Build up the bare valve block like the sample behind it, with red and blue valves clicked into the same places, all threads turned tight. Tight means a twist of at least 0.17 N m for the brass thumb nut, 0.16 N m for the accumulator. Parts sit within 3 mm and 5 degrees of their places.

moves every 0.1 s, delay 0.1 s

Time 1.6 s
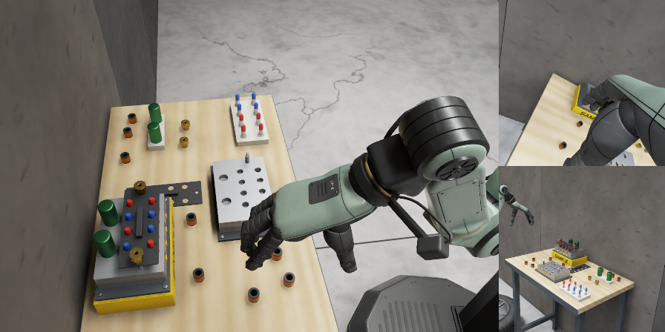C547 R519632326500600500400500507115t519487648i527625649m505626650r484626645e597642351

hold
Rm500498500
Ri497500500m500477498r500488501
Ri495500500m501448482r500451492
Ri493500499m502436455r502430465
Rm502455450r503442438
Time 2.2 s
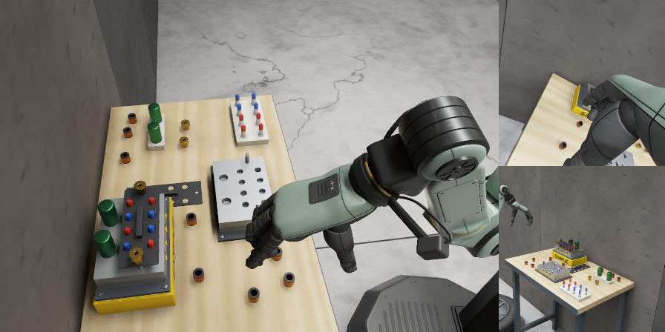C547 R519632326500600500400500507091t519487648i522623649m506571629r483575635e597642351

Rm502481465r503474446
Rm501496487r501495471
Rm500498492r500500491
Rm500500494
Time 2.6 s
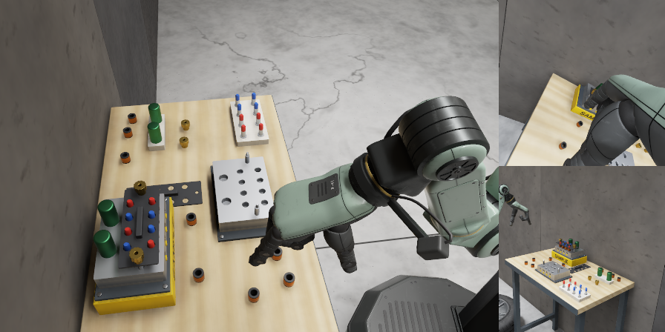C547 R519632326500600500400500507081t520487647i520621650m508553594r486548581e597642351

Rm500500496 B499500497
B497500489
B495500478
B493500467
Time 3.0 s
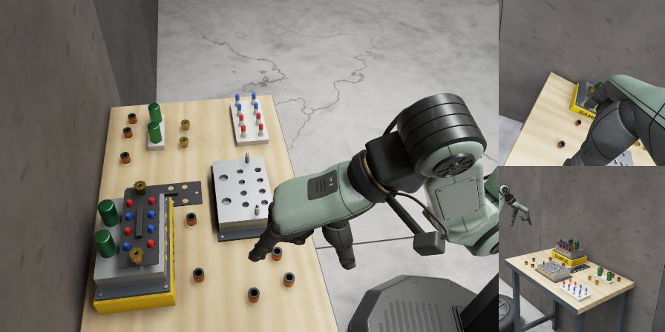C547 R518632330500600500401500510081t520487647i520621650m508553590r486549580e598642353

R500499502 B491500458
B489501450
B487501444
B486501441
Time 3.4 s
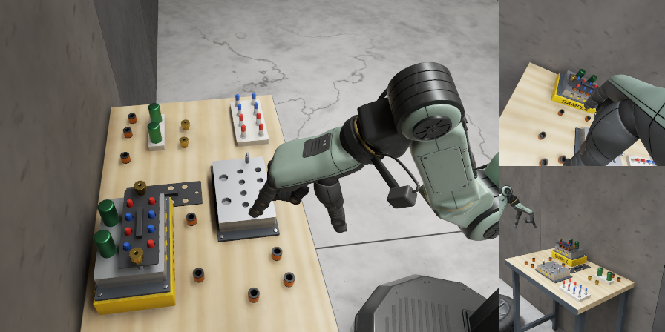C547 R519632351500600500403500525081t520487647i520621650m508553590r486549580e601641361

R501500500 B486501439
B486501438
B487501441
B488501445
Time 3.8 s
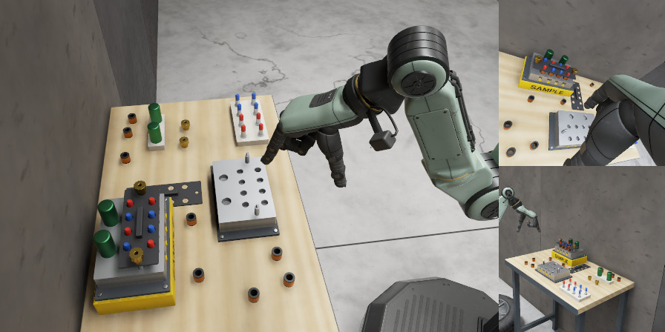C547 R524632377500600500410500543081t520487647i520621650m508553590r486549580e607642372

B489501451
B490501458
B492500467
R500500499 B495500477
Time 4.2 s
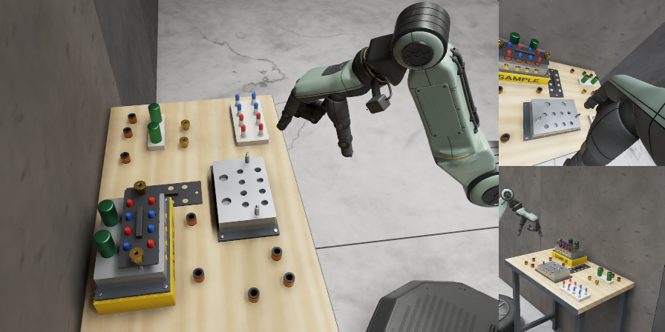C547 R531632394500600500416500554081t520487647i520621650m508553590r486549580e612642378

B497500488
R499501499 B502500496
R499500499 B512500500
B524500501
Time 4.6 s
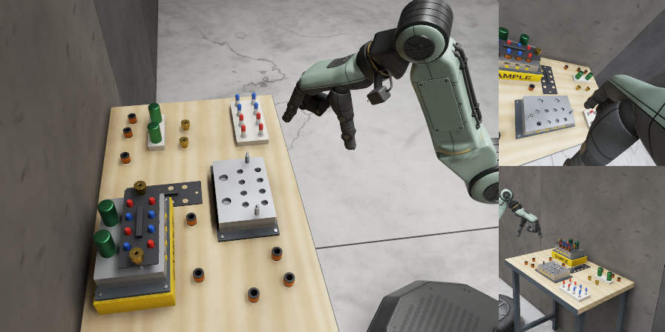C547 R532631396500600500417500556081t520487647i520621650m508553590r486549580e612642379

B535500500
B544500500
B551500500
B554500500
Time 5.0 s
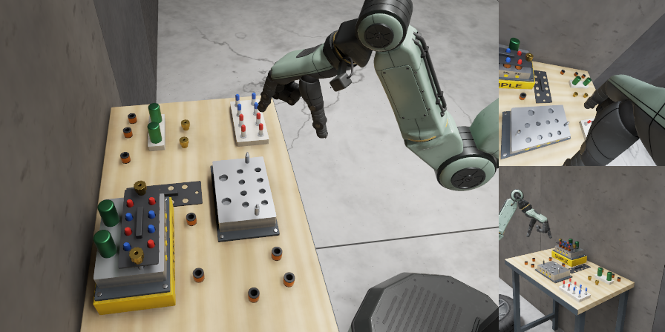C547 R515632407500600500417500556081t520487647i520621650m508553590r486549580e595642390

B554500500
B551500500
B545500500
B537500500
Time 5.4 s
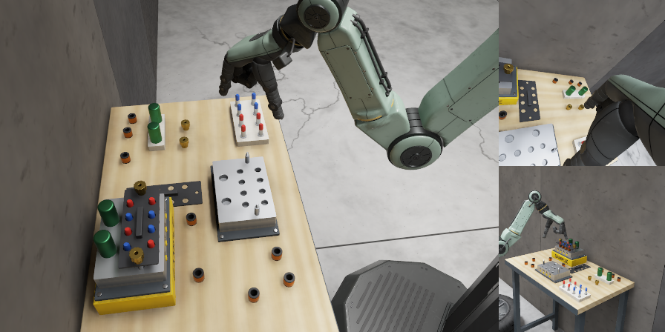C547 R496632420500600500417500556081t520487647i520621650m508553590r486549580e577642402

B526500500
B514500500
hold
hold
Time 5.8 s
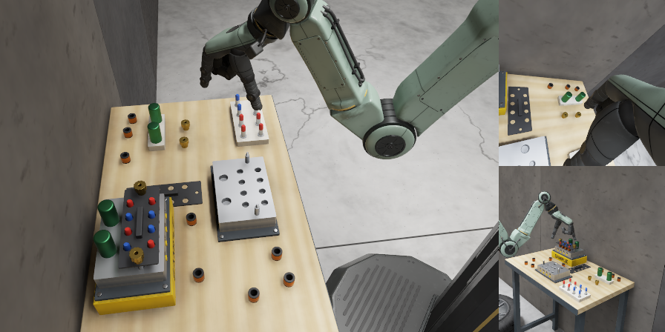C547 R489632424500600500417500556081t520487647i520621650m508553590r486549580e570641407

hold
hold
hold
hold
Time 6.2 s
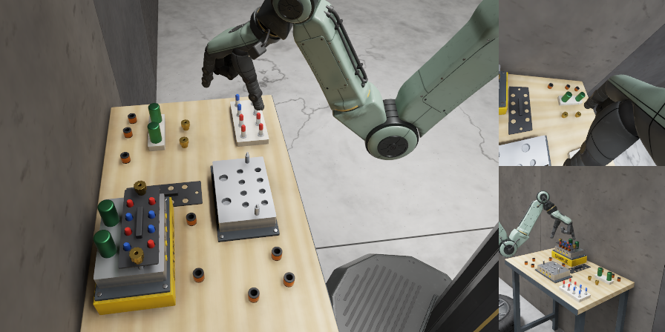C547 R490632424500600500417500556081t520487647i520621650m508553590r486549580e571642406

hold
hold
R494503504t500503501i500497500
R487508508t500507501i500494500
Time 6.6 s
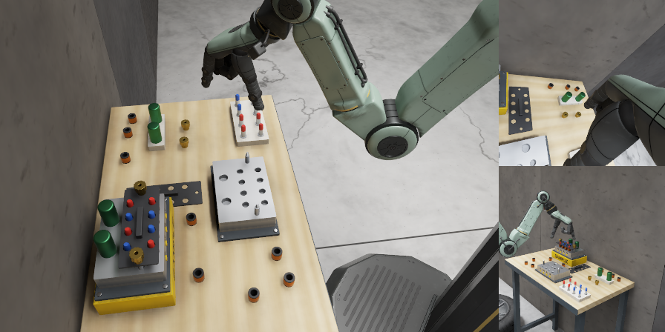C547 R489632424500600500417500556079t520487648i520619650m508553590r486549580e570641407

R479513513t500510501i500492500
R473516516t500510500i500493499
R468519519501499501500t500510500i500493499
R464522521t500510500i500492500
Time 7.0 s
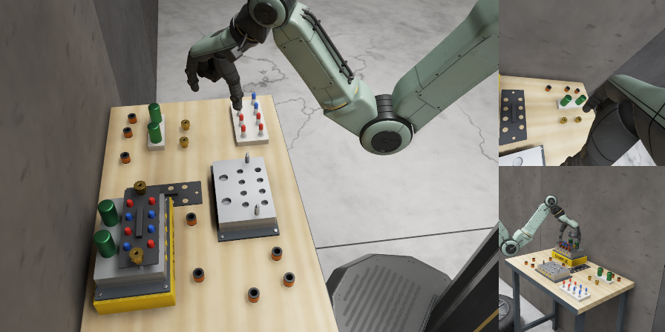C547 R478639431501600500417500555061t520500649i520608650m508553590r486549580e568640409

R463524522t500511500i500491500
R463524523500500502500t500511500i500490500
R464524522501499503500t500511500i500490500
R465525522t500508500i500496500
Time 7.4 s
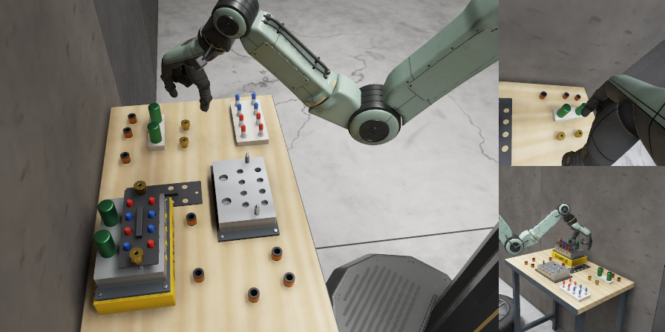C547 R461650441500600501416500554042t520514649i520596650m508553590r486549580e562636413

R465527521t500503500i500497500
R466528521501499502500t500498500i500499500
R467530519t500505499i500492499m500500499r500500499
R470531518t500501500i500499500m500500499r500500501
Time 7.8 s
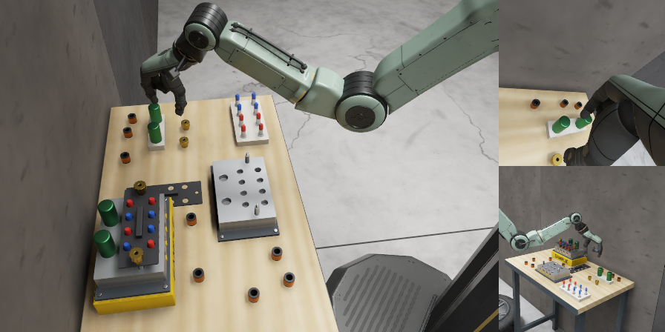C547 R448661449499600501415499553038t520516649i520594650m508553590r486549580e557632417

R477530514501500502500t500504500i500497500r500499500
R484527510t500499500i500503500m500500501r500500501
R491521505
R496514502t500499500
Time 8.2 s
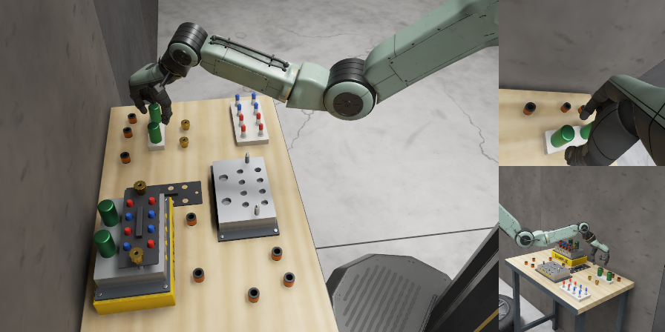C547 R439674454499600502415498553034t520519648i520592650m508553590r486548580e550626420

R499507501
R500502500
R500500500500500501500
hold
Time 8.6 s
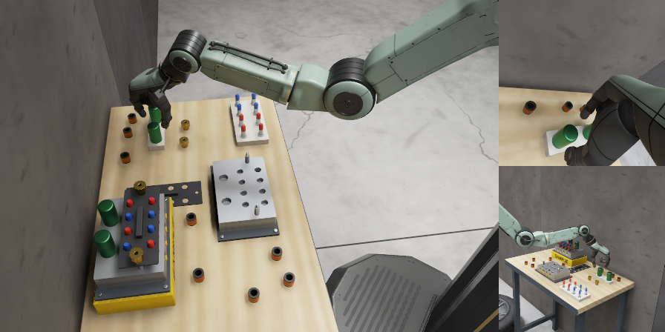C547 R438676455497600502415497553035t520519649i520593650m508553590r486548580e551627420

R500500500t500502500i500499500
R498501498t500505500i500496500
R497502497t500505500
R498506497t500504500i500496500
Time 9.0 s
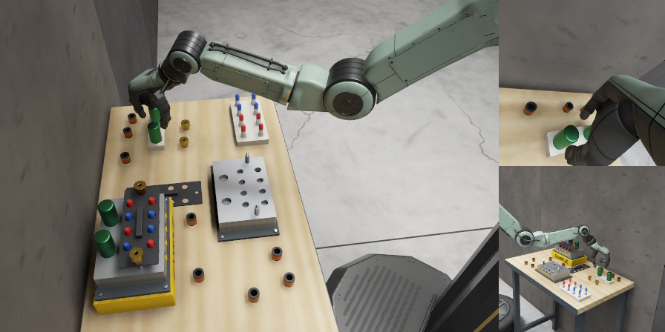C547 R437677454497600502415497553030t520523649i520590650m508553590r486548580e550626420

R499510499t500504500i500496500
R500511500
R500510500500500501500t500503500i500496500
R500508500t500504500i500496500
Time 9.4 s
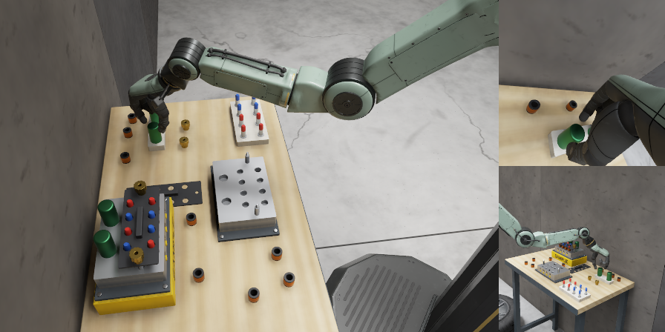C547 R437681454497600502415496553024t520526649i520586650m508553590r486548580e550627419

R500505500i500496500
Rt500504500i500496500
R500502500t500504500i500496500
Rt500504500i500496500
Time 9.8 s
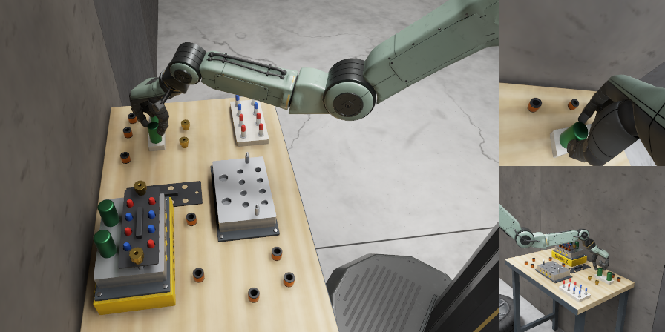C547 R437683454496600502415496553018t520531649i520581650m508553590r486548580e551627419

Rt499499500i500496500
R500501500i500496500
Rt500504499i500498499m500500499r500500499
Rt501510498i501494498m500500497r500500497
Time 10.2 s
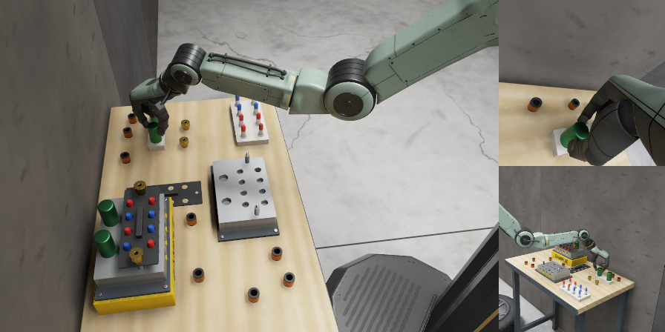C547 R437683454496600502415496553017t519530649i521579650m508553590r486548580e551627419

Rt501514497i501489497m500499496r500500496
R500498500m500500496
R500493500m500500496r500500496
R500486500i502489497m500500496
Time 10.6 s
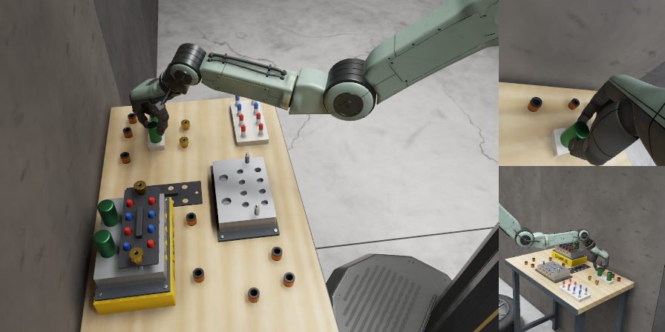C547 R437682454497600502415496553014t519532648i520578650m508553585r486549576e551627419

R502476498m500500496r500500497
R506469494m500500496r500501497
R516473482
R526481470m500500496r500501497
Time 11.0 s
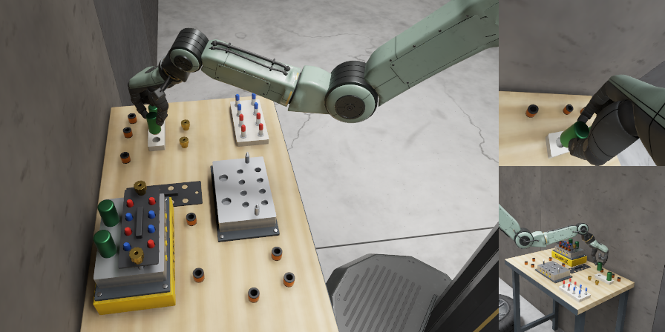C547 R440671450496600502415496553014t519532648i521578650m508553580r486549572e553629417

R531488464
R532493462m500501497r500501497
R533497462
R533499462
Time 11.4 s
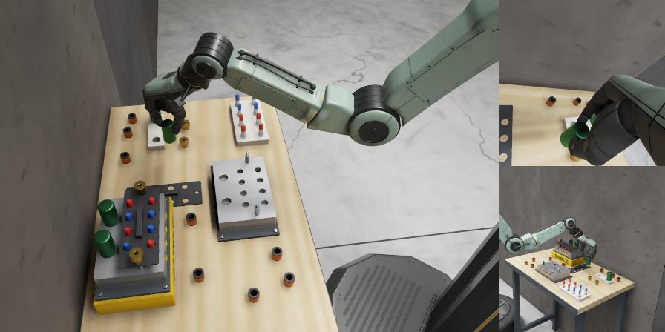C547 R454667434496600502415495553014t519532648i521578650m508553576r486551568e566639409

R533500462r500501499
R533500462
R533501462
R532502462
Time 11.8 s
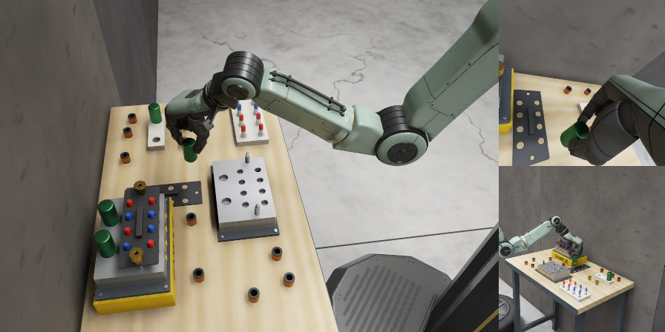C547 R467667419495600502415495553014t519532648i521578650m508554576r486551567e575644404

R532503462
R532504463
R528506468
R523508474
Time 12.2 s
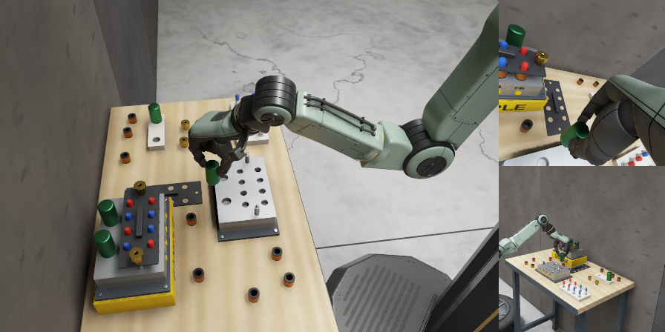C547 R483669402496600502415495553014t519532648i521578650m508554576r486552567e590649399

R515509482
R508509490
R503505496
hold
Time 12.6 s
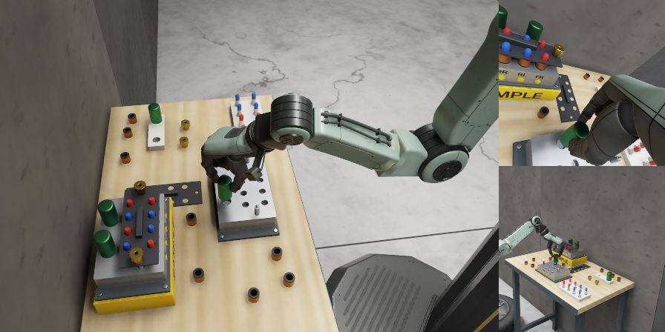C547 R487672397496600502415496553014t519532648i521578650m508554576r486552567e595650398

hold
R500500500
hold
R500502499
R501503498501500500500
R501504499501500501500
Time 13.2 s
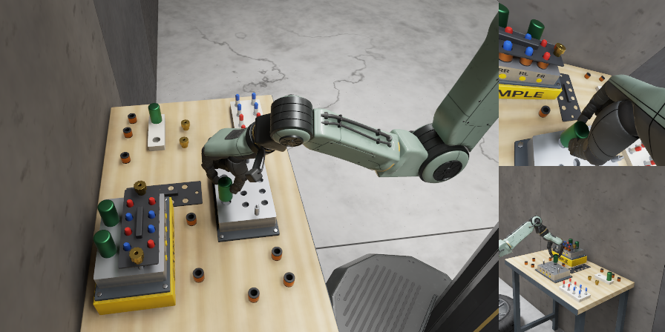C547 R487672396496600502415496553014t519532648i521578650m508554576r486552567e595650398

R500505500
R500505500
R500504500t502512497
hold
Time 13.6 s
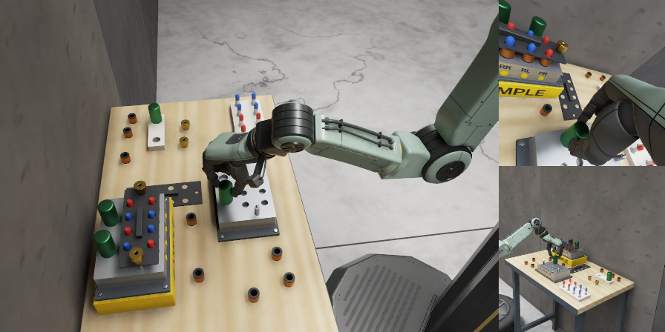C547 R487675396496600503415495553014t519533648i521578650m508554576r486552567e596650399

hold
Rt502509498i501492498
Rt500503499i500497499
R500499500t500499500i500501500
R501498499
R508499496500500499500t500499500
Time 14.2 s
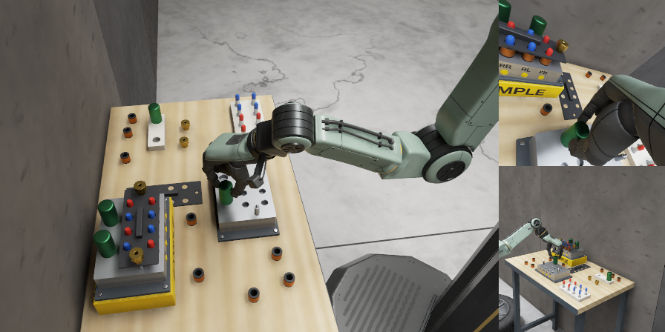C547 R487675396496600503415495553016t519532648i521580650m508554576r486552567e597650398

R515499495499500499500t500499500i500500499
R521500507499500499500i500497499
R520501521i500491498
R499501526i501487498
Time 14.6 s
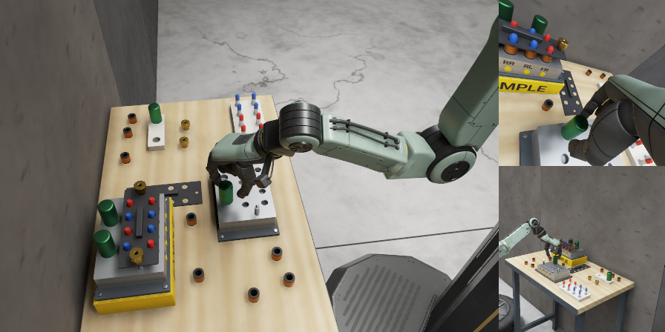C547 R493675398497600502415496553021t519531648i520588650m508554576r486552567e603651400

R475500522i501495499m500499503r500499502
R469500501t501499500i500501501m500499507r500499506
R476501479i500503501m500498509r500499506
R481500469i499503501m500497505r500499507
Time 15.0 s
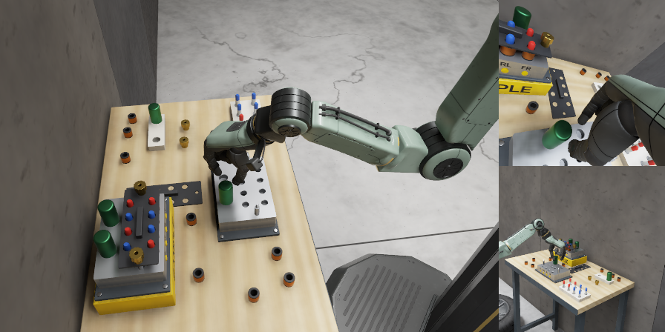C547 R485675402498600502415497553019t513529648i521580649m508552581r486550571e593650399

R483499466t512502501m500499504r500498505
R500499466t519510501m500501502
R521501474t515515500
R529502498t503504500m500501502r500500502
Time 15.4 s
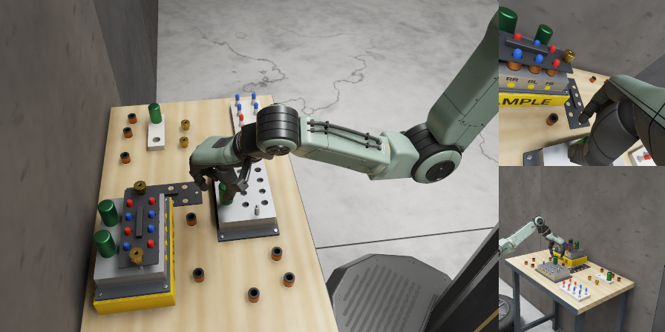C547 R482674391497600502415496553021t519527649i520583650m508551586r487549577e590649396

R526499522t498500500m500501502
R522499532t496498500m500501502
R520502537i498494499m500501502
R501501531i499486498
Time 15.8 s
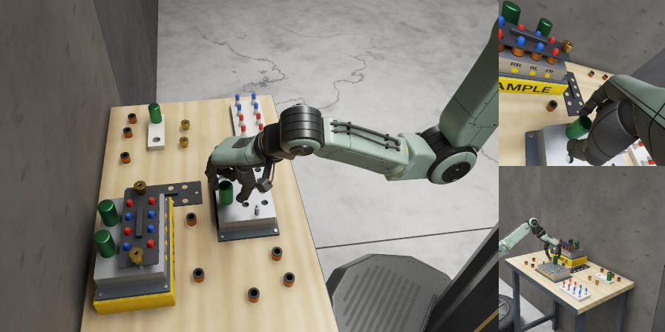C547 R493675397497600502415496552022t520530648i520590651m508552588r486548579e603651400

R476499523i500495499
R470500500i500499500r500500501
R475501478i500501500
R480500469
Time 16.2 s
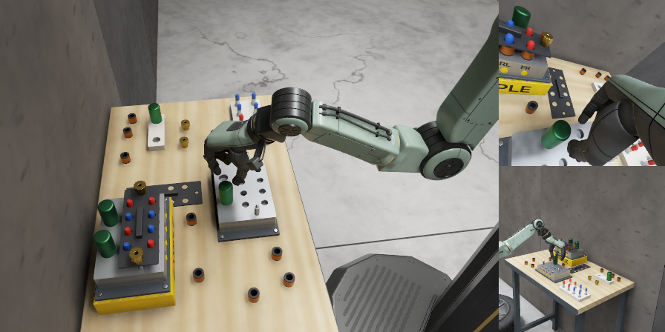C547 R485675403498600502415497553020t514529648i520582650m508553589r486548580e593650399

R483500466t512502501
R500499466t519510501
R521501474t514515499
R529502498t502503500
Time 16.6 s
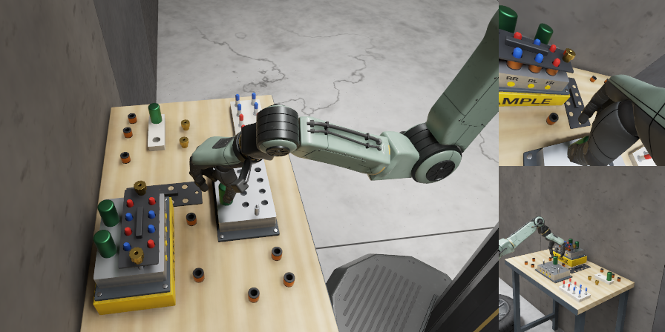C547 R484675389497600502415496553020t521529649i520582650m508553589r486549580e593649396

R525499523t498500500
R522499532t496498500
R520501536i497494499
R500500532i499486498
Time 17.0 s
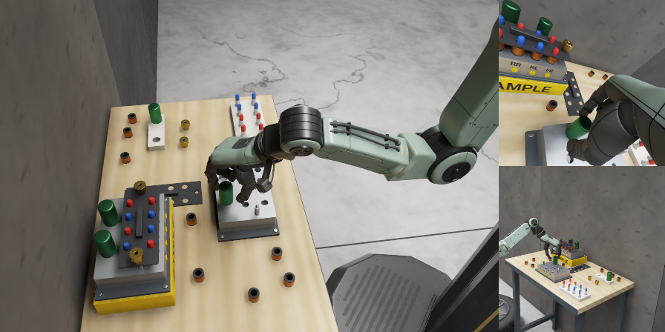C547 R492675395496600502415496552024t521530648i521594651m508553589r486548580e600651399

R476499523i500494499
R470501500i500499500
R475502478
R479500469i500501500
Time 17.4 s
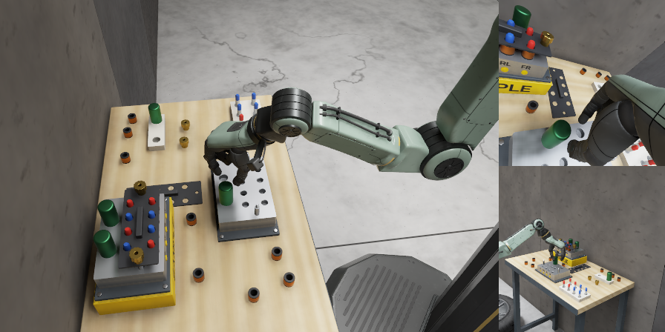C547 R486675404497600501415497553019t519529648i520581649m508553589r486549580e596650400

R483499466t512503501i500501500
R500500466t519511501
R521501475t514515500
R528501499t502503500
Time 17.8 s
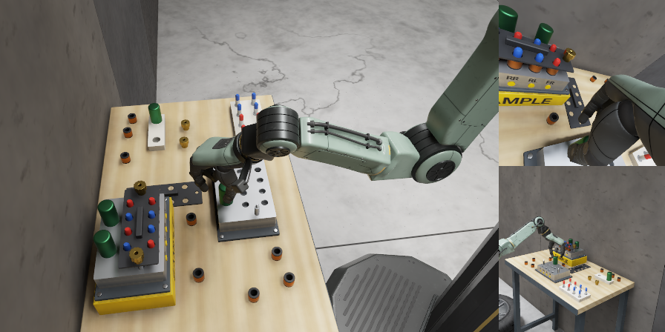C547 R482675390497600502415496553021t519527649i520583650m508553589r486549580e590649396

R525499522t498499500
R522499531t496498500
R520501535i497493499
R500501531i499485499
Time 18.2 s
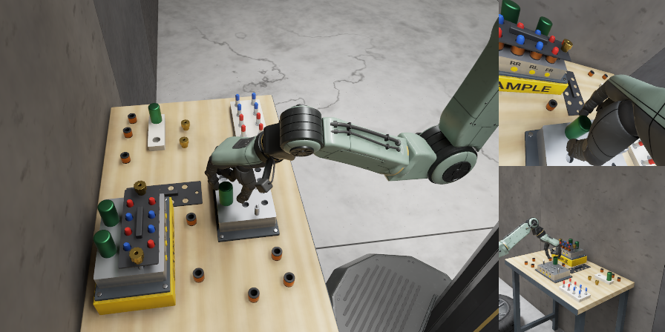C547 R492675395496600502415496552025t521530649i521595651m508553589r486549580e600651399

R475499523i500494499
R469500500i500499500
R475501478
R480500469i500502500
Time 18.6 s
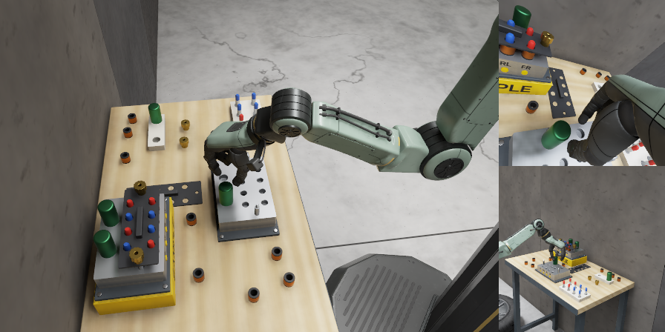C547 R486675403497600501415497553018t519530649i520581650m508553589r486549580e595650400

R483499466t512502501i500501500
R500499467t519510501
R521501475t513514499
R529501499t502503500
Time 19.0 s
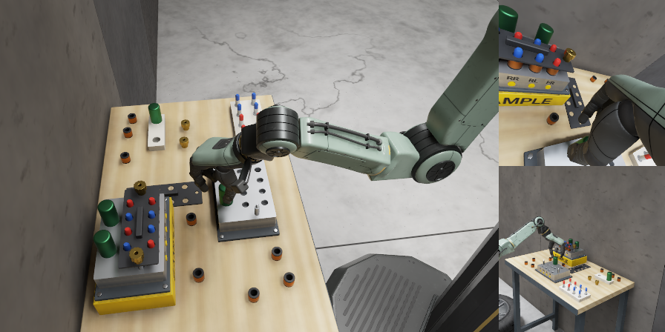C547 R482675390497600502415496553022t519527649i520583650m508553589r486549580e590649396

R525499522t497500500
R521499531t496498500
R520501536
R501501532i499486498
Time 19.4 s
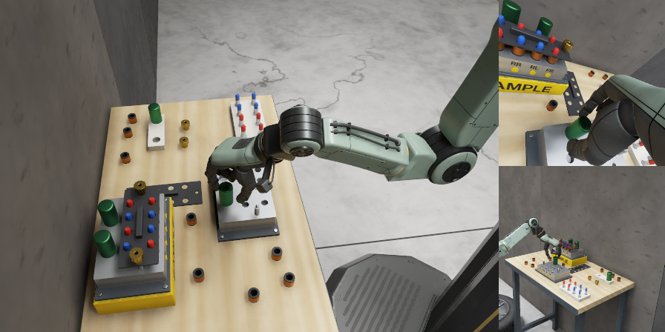C547 R492675395496600502415496552025t520530649i521595651m508553589r486549580e600651399

R476499523
R469500500i500499500
R474501478
R480500469
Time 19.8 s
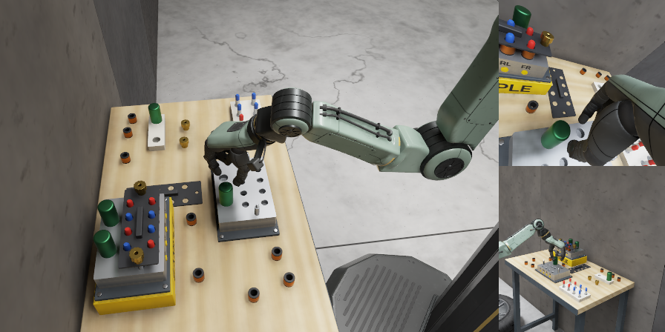C547 R485675402498600502415497553021t514528648i520582650m508553589r486549580e593650399

R483499467t512503501
R500499467t519511501
R521501475t514515499
R529501498t502504500
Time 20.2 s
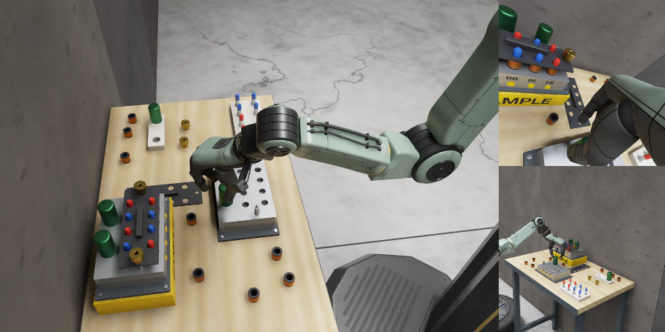C547 R484675389497600502415496553020t521529649i520583650m508553589r486549580e593650396

R525499522t498499500
R522500532t496498500
R523502536i497498499
R522502533i494493498
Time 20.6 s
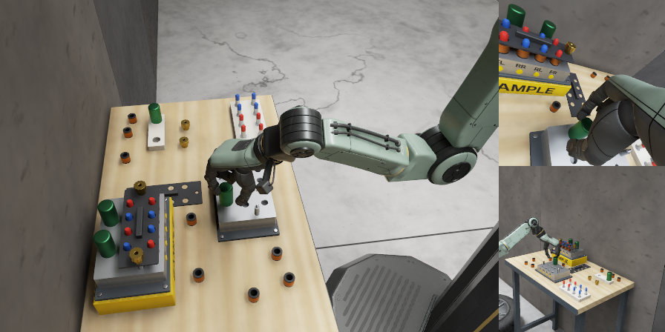C547 R491675392495600500414496550022t521530649i526589651m508553589r486549580e600651399

R514499516t499499500i497485498
Ri499496499
R497501495i499500500
hold
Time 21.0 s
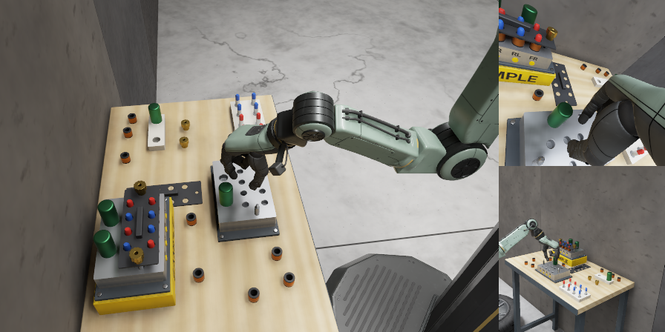C547 R497675401496600501415496553019t520529648i520581649m508553589r486549580e605652401

R497501502
R485499513i500501500
R469500517
R468501499
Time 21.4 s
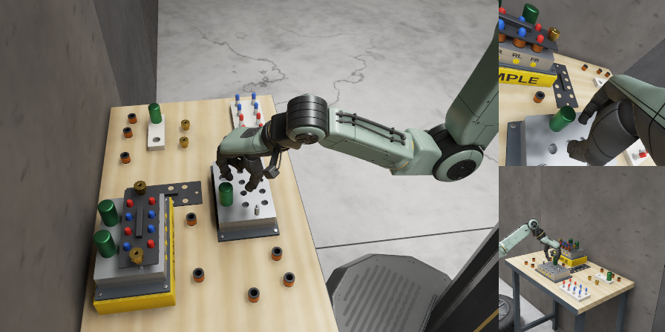C547 R493675402497600502415496553019t520529648i520582650m508553589r486549580e602651401

R476501478
R480499469
R483499466t514502501
R501498462499498501500t524504503
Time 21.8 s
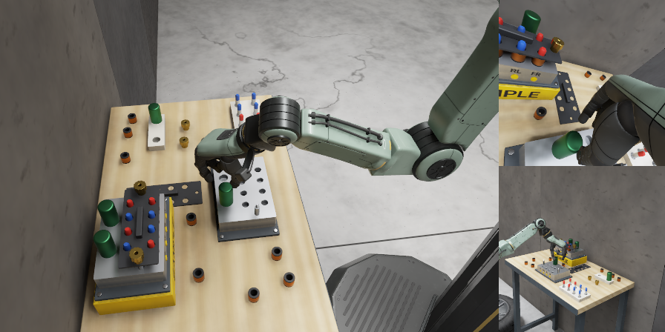C547 R482676398498600503415497553022t495527645i520583650m508553589r486549580e590649398

R520497462499496501500t536504505
R525499487500496501500t529509502
R523501520500495500500t503502500
R520499537499495500500t494499500
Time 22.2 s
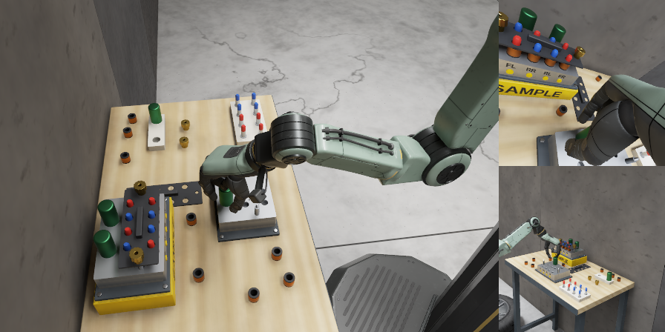C547 R488676388497600502412496547019t526530649i520583650m508553589r486549580e597650398

R516500542500496499500
R499501545502498499500t496499500
R479501532500498499500i496489499
R473499500500496500500i499497500
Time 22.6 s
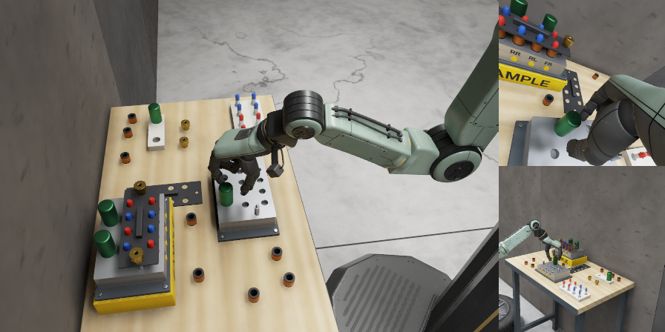C547 R490675404497600501408497538020t520530649i520584650m508553589r486549580e599651402

R479501471501495500500
R485501460501494500500
R489499460500494501500t511501501
R502499468499495501500t523503503
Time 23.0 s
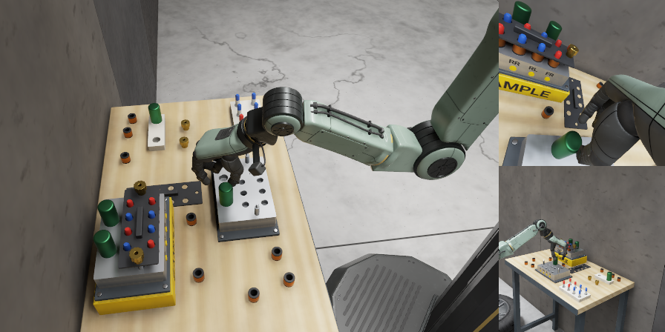C547 R482676397498600502405497530021t494527645i520583650m508553589r486549580e593650400

R513498476498495501500t533504504
R514498493499496501500t539508504
R510500516501496500500t515506499
R506500523t499500500
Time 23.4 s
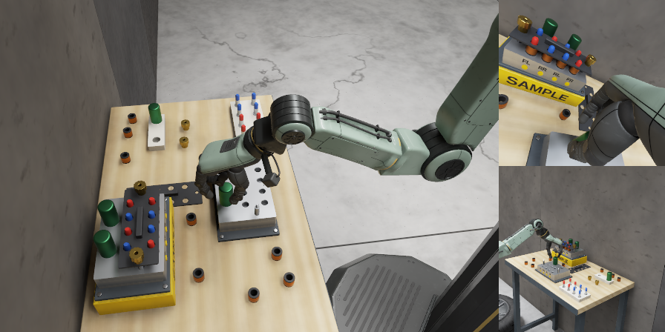C547 R486675390496600501403496522019t523530649i520583650m508553589r486549580e598651400

R502500514t493498500
Rt493498501
Rt495499500
hold
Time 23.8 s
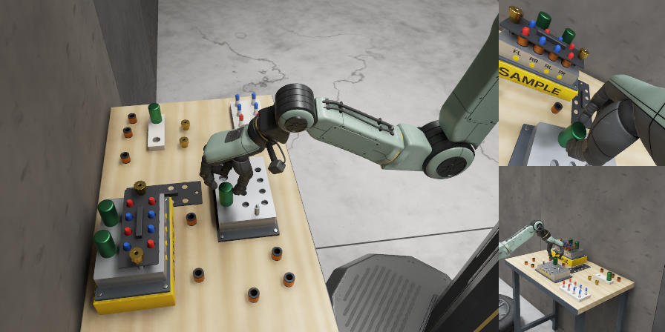C547 R487675396496600501402496520020t520529649i520583650m508553589r486549580e599651401

Rt499500500
hold
Rt501501500
hold
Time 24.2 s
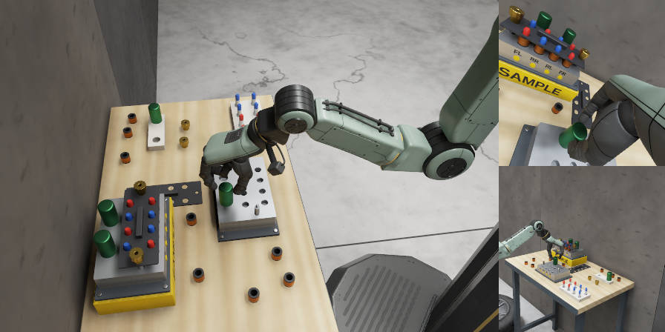C547 R487675397496600501402496521020t519529649i520583650m508553589r486549580e599651401

hold
hold
hold
R501500501t500504500i500496500
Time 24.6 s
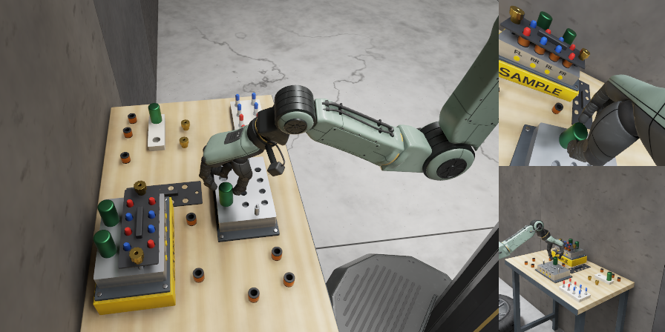C547 R487675396496600501402496521020t520529649i520583650m508553589r486549580e599651401

R501501501t500505500i501495500
Rt500501500i501495500
R500502500t500499500i501495500
Rt501515496i502486496m500500499r500500498
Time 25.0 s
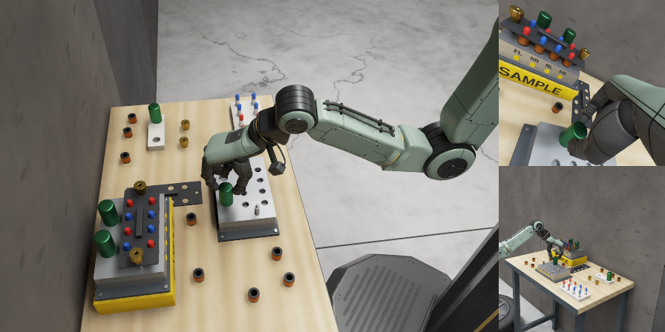C547 R487675396496600501402496521016t520531649i521579650m508553589r486549580e600651401

R500502500t503531490i505473490m500499496r500500496
Rt505543483i507463482
Rt504541483m500500496r500500496
Rt504541483i506463482m500500496r500500497
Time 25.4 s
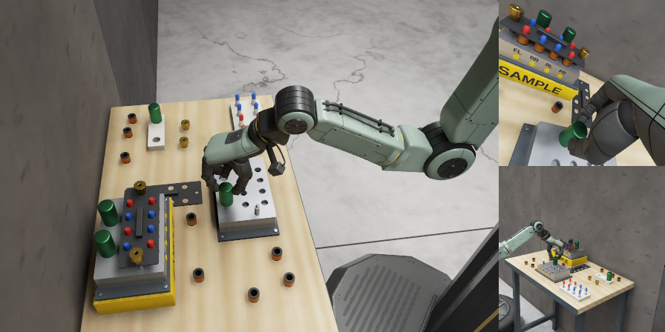C547 R487676397496600501402496521012t520533648i521577650m508552586r486549576e600651401

Ri507463483m500500496r500500497
Rm500500496r500501497
hold
R500501500500501500500m500500496r500501497
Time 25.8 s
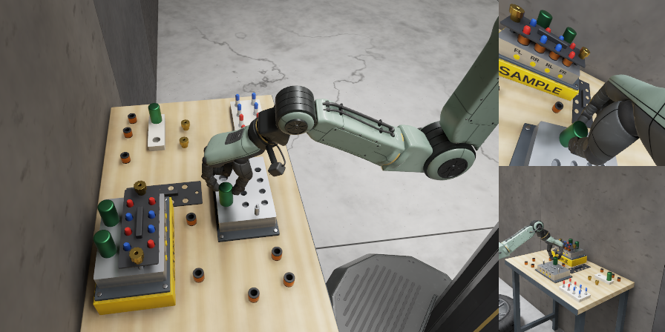C547 R487676396497600501402496521012t520533648i521577650m508552581r486549572e600651401

R500501500500505500500
R500501500500509500500m500501497r500501497
R500500500500510500500
R500500501500510500500
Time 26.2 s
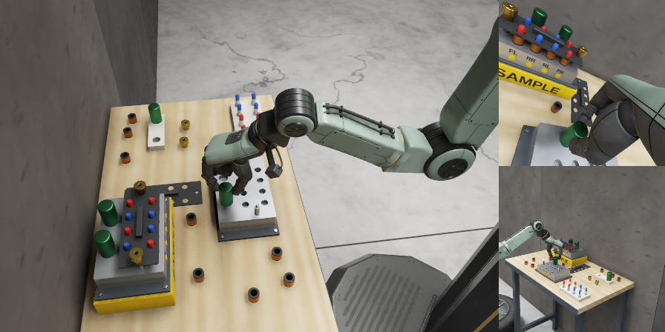C547 R487676396497600501404496529012t517534648i521577650m508553577r486550569e599651401

R500500501500508500500t509540484m500501499r500501499
R500500501500507500500
R500500501500506500500
R500500501501506500500
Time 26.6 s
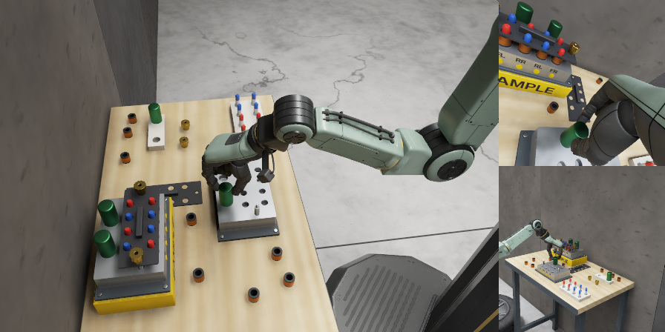C547 R487676396497600501408497540013t515534648i522576650m508554576r486551568e598651400

R500501501501506500500t512540484
R500500502500505500500
R501500502500505500500t514540483
R500500502500505500500
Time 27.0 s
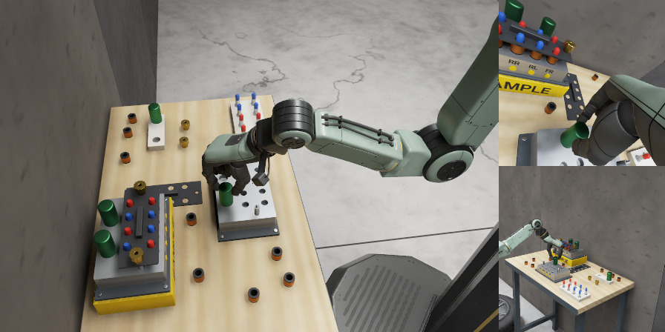C547 R487676396496600501411496546012t513534648i522576650m508554576r486552568e597651399

R500500502500506500500t516540483
R501500502500506499500
R501500502501506499500
R501500502501505500500t518541483
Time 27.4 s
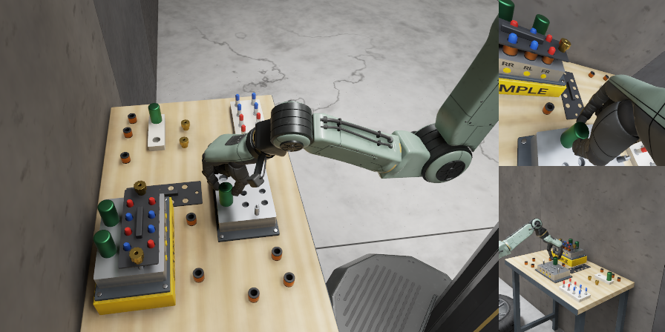C547 R487676396497600501415497552012t512534648i523576650m508554576r486552568e596650399

R501500502500504500500
hold
Rt520541483
hold
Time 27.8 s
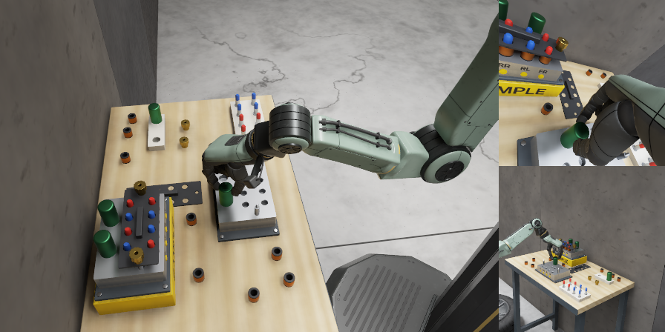C547 R487676396497600501416496555012t512534648i523576650m508554576r486552568e596650399

Rt517532490i503472489
R501501502t506511498i500490497
Rt500499500i500501500
hold
R501499501
R500494500t500500499i500500499
R499486501t500498500i500502500
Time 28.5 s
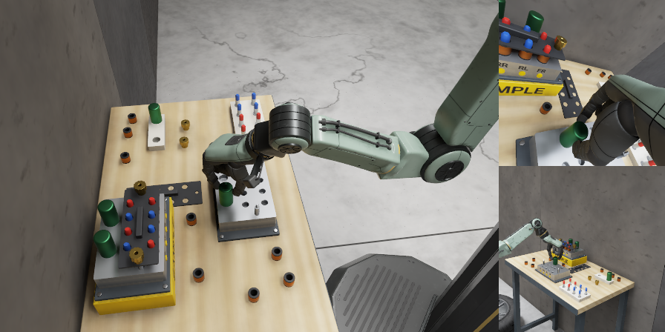C547 R487676397497600502417497556016t512532648i523579650m508554576r486552568e595650398

R495476507t503493500i499507500m500499504r500499503
R490470515500499500500t506490501i498511501m500498508r500497507
R482473527i498510500m500498509r500497508
R474481538500499500500t504496501i498505500m499500507r500499507
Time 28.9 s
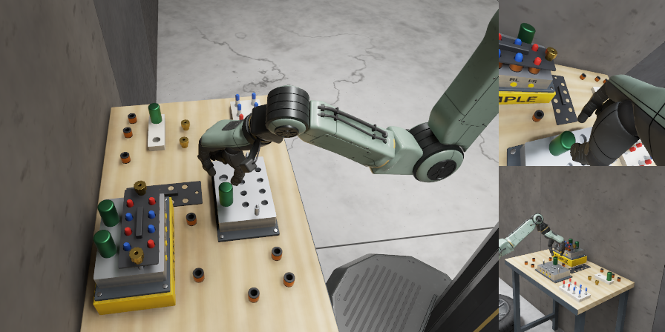C547 R484665401497600502417496555027t516524648i521587650m508552582r486549572e588648399

R471489543500498500500m499500505r500500505
R470494544500498500500m500500504
R470497544501498500500r500500502
R471499543501498501500
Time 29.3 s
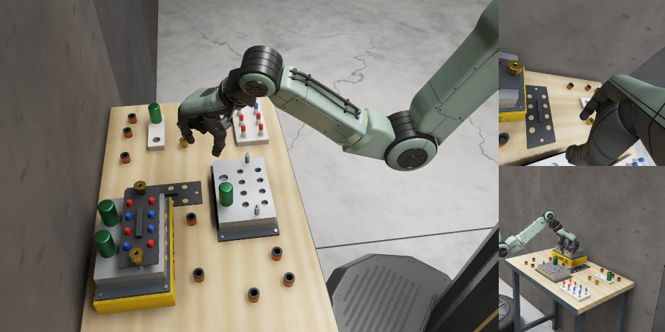C547 R471661420498600501415497553031t519521649i520590650m508552589r486549579e575644405

R471501544500498501500
R470502544500498501500
R470503544501498501500t501500500
R470504543501498501500
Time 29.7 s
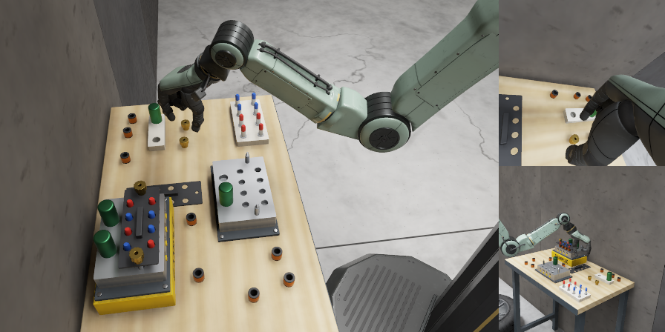C547 R458661439498600501413497550031t519521649i520590650m508552589r486549579e564637414

R470506543500498501500
R471508543500498501500
R472511541501498501500
R473513539501498501500
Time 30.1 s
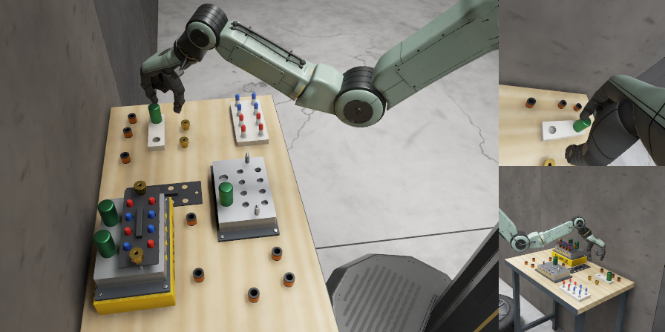C547 R446663456498600501412498548031t519521649i520590650m508552589r486549579e556630421

R477517533
R481521527500499502500
R487523518
R493520509
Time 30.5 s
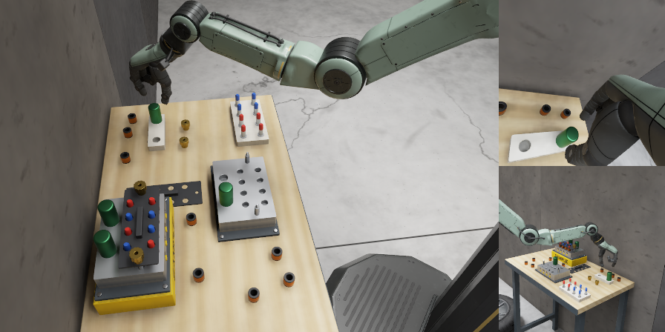C547 R435672472498600501411498545031t519521649i520590650m508552589r486549579e545618431

R498513502501500501500
hold
R500501498
hold
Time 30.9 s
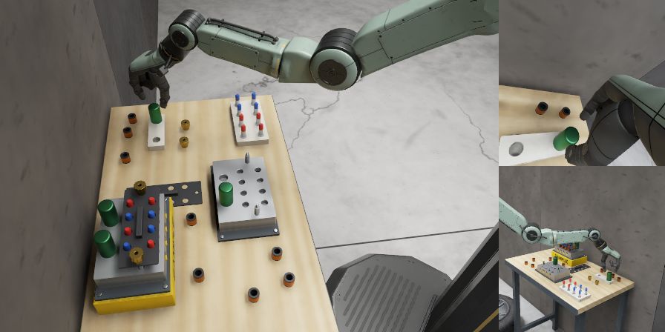C547 R434676474497600501411497545031t519521649i520590650m508552589r486549579e545617431

hold
hold
hold
R500500499
hold
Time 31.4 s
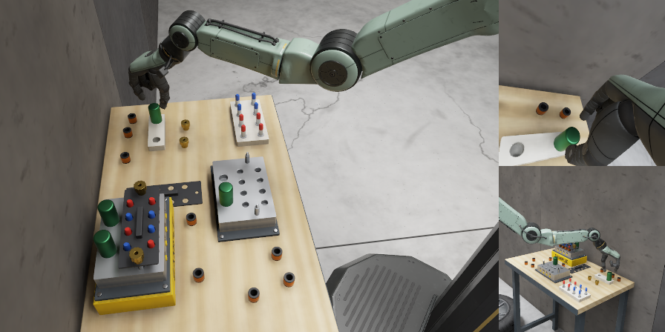C547 R434676474497600501411496545031t519521649i520590650m508552589r486549579e545618431

hold
R500506500t500501500i500499500
R501512500t500505500i500496500
R501512500t500506500i500495500
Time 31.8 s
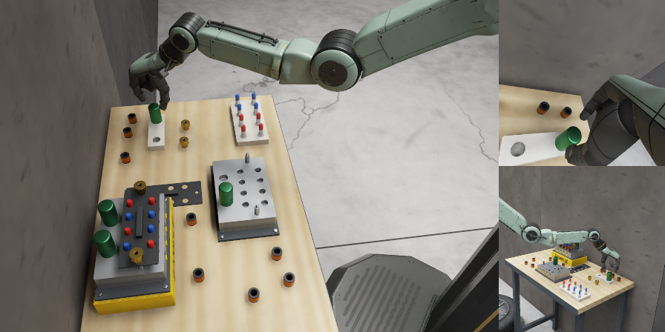C547 R434679473497600501411497545029t519523649i520589650m508552589r486549579e545618431

R500510500t500506500i500495500
R500507500t500505500i500495500
R500505500t500505500i500495500
R500503500t500505500i501495500
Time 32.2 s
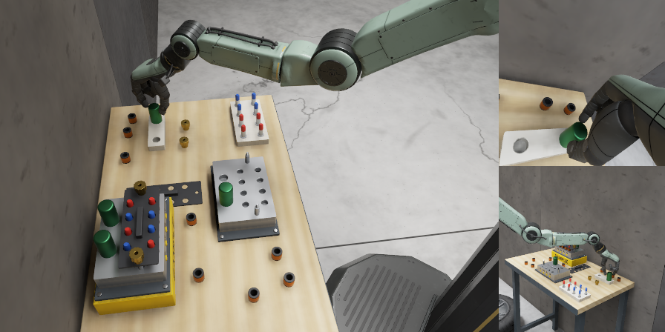C547 R434682473497600501411497545019t520530649i520583650m508552589r486549579e545617431

Rt500505500i501495500
R500501500t500500499i501495500
Rt500502499i500499499
Rt500507498i500495498m500500499r500500499
Rt501513498i501491498m500500496r500500496
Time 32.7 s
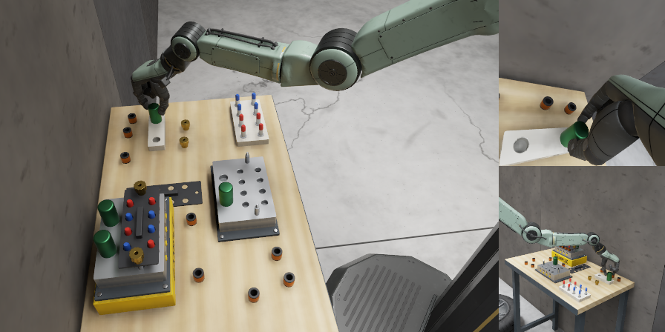C547 R434683473497600501411496545015t520531649i521579650m508552589r486549579e545617431

Rt501514497i501488497
Rm500500496r500500496
R500500500m500500496r500500497
R500494500m500500496r500500497
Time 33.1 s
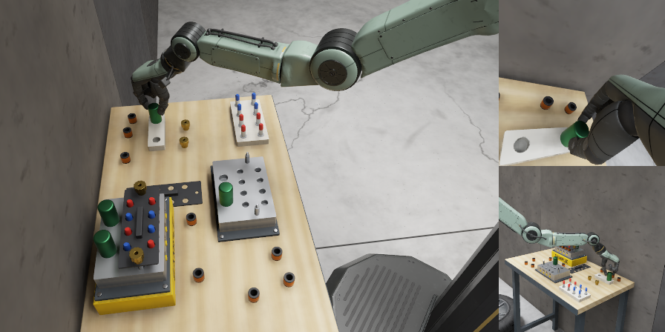C547 R434683473497600501411496545013t520533649i520579650m508552585r486549575e545617431

R500486500m500500496r500501497
R502475497
R506469493500499500500m500500496r500501497
R513475484
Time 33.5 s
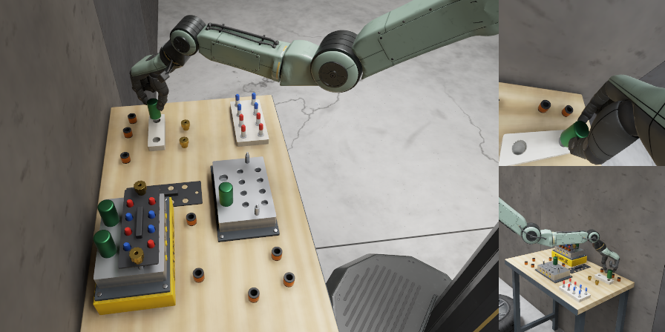C547 R435675473496600502411496545013t520533649i520579650m508552580r486550571e547620430

R520483476500498499500i502488497m500501497r500501497
R525489469500497499500
R529492465500497500500
R532496462500497499500
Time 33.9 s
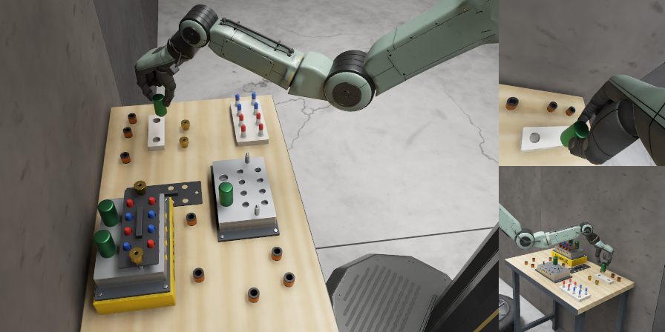C547 R443668464496600502410496543014t520533649i521579650m508553577r486551568e554628425

R533498461499496499500
R533499461499496499500
R533500461500496499500
R533500461500496499500
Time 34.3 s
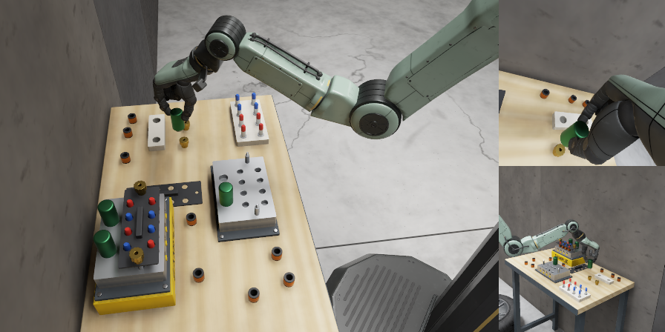C547 R457667447496600502408496538014t520533649i521579650m508553576r486551568e567639417

R533501461499496499500
R533502461499496499500
R533504461499496499500
R530505463500497499500
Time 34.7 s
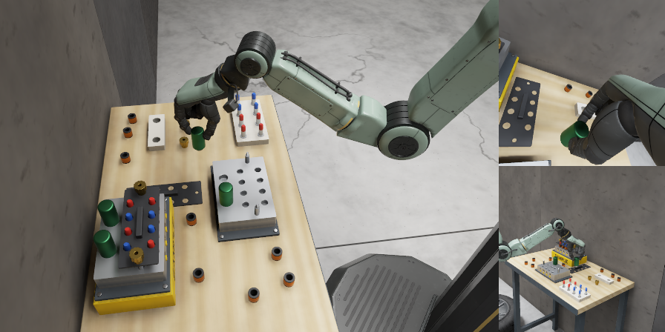C547 R473667428496600502405496532014t520533649i521579650m508553576r486551568e585647408

R526507468500498499500
R520508476499498499500
R513509485
R506507492
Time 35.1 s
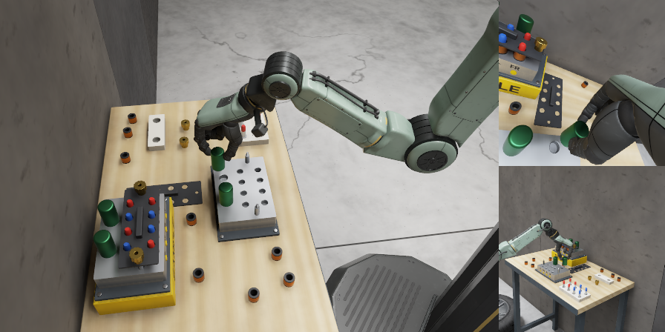C547 R484670415496600501404496529014t520533649i521579650m508553576r486551568e595650404

R502504497
hold
hold
R501501500
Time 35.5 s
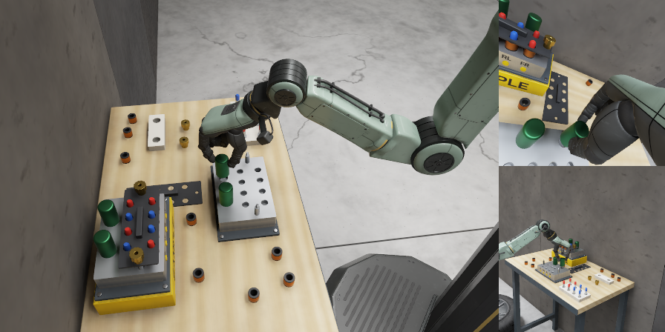C547 R485672414497600501404497529014t520533649i521579650m508553576r486551568e595650404

R501503500499500500500
R500505500
R500505500
R500504500
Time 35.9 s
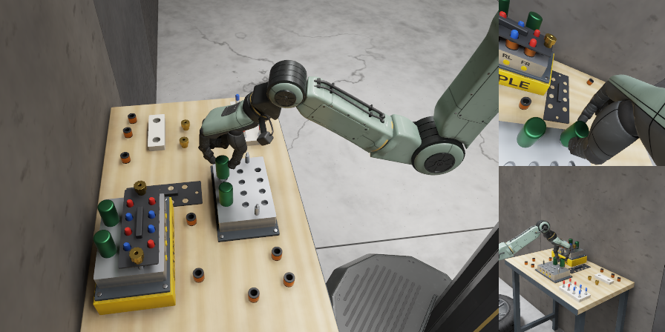C547 R485673414497600500404497529014t520533649i521579650m508553576r486551568e596650404

R500504500
hold
hold
hold
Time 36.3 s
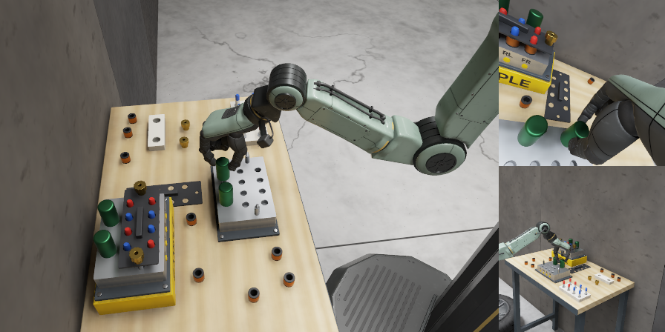C547 R485675414497600500404497529014t519533649i521578650m508553576r486551568e597650404

Rt501507499i501494499
R500500500t500501500i500501500
Rt500499500
R501499499
R509499498501500500500t500499500i500501500
R516500499t500499500
R518500511t500498500i500498499
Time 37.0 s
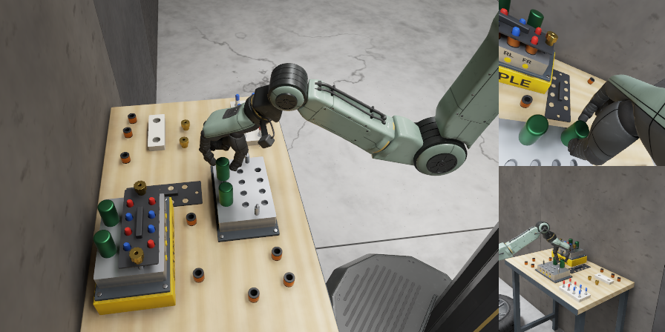C547 R487674413497600501404496529019t519532649i520587651m508553576r486551568e600651404

R514501525i500491499
R492501525i501488498
R469500515t500499500m500499503r500499502
R470500494i500501500m500499507r500499506
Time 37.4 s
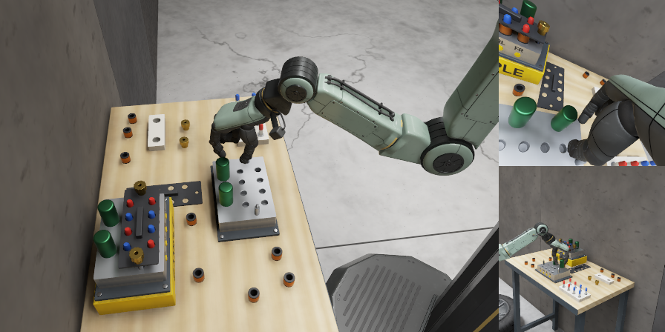C547 R487674422496600501404496529018t519530649i520580649m508553576r486551568e595650406

R482500474m500499508r500497508
R489499465m500500506r500499507
R493499462t512503501m499500505
R509499468t519510501r500500502
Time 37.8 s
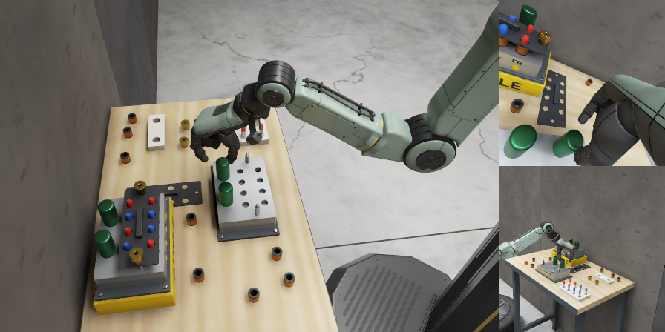C547 R480675415498600501404498529027t504521648i520582650m508552584r487548576e592649404

R527501482t513513499r500500501
R528501506t502503499m500501502r500500501
R518499528t497500500i499500500r500500502
R512500536t496498500
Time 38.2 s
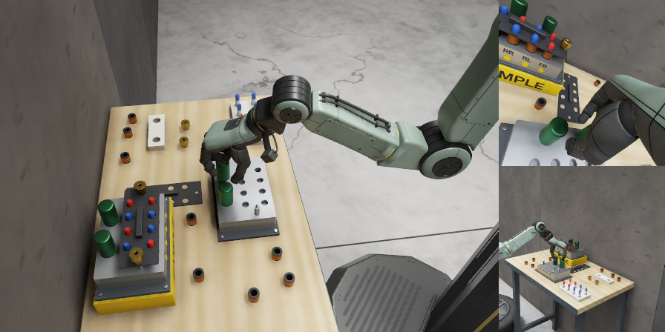C547 R488675407497600502404496529017t524531648i520582650m508552588r486548578e600651403

R510502541m500500501
R493501531t499499500i499487498
R472498517
R471499493i500499500
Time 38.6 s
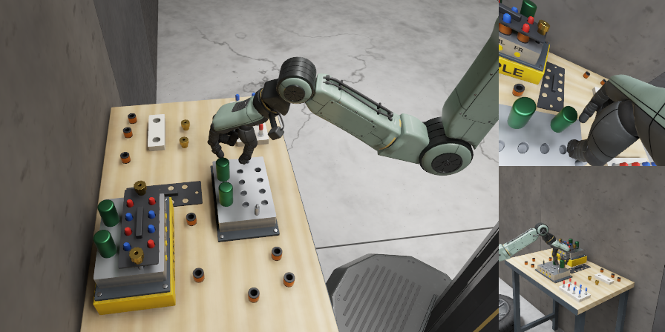C547 R489675421497600500404497529019t520530648i520583650m508552589r486548580e600651405

R481501472
R488501464
R492500462t511503501
R509500467t519510501
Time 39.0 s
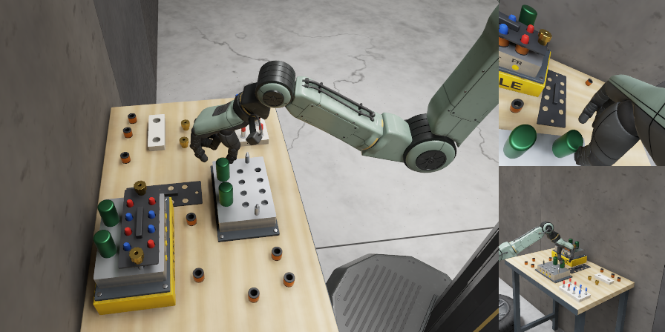C547 R480675415498600501404498529028t503521647i520583650m508552589r486548580e592649404

R527501480t514515499
R528501506t503504500
R518499529t498500500
R513500537t496498500
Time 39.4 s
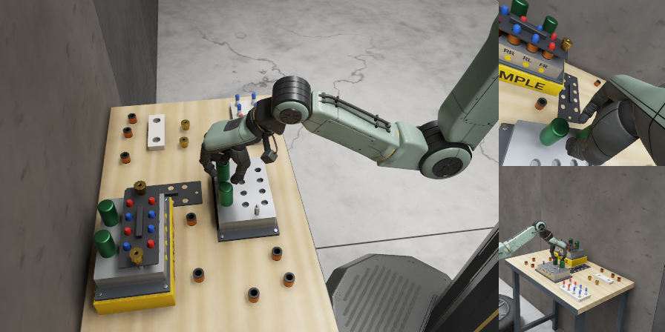C547 R488675407497600502404496529017t524532648i520583650m508552589r486548580e600651403

R511502540i498494499
R493501530i500487498
R471499516i500495499
R470500492i500499500
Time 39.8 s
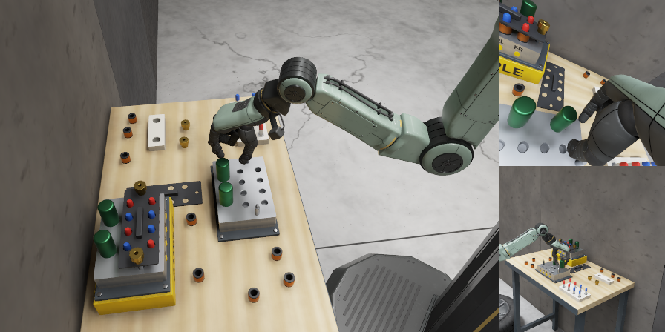C547 R489675422497600500404497529019t520530648i520583650m508552589r486548580e600651405

R481501472
R489500464
R492499462t511502501
R509499467t519511501
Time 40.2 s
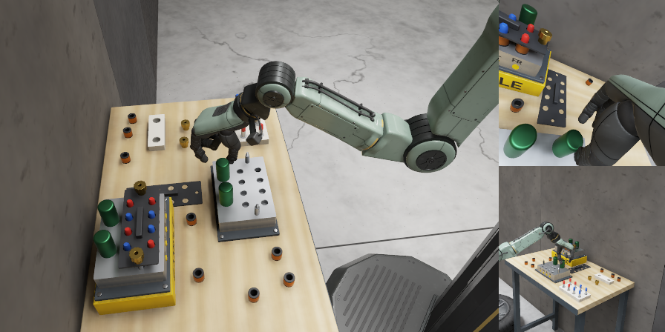C547 R480675413498600501404497529031t505518648i520583650m508552589r486548580e591649403

R527501481t514514500
R528502506t502503500i499500500
R518499528t498499500
R513499536t496498500
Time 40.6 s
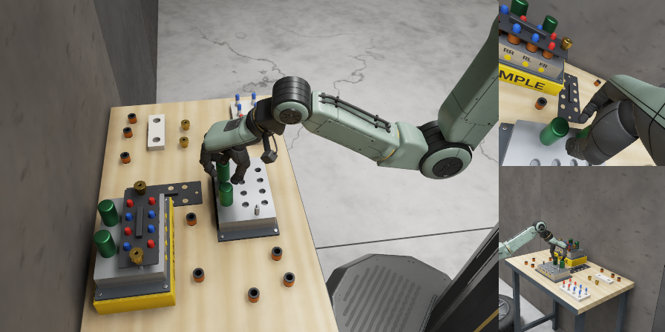C547 R488675408496600501404496528018t523531649i521584650m508552589r486548580e601651403

R511501540i499494499
R493501531i500486498
R471499517i500494499
R470499492i499499500
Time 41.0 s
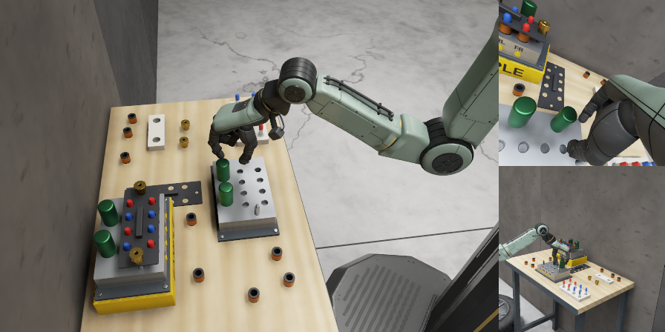C547 R489675421497600500404497529019t520530649i520583650m508552589r486548580e600651405

R481501472i500501501
R489500464
R493499462t511502501
R509499467t518510501
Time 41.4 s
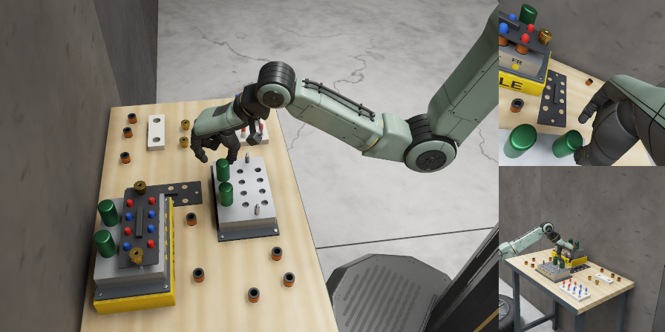C547 R480675413498600501404497529031t506518648i520583650m508552589r486548580e592649403

R526501481t513514499
R528502507t502503500
R519499528t498500500
R513499536t496498500
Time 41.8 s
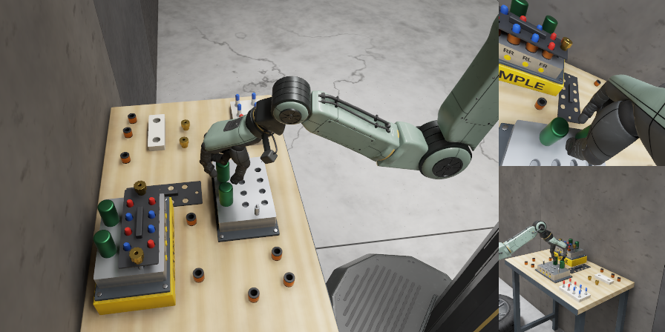C547 R488675407497600502404496529017t523531649i520583651m508552589r486548580e600651403

R510501540i497494498
R492501531i499486498
R471499516
R471499492i500499500
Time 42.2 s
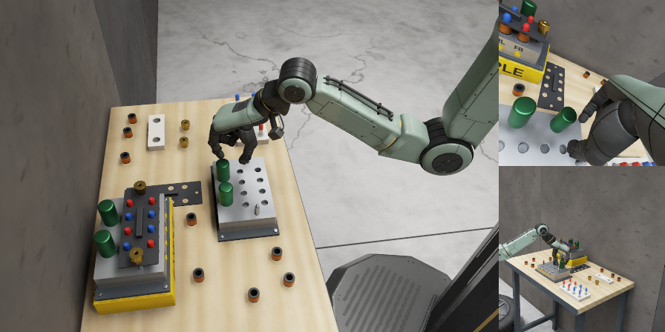C547 R489675422497600500404497529019t520530649i520583650m508552589r486548580e600651405

R481500472i500501500
R488500465
R493500463t512502501
R510499467t518511501
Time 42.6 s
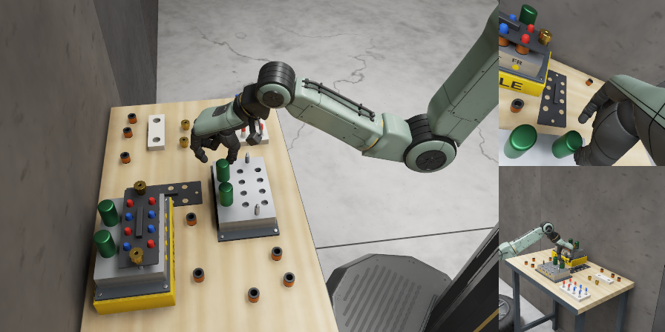C547 R480675413498600501404497529031t505517648i520582650m508552589r486548580e592649403

R527501480t513515499
R527501506t502504500
R518499529t498499500
R513499536
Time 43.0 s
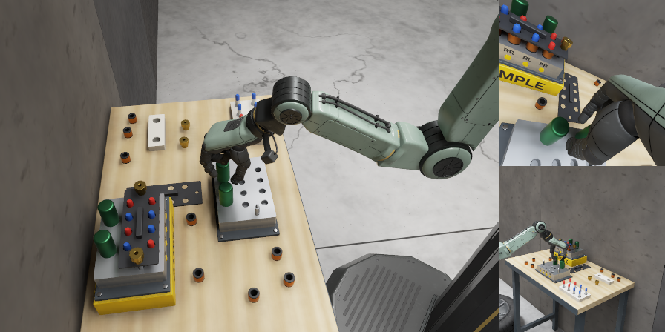C547 R488675408496600501404496528017t523532649i521583650m508552589r486548580e601651403

R513501540
R513502536i495492499
R509500516t499500500i498487498
Ri499497499
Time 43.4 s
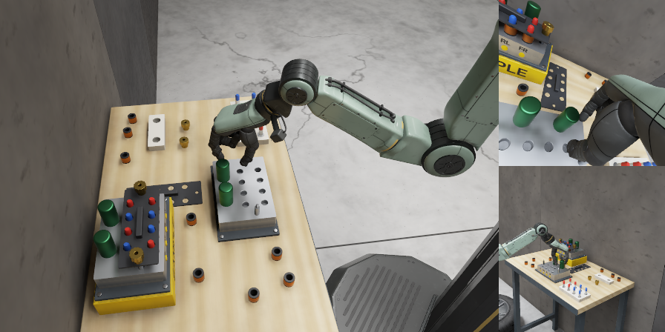C547 R492675420497600501404497528020t520530649i521585650m508552589r486548580e603651405

R498501495i499500500
hold
R497500500
R482499507
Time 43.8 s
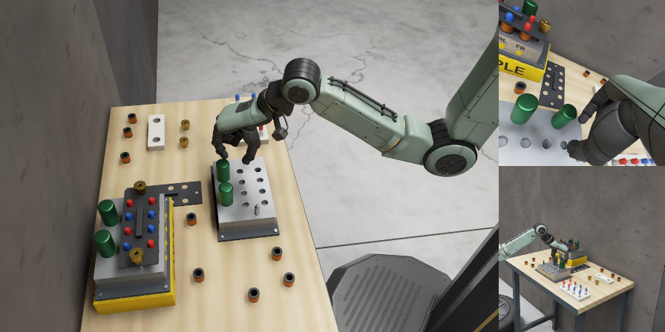C547 R492675420497600501404497529019t519529649i520583650m508552589r486548580e603651405

R466500508
R469500491
R482500473
R489499465
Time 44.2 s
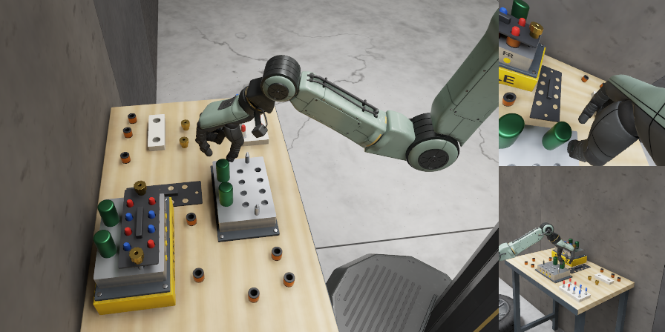C547 R481675420497600501404497529020t517529649i520583650m508552589r486548580e593650406

R492499462t514503501
R511499464499498501500t524503503
R529498470499496501500t532506504
R527499497501495500500t521509500
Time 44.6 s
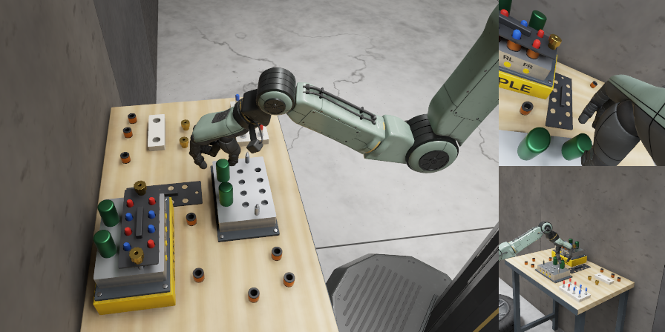C547 R483675407497600501403497526022t516527649i520583650m508552589r486548580e598651403

R517500526500495500500t502502500
R510500541499495500500t496499500
R505501544500496499500t494498500
R488502543502498499500i494500499
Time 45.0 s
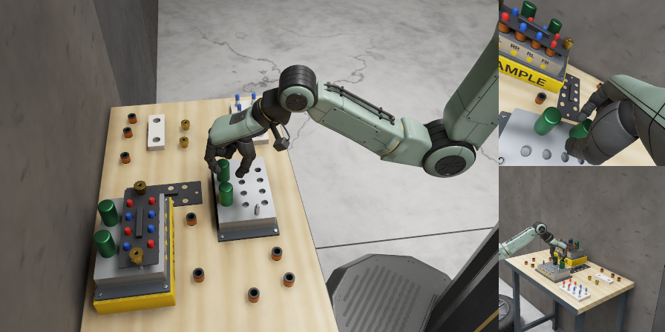C547 R489675411496600498401496513018t522530649i527583651m508552589r486548580e601651405

R470502539503500499500i491500499
R475501506499498500500
R488499472500496500500i500499500
R496499453501495500500
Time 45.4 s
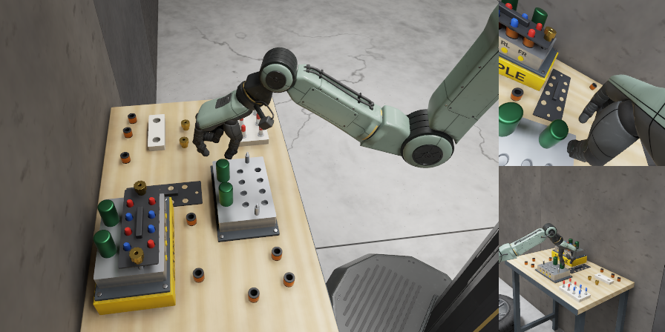C547 R481675422497600499401497510020t520529649i520584650m508552589r486548580e592649407

R499499454501494501500
R509498468499494501500t521502503
R518497483498495500500t536506505
R513499502500496500500t530514501
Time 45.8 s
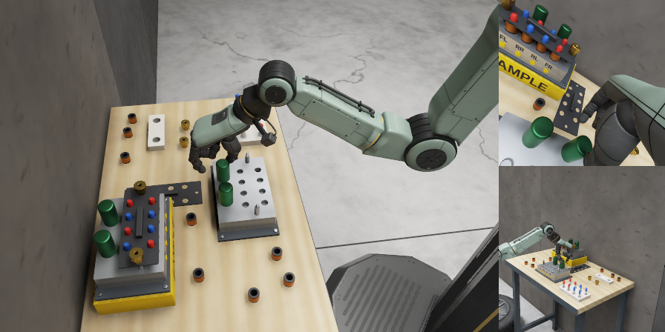C547 R481676409497600500400497500030t498519647i520583650m508552589r486548580e594650405

R504501521500496499500t506504499
R500500523t496500500
R500500513499500500500
R501500503t496499500
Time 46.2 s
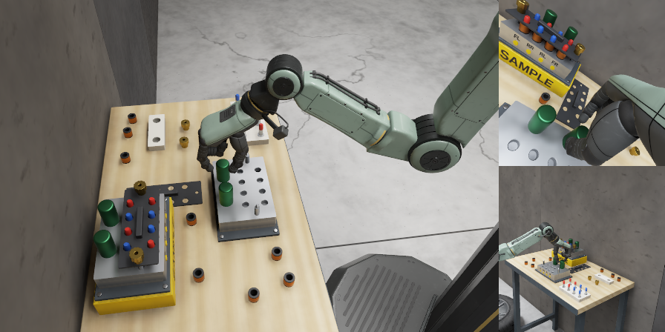C547 R484675413497600500400497494019t523530649i520583650m508552589r486548580e595650406

Rt497500500
hold
hold
Rt500503500i500497500
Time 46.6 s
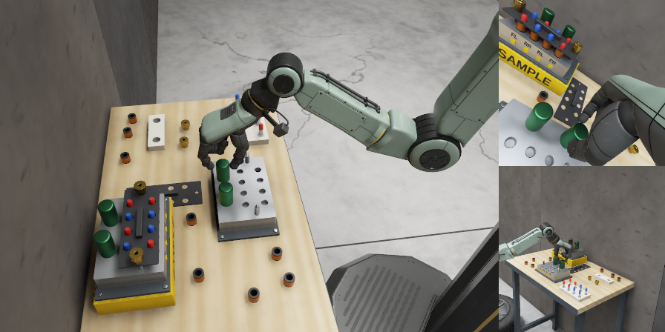C547 R485675413497600500400497494019t519530649i520583650m508552589r486548580e595650406

R501501501t500505500i500495500
Rt500505500
R500501500t500499500i500495500
R499502500t501507498i501493498
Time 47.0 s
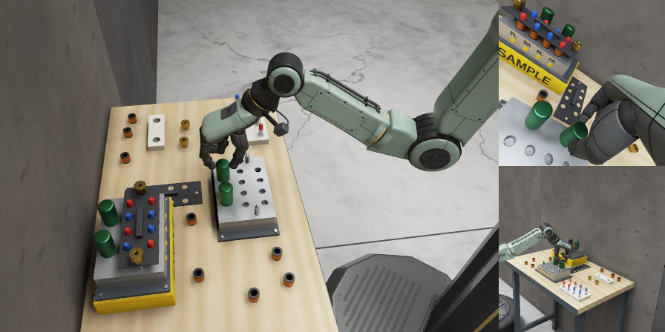C547 R485675414497600500400497494015t519532649i520580650m508552589r486548580e596650406

Rt503523493i504478493m500500497r500500497
Rt504538486i506466486m500500496r500500496
R500501500t505541483i507463483
Rm500500496r500500497
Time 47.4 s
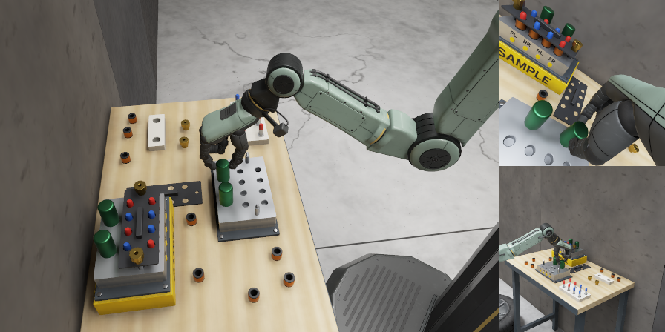C547 R485676414497600500400497495012t519533648i522577650m508553587r486548577e596650406

Ri505463483m500500496r500500497
Rm500500496r500500497
Rm500500496r500501497
R499501500500501500500m500500496r500501497
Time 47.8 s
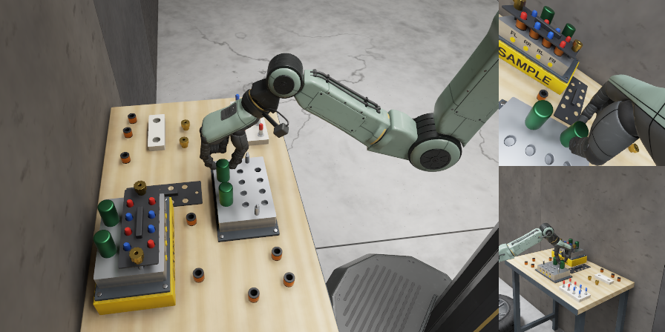C547 R485676414497600500400497494012t519534648i521577650m508553581r487548573e596650406

R499501500500505500500
R500501500500509500500m500501497r500501497
R500501500500510500500
R499500501500510500500
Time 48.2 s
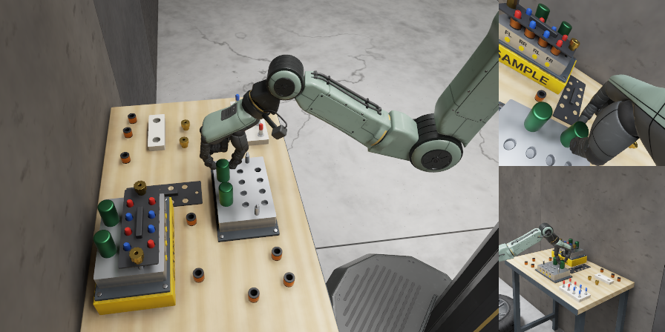C547 R485676414497600500400497503012t516534648i521577650m508553577r486550569e597650406

R499500501501509500500t510540484m500501499r500502499
R500501501501508500500
R500501501500507500500
R500501502500506500500
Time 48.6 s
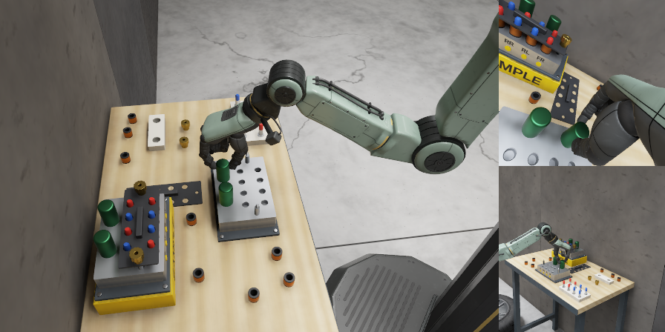C547 R485676413497600500401497514012t514534648i521577650m508554576r486552568e597650405

R500501502500505500500t514540484
R500501502501505500500
R500501502501506500500
R500501502500506500500t516540483i506464484
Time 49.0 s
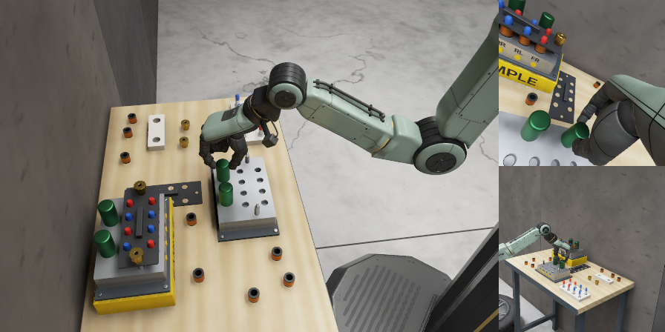C547 R485676413497600501402497521012t513534648i522577649m508554576r486552568e597651404

R500501502500506500500
R500500502500506500500
R500501502500506500500
R500501502501505500500t518541483
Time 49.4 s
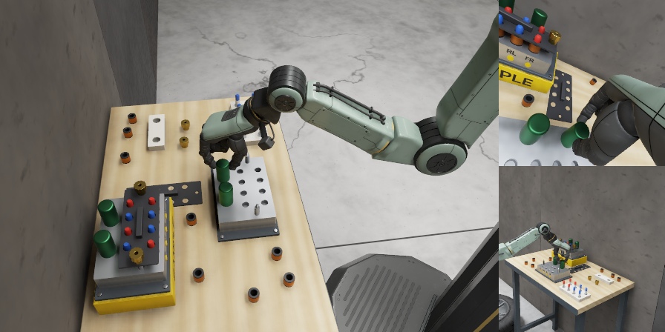C547 R485676414497600500404497528012t512534648i522577650m508554576r486552568e597651404

R500500502501504500500
hold
Rt520541483
hold
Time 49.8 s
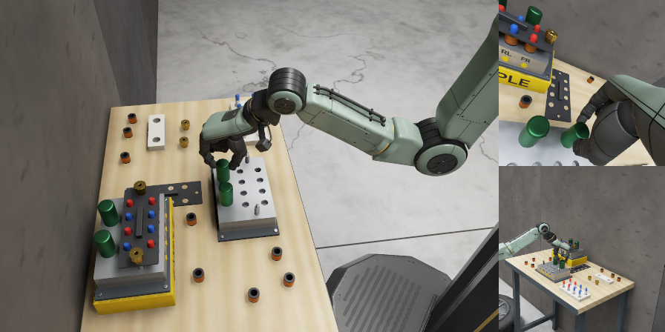C547 R485676414497600501405496531012t512534648i523576649m508554576r486552568e597651404

Rt516532489i503473489
R500501501t506511498i501490498
Rt500499500i500501500
hold
R500500501
R501497501t501500500i500500499
R500493500t500498500i499502500
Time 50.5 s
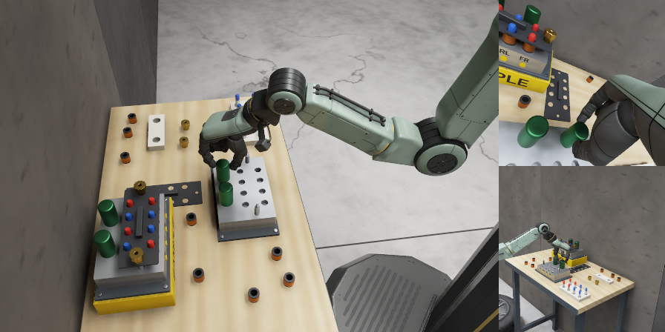C547 R485676414497600501405496532016t512532648i522578650m508554576r486552568e597651404

R500488500t503493500i499507500m500499504r500498503
R500484500t506489500i498512500m500498508r500499506
R500486500i498510500m500498509r500499506
R500491500t504496500i499505500m500499508r500499507
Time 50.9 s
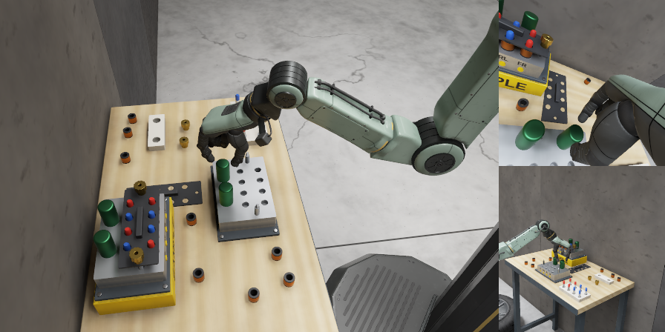C547 R485670414496600501405496532028t516523648i521588650m508553582r486551572e595650404

R500496500i499500500m500500506
Rr500498504
Rr500499503
Rt501501501
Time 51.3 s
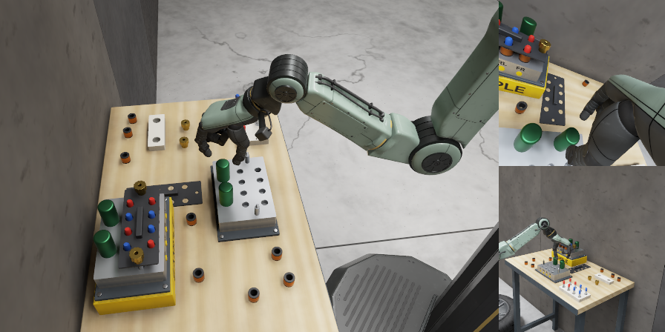C547 R485669414497600501405496532031t519521648i520590650m508552589r487548579e594650404

R500500501
R501499506t500504500i500496500
R502498514t500505500i500492500
R504498526t500505500i500496500
R505498537t500504500i500496500
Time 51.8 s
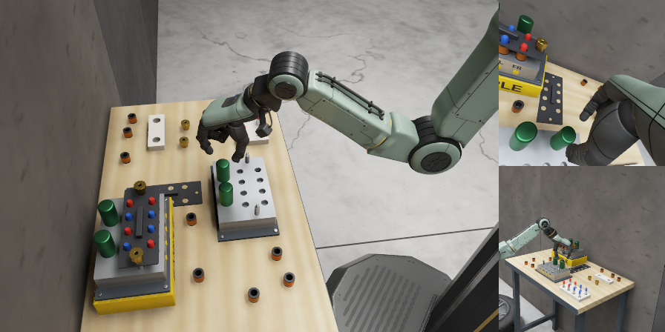C547 R485668418497600501405496532024t519525649i520585650m508552589r487549580e594650405

R506499545500499500500t500504500i500496500
R506499550t500504500
R507500552t500504499i500497499
R507500553500499501500t501515497i502486497m500500497r500500497
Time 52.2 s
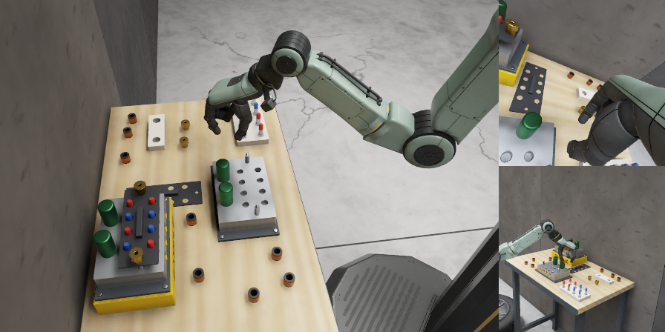C547 R487668436497600501405496531018t520530649i520582650m508552589r487549580e594650409

R507501552t500499500i500501500m500500501r500499500
R507503552t501507499i501494499m500500499r500500499
R506506551501499500500t499494502i499507502m500500502r500500501
R506510550
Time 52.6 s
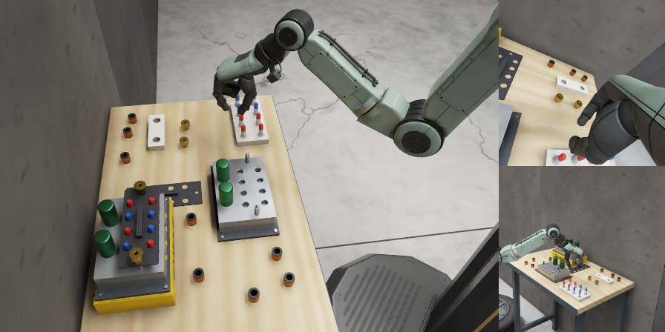C547 R490668459496600500405496530010t520535648i521577649m508552589r487548579e591648417

R506516543i499505501r500500501
R505520533501500501500t500498500
R503520518
R501516507
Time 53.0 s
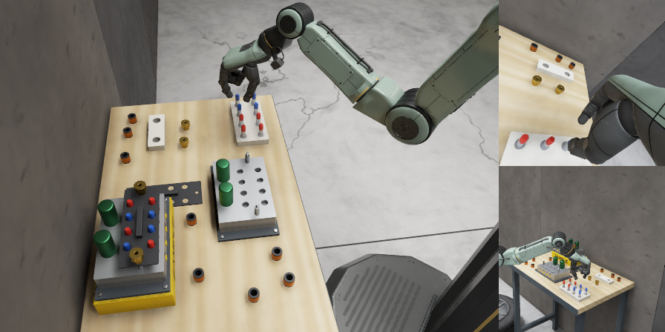C547 R493676479495600501404495529015t519532649i520580650m508552590r487548580e590647424

R500509501
hold
hold
R500500500
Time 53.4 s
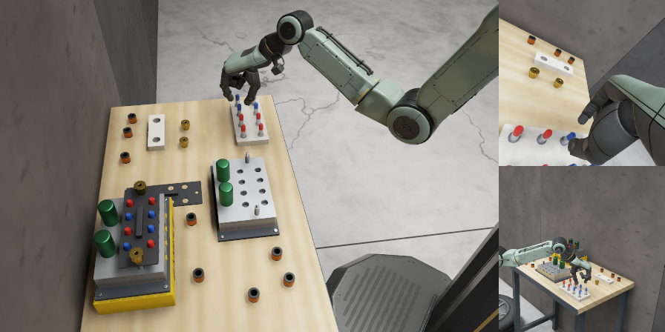C547 R493680480495600501404495529015t519532649i520580650m508552590r487548580e591647423

R500501500t500502500i500499500
R500506500t500506500i500496500
R501511500
R501512500t500505500i500496500
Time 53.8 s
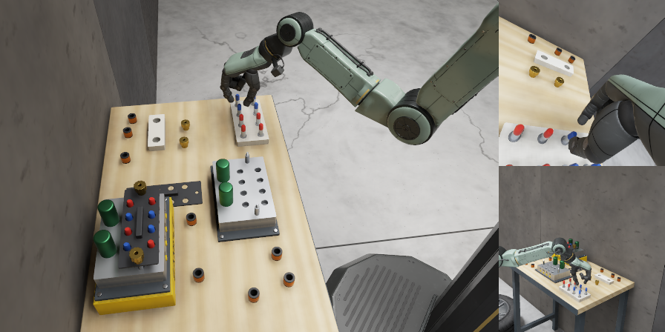C547 R493682480495600501404495529009t520537649i520578650m508552590r487548580e591647423

R500510500t500504500i501496500
R500507500t500504500i501496500
R500505500t500504500i501496500
Rt500505500i500496500
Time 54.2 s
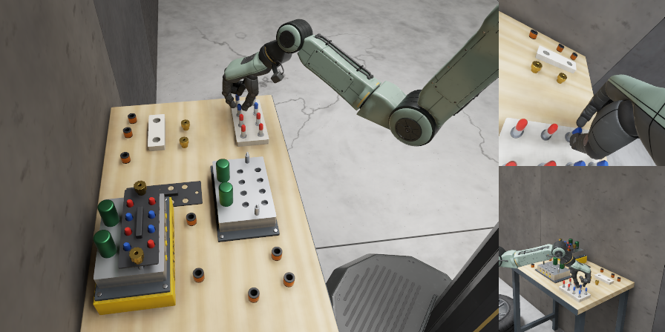C547 R493686480495600501404495529002t520541649i522573650m508552590r487548580e592647423

R500501500t500505500i500496500
R500501500t499500500i500498500
Rt500504498i500496498m500500499r500500499
R500502500t501509497i501492497m500500497r500500497
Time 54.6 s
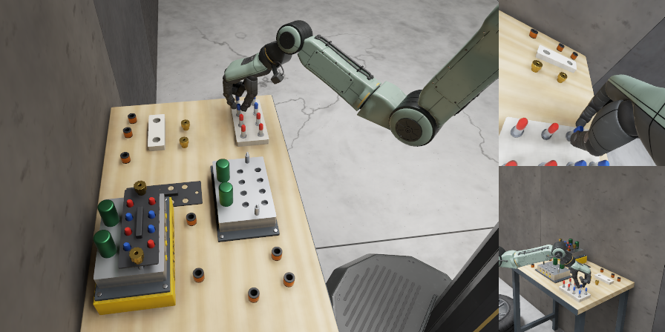C547 R493686480495600501404495529000t519542649i521571650m508552589r487548579e592647422

R500501500t502514495i502489496m500500496r500500496
Rm500500496
Rt501512496m500500496r500500497
R500499500m500500496r500500497
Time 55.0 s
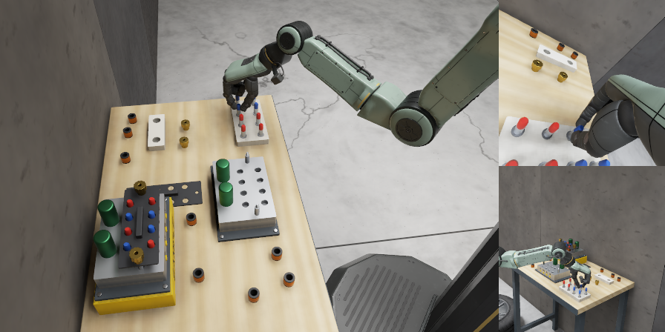C547 R493686480495600501404495529000t520545648i522570650m508552584r487548575e592647422

R500494500m500500496r500500497
R500486500m500500496r500501497
R500474498500499500500m500500496r500501497
R500466493500497500500
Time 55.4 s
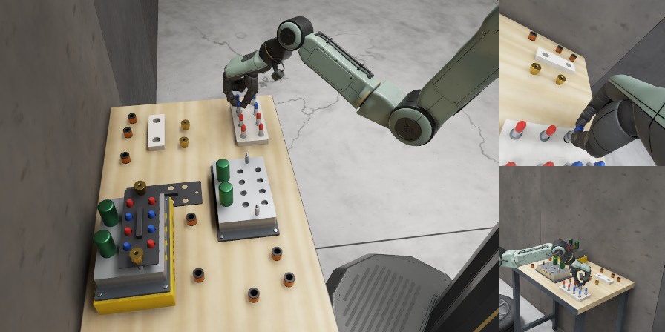C547 R493682480495600501404495529000t519544648i522570650m508553580r487549572e592647423

R501467478500494500500m500501497r500501497
R502473463500491499500
R503482454500488499500
R503488450499486500500m500501499r500502499
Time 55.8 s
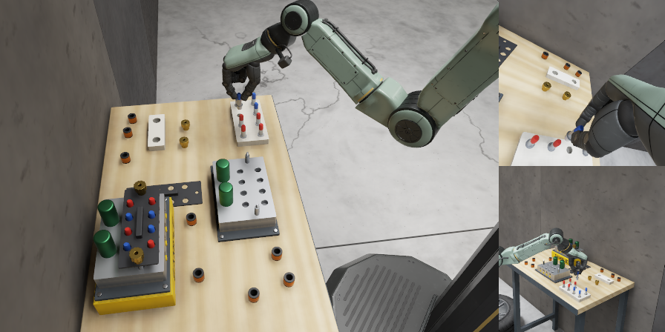C547 R494668468495600502402495518000t519544648i522570650m508554577r486550568e591647421

R502492449499485500500
R502495449499484499500
R503497448499484499500
R503498448499483500500
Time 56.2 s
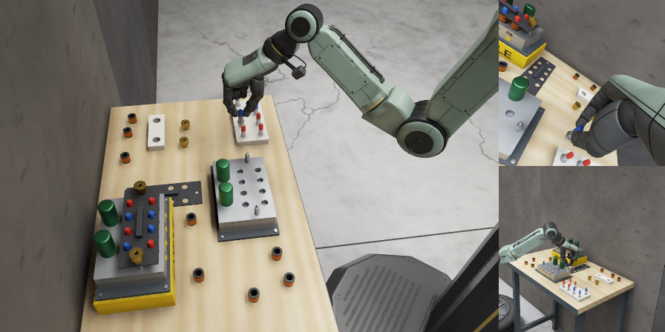C547 R495665443495600500400495493000t519544648i522570650m508554576r486552568e595649414

R503499448499482500500
R503499448499483500500
R503501448499484499500
R503502449499484499500
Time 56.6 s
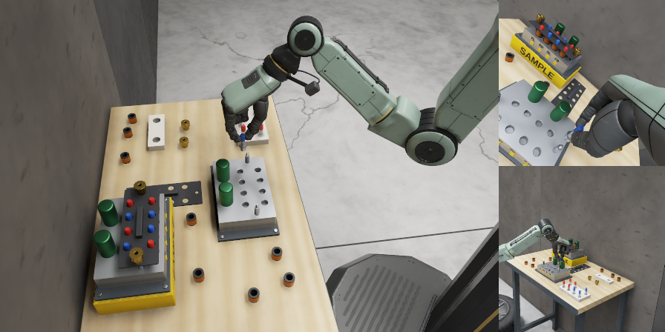C547 R497665421496600499405496468000t519544648i522570650m508554576r486552568e597650410

R502504449498485500500
R502508450498487500500
R503515457499489500500
R502519467499492500500
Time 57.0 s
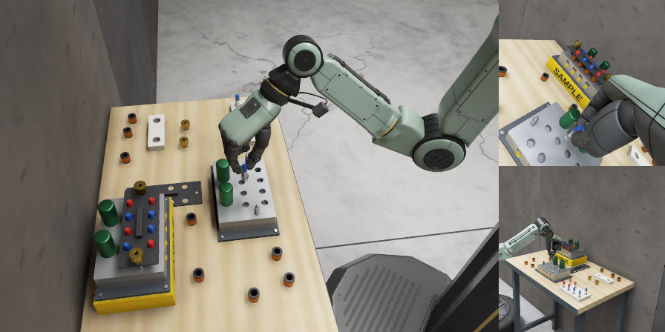C547 R498668400496600498414496450000t519544648i522570650m508554576r486552568e600651406

R501518481499495500500
R501516492499497500500
R500509498
hold
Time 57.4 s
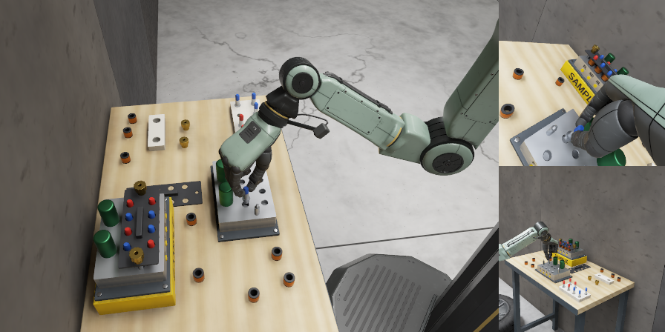C547 R499675394497600497416496446000t519544648i522570650m508554576r486552568e602651405

R500500500
hold
hold
R500502500499500502500
R500504501497500503500
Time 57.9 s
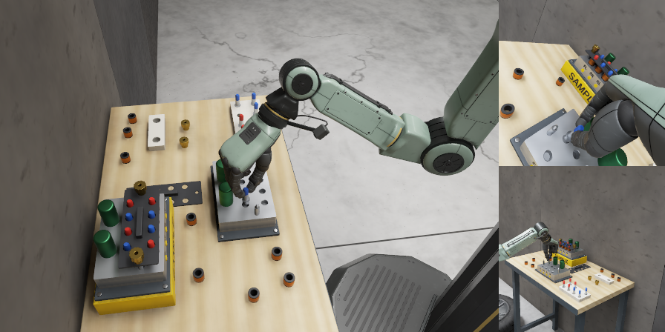C547 R499675394495600496416494446000t519544648i522570650m508554576r486552568e603651405

R501505501
R501505500
R500505500t502511497
R500504500
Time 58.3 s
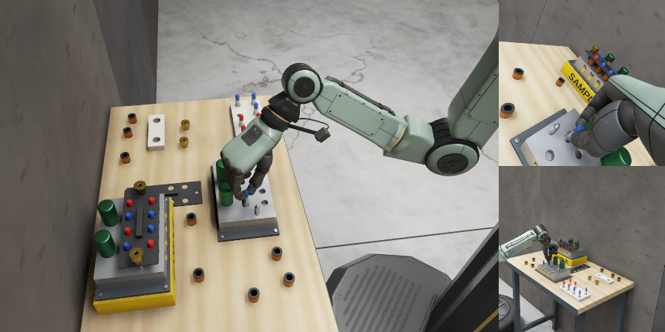C547 R499677394494600494416491446000t519544648i522570650m508554576r486552568e604652405

R500503500
hold
hold
R500505500t503513496i502487496
R501508500t503515495i503485495
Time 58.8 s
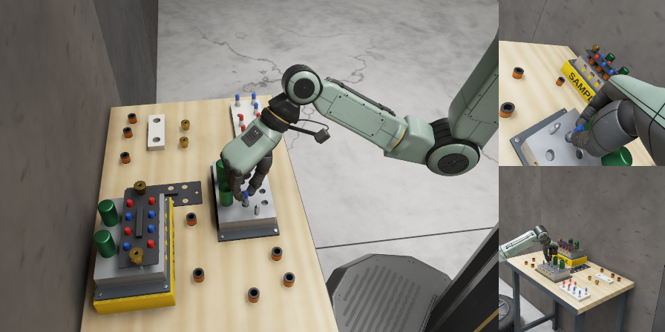C547 R499677394494600494416491446000t520545648i522570650m508554576r486552568e605652405

R501507500t502516494i502484494
R501505501
Rt502515495i502484494
hold
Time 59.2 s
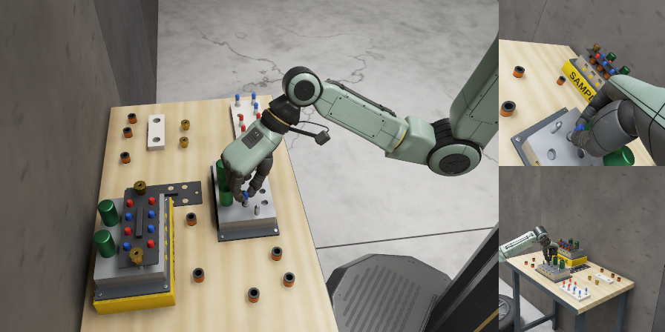C547 R499679394493600494416491446000t520545648i521570649m508554576r486552568e605652405

Rt503519493i503481493
Rt505530487i506470486m500499501
R500505500t505532485i506468484
R500508500t505532485
R501511500m500501499
R502513500i506467484
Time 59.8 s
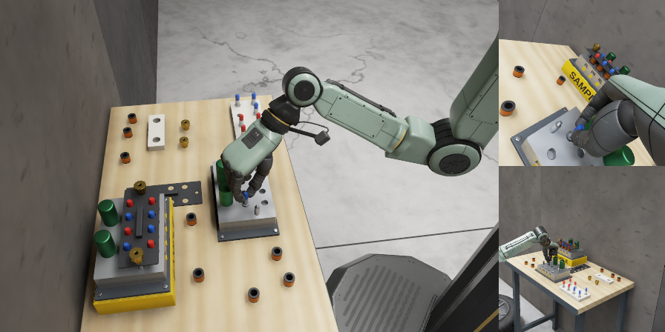C547 R499679394493600494416491446000t520546647i522570649m508553577r486552568e605652405

R502513500
hold
hold
R500505500t504524490i505475489
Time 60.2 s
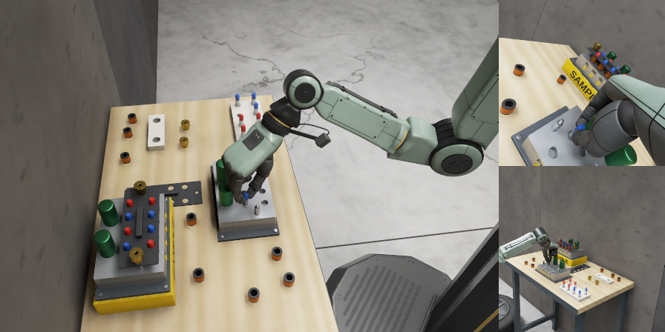C547 R499680394492600494416490446000t519546647i522570649m508555576r486552568e606652404

R499500500t501509497i501491497
R499499500t500500499i500501500
R499497500t500500499
R499492500i500501500
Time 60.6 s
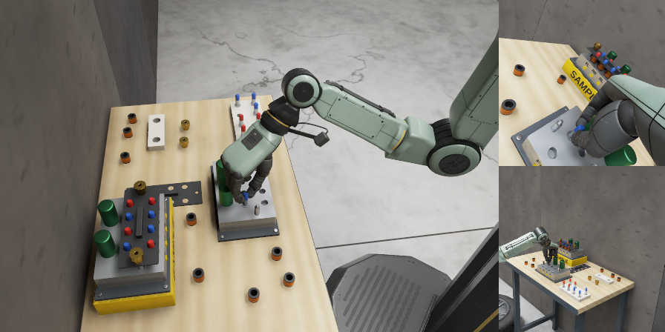C547 R499680394494600494416491446000t519544648i521571650m508555576r486552568e605652405

R499485500t500501500
R500476504t500499500i499502500
R500470512t500491501i499507500m500498503r500498503
R499475528500502499500t501489501i499509500m500499504r500497507
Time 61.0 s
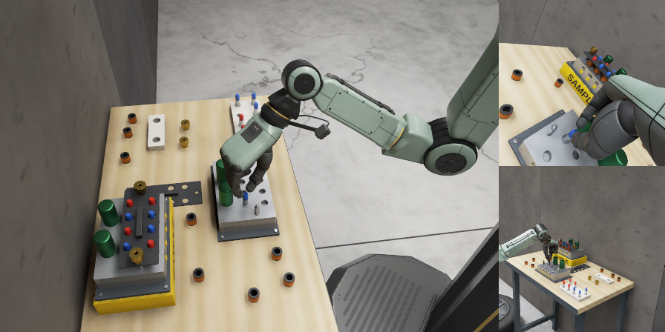C547 R499671396493600494416491446002t519543647i521573650m508554576r486552568e601651406

R498483542500503499500t501491501i499506500m500499509r500497508
R498491549501503499500m500499505r500499507
R498495551501503499500t500498500m500497506r500500505
R498498551501504499500m499499504
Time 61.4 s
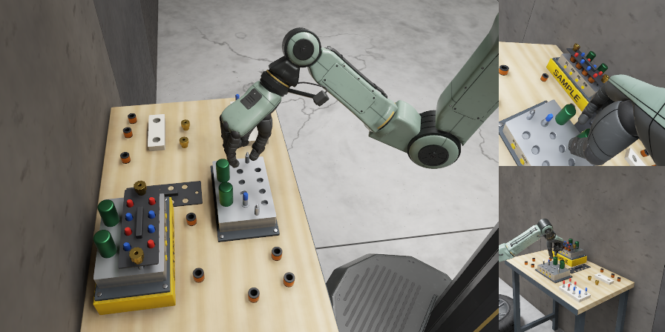C547 R498665414494600495414492449015t519533648i520581650m509552583r487549577e595650411

R499500551501505499500t500499500r500500502
R499502551502505499500m500501502
R498506550502504499500m500501502
R498511549501504500500m500501502
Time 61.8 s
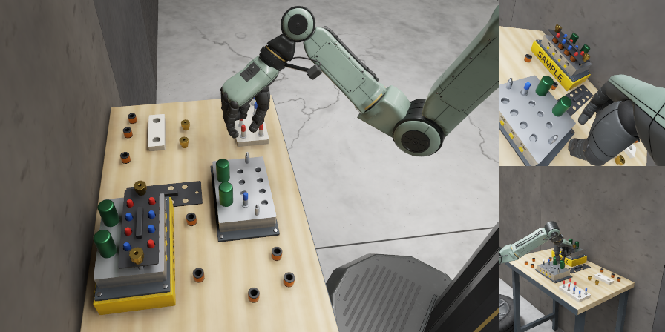C547 R497665437495600496411494455015t519532648i520581650m508551587r487549579e590648419

R498516546501504500500m500501502
R499523536502503499500
R499526526502502500500
R500524514501502500500
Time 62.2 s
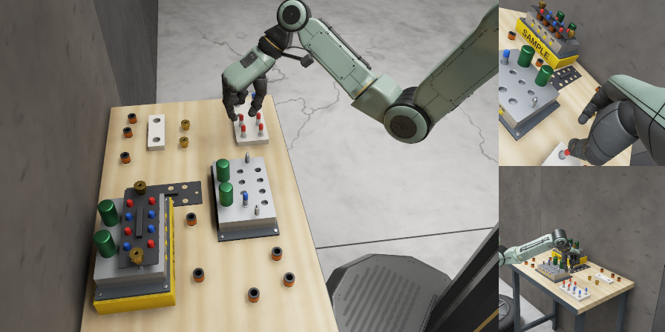C547 R496672454495600497409494459016t519532648i520581650m508552589r487549579e588646424

R500518505
R500510501
R500503499
hold
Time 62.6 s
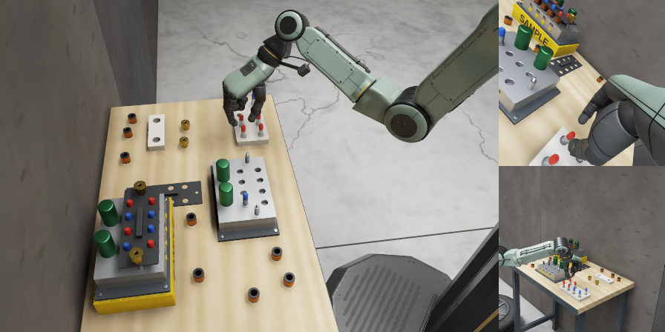C547 R496680458495600497408495461016t519532648i520581650m508552589r487549579e589646424

hold
R500506500t500501500
R500511500t500504500i500497500
R500511499
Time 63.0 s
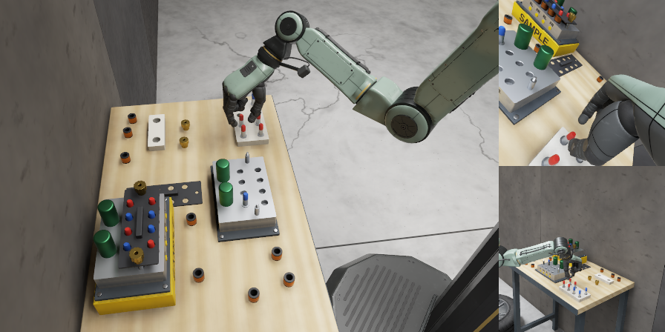C547 R496682458495600498408495461015t519532648i520581650m508552589r487549579e590647424

R500509500t500504500i500497500
R500507500t500503500i500496500
R500505500t500503500
R500503500t500503500i500496500
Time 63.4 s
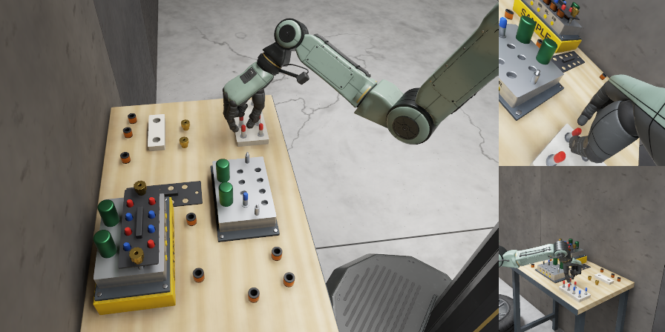C547 R496685458495600498408495461009t520537648i521577650m508552589r487549579e590647423

Rt500503500i501496500
R500501500t500503500i501496500
Rt500503500i501496500
R500501500t500503500i500496500
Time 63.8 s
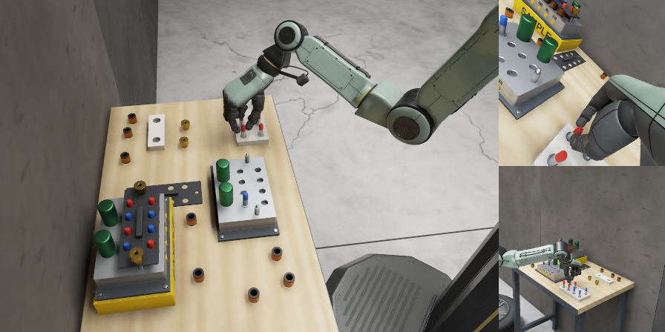C547 R496686458495600498408495461002t520541648i522572650m508552589r487549579e591647423

Rt500503500i500496500
Rt500501499i500499499
Rt500506498i501495498m500500498r500500498
R500499500t501511496i502490496m500499496r500500496
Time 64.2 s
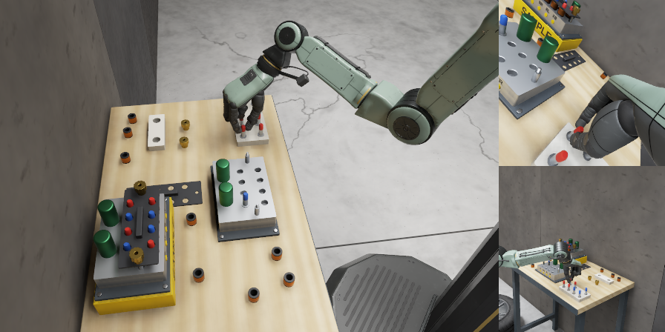C547 R496686458495600498408495461000t520541649i522570650m508552589r487549579e591647423

R500494500t501512497i502489497
R500487500m500500496r500500497
R500477499500502500500m500500496r500500497
R500469495500504500500i501490496m500500496r500500497
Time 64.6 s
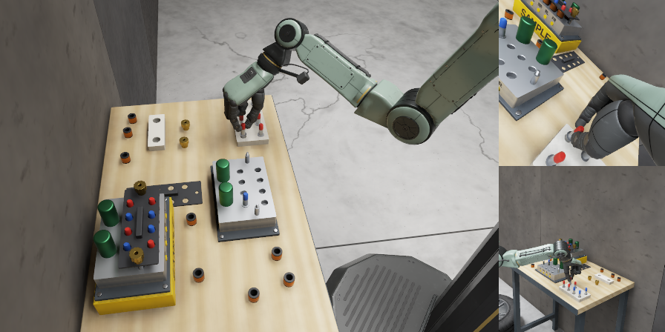C547 R496682458495600498408495461000t519543648i522569650m508552584r487549575e590647424

R500466484500507500500m500500496r500501497
R501468471500511500500m500500496r500501497
R501476461500514500500
R501484455500515500500t503510497m500501497r500501497
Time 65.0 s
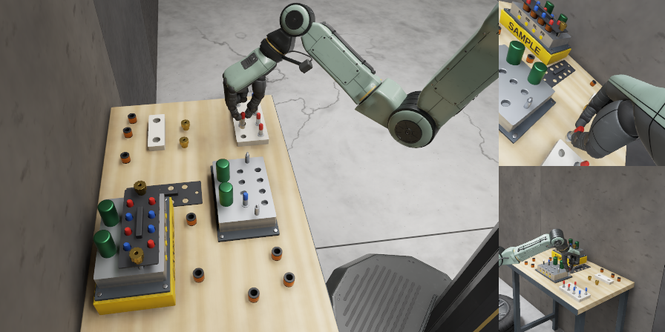C547 R496669451495600499404495471000t519543648i522569649m508552580r487550571e592648420

R501492454499516500500
R501497455499516500500
R501500455499516500500m500501498r500501498
R500502454499516500500
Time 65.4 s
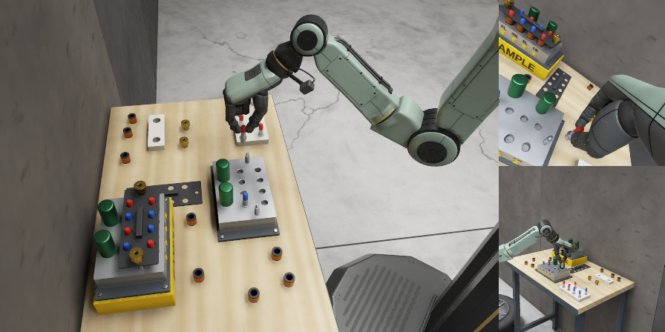C547 R497665431495600500400495495000t519543648i522569649m508553577r487551569e600651409

R501505454500515500500
R501508456500514500500
R501513463499511500500
R500517471499508501500
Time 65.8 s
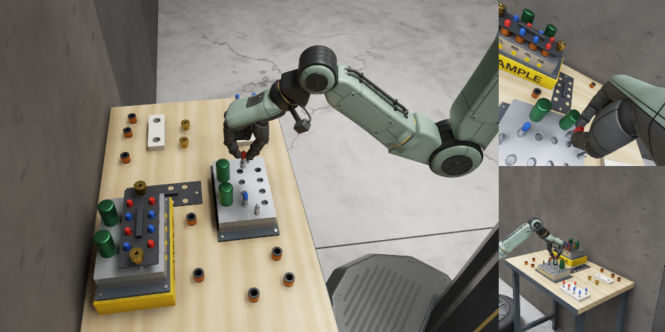C547 R497668409495600501402495521000t520543648i522569649m508554575r486551567e607652403

R500518483499506500500
R500515493499503500500
R500508498500501500500
R500503499
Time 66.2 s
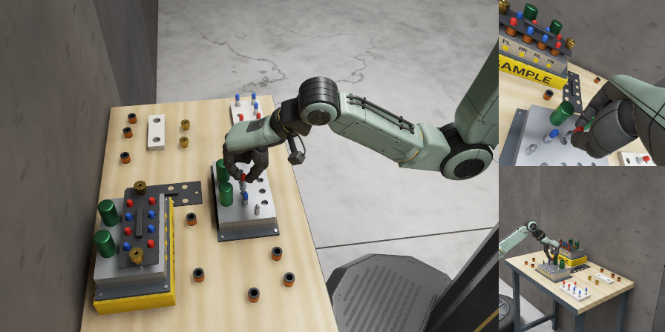C547 R497675403495600501404495528000t520543648i522569649m508554575r486551567e610652402

hold
hold
R500501500499501498500
R500503501499501497500
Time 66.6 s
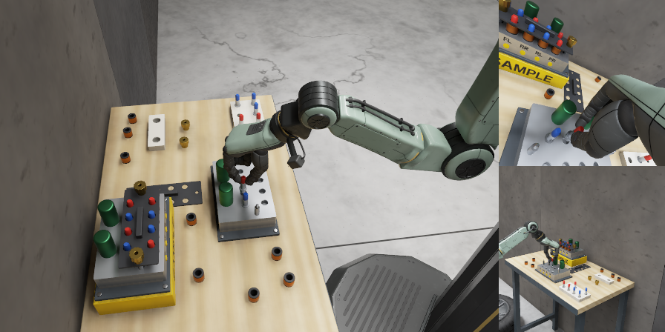C547 R497675402495600501404495528000t520543648i522569649m508554575r486551567e609652402

R499505501
R499505500500500499500
R500505500
R500504500
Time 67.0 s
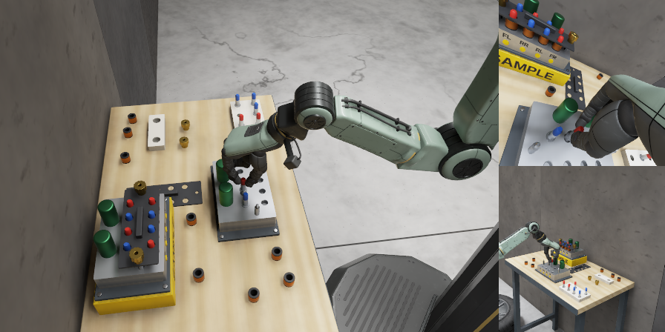C547 R497677402498600500404498529000t520543648i522569649m508554575r486551567e608652402

hold
hold
R501505500t502513495i502488496
R501508500t502515494i502486495
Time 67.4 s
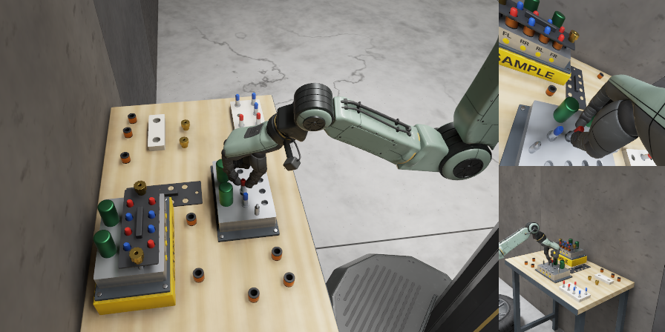C547 R497678402498600500404498529000t520543648i522569649m508554575r486551567e609652402

R501507500
Rt503515495
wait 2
Rt504524491i504477490m500500501r500500501
R502505500t505531486i506469485
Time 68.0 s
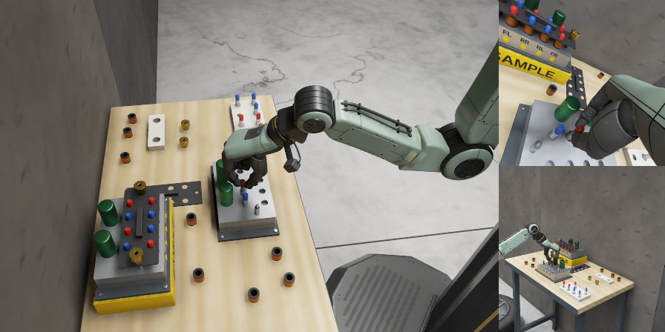C547 R497679402497600500404497529000t519544647i522569649m508554576r486551567e609652402

R502508500t505532486
R502511500i506469485
R503513500m500500499
R503514500
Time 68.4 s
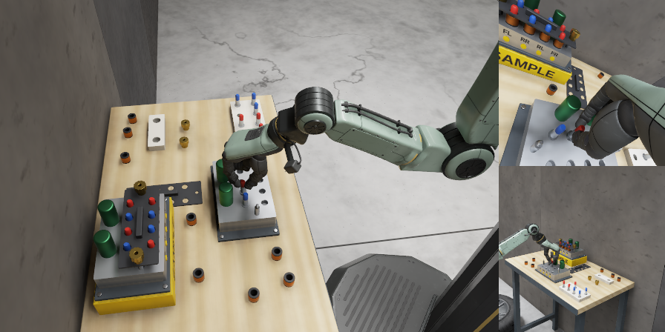C547 R497680402497600500404497529000t519545647i522569649m508554576r486551568e610652402

R502511500
hold
hold
R500505500t502516494i502483493
R499500500t500501500i500499500
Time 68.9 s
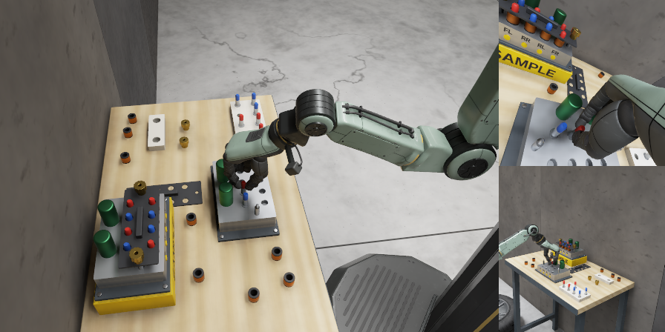C547 R497680402496600500404496529000t518545647i522568649m508554575r486551568e611652402

R499498500t500499500i500501500
R500497501
R500491502i500501500
R501484504t500500499i500501500
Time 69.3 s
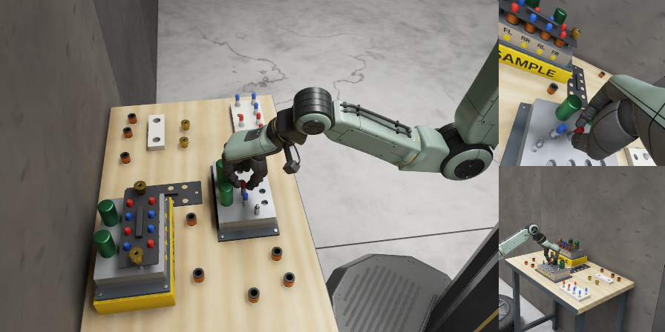C547 R497679403498600500404498529001t518542648i522570650m508554575r486551568e609652402

R501478513500499500500t501496500i500505500m500500501
R502476524500499500500t501490500i499510500m500500502r500498505
R503480536500499500500t501491501i499508500m500499509r500499506
R505487545500499500500m500499506r500499506
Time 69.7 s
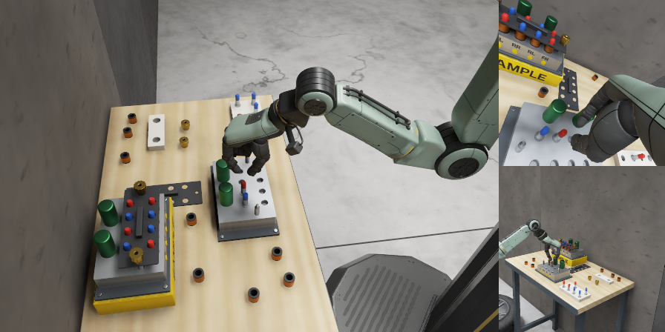C547 R498669410497600500404497528011t519536648i521577649m508554577r487550571e606652403

R506493548500499500500t500497501i499502501m500499505r500499506
R505497549501498501500m500500503r500499505
R505499550r500499504
R505501550501499500500m499500503
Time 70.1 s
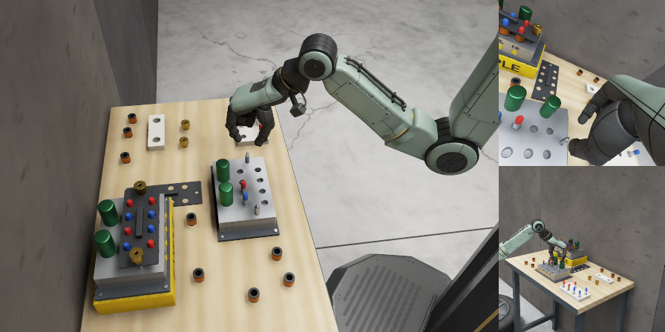C547 R500667432497600500403497525016t519531649i520581650m508552584r487549578e604652407

R505502549501499500500m499500503
R505503549501498501500t501500500
R505504550m500500503
R506506549501499500500
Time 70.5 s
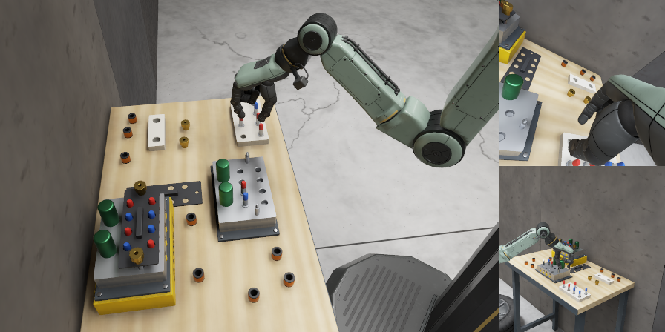C547 R502668454496600501403496523017t519531649i520581651m508552587r487549579e600651413

R505509548501499500500
R505512546500499501500
R504516540
R503519531501500500500
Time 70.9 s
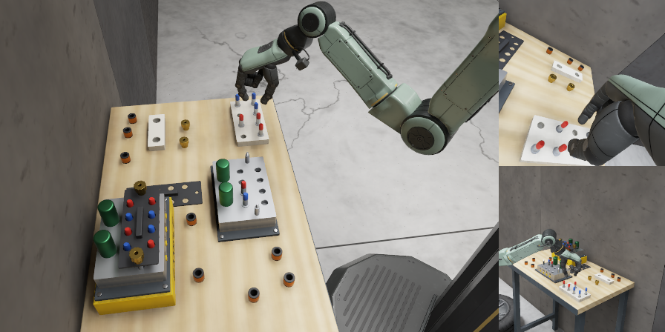C547 R504671472495600500402495521016t520531649i520581651m508552589r487549579e597649419

R502518518
R501514507
R501508501501500500500
R500503500
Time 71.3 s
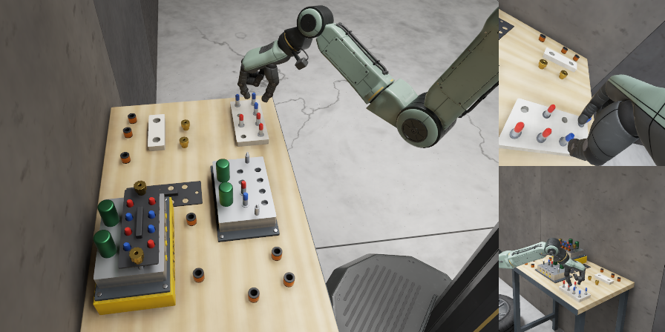C547 R505679482495600501402495521016t520531649i520581651m508552589r487549579e597649422

hold
hold
R500505500t500502500i500496500
R500511499t500505500i501493500
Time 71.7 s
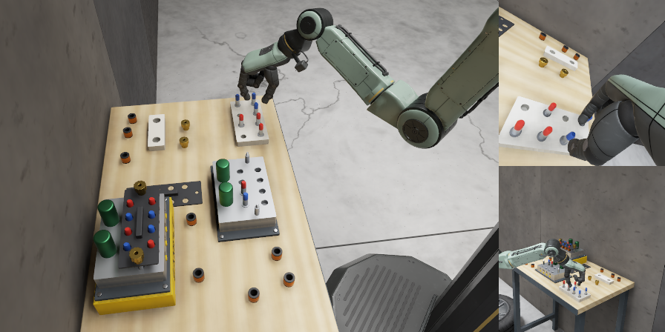C547 R505681482495600501402495521016t520532649i520581651m508552589r487549579e597649422

R500512499i501493500
R500510500t500504500i501493500
R500507500t500504500i501493500
R500505500t500504500i501493500
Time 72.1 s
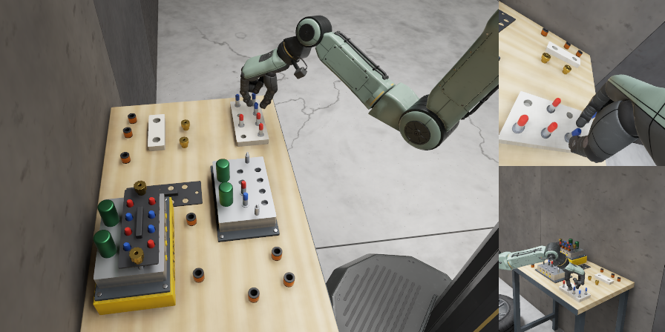C547 R505685482495600501402495521006t520537649i522571651m508552589r487549579e598649421

Rt500504500i501493499
R501502500t500504500i501493499
Rt500502499i500496499
R500502500t500507498i501492497m500500498r500500498
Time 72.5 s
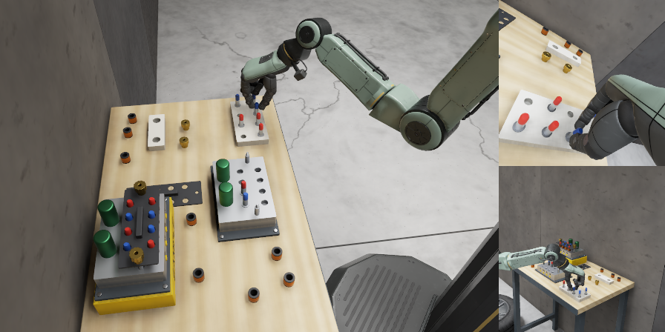C547 R505686482495600501402495521001t520540649i522567651m508552589r487549579e598649421

Rt501511496i502488495m500500496r500500496
Rt501513496i502487495
Rm500500496r500500497
Rm500500496r500500497
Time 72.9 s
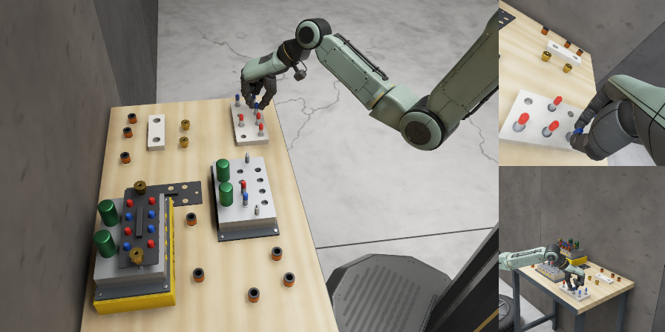C547 R505686482495600501402495521000t520541648i522566650m508552585r487549575e598649421

R501500500m500500496r500500497
R501494500m500500496r500501497
R500486499500499500500m500500496r500501497
R499474497500498501500
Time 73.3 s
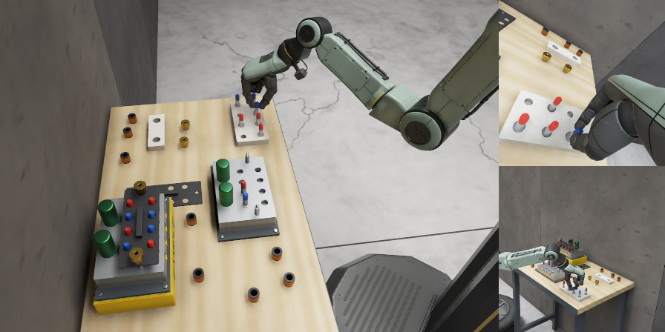C547 R505683482495600501402495520000t520540648i522566650m508553580r487549571e598649421

R499465493500496500500m500501497r500501497
R497464481500493500500
R495467467499490500500
R494476456499488499500m500501498r500501499
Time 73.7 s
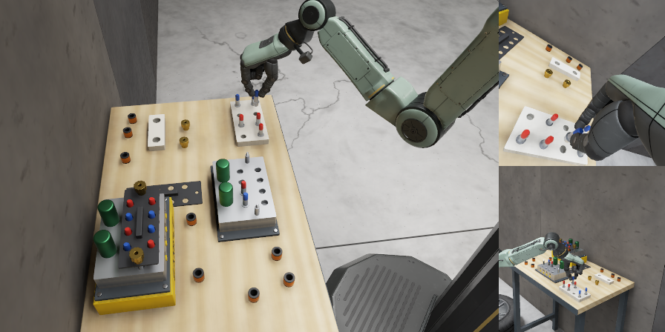C547 R504668473494600501401494510000t519540648i522566650m508554577r487550568e596648422

R493484451500486500500
R492491449499485500500
R492495449499485500500
R492498449499484500500
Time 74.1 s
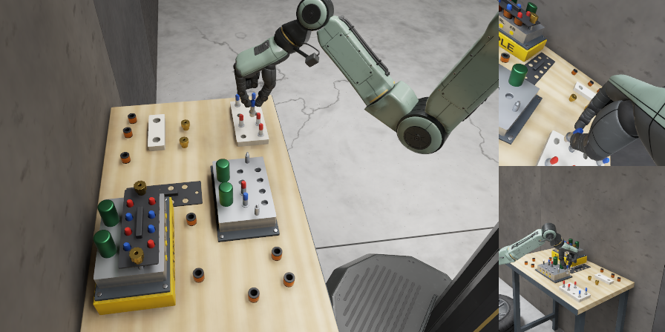C547 R501663452495600500401495489001t519540648i522566650m508555575r487551568e595649417

R493500448499484500500
R493502448499485500500
R492503448499485500500
R492506449499486500500
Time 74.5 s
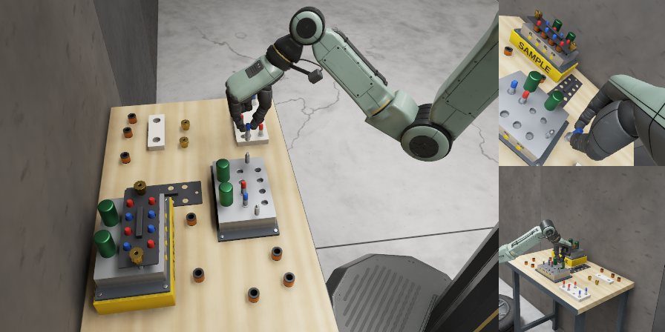C547 R498664431495600499405495469001t519540648i522566650m508555575r487551568e596650413

R493510452499488500500
R495516461499491500500
R496521473499494500500
R498520487
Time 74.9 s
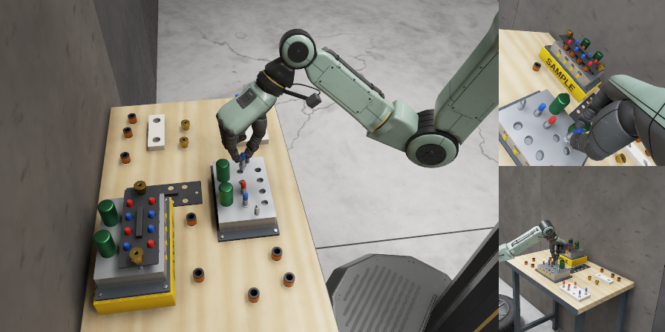C547 R496671411496600498412496453001t519540648i522566650m508555575r487551568e597650409

R500515497
R500508500
hold
hold
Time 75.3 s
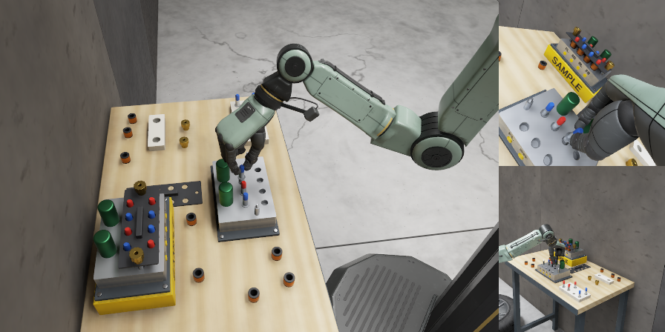C547 R495675410496600498412495453001t519540648i522566650m508555575r487551568e599651408

hold
R500501500501500499500
R499503500
R499504500501500499500
R500505500
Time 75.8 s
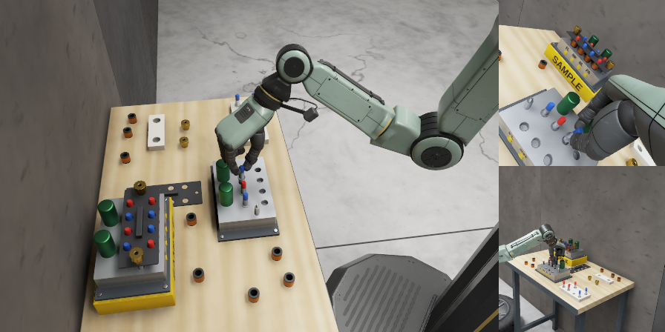C547 R495676410497600498412497453001t519540648i522566650m508555575r487551568e598651408

R500505500
R500504500
R501503500
hold
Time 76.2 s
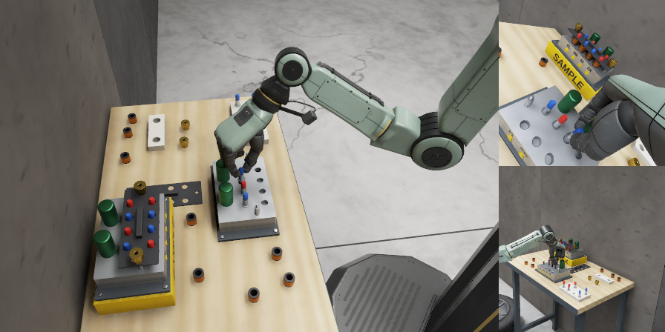C547 R495677411497600499412497453000t519541648i522566650m508555575r487551568e598651408

hold
hold
R500505500t503516495i503484494
R501508500t503517495
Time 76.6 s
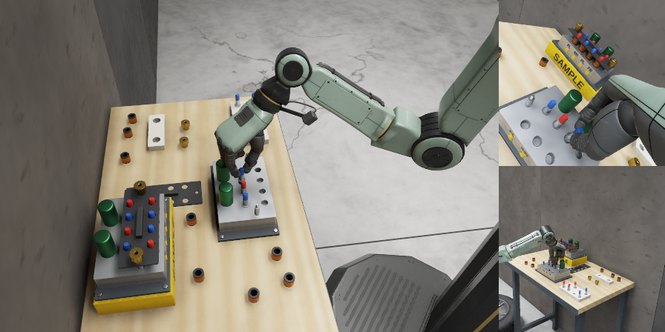C547 R495677410497600499412497453000t519541648i522566650m508555575r487551568e599651408

R501507500i503483494
hold
R500505500
hold
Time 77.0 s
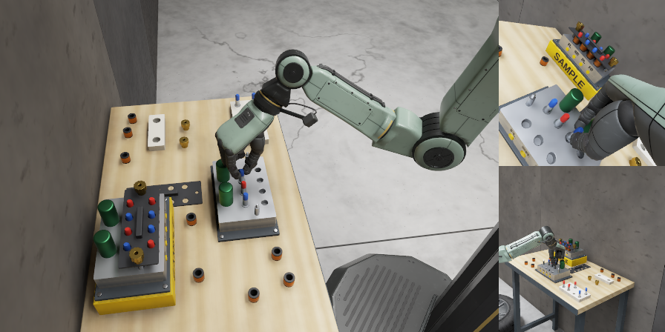C547 R495678410497600499412497453000t520541648i522566650m508554575r487551568e599651408

Rt503520493i503479491m500500501
Rt505531487i506468484
Rt505533485i507466482
R501508500t505534485i507465482
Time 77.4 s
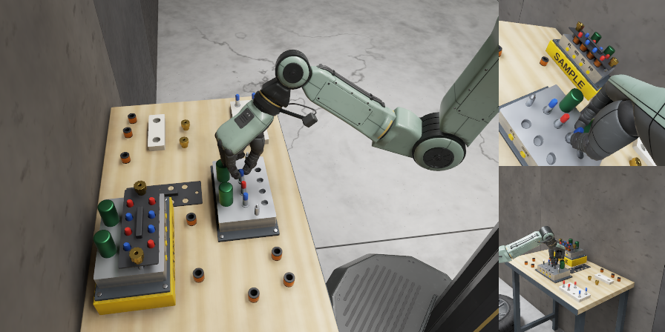C547 R495678410497600499412497453000t520542648i522566650m508554576r487551568e599651408

R502511500
R502513500
R502514500
R502512500
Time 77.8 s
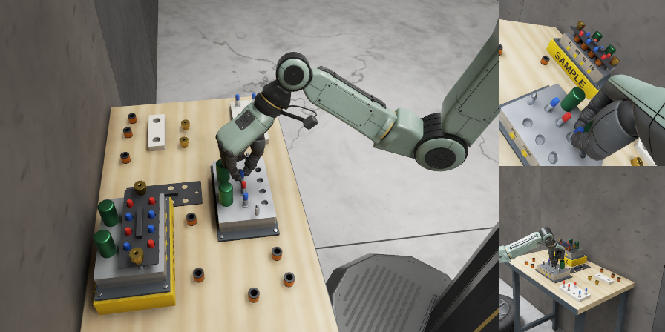C547 R495680410496600499412496453000t519542648i522566650m508554576r487551568e600651407

R501512500
hold
hold
R500506500t502517494i503481492
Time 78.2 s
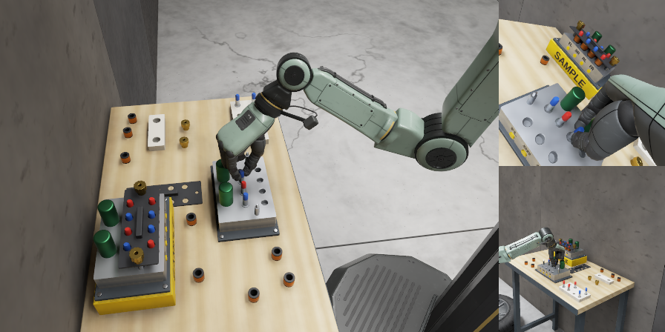C547 R496680410496600499412496453000t519542648i522566650m508554576r487551568e600651407

R499501500t500499500i500499500
R498499500i500501500
R499498500
R500493500t500501500i500501500
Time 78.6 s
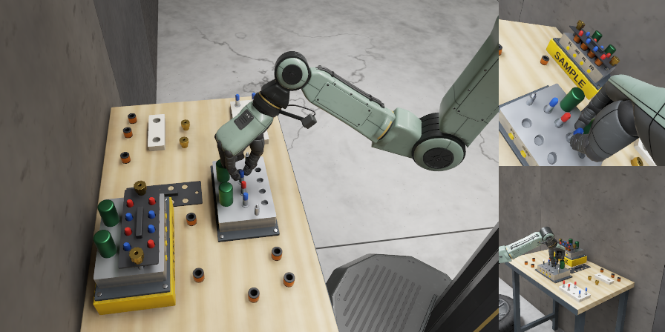C547 R495679410497600499412497453003t519539648i522567651m508554576r487551568e599651408

R500485501i500501500
R500474503500501500500t500497499i499505499m500500501r500500501
R502468508500503500500t501492500i499511499m500500502r500498505
R507473524500506500500t501490501i499512500m500497506r500497508
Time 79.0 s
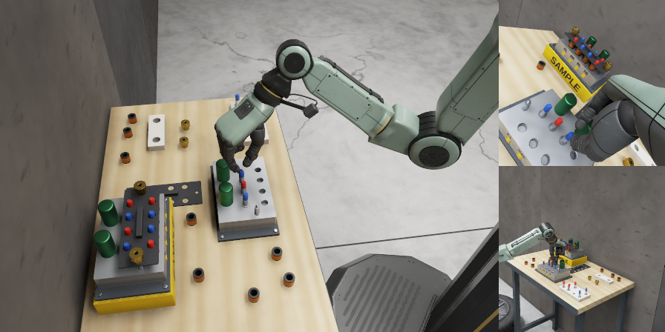C547 R496669412497600499411497455008t519536648i521572650m508555577r487551570e596650409

R511482539500510500500t501494501m500496507r500498508
R513492547500513500500m500499508r500499506
R513499549500514500500t500501500i499501500r500500504
R513503549500514500500m500502504
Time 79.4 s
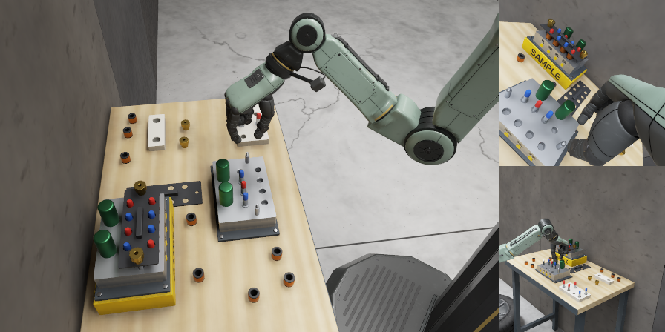C547 R501664431496600499404496472017t520531649i521581650m508552586r487548578e598650412

R513506549500515500500m500500503
R513511548500515500500
R512517545500514501500m500500502
R510524535501511501500
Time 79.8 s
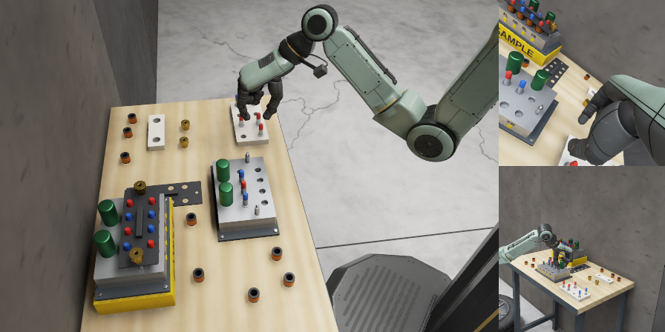C547 R506669452495600499400495493016t520532649i520581650m508552589r487548579e601651414

R507528525501509500500
R504525514501506500500
R501519505501503500500
R500510501
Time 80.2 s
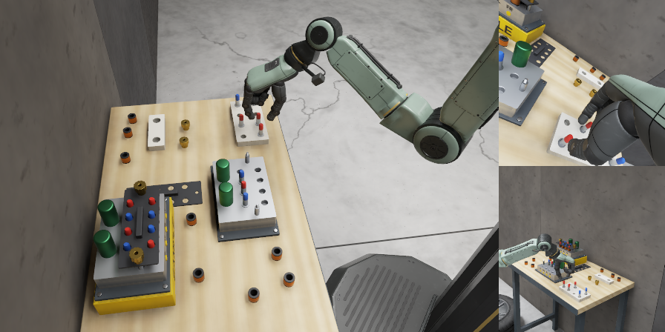C547 R508679460495600499400495503016t520532649i520581650m508552590r487548579e604651413

hold
hold
R500500499
R500502499t500502500i500498500
R500507499500501500500t500505500i501495500
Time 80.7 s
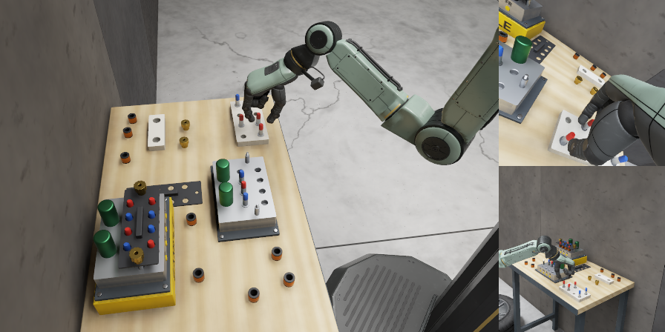C547 R508680460495600500400495503016t520532649i520581650m508552590r487548579e605651412

R500511500i501495500
R500511500t500504500i501495500
R500510500t499504500i500495500
R500507500t499504500i500495500
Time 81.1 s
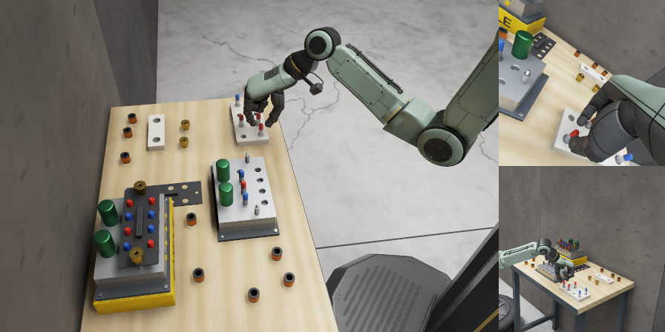C547 R508683459495600500400495503009t520536649i521576650m508552590r487548579e606651411

R500505500t500504500i501495500
Rt500504500i500495500
R501502500t500504500i500495500
Rt500501500i500498500
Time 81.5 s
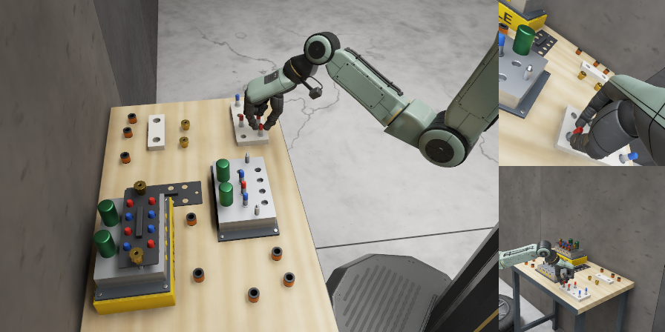C547 R508686459495600500400495503001t519541649i522570651m508552590r487548579e606652411

R500502500t501505498i501494497m500500498r500500499
Rt501510497i502489496m500499496r500500496
Rt501512496i502487495
Rm500500496r500500496
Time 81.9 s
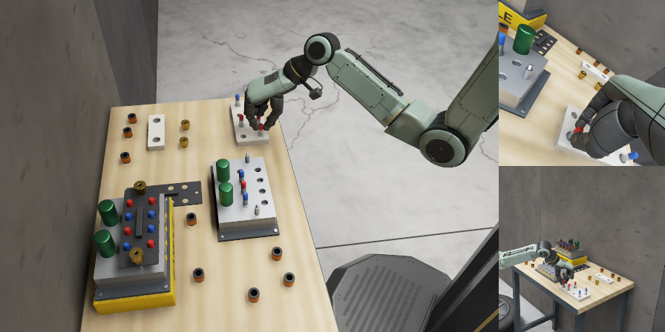C547 R508686460495600500400495504000t519542648i522569650m508552588r487548578e606652411

Rm500500496r500500497
R500500500m500500496r500500497
R500495500m500500496r500501497
R500488499
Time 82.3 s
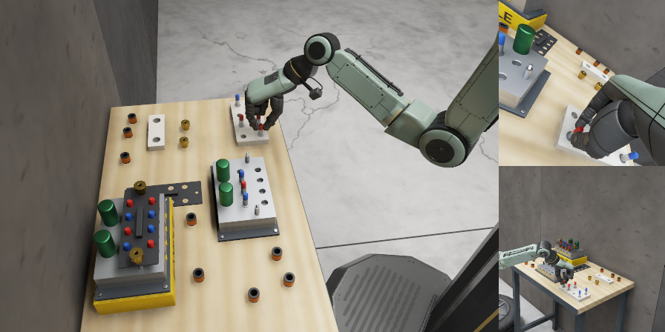C547 R508686460495600500400495504000t519543648i522568650m508552583r487549573e606652411

R499477498500502500500m500500496r500501497
R498468495500506500500
R495463486500510500500m500501497r500501497
R492463475500512500500
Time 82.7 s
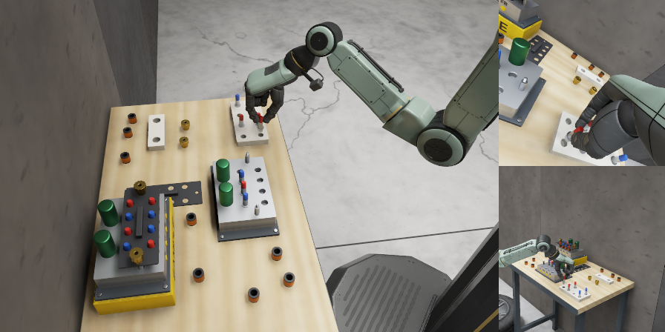C547 R508675458495600500401495510000t519543648i522568650m508552578r487550569e605651411

R489470466500514499500
R486479460500516500500m500501499r500501499
R485488458500516500500
R486495458499516500500
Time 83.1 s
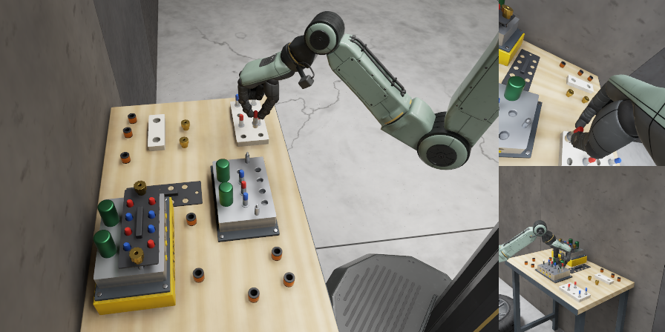C547 R502663442495600502405494532000t519543648i522568650m508554576r487551568e604651407

R486502457499515500500
R485508457499514500500
R488517466499512500500
R492525478500509500500
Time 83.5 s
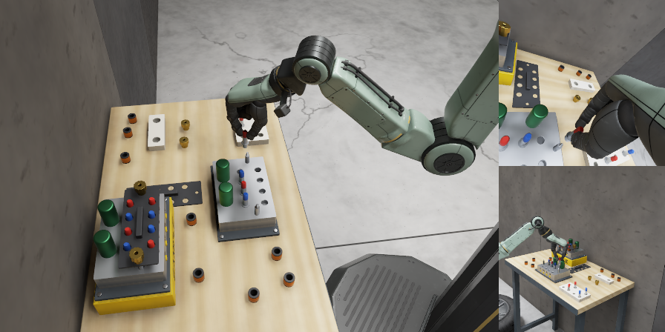C547 R497664425496600502414495551000t519543648i522568650m508554576r487551567e602651404

R497525489500506500500
R499518496499503501500
R500510500499502501500
hold
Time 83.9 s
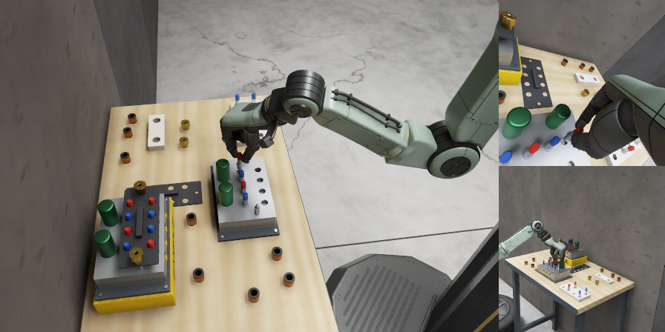C547 R495674419496600503420495560000t519543648i522568650m508554576r487551567e604652403

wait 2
R500500500
hold
R500501500t503512496
R500502500499500499500
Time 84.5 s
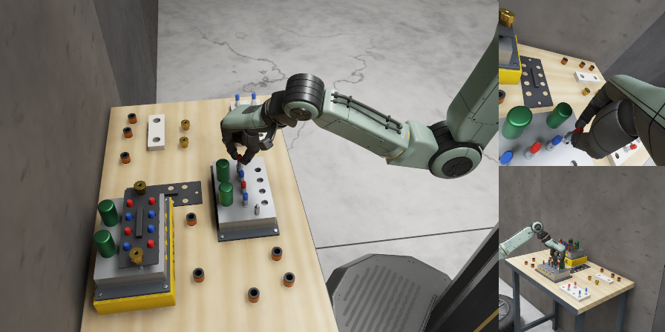C547 R495675419495600502420495560000t519543648i522568650m508554576r487551567e604652403

R500504500
R500505500
R500505500
R500504500
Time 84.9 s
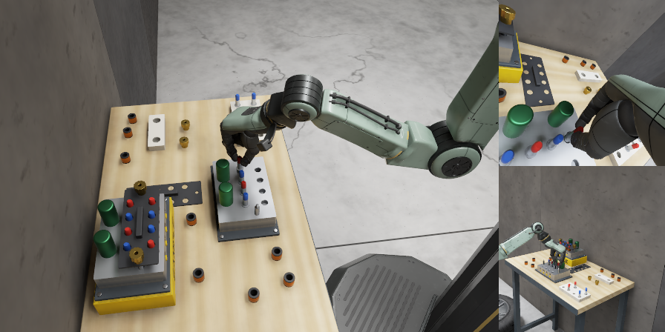C547 R495677419496600502420496560000t519543648i522568650m508554576r487551567e604652403

R500503500
hold
hold
R501505501t502514496i502486495
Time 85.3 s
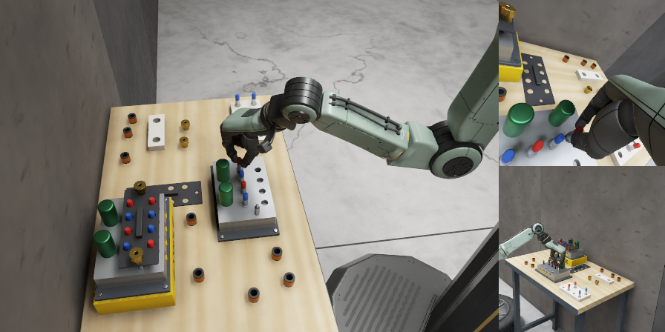C547 R495677419496600502420496560000t519543648i522568650m508554576r487551567e604652403

R502508501t503516495i503484494
Ri503483494
R501504500
hold
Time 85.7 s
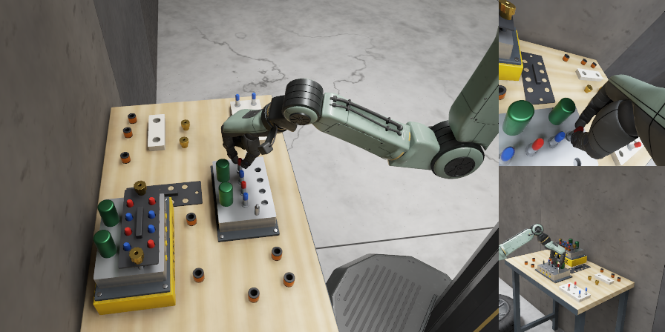C547 R495678419496600502420496560000t519543648i522568650m508554576r487551567e605652403

hold
Rt504525491i505475489r500500501
R501505500t505533486i506467484
R501508500t505533485i507467483
R502511500t505533485i507466483r500500499
R502513500
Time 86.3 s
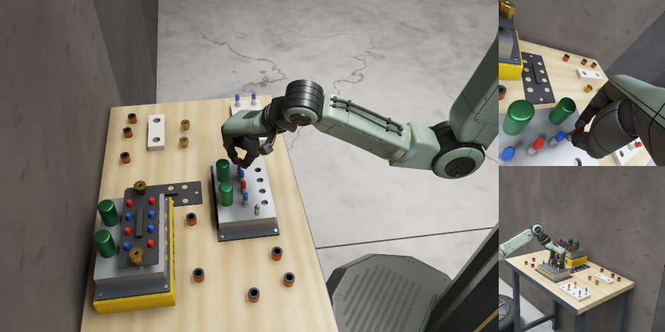C547 R495679419495600502420495560000t519544648i522568650m508554576r486551568e605652403

R502512500
R502511500500500499500
hold
hold
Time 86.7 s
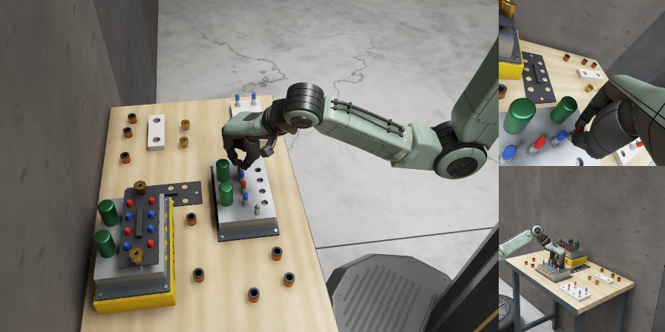C547 R495680419494600502420494560000t519544648i522568650m508554576r487551567e606652403

R501505501t502517494i503482493
R500500501t500501500i500499500
R499499501t500499500i500501500
R500498501
R501493501t500501499
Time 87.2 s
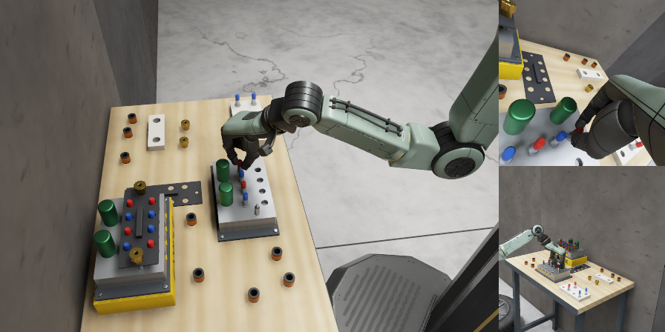C547 R495679419496600502420496560001t519541648i522569650m508554576r487551567e605652403

R500487502t500500499i500501499
R499482513t500496499i499505499m500500501r500500501
R500482526t501491500i499510500m500501504r500498506
R500488539t501491501i499510501m500499508r500497508
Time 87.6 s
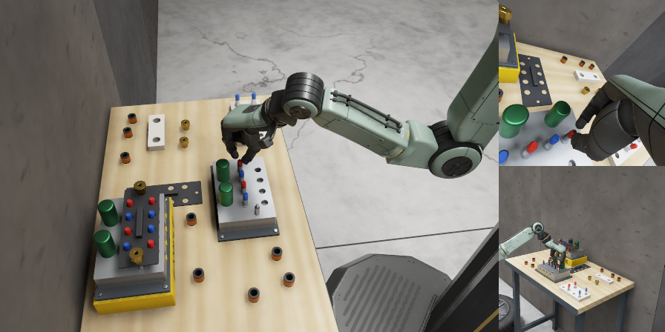C547 R495673423496600502420496560005t519540647i521573649m508554577r487551568e603651404

R500495547m500499505r500497508
R500499551501500500500m500499507r500499506
R500502551m500498505r500500504
R501504551m500499505
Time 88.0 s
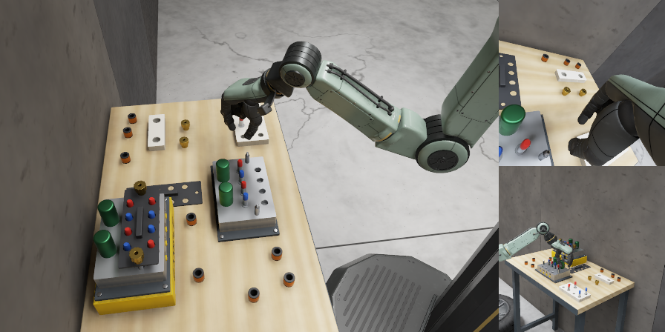C547 R495671444496600502420496560016t520532648i521581650m508553585r487548577e599651408

R500506550m499500503r500500502
R500511543r500500501
R500514534502500500500
R501515521
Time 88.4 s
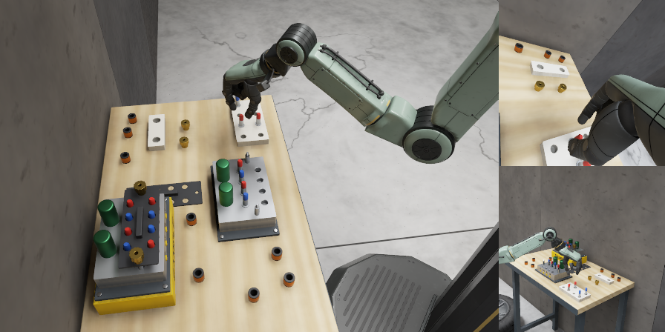C547 R495675465496600502420496560016t520532648i521581650m508552589r487548580e596650413

R500513509
R500508502
hold
R500500500
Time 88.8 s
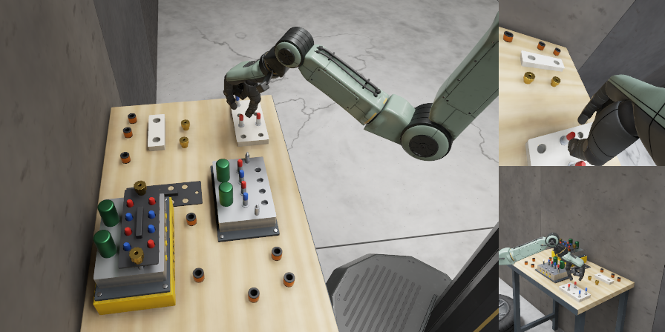C547 R495680469496600503420495560016t520532648i521581650m508552589r487548580e596650414

hold
R500501500i500497500
R500506499t500504501i500494500
R500511499i500494500
R500512500500500501500t500504500i501494500
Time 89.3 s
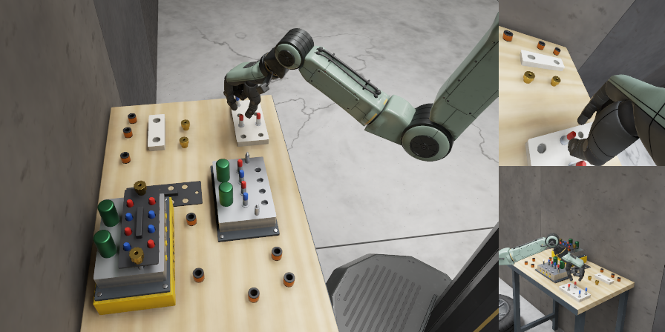C547 R495681469496600503420495560012t520534649i521577651m508552589r487548580e597650413

R500510500t500506500i501494500
R500507500t500506500i501494500
R500504500i500494500
R500503500t499506500i500494500
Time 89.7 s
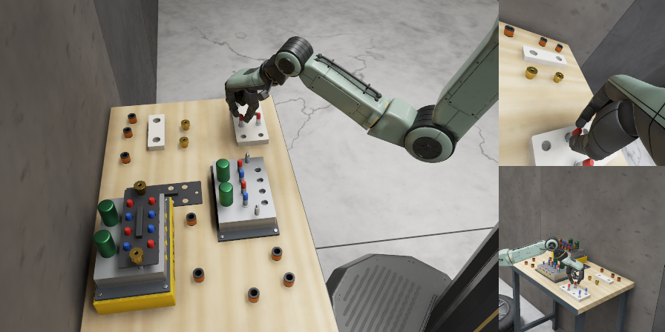C547 R495685469496600503420495560002t520540649i522570651m507552589r487548580e598650413

Rt500502499i500497499
R500502500t500507498i501494498m500500499r500500499
Rt501511496i502489496m501500496r500500496
Rt501513496i502487495
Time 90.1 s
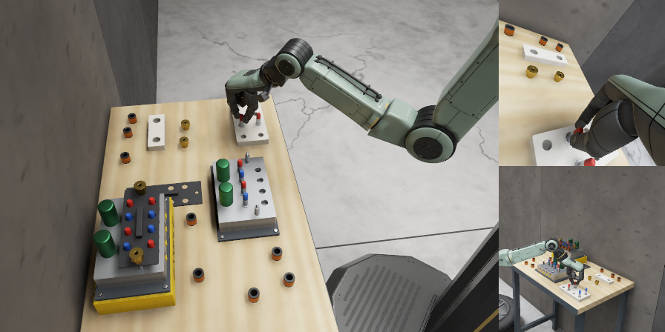C547 R495686469495600503420494560000t519542649i522568651m507552589r487548579e598650413

Rm500500496r500500496
R500501500t501513496i502486495m500500496r500500497
Rm500500496r500500497
R500500500t502513496m500500496r500501497
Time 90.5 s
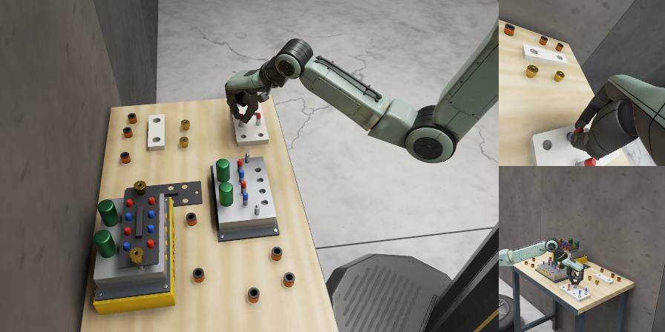C547 R495686469495600503420494560000t519542649i522568650m508553583r487548574e598650413

R500494500
R500487500m500500496r500501497
R500475498
R502466492m500501497r500501497
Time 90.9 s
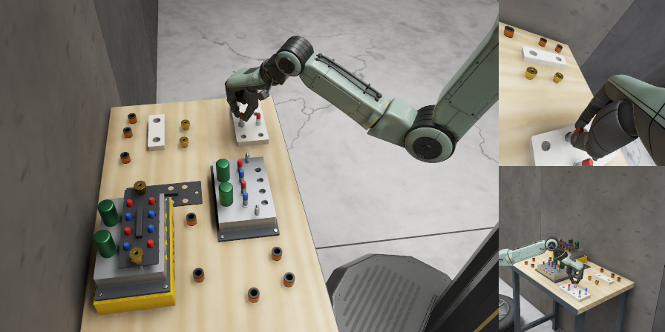C547 R495682469495600503420494560000t519542649i522568650m508553579r487549570e597650413

R504466479
R506470466
R508478456m500501499r500502499
R509486452
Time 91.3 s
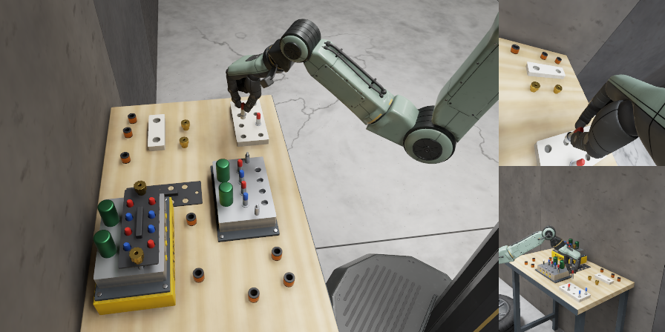C547 R497668458495600504420494560000t519542649i522568650m508554577r487550568e598651410

R510492450499500499500
R510496450
R509499450
R509500449
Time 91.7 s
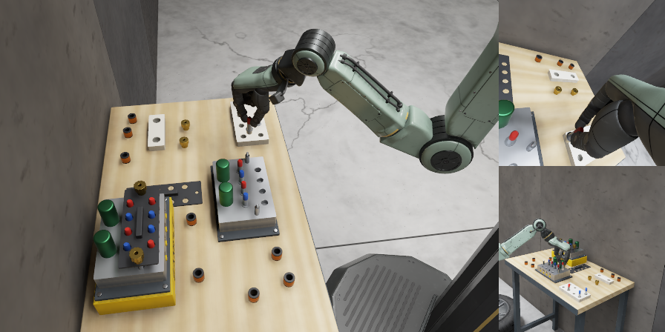C547 R501665439495600504420494560000t519542649i522568650m508555576r487552567e603652406

R510502449
R510504450
R509507450
R509509451
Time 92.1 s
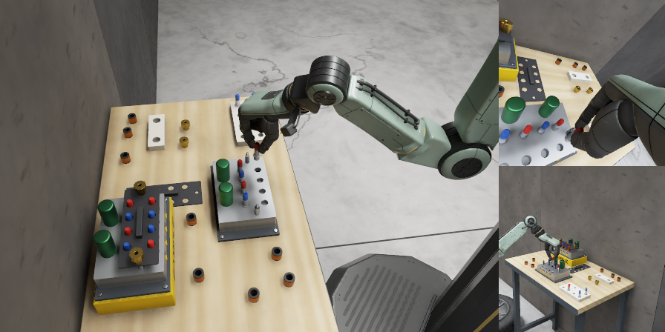C547 R505665417495600504420494560000t519542649i522568650m508555576r487552567e610652402

R508513458
R506517467
R504517480
R502514491
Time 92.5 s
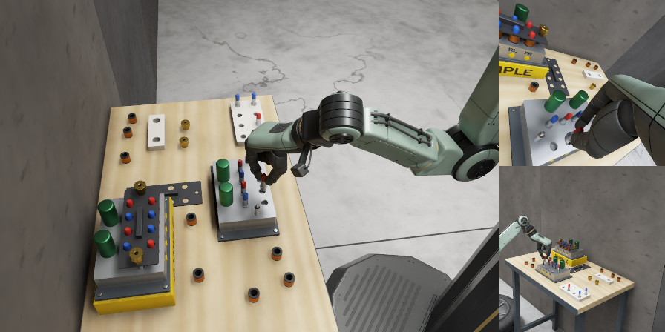C547 R509671398496600504420494560000t519542649i522568650m508555576r487552567e613652402

R500508497
hold
R500500500
hold
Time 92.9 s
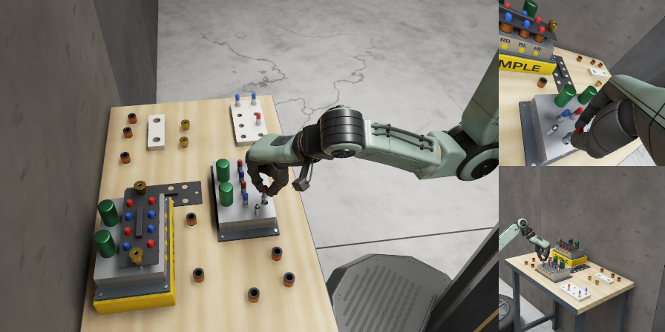C547 R509675395496600503420495560000t519542649i522568650m508555576r487552567e614652402

hold
R500502500
R500503500499500500500
R500504500
R499505500
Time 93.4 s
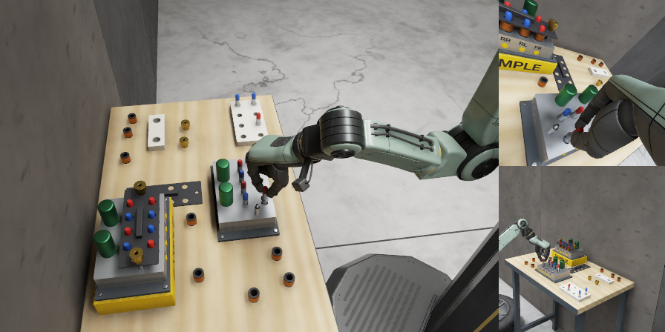C547 R509676396496600502420495560000t519542649i522568650m508555576r487552567e615652402

R500505500
R500504500
R500503500
hold
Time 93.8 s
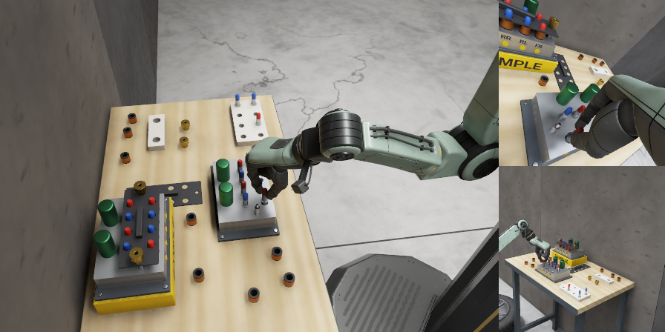C547 R509677396496600502420495560000t519542649i522568650m508555576r487552567e615652402

hold
R501506500t503517495i503483494
R501508500t503518494i503482493
R501507500
Ri503481493
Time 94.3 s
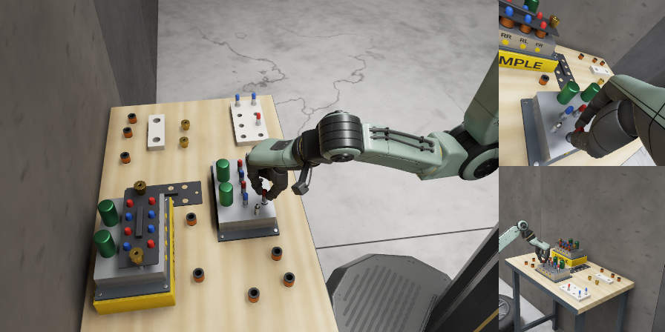C547 R509678396495600502420495560000t519543648i522568650m508555576r487552567e616652403

hold
hold
R501505500t504526490i505472488m500499500r500499501
Rt505534485i507465482
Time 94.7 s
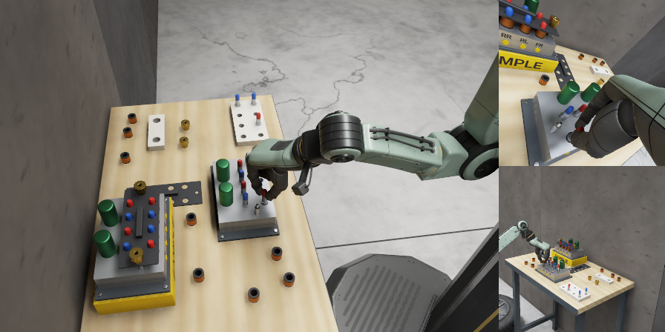C547 R509678395495600502420495560000t519543648i522568650m508555576r487552567e616652403

R502509500t505535485
R502512500t505535484i506465481r500500499
R502514500
R502514500
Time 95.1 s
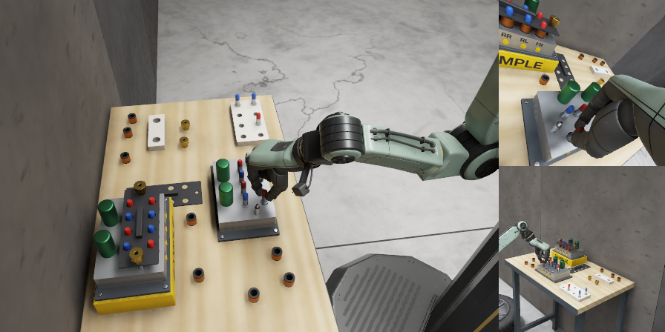C547 R509680395495600502420495560000t519544648i523567650m508554576r487551568e617652403

R502512500
hold
hold
R500506501t502518494i502481493
R499500500t500499500i500499500
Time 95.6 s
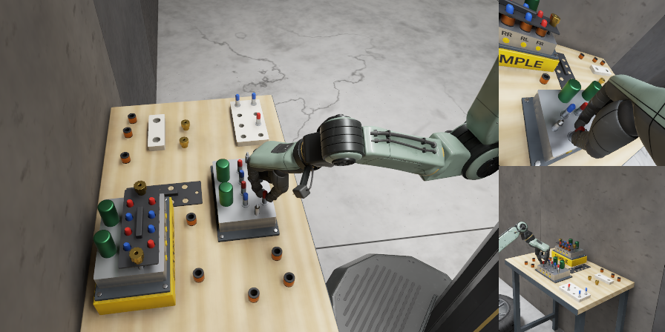C547 R509680395494600502420494560000t519544648i523567650m508554576r487551567e617652403

R499499500i501500500
R500498501i501500500
R500492501t501501499i500501499
R500485502t501500499
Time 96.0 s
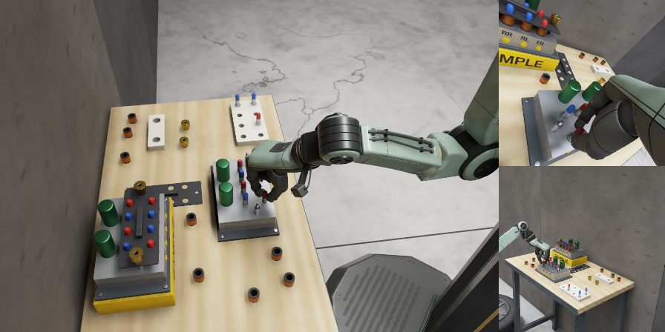C547 R509679395496600502420496560001t518541648i523569651m508554576r487551567e616652403

R498478511t500497499i499505499m500500501r500500501
R496475523t501492500i499509500m500500502r500498506
R493479537t500491501i498511501m500499508
R492486547t501494501m500499506r500499506
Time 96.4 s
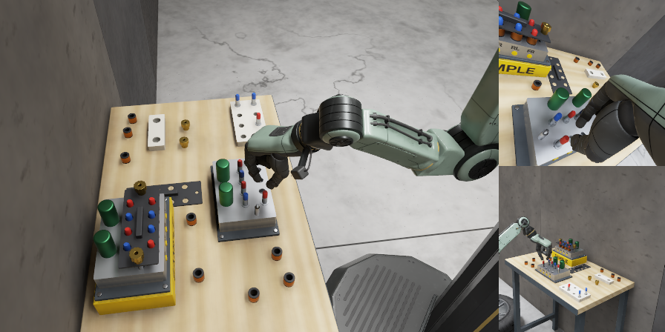C547 R508670401496600502420495560007t519538648i522573650m508554577r487551569e613652402

R491492552m500497506r500499507
R490496552m500498505
R491499552
R491500553
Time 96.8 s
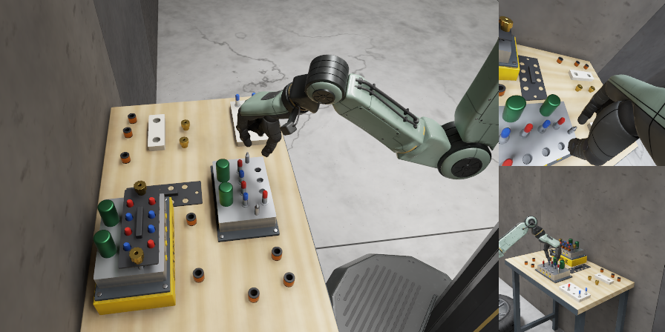C547 R504666425496600501420496560015t519532649i521581651m508550586r487548579e607652404

R491501553m500501502r500500501
R490502553
R490503553502501501500
R491503553m500501501
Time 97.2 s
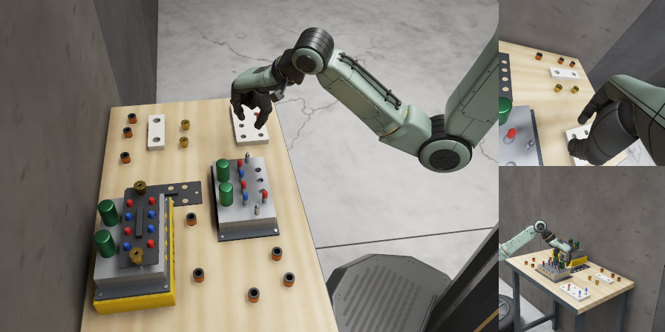C547 R500666446496600501420496560015t519532649i521581651m508551588r487548579e601651408

R491504552
R491506552501500500500
R491510552
R490513550
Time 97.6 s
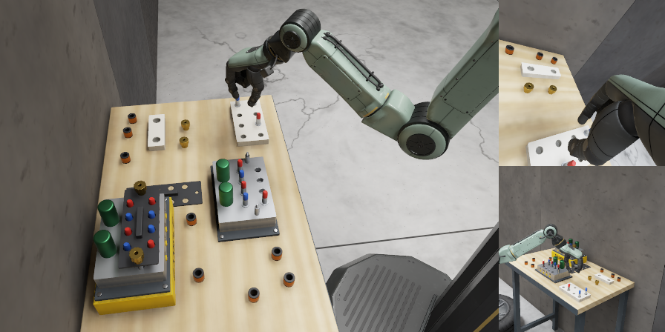C547 R495669472496600502420495560016t520532649i521581651m508552589r487548580e591648418

R491517543
R493519535
R496519522
R498517509
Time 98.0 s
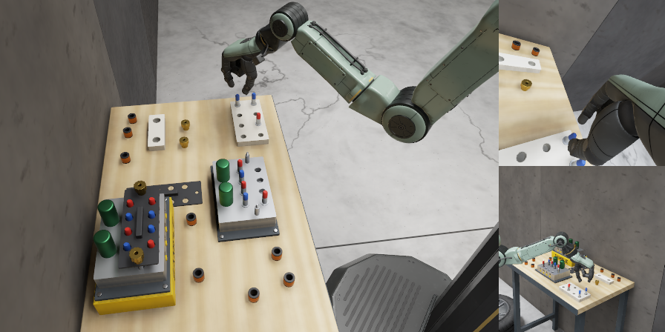C547 R492676490496600502420496560016t519532649i521581651m508552589r487548580e587645425

R499510502
hold
hold
hold
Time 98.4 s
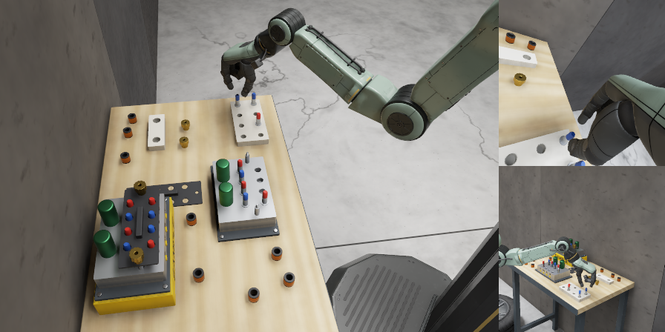C547 R492679491496600503420495560016t520532649i521581651m508552589r487548580e587646425

R500507499t500501500i500496499
R500513499t500505500i500493500
R500513500
R500509500t500504500i501495500
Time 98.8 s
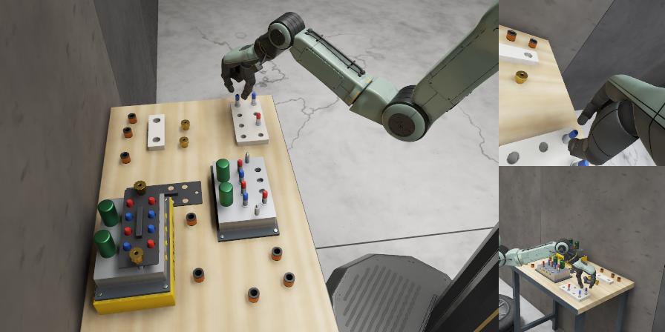C547 R492683491496600503420495560011t520534649i521576650m508552589r487548580e588646424

R500507500t500504500i501494500
R500505500t500504500i501494500
R500503500t500504500i501494500
R500502500t500504500i501493500
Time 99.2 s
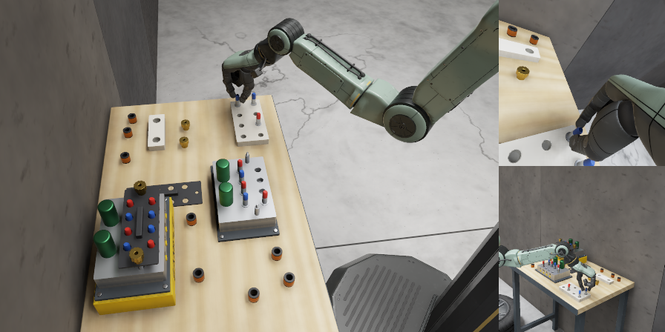C547 R492686491496600503420495560003t520539649i522570651m508552589r487548580e588646424

Rt499500500i500498499
R500501499t500504498i500494497r500500499
Rt501509497i502490496m500500497r500500496
R500501500t501513496i502487495m500500496
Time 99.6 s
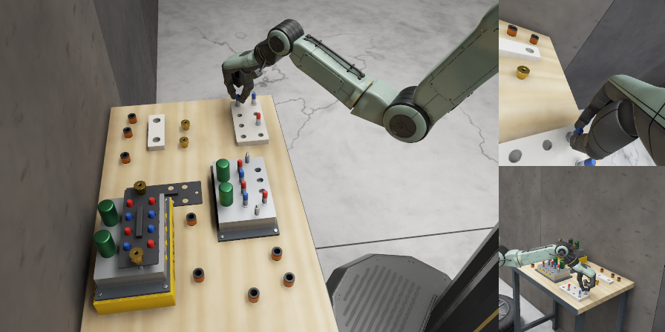C547 R492686491496600503420495560000t519540648i522567650m508552589r487548579e588646424

Ri502488496m500500496r500500496
Rt502512497m500500496r500500497
R500499500m500500496r500500497
R500494500m500500496r500501497
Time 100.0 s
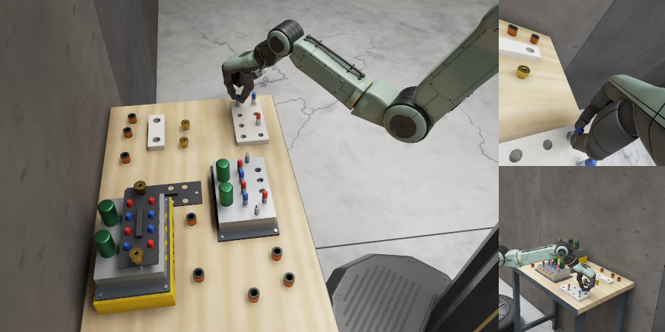C547 R492686491496600503420495560000t519541648i522567650m508552584r487548574e588646424

R500486500
R501475498m500500496r500501497
R501467493
R503469478m500501497r500501497
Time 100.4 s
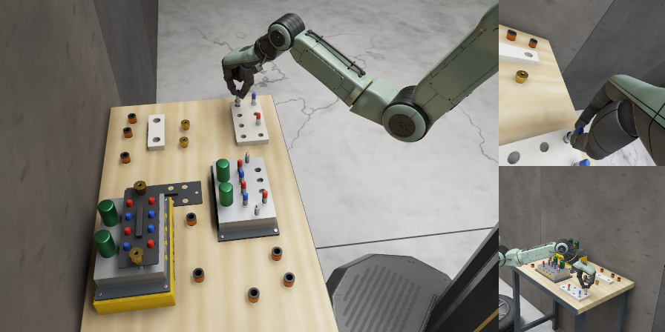C547 R492678490495600503420494560000t520541648i522567650m508552579r487550570e587646424

R506475462
R509484453
R509490450m500501499r500501499
R509495449
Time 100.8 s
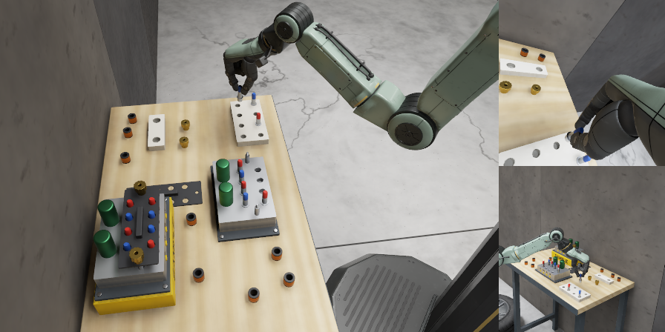C547 R495669474495600504420494560000t520541648i522567650m508553577r487551568e593649416

R509497449
R509499449
R509500449
R510501449
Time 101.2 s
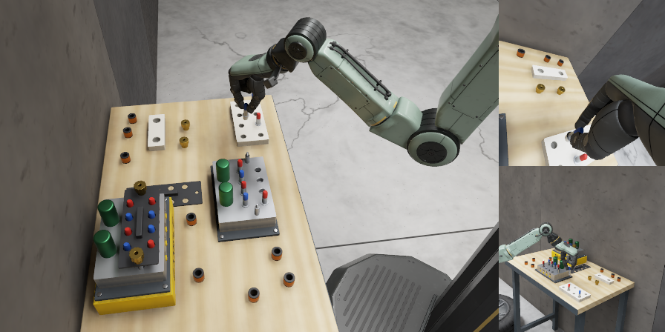C547 R499667451495600504420494560000t520541648i522567650m508554576r487551568e601651408

R510502449
R509503450
R508503449
R509505449
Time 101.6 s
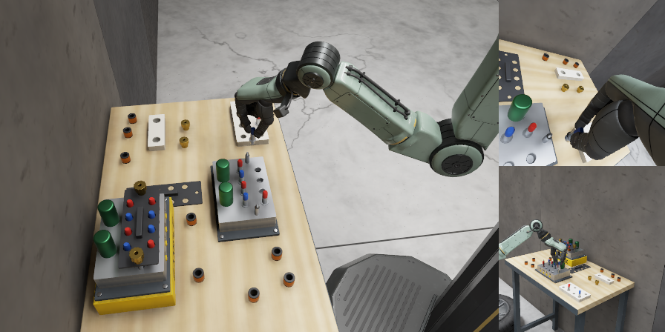C547 R503667432495600504420494560000t520541648i522567650m508554576r487551568e608652404

R509507451
R508509457
R506511465
R504513477
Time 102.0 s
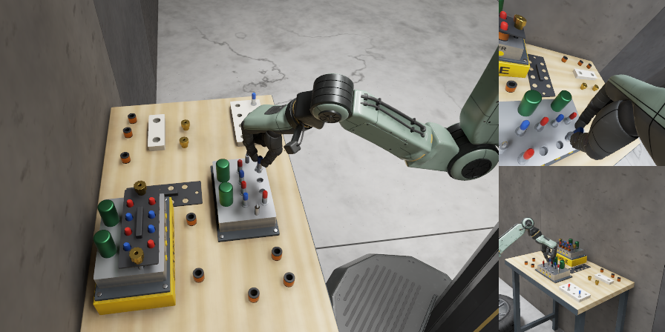C547 R507670411495600504420494560000t520541648i522567650m508554576r487551568e613652402

R502512488
R500507496
R500502499
hold
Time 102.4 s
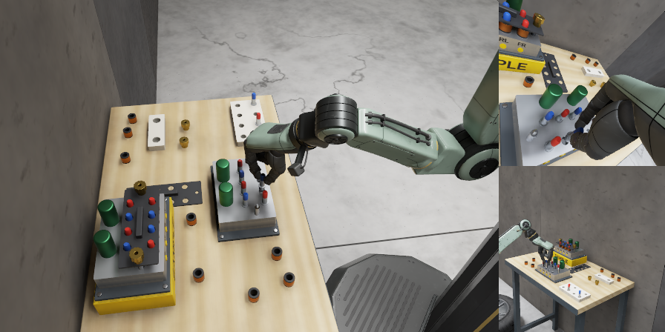C547 R508675404496600503420495560000t520541648i522567650m508554576r487551568e615652402

R500499500499500500500
hold
hold
R500500500
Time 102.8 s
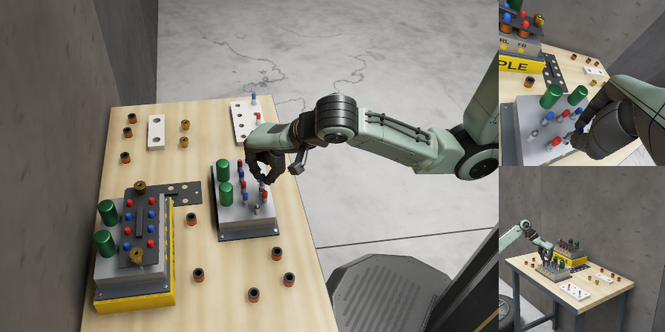C547 R508675404496600502420495560000t520541648i522567650m508554576r487551568e615652402

hold
R500501500499500499500
R500503500498500498500
R500504500498500498500
R500505500
R500505501
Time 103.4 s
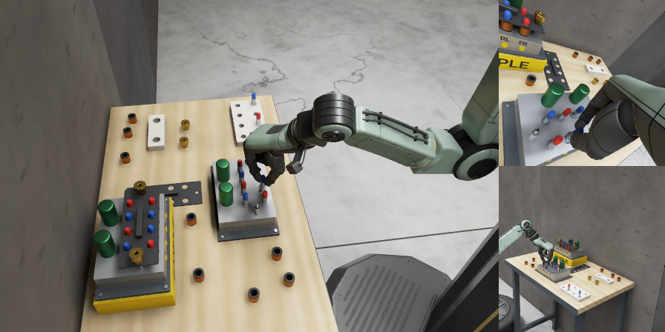C547 R508676404498600500420498560000t520541648i522567650m508554576r487551568e614652402

R500505500
R500504500
hold
hold
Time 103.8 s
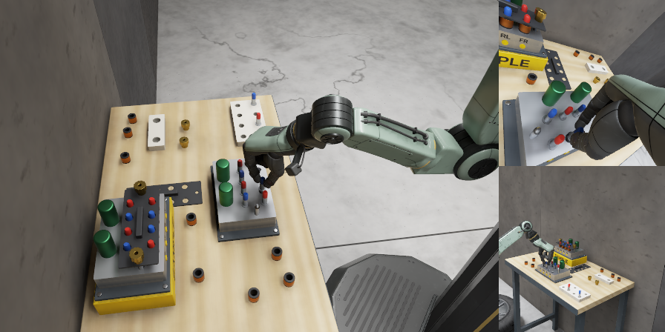C547 R508677404498600500420498560000t520541648i522567650m508554576r487551568e615652402

hold
R501505500t503515495i503484494
R501508500t503516495i503483494
R501508500
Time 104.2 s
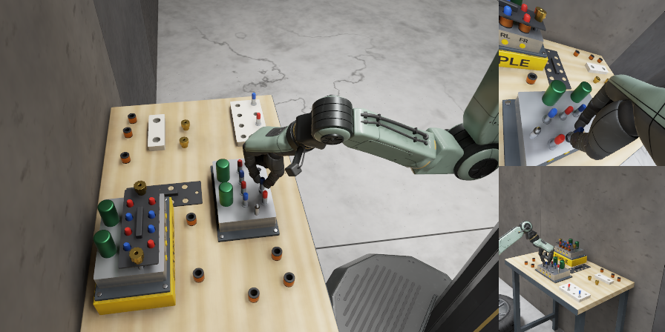C547 R508678404498600500420498560000t520542648i522567650m508554576r487551568e615652403

R501505500
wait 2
Rt503525490i504474488
R501506500t505533486i506467483
R502508500t505533485i506466482
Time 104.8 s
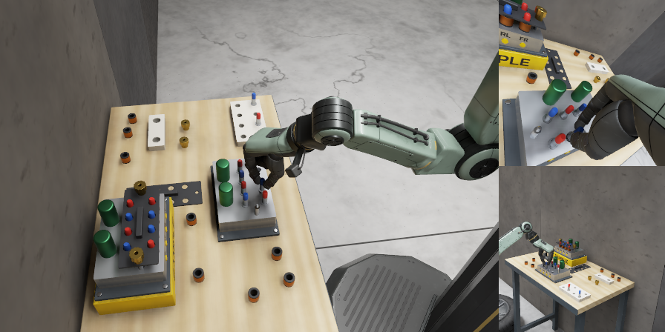C547 R508679404497600500420498560000t520542648i523566650m508554576r487551568e616652403

R502511500t505533485i506465482
R502514500
R503515500
hold
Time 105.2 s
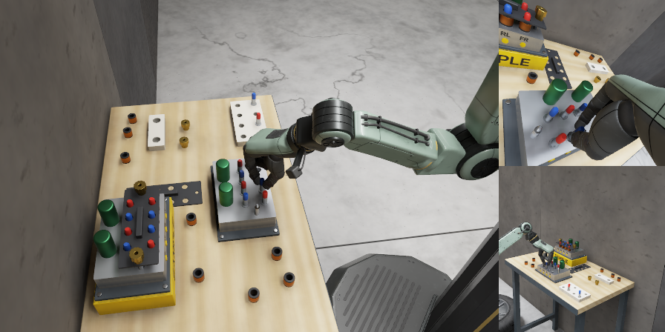C547 R508679404497600500420497560000t519543647i522566650m508554576r487551568e616652403

hold
R501505500t503525490i505473487
R500500500t501509498i502490497
R499499500t500499500i499500500
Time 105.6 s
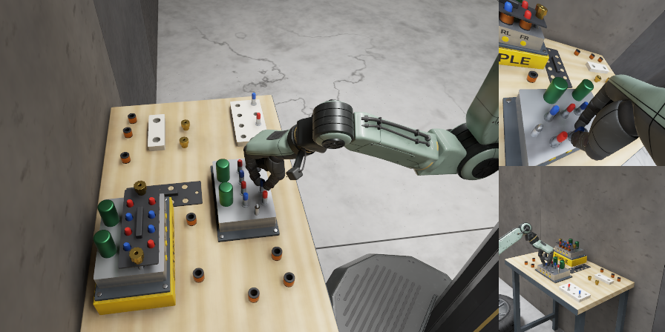C547 R508680404497600500420498560000t519543648i522567650m508554576r487551568e616652403

R500498500i499501500
R500493500
R500487502t500500499i500500499
R500480510t500498499i500502499
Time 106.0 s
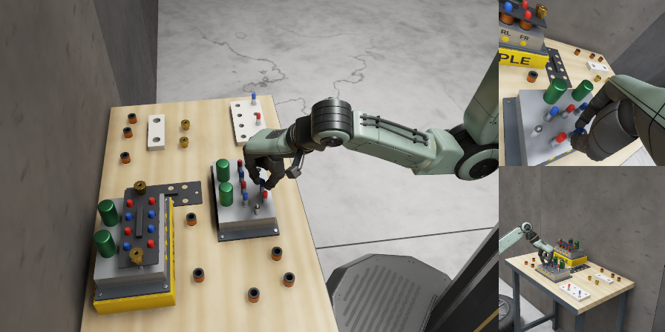C547 R508678404498600500420498560002t519540648i521569651m508554576r487551568e615652402

R499477521t500494500i499509499m500499503r500499503
R498481534t501490501i499512500m500498505r500498507
R498486544m500499509r500497508
R498490548501500501500t500497501m499501506r500498507
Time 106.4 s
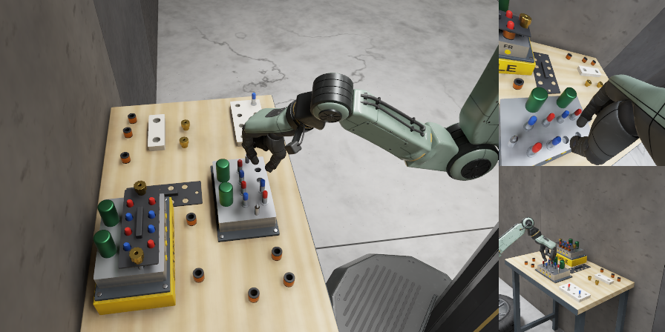C547 R507670413498600500420499560011t519535648i521576650m508553579r487550571e612652402

R498494550m499501505r500499505
R498497550
R498498550i499500500m500500503r500500502
R498499550502500500500
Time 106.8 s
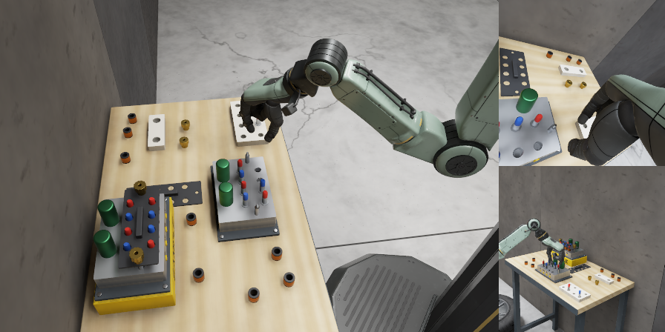C547 R506667438497600500420498560016t519531649i521581650m508553586r487548579e607652405

R498500549m500500502
R498501549502500501500m500500502
R498502550
R498503549m500500501
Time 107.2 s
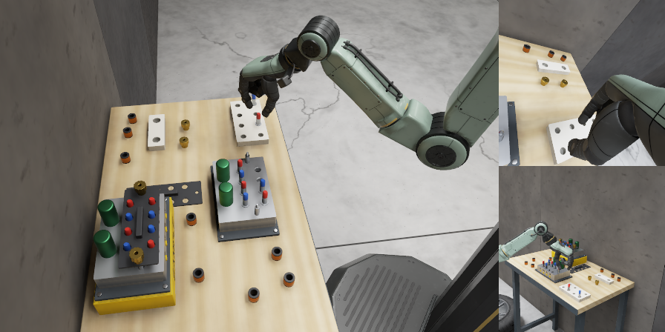C547 R505667460497600501420497559016t519532649i520581650m508553589r487548579e601651411

R498506549
R498510548501501501500
R498513546
R498517538
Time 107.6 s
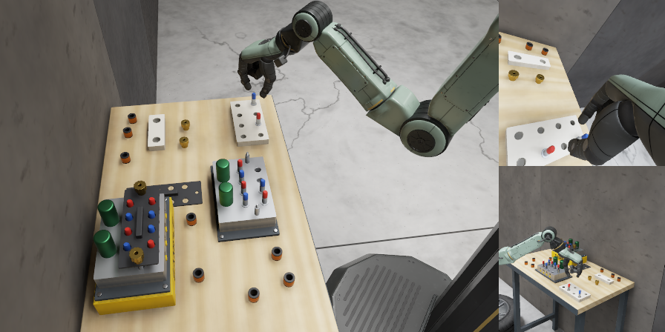C547 R504669479496600502420496560016t519532649i520581650m508553589r487548579e596649418

R499521529
R499520516502500500500
R499515506
R499509501
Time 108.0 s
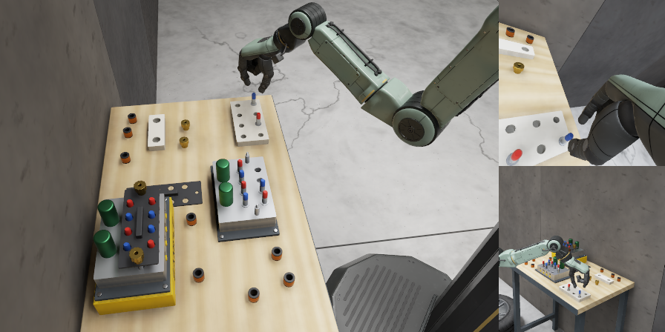C547 R504678493496600503420496560016t519532649i520581650m508553589r487548579e594648422

hold
hold
hold
R500506499t500504500i500497500
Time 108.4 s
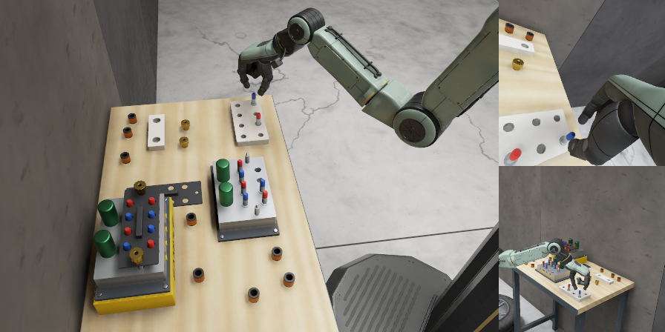C547 R503680493496600503420495560016t519532649i520581650m508553589r487548579e594648422

R501512498t500505500i500496500
R501512499500500501500t500505500i500496500
R500509500t500504500i500495500
R500507500t500504500i501495500
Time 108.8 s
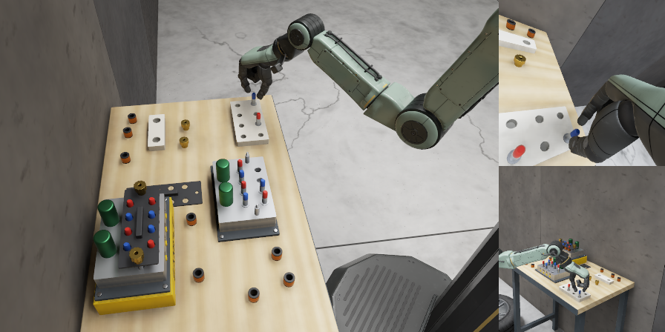C547 R504684493496600503420494560009t519537649i521577650m508553589r487548579e596649421

R500505500t500504500i501495500
R500503500t500504500i501495500
Rt500504500i500495500
R500501500t500505500i500495500
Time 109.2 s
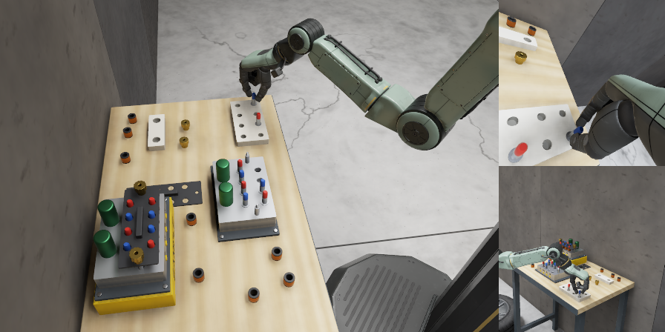C547 R504686493495600503420494560002t520541649i522571650m508553589r487548579e596649421

Rt500502499i500498499
Rt500506498i501494498m500500498r500501498
Rt501511496i502489496m500500496r500500496
Rt501512496i502488496
Rt501512496i502488496m500500496r500500496
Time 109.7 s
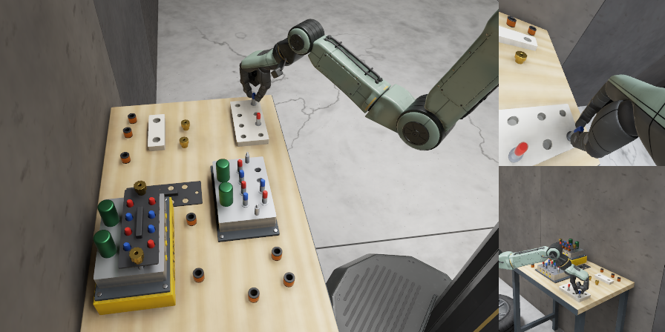C547 R504686493495600503420494560000t519543648i522569650m508553587r487549577e596649421

R500499500m500500496r500500497
R500493500m500500496r500500497
R500485499m500500496r500501497
R500474497
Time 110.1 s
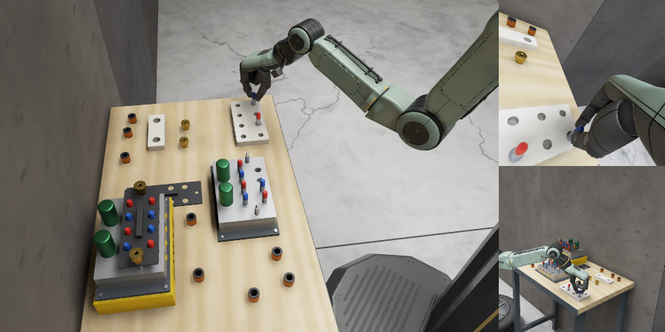C547 R504684493495600503420494560000t519544648i522569650m508553582r487548573e596649421

R500466491m500500496r500501497
R501468475
R502477459m500500497r500501497
R502486450
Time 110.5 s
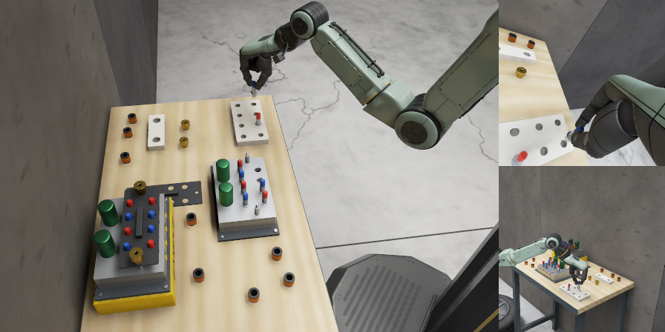C547 R504672487495600504420494560000t519544648i522569650m508553578r487550570e595649420

R502491447499500499500
R502495447m500501499r500502499
R502498448
R502500447
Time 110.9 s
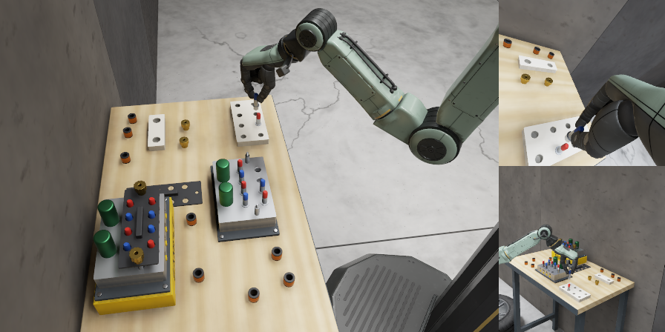C547 R505667462495600504420494560000t519544648i522569650m508554576r487552567e603651409

R502501446
R502502447
R502503448
R502504448
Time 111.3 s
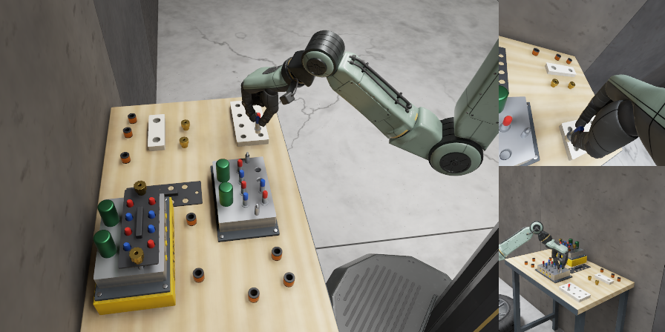C547 R506667442496600504420494560000t519544648i522569650m508554576r487552567e609652405

R502506449
R502509454
R501512462
R501513475
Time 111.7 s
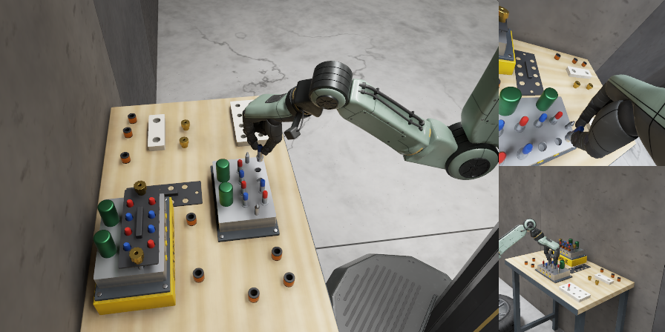C547 R507671417496600504420494560000t519544648i522569650m508554576r487552567e614652403

R500512488
R500508496
hold
hold
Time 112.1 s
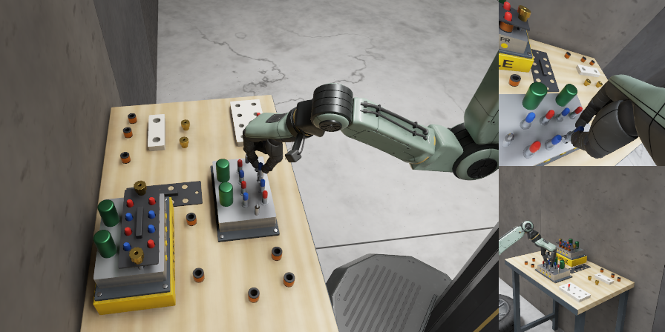C547 R507675412496600503420495560000t519544648i522569650m508554576r487552567e616652403

hold
hold
R500501500500500501500
R500503499500500502500
R500505499
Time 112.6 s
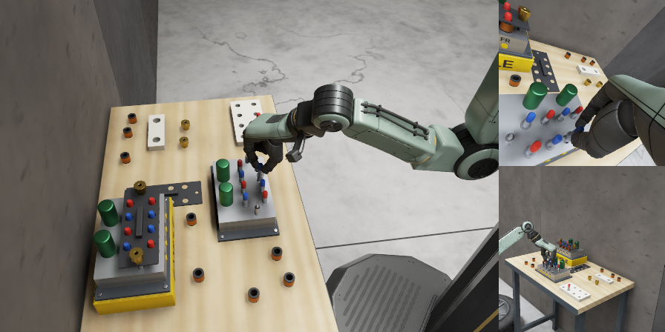C547 R507675412494600503420494560000t519544648i522569650m508554576r487552567e617652403

R500505500
R500505500
R500504500
R500503500
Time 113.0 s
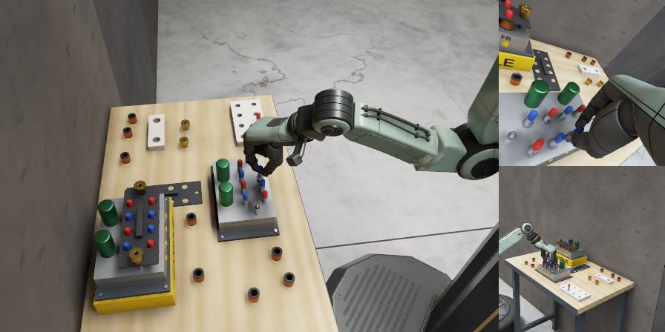C547 R507677412494600503420493560000t519544648i522569650m508554576r487552567e618652403

hold
hold
R500505500t502513496i502485495
R501508500t503515495i503483494
Rt503516495
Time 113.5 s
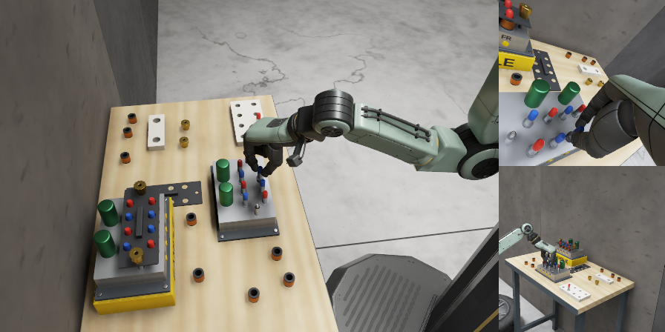C547 R507678412494600503420493560000t519544648i522569650m508554576r487552567e618652403

hold
Rt502516495i503483493
hold
Rt502520493i503479491r500499501
Rt504531487i505469485m500500501
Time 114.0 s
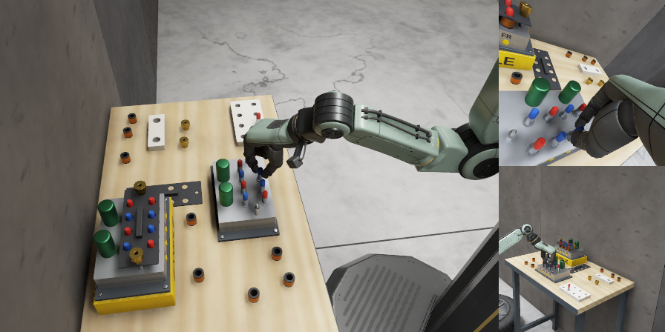C547 R507679412494600503420493560000t520544648i522569650m508554576r487552567e618652403

R501505500t504533485i506467483
R501508500t505533485m500499500
R501511500i506466483m500500499
R502513500
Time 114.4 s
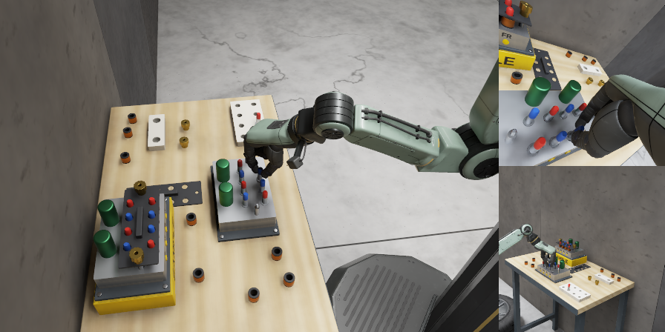C547 R507679412493600503420493560000t519545648i522569650m508554576r487551568e619652403

R502512500
hold
hold
R500505500t502517494i502482493
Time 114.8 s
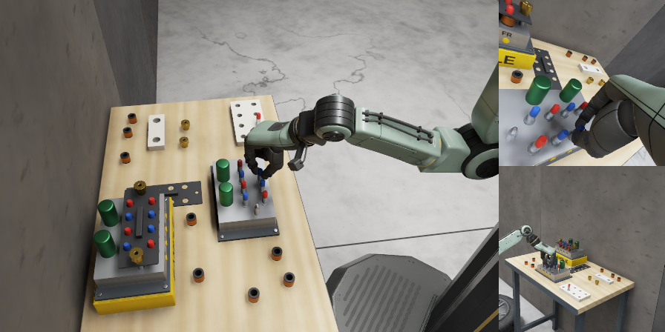C547 R507680412493600503420492560000t519545647i522569650m508554576r487551568e620652403

R499500500t500499500i500499500
R499499500i501500500
R500498500i501501500
R500492500t500501500
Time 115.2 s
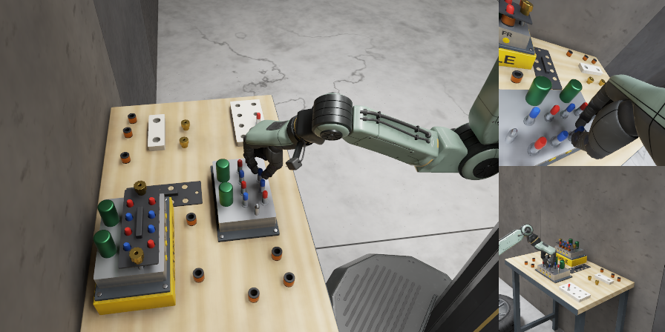C547 R507680412494600503420494560000t519543648i522570650m508554576r487551568e619652403

R500486502t501500500i500501500
R500482512t500496499i499504499m500500501r500500501
R499480524t501490500i498509500m500500502r500498505
R500483537m500498508r500497508
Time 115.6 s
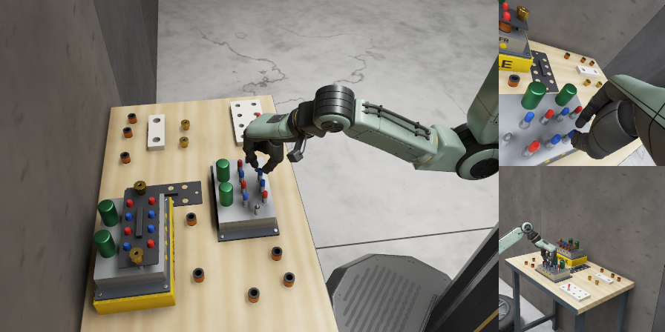C547 R507673416494600503420493560004t519541648i522573650m508554576r487551568e616652403

R500489546m500499505r500498508
R500494551t500497501i499502500m500499508r500499506
R500498552501500499500m500500506r500500504
R500501551m500500506
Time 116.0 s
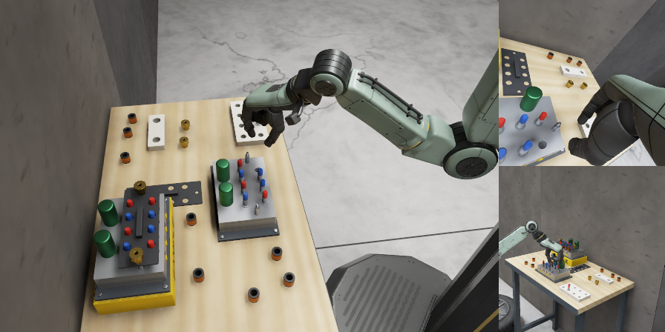C547 R507669436494600502420494560016t519532649i520581650m508552584r487548578e611652404

R499502551
R500506550m500500502
R500509548
R500515541
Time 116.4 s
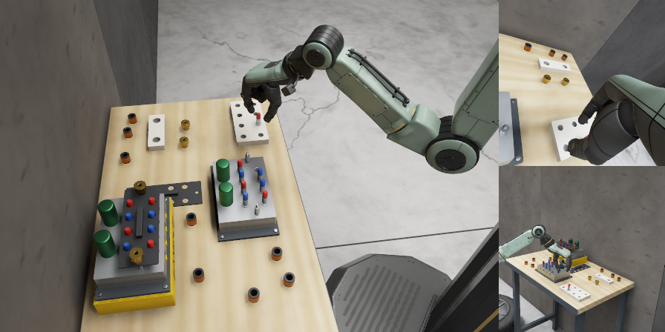C547 R507671459495600502420495560016t519531649i520581650m508552589r487548579e605652409

R500519531
R500519518
R500516507
R500510501
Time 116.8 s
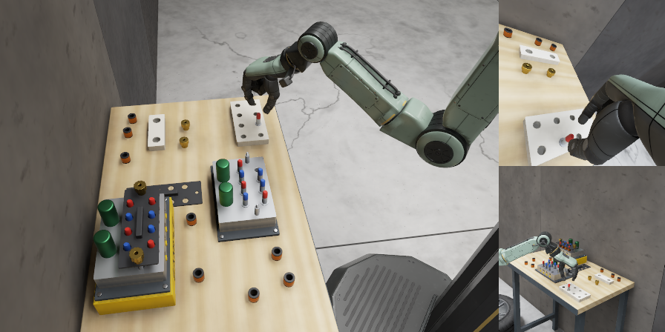C547 R507678471495600503420495560016t519531649i520581650m508552589r487548579e605651410

hold
R500500499500500499500
R500500500
hold
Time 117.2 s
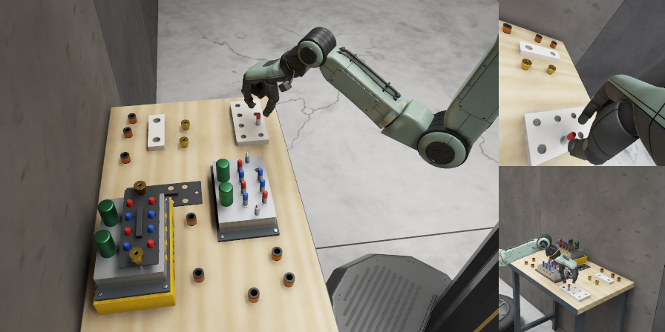C547 R507680471496600503420495560016t519531649i520581650m508552589r487548579e604651410

hold
hold
R500505499t500505500i500496500
R500511499t500506500i500495500
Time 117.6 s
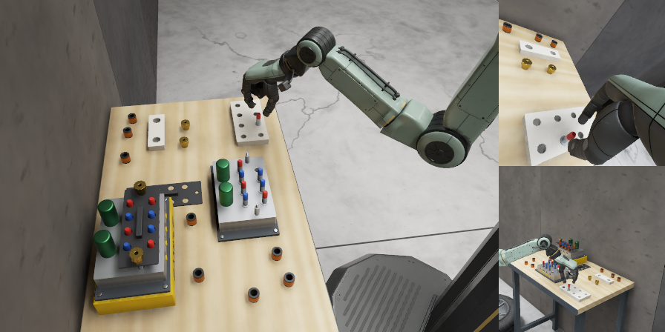C547 R507680471496600503420495560016t519532649i520581650m508552589r487548579e604651410

R501512500t500506500i501495500
R500510500t500505500i501495500
R500508500t500505500i501495500
R500505500t500505500i500495500
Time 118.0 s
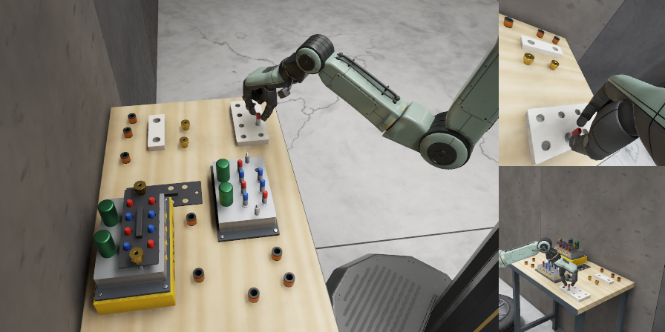C547 R507685470496600503420495560004t520540649i521573650m508552589r487548579e606652410

Rt500505500i500495500
R501501500t500505500i500495500
R500502500t500503499i500498499
R500502500t500507497i501494497m500500498r500500499
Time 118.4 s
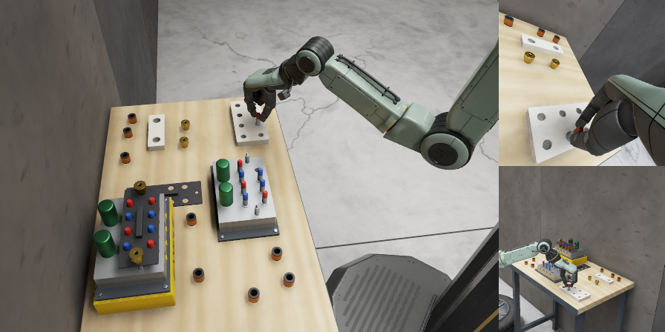C547 R507686470496600503420495560000t520543650i521570651m508552589r487548579e606652409

Rt501512496i502489496m500500496r500500496
Rt501513496i502487496
Rm500500496r500500496
Ri502488496m500500496r500500497
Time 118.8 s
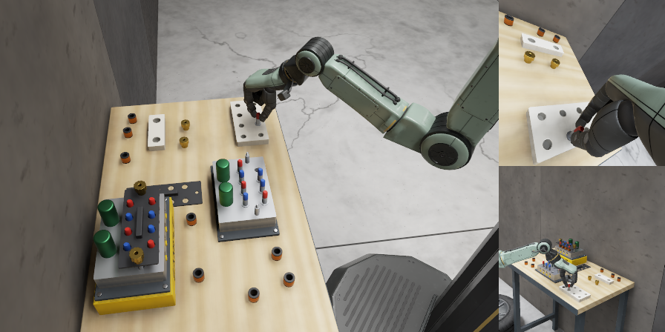C547 R507686470496600503420495560000t519544649i522569650m508552586r487548576e606652409

R500500500m500500496r500500497
R500495500m500500496r500501497
R500488500
R500478498t502512496m500500496r500501497
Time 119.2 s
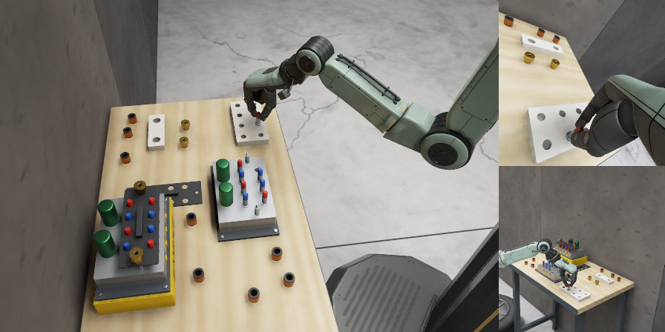C547 R507684470496600503420495560000t519544649i522569650m508553580r487549571e606652410

R500471493500499500500
R499471480500496500500m500501497r500501497
R499477465500494500500
R499485457500494500500
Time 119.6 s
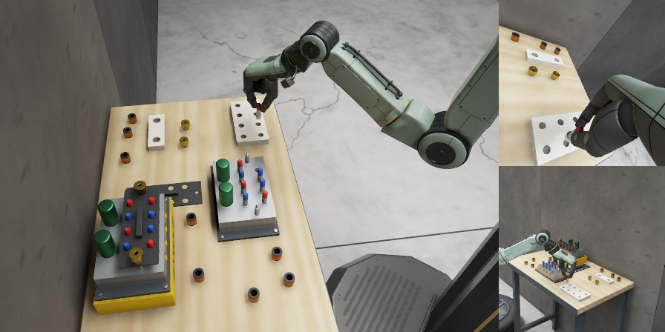C547 R507672462495600503417494556000t520544649i522569650m508553576r487550568e606652409

R500492453499493500500m500501499r500501499
R499497452499492500500
R499500453499492499500
R499502453499492499500
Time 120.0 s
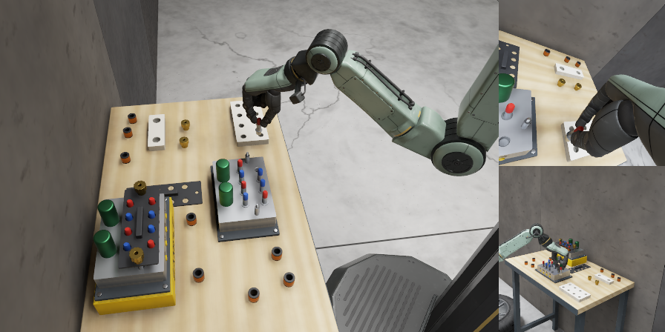C547 R507670441495600503411495546000t520544649i522569650m508554576r487551567e611652405

R499504454499493500500
R499506460499495500500
R499508468499496500500
R499509480499497500500
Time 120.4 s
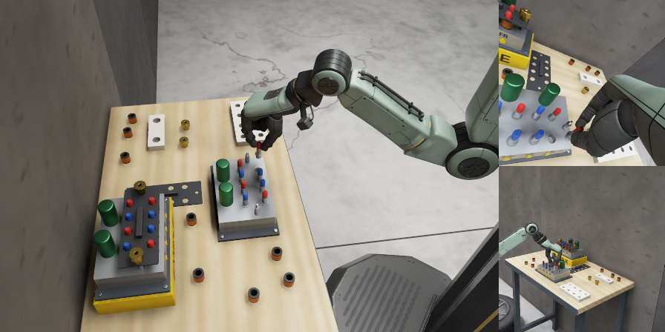C547 R506672423496600502408495539000t520544649i522569650m508554576r487551567e616652403

R500509490
R501506496
hold
R500500500
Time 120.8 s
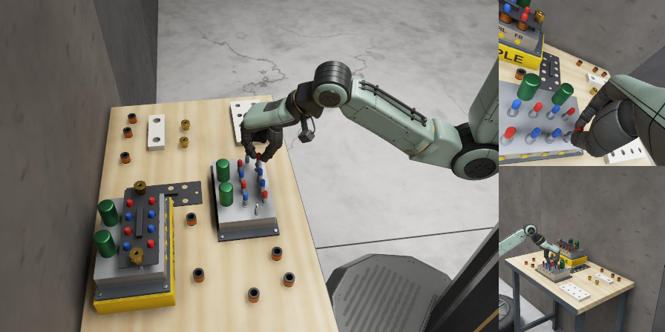C547 R506675420496600502407495538000t520544649i522569650m508554576r487551567e617652403

hold
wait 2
R499501500500499501500
R499503500
R500504500
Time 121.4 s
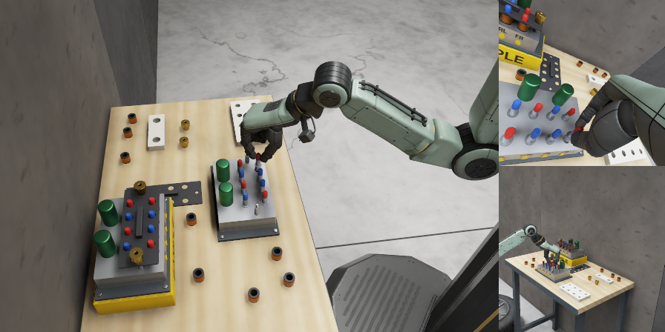C547 R506675421495600501407495537000t520544649i522569650m508554576r487551567e618652403

R500505501
R499505501
R500504500
hold
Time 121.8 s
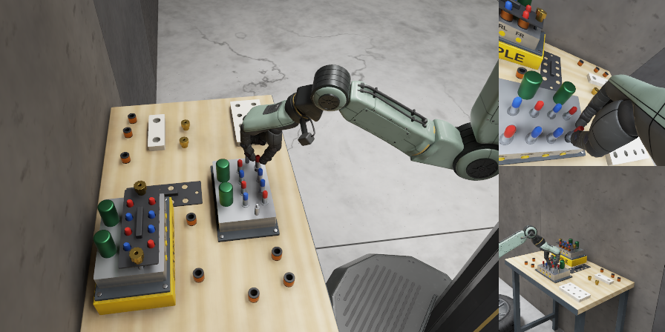C547 R506677421495600501407494537000t520544648i522569650m508554576r487551567e618652402

hold
R500502500
hold
Rt502514495i502486495
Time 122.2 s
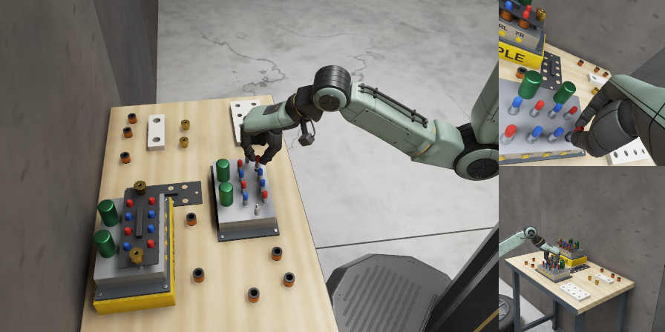C547 R506677421494600501407494537000t520544648i522569650m508554576r487551567e618652402

R501505500t503516494i503484494
R501508500t503517494
R501508500
Ri502484494
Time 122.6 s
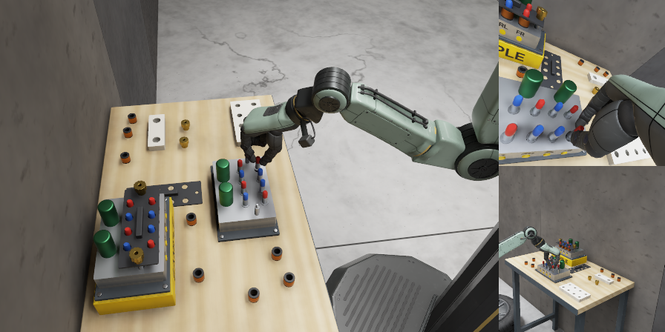C547 R506678421494600501407494537000t520544648i522569650m508554576r487551567e619652402

hold
hold
Rt504526490i505475489m500499501r500500501
Rt505533485i506468484
R501508500t505534485i507467484
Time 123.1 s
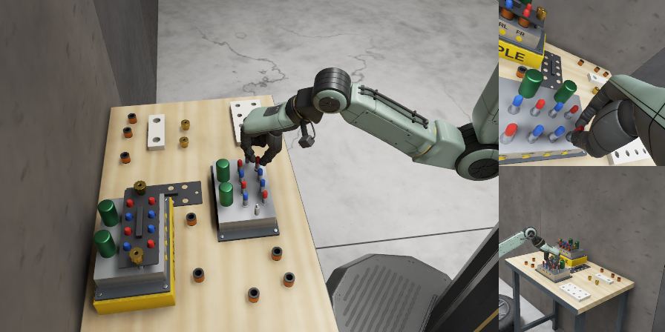C547 R506678421494600501407494537000t520545648i522569650m509554576r487551568e619652402

R502512500r500500499
R503514499m500501499
R503515500
hold
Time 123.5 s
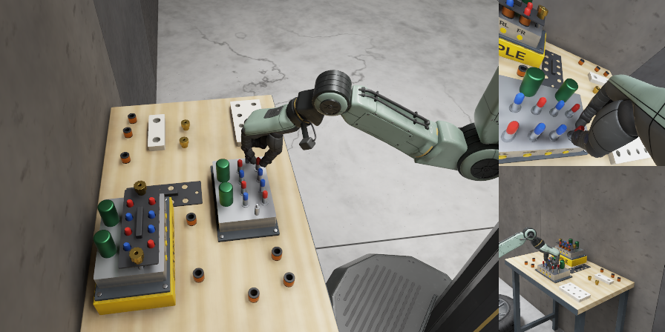C547 R506680421493600502407493537000t519545648i522569650m509554576r487551567e620652402

R502511500
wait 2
R500505500t502518494i503482494
R499500500t499500500i500499500
R499499500t500499500i500500499
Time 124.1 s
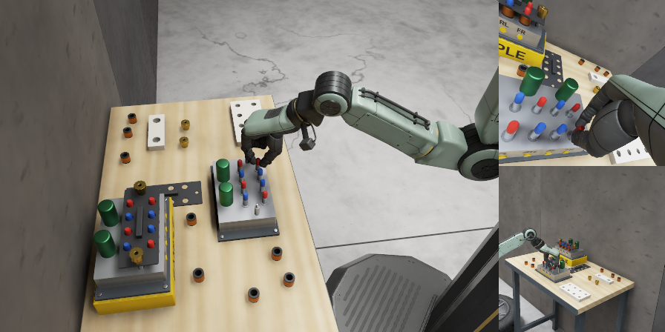C547 R506680421494600501407494537000t519545648i522569650m509554575r487551567e619652402

R500498500i500501500
R500492500t501501499
R501486498t501500499i500501500
R503481486t500496499i499504499m500500501r500500501
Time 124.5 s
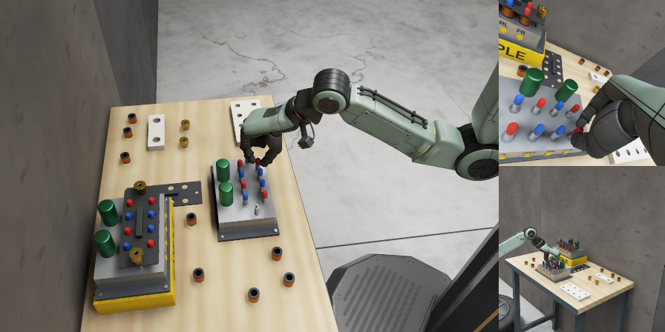C547 R506677420495600501407495537002t519542648i521571650m509554575r487551567e618652402

R506480472t500490500i499509499m500500502r500498506
R509484460t500488501i498512500m500498508r500497508
R511490452t500488501i498511501m499498510r500497508
R511495448i499506501m499500506r500499506
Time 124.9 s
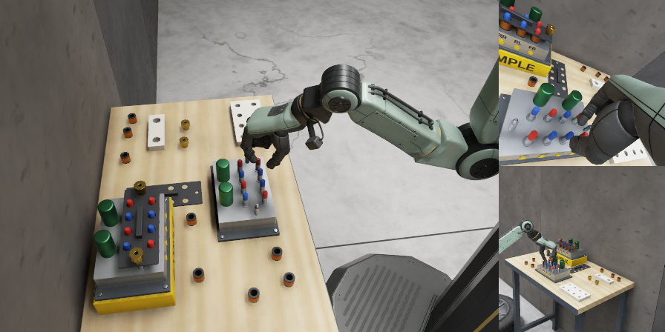C547 R509670407494600502407494537016t519532648i520582649m509553581r487549574e619652403

R511498447499500499500m499501504r500500504
R511501448m500500503
R511502448m500500503r500500502
R511505447499500498500m500500503
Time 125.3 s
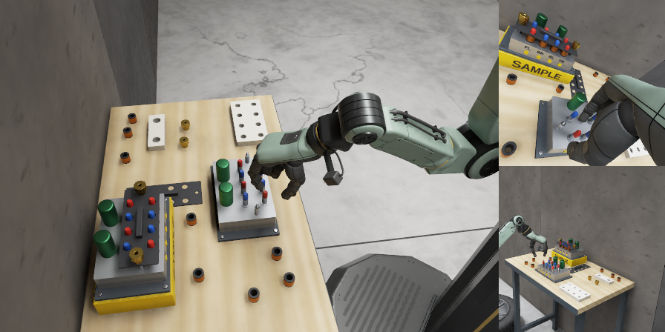C547 R514669384494600502407494537024t519527648i520586650m508552587r487548579e618652403

R511509448
R510516450
R509523454m500500501
R508530465
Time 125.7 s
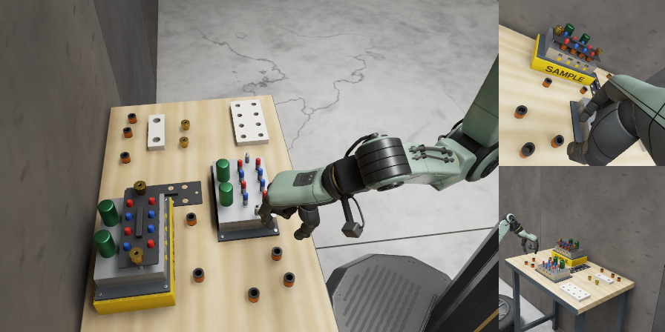C547 R519674361496600502407495537024t519527649i520586650m508552589r487548580e614652401

R506533477
R503529488
R500522496
R500512499
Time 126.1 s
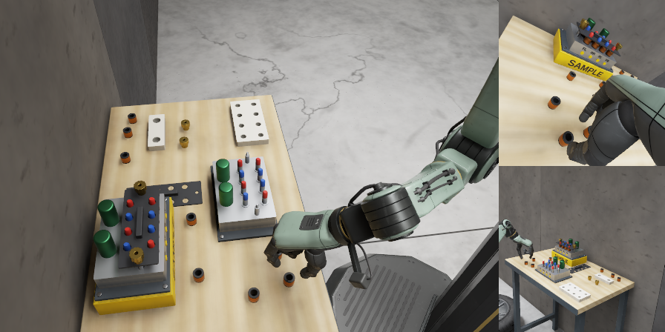C547 R521685352496600502407496537024t519527649i520586650m508552589r487548580e614652401

hold
hold
hold
hold
R500504500t500501500i500497500
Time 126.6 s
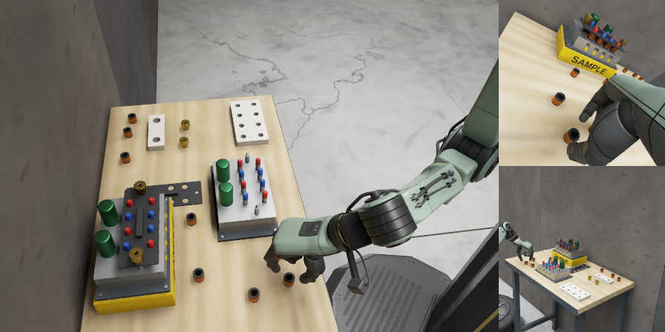C547 R521688352496600501407496537024t519527649i520586650m508552589r487548580e615652401

R500508500t501505500i501494500
R500510500i501493500
R500509501t500504500i500493500
R500506501t500503500i501494500
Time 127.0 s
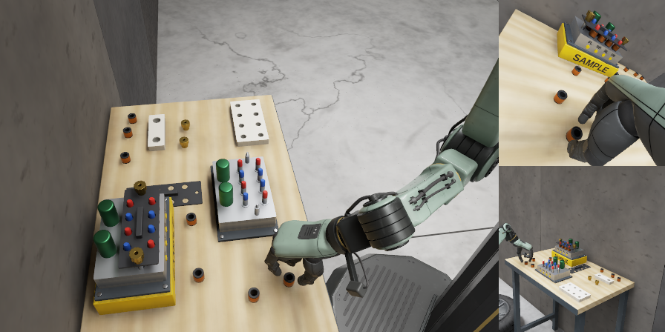C547 R521691352496600501407496537017t520530648i520581650m508552589r487548580e615652402

R499503500t500503500i501494500
R500502500t500504500i501493500
R500502500t500504500i500494500
Rt500504500i501494500
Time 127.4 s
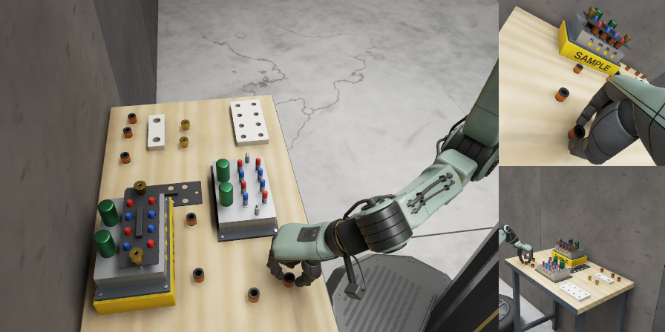C547 R521693352496600501407496537010t520534649i521574651m508552590r487548580e615652402

R500501500t500502499i501495498r500500499
Rt500507498i501491497m500500497r500501497
Rt501512496i502487495m500500496r500500496
Rt501513497r500500496
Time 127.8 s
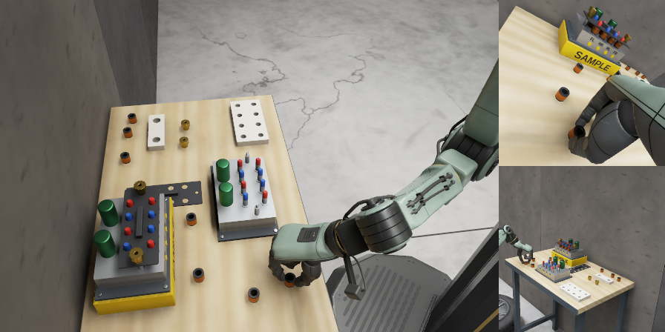C547 R521694352496600501407496537008t519535648i521570650m508553588r487549578e615652402

Rt501513497i502487496m500500496r500500497
R500499500m500500496r500500497
R500495500t502513497m500500496r500500497
R500488500500501500500m500500496r500501497
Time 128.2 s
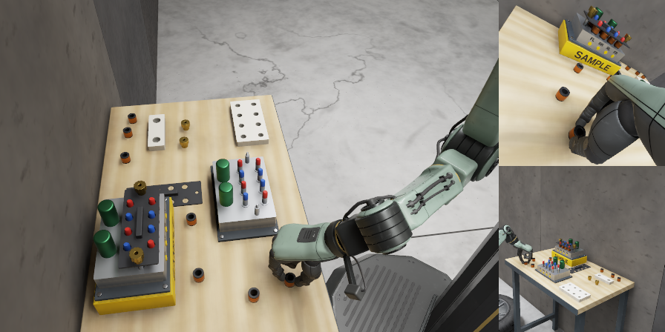C547 R521694352496600501407496537007t519535648i521570650m508553583r487549574e615652402

R499477502500502500500m500500496r500501497
R497467505500503500500
R494461512500505499500m500500497r500501497
R491460519501506499500
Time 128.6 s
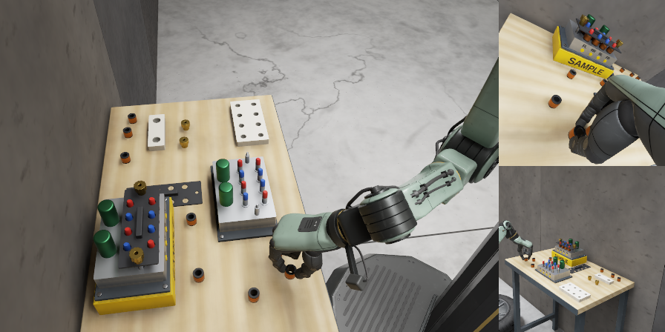C547 R520682354496600501409496541007t519535648i521570650m508553579r487549570e612652399

R487465527501507500500m500501498r500501498
R484473535501508500500
R481482540500508500500
R479489542500508500500
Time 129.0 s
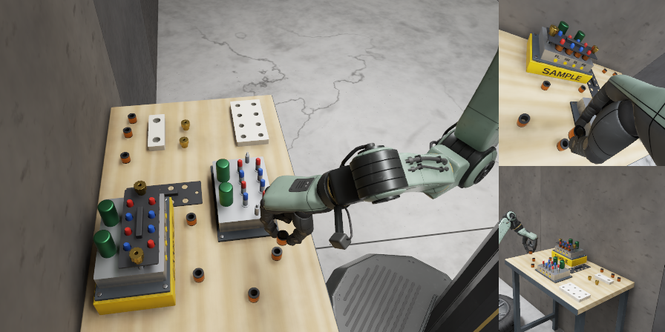C547 R514668367497600501414496550008t519535648i521570650m508554576r487551568e607652397

R479495544501508500500
R479499544501508500500
R479502544501508500500
R480504542501507501500m500500499r500501499
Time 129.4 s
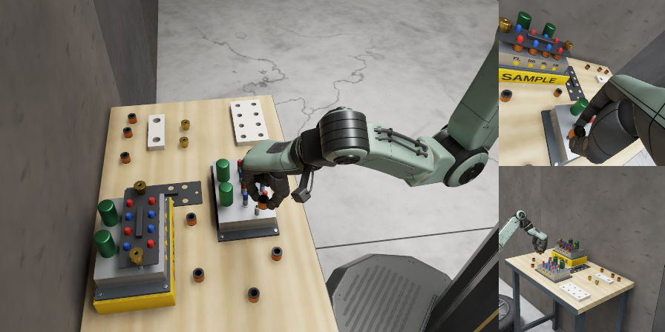C547 R506666384498600501420497559008t519535648i521570650m508554576r487551568e604651397

R482506537501505501500
R486508530501503501500
R491510519501502501500
R495510510501502500500
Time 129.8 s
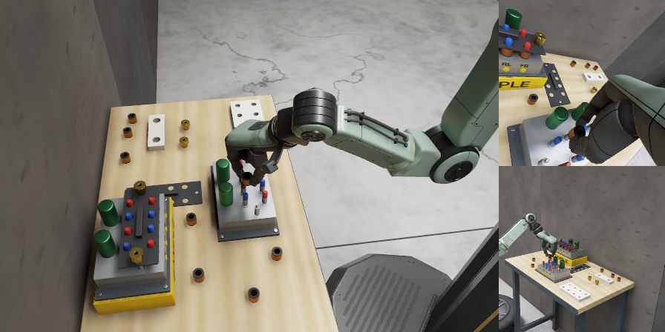C547 R498669401497600502425497566008t519535648i521570650m508554576r487552567e600651399

R498506504
hold
hold
hold
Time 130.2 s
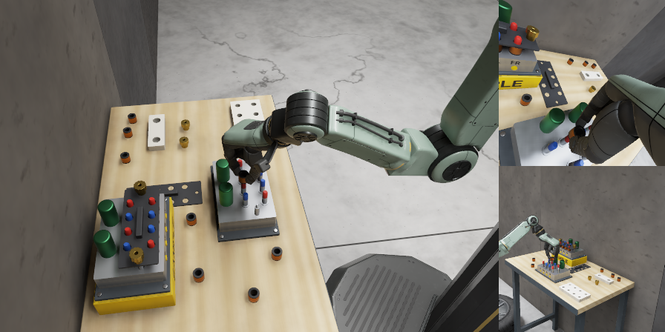C547 R497671403498600503426497567008t519535648i521570650m508554576r487552567e600651399

R500502500
R499504500
R499506500
R500507500
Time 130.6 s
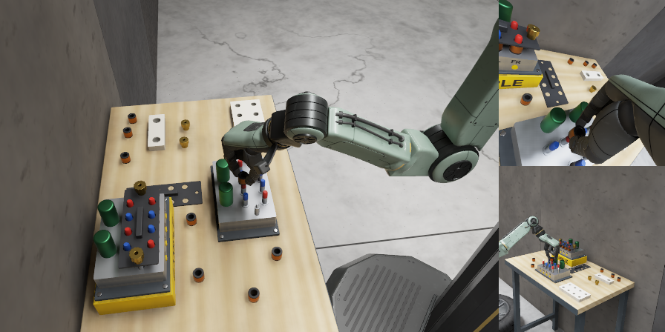C547 R496673403498600503426497567008t519535648i521570650m508554576r487552567e601651400

R501513500
R500518500
R500517500
R500513500
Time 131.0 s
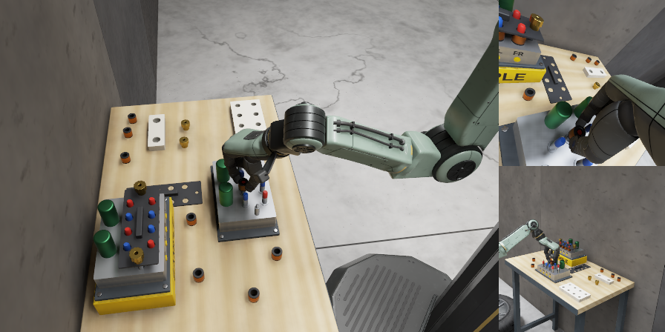C547 R497679403498600503426497567008t519535648i521570650m508554576r487552567e602651400

R500509500499500501500
R500505500
hold
hold
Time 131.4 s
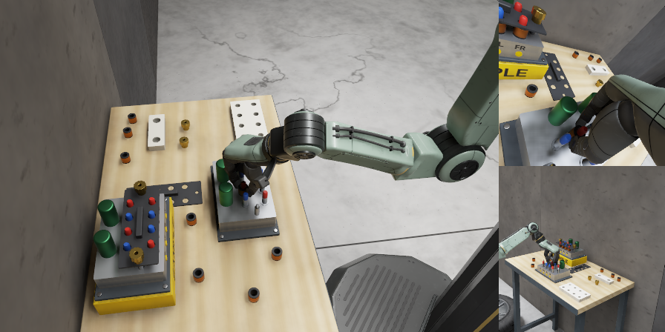C547 R497682403497600502426497567008t519535648i521570650m508554576r487552567e604652400

Rt502510498i502491497
R500501500t501503499i501497499
Rt500499500i500501500
R500499500
R500493500t500499500i499501500
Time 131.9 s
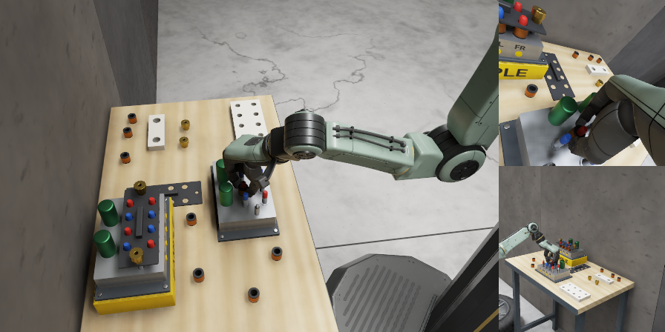C547 R497682403497600502426497567010t519534649i522572651m508554576r487552567e604652400

R500486499t500499500
R503476495t500497500i499503500
R507470488500499500500t500494500i499508500m500499503r500499504
R514477474500498499500t500491500i498512499m500499505r500498506
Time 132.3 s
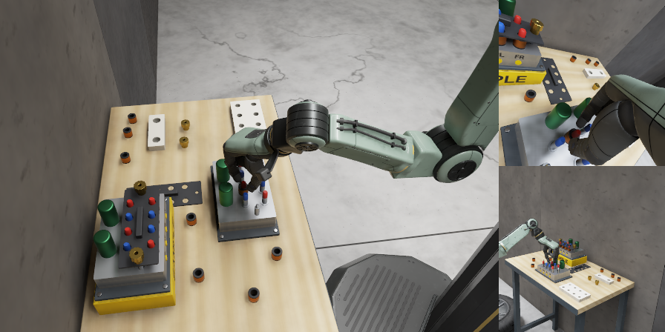C547 R498672400497600502425496566015t519531649i521576651m508554576r487551568e602651400

R520489460500498499500i499510499m500499509r500499507
R524499454500497500500t500497500m500499508r500499507
R525506454500497500500m500501505r500499506
R523515457500497499500t500502500m500500503r500499504
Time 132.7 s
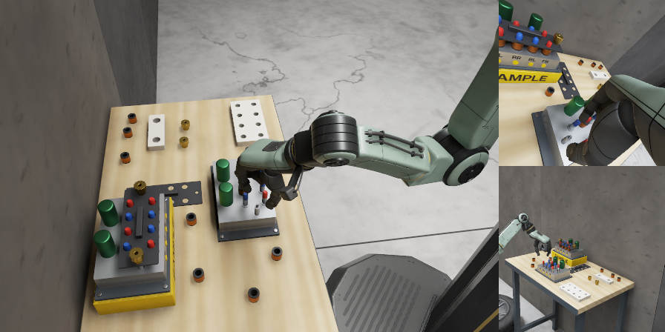C547 R508671382496600502423496563026t519524649i520586650m508552586r487549577e606652398

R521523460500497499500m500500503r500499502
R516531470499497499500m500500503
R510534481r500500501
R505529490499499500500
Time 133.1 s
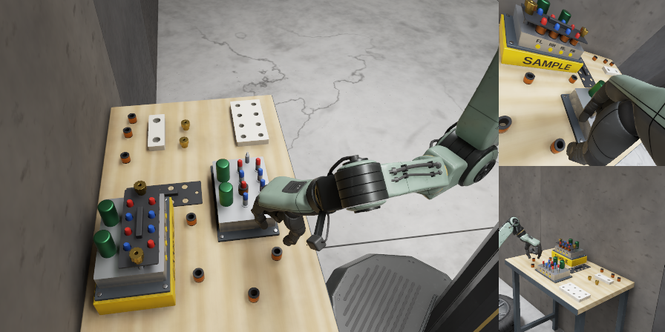C547 R515683368497600503420496561024t519526649i520586650m508552589r487548579e611652399

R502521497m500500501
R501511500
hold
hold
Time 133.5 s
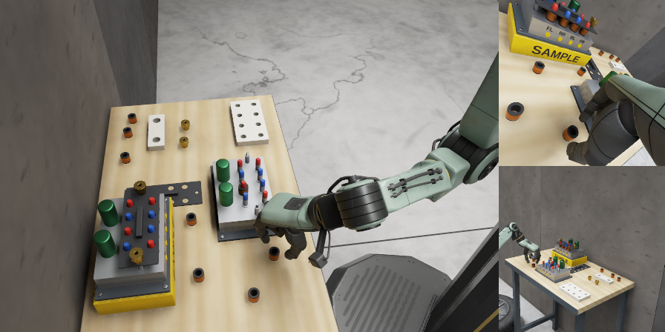C547 R516688367497600502420496560024t519526649i520586650m508552589r487549580e612652400

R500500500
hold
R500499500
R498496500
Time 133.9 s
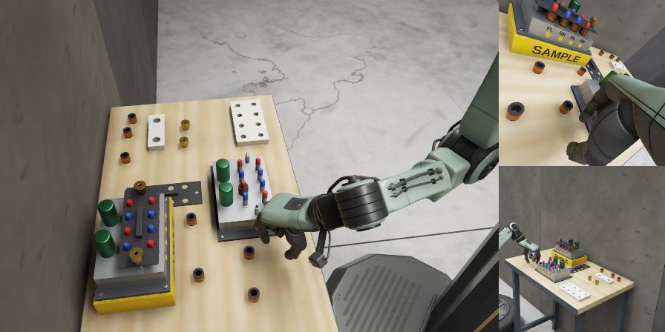C547 R516688367497600502420496560024t519526649i520586650m508552589r487549580e613652400

R494493500
R484493501
R476495501
R473499501
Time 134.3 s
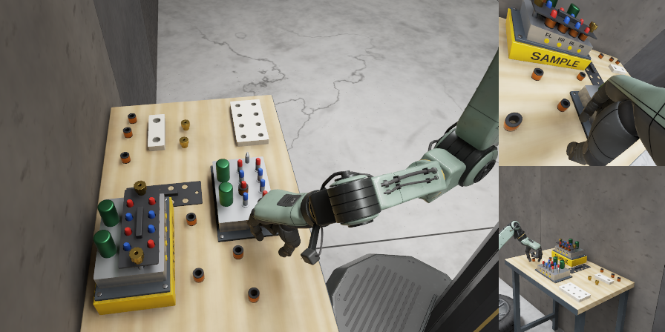C547 R509686367497600502420496560024t519526649i520586650m508552589r487549580e608652397

R475503501
R484506500
R492507500
hold
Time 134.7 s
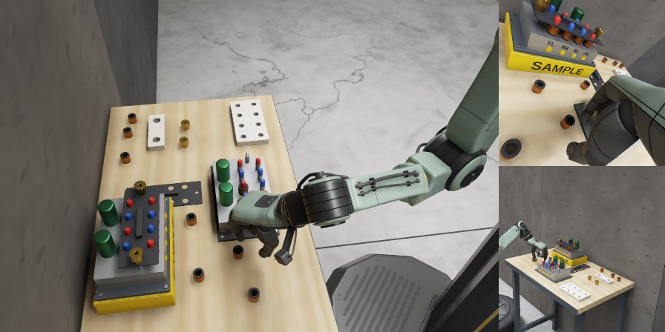C547 R502688368497600502420497560024t519526649i520586650m508552589r487549580e602651394

R500501500
hold
hold
R497499500
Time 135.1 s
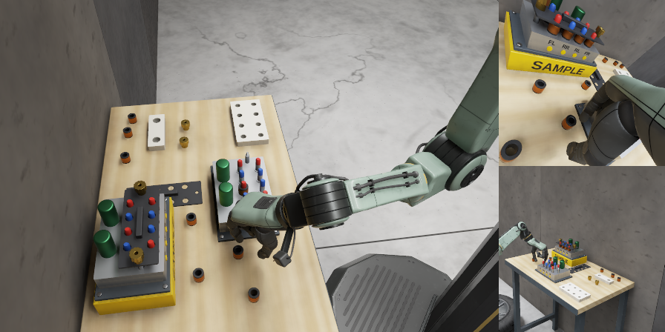C547 R501688368497600502420496560024t519526649i520586650m508552589r487549580e602651394

R494497500500502500500
R489498500500505499500
R485499500500506500500
R487501501500504500500
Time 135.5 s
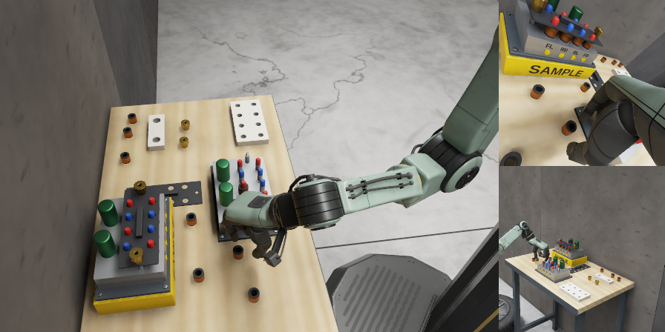C547 R498688368497600502423497564024t519526649i520586650m508552589r487549580e599650393

R492502501500503500500
hold
hold
hold
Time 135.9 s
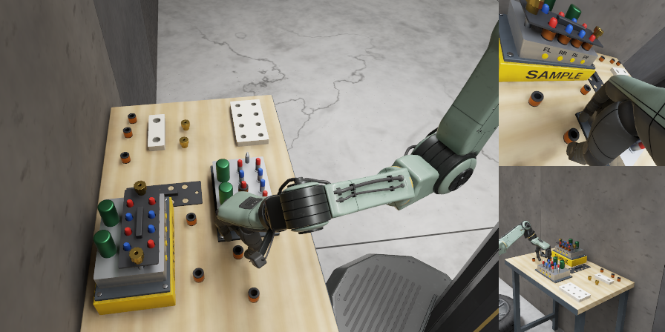C547 R495688368497600502426497567024t519526649i520586650m508552589r487549580e595649391

hold
R500505500t500501500
R500509500t500505500i500496500
R500510500
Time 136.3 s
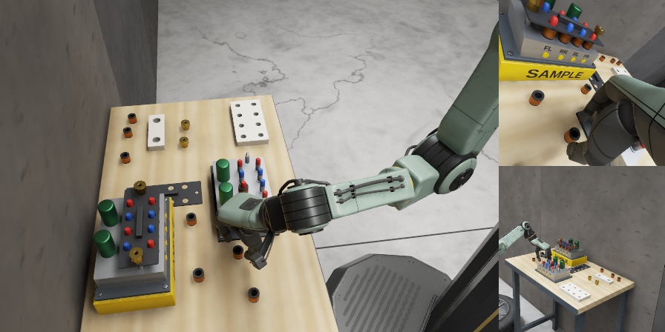C547 R495690368498600502426497567022t519528649i520585650m508552589r487549580e596650391

R499509500t500504500
R500507500t500504500i500496500
R500504500
Rt500504500i500496500
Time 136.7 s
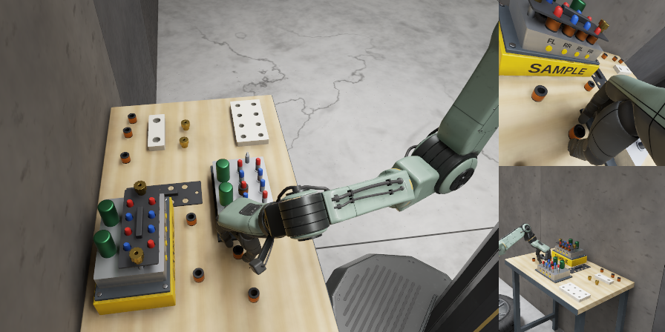C547 R495693368497600502426497567015t520533649i520581650m508552589r487549580e596650391

R500501500t500504500i501496500
Ri501496500
R500501500t500503500i501496500
Rt500504500i500496500
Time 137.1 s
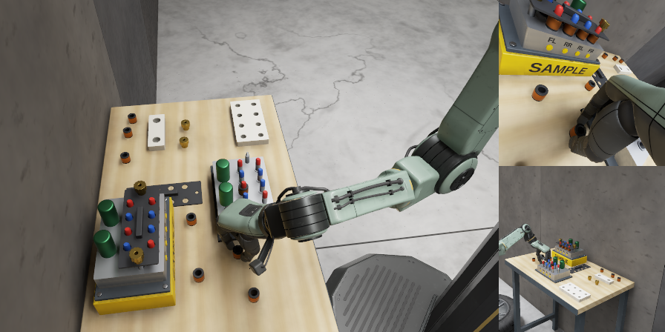C547 R495694368497600502425497567009t520537649i521576650m508552589r487549580e596650391

Rt500502500i500499500
Rt500506498i500495498m500500498r500500498
Rt501509497i501491497m500499496r500500496
R500499500t501510497i501490497
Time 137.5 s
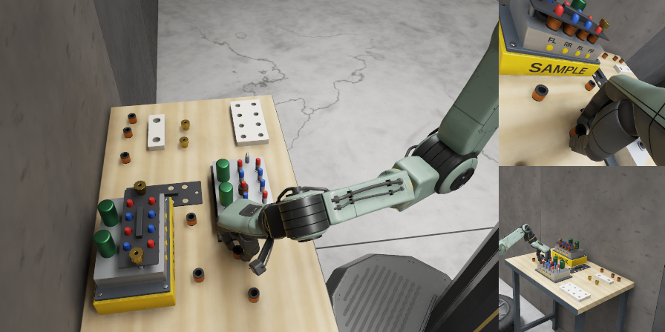C547 R495694368497600502425497567007t519538648i521575650m508552588r487549578e596650391

R500493501t501511497i501490497m500500496r500500496
R500485501m500500496r500500497
R500474503i502489497m500500496r500500497
R501465507t502511497m500500496r500501497
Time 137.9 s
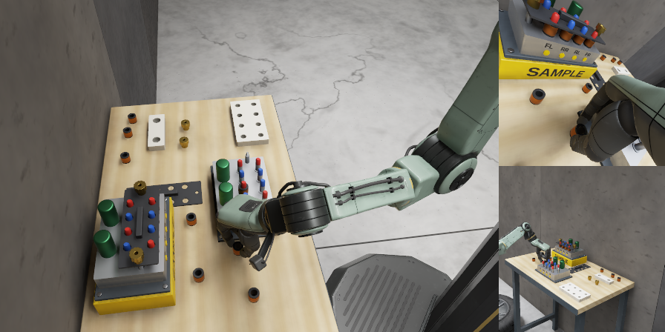C547 R495689368497600502425497567006t519538648i521575649m508552583r487549574e596650391

R500459515m500500496r500501497
R500458524m500500496r500501497
R500465536
R501475544m500501498r500501498
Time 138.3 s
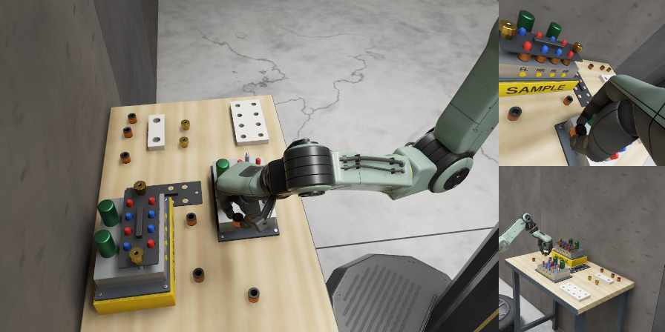C547 R495670379497600502425497566006t519538648i521574650m509552578r487550570e594649393

R501486549
R500494551
R500500552m500501499r500501499
R501503550
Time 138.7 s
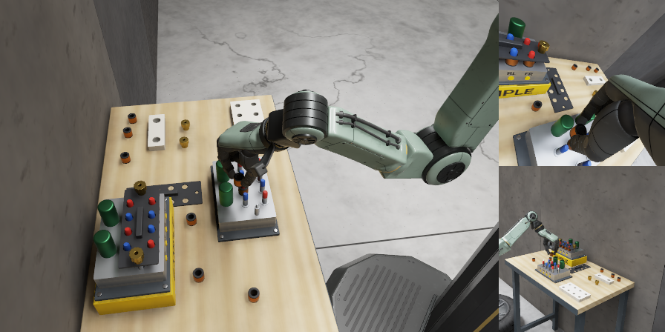C547 R495666398498600501425497566006t519538648i521574650m508553577r487551568e595650397

R501505545
R501508537
R500510524
R500509513
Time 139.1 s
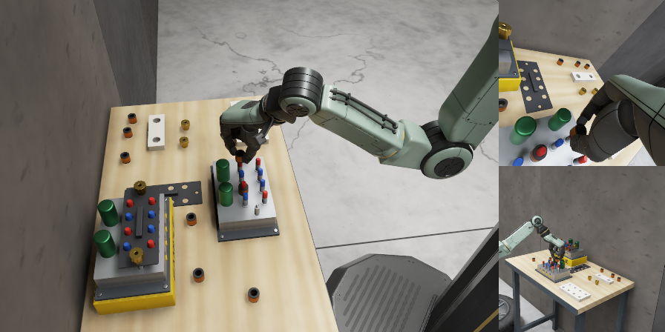C547 R495670418498600502425497566007t519538648i521574650m508554576r487552568e599651402

R500506505
hold
hold
Rt503511497
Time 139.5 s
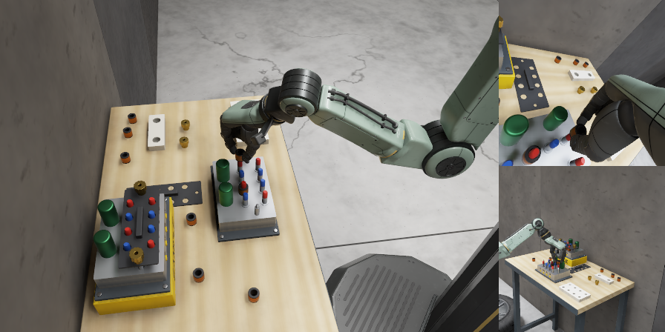C547 R495671419497600502425497567007t519538648i521574650m508554576r487552568e600651402

hold
R499501499
R499503499501500499500
R499506500
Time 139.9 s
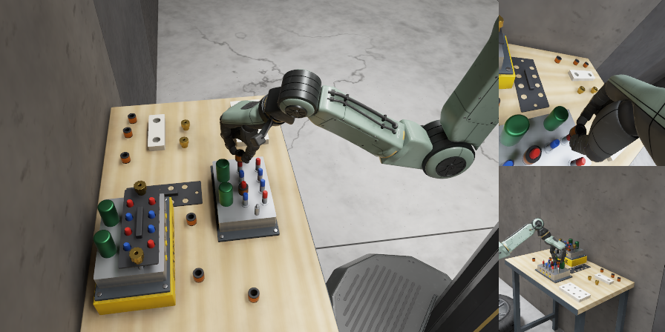C547 R495672419498600503425497567007t520538648i521574650m508554576r487552568e600651402

R499508500
R500513500
R501518500
R500517500
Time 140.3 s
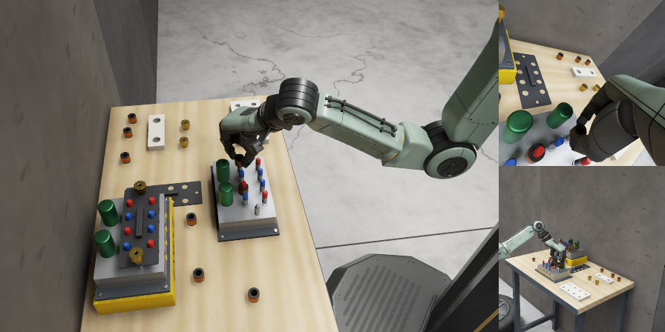C547 R495678419498600503425497567007t520538648i521574650m508554576r487552568e602651402

R500513500
R500508500
R500505500
hold
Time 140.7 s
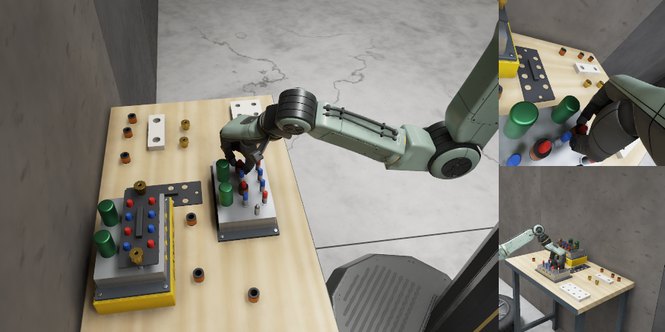C547 R495682419498600503425497567007t520538648i521574650m508554576r487552568e603651402

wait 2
R500501500t501506499i500495499
Rt501500500i500499500
R500500500t500499500i500501500
R500499500
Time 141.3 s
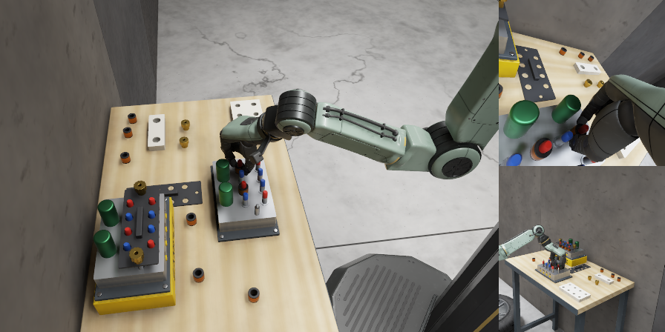C547 R495682419498600503425497567008t520537649i521575650m509554576r487552568e603652402

R500493500t500499500i500501500
R500486500i500501500
R500476498499499500500t500495500i500505500m500500501r500500501
R501467493499497500500t500491500i499509500m500499506r500498505
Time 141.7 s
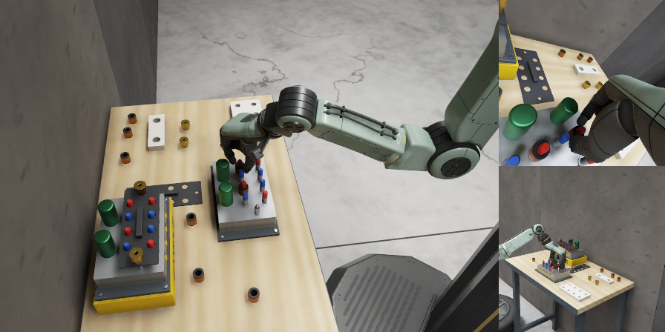C547 R495678419498600503425497566010t520536648i521577650m508554576r487552568e602651402

R502468479500494500500m500500507r500499506
R504474464500492499500t500495500i499504500m499500507r500499506
R505481455500490499500m499500507r500499506
R505488451500488500500m500498505r500498505
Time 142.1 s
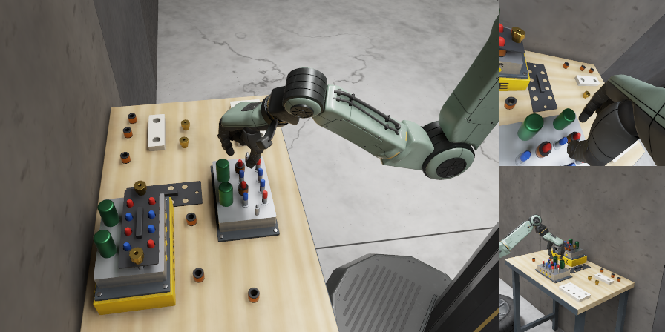C547 R496666410498600502420497560022t520528648i520585650m508553583r487550574e599651401

R505494450500487500500t500499500i499500500m500499504r500499504
R505497450499486500500
R505499450499485500500m500501502
R505501450499485499500
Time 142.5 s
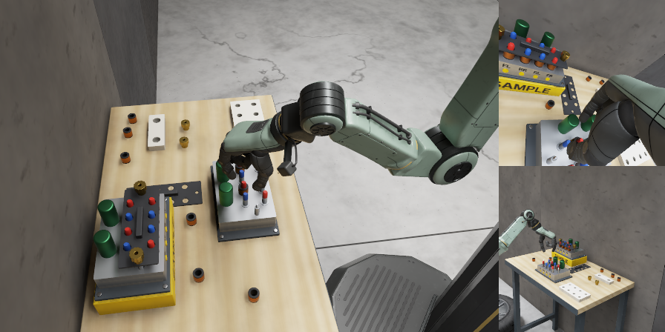C547 R498662385497600502409496541023t519527648i519586650m508552589r487549579e600651397

R505504449499485499500
R505507450499485500500
R505513452499486500500
R505519454499486500500
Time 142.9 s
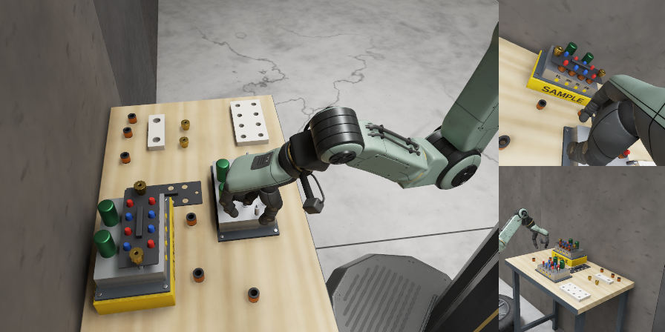C547 R501664363497600502402496520023t519527648i519586650m508552590r487549579e600651394

R505527458499487500500
R504534465499488500500
R503537476498490500500
R502537485498492501500
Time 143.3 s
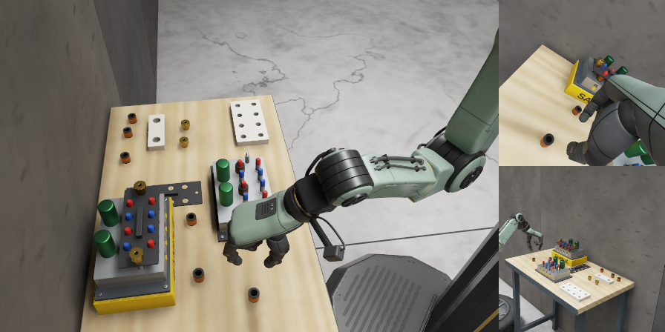C547 R503677346497600501400497501023t519527648i519586650m508552590r487549579e603651394

R501530494499495501500
R500522498499497500500
R499512500
hold
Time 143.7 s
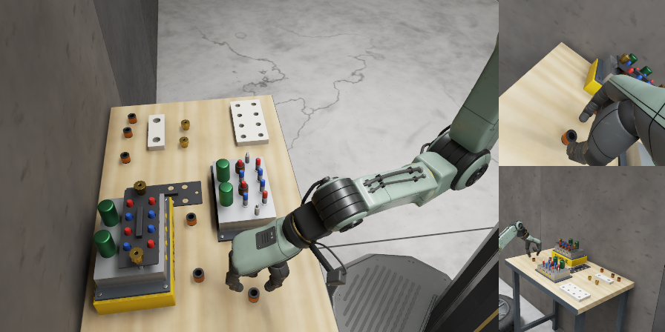C547 R503688343497600500400497494023t519527648i519586650m508552590r487549579e605651395

hold
hold
hold
R501504500t500501500i500498500
R501509500t500505500i501495500
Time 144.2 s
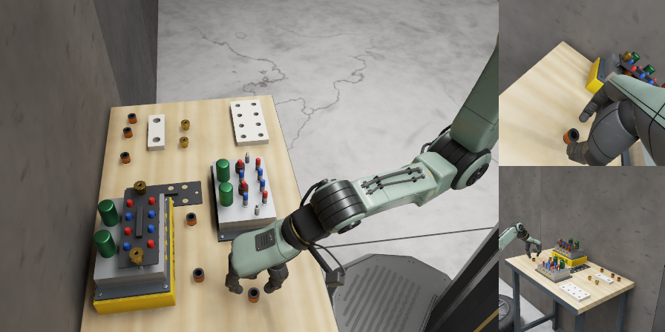C547 R503688343497600500400497494023t519527648i519586650m508552590r487549579e605652396

R500510500
R500509500t500504500i501495500
R500506500t500503500i500495500
R500504500t500503500i500495500
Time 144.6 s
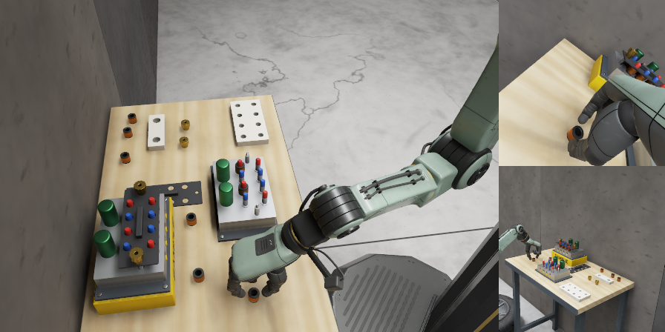C547 R503693343497600500400497494016t520532648i521580650m508553590r487549579e606652396

R500502500t500504500i500495500
R500501500t500504500i501495500
R500501500t500504500i501495500
R500501500t500504500i501495500
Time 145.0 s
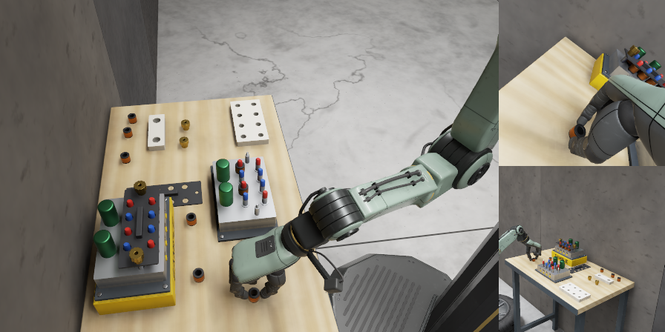C547 R503694343497600500400497494009t520535649i521575650m508553590r487549579e606652396

Rt500502499i500497499m500500499
Rt501507498i501493497m500500497r500500498
Rt501512497i502488496m500499496r500500496
Rt501512497m500500496
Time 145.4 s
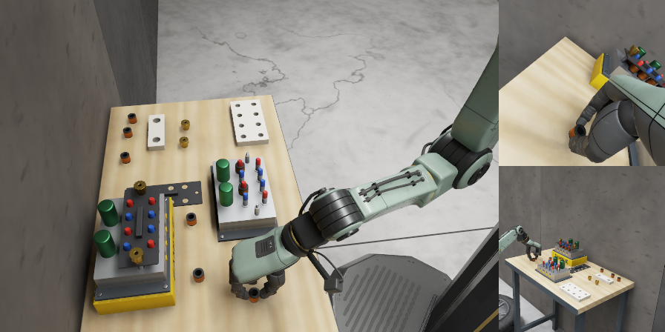C547 R503694343497600500400497494007t520536648i521573650m508553588r487549578e606652396

R500499500t501512497m500500496r500500497
R500494500500499500500i501488496m500500496r500500497
R499486501500497500500m500500496r500500497
R499475503500494500500m500500496r500501497
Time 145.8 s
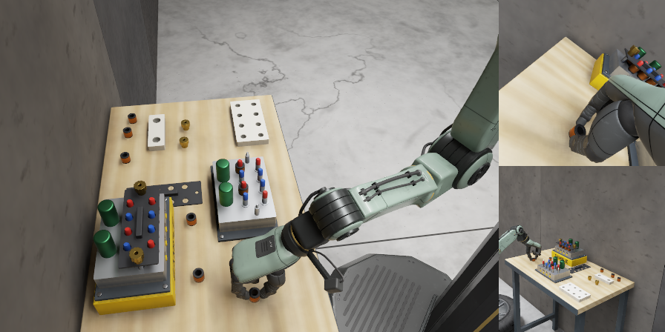C547 R503693343497600500400497494006t520537648i522572650m508553583r487549574e606652396

R500466506500490500500m500500496r500501497
R499461513500487500500
R498461519500484500500m500500497r500501497
R497467526500483500500
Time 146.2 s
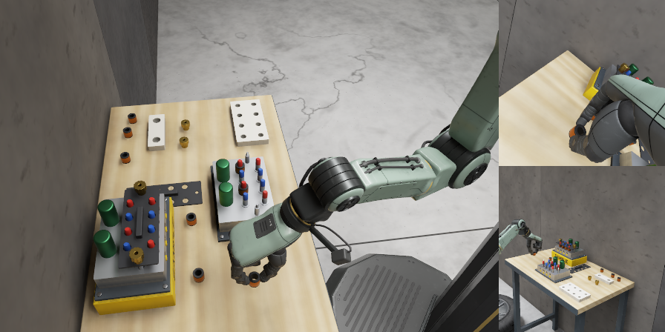C547 R503677348496600499403496477006t520537648i521572650m508553578r487550570e604651397

R497475531500482500500m500501498r500501498
R497483535500482499500
R496489537501483499500
R495495539501483500500
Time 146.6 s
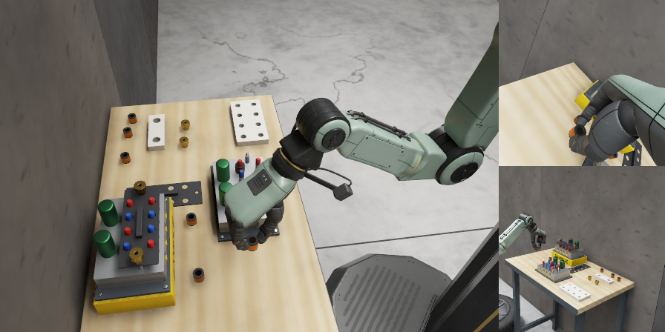C547 R501667362497600498413496451007t520537648i521572650m508554576r487551568e601651400

R496499540500483500500
R496501543500483499500
R495503544501483499500
R496506541501486500500
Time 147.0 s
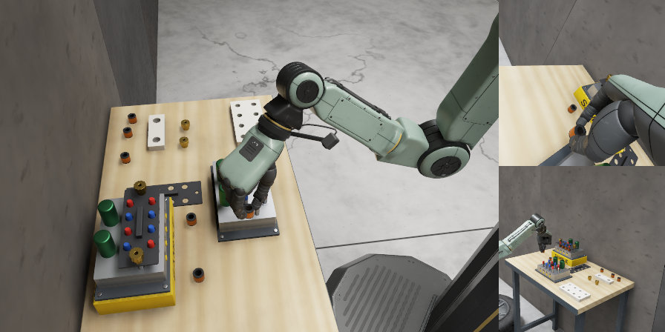C547 R500666380497600497429496430007t520537648i521572650m508554576r487551568e594650404

R497508535500489500500
R498509523500493499500
R499509512501497500500
R500506504501499500500
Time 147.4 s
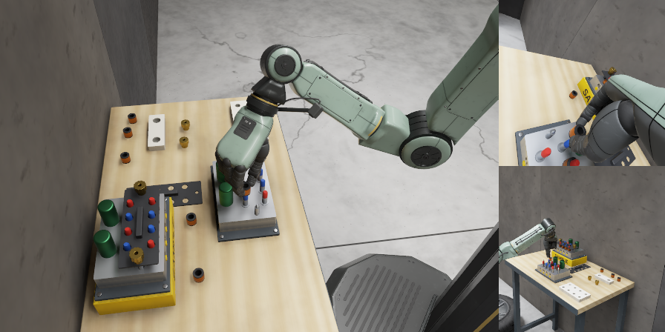C547 R498670393498600496440496420007t520537648i521572650m508554576r487551568e591649408

R500502501
hold
hold
R500501499501500499500
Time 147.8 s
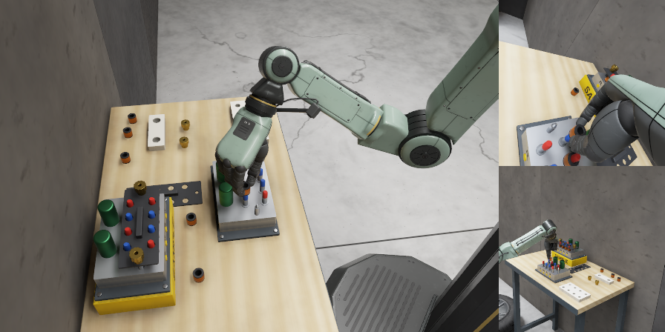C547 R498671394498600497440496420007t520537648i521572650m508554576r487551568e591649408

R500503499502500499500
R500505499
R500508499
R500513500
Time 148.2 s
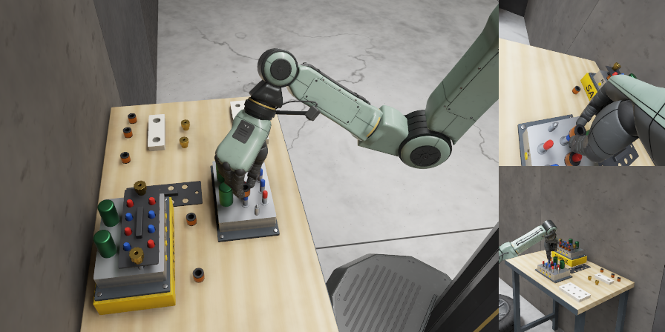C547 R498674393499600499440498420007t520537648i521572650m508554576r487551568e591649407

R500518501
R500518500
R500514500
R500508500
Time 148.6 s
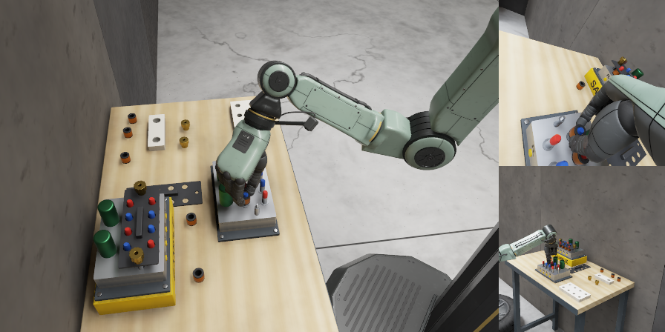C547 R498681393499600499440498420007t520537648i521572650m508554576r487551568e594650407

R500504500
hold
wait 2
R500500500t501506499i501495499
R500501500t500501500i500500501
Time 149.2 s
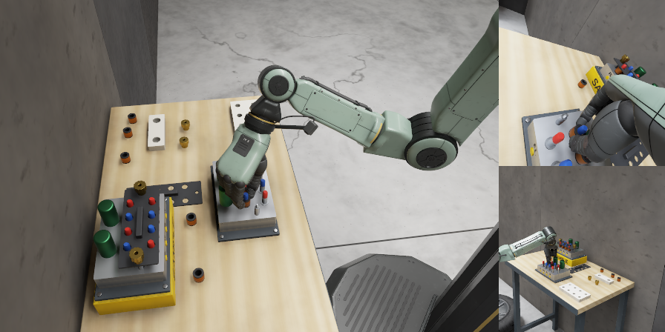C547 R498682393499600499440498420007t520537648i521572650m508554576r487551568e594650407

Rt500499500i500501500
R500499500
R500493500t500499500i500501499
R499484500500499500500t500499500
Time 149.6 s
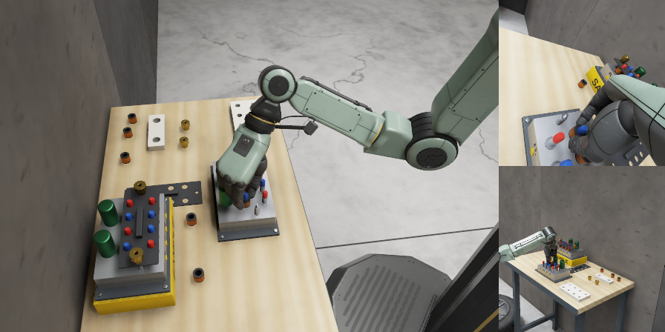C547 R498682393499600499440498420010t520535649i521574650m508554576r487551568e594650407

R498472498500498500500t500495500i499505500m500500501r500500501
R496464493500495500500t500492500i499509500m500500502r500498505
R488468479500490500500t500493500i499510500m500499508r500499506
R478477465500486499500i499507500m500499506r500499507
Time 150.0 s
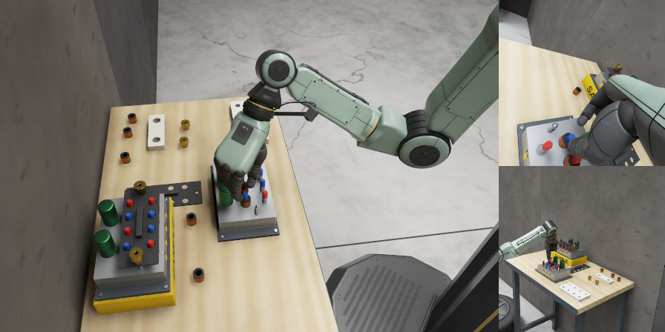C547 R497669391498600499445498417019t520529649i520581650m508553578r487550571e585647407

R474489458499484499500m500500507r500499506
R473498456499483500500m500500503r500499505
R474506458499482500500m500500503
R476511460499481501500m499500503
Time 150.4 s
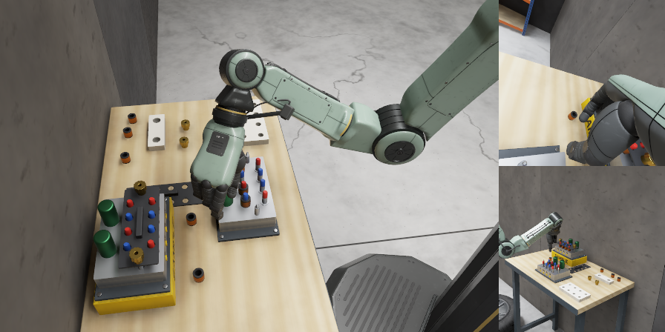C547 R485665372500600498467498405024t520527649i520586650m508553585r487548579e568640402

R479519465499482501500r500500501
R481526469499484501500m500500503
R485533476498486501500
R490538484499488501500
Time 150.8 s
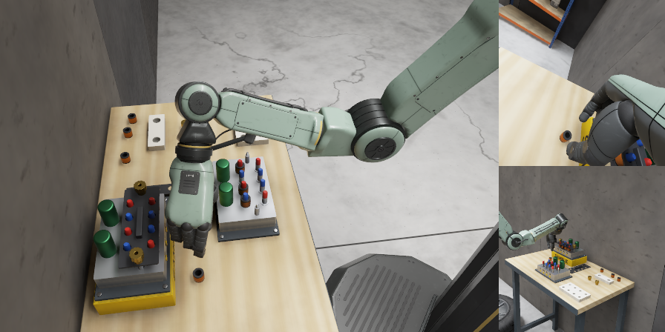C547 R477673359500600498491498400024t520526649i520586650m508552588r487548580e559634398

R495535492499491501500
R498526497499495501500
R500515500500498501500
hold
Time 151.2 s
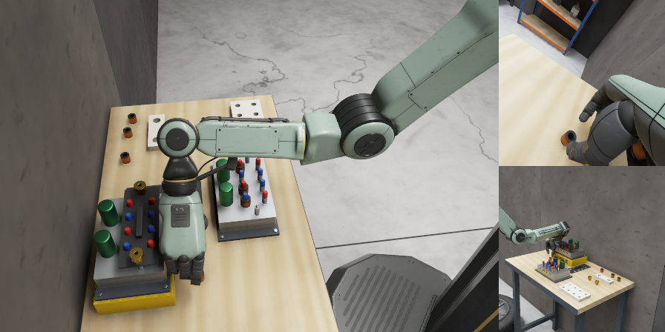C547 R475688354501600497506497400024t520526649i520586650m508552589r487548580e553630395

R500501501
hold
hold
R500500500
R500501500t500503500i500498500
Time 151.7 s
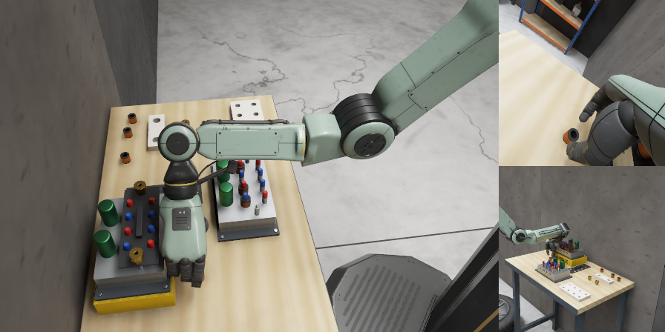C547 R475688354500600497506497400024t520526649i520586650m508552589r487548580e553630396

R500505500t500505500i500496500
R500509500t500505500i500496500
R500510500t500505500i501496500
R500508500t500504500i501495500
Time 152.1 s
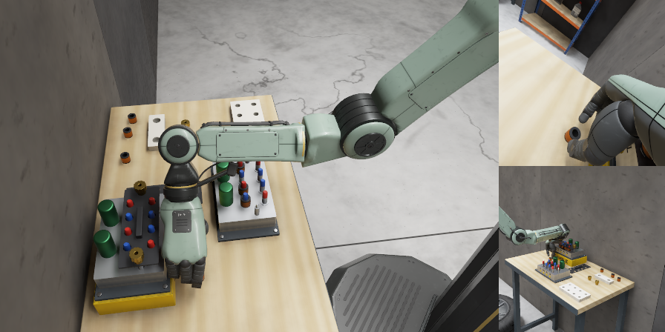C547 R475691354500600497506497400017t520531649i520583650m508552589r487548580e553630396

R500505500t500504500
R500503500t500504500i500496500
R500502500t500504500i500496500
R500501500t499504500i500496500
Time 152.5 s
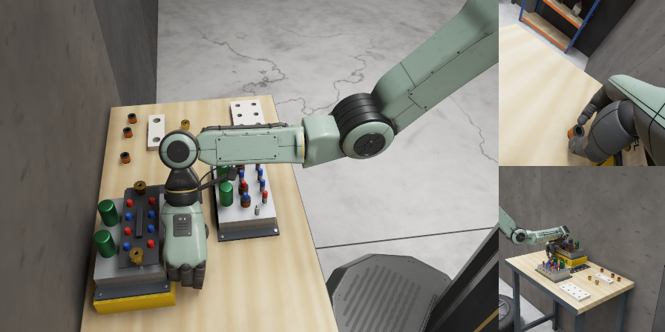C547 R474693354500600497506497400010t520536649i521578650m508552589r487548580e553630395

R500501500t499504500i500496500
Rt500502499i500498499
R500501500t501506498i501494498m500500498r500500498
Rt502511497i502490497m500500496r500500496
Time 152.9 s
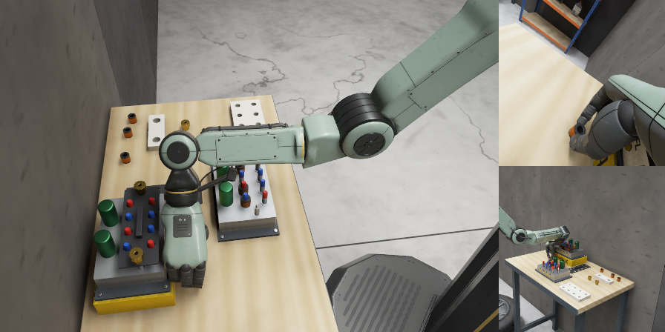C547 R474694354500600497506497400007t519538649i521576650m508552589r487548580e552630395

Rt502512497i502489497
Ri502489497m500500496r500500496
R501498500i501488497m500500496r500500497
R501492501500501500500m500500496r500500497
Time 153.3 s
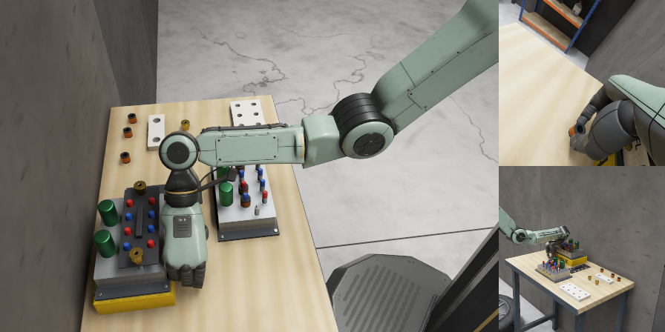C547 R474694354500600497506497400005t520539648i522575650m508553584r487549575e553630395

R501483502500503500500i501489497m500500496r500501497
R502472505500506500500
R504465511499510500500m500500496r500501497
R508463520499513500500
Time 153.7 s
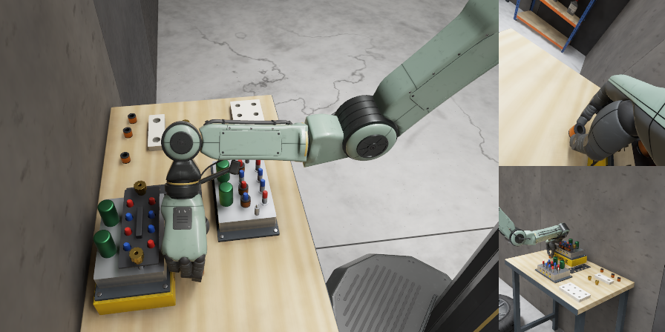C547 R475684355499600497499497400005t520539649i521574650m508553580r487550571e557633397

R511465527500515499500m500501497r500501497
R513471533500517499500
R515478538500518499500
R516485540500518499500r500501499
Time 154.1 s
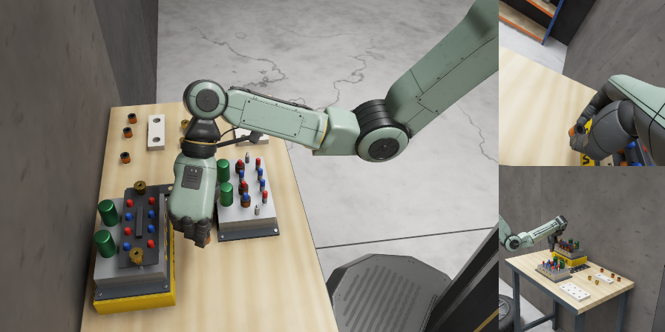C547 R480670368498600496475496403006t520539649i521574650m508554576r487551568e567640403

R516490541500518499500
R516495543500518499500
R517498544501517500500
R518500546501517500500
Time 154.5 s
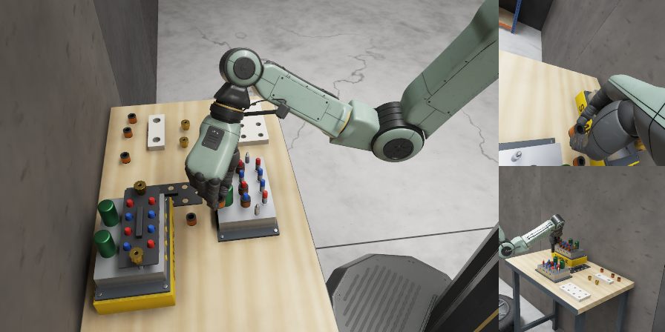C547 R487666387498600496449496414006t520539649i521574650m508554576r487551567e579645408

R518501546500517499500
R516505542500514499500
R513509536501510499500
R508511524501506499500
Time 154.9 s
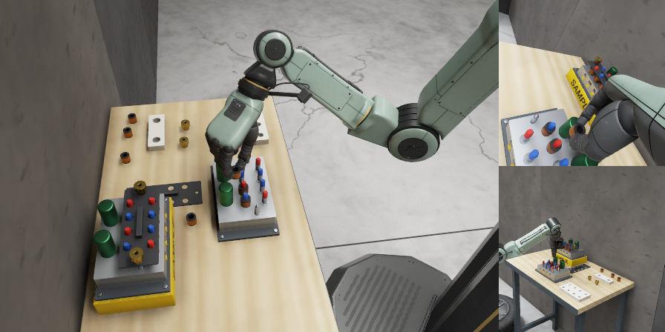C547 R494667406497600496431496428006t520539649i521574650m508554576r487551567e588648411

R504511512501504500500
R502508504
hold
hold
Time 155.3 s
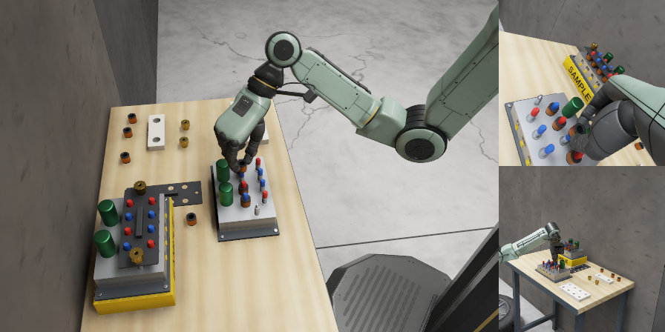C547 R496671411497600497427496432006t520539649i521574650m508554576r487551567e591649411

hold
hold
R499501500
R499503500
R499505500
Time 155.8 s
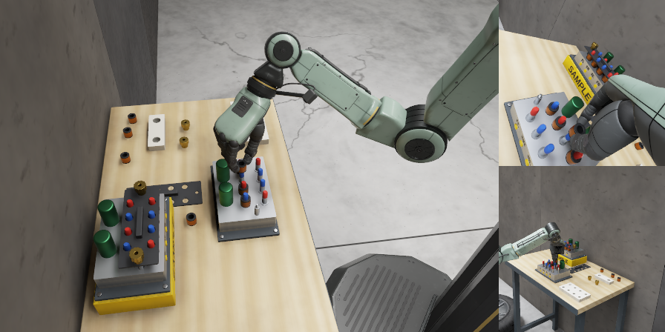C547 R496672411497600498427497432006t520539649i521574650m508554576r487551567e591649411

R500508500
R500513500
R500518500t503512497
R500517500
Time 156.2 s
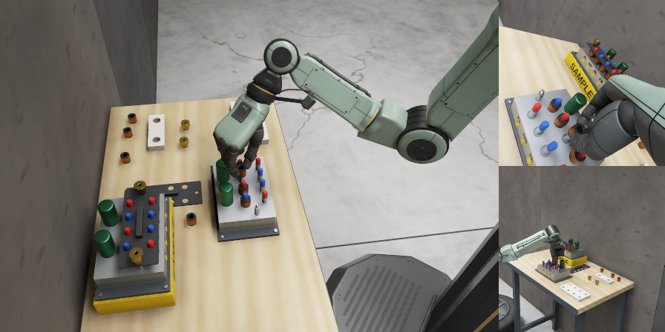C547 R496677411498600498427497431006t520539649i521574650m508554576r487551567e592649411

R500514500
R500509500
R500505500
hold
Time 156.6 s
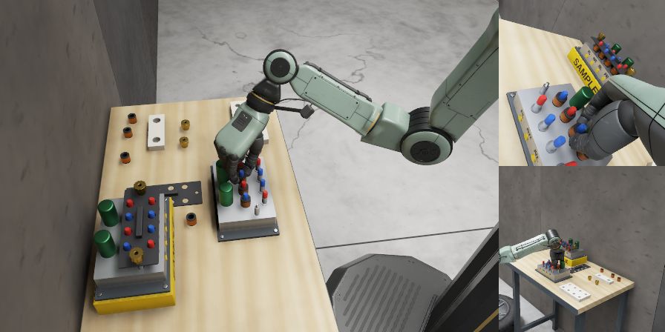C547 R496682411498600498427497432006t521539649i521574650m508554576r487551567e594650410

hold
R500501500t500509497i501492497
Rt500503499i500497499
Rt500499500i500501500
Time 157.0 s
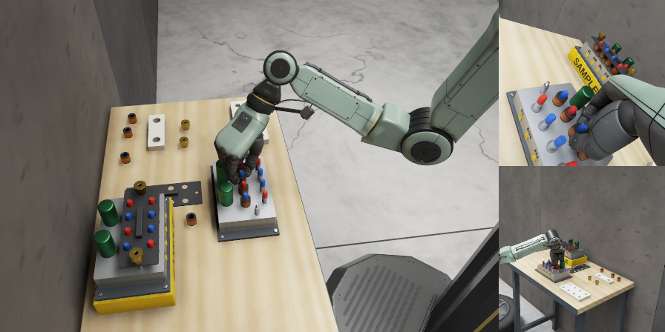C547 R496682411497600498427497432007t521539649i521575650m508554576r487551567e594650410

R500498500
R499491499500504500500t500499500i500501500
R498483499500508500500t500499500
R497477497500512500500t500498500i499503500
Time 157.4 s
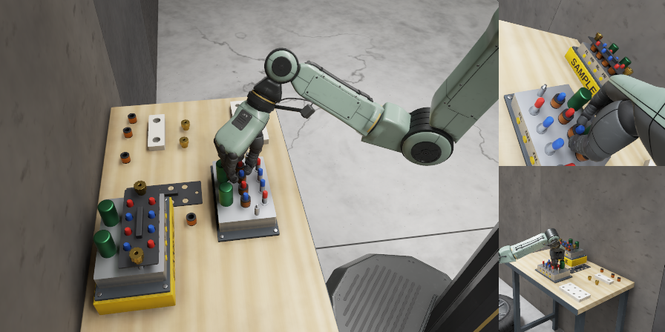C547 R495679411497600498424497435010t520536649i521576650m508554576r487551567e594650410

R495474495500516500500t500493500i499506500m500500502r500499503
R492476493500518500500t500490500i499509500m500497505r500497507
R489479491500518500500t499492500m500499508r500497508
R486484490500518500500m500500507r500499507
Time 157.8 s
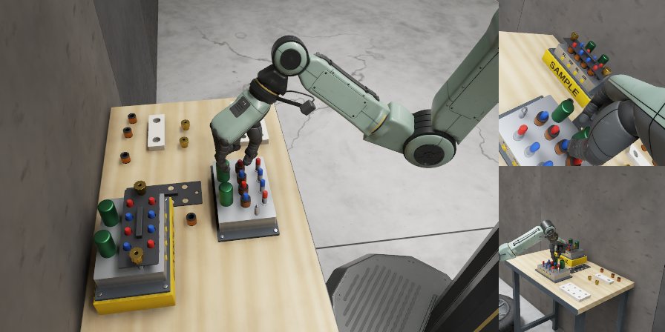C547 R492668408497600499409497458021t520528649i520585650m508552581r487549574e594650408

R485488489500518500500m499501507r500500505
R485491488500517500500m499500505r500500504
R485494488500517501500
R484497488500518501500m500500502
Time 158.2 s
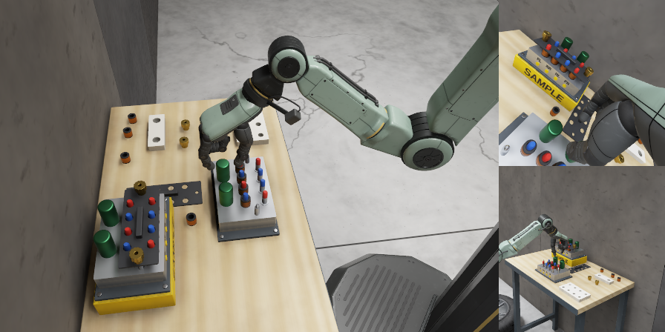C547 R486664404497600499402497481024t520526649i520586650m508552588r487548579e591649406

R484499488500518500500
R485500488500518500500
R485502488501518501500
R485505488501518500500
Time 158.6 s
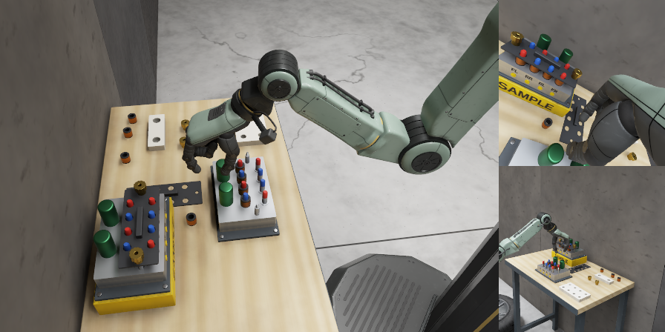C547 R478664398497600500401497512024t520526649i520586650m508552589r487548580e587648401

R485506488500518500500
R486509489500518501500
R488512491500517501500
R489515492500517500500
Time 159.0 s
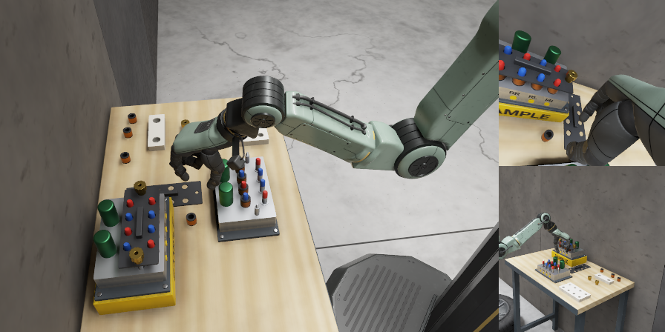C547 R472668393497600501408496539024t520526649i520586650m508552589r487548580e581646397

R491518492500518500500
R492520493500518500500
R494523495501518500500
R495525496501518500500
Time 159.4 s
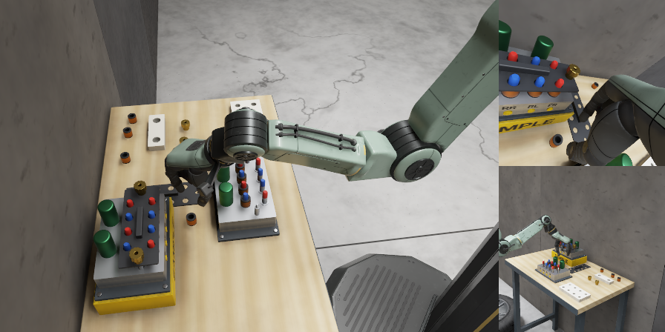C547 R468677390498600502422497563024t520526649i520586650m508552589r487548580e577644393

R496527497500517500500
R498524498500513501500
R500520500500509501500
R500511500500505500500
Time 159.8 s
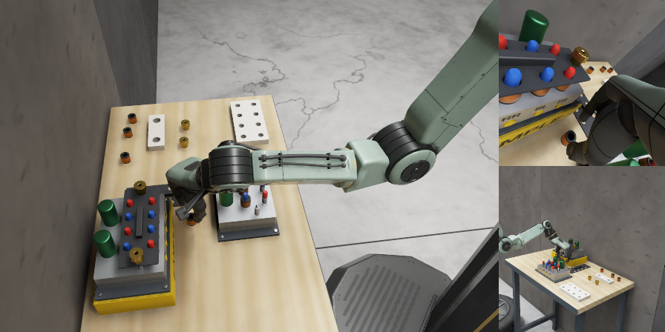C547 R467688389498600503437496578024t520526649i520586650m508552589r487548580e574642390

hold
hold
hold
R500505500t500504500i500497500
R500509500t500506500i500495500
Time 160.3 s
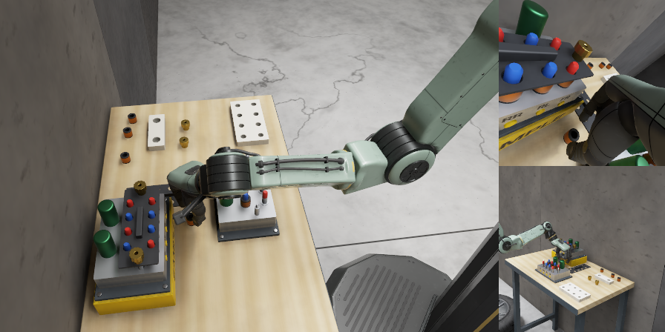C547 R467688389498600503438496578024t520526649i520586650m508552589r487548580e573642390

R500510501
R500509501t500505500i501495500
R501506500t500505500i501495500
R500503500i501495500
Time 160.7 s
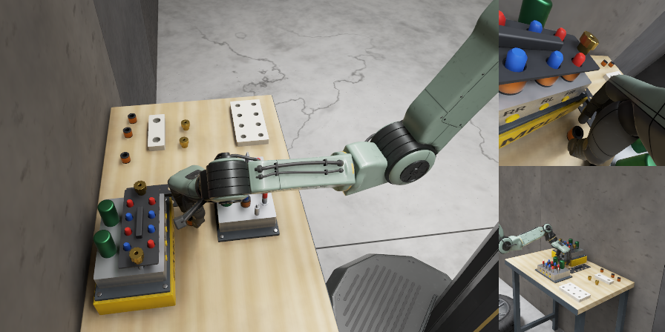C547 R467692389498600503438496578015t520532649i520582650m508552589r487548580e573642390

R500502500t500504500i500495500
Rt500505500i500495500
R500501500i500495500
R500501500t500503499i500497499
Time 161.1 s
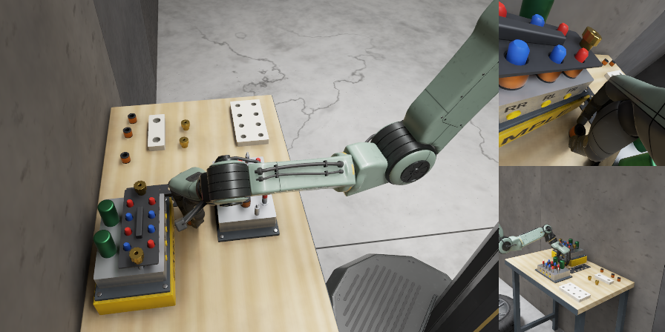C547 R467693389498600503438496578008t520537649i521576651m508552589r487548580e573642390

Rt500507497i501493497m500500497r500500497
Rt501512496i502488496m500500496r500500496
R500501500
Rm500500496r500500496
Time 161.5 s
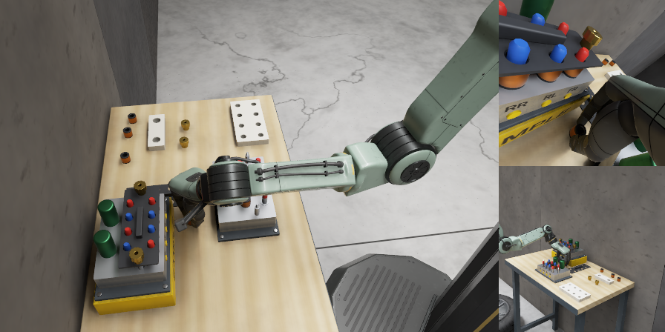C547 R467694389498600503438496578006t519538648i521574650m508552586r487548576e573642390

R500499500t502512497m500500496
R500494500m500500496r500500497
R501486500500499500500m500500496r500501497
R502475500500498500500
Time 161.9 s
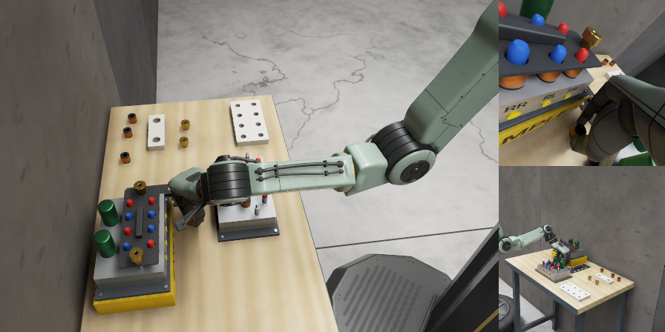C547 R467692389498600503438496578006t519538648i521574650m508552582r487548573e574642390

R505466501500497500500m500500496r500501497
R510458502500495500500
R518456503500494500500m500501497r500501497
R528461504500493500500
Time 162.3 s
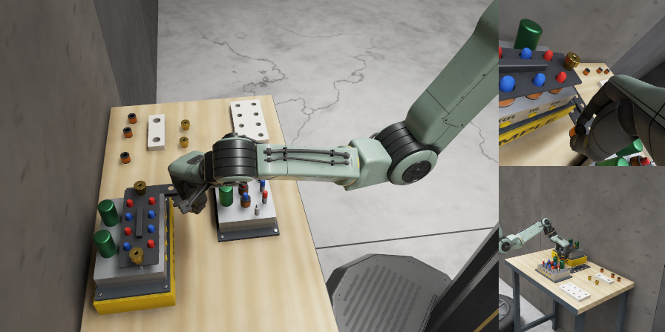C547 R471676390497600503433496574006t519538648i521574650m508553577r487550569e576644391

R537469505500493499500
R545482506500493499500m500501499r500501499
R549492507500493499500
R550499507500493499500
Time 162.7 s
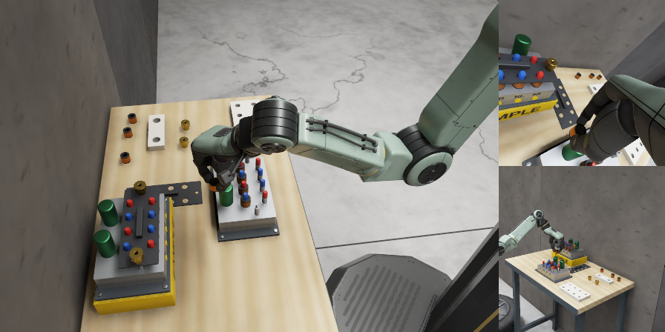C547 R488664392497600502426496567007t519538648i521574650m508554576r487551567e591649395

R548503507500494499500
R541509506500496499500
R530514504500497499500
R516515502
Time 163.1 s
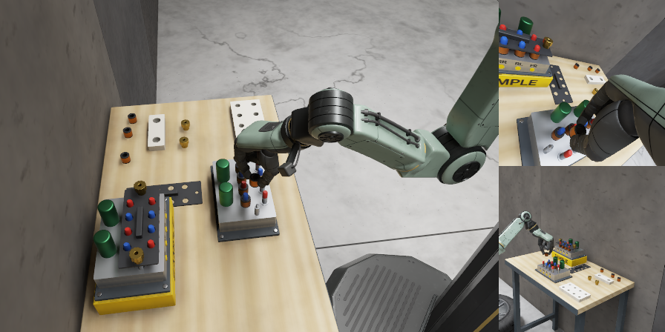C547 R505666395496600502421496561007t519538648i521574650m508554575r487551567e606652400

R505513501
R500509500
hold
hold
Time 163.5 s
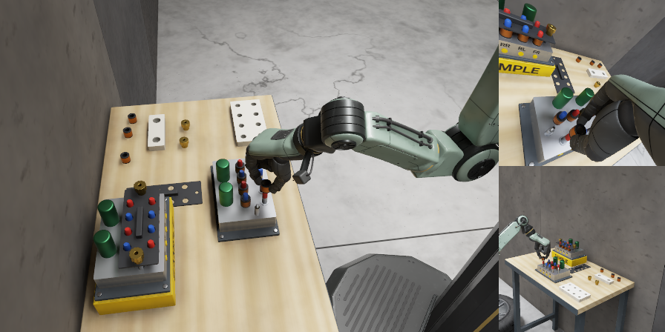C547 R509671395497600502420497560007t519538648i521574650m508554575r487551567e612652402

hold
Rt503512497
hold
R500501500
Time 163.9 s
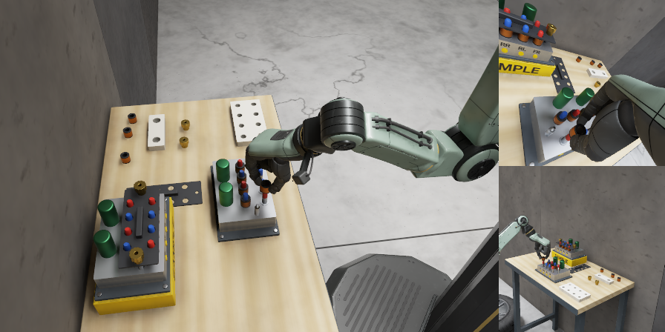C547 R509671395497600502420497560007t519538648i521574650m508554575r487551567e612652401

R499503500501500499500
R499506500
R500508500500500500500
R500513500
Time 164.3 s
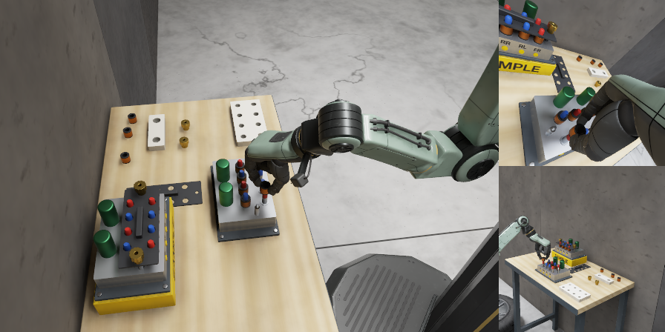C547 R509673395498600503420497560007t520539648i521574650m508554575r487551567e613652402

R500518500
R500517500
R500514500
R500509500
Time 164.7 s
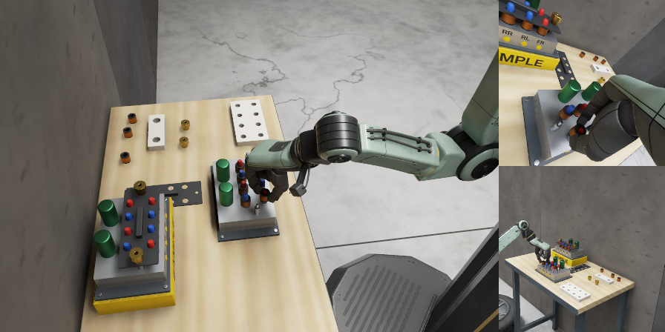C547 R509679395498600503420497560007t520538648i521574650m508554575r487551567e615652402

R500504500
hold
hold
hold
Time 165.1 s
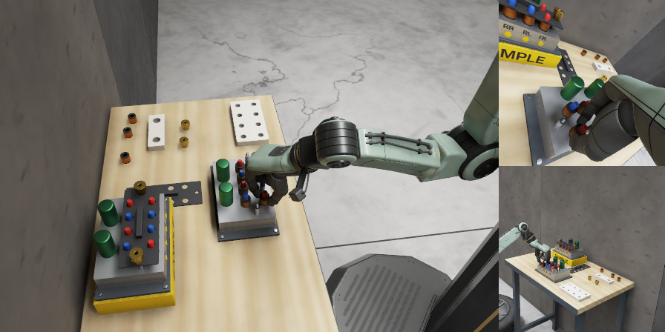C547 R509682395498600503420497560007t520538649i521575650m508554575r487551567e616652402

R500501500t501506499i500495499
Rt500501500i500500501
Rt500499500i500501500
R500499500
R500494500t500499500i500500499
R500487500t500499500i500501500
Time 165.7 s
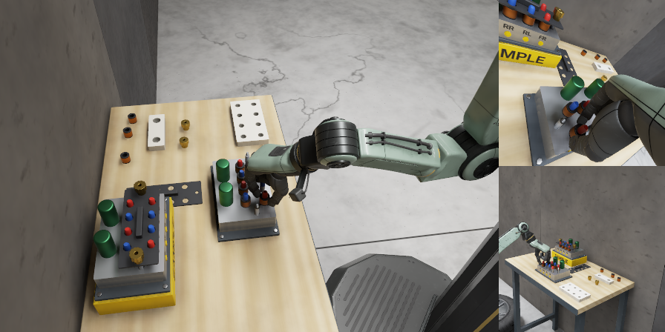C547 R509681395498600503420497560010t519537649i521576650m508554575r487551567e615652402

R500479500t500495500i499505500m500500501r500500501
R500474500t500491500i499509500m500500502r500498506
R500478500t500491500i499508500m500498509r500497508
R500485500m500498510r500497508
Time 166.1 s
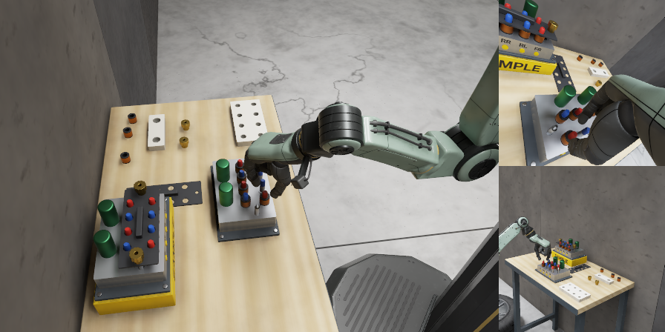C547 R509672395498600502420497560019t519530649i520583650m508554577r487550571e613652402

Rm500499509r500499506
R500498500m500500506r500500504
Rm500500503r500501503
Rm500500502
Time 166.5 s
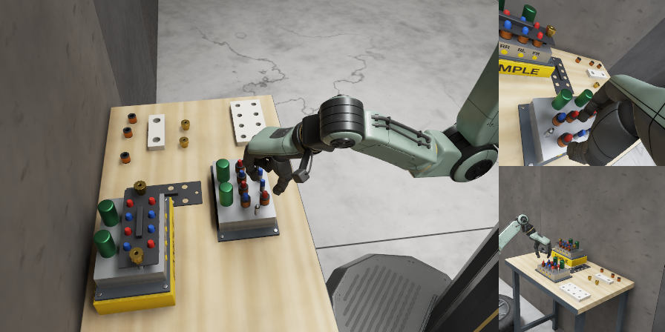C547 R509669395498600503420497560024t519526649i520586650m508552588r487548578e611652401

Rr500500501 B501500499
B505500492
B513500479
R499500502 B522499464
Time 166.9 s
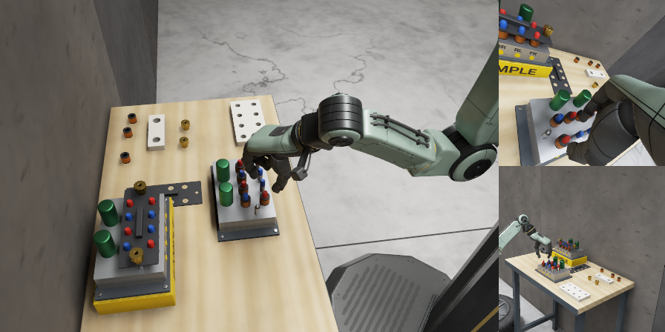C547 R508669400498600503422496562024t519526649i520586650m508552589r487548580e609652403

B529499453
B532499449
B532499449
R501500500 B529499453
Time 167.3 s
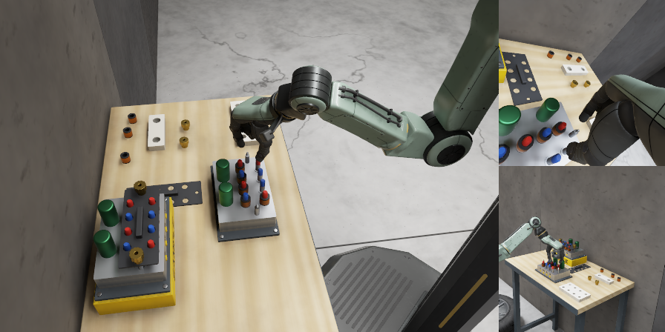C547 R500670424499600503430497572024t519526649i520586650m508552589r487548580e603652412

B523499462
B515499475
R501499498 B506500490
R501499497
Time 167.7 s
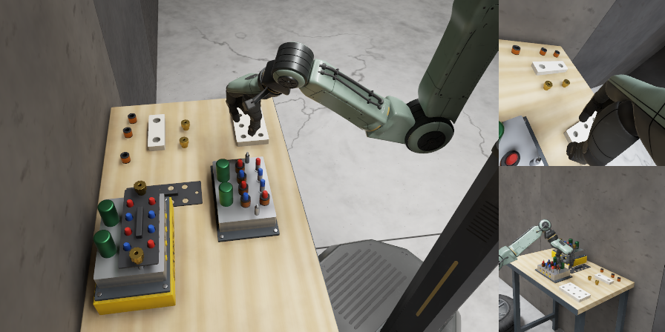C547 R497670443499600502438497579024t519526649i520586650m508552589r487548580e597652422

hold
hold
hold
hold
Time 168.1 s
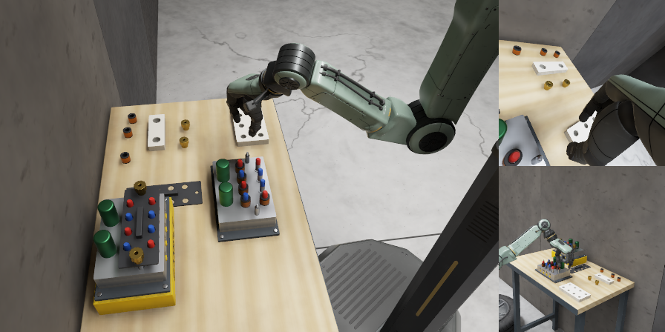C547 R497669442499600503438497578024t519526649i520586650m508552589r487548580e597652421

hold
hold
hold
R500505500e500505500
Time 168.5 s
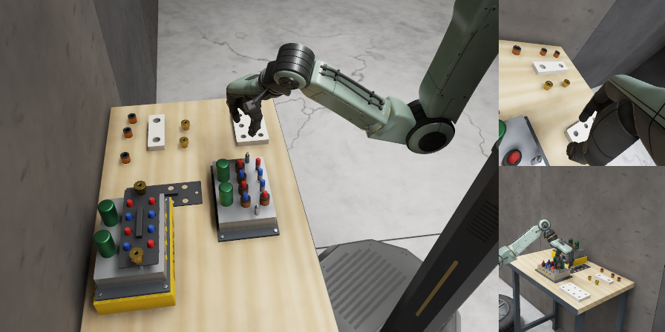C547 R497669442499600503438497578024t519526649i520586650m508552589r487548580e597652421

R500513500e500513500
R500519500e500519500
R500518500e499519500
R500512500e499513500
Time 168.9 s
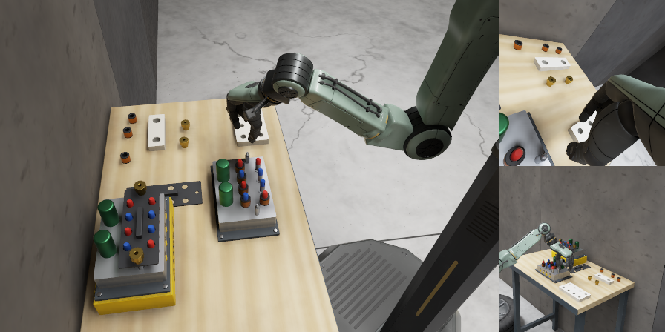C547 R497676442499600503438497578024t519526649i520586650m508552589r487548580e597657421

hold
hold
hold
hold
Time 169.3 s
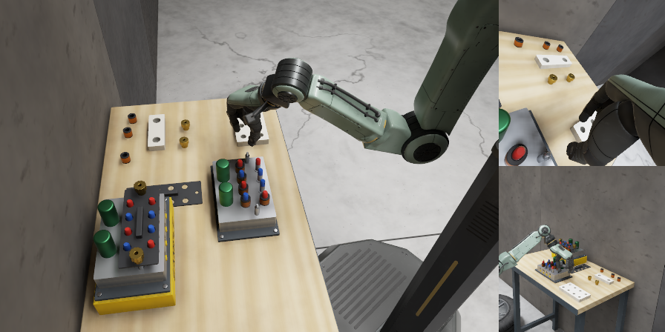C547 R497678442499600503438497578024t519526649i520586650m508552589r487548580e597660421

R495499502
R488498504
R477498506
R467499508500499500500
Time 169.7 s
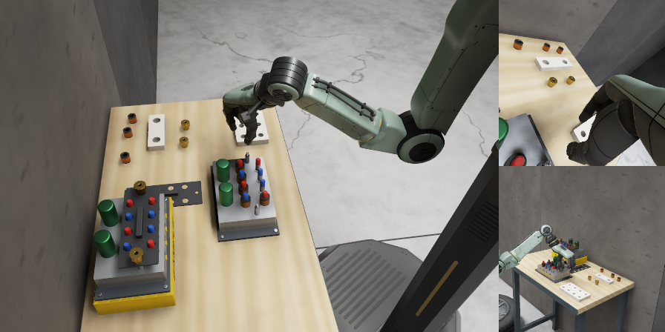C547 R492677443499600503438497578024t519526649i520586650m508552589r487548580e591660422

R460499510
R455499512500499500500
R452499512500498501500
R452499512
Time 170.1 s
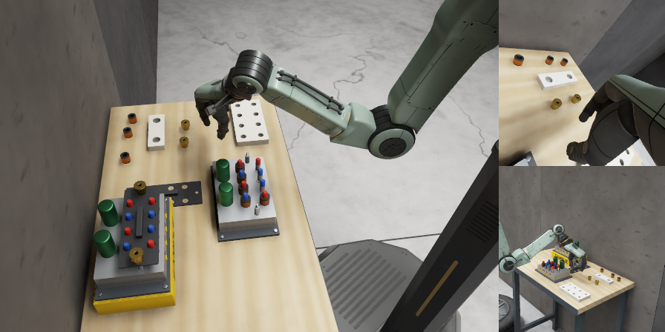C547 R475677447499600503437498577024t519526649i520586650m508552589r487548580e578658422

R452499512500499501500
R452500513500498501500
R452501513
R452501512501498501500
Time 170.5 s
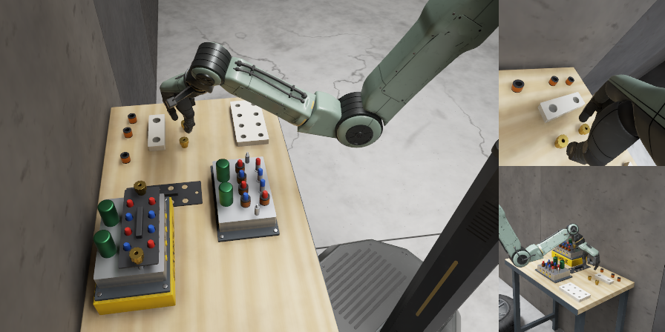C547 R451677453499600502435498576024t519526649i520586650m508552589r487548580e555649426

R453502512
R453504512500498502500
R456507511
R460509510
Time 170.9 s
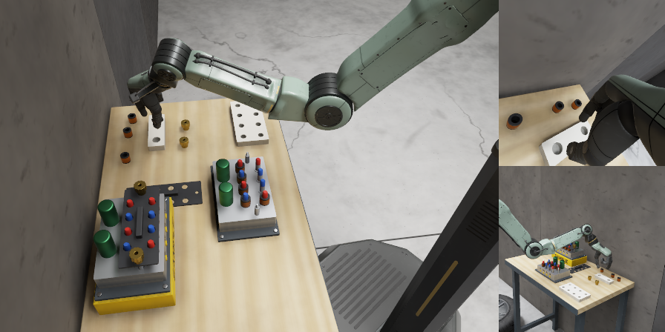C547 R430679459499600502433498574024t519526649i520586650m508552589r487548580e539638429

R465512509500499501500
R470516508
R479517505
R489516503
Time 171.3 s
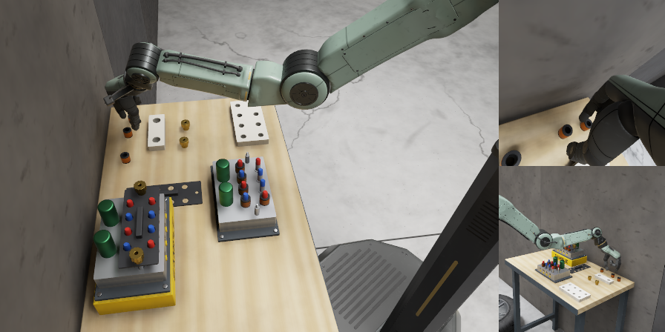C547 R417685462499600502432498573024t519526649i520586650m508552589r487548580e527627431

R496512501501499502500
hold
hold
R500500500
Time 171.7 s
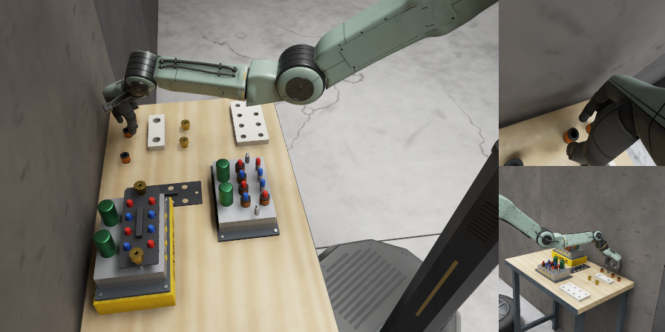C547 R416688462498600503431496573024t519526649i520586650m508552589r487548580e527626431

hold
R500503500t500504500i500497500
R500507500t500506500i500495500
R500509500
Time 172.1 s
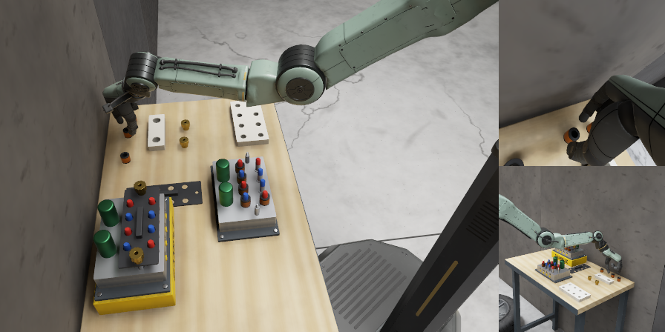C547 R416689462498600503431496573021t519528649i520584650m508552589r487548580e527626431

R500509500499501500500t500505500i500495500
R500508500t500504500i500495500
R500505500500500500500t500504500i501495500
Rt500504500i501495500
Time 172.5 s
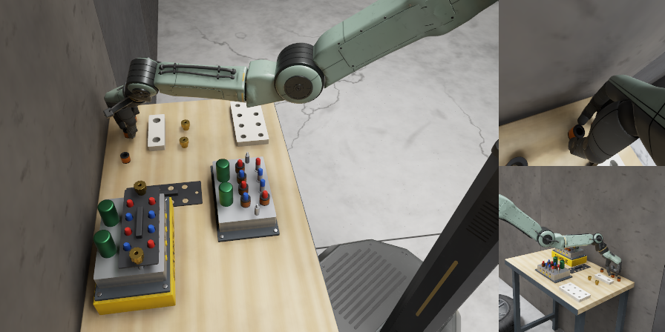C547 R416693462498600502432497573011t520535649i521578650m508552589r487548580e526625431

R500501500t500504500i501495500
R500501500t500505500i500495500
R500501500t500502499i500497499
Rt501507498i501493498m500500498r500500498
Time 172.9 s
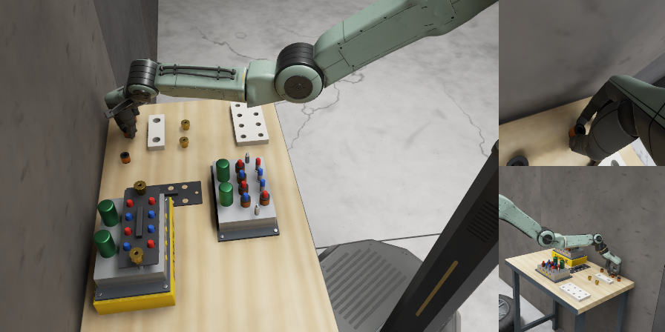C547 R416694462498600502432497573007t519537649i521575651m508552589r487548580e526625431

R500502500t501512496i502489496m500499496r500500496
R500501500t501513496i502488496
Rm500500496r500500496
Rm500500496r500500497
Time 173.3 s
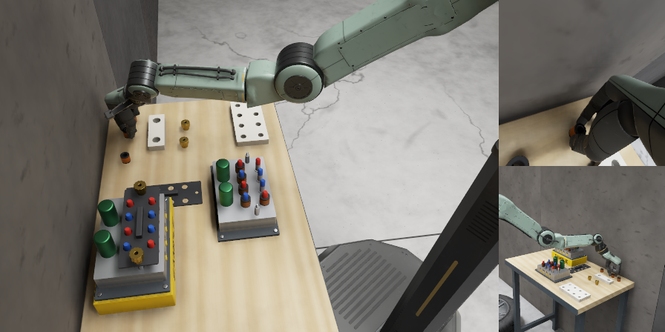C547 R416694462498600502432497573005t520538648i521574650m508551585r487548575e526625431

R500497500m500500496r500500497
R501490500m500500496r500501497
R503479498500499500500
R508469496500498500500m500500496r500501497
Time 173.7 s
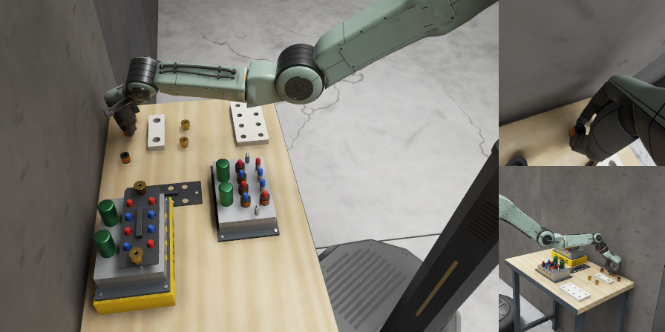C547 R417689462498600502431497573005t520538648i521574650m508552580r487549572e527627431

R514465492500498500500
R520468489500498500500m500501497r500501497
R524473487500498499500
R529477484500498499500
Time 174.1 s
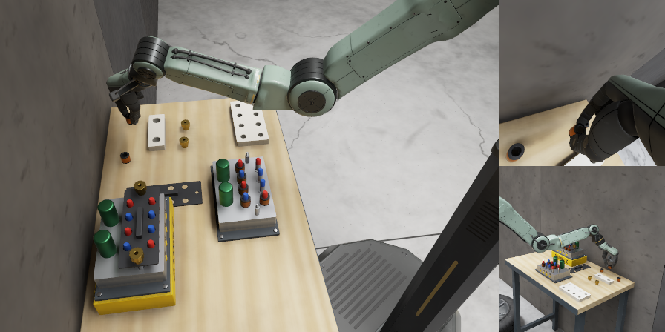C547 R425675457497600503429496571006t520538648i521574650m508553577r487550568e535635429

R534480481500497499500i502488497m500501499r500501499
R539484478500496499500
R543488476499496499500
R546492475499496499500
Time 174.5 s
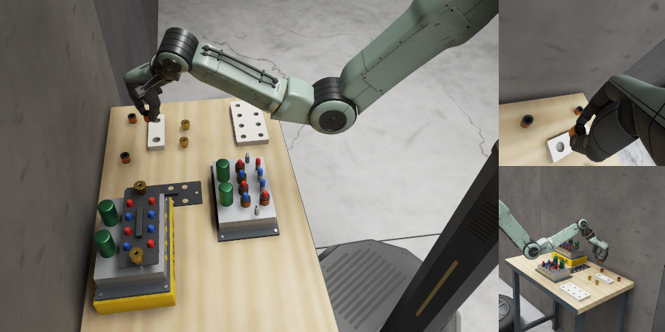C547 R439668450497600503426496567006t520539648i522574650m508554576r487551567e544642426

R546494474500496499500
R546497474500496499500
R546499473500496499500
R547500474500496498500
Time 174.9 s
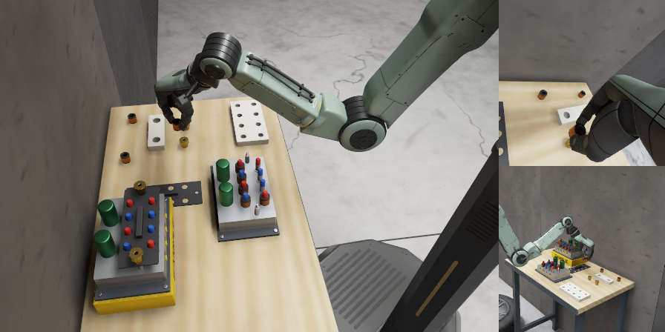C547 R462666437496600503422495562006t520539648i522574650m508554576r487551567e565653421

R547501474499496498500
R547502474499496499500
R547502474500496499500
R547503474500496499500
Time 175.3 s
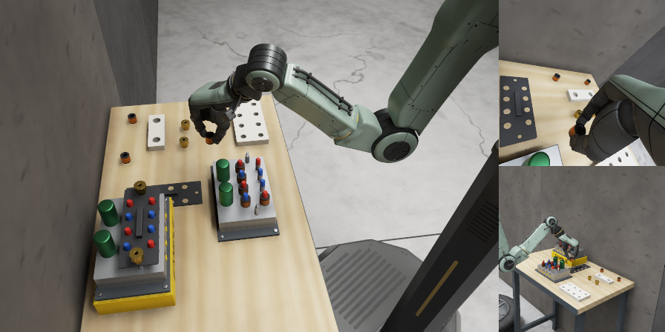C547 R483666426496600502418495557006t520539648i522574650m508554576r487551567e583659419

R546504474499497499500
R543505476499497499500
R538506478
R529508484500499498500
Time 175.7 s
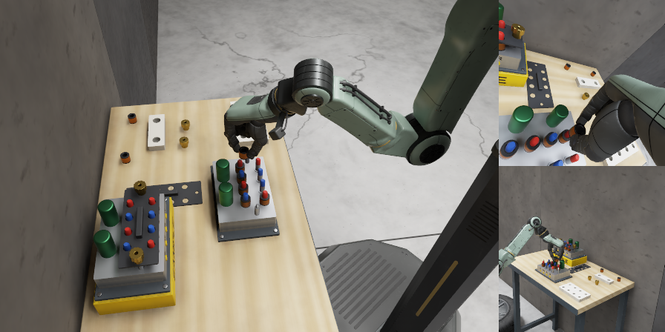C547 R502668415496600502416495554006t520539648i522574650m508554576r487551567e600660421

R518510490500499498500
R509508494
hold
hold
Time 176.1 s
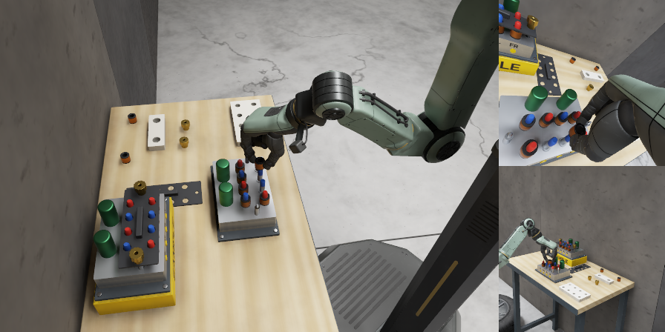C547 R507671412497600502415496553006t520539648i522574650m508554576r487551567e605660423

hold
R501503500500500501500
R502505500501499502500
R502506500
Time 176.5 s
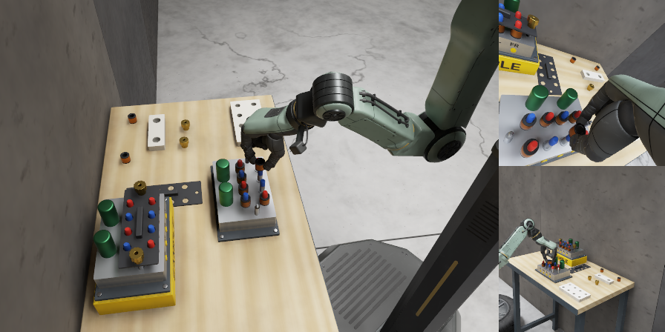C547 R507672412496600503415495552006t520539648i522574650m508554576r487551567e607660423

R500507500500500501500
R499513500
R500518500
R501518500
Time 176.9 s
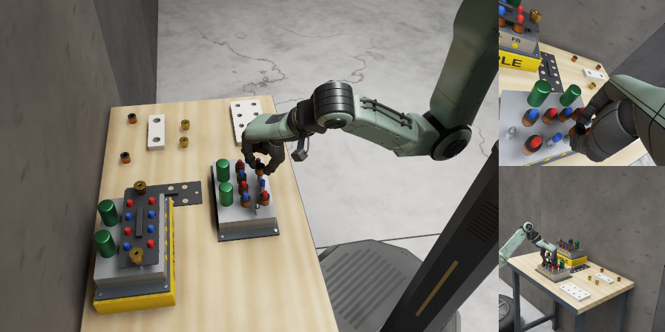C547 R507678412495600503415495552006t520539648i522574650m508554576r487551567e611660425

R500514500
R500509500
R500504500
hold
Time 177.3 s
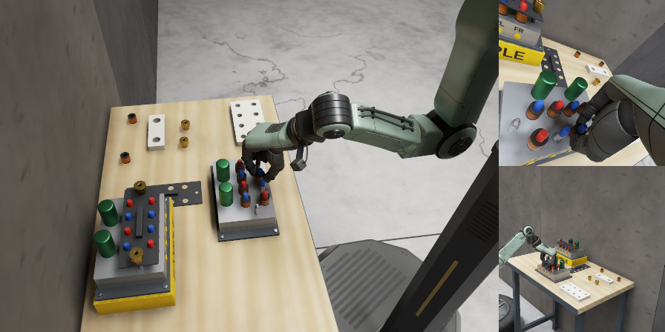C547 R507682412495600503415495552006t520539648i522574650m508554576r487551567e612660425

hold
R500501500t501508498i501490497
Rt500503499i500497499
Rt500499500i500501500
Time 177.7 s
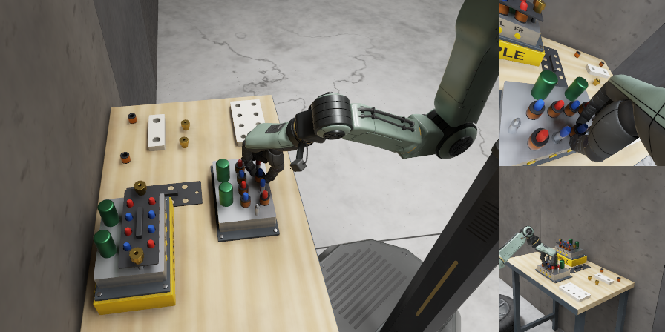C547 R507682412495600503415494552006t520538648i521574650m508554576r487551567e613660425

R500499500
R500494500t500499500i500501500
R500486500
R498475501t500497500i500503500
R495468504t500493500i499507500m500499503r500499503
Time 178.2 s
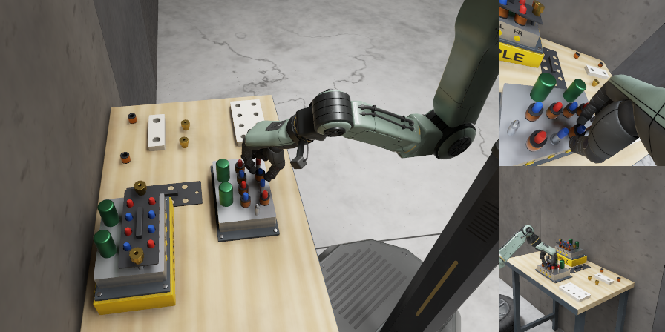C547 R507679412495600503415494552009t520537648i521576650m508554576r487551567e611660425

R484468512500498500500t500490500i498509499m500498508r500497507
R472473521500497499500t500493500m500498509r500498509
R464481526500497499500i499504500m500500507
R460488528501497500500m500500503r500500505
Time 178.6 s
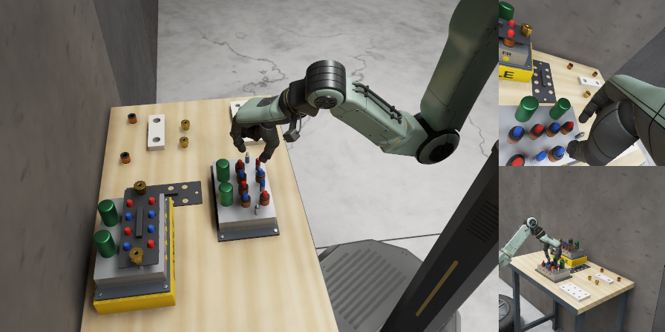C547 R500666417495600502414495550021t519528648i520584650m508551583r487549574e599660421

R460493529501496500500m500500503
R460496530500496500500r500500502
R459499530500496501500m499500503r500500501
R459500529500496501500m499501502
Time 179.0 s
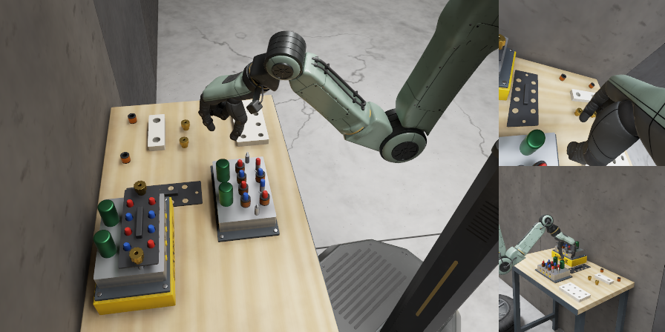C547 R480662432497600502411496545023t519527648i519587650m508551587r487549579e578658422

R459501529500496501500i500499500
R459502529501495501500m500501501
R459503529501495501500
R459504529500495501500
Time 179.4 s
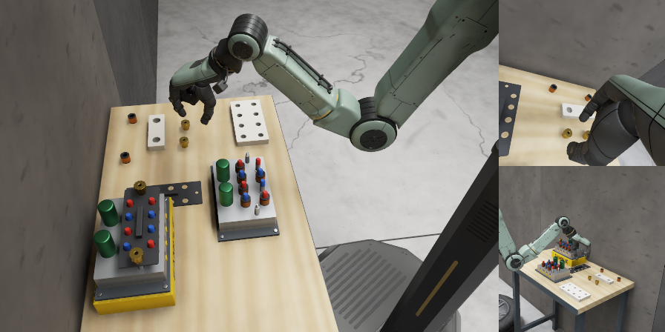C547 R464663443497600502408496539024t519527648i520586650m508552589r487549579e567654426

R459505529500495501500
R460507529500496501500
R460509528500496501500
R460511527500496501500
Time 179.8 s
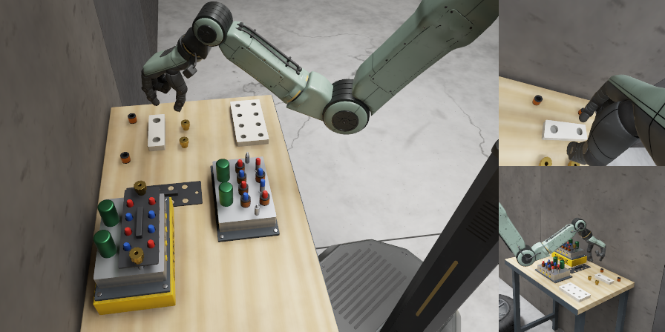C547 R446664456497600501405497532024t519527648i520586650m508552589r487549579e553647433

R461513527500496501500
R463516526500496501500
R467520523500497501500
R471523519500497501500
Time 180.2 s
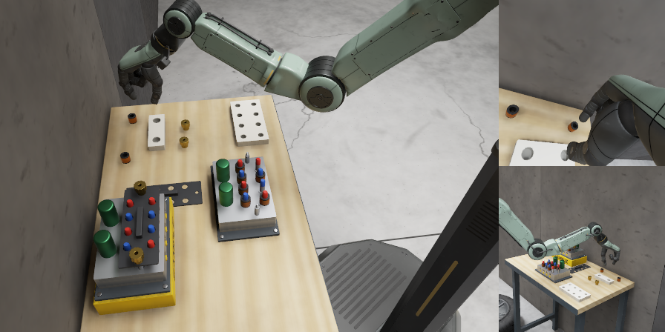C547 R427671470498600500403498525024t519527648i520586650m508552589r487549579e537634442

R476527516
R481531512501498502500
R487531508501498501500
R493526503
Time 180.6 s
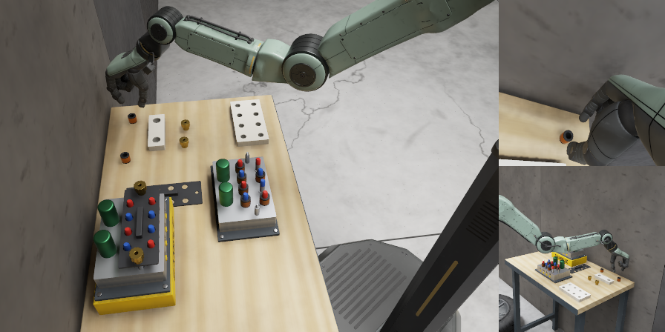C547 R418681476497600500402497522024t519527648i520586650m508552589r487549579e531628446

R498518500
R500509498500500501500
hold
R501501499
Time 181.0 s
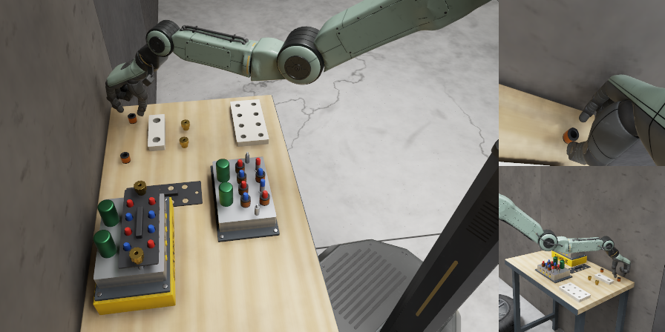C547 R416688477497600500402497521024t519527648i520586650m508552589r487549579e529625447

hold
R500503500t500502500i500496500
R500506499t500504500i500494500
R500509499
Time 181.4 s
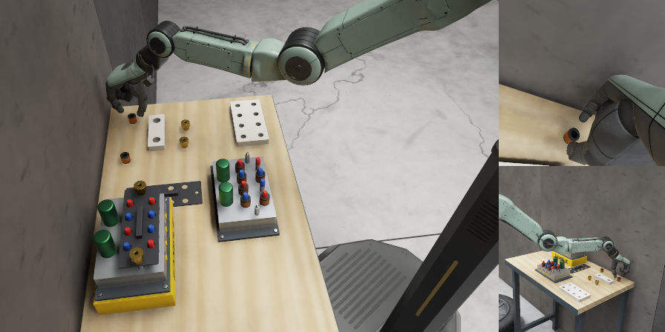C547 R416689477497600500402497521022t519528648i520584650m508552589r487549579e529625447

R500510500t500503501i501494500
R500508500t500503501i501494500
R500505500t500504500i501494500
R500503500t500506500i501494500
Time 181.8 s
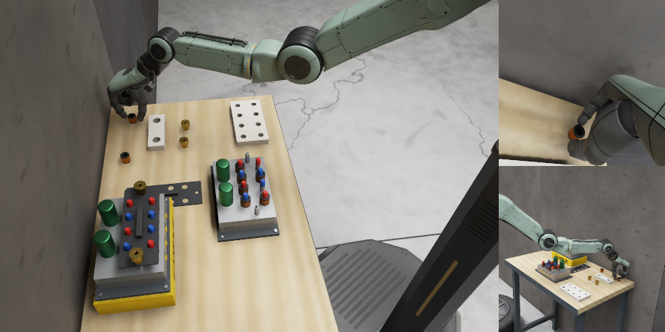C547 R416693477497600500402497521014t520532649i521577650m508552589r487549579e529625447

Rt500506500i500494500
R500501500t500505500i500494500
R500501500t500503499i500497499
Rt500507497i501493497m500500498r500500498
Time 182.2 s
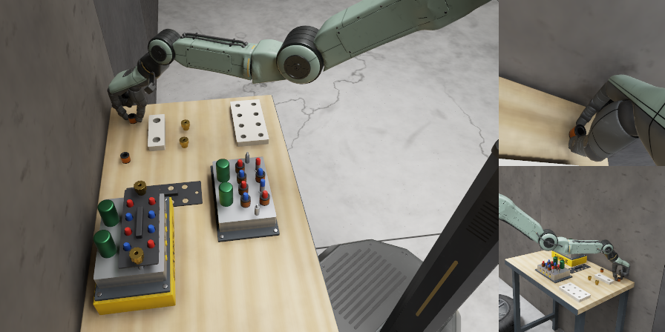C547 R416694477497600500402497521008t519536649i521573651m508552589r487549579e529625447

Rt501512496i502488495m500500496r500500496
Rt501513497i502487496
Rt501513497m500500496r500500497
Rm500500496r500500497
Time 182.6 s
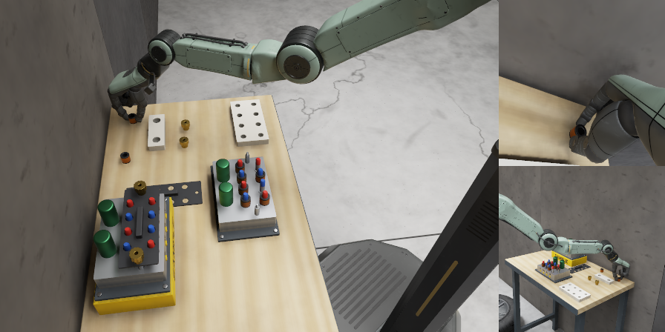C547 R416694477497600500402497521007t519537648i521572650m508552586r487549576e529625447

R500497500500499500500m500500496r500500497
R501491500m500500496r500501497
R504481498500498500500m500500496r500501497
R509471495500496500500
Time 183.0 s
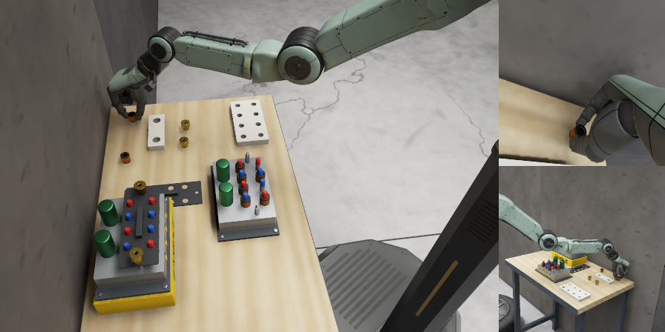C547 R417690476497600500402497519007t519537649i521572650m508553580r487550571e530626447

R516467490500494500500m500500497r500501497
R522469486500492500500
R527474483500492500500m500501497r500501498
R532478480499491499500
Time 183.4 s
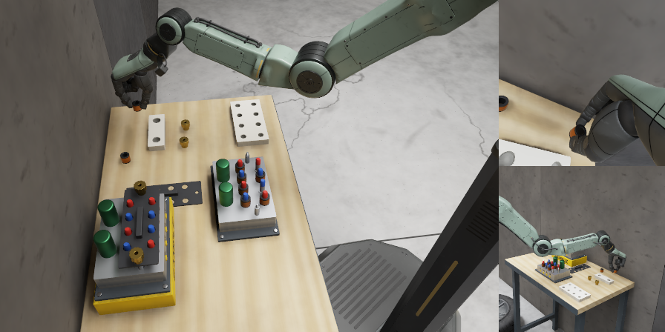C547 R426676471495600501400495509007t519537649i521572650m508553577r487551568e539635444

R537481476499489499500
R541484473499488499500
R543488472499487499500
R544491472500486499500
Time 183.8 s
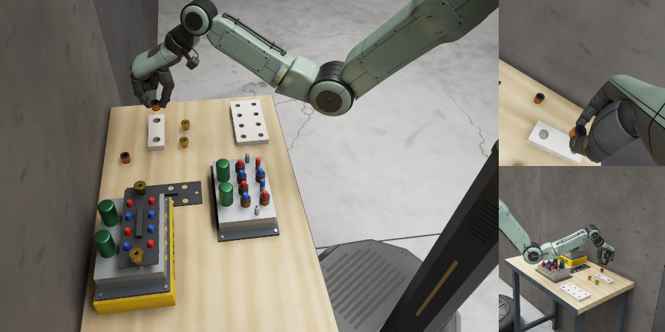C547 R441670461495600500400495494007t519537649i521572650m508554576r487551568e548642441

R545494471500485499500
R545496470499485498500
R545497471499486498500
R545498471499486499500
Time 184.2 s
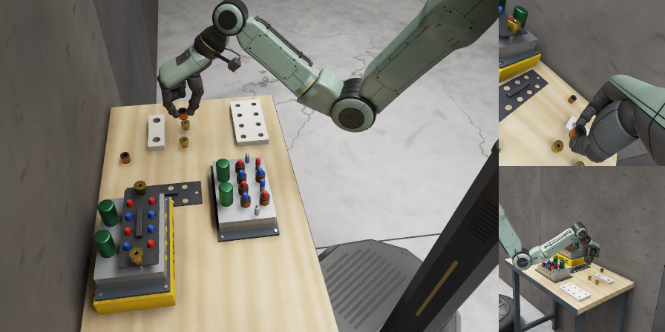C547 R463667447496600500405496471007t519537649i521572650m508554575r487551568e564652436

R545499470499486499500
R545500470499486498500
R545501470499487498500
R545502471499488499500
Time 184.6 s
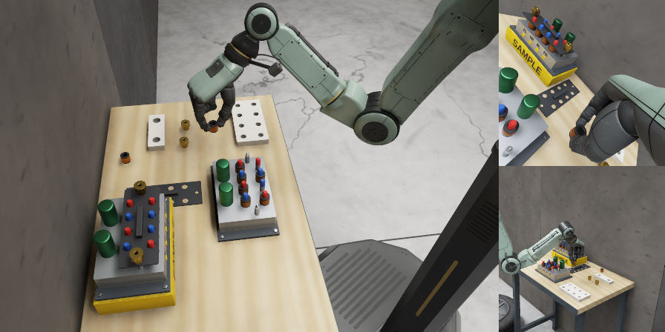C547 R483666435496600499412496452007t519537649i521572650m508554575r487551568e577657430

R545504471499489499500
R542506473499491499500
R536507477499493499500
R526509483499495499500
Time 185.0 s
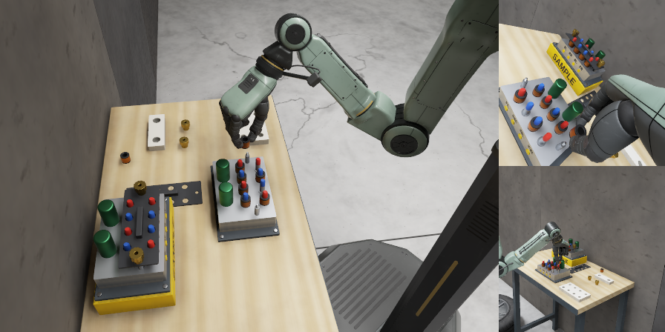C547 R501668423496600498420496441007t519537649i521572650m508554575r487551568e593660425

R515511490500496499500
R506508495
hold
R500500500499500499500
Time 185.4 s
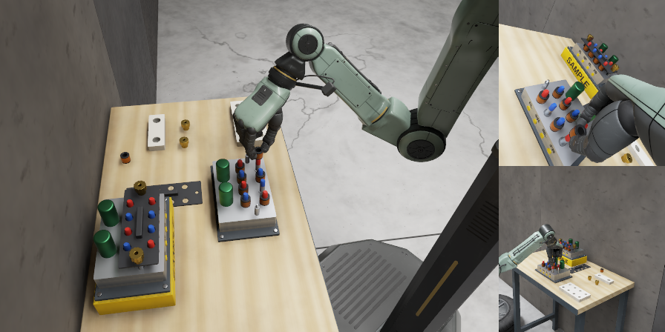C547 R505671420497600498422496438007t519537649i521572650m508554575r487551568e598660423

hold
hold
R500501500
R500503499
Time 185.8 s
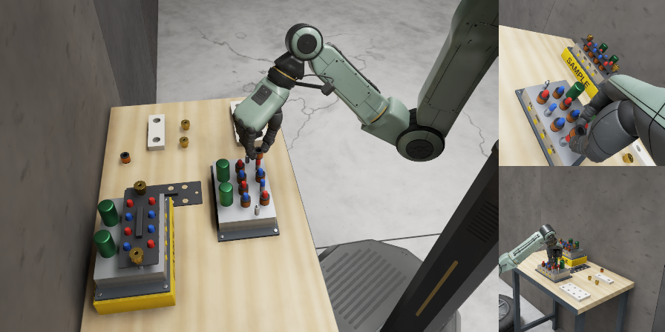C547 R505671420497600497422496438007t519537649i521572650m508554575r487551568e597660423

R501505499
R501506500
R500511500
R500517500t503512497i502488496r500501499
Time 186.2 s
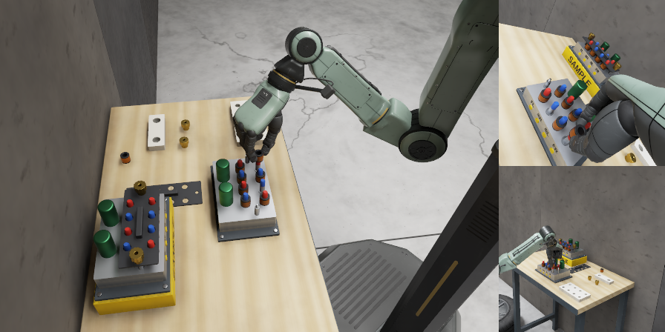C547 R506675420498600497422496438007t519537649i521572650m508554575r487551568e599660423

R500518500
R500515500
R500510500
R501506500
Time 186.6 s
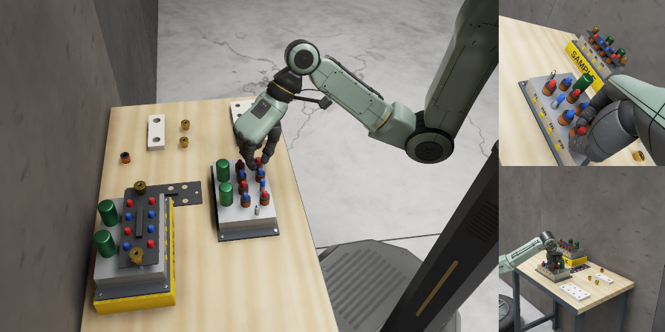C547 R505681420498600497422497438007t520536649i521571650m508554575r487552567e602661422

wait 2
R500500500
hold
Rt500508498i501492498
R500501500t500502500i500498500
Rt500499500i500501500
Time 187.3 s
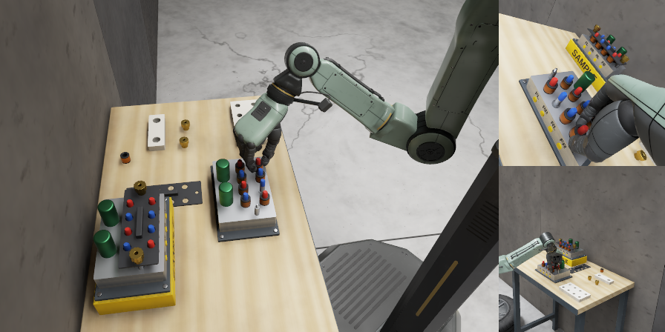C547 R506682420497600497422496438008t520536649i521572650m508554575r487552567e603661422

R500500500
R500498500t500499500i500501500
R500491500t500499500i500501500
R499482500t500496500i499503500
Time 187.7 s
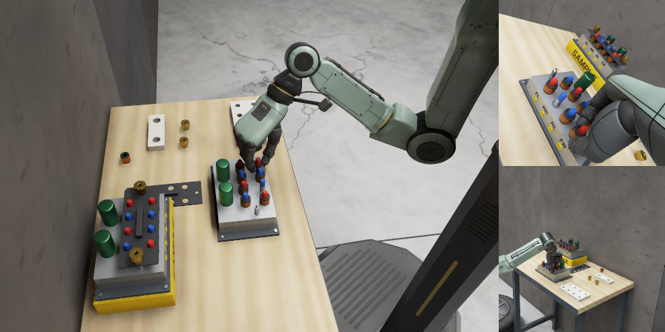C547 R506681420498600497422496438011t520534649i521574651m508554575r487552567e602661422

R495471501500501500500t500493499i499508499m500499505r500498505
R486466503500502500500t500491500i499511500r500497507
R470472506500503500500t500495500i499509500m500499509r500498509
R456481509500504500500m500500507r500499507
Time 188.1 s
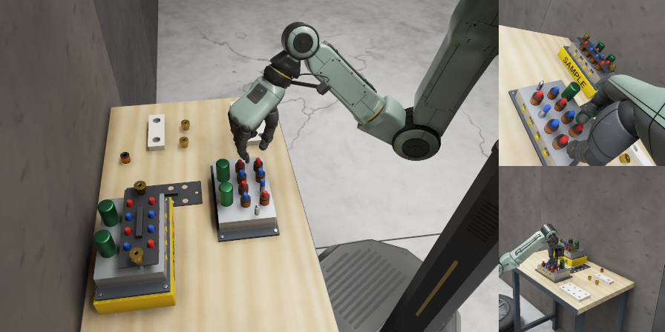C547 R499668422497600498420496440023t520526649i520584650m508552581r487549574e590660425

R449489511500504499500m500501505r500499505
R447494511500505500500m500500503
R447498511500506501500m500500503
R448500511500506501500r500500501
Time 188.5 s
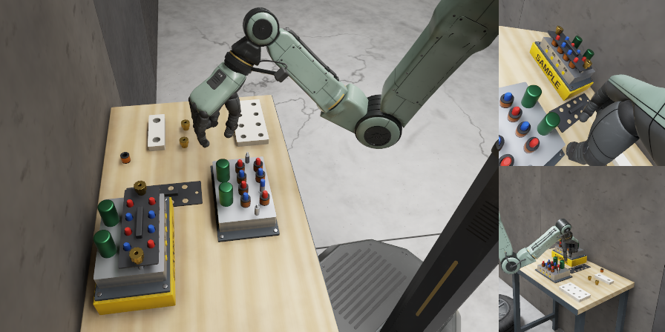C547 R476665426498600498416497447024t520526649i520586650m508552587r487548579e570655430

R448502511500507501500m500500502
R447503511500507501500
R448506511501507501500
R448508511501507502500
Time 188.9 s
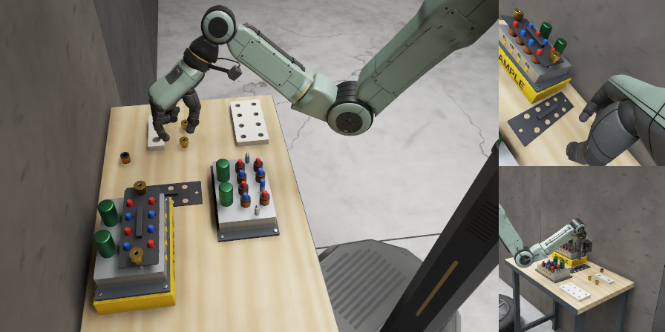C547 R452666431499600498411498455024t520526649i520586650m508552589r487548580e553647433

R449511511500506502500
R451515511500506502500
R455520510501506502500
R460524508501505502500
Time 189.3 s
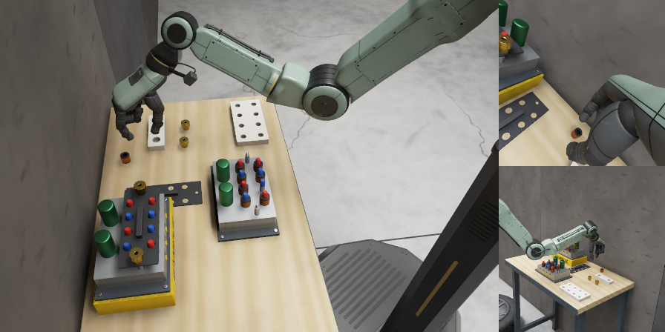C547 R431672435498600498407498463024t520526649i520586650m508552589r487548580e540638435

R468529507501504502500
R476534506500504501500
R487531503
R495524501501502502500
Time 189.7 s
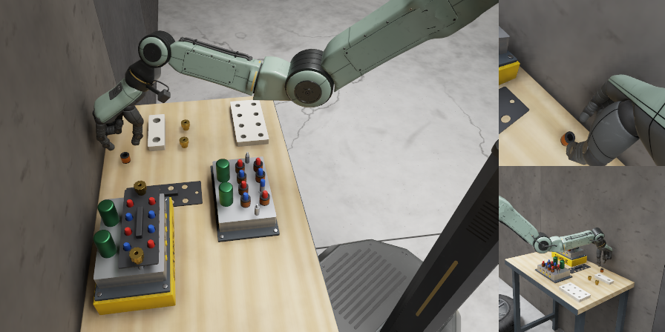C547 R420684437498600498405498468024t520526649i520586650m508552589r487548580e533632436

R499514501501501502500
hold
hold
hold
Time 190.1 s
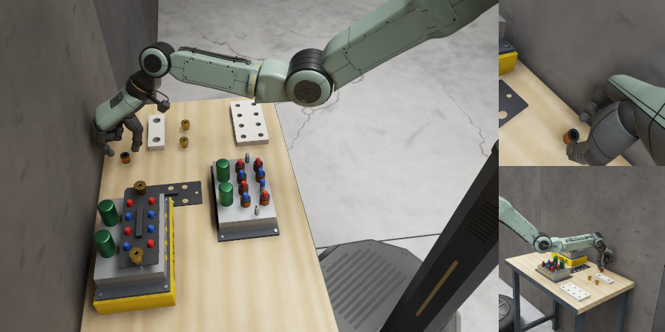C547 R419688438497600499405496469024t520526649i520586650m508552589r487548580e533632436

R501505500t500502500i500498500
R501509500t500505500i501494500
R500510500
R500508500t499505500i500494500
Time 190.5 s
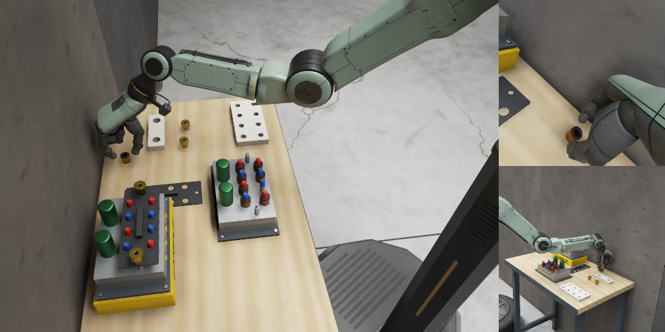C547 R420691438497600499405497469019t520529649i520583650m508552589r487548580e533632436

R500506500t499504500i500494500
R500505500t500504500i500494500
Rt500504500i501494500
R500501500t500504500i501494500
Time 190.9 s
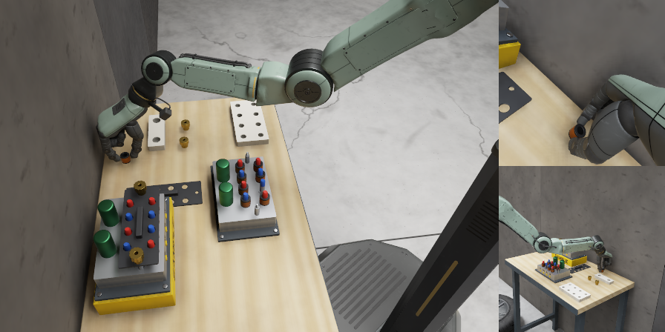C547 R419694438497600499405496469011t519534649i521575650m508552589r487548580e533632436

Rt500504500i501494500
R500501500t500503499i500496499
Rt501507498i501492497m500500498r500501498
Rt501512496i502488495m500500496r500500496
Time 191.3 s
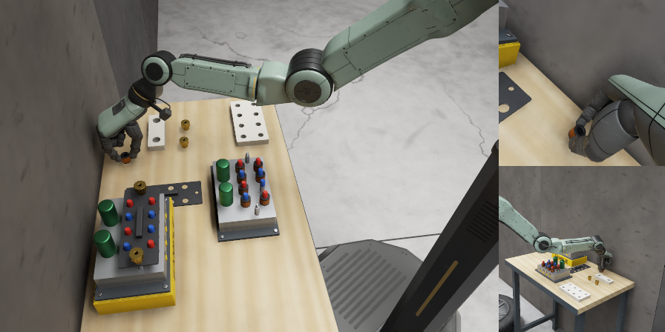C547 R419694438497600499405496469008t519536649i521572650m508552589r487548579e532631436

R501501500t501513497i502488496
Rt501513496i502488496m500500496r500500496
R501499500t501513497m500500496r500500497
R500494500i502487496m500500496r500500497
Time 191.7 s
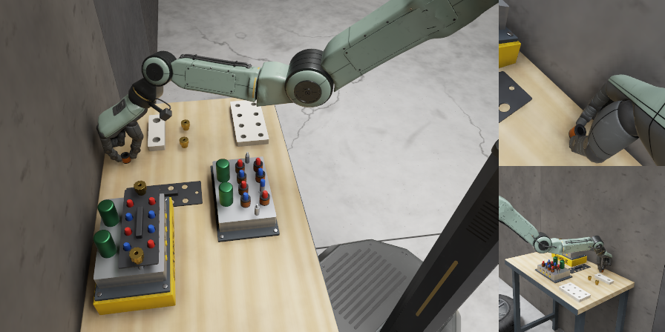C547 R419694438497600499405496469006t519537648i521572650m508553584r487549575e533632436

R500487500m500500496r500501497
R504476498500498500500
R509468496500497500500m500500496r500501497
R517464494500496500500
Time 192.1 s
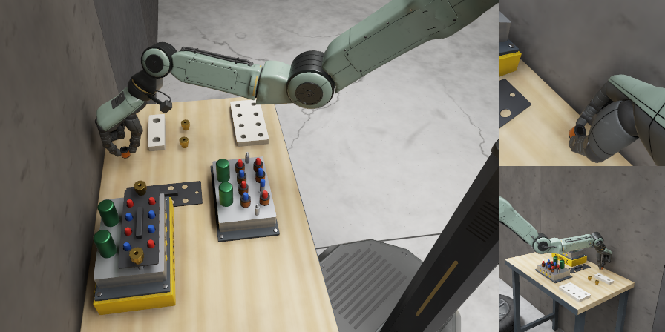C547 R421686437496600499406496467007t519537649i521572650m508553580r487549571e534633436

R526465491500495499500m500501497r500501497
R534470487500495499500
R539476484500494499500
R543482483499493499500r500501499
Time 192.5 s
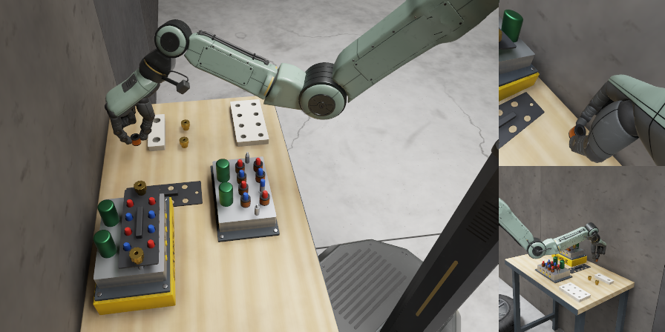C547 R433672433496600499408496461007t519537649i521572650m508554576r487551568e541639434

R545487482499493499500
R546492482500493499500
R547495482500493499500
R547497481499493498500
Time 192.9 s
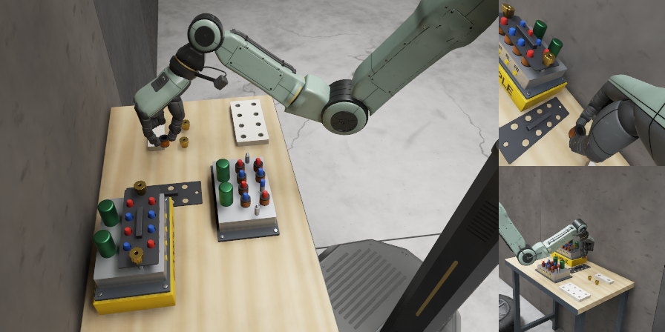C547 R455667424495600499413495450007t519537649i521572650m508554576r487551567e557649430

R547499481499492498500
R547500482500492499500
R547501482500493499500
R547502481500493499500
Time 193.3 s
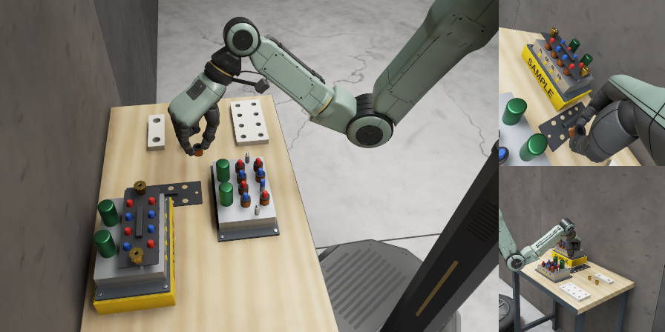C547 R476666416496600498419496441007t519537649i521572650m508554576r487551567e572656427

R547502481499493499500
R547503481499494498500
R545505482500495499500
R541506484500496499500
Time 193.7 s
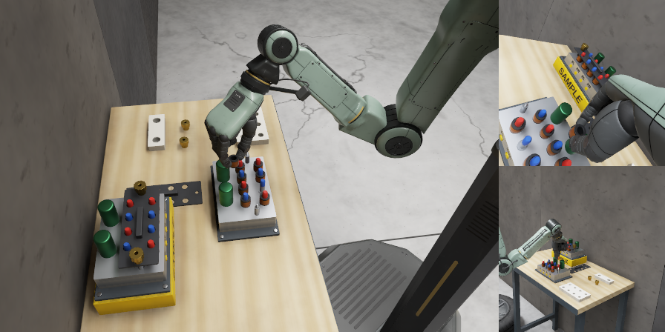C547 R496668408496600498424496435007t519537649i521572650m508554576r487551567e588660424

R535507486499496499500
R523508491
R513508495500499499500
R506505498
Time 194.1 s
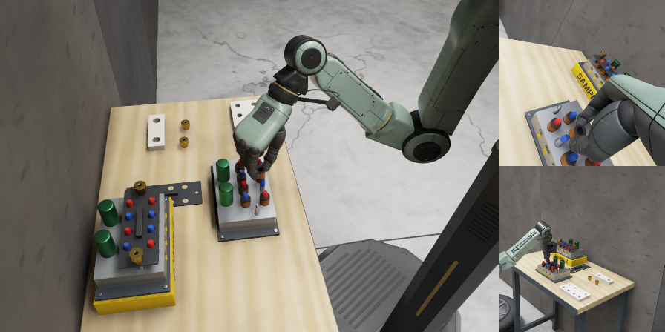C547 R507670404497600497427496432007t519537649i521572650m508554576r487551567e599660422

R502502499
hold
hold
R499501500
R499504500501499499500
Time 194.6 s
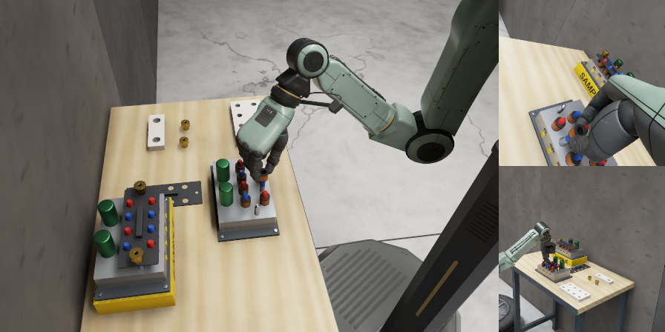C547 R508671404497600498427497432007t519537649i521572650m508554576r487551567e600660422

R500506500
R500507500500500500500
R501513500
R501518500
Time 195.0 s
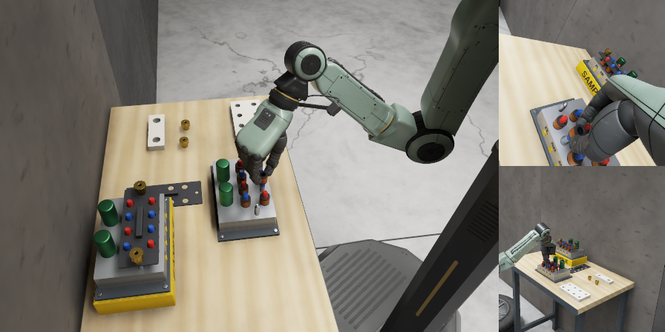C547 R508674404498600498427497431007t519537649i521572650m508554576r487551567e602661422

R500518500
R500514500
R500508500
R500504500
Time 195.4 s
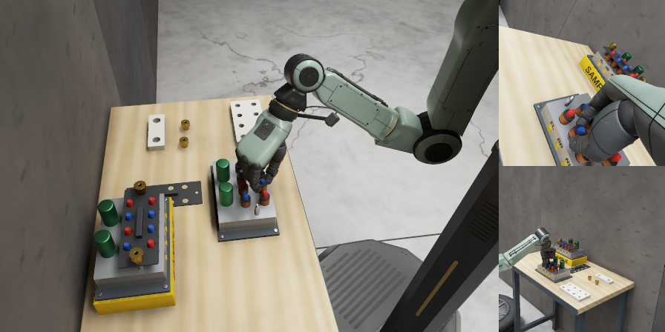C547 R508681404498600498427497431007t519537649i521572650m508554576r487551567e605660421

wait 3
R500500500t501507498i501494498
R500501500t500501500i500499500
Rt500499500i500501500
R500498500
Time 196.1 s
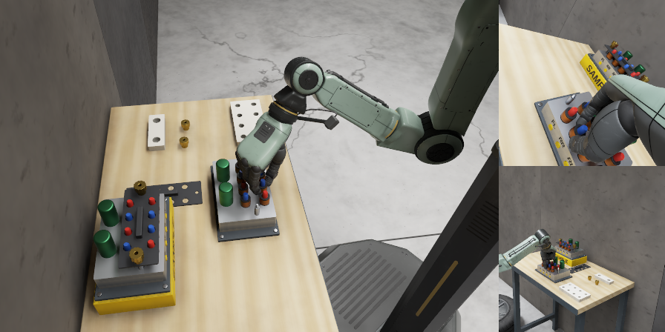C547 R508682404498600498427497431009t519536649i521573650m508554576r487551567e606660421

R500493500t500499500i500501500
R500487500t500499500
R497477500500499500500t500495500i499505500m500500501r500500501
R492469501500496500500t500496500i499506500m500499506r500498506
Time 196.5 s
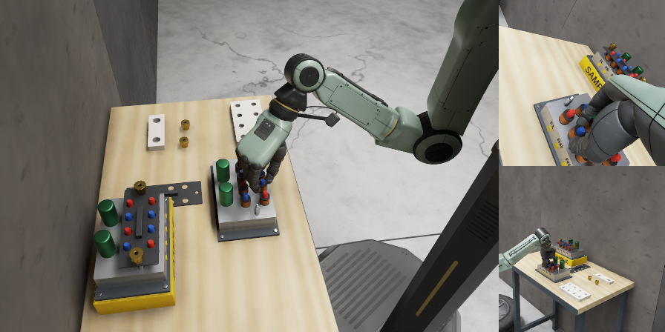C547 R508678403498600498427497431011t519534649i521574650m508554576r487551567e602661422

R476472502500492500500t500498500m500499505
R461482503499488500500t501501500m499499509r500499506
R453490504498484500500t500501500r500499506
R453496505498483500500t500501500m500500506r500499506
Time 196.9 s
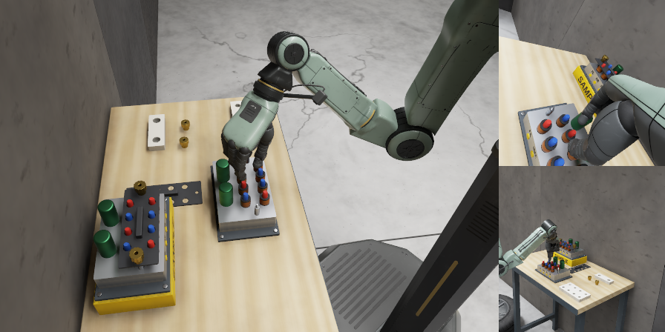C547 R498668404498600498436497423016t519531649i520580650m508552583r487549573e586659424

R457499505499483501500
R460501504499483501500m500500502
R460503503498484501500
R461506504498484501500
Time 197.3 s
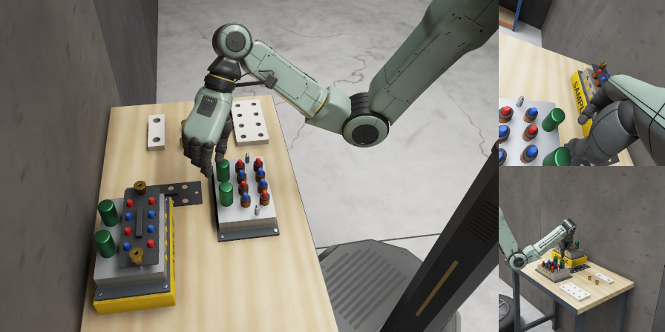C547 R478668406499600495459495409015t519532649i520580650m508552588r487548579e562652428

R464509504499485501500
R466510503499486501500m500501501
R471512502499487501500
R476516502499489501500
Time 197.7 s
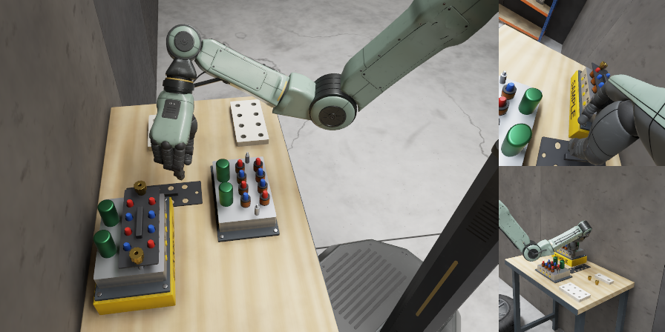C547 R462671407500600492481492402015t519532649i520580650m508552589r487548579e544642430

R478519502500490501500
R480520502500491501500
R485522502499492501500
R489525501499492501500
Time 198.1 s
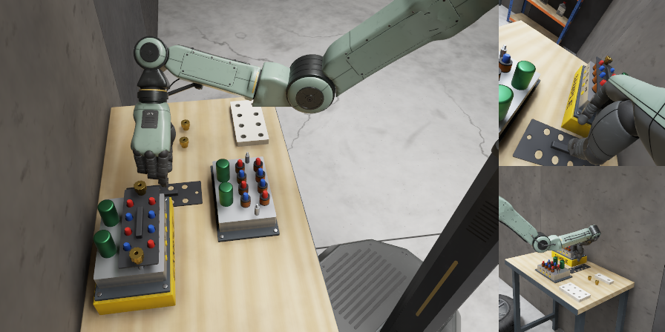C547 R452679408501600491498491400016t519532649i520580650m508553590r487548579e531631432

R493523501500494501500
R497519500500496501500
R500512500
R500505500
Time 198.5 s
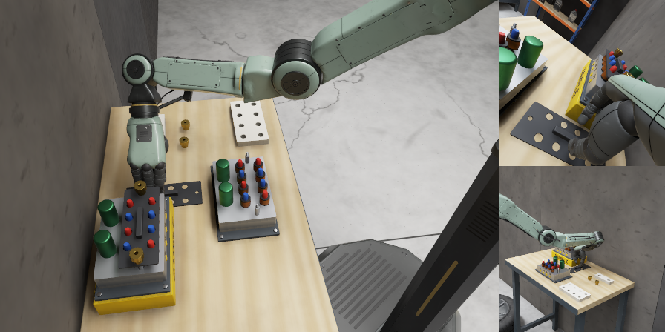C547 R448689408502599490508490401016t519532649i520580650m508553590r487548579e524623432

hold
hold
R500502500t500501500i500498500
R501505500500499500500t500505500i501494500
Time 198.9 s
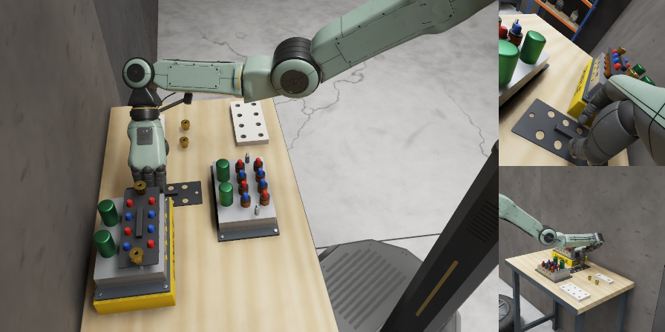C547 R448690408501599490508490401015t519532649i520580650m508553590r487548579e524623432

R500507500t500505500i501494500
R500506500t500505500i501493500
R500504500t500505500i501494500
R500503500t500505500i501494500
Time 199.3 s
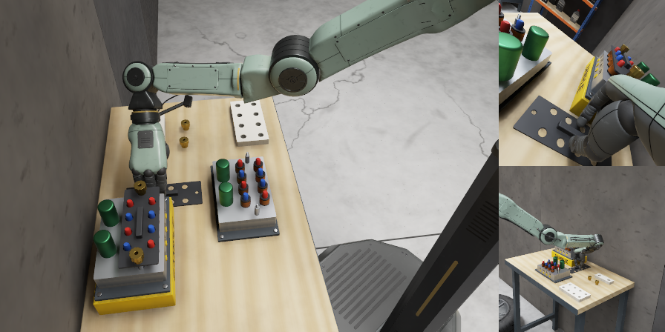C547 R448693408501599490509490401006t520538649i521573651m508553590r487548579e523622432

Rt500505500i501494500
R500502500t499505500i500494500
Rt500503499i500496498
Rt500507497i501491496m500500497r500500498
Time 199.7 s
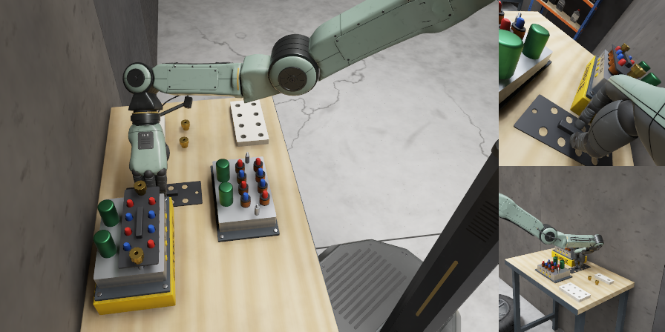C547 R448693408501599490509490401000t519541649i522569652m508553590r487548579e523621433

R501503500t501512496i502487495m500499496r500500496
Ri502486495
Rm500500496r500500496
Rt502512496m500500496r500500497
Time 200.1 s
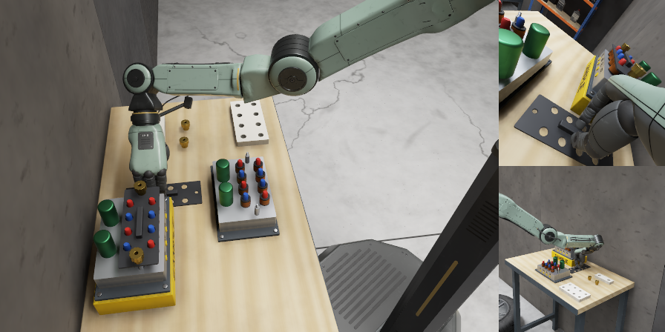C547 R448694408501600490509490401000t519542648i522568650m508552586r487549576e523622432

R501501500500501500500m500500496r500500497
R501496500500502500500m500500496r500501497
R501488500500503500500
R501479500500507500500m500500496r500501497
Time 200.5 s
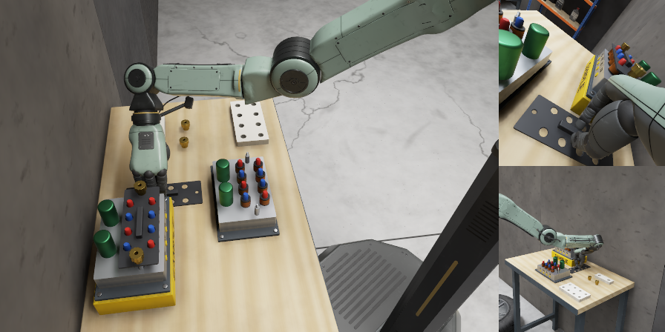C547 R448692408501600490507490401000t519542648i522568650m508552581r487549571e525624432

R502474500500510500500
R504472500500512500500m500501497r500501497
R505471500500513500500
R507471500499515500500
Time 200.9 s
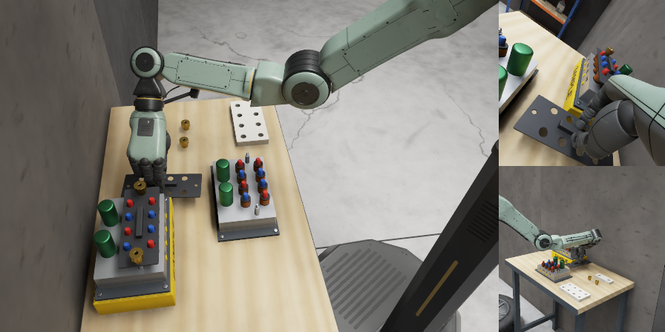C547 R449681408499600491491491401000t519542648i522568650m508553577r487550568e533633432

R510472500499516500500m500501499r500501499
R512474500500517499500
R514476500500517499500
R516478499500517500500
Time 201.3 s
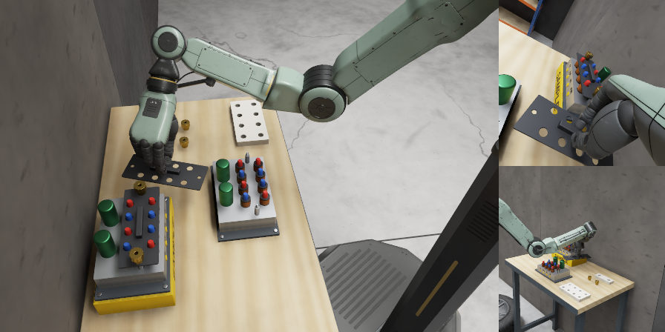C547 R454669408497600491466491406000t519542648i522568650m508554576r487551567e543641431

R518481499500518500500
R520484499500518500500
R522487500500517499500
R524490500500517499500
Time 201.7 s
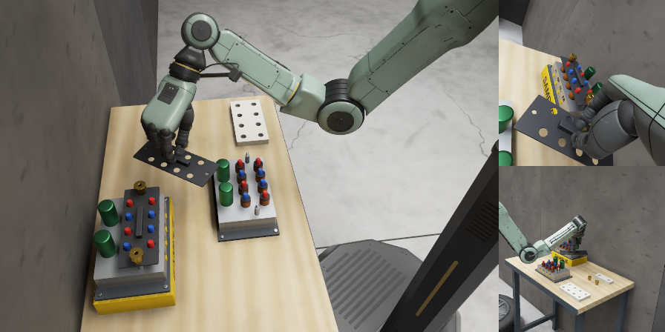C547 R462661408494600493442490419000t519542648i522568650m508554576r487551567e555648429

R525493499500517500500
R525496499500517500500
R525498499500517500500
R526499499500517499500
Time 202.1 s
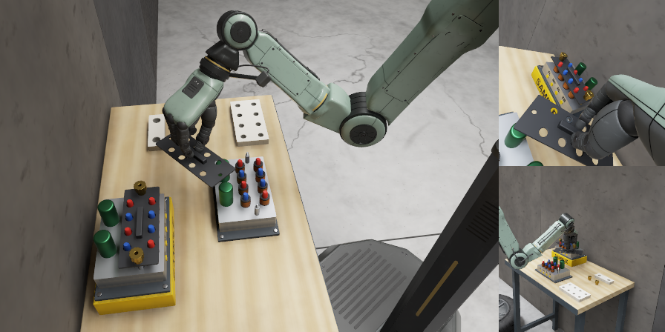C547 R473658408492600494423490437000t519542648i522568650m508554576r487551567e569655426

R528501499500517499500
R528502499500517500500
R529503499500517500500
R531504499500517500500
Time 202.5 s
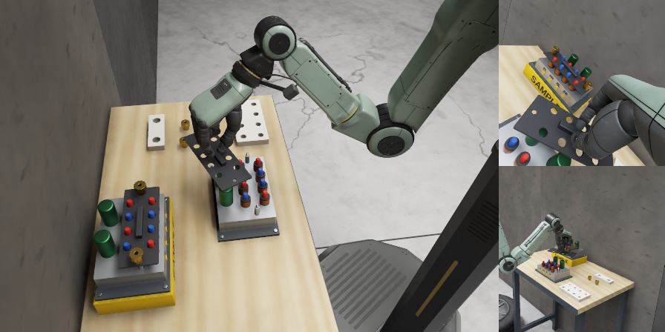C547 R485658408491599496409490460000t519542648i522568650m508554576r487551567e585659422

R533509499500517499500
R532514499500516499500
R525521500500514500500
R517525500501510500500
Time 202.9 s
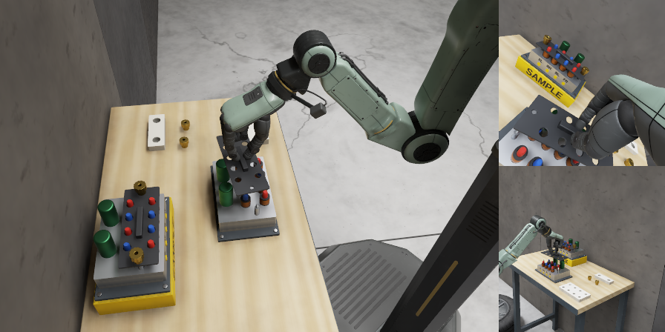C547 R499663407490600498402490485000t519542648i522568650m508554576r487551567e605660422

R508521499501505500500
R502515500
R500508500
hold
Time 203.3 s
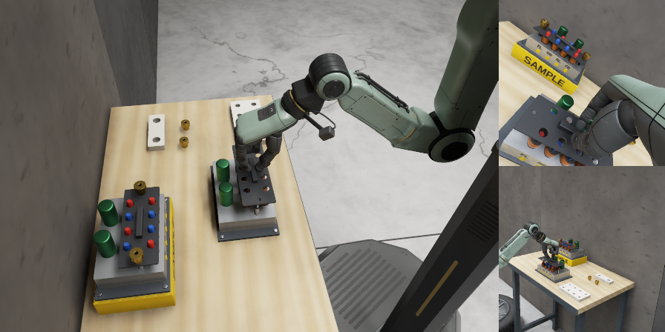C547 R502671407490600499401490492000t519542648i522568650m508554576r487551567e612660423

hold
hold
hold
R499501500500501500500
R499502500500502500500
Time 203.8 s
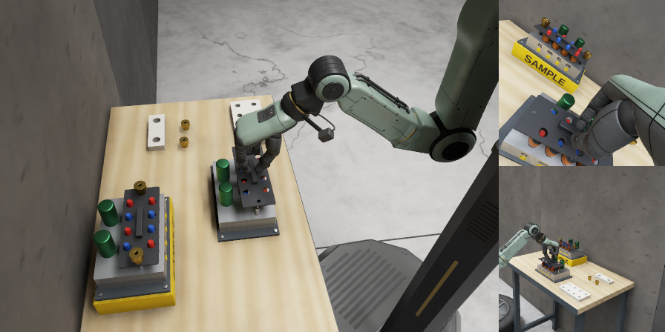C547 R502672407490600499401490492000t519542648i522568650m508554576r487551567e612660423

R499503500
R500505500
R500507500
R500508500
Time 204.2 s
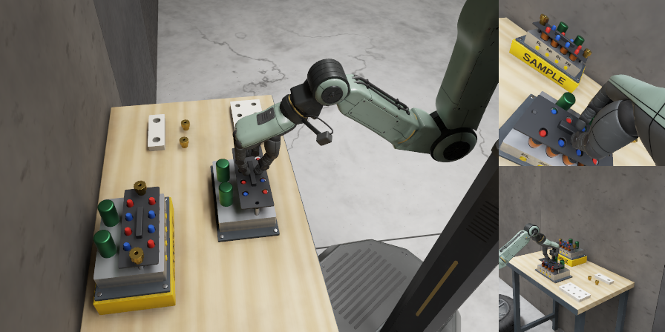C547 R502673407490600500401490493000t519542648i522568650m508554576r487551567e612660423

R500507500
R500505500500501501500
hold
hold
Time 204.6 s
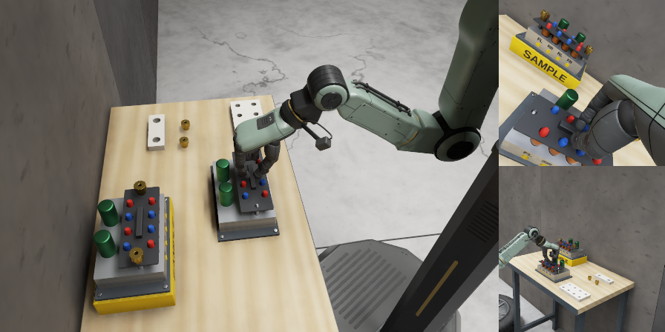C547 R502676407490599500401490494000t519542648i522568650m508554576r487551567e614660423

R500500500
hold
Rt502509498i502490497
R500500500t501503499i501497499
R500501500t500499500i500501500
hold
R500499500t500499500
R499493501t500499500i500501500
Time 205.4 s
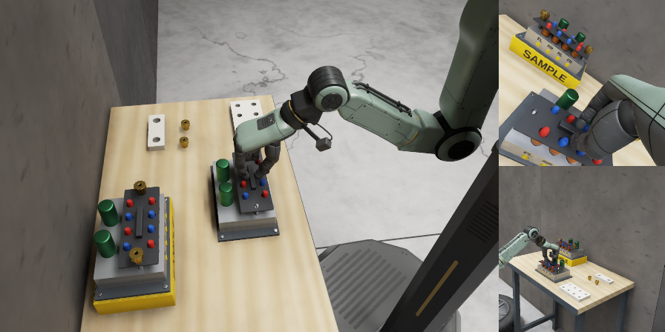C547 R502676407490599500401490494003t519540648i522569651m508554576r487551567e614660423

R497486504t500497500i499503500
R490481513500499499500t500494500i499508500m500498503r500499504
R483480523t500491500i498511500m500499504r500498506
R476485532500499499500t500489500i498512499m500499509r500499506
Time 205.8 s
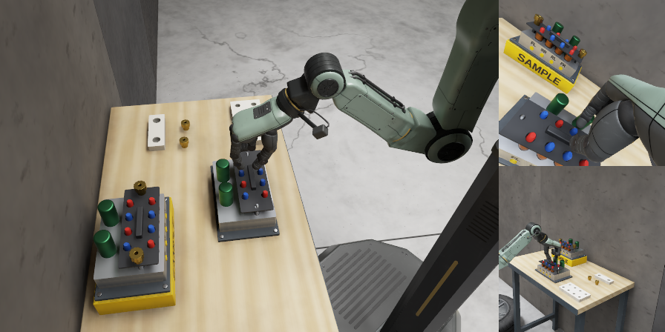C547 R498669413490600499401490493011t519534648i521576650m508553578r487550570e606660422

R471491538500499499500t500491500i499510499m500501506r500499507
R470495541500499499500i499506500m500500503r500499506
R470498541500499499500t500498500m500500503r500499505
R470501541501499499500m500500503
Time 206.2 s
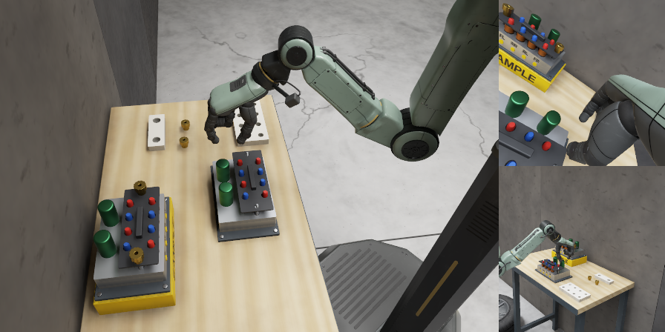C547 R486666428492600499401492491025t519526648i519586650m508553584r487549578e593660423

R470502541501498499500
R470503540m500500503r500500501
R470506540501499499500
R470509540501499499500
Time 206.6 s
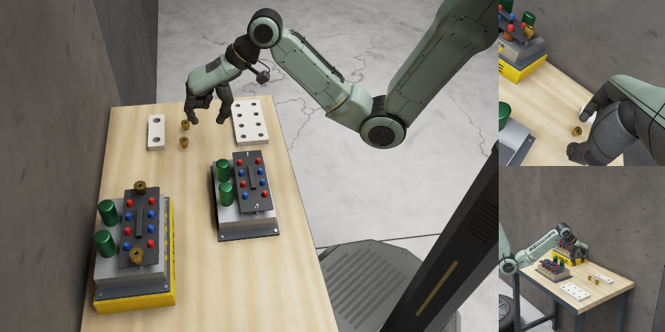C547 R473668446494600499401494489025t519526648i519587650m508553588r487549580e577657430

R471512539500499499500
R473518537
R475524534501499500500
R481529525
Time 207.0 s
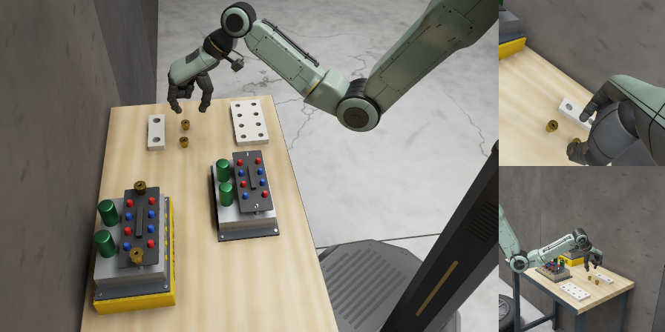C547 R460675463496600498401496487025t519526648i519587650m508553589r487549580e565652439

R487530517501500500500
R493526508
R497520503
R500511500
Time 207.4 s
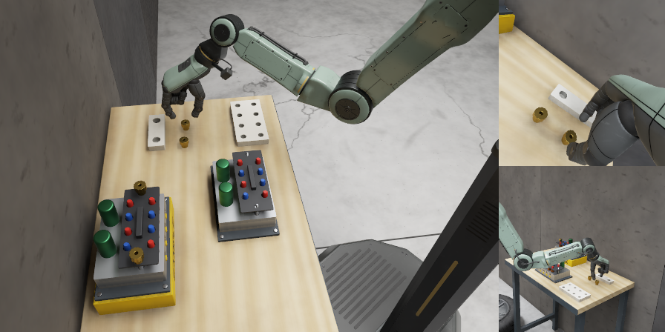C547 R455686470497600499401497486025t519526648i519587650m508553589r487549580e561649443

hold
hold
hold
R500505499t500503500i500496500
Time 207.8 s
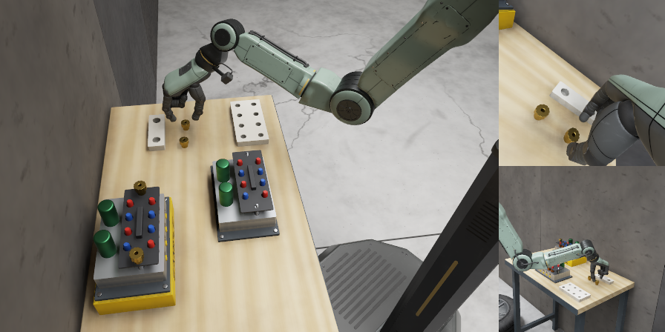C547 R455688470497600499401497486025t519526648i519587650m508553589r487549580e562650442

R500509499t501505500i501494500
R501510500i501494500
R500508500t500504500i501494500
R500506500t500503500i501494500
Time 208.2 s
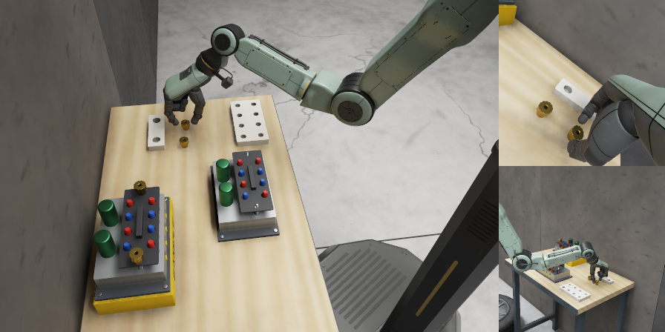C547 R455692470497600499401497486017t520531648i520580650m508553589r487549580e562650442

R500504500t500503500i501494500
Rt500504500i501494500
R500501500i500494500
R500501500t500501500i500498499
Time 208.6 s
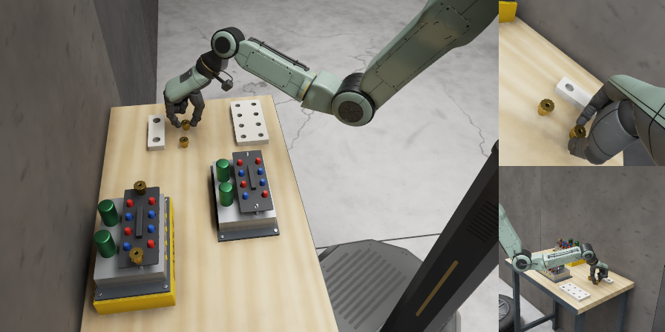C547 R455693470497600499401496486011t520533649i521574651m508553589r487549580e562650442

Rt500506499i500494498m500500499r500500498
R500502500t501511497i502490496m500500496r500500496
Rt501513496i502488496
Rt501513497i502487496m500500496r500500496
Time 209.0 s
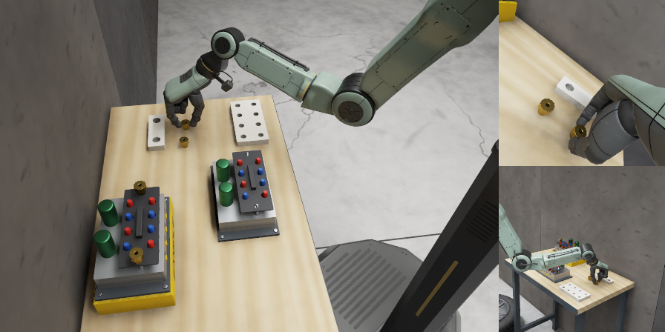C547 R455693470497600499401496486009t520535648i521573650m508553586r487549576e562650442

Rt501512497m500500496r500500497
R500499500t501506499i501493499m500500496r500500497
R500494500t500507498i501492498m500500496r500501497
R501488499t501505499i501494499m500500496r500501497
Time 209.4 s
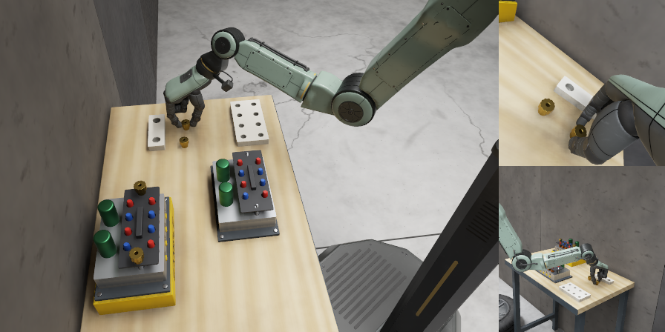C547 R455692470497600499401497486010t520534648i521573650m508553581r487549572e562650442

R503477498r500501497
R506468495500499500500r500501498
R512463488t500507499i501493498
R519463480t500509498i501492497m500500498r500501499
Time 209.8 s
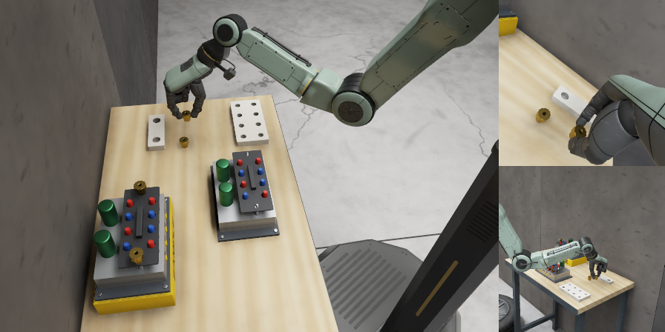C547 R458680467496600499401496486010t520534649i521573651m509553578r487550570e563651441

R526470473t500510498i501490497m500501498r500501498
R531479469t501511497i501490497
R533488467t502513497i502489497
R534493465i502488496m500500499
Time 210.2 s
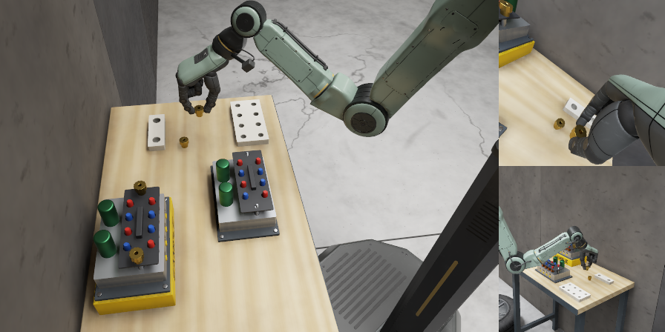C547 R471670454496600500401496486010t519535648i521573650m509554577r487551568e572655435

R535498465
R536501464t501512497
R536502464
R534502466
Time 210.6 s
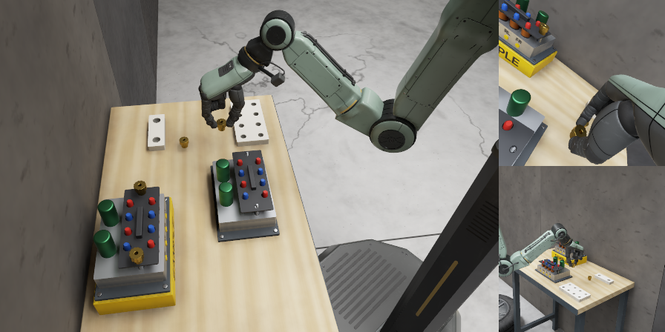C547 R487669439496600500401496486010t520535648i521573650m509554576r487551568e587659426

R530503470
R525505476
R517506483
R509506490
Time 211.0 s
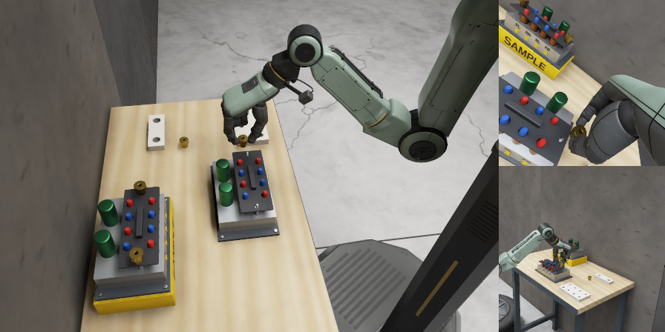C547 R498671428496600500401496486010t520535648i521573650m509554576r487551568e600660422

R504504496
hold
R500500500
hold
hold
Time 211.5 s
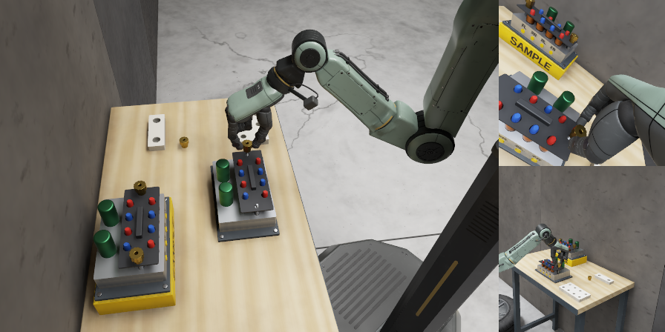C547 R499672427497600499401497486010t520535648i521572650m509554576r487551568e602661422

R500502499500500499500
R500504499499500498500
R499504499
R499504500
R500504500
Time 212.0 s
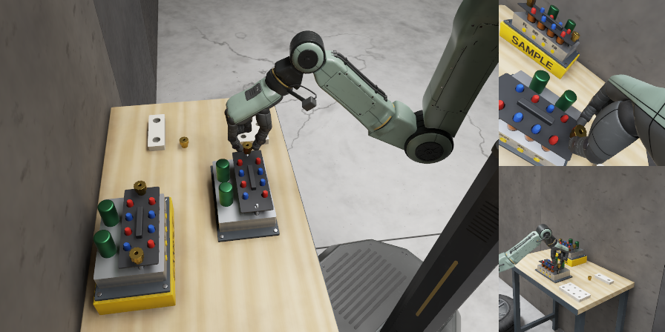C547 R498673427498600498401498486010t520535648i521573650m509554576r487551568e601661422

R501503500
hold
hold
Rt501507499i501495499
R500501500t500501500i500501500
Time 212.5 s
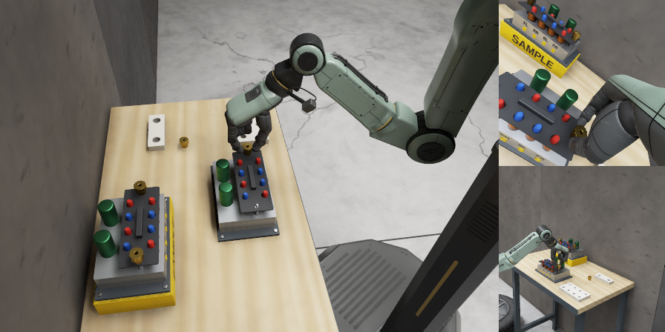C547 R499674426498600498401498486011t520534649i522573650m509554576r487551568e602660422

R500500500t500499500
R501500501
R508498505501500501500t500499500i500501500
R514497510501500502500t500499500
R512499520t500499500
R503500526t500501500i500491498
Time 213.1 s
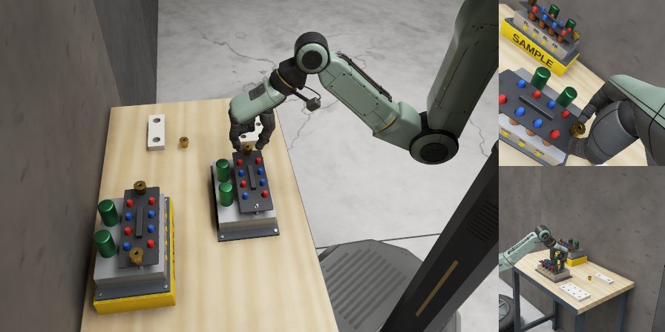C547 R501674428497600499401497485017t520533649i521582651m509554576r487551568e605661421

R484500516i501489497
R469499501i500499499m500500502r500499503
R479500484i500503501m500496505r500499506
R498500473i499505501m499500507r500499506
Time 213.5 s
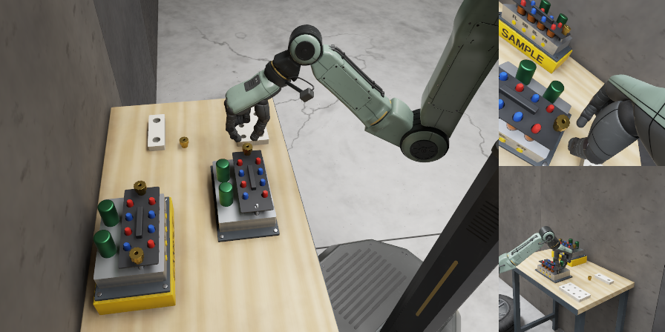C547 R495673435497600499401496485011t520533649i521573649m509554576r487551568e598660423

R506499468m500500505r500499507
R508499469m500500503r500498505
R518500479t514508500m500500503
R527501495t511513499
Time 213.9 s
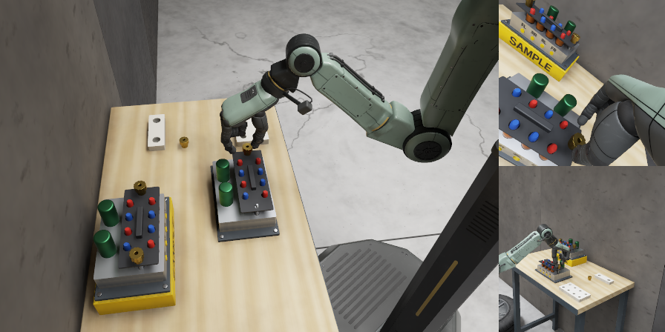C547 R497673422497600499401496485018t516528649i520578650m508552583r487549577e603661422

R519501515t503504499m499501504r500500501
R504499529t499500500m500500503
R497499533t497499500m500500503r500500501
R495501534t498499500i499491498m500500502r500500501
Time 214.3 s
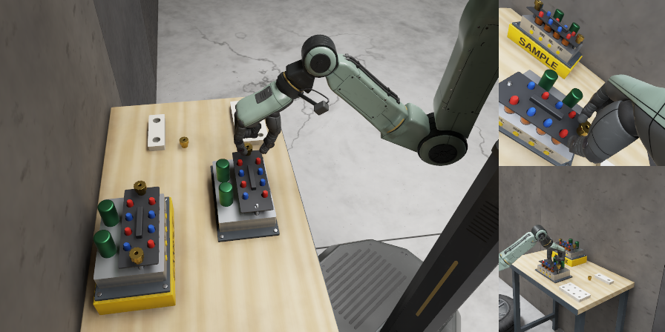C547 R503673428496600499401496485017t521535648i521588652m508552587r487548579e605660421

R483501519i501489498m500500502
R471499501i500497499
R480499483i500500501
R496500473
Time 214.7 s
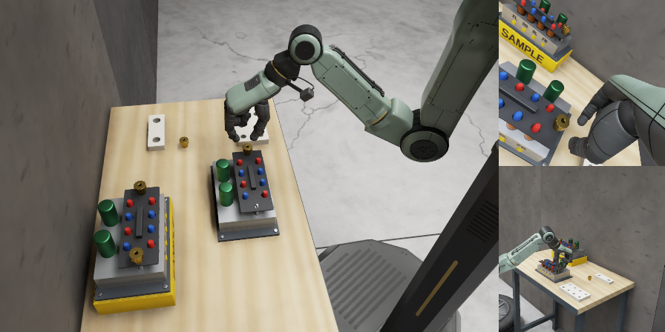C547 R495673434497600499401497485011t520534648i521577649m508552589r487548579e597660423

R504500469i500501500
R507499469
R520500477t516504502
R529500492t518512500
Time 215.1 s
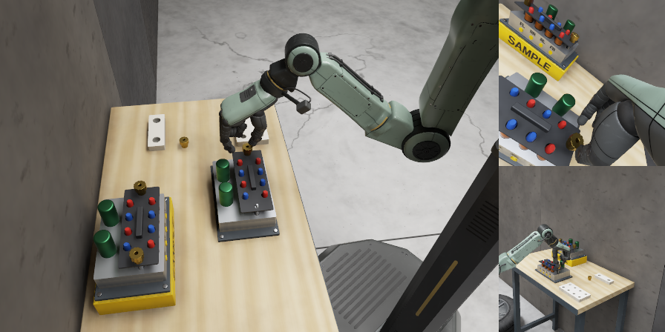C547 R497673423497600499401497485020t513526649i521578650m508552589r487548579e603661422

R519501513t506506499
R503500529t499501499
R496500534t496499500
R495501536i499493499
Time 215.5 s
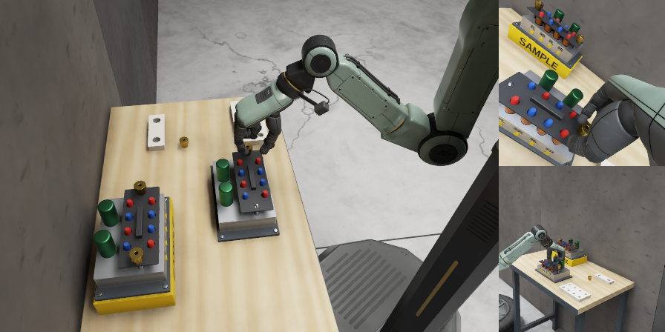C547 R503673428496600499401496485016t522535648i521588651m508552589r487548579e605660421

R483501520i500489499
R471499501i500496500
R480500483i500499500
R496500472i500501500
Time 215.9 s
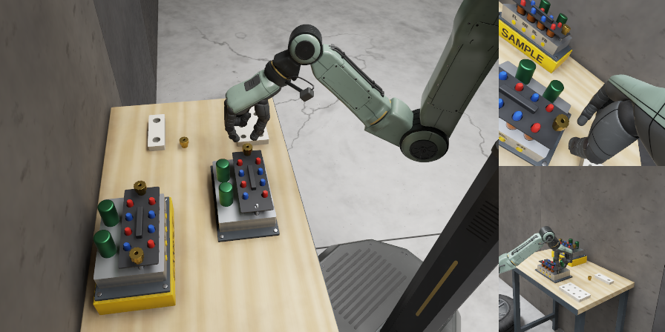C547 R495673434497600499401497485012t519534649i521577650m508552589r487548579e597660423

R504500468
R507499469
R520499478t516505501
R529500493t518512500
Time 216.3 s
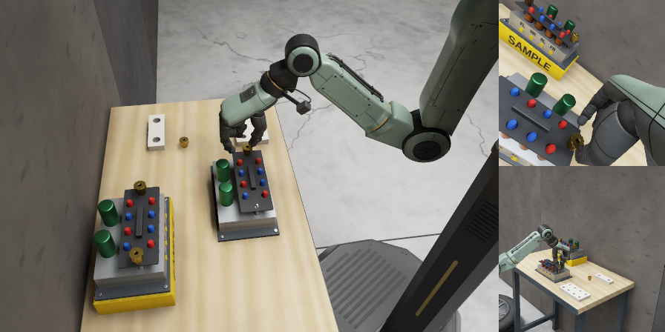C547 R497673423497600499401497485020t513526649i521578650m508552589r487548579e603661422

R519501513t506505499
R503500528t499501500
R496500534
R494501536t497499500
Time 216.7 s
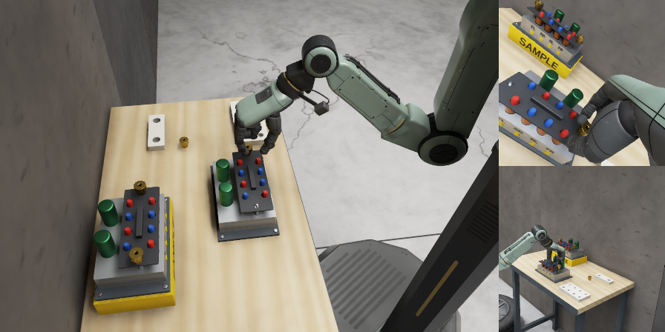C547 R503673426496600498401496484014t523535648i522584651m508552589r487548579e607660421

R483501521i500490498
R471499502i500497499
R480499483
R496500472i500501500
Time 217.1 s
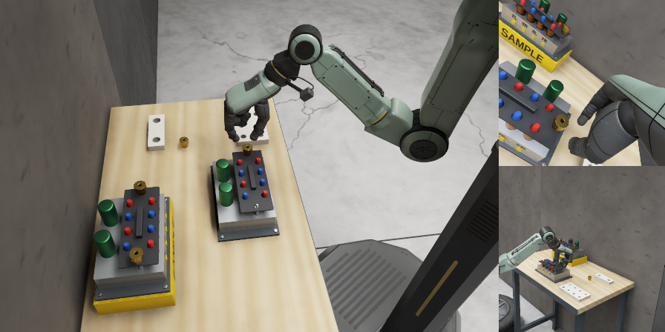C547 R494673434497600499401497485012t520534648i521577650m508552589r487548579e597660423

R505500468
R508499469
R520500478t516504501
R529500492t519512500
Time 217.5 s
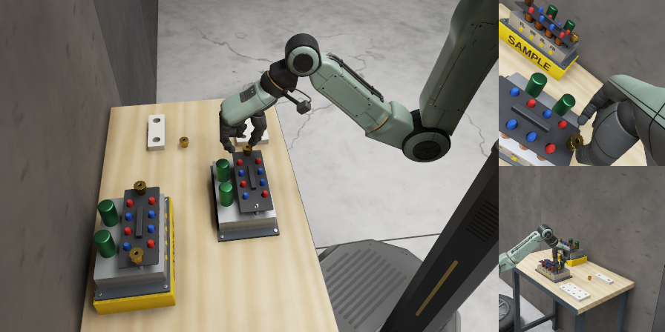C547 R497673423497600499401497485020t512526649i521578650m508552589r487548579e603661422

R519501513t506505500
R503500529t499501500
R496500534t496499500
R494501536i499493499
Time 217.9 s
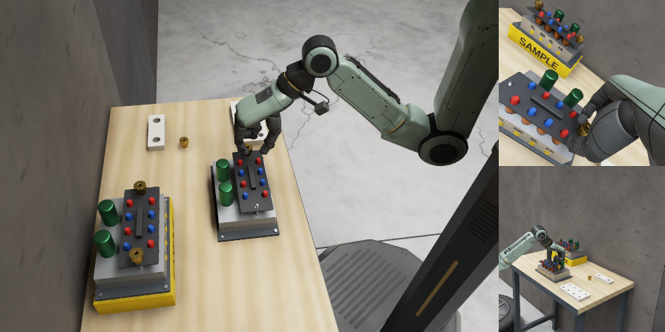C547 R503673428496600499401496485016t522535649i521588651m508552589r487548579e605660421

R483501520i500489499
R471499501i500496500
R480500483i499500500
R496500472
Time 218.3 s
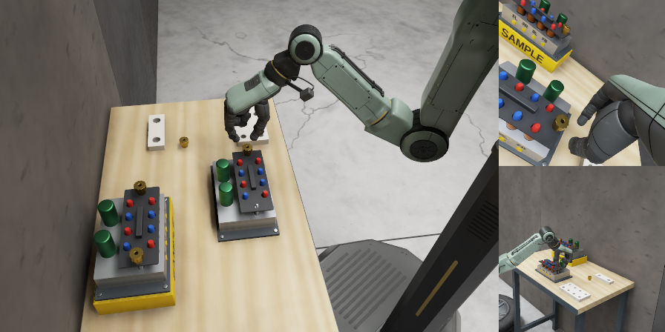C547 R494673434497600499401497485011t520534649i521577650m508552589r487548579e597660423

R504499469
R508499469
R520499477t516504501
R529500492t519512500
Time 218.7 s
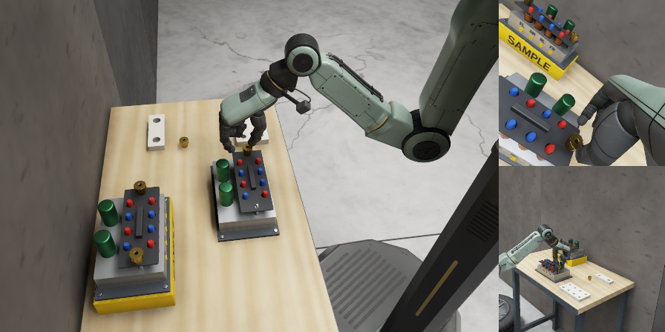C547 R497673423497600499401497485020t512526649i520578650m508552589r487548579e603661422

R519501513t506505500
R503500529t499501500
R496500534t497499500
R498501536t497499500i499492499
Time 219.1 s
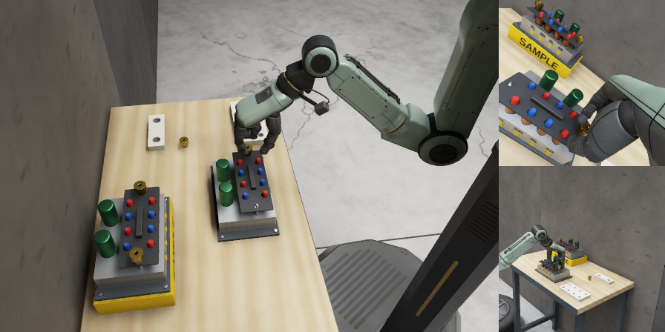C547 R503673428496600499401496485016t521535649i520588652m508552589r487548579e605660421

R501501522i501490498
R501499507i500497499
hold
Ri500501501
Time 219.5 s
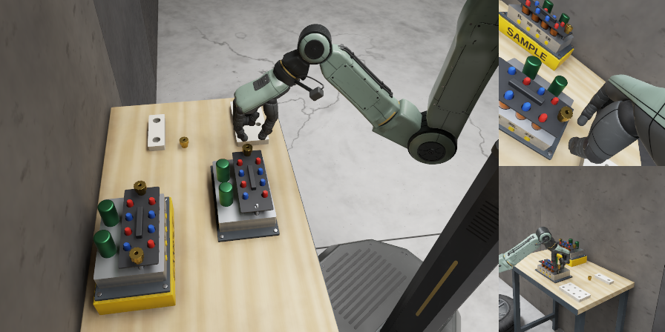C547 R503673436496600499401496485012t520534649i521577650m508552589r487548579e604661421

hold
hold
R483500498
R468500493
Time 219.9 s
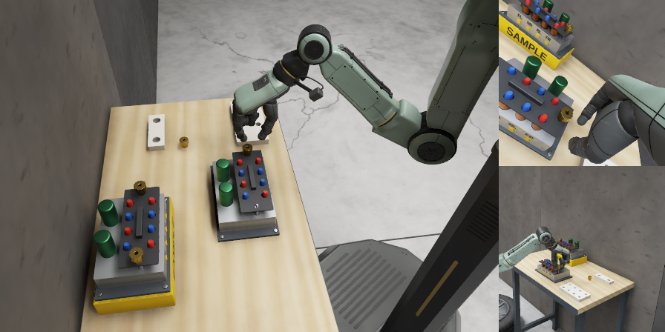C547 R502673436497600499401496485012t520534649i521578651m508552589r487548579e604661421

R478500483
R496500474
R505500469
R508499468
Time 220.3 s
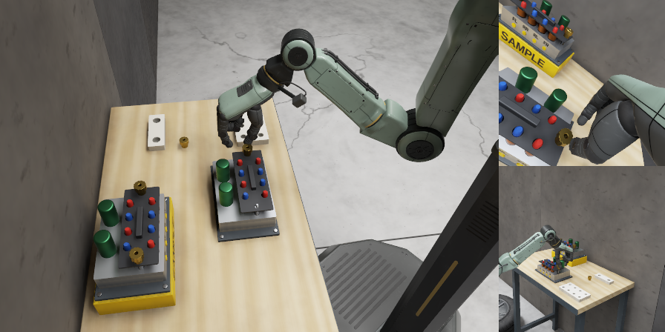C547 R494674428497600500401497486013t509533648i521578651m508552589r487548579e599660422

R520500478t516502501
R529501492t520511500
R519501512
R504500528t500501500
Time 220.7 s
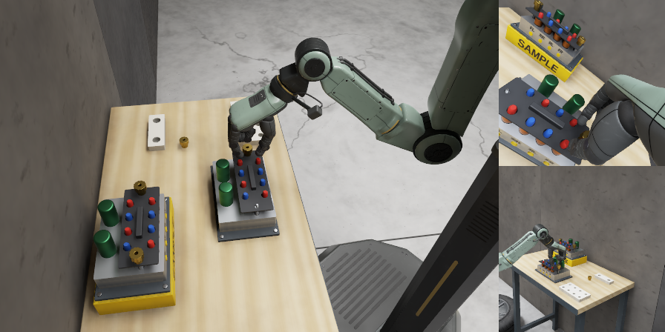C547 R503674422497600500401496485012t522534648i521578651m508552589r487548579e608660421

R497500534t497499500
R495501535i499492498
R483501520i500490497
R471499501i500497499
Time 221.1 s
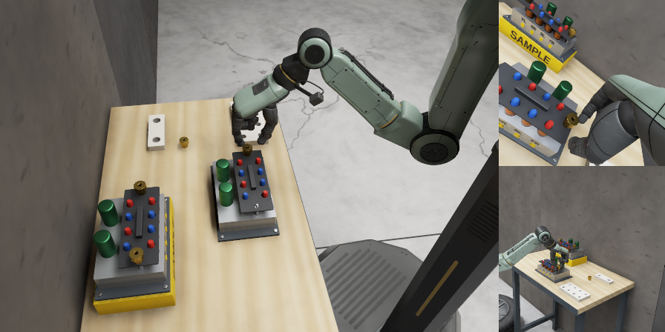C547 R502674434497600499401496485013t520534648i521580651m508552589r487548579e604661421

R480499483i500501500
R496500472
R504500469
R507499469
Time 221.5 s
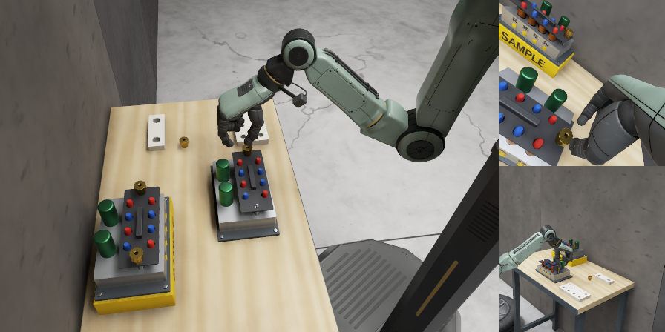C547 R494674429497600500401497486013t513533648i521578650m508552589r487548579e598660423

R520500478t516503502
R530503492t520509501
R519503512
R503500528t500501500
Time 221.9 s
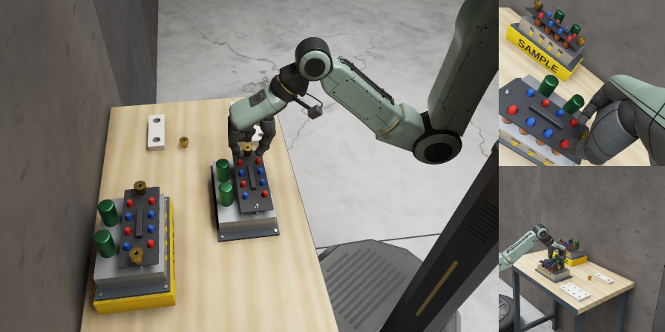C547 R503674422497600500401497485012t522534649i521578650m508552589r487548579e608660421

R496500535t497499500
R495501535t497499500i499493499
R483501519i499491499
R471499500
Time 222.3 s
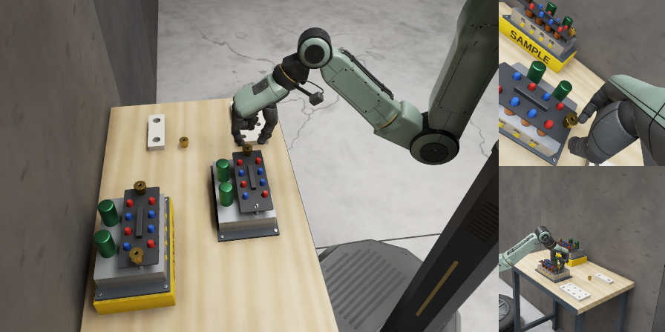C547 R501674435496600499401496485013t520534649i521579650m508552589r487548579e601661422

R480500483i500499500
R496500473i500501500
R505500469
R508499469
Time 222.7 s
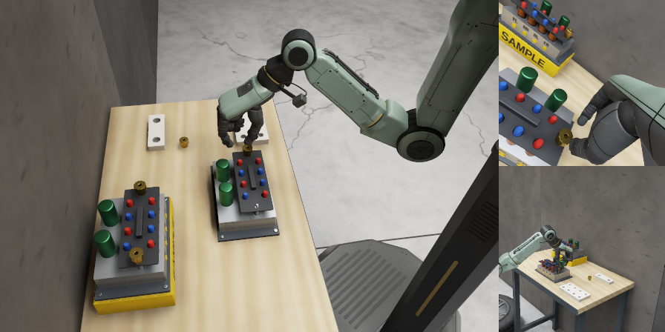C547 R494674430497600500401497486013t514533648i521578650m508552589r487548579e598660423

R520500478t516503501
R529502492t520510501
R519502513t507505500
R503500528t500501500
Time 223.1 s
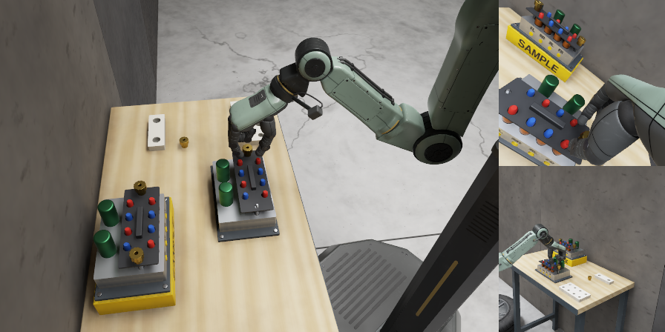C547 R502673422497600500401497485013t521533649i521578650m508552589r487548579e607660421

R496500534t497499500
R495502536t497499500i499493499
R482503520500498499500i499491499
R469499500501494500500i500497499
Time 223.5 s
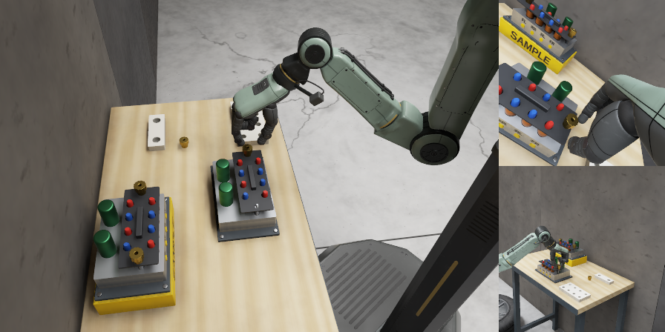C547 R502674434496600499401496485013t520534649i521580650m508552589r487548579e604661421

R480499482501492500500
R498500471500492500500i500501500
R508499468500492500500
R512499469500492500500
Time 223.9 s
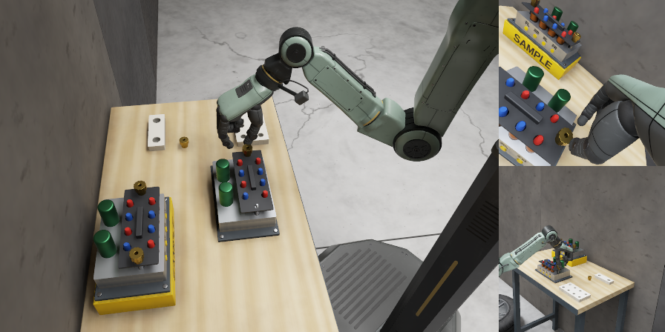C547 R494674428497600499404497473014t510532648i521578650m508552589r487548579e597660423

R523500482499492500500t516504501
R531503499499492500500t520508501
R516503516499493500500t510505500
R496500528499493500500t500501500
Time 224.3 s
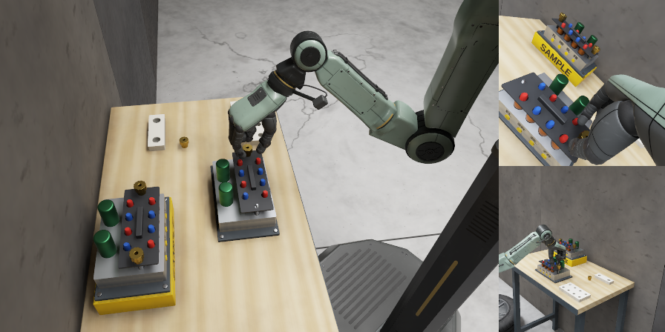C547 R504674423497600499408497461012t522534649i521578650m508552589r487548579e603661421

R486500533499492500500t497499500
R484501535501493499500
R484503517500493499500i499493499
R486500495500493500500
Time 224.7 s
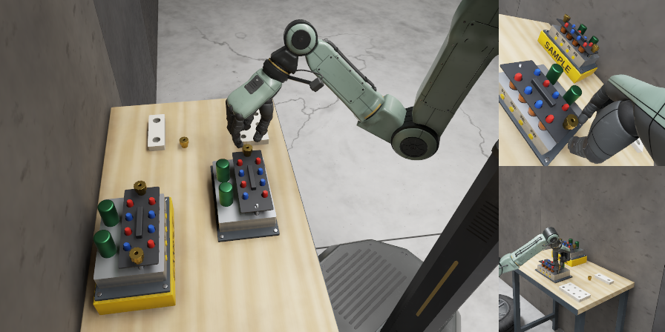C547 R498674436497600498413496450013t520534649i521579650m508552589r487548579e591660427

R498499479501493500500i500499500
R510499474501493500500
R510500484i500501500
R504500496
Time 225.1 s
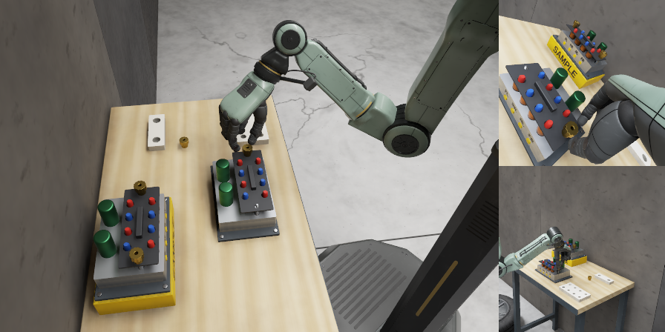C547 R499673427497600498419497441013t520533649i521578650m508552589r487548579e592660425

hold
hold
R500502500t500502500i500498500
R500504500t500505500i501495500
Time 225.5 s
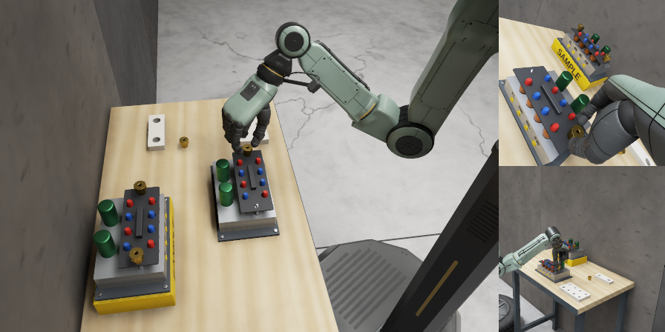C547 R499674427497600498419497441013t520533649i521578650m508552589r487548579e593660425

R500504500t500501500
R500503500i501495500
R500503500500499500500t501515496i502486496m500500499r500500499
Rt503531489i504472488m500500496r500500497
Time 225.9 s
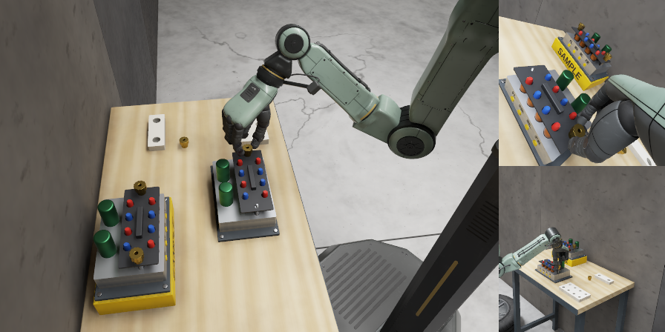C547 R499675427497600498419496441011t520534649i521575651m508552589r487548579e593660425

Rt505542482i507462481r500500496
Rm500500496
Rm500500496r500500497
Rm500500496r500500497
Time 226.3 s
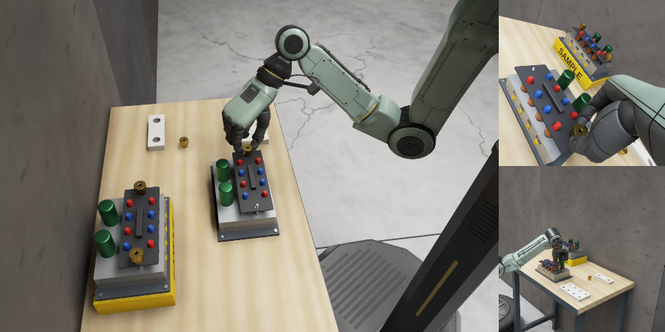C547 R499675427497600498420496441007t520537648i521573650m508553585r487548576e593660425

Rm500500496r500500497
Rm500500496r500501497
R499501501500501500500m500500496r500501497
R499501501500503500500
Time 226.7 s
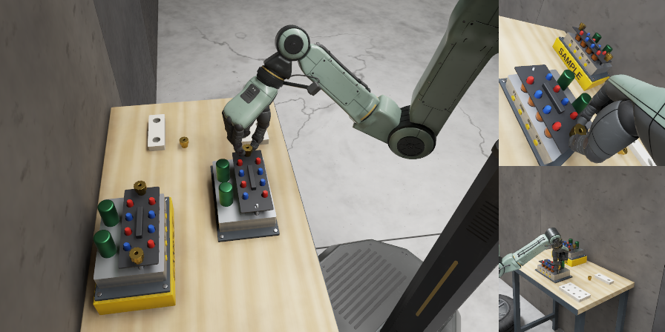C547 R499675427497600498419496441007t520537648i521573650m508553580r487549572e593660425

R500501500500505500500m500501497r500501497
R500501500500506500500
R500500500500506500500
R500500500500506500500r500502499
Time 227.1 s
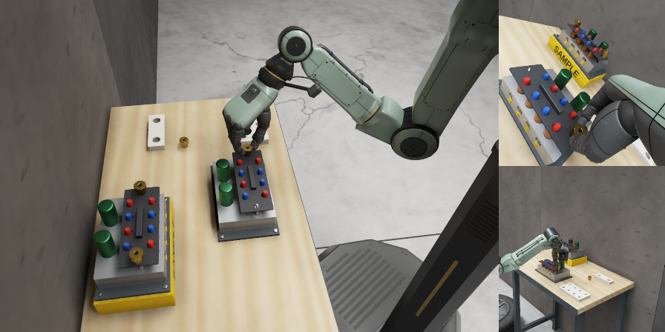C547 R499675427497600498415496448007t520537648i521573650m508554576r487550568e596660424

R500501500500506500500
R500501500500505500500
R499500500500505500500
R499500501500504500500
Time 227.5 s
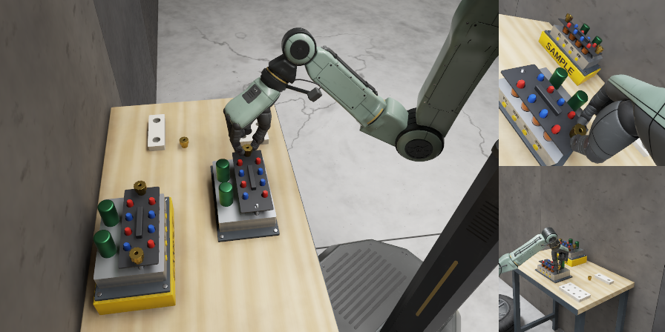C547 R499675427497600498411497455007t518537648i521573650m508554576r487552567e598660423

R499501501500504500500
R499501501500504500500
R499500501500504500500
R499500501500504500500
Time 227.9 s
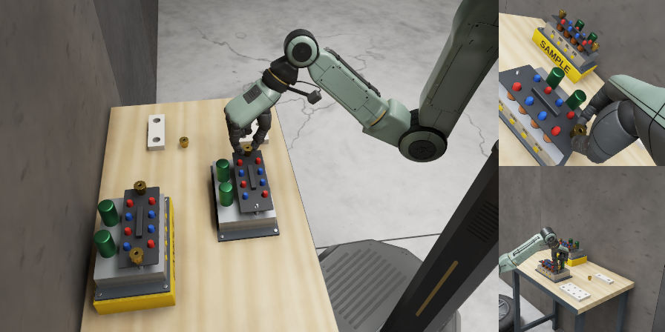C547 R499675427497600498408497461007t517538648i521573650m508554576r487552567e598660423

R499500501500504500500
R500500500500504500500
R500500501500504501500
R499500501500504501500t510539483
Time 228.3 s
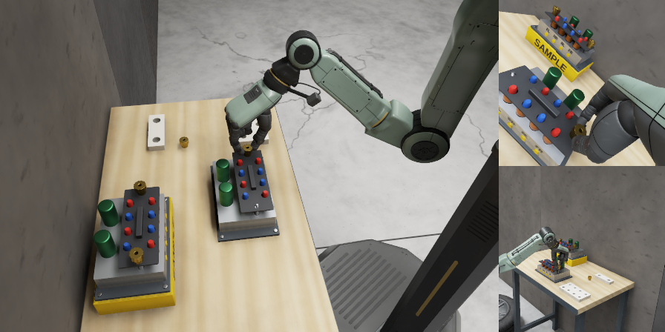C547 R499675427497600498406497467007t516538648i522573650m508554576r487552567e601660422

R499500501501504500500
R499500501501504500500
R499500501500504500500t512539483
R500500501500504500500
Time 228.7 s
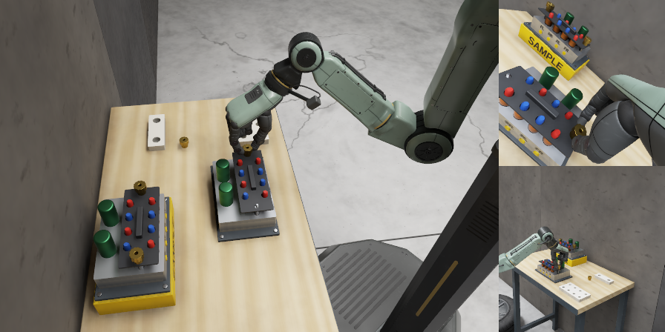C547 R499675427497600499404496473007t516538648i522572650m508554576r487552567e602661422

R500500501500504500500
R499500501500505500500
R500500501500505500500
R500500500500504500500t513540482
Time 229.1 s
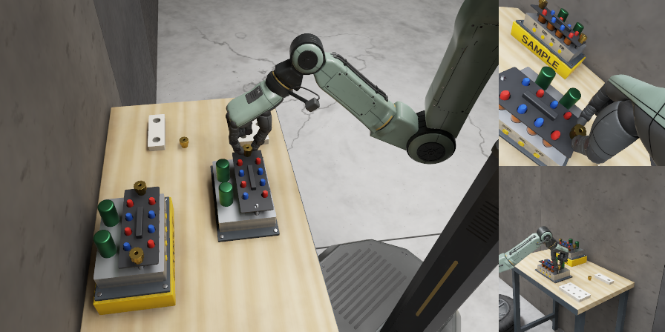C547 R499675427497600499402497479006t516538648i522572649m508554576r487552567e603661422

R500500500500504500500
hold
hold
R500500501500503500500
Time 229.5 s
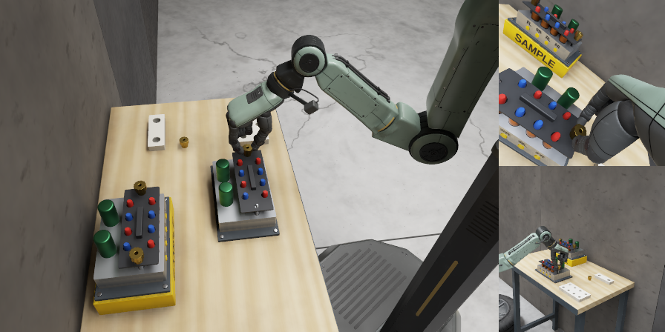C547 R499675427497600499402496483006t515538648i522572650m508554576r487552567e603661421

R500500501500505500500t515540482i506465483
R500500501500505500500
R500500500500505500500
R500500500500505500500
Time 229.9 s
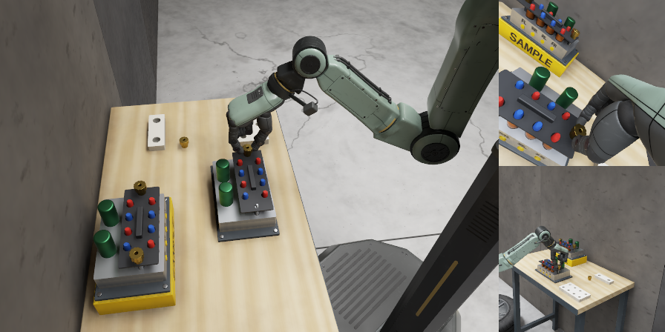C547 R499675427497600499401496488006t515538648i522572650m508554576r487552567e604660421

R500500500500505500500t516540482
R500500500500505500500
R500500500500505500500
R500500500500505500500
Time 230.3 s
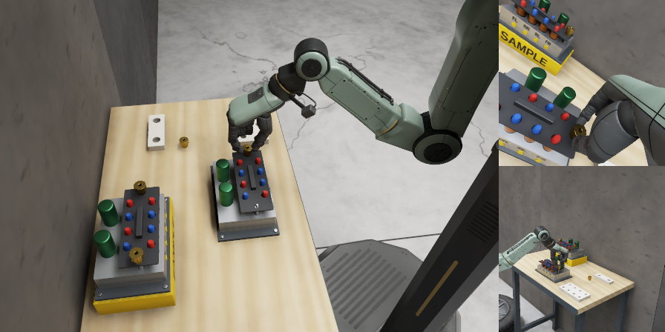C547 R499675427496600499400496496006t515538648i523572650m508554576r487552567e605660421

R500500500500505500500t517540482
R500500500501505500500
R500500500501505500500
R500500500500505500500t518540482
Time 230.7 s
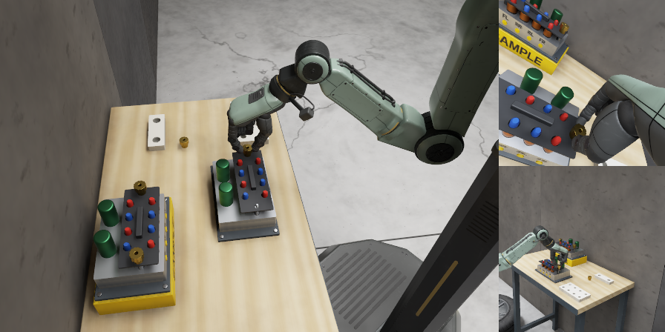C547 R499675427496600500400496502006t516538648i523572650m508554576r487552567e606660421

R500500500500505500500
hold
hold
R500500500500503500500
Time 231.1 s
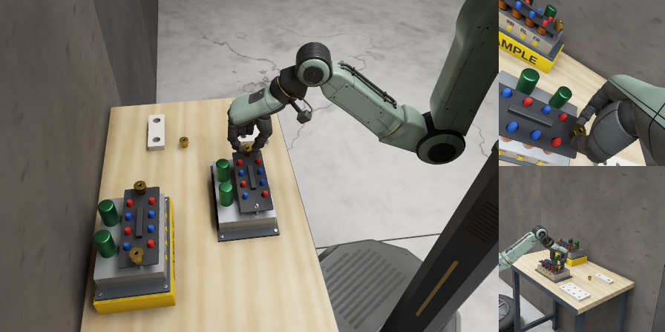C547 R499675427496600500400496507006t517538648i523572650m508554576r487552567e606660421

R500500500500504500500t517541481
R500500500500504500500
R500500500500505500500
R500500500500505500500
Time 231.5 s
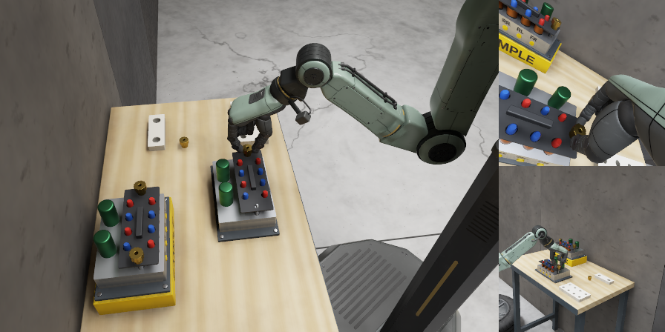C547 R499675427496600501401496511006t518538648i523572650m508554576r487552567e607660421

R500500500500505500500
R499500500500505500500
R499500500500504500500
R500500500500503500500t518541481i506466483
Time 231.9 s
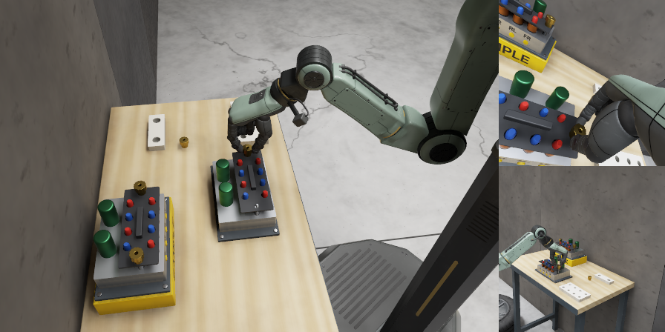C547 R499675427497600501402496517007t518537648i523572650m508554576r487552567e607660421

hold
hold
R500500500500503500500i507467484
R500500500500505500500
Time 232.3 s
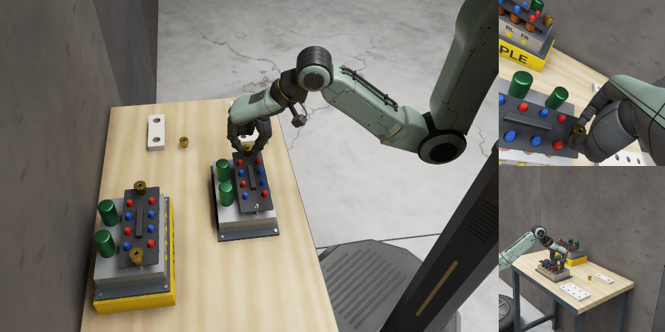C547 R499675427497600501402496519007t522537648i521572649m508554576r487552567e607660421

R500500500500505500500
R500500500500505500500
R500500500500505500500
R500500500500505500500
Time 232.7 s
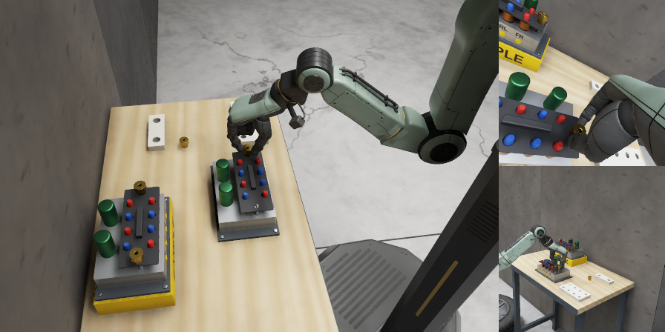C547 R499675427497600501403497525007t522537648i521572649m508554576r487552567e607660422

R500500500500506500500t513541481
R500500499500506500500
R500500500500505500500
R500500500500505500500
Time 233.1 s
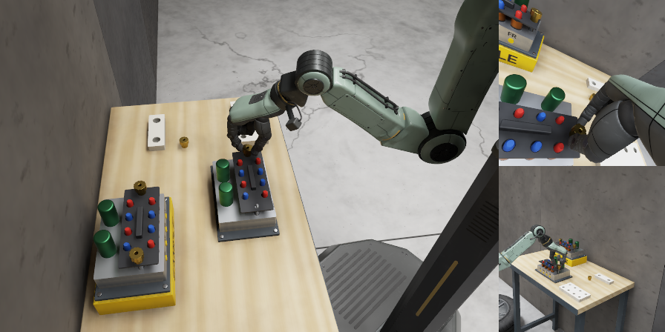C547 R499675427497600501405497531007t521537648i521572649m508554576r487552567e606660422

R500500500500504500500
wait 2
R500501500t508522493i503482494
Rt501500500i500499500
Rt500499500i500501500
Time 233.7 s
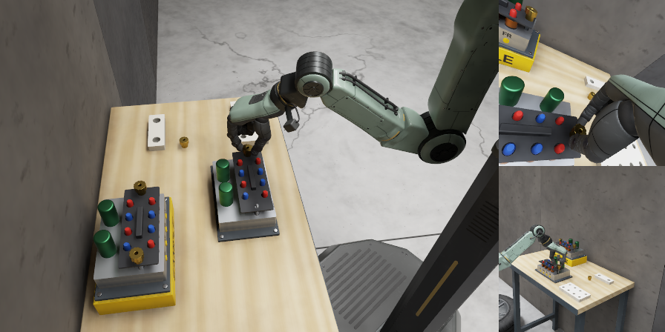C547 R499675427497600501406497533008t520537648i521573650m508554576r487552567e606660422

R500500500
R499494501t502500500i500500499
R497486502i500500499
R489480507500500500500t501496500i499504500m500500501r500500501
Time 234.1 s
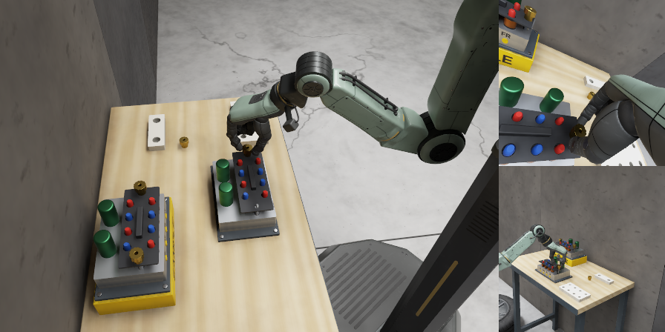C547 R499674427497600501406497534012t520533649i521574649m508554576r487552567e604661422

R478478512t500493499i499509500m500500502r500498505
R468484518500499500500t499492500i499511501m500499508r500499506
R461492523500498500500t499495500m500499505r500499506
R458498525i499503500m500500507r500499506
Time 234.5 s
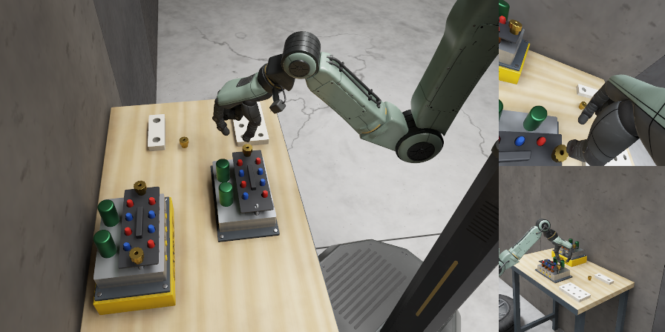C547 R488666433497600501406497533023t520527649i520584650m508553581r487551573e587659423

R458502525500499500500t499500500m499500507r500498505
R458508525r500498504
R460514524501498501500m500500503
R464522521m500500502
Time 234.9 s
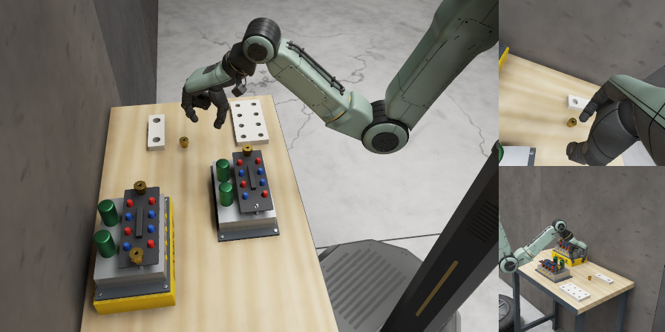C547 R469668444498600501405498531024t519526649i520586650m508552588r487548579e572656427

R469529518500499501500m500500501r500500501
R478534513
R487534508500499502500
R495528503
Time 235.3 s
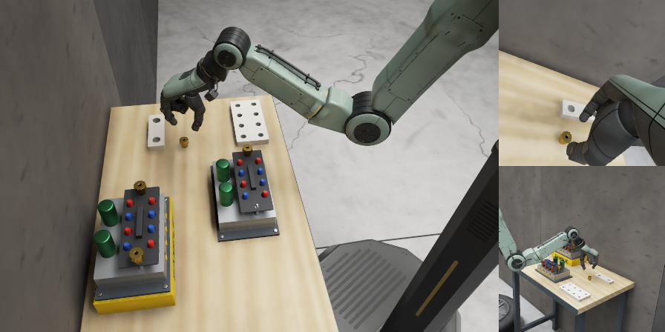C547 R457681451498600500404498529024t519526649i520586650m508552589r487548580e567654430

R499520500501500501500
R500511499
hold
hold
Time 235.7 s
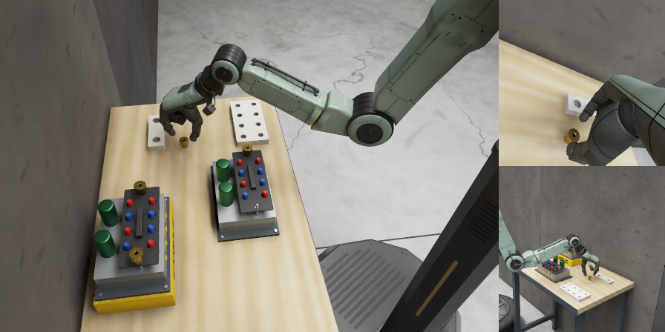C547 R456688452497600501404497529024t519526649i520586650m508552589r487548580e569654429

R501500500
hold
hold
R500504500t500503500i500498500
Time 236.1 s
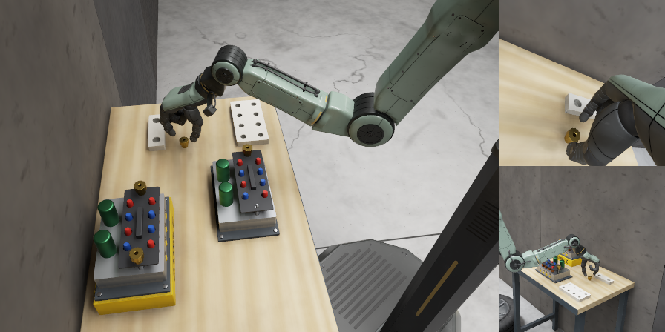C547 R456688452497600501404497529024t519526649i520586650m508552589r487548580e569655429

R501508500t500505500i500496500
R501510500
R500508501t500504500i500496500
R500506500t500504500i501496500
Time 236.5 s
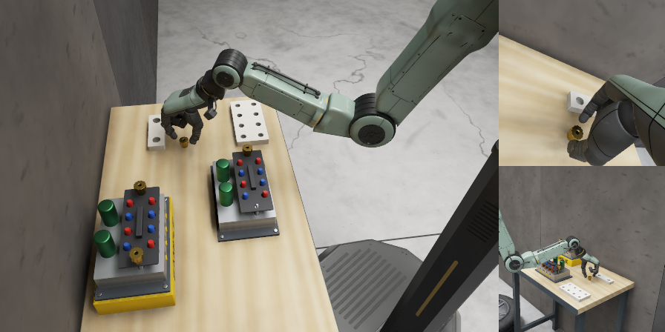C547 R456691452497600501404497529018t520531649i520583650m508552589r487548580e570655429

R500504500t500504500
R500502500t500504500i500496500
R500501500t500504500i500497500
R500501500t500504500i500496500
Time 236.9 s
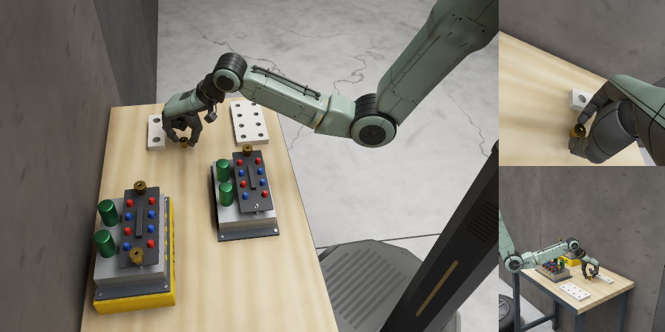C547 R456693452497600501404497529011t520535649i521579650m508552589r487548580e570655429

R500501500t499499500i500496500
Rt500503499i500497499r500500499
Rt501508498i501493498m500500497r500500497
Rt502514496i502490497m500500496r500500496
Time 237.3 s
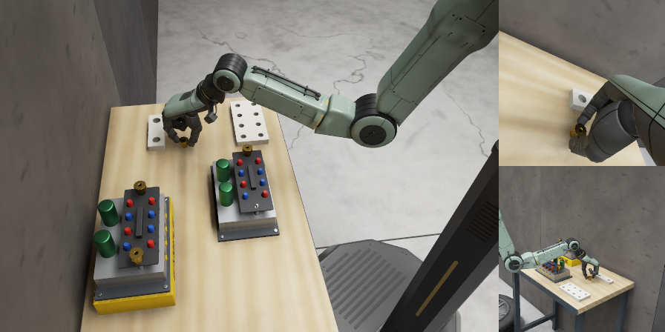C547 R456693452497600501404497529010t519535649i521577650m508552589r487548580e570655429

Rr500500496
R500499500i501489497m500500496r500500496
R500494500500499500500t501511497i501489497m500500496r500500497
R500487500m500500496r500500497
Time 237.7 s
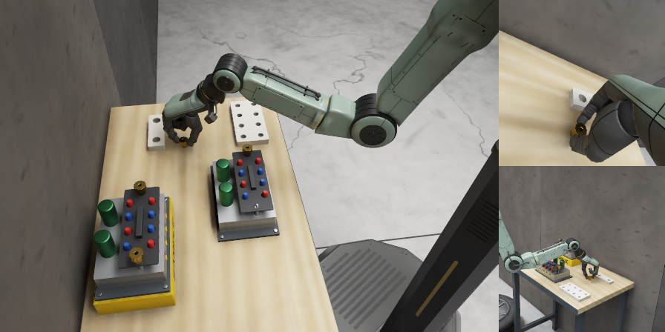C547 R456693452497600501404497529007t520538648i521576650m508553584r487548574e570655429

R502476498500498500500m500500496r500501497
R505467494500496500500
R509461487500494500500t502511497m500500496r500501497
R515461479500493500500
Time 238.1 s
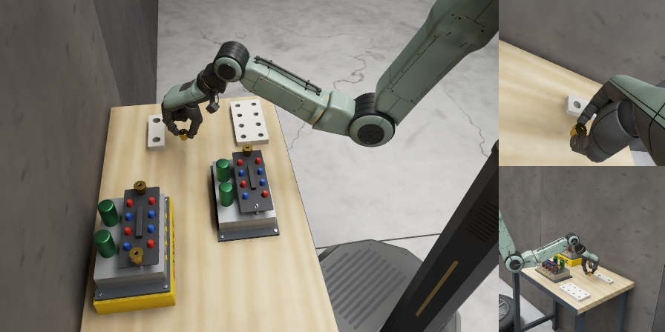C547 R458681450496600501403496524007t519538648i521576650m508553579r487549571e569655429

R521466472500492499500
R525473467499491499500m500501498r500502499
R527481463499491499500
R529487462500490499500
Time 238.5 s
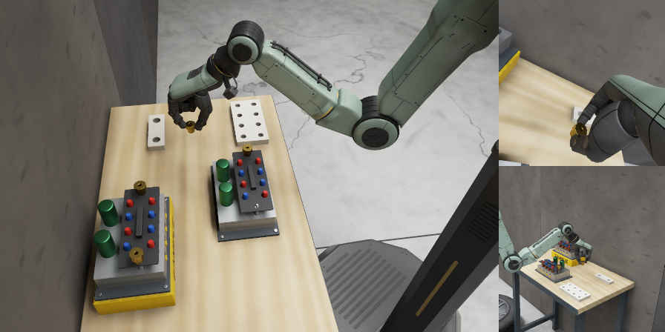C547 R466668439496600501401496514007t519538648i521576650m508553577r487550569e572656427

R530492460500489499500
R530496459499490499500
R530499459499490499500
R530501460499490499500
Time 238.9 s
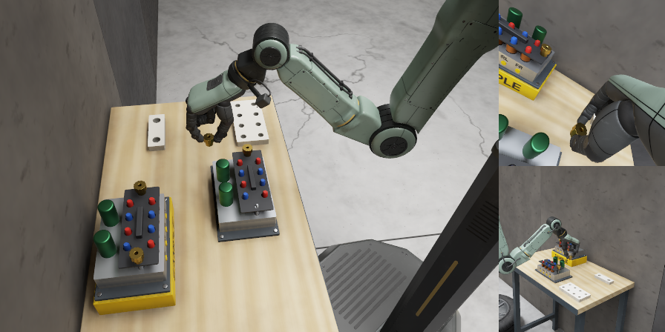C547 R480664420496600501400496497008t519538648i521576650m508554576r487551568e584659422

R530502459499490499500
R530503459499490500500
R530505460499491500500
R530507461499492499500
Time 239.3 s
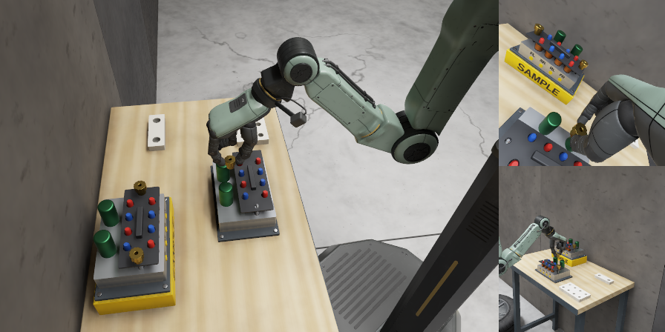C547 R492665405496600500401496484008t519538648i521576650m508554576r487551568e592660421

R526509466499494499500t503511497r499500499
R521512473499496499500
R513513482499497499500
R507511491500498500500
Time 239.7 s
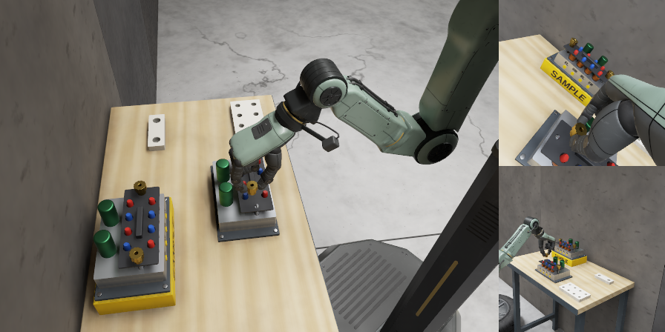C547 R504669389497600499403497475008t520538648i521576650m508554576r486551567e603661422

R503507497
hold
hold
hold
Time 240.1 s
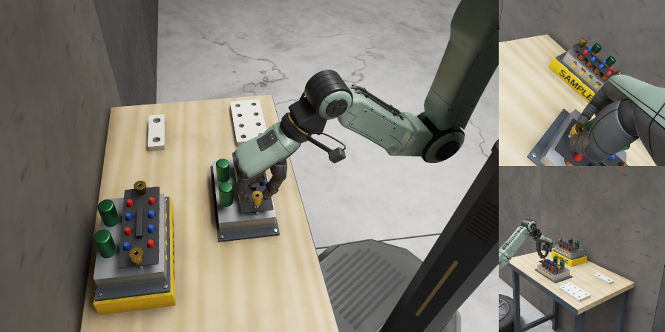C547 R505672388497600500404496474008t520538648i521576650m508554576r486551567e605660422

R500501499
R500503499
R500504499
R500505500
R500504500
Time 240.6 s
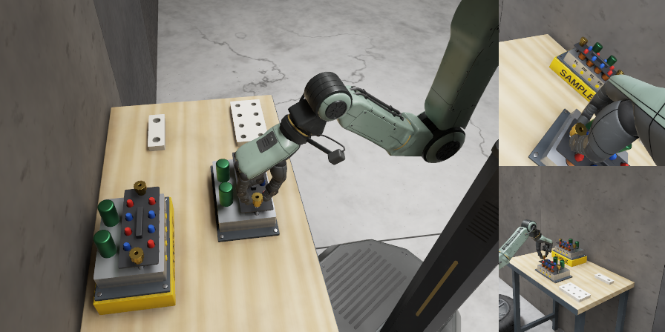C547 R505673387497600499404497474008t520538648i521576650m508554576r486551567e605660423

R500503500
hold
hold
Rt502509498i501492498
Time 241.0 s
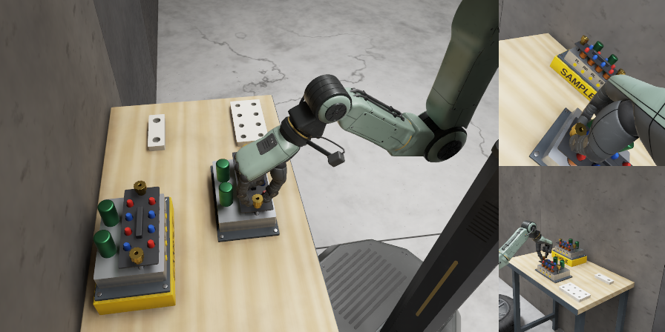C547 R505674388496600499404496474008t520538648i521576649m508554575r486551567e606660423

Rt500503499i500497499
R500499500t500499500i500501500
R501499500
R507498499
R512497502
R509498513
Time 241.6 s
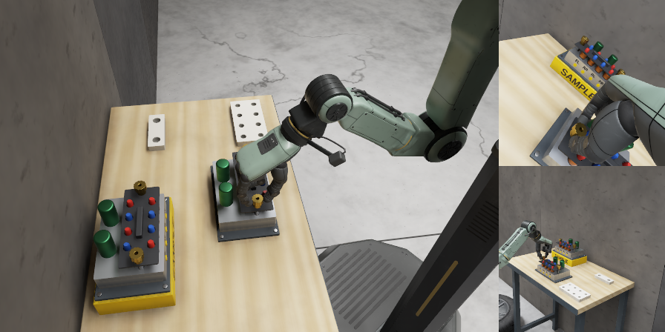C547 R507674387496600499404496474012t520536648i520582650m508554575r486551567e608660424

R499499523i501492499
R483500515i501488498
R471500498i501490498
R481500482500500500500t500498500i500499500m500499505r500498504
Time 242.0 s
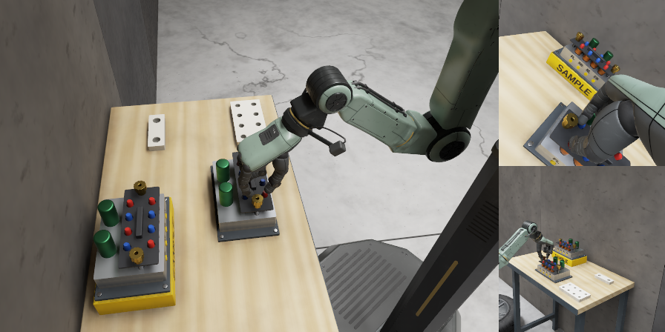C547 R503673393496600499404496474009t520536648i521576649m508554575r486551567e603661422

R500500473i500502500r501499506
R509499468i499503501r501499506
R512499467t514502501m500500503r500499505
R521499479t520511501r500499503
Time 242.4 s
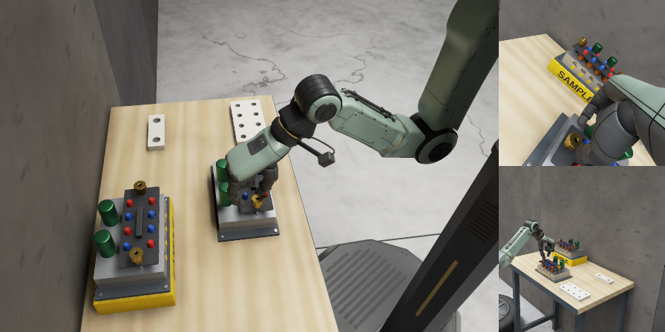C547 R502673383497600499404497474023t509523649i520578650m508552580r487550573e601661421

R528501499t510509499m500500503r500499502
R517501519t500502500m500500503r500499503
R500499530t497499500
R493500532m500500503r500500503
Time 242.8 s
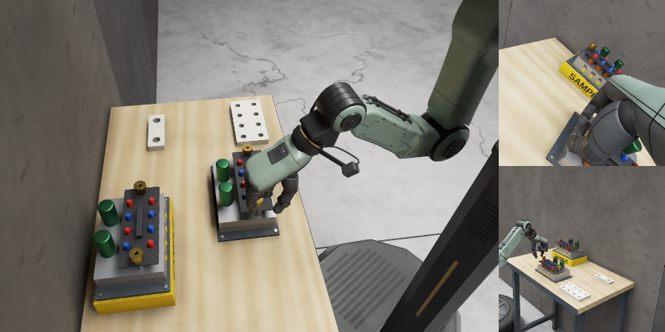C547 R510673382496600499404496474011t523535648i520578650m508552583r486548576e609660424

R490501531t498499500i499498499m500500503
R480502519i499490498m500500504
R472500501i500491498
R483499482i500498500
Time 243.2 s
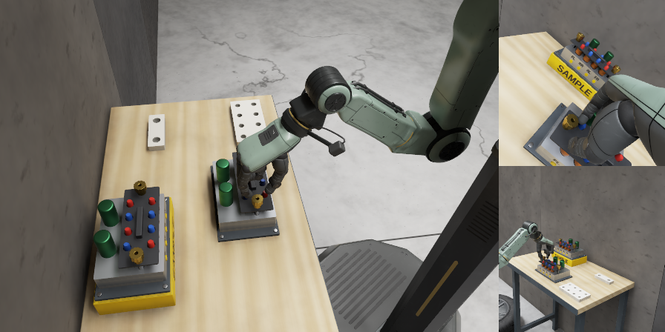C547 R504674393496600499404496474013t520534649i520579650m508552587r486548579e607660423

R500500471i500501500m500500501
R508500467
R511500468t513504501i500501500
R520499480t518513500
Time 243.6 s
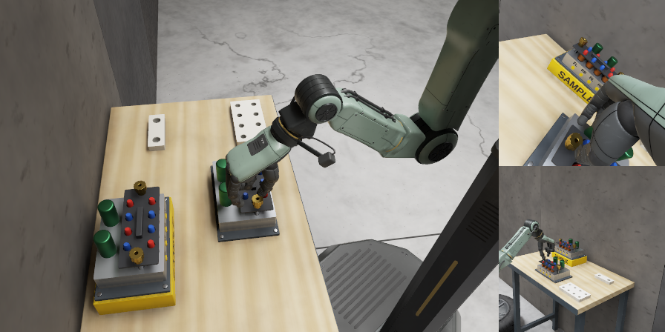C547 R502673383497600499404497474023t511523649i521578650m508552589r486548579e601661421

R528500500
R517501519t500502500
R500500530t497499500
R493500532
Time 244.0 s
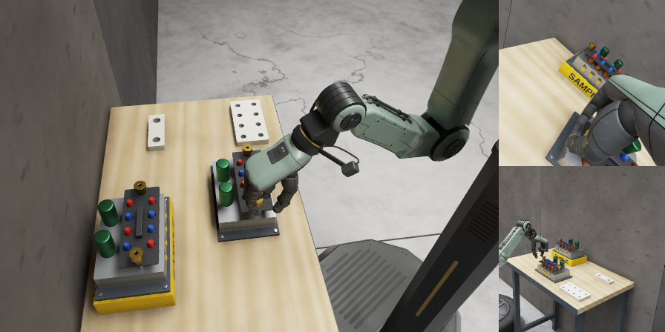C547 R510673384496600499404496474011t522535649i521578650m508552589r486548579e609660424

R490501531
R480501518i499489498
R472500499i500491499
R483499482i500498500
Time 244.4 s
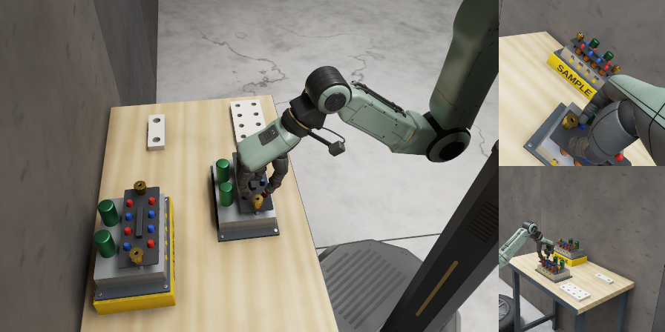C547 R503673393496600498404496474012t520534649i520578650m508552589r486548579e603661422

R500500472i500501500
R508500468
R510500468t513505501
R520499480t517513500
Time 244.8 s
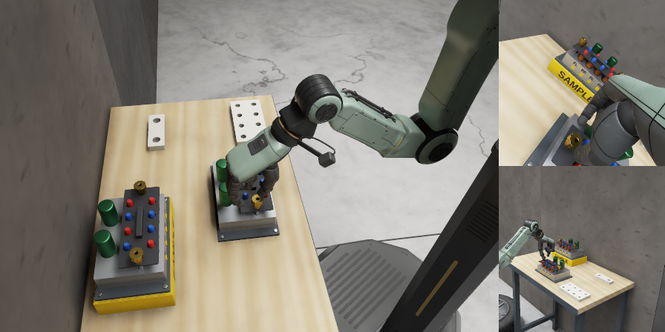C547 R502673385497600500404497474023t506523648i521578650m508552589r486548579e601660421

R528500500
R518501518t500501499
R501500529t497499500
R493500532
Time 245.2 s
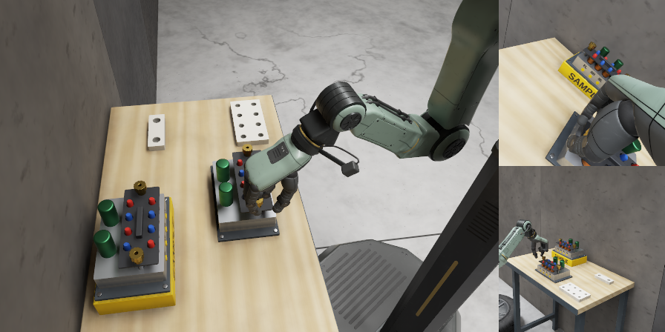C547 R510673383496600499404496474011t523536648i521578650m508552589r486548579e609660424

R489501531
R479502520i499490499
R472500502i500491499
R483499483i500498500
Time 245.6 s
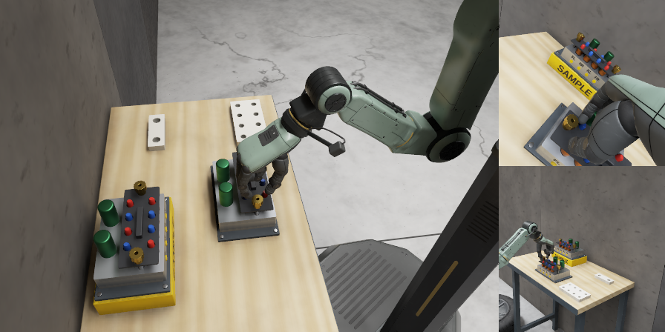C547 R503673393496600498404496474012t520534649i521579650m508552589r486548579e603661422

R500500470
R508500467i500501500
R510499468t513504501
R520499480t518513500
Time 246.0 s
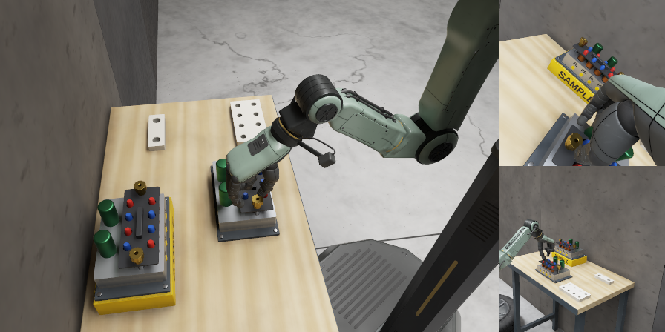C547 R502673385497600500404497474023t506523649i521578650m508552589r486548579e601660421

R528501500t507508499
R518501518t500502500
R501499529t497499500
R493500532
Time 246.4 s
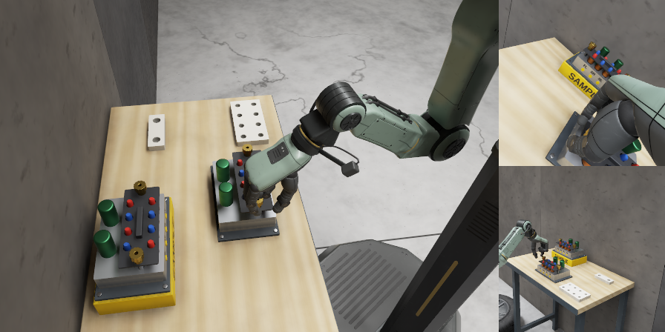C547 R510673384496600499404496474011t522535649i521578650m508552589r486548579e609660424

R489501531
R479504520
R471502502i499491499
R483499483i500498500
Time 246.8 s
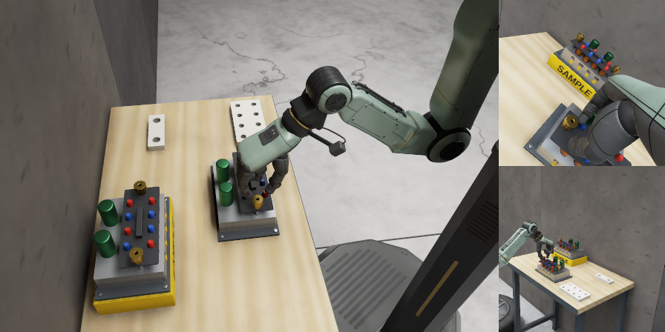C547 R504673393496600499404496473013t520534649i521580650m508552589r486548579e607660423

R501499471
R508500467i500501500
R511500467t513503501
R520499479t519512500
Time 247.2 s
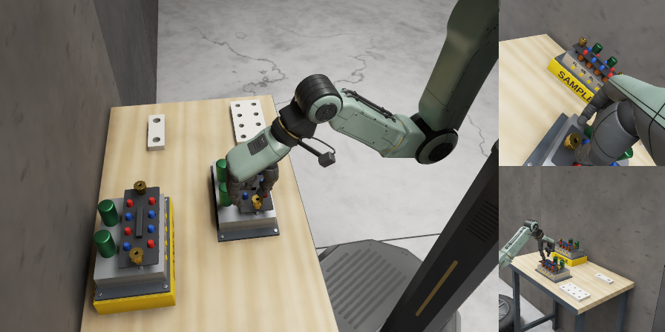C547 R502673383497600499404497474023t510523649i521578650m508552589r486548579e601661421

R528500500t508509499
R518501519t500502500
R501500529t497499500
R493500531
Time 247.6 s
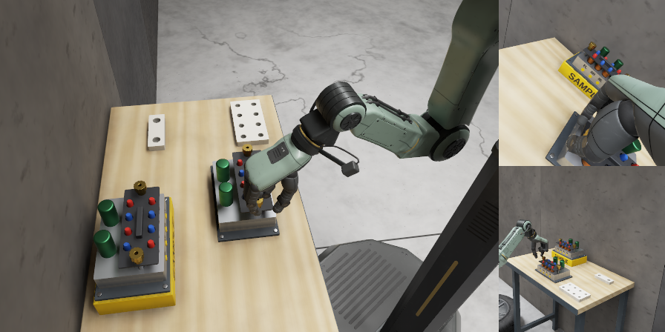C547 R510673383496600499404496474011t523536649i521578650m508552589r486548579e609660424

R492501532t498499500
R497503525i499491498
R501501512i500490498
Ri500497499
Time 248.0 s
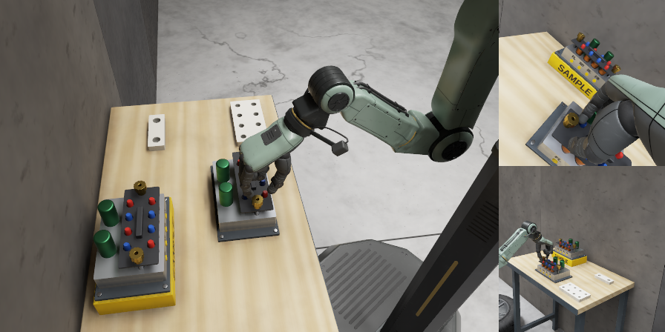C547 R507673394496600498404496474013t519534649i521579650m508552589r486548579e610660423

Ri499500500
hold
hold
R483500495i500501500
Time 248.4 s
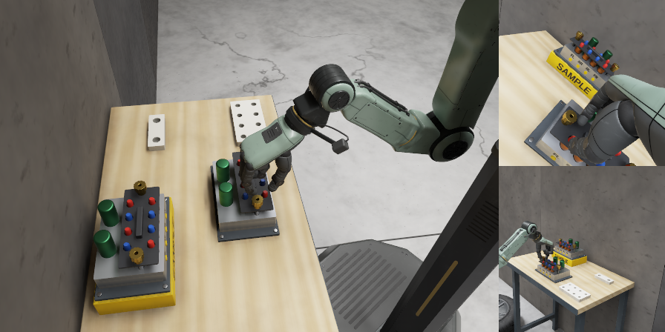C547 R508673394496600499404496474012t519534649i520578650m508552589r486548579e610660423

R469500488
R480500480
R500500473
R509499469
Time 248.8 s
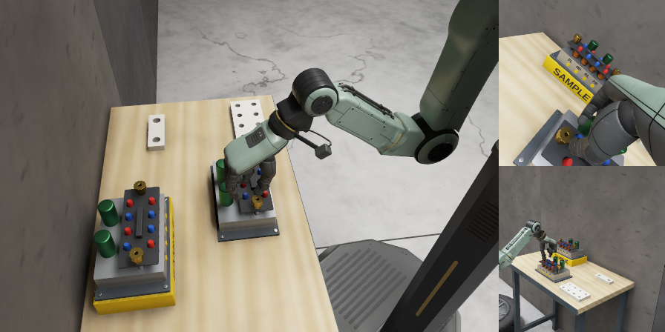C547 R499673390497600499404497474015t516532649i521578650m508552589r486548579e601660421

R511500468t515505500
R520500479t520513500
R528501499
R518500519t500502500
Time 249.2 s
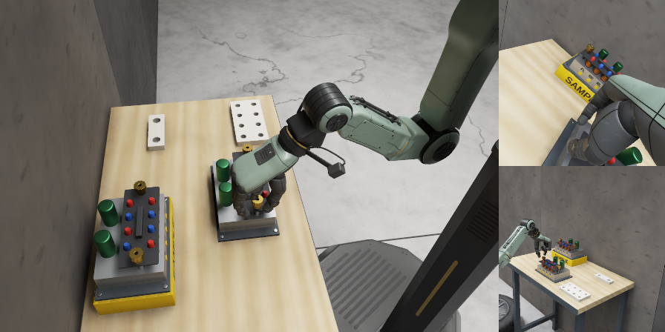C547 R507673379496600500404497474012t522535648i521578650m508552589r486548579e607660423

R501499530t497499500
R493500532
R490502530
R481505517t499499500i499494499
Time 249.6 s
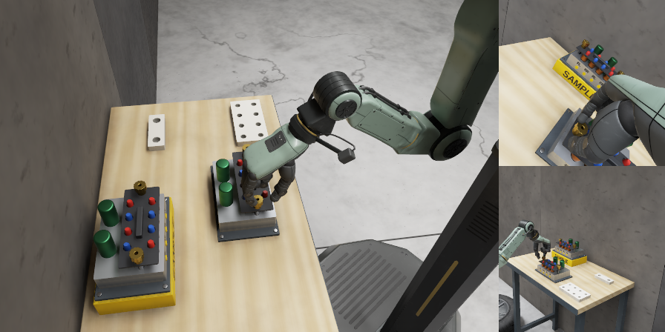C547 R508672388495600498404495473014t520535648i521583651m508552589r486548579e609660424

R471503499
R482500482
R501500472i500500501
R509499468
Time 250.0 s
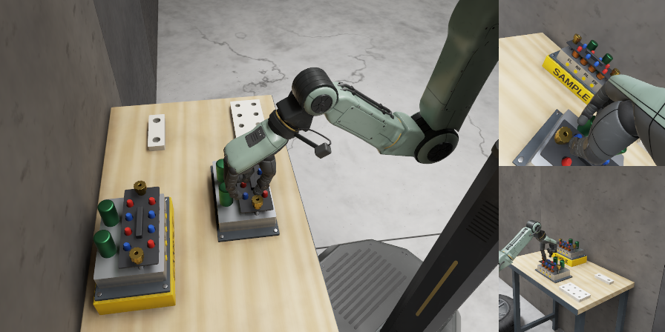C547 R500673389497600499404497474014t512532648i520578650m508552589r486548579e601660421

R511500467t514503501
R521501479t520511501i500500499
R528502499t511510499
R517500518t501502500
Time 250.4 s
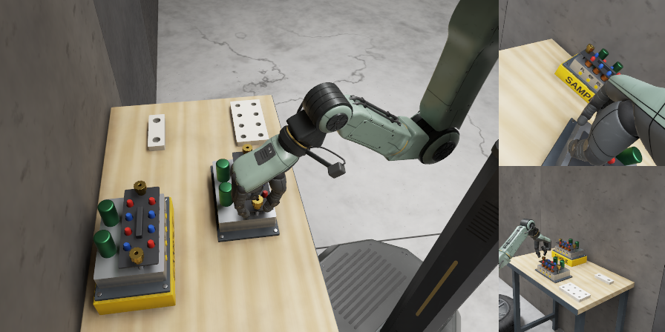C547 R506673379497600500404497474014t520533649i521578650m508552589r486548579e603661422

R501499529t498499500
R493500532t497498500
R490502530t498499500i499499500
R480505517i499495500
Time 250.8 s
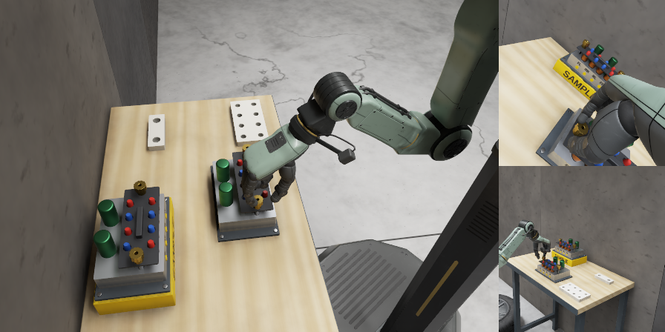C547 R508672390495600498404495473014t521534648i521582650m508552589r486548579e609660423

R471503499i499496500
R482499483i500498500
R501500472i500499500
R509500467i500501500
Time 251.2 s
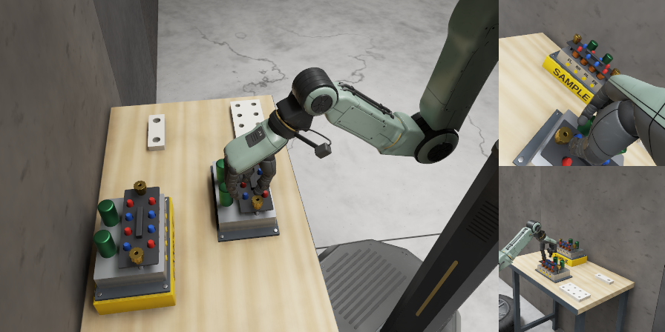C547 R500673389497600499404497474014t512531648i520578650m508552589r486548579e601660421

R511500467t514504501i500501500
R520501479t519511501
R528502499t510509499
R518500519t501502500
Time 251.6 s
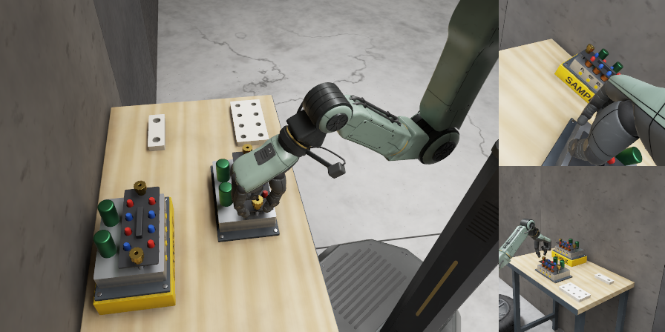C547 R505673379497600500404497474013t520533649i521578650m508552589r486548579e603661422

R501499530t498499500
R493500532
R489502530501500499500t498499500
R479505516501497498500i499495499
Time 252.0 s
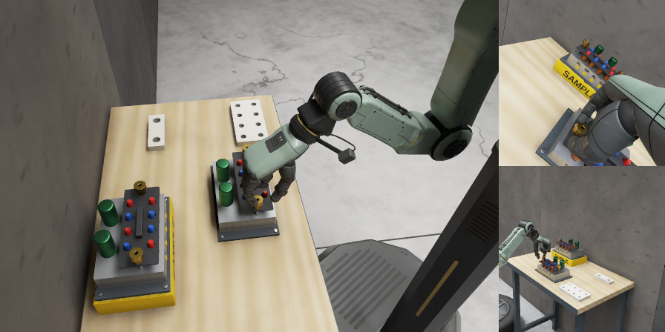C547 R508672390495600498404495473013t520534649i521581651m508552589r486548579e609660423

R470504498501494499500i499497499
R483500482501493500500i500499500
R503499472500492500500
R513499467500492501500
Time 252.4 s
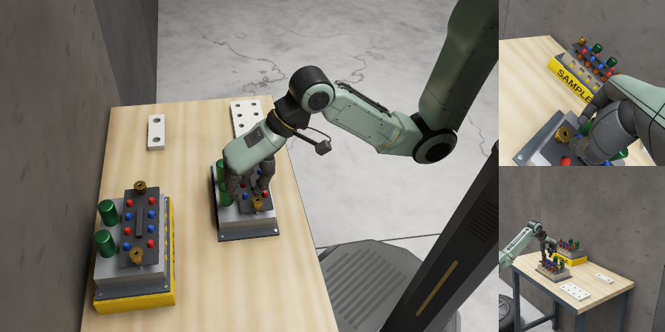C547 R499674390497600499406497466013t517533649i520578650m508552589r486548579e600661421

R516500468499492500500t513503501
R525502484499492500500t519510501
R529503505499492500500t514510500
R514500522499493500500t502502500
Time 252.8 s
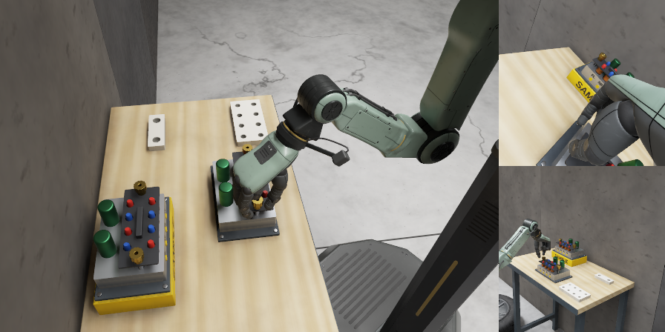C547 R509674380497600499412497453012t521534649i521578650m508552589r486548579e607660423

R494499529499493500500t498499500
R484500530500492500500t496498500
R481501527501492500500
R481505514501493498500
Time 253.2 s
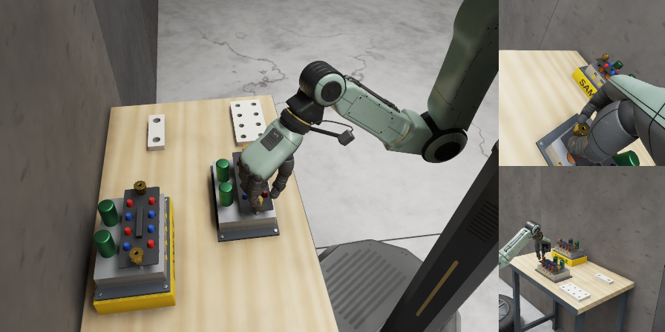C547 R507672390495600497419495442013t520534649i522579650m508552589r486548579e603660422

R484505497501493498500i499499500
R497500485501493500500
R509499482501493500500
R509499489500495500500
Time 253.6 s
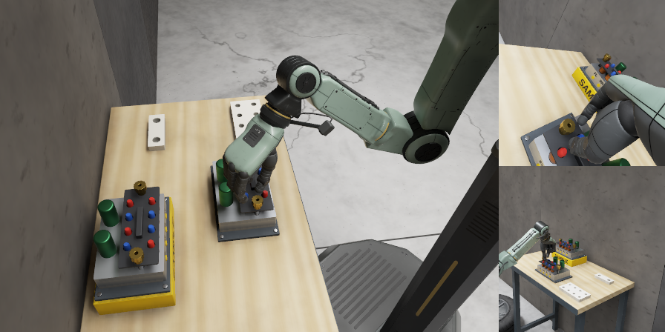C547 R503673389498600498425497434012t520534649i520578650m508552589r486548579e598660421

R503499497
hold
hold
R500502500t500503500i500498500
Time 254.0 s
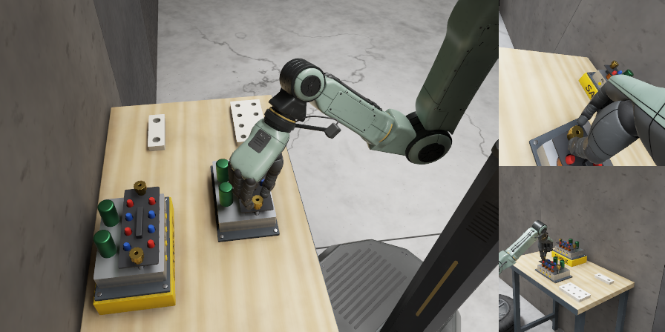C547 R504673387498600497427497431013t519533649i520578650m508552589r486548579e598660421

R501504500t500506500i501495500
R500504501t500501500i501494500
R500503501i501494500
R500503500t501510498i501492498
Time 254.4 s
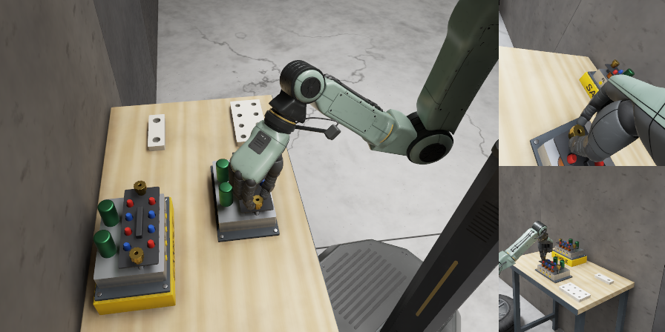C547 R505674387498600497427496431010t520535649i521574651m508552589r486548579e599660421

Rt502526492i503478492m500500497r500500497
Rt504540484i506466483m500500496r500500496
Rt505543481i508463481
Ri508461480m500500496r500500497
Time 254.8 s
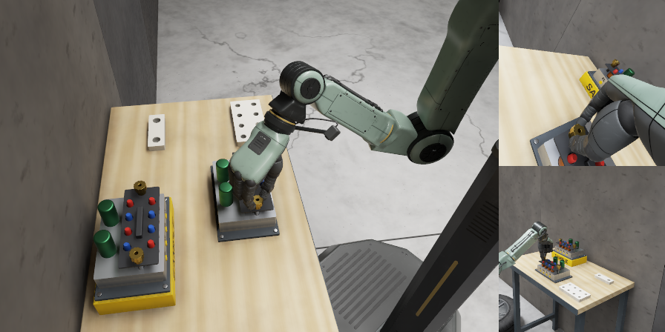C547 R505675387498600497427496431006t519537649i521573650m508552587r486549577e599660421

Rt505542481m500500496r500500497
R500501500m500500496r500500497
Rm500500496r500501497
R500501500500501500500m500500496r500501497
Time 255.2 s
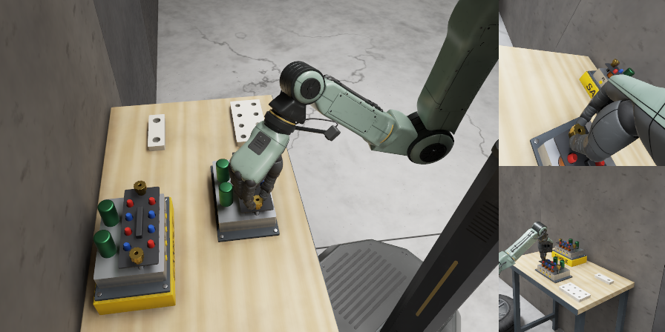C547 R505675387498600497427497431006t520538649i521573650m508552581r487549573e599660421

R500501500500503500500
R500501500500505500500m500501497r500501497
R500501500500506500500
R500501500500507501500
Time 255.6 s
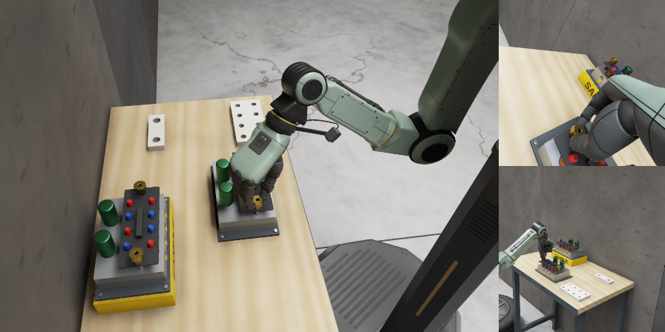C547 R505675387498600497423497436006t518538649i521573650m509553577r486550569e601660421

R499501500500506501500m500501499r500502499
R499501500500506500500
R499501500500505500500
R499501500500505500500
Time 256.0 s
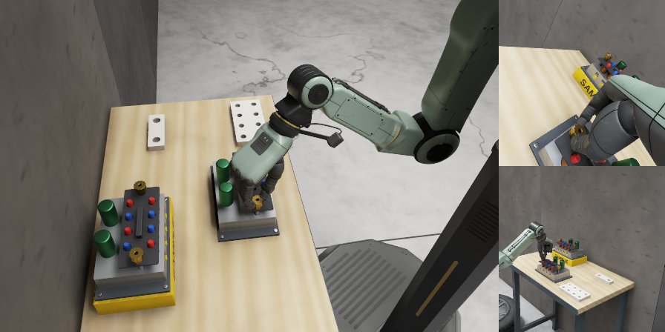C547 R505675387497600498418496442007t517538649i521572650m509554576r486552568e602661422

R499501500500505500500
R499501501500504500500t510542482
R499501501500504500500
R499501501501504500500
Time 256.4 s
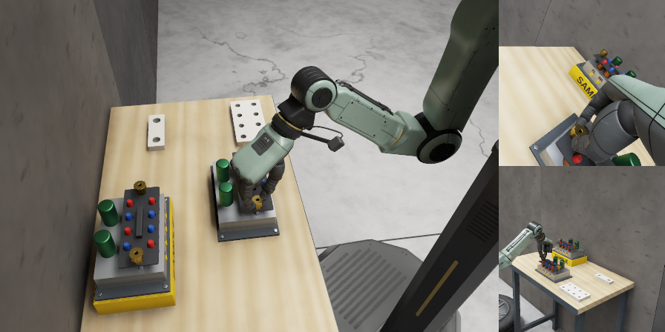C547 R505675387497600498414496449006t516538648i522572650m509554576r486552568e604661422

R499501500501504500500
R499501501500505500500
R499501501500505501500t512542481i507462481
R499501501500504501500
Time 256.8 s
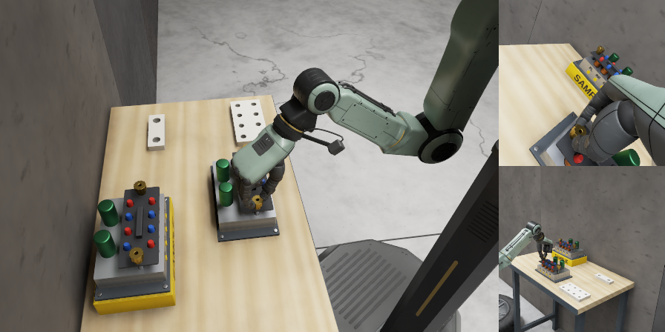C547 R505675387497600498412497453006t515538648i522572650m509554576r486552568e604660422

R499501501500504500500
R499501501500505500500
R499501501500505500500t514542481
R499501501500504500500
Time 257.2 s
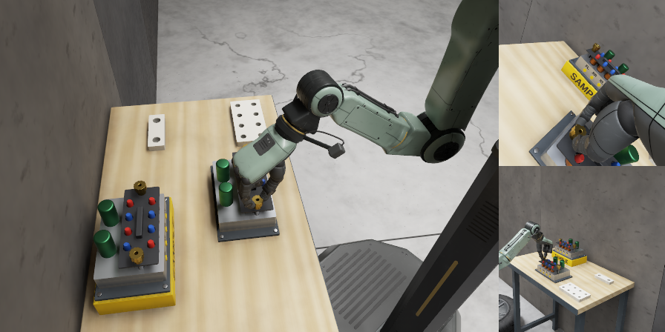C547 R505675387497600498408496460006t514538648i522572650m509554576r486552568e605660422

R499501501500504500500
R499501501500505500500
R499501501500505500500t516542481
R499501501501505500500
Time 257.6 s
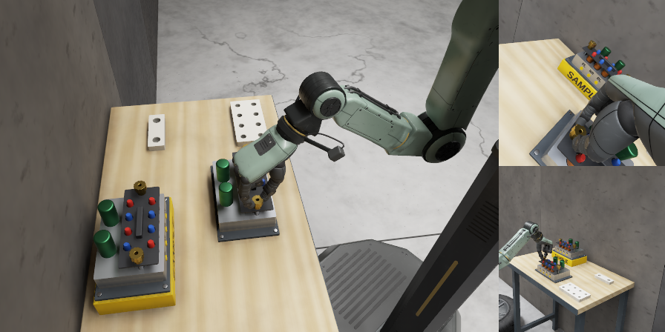C547 R505675387497600498406496465006t514538648i522572650m509554576r486552568e606660423

R499501501501505500500
R499501500500505500500
R499501500500504500500
R499501501500504500500
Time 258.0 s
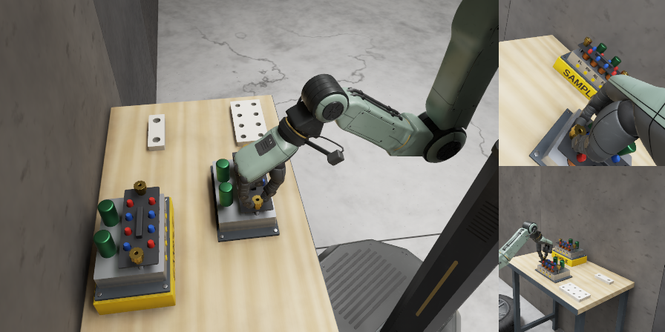C547 R505675387497600499404497471006t515538648i522572650m509554576r486552568e606660423

R499501500500505500500t517542480i507463481
R499501500500505500500
R500501500500505500500
R500501501500505500500
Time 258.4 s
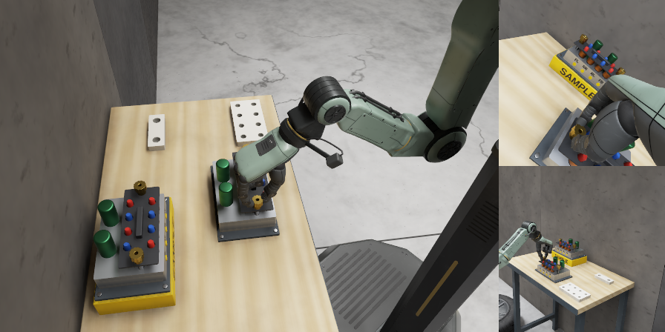C547 R505675387497600499403497477007t516538648i521572650m509554576r486552568e606660423

R499501500500505500500
R499501500500505500500
R500501500500505500500t517543480i508464482
R500501500500505500500
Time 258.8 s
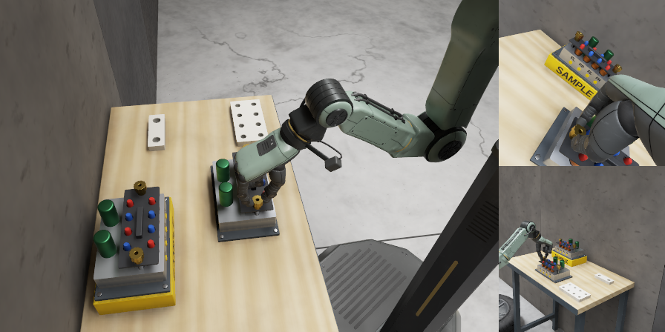C547 R505675387497600499401497483007t516538648i521572650m509554576r486552568e606660423

hold
hold
R499501500500503500500
R499501500500505500500
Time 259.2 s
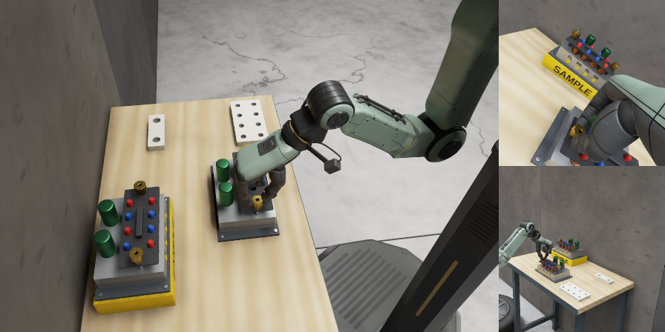C547 R505675387497600499401497486007t516538648i521572650m509554576r486552568e606660423

R500501500500505500500
R500501500500505500500
R499501500500506500500
R500501500500506500500t519543480
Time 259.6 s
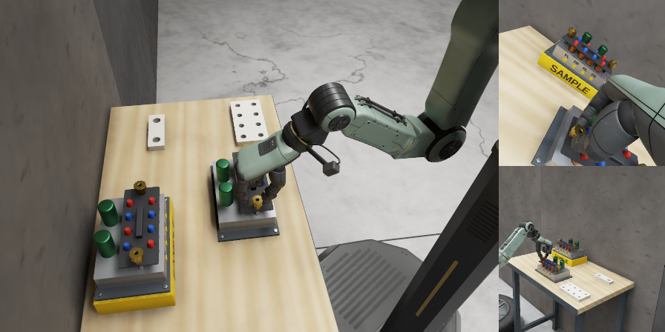C547 R505675387497600499400497492007t516538648i521572650m509554576r486552568e606660423

hold
hold
R500501500500503500500
R500501500500504500500
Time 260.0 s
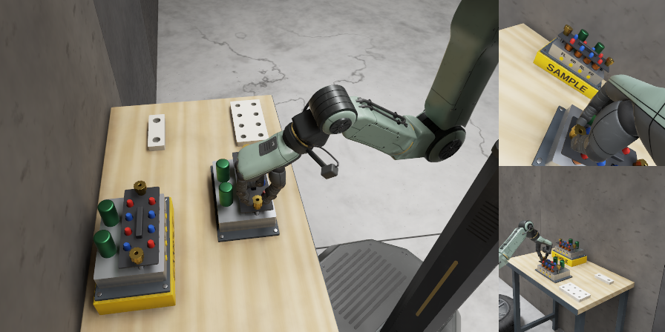C547 R505675387497600499400497496007t517538649i521572650m509554576r486552568e606660423

R500501500500505500500
R500501500500505500500
R500501500500505500500
R500501500500505500500
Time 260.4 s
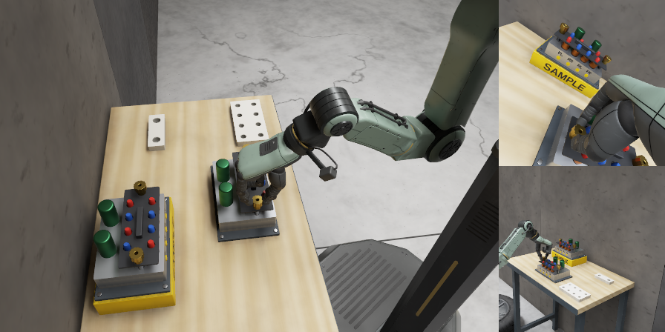C547 R505675387496600499400496502007t517538649i521572650m509554576r486552568e605660423

hold
hold
Rt516533487i505472488
R500502500t506512497i501490497
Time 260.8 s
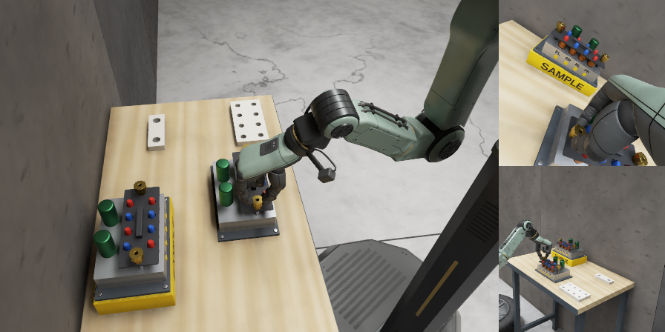C547 R505675387496600500400496504007t517538649i523572650m509554576r486552568e605660423

R499501500t500499500i499500500
R499500499i498501500
R500494500t501500500i499501500
R500485500t501500500
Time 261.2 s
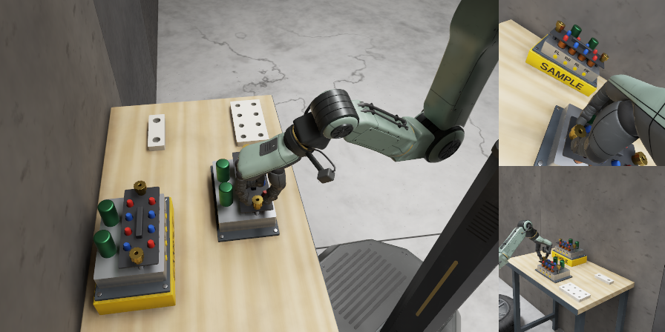C547 R505674387497600500400497505011t516535649i522575651m509554576r486552568e605661423

R499474500t501498499i499502499
R497466499t501494499i499506499m500499503r500498503
R492461497t502492500i499509500m500498505r500497507
R486461495t502492500i499510500m499499509r500497508
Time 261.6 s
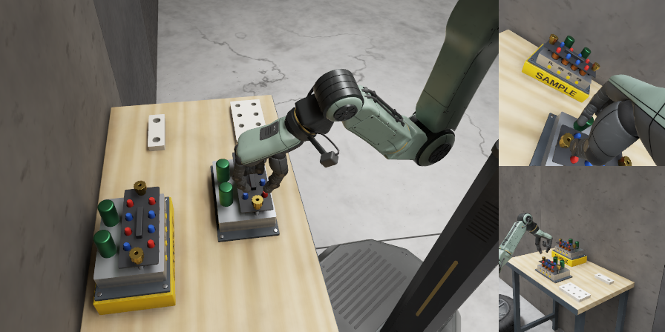C547 R503660387496600499400496506017t517530648i520580650m509553579r487550571e595660418

R479474493i499506500r500499507
R476489492t501498500m500500507r500499505
R481499493m500499504
R488502496m500500503r500500502
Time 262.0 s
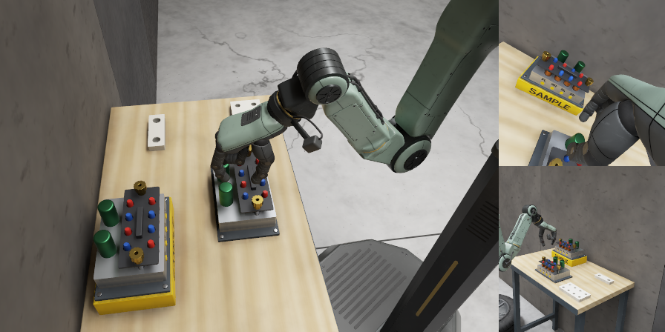C547 R495653384497600500400497506025t519526648i520586650m508552587r487548578e583658413

R495502499m500501502
hold
Rm500500501
hold
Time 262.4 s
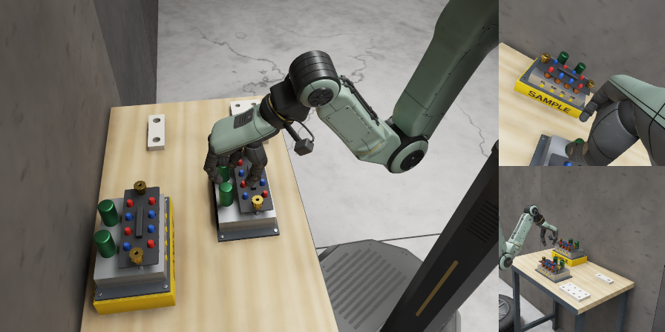C547 R493654383497600500400497506025t519526648i520587650m508553589r486549579e581658412

hold
hold
hold
hold
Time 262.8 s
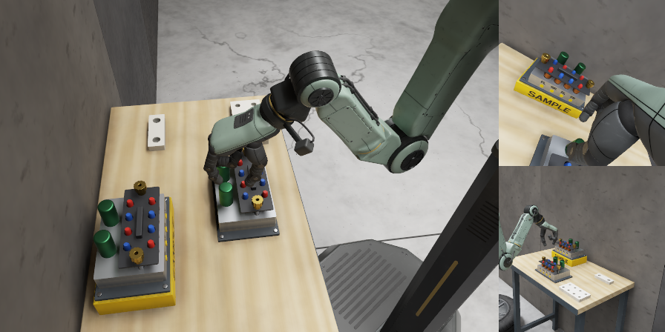C547 R493654383497600500400497506025t519526648i520586650m508552589r486549580e581658412

hold
hold
hold
hold
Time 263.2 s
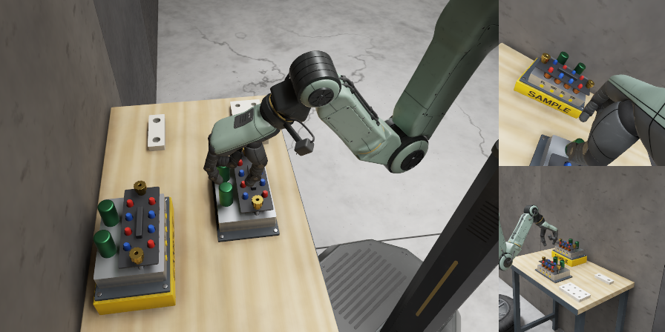C547 R493654383496600500400497506025t519526648i520586650m508552589r486549580e581658412

done
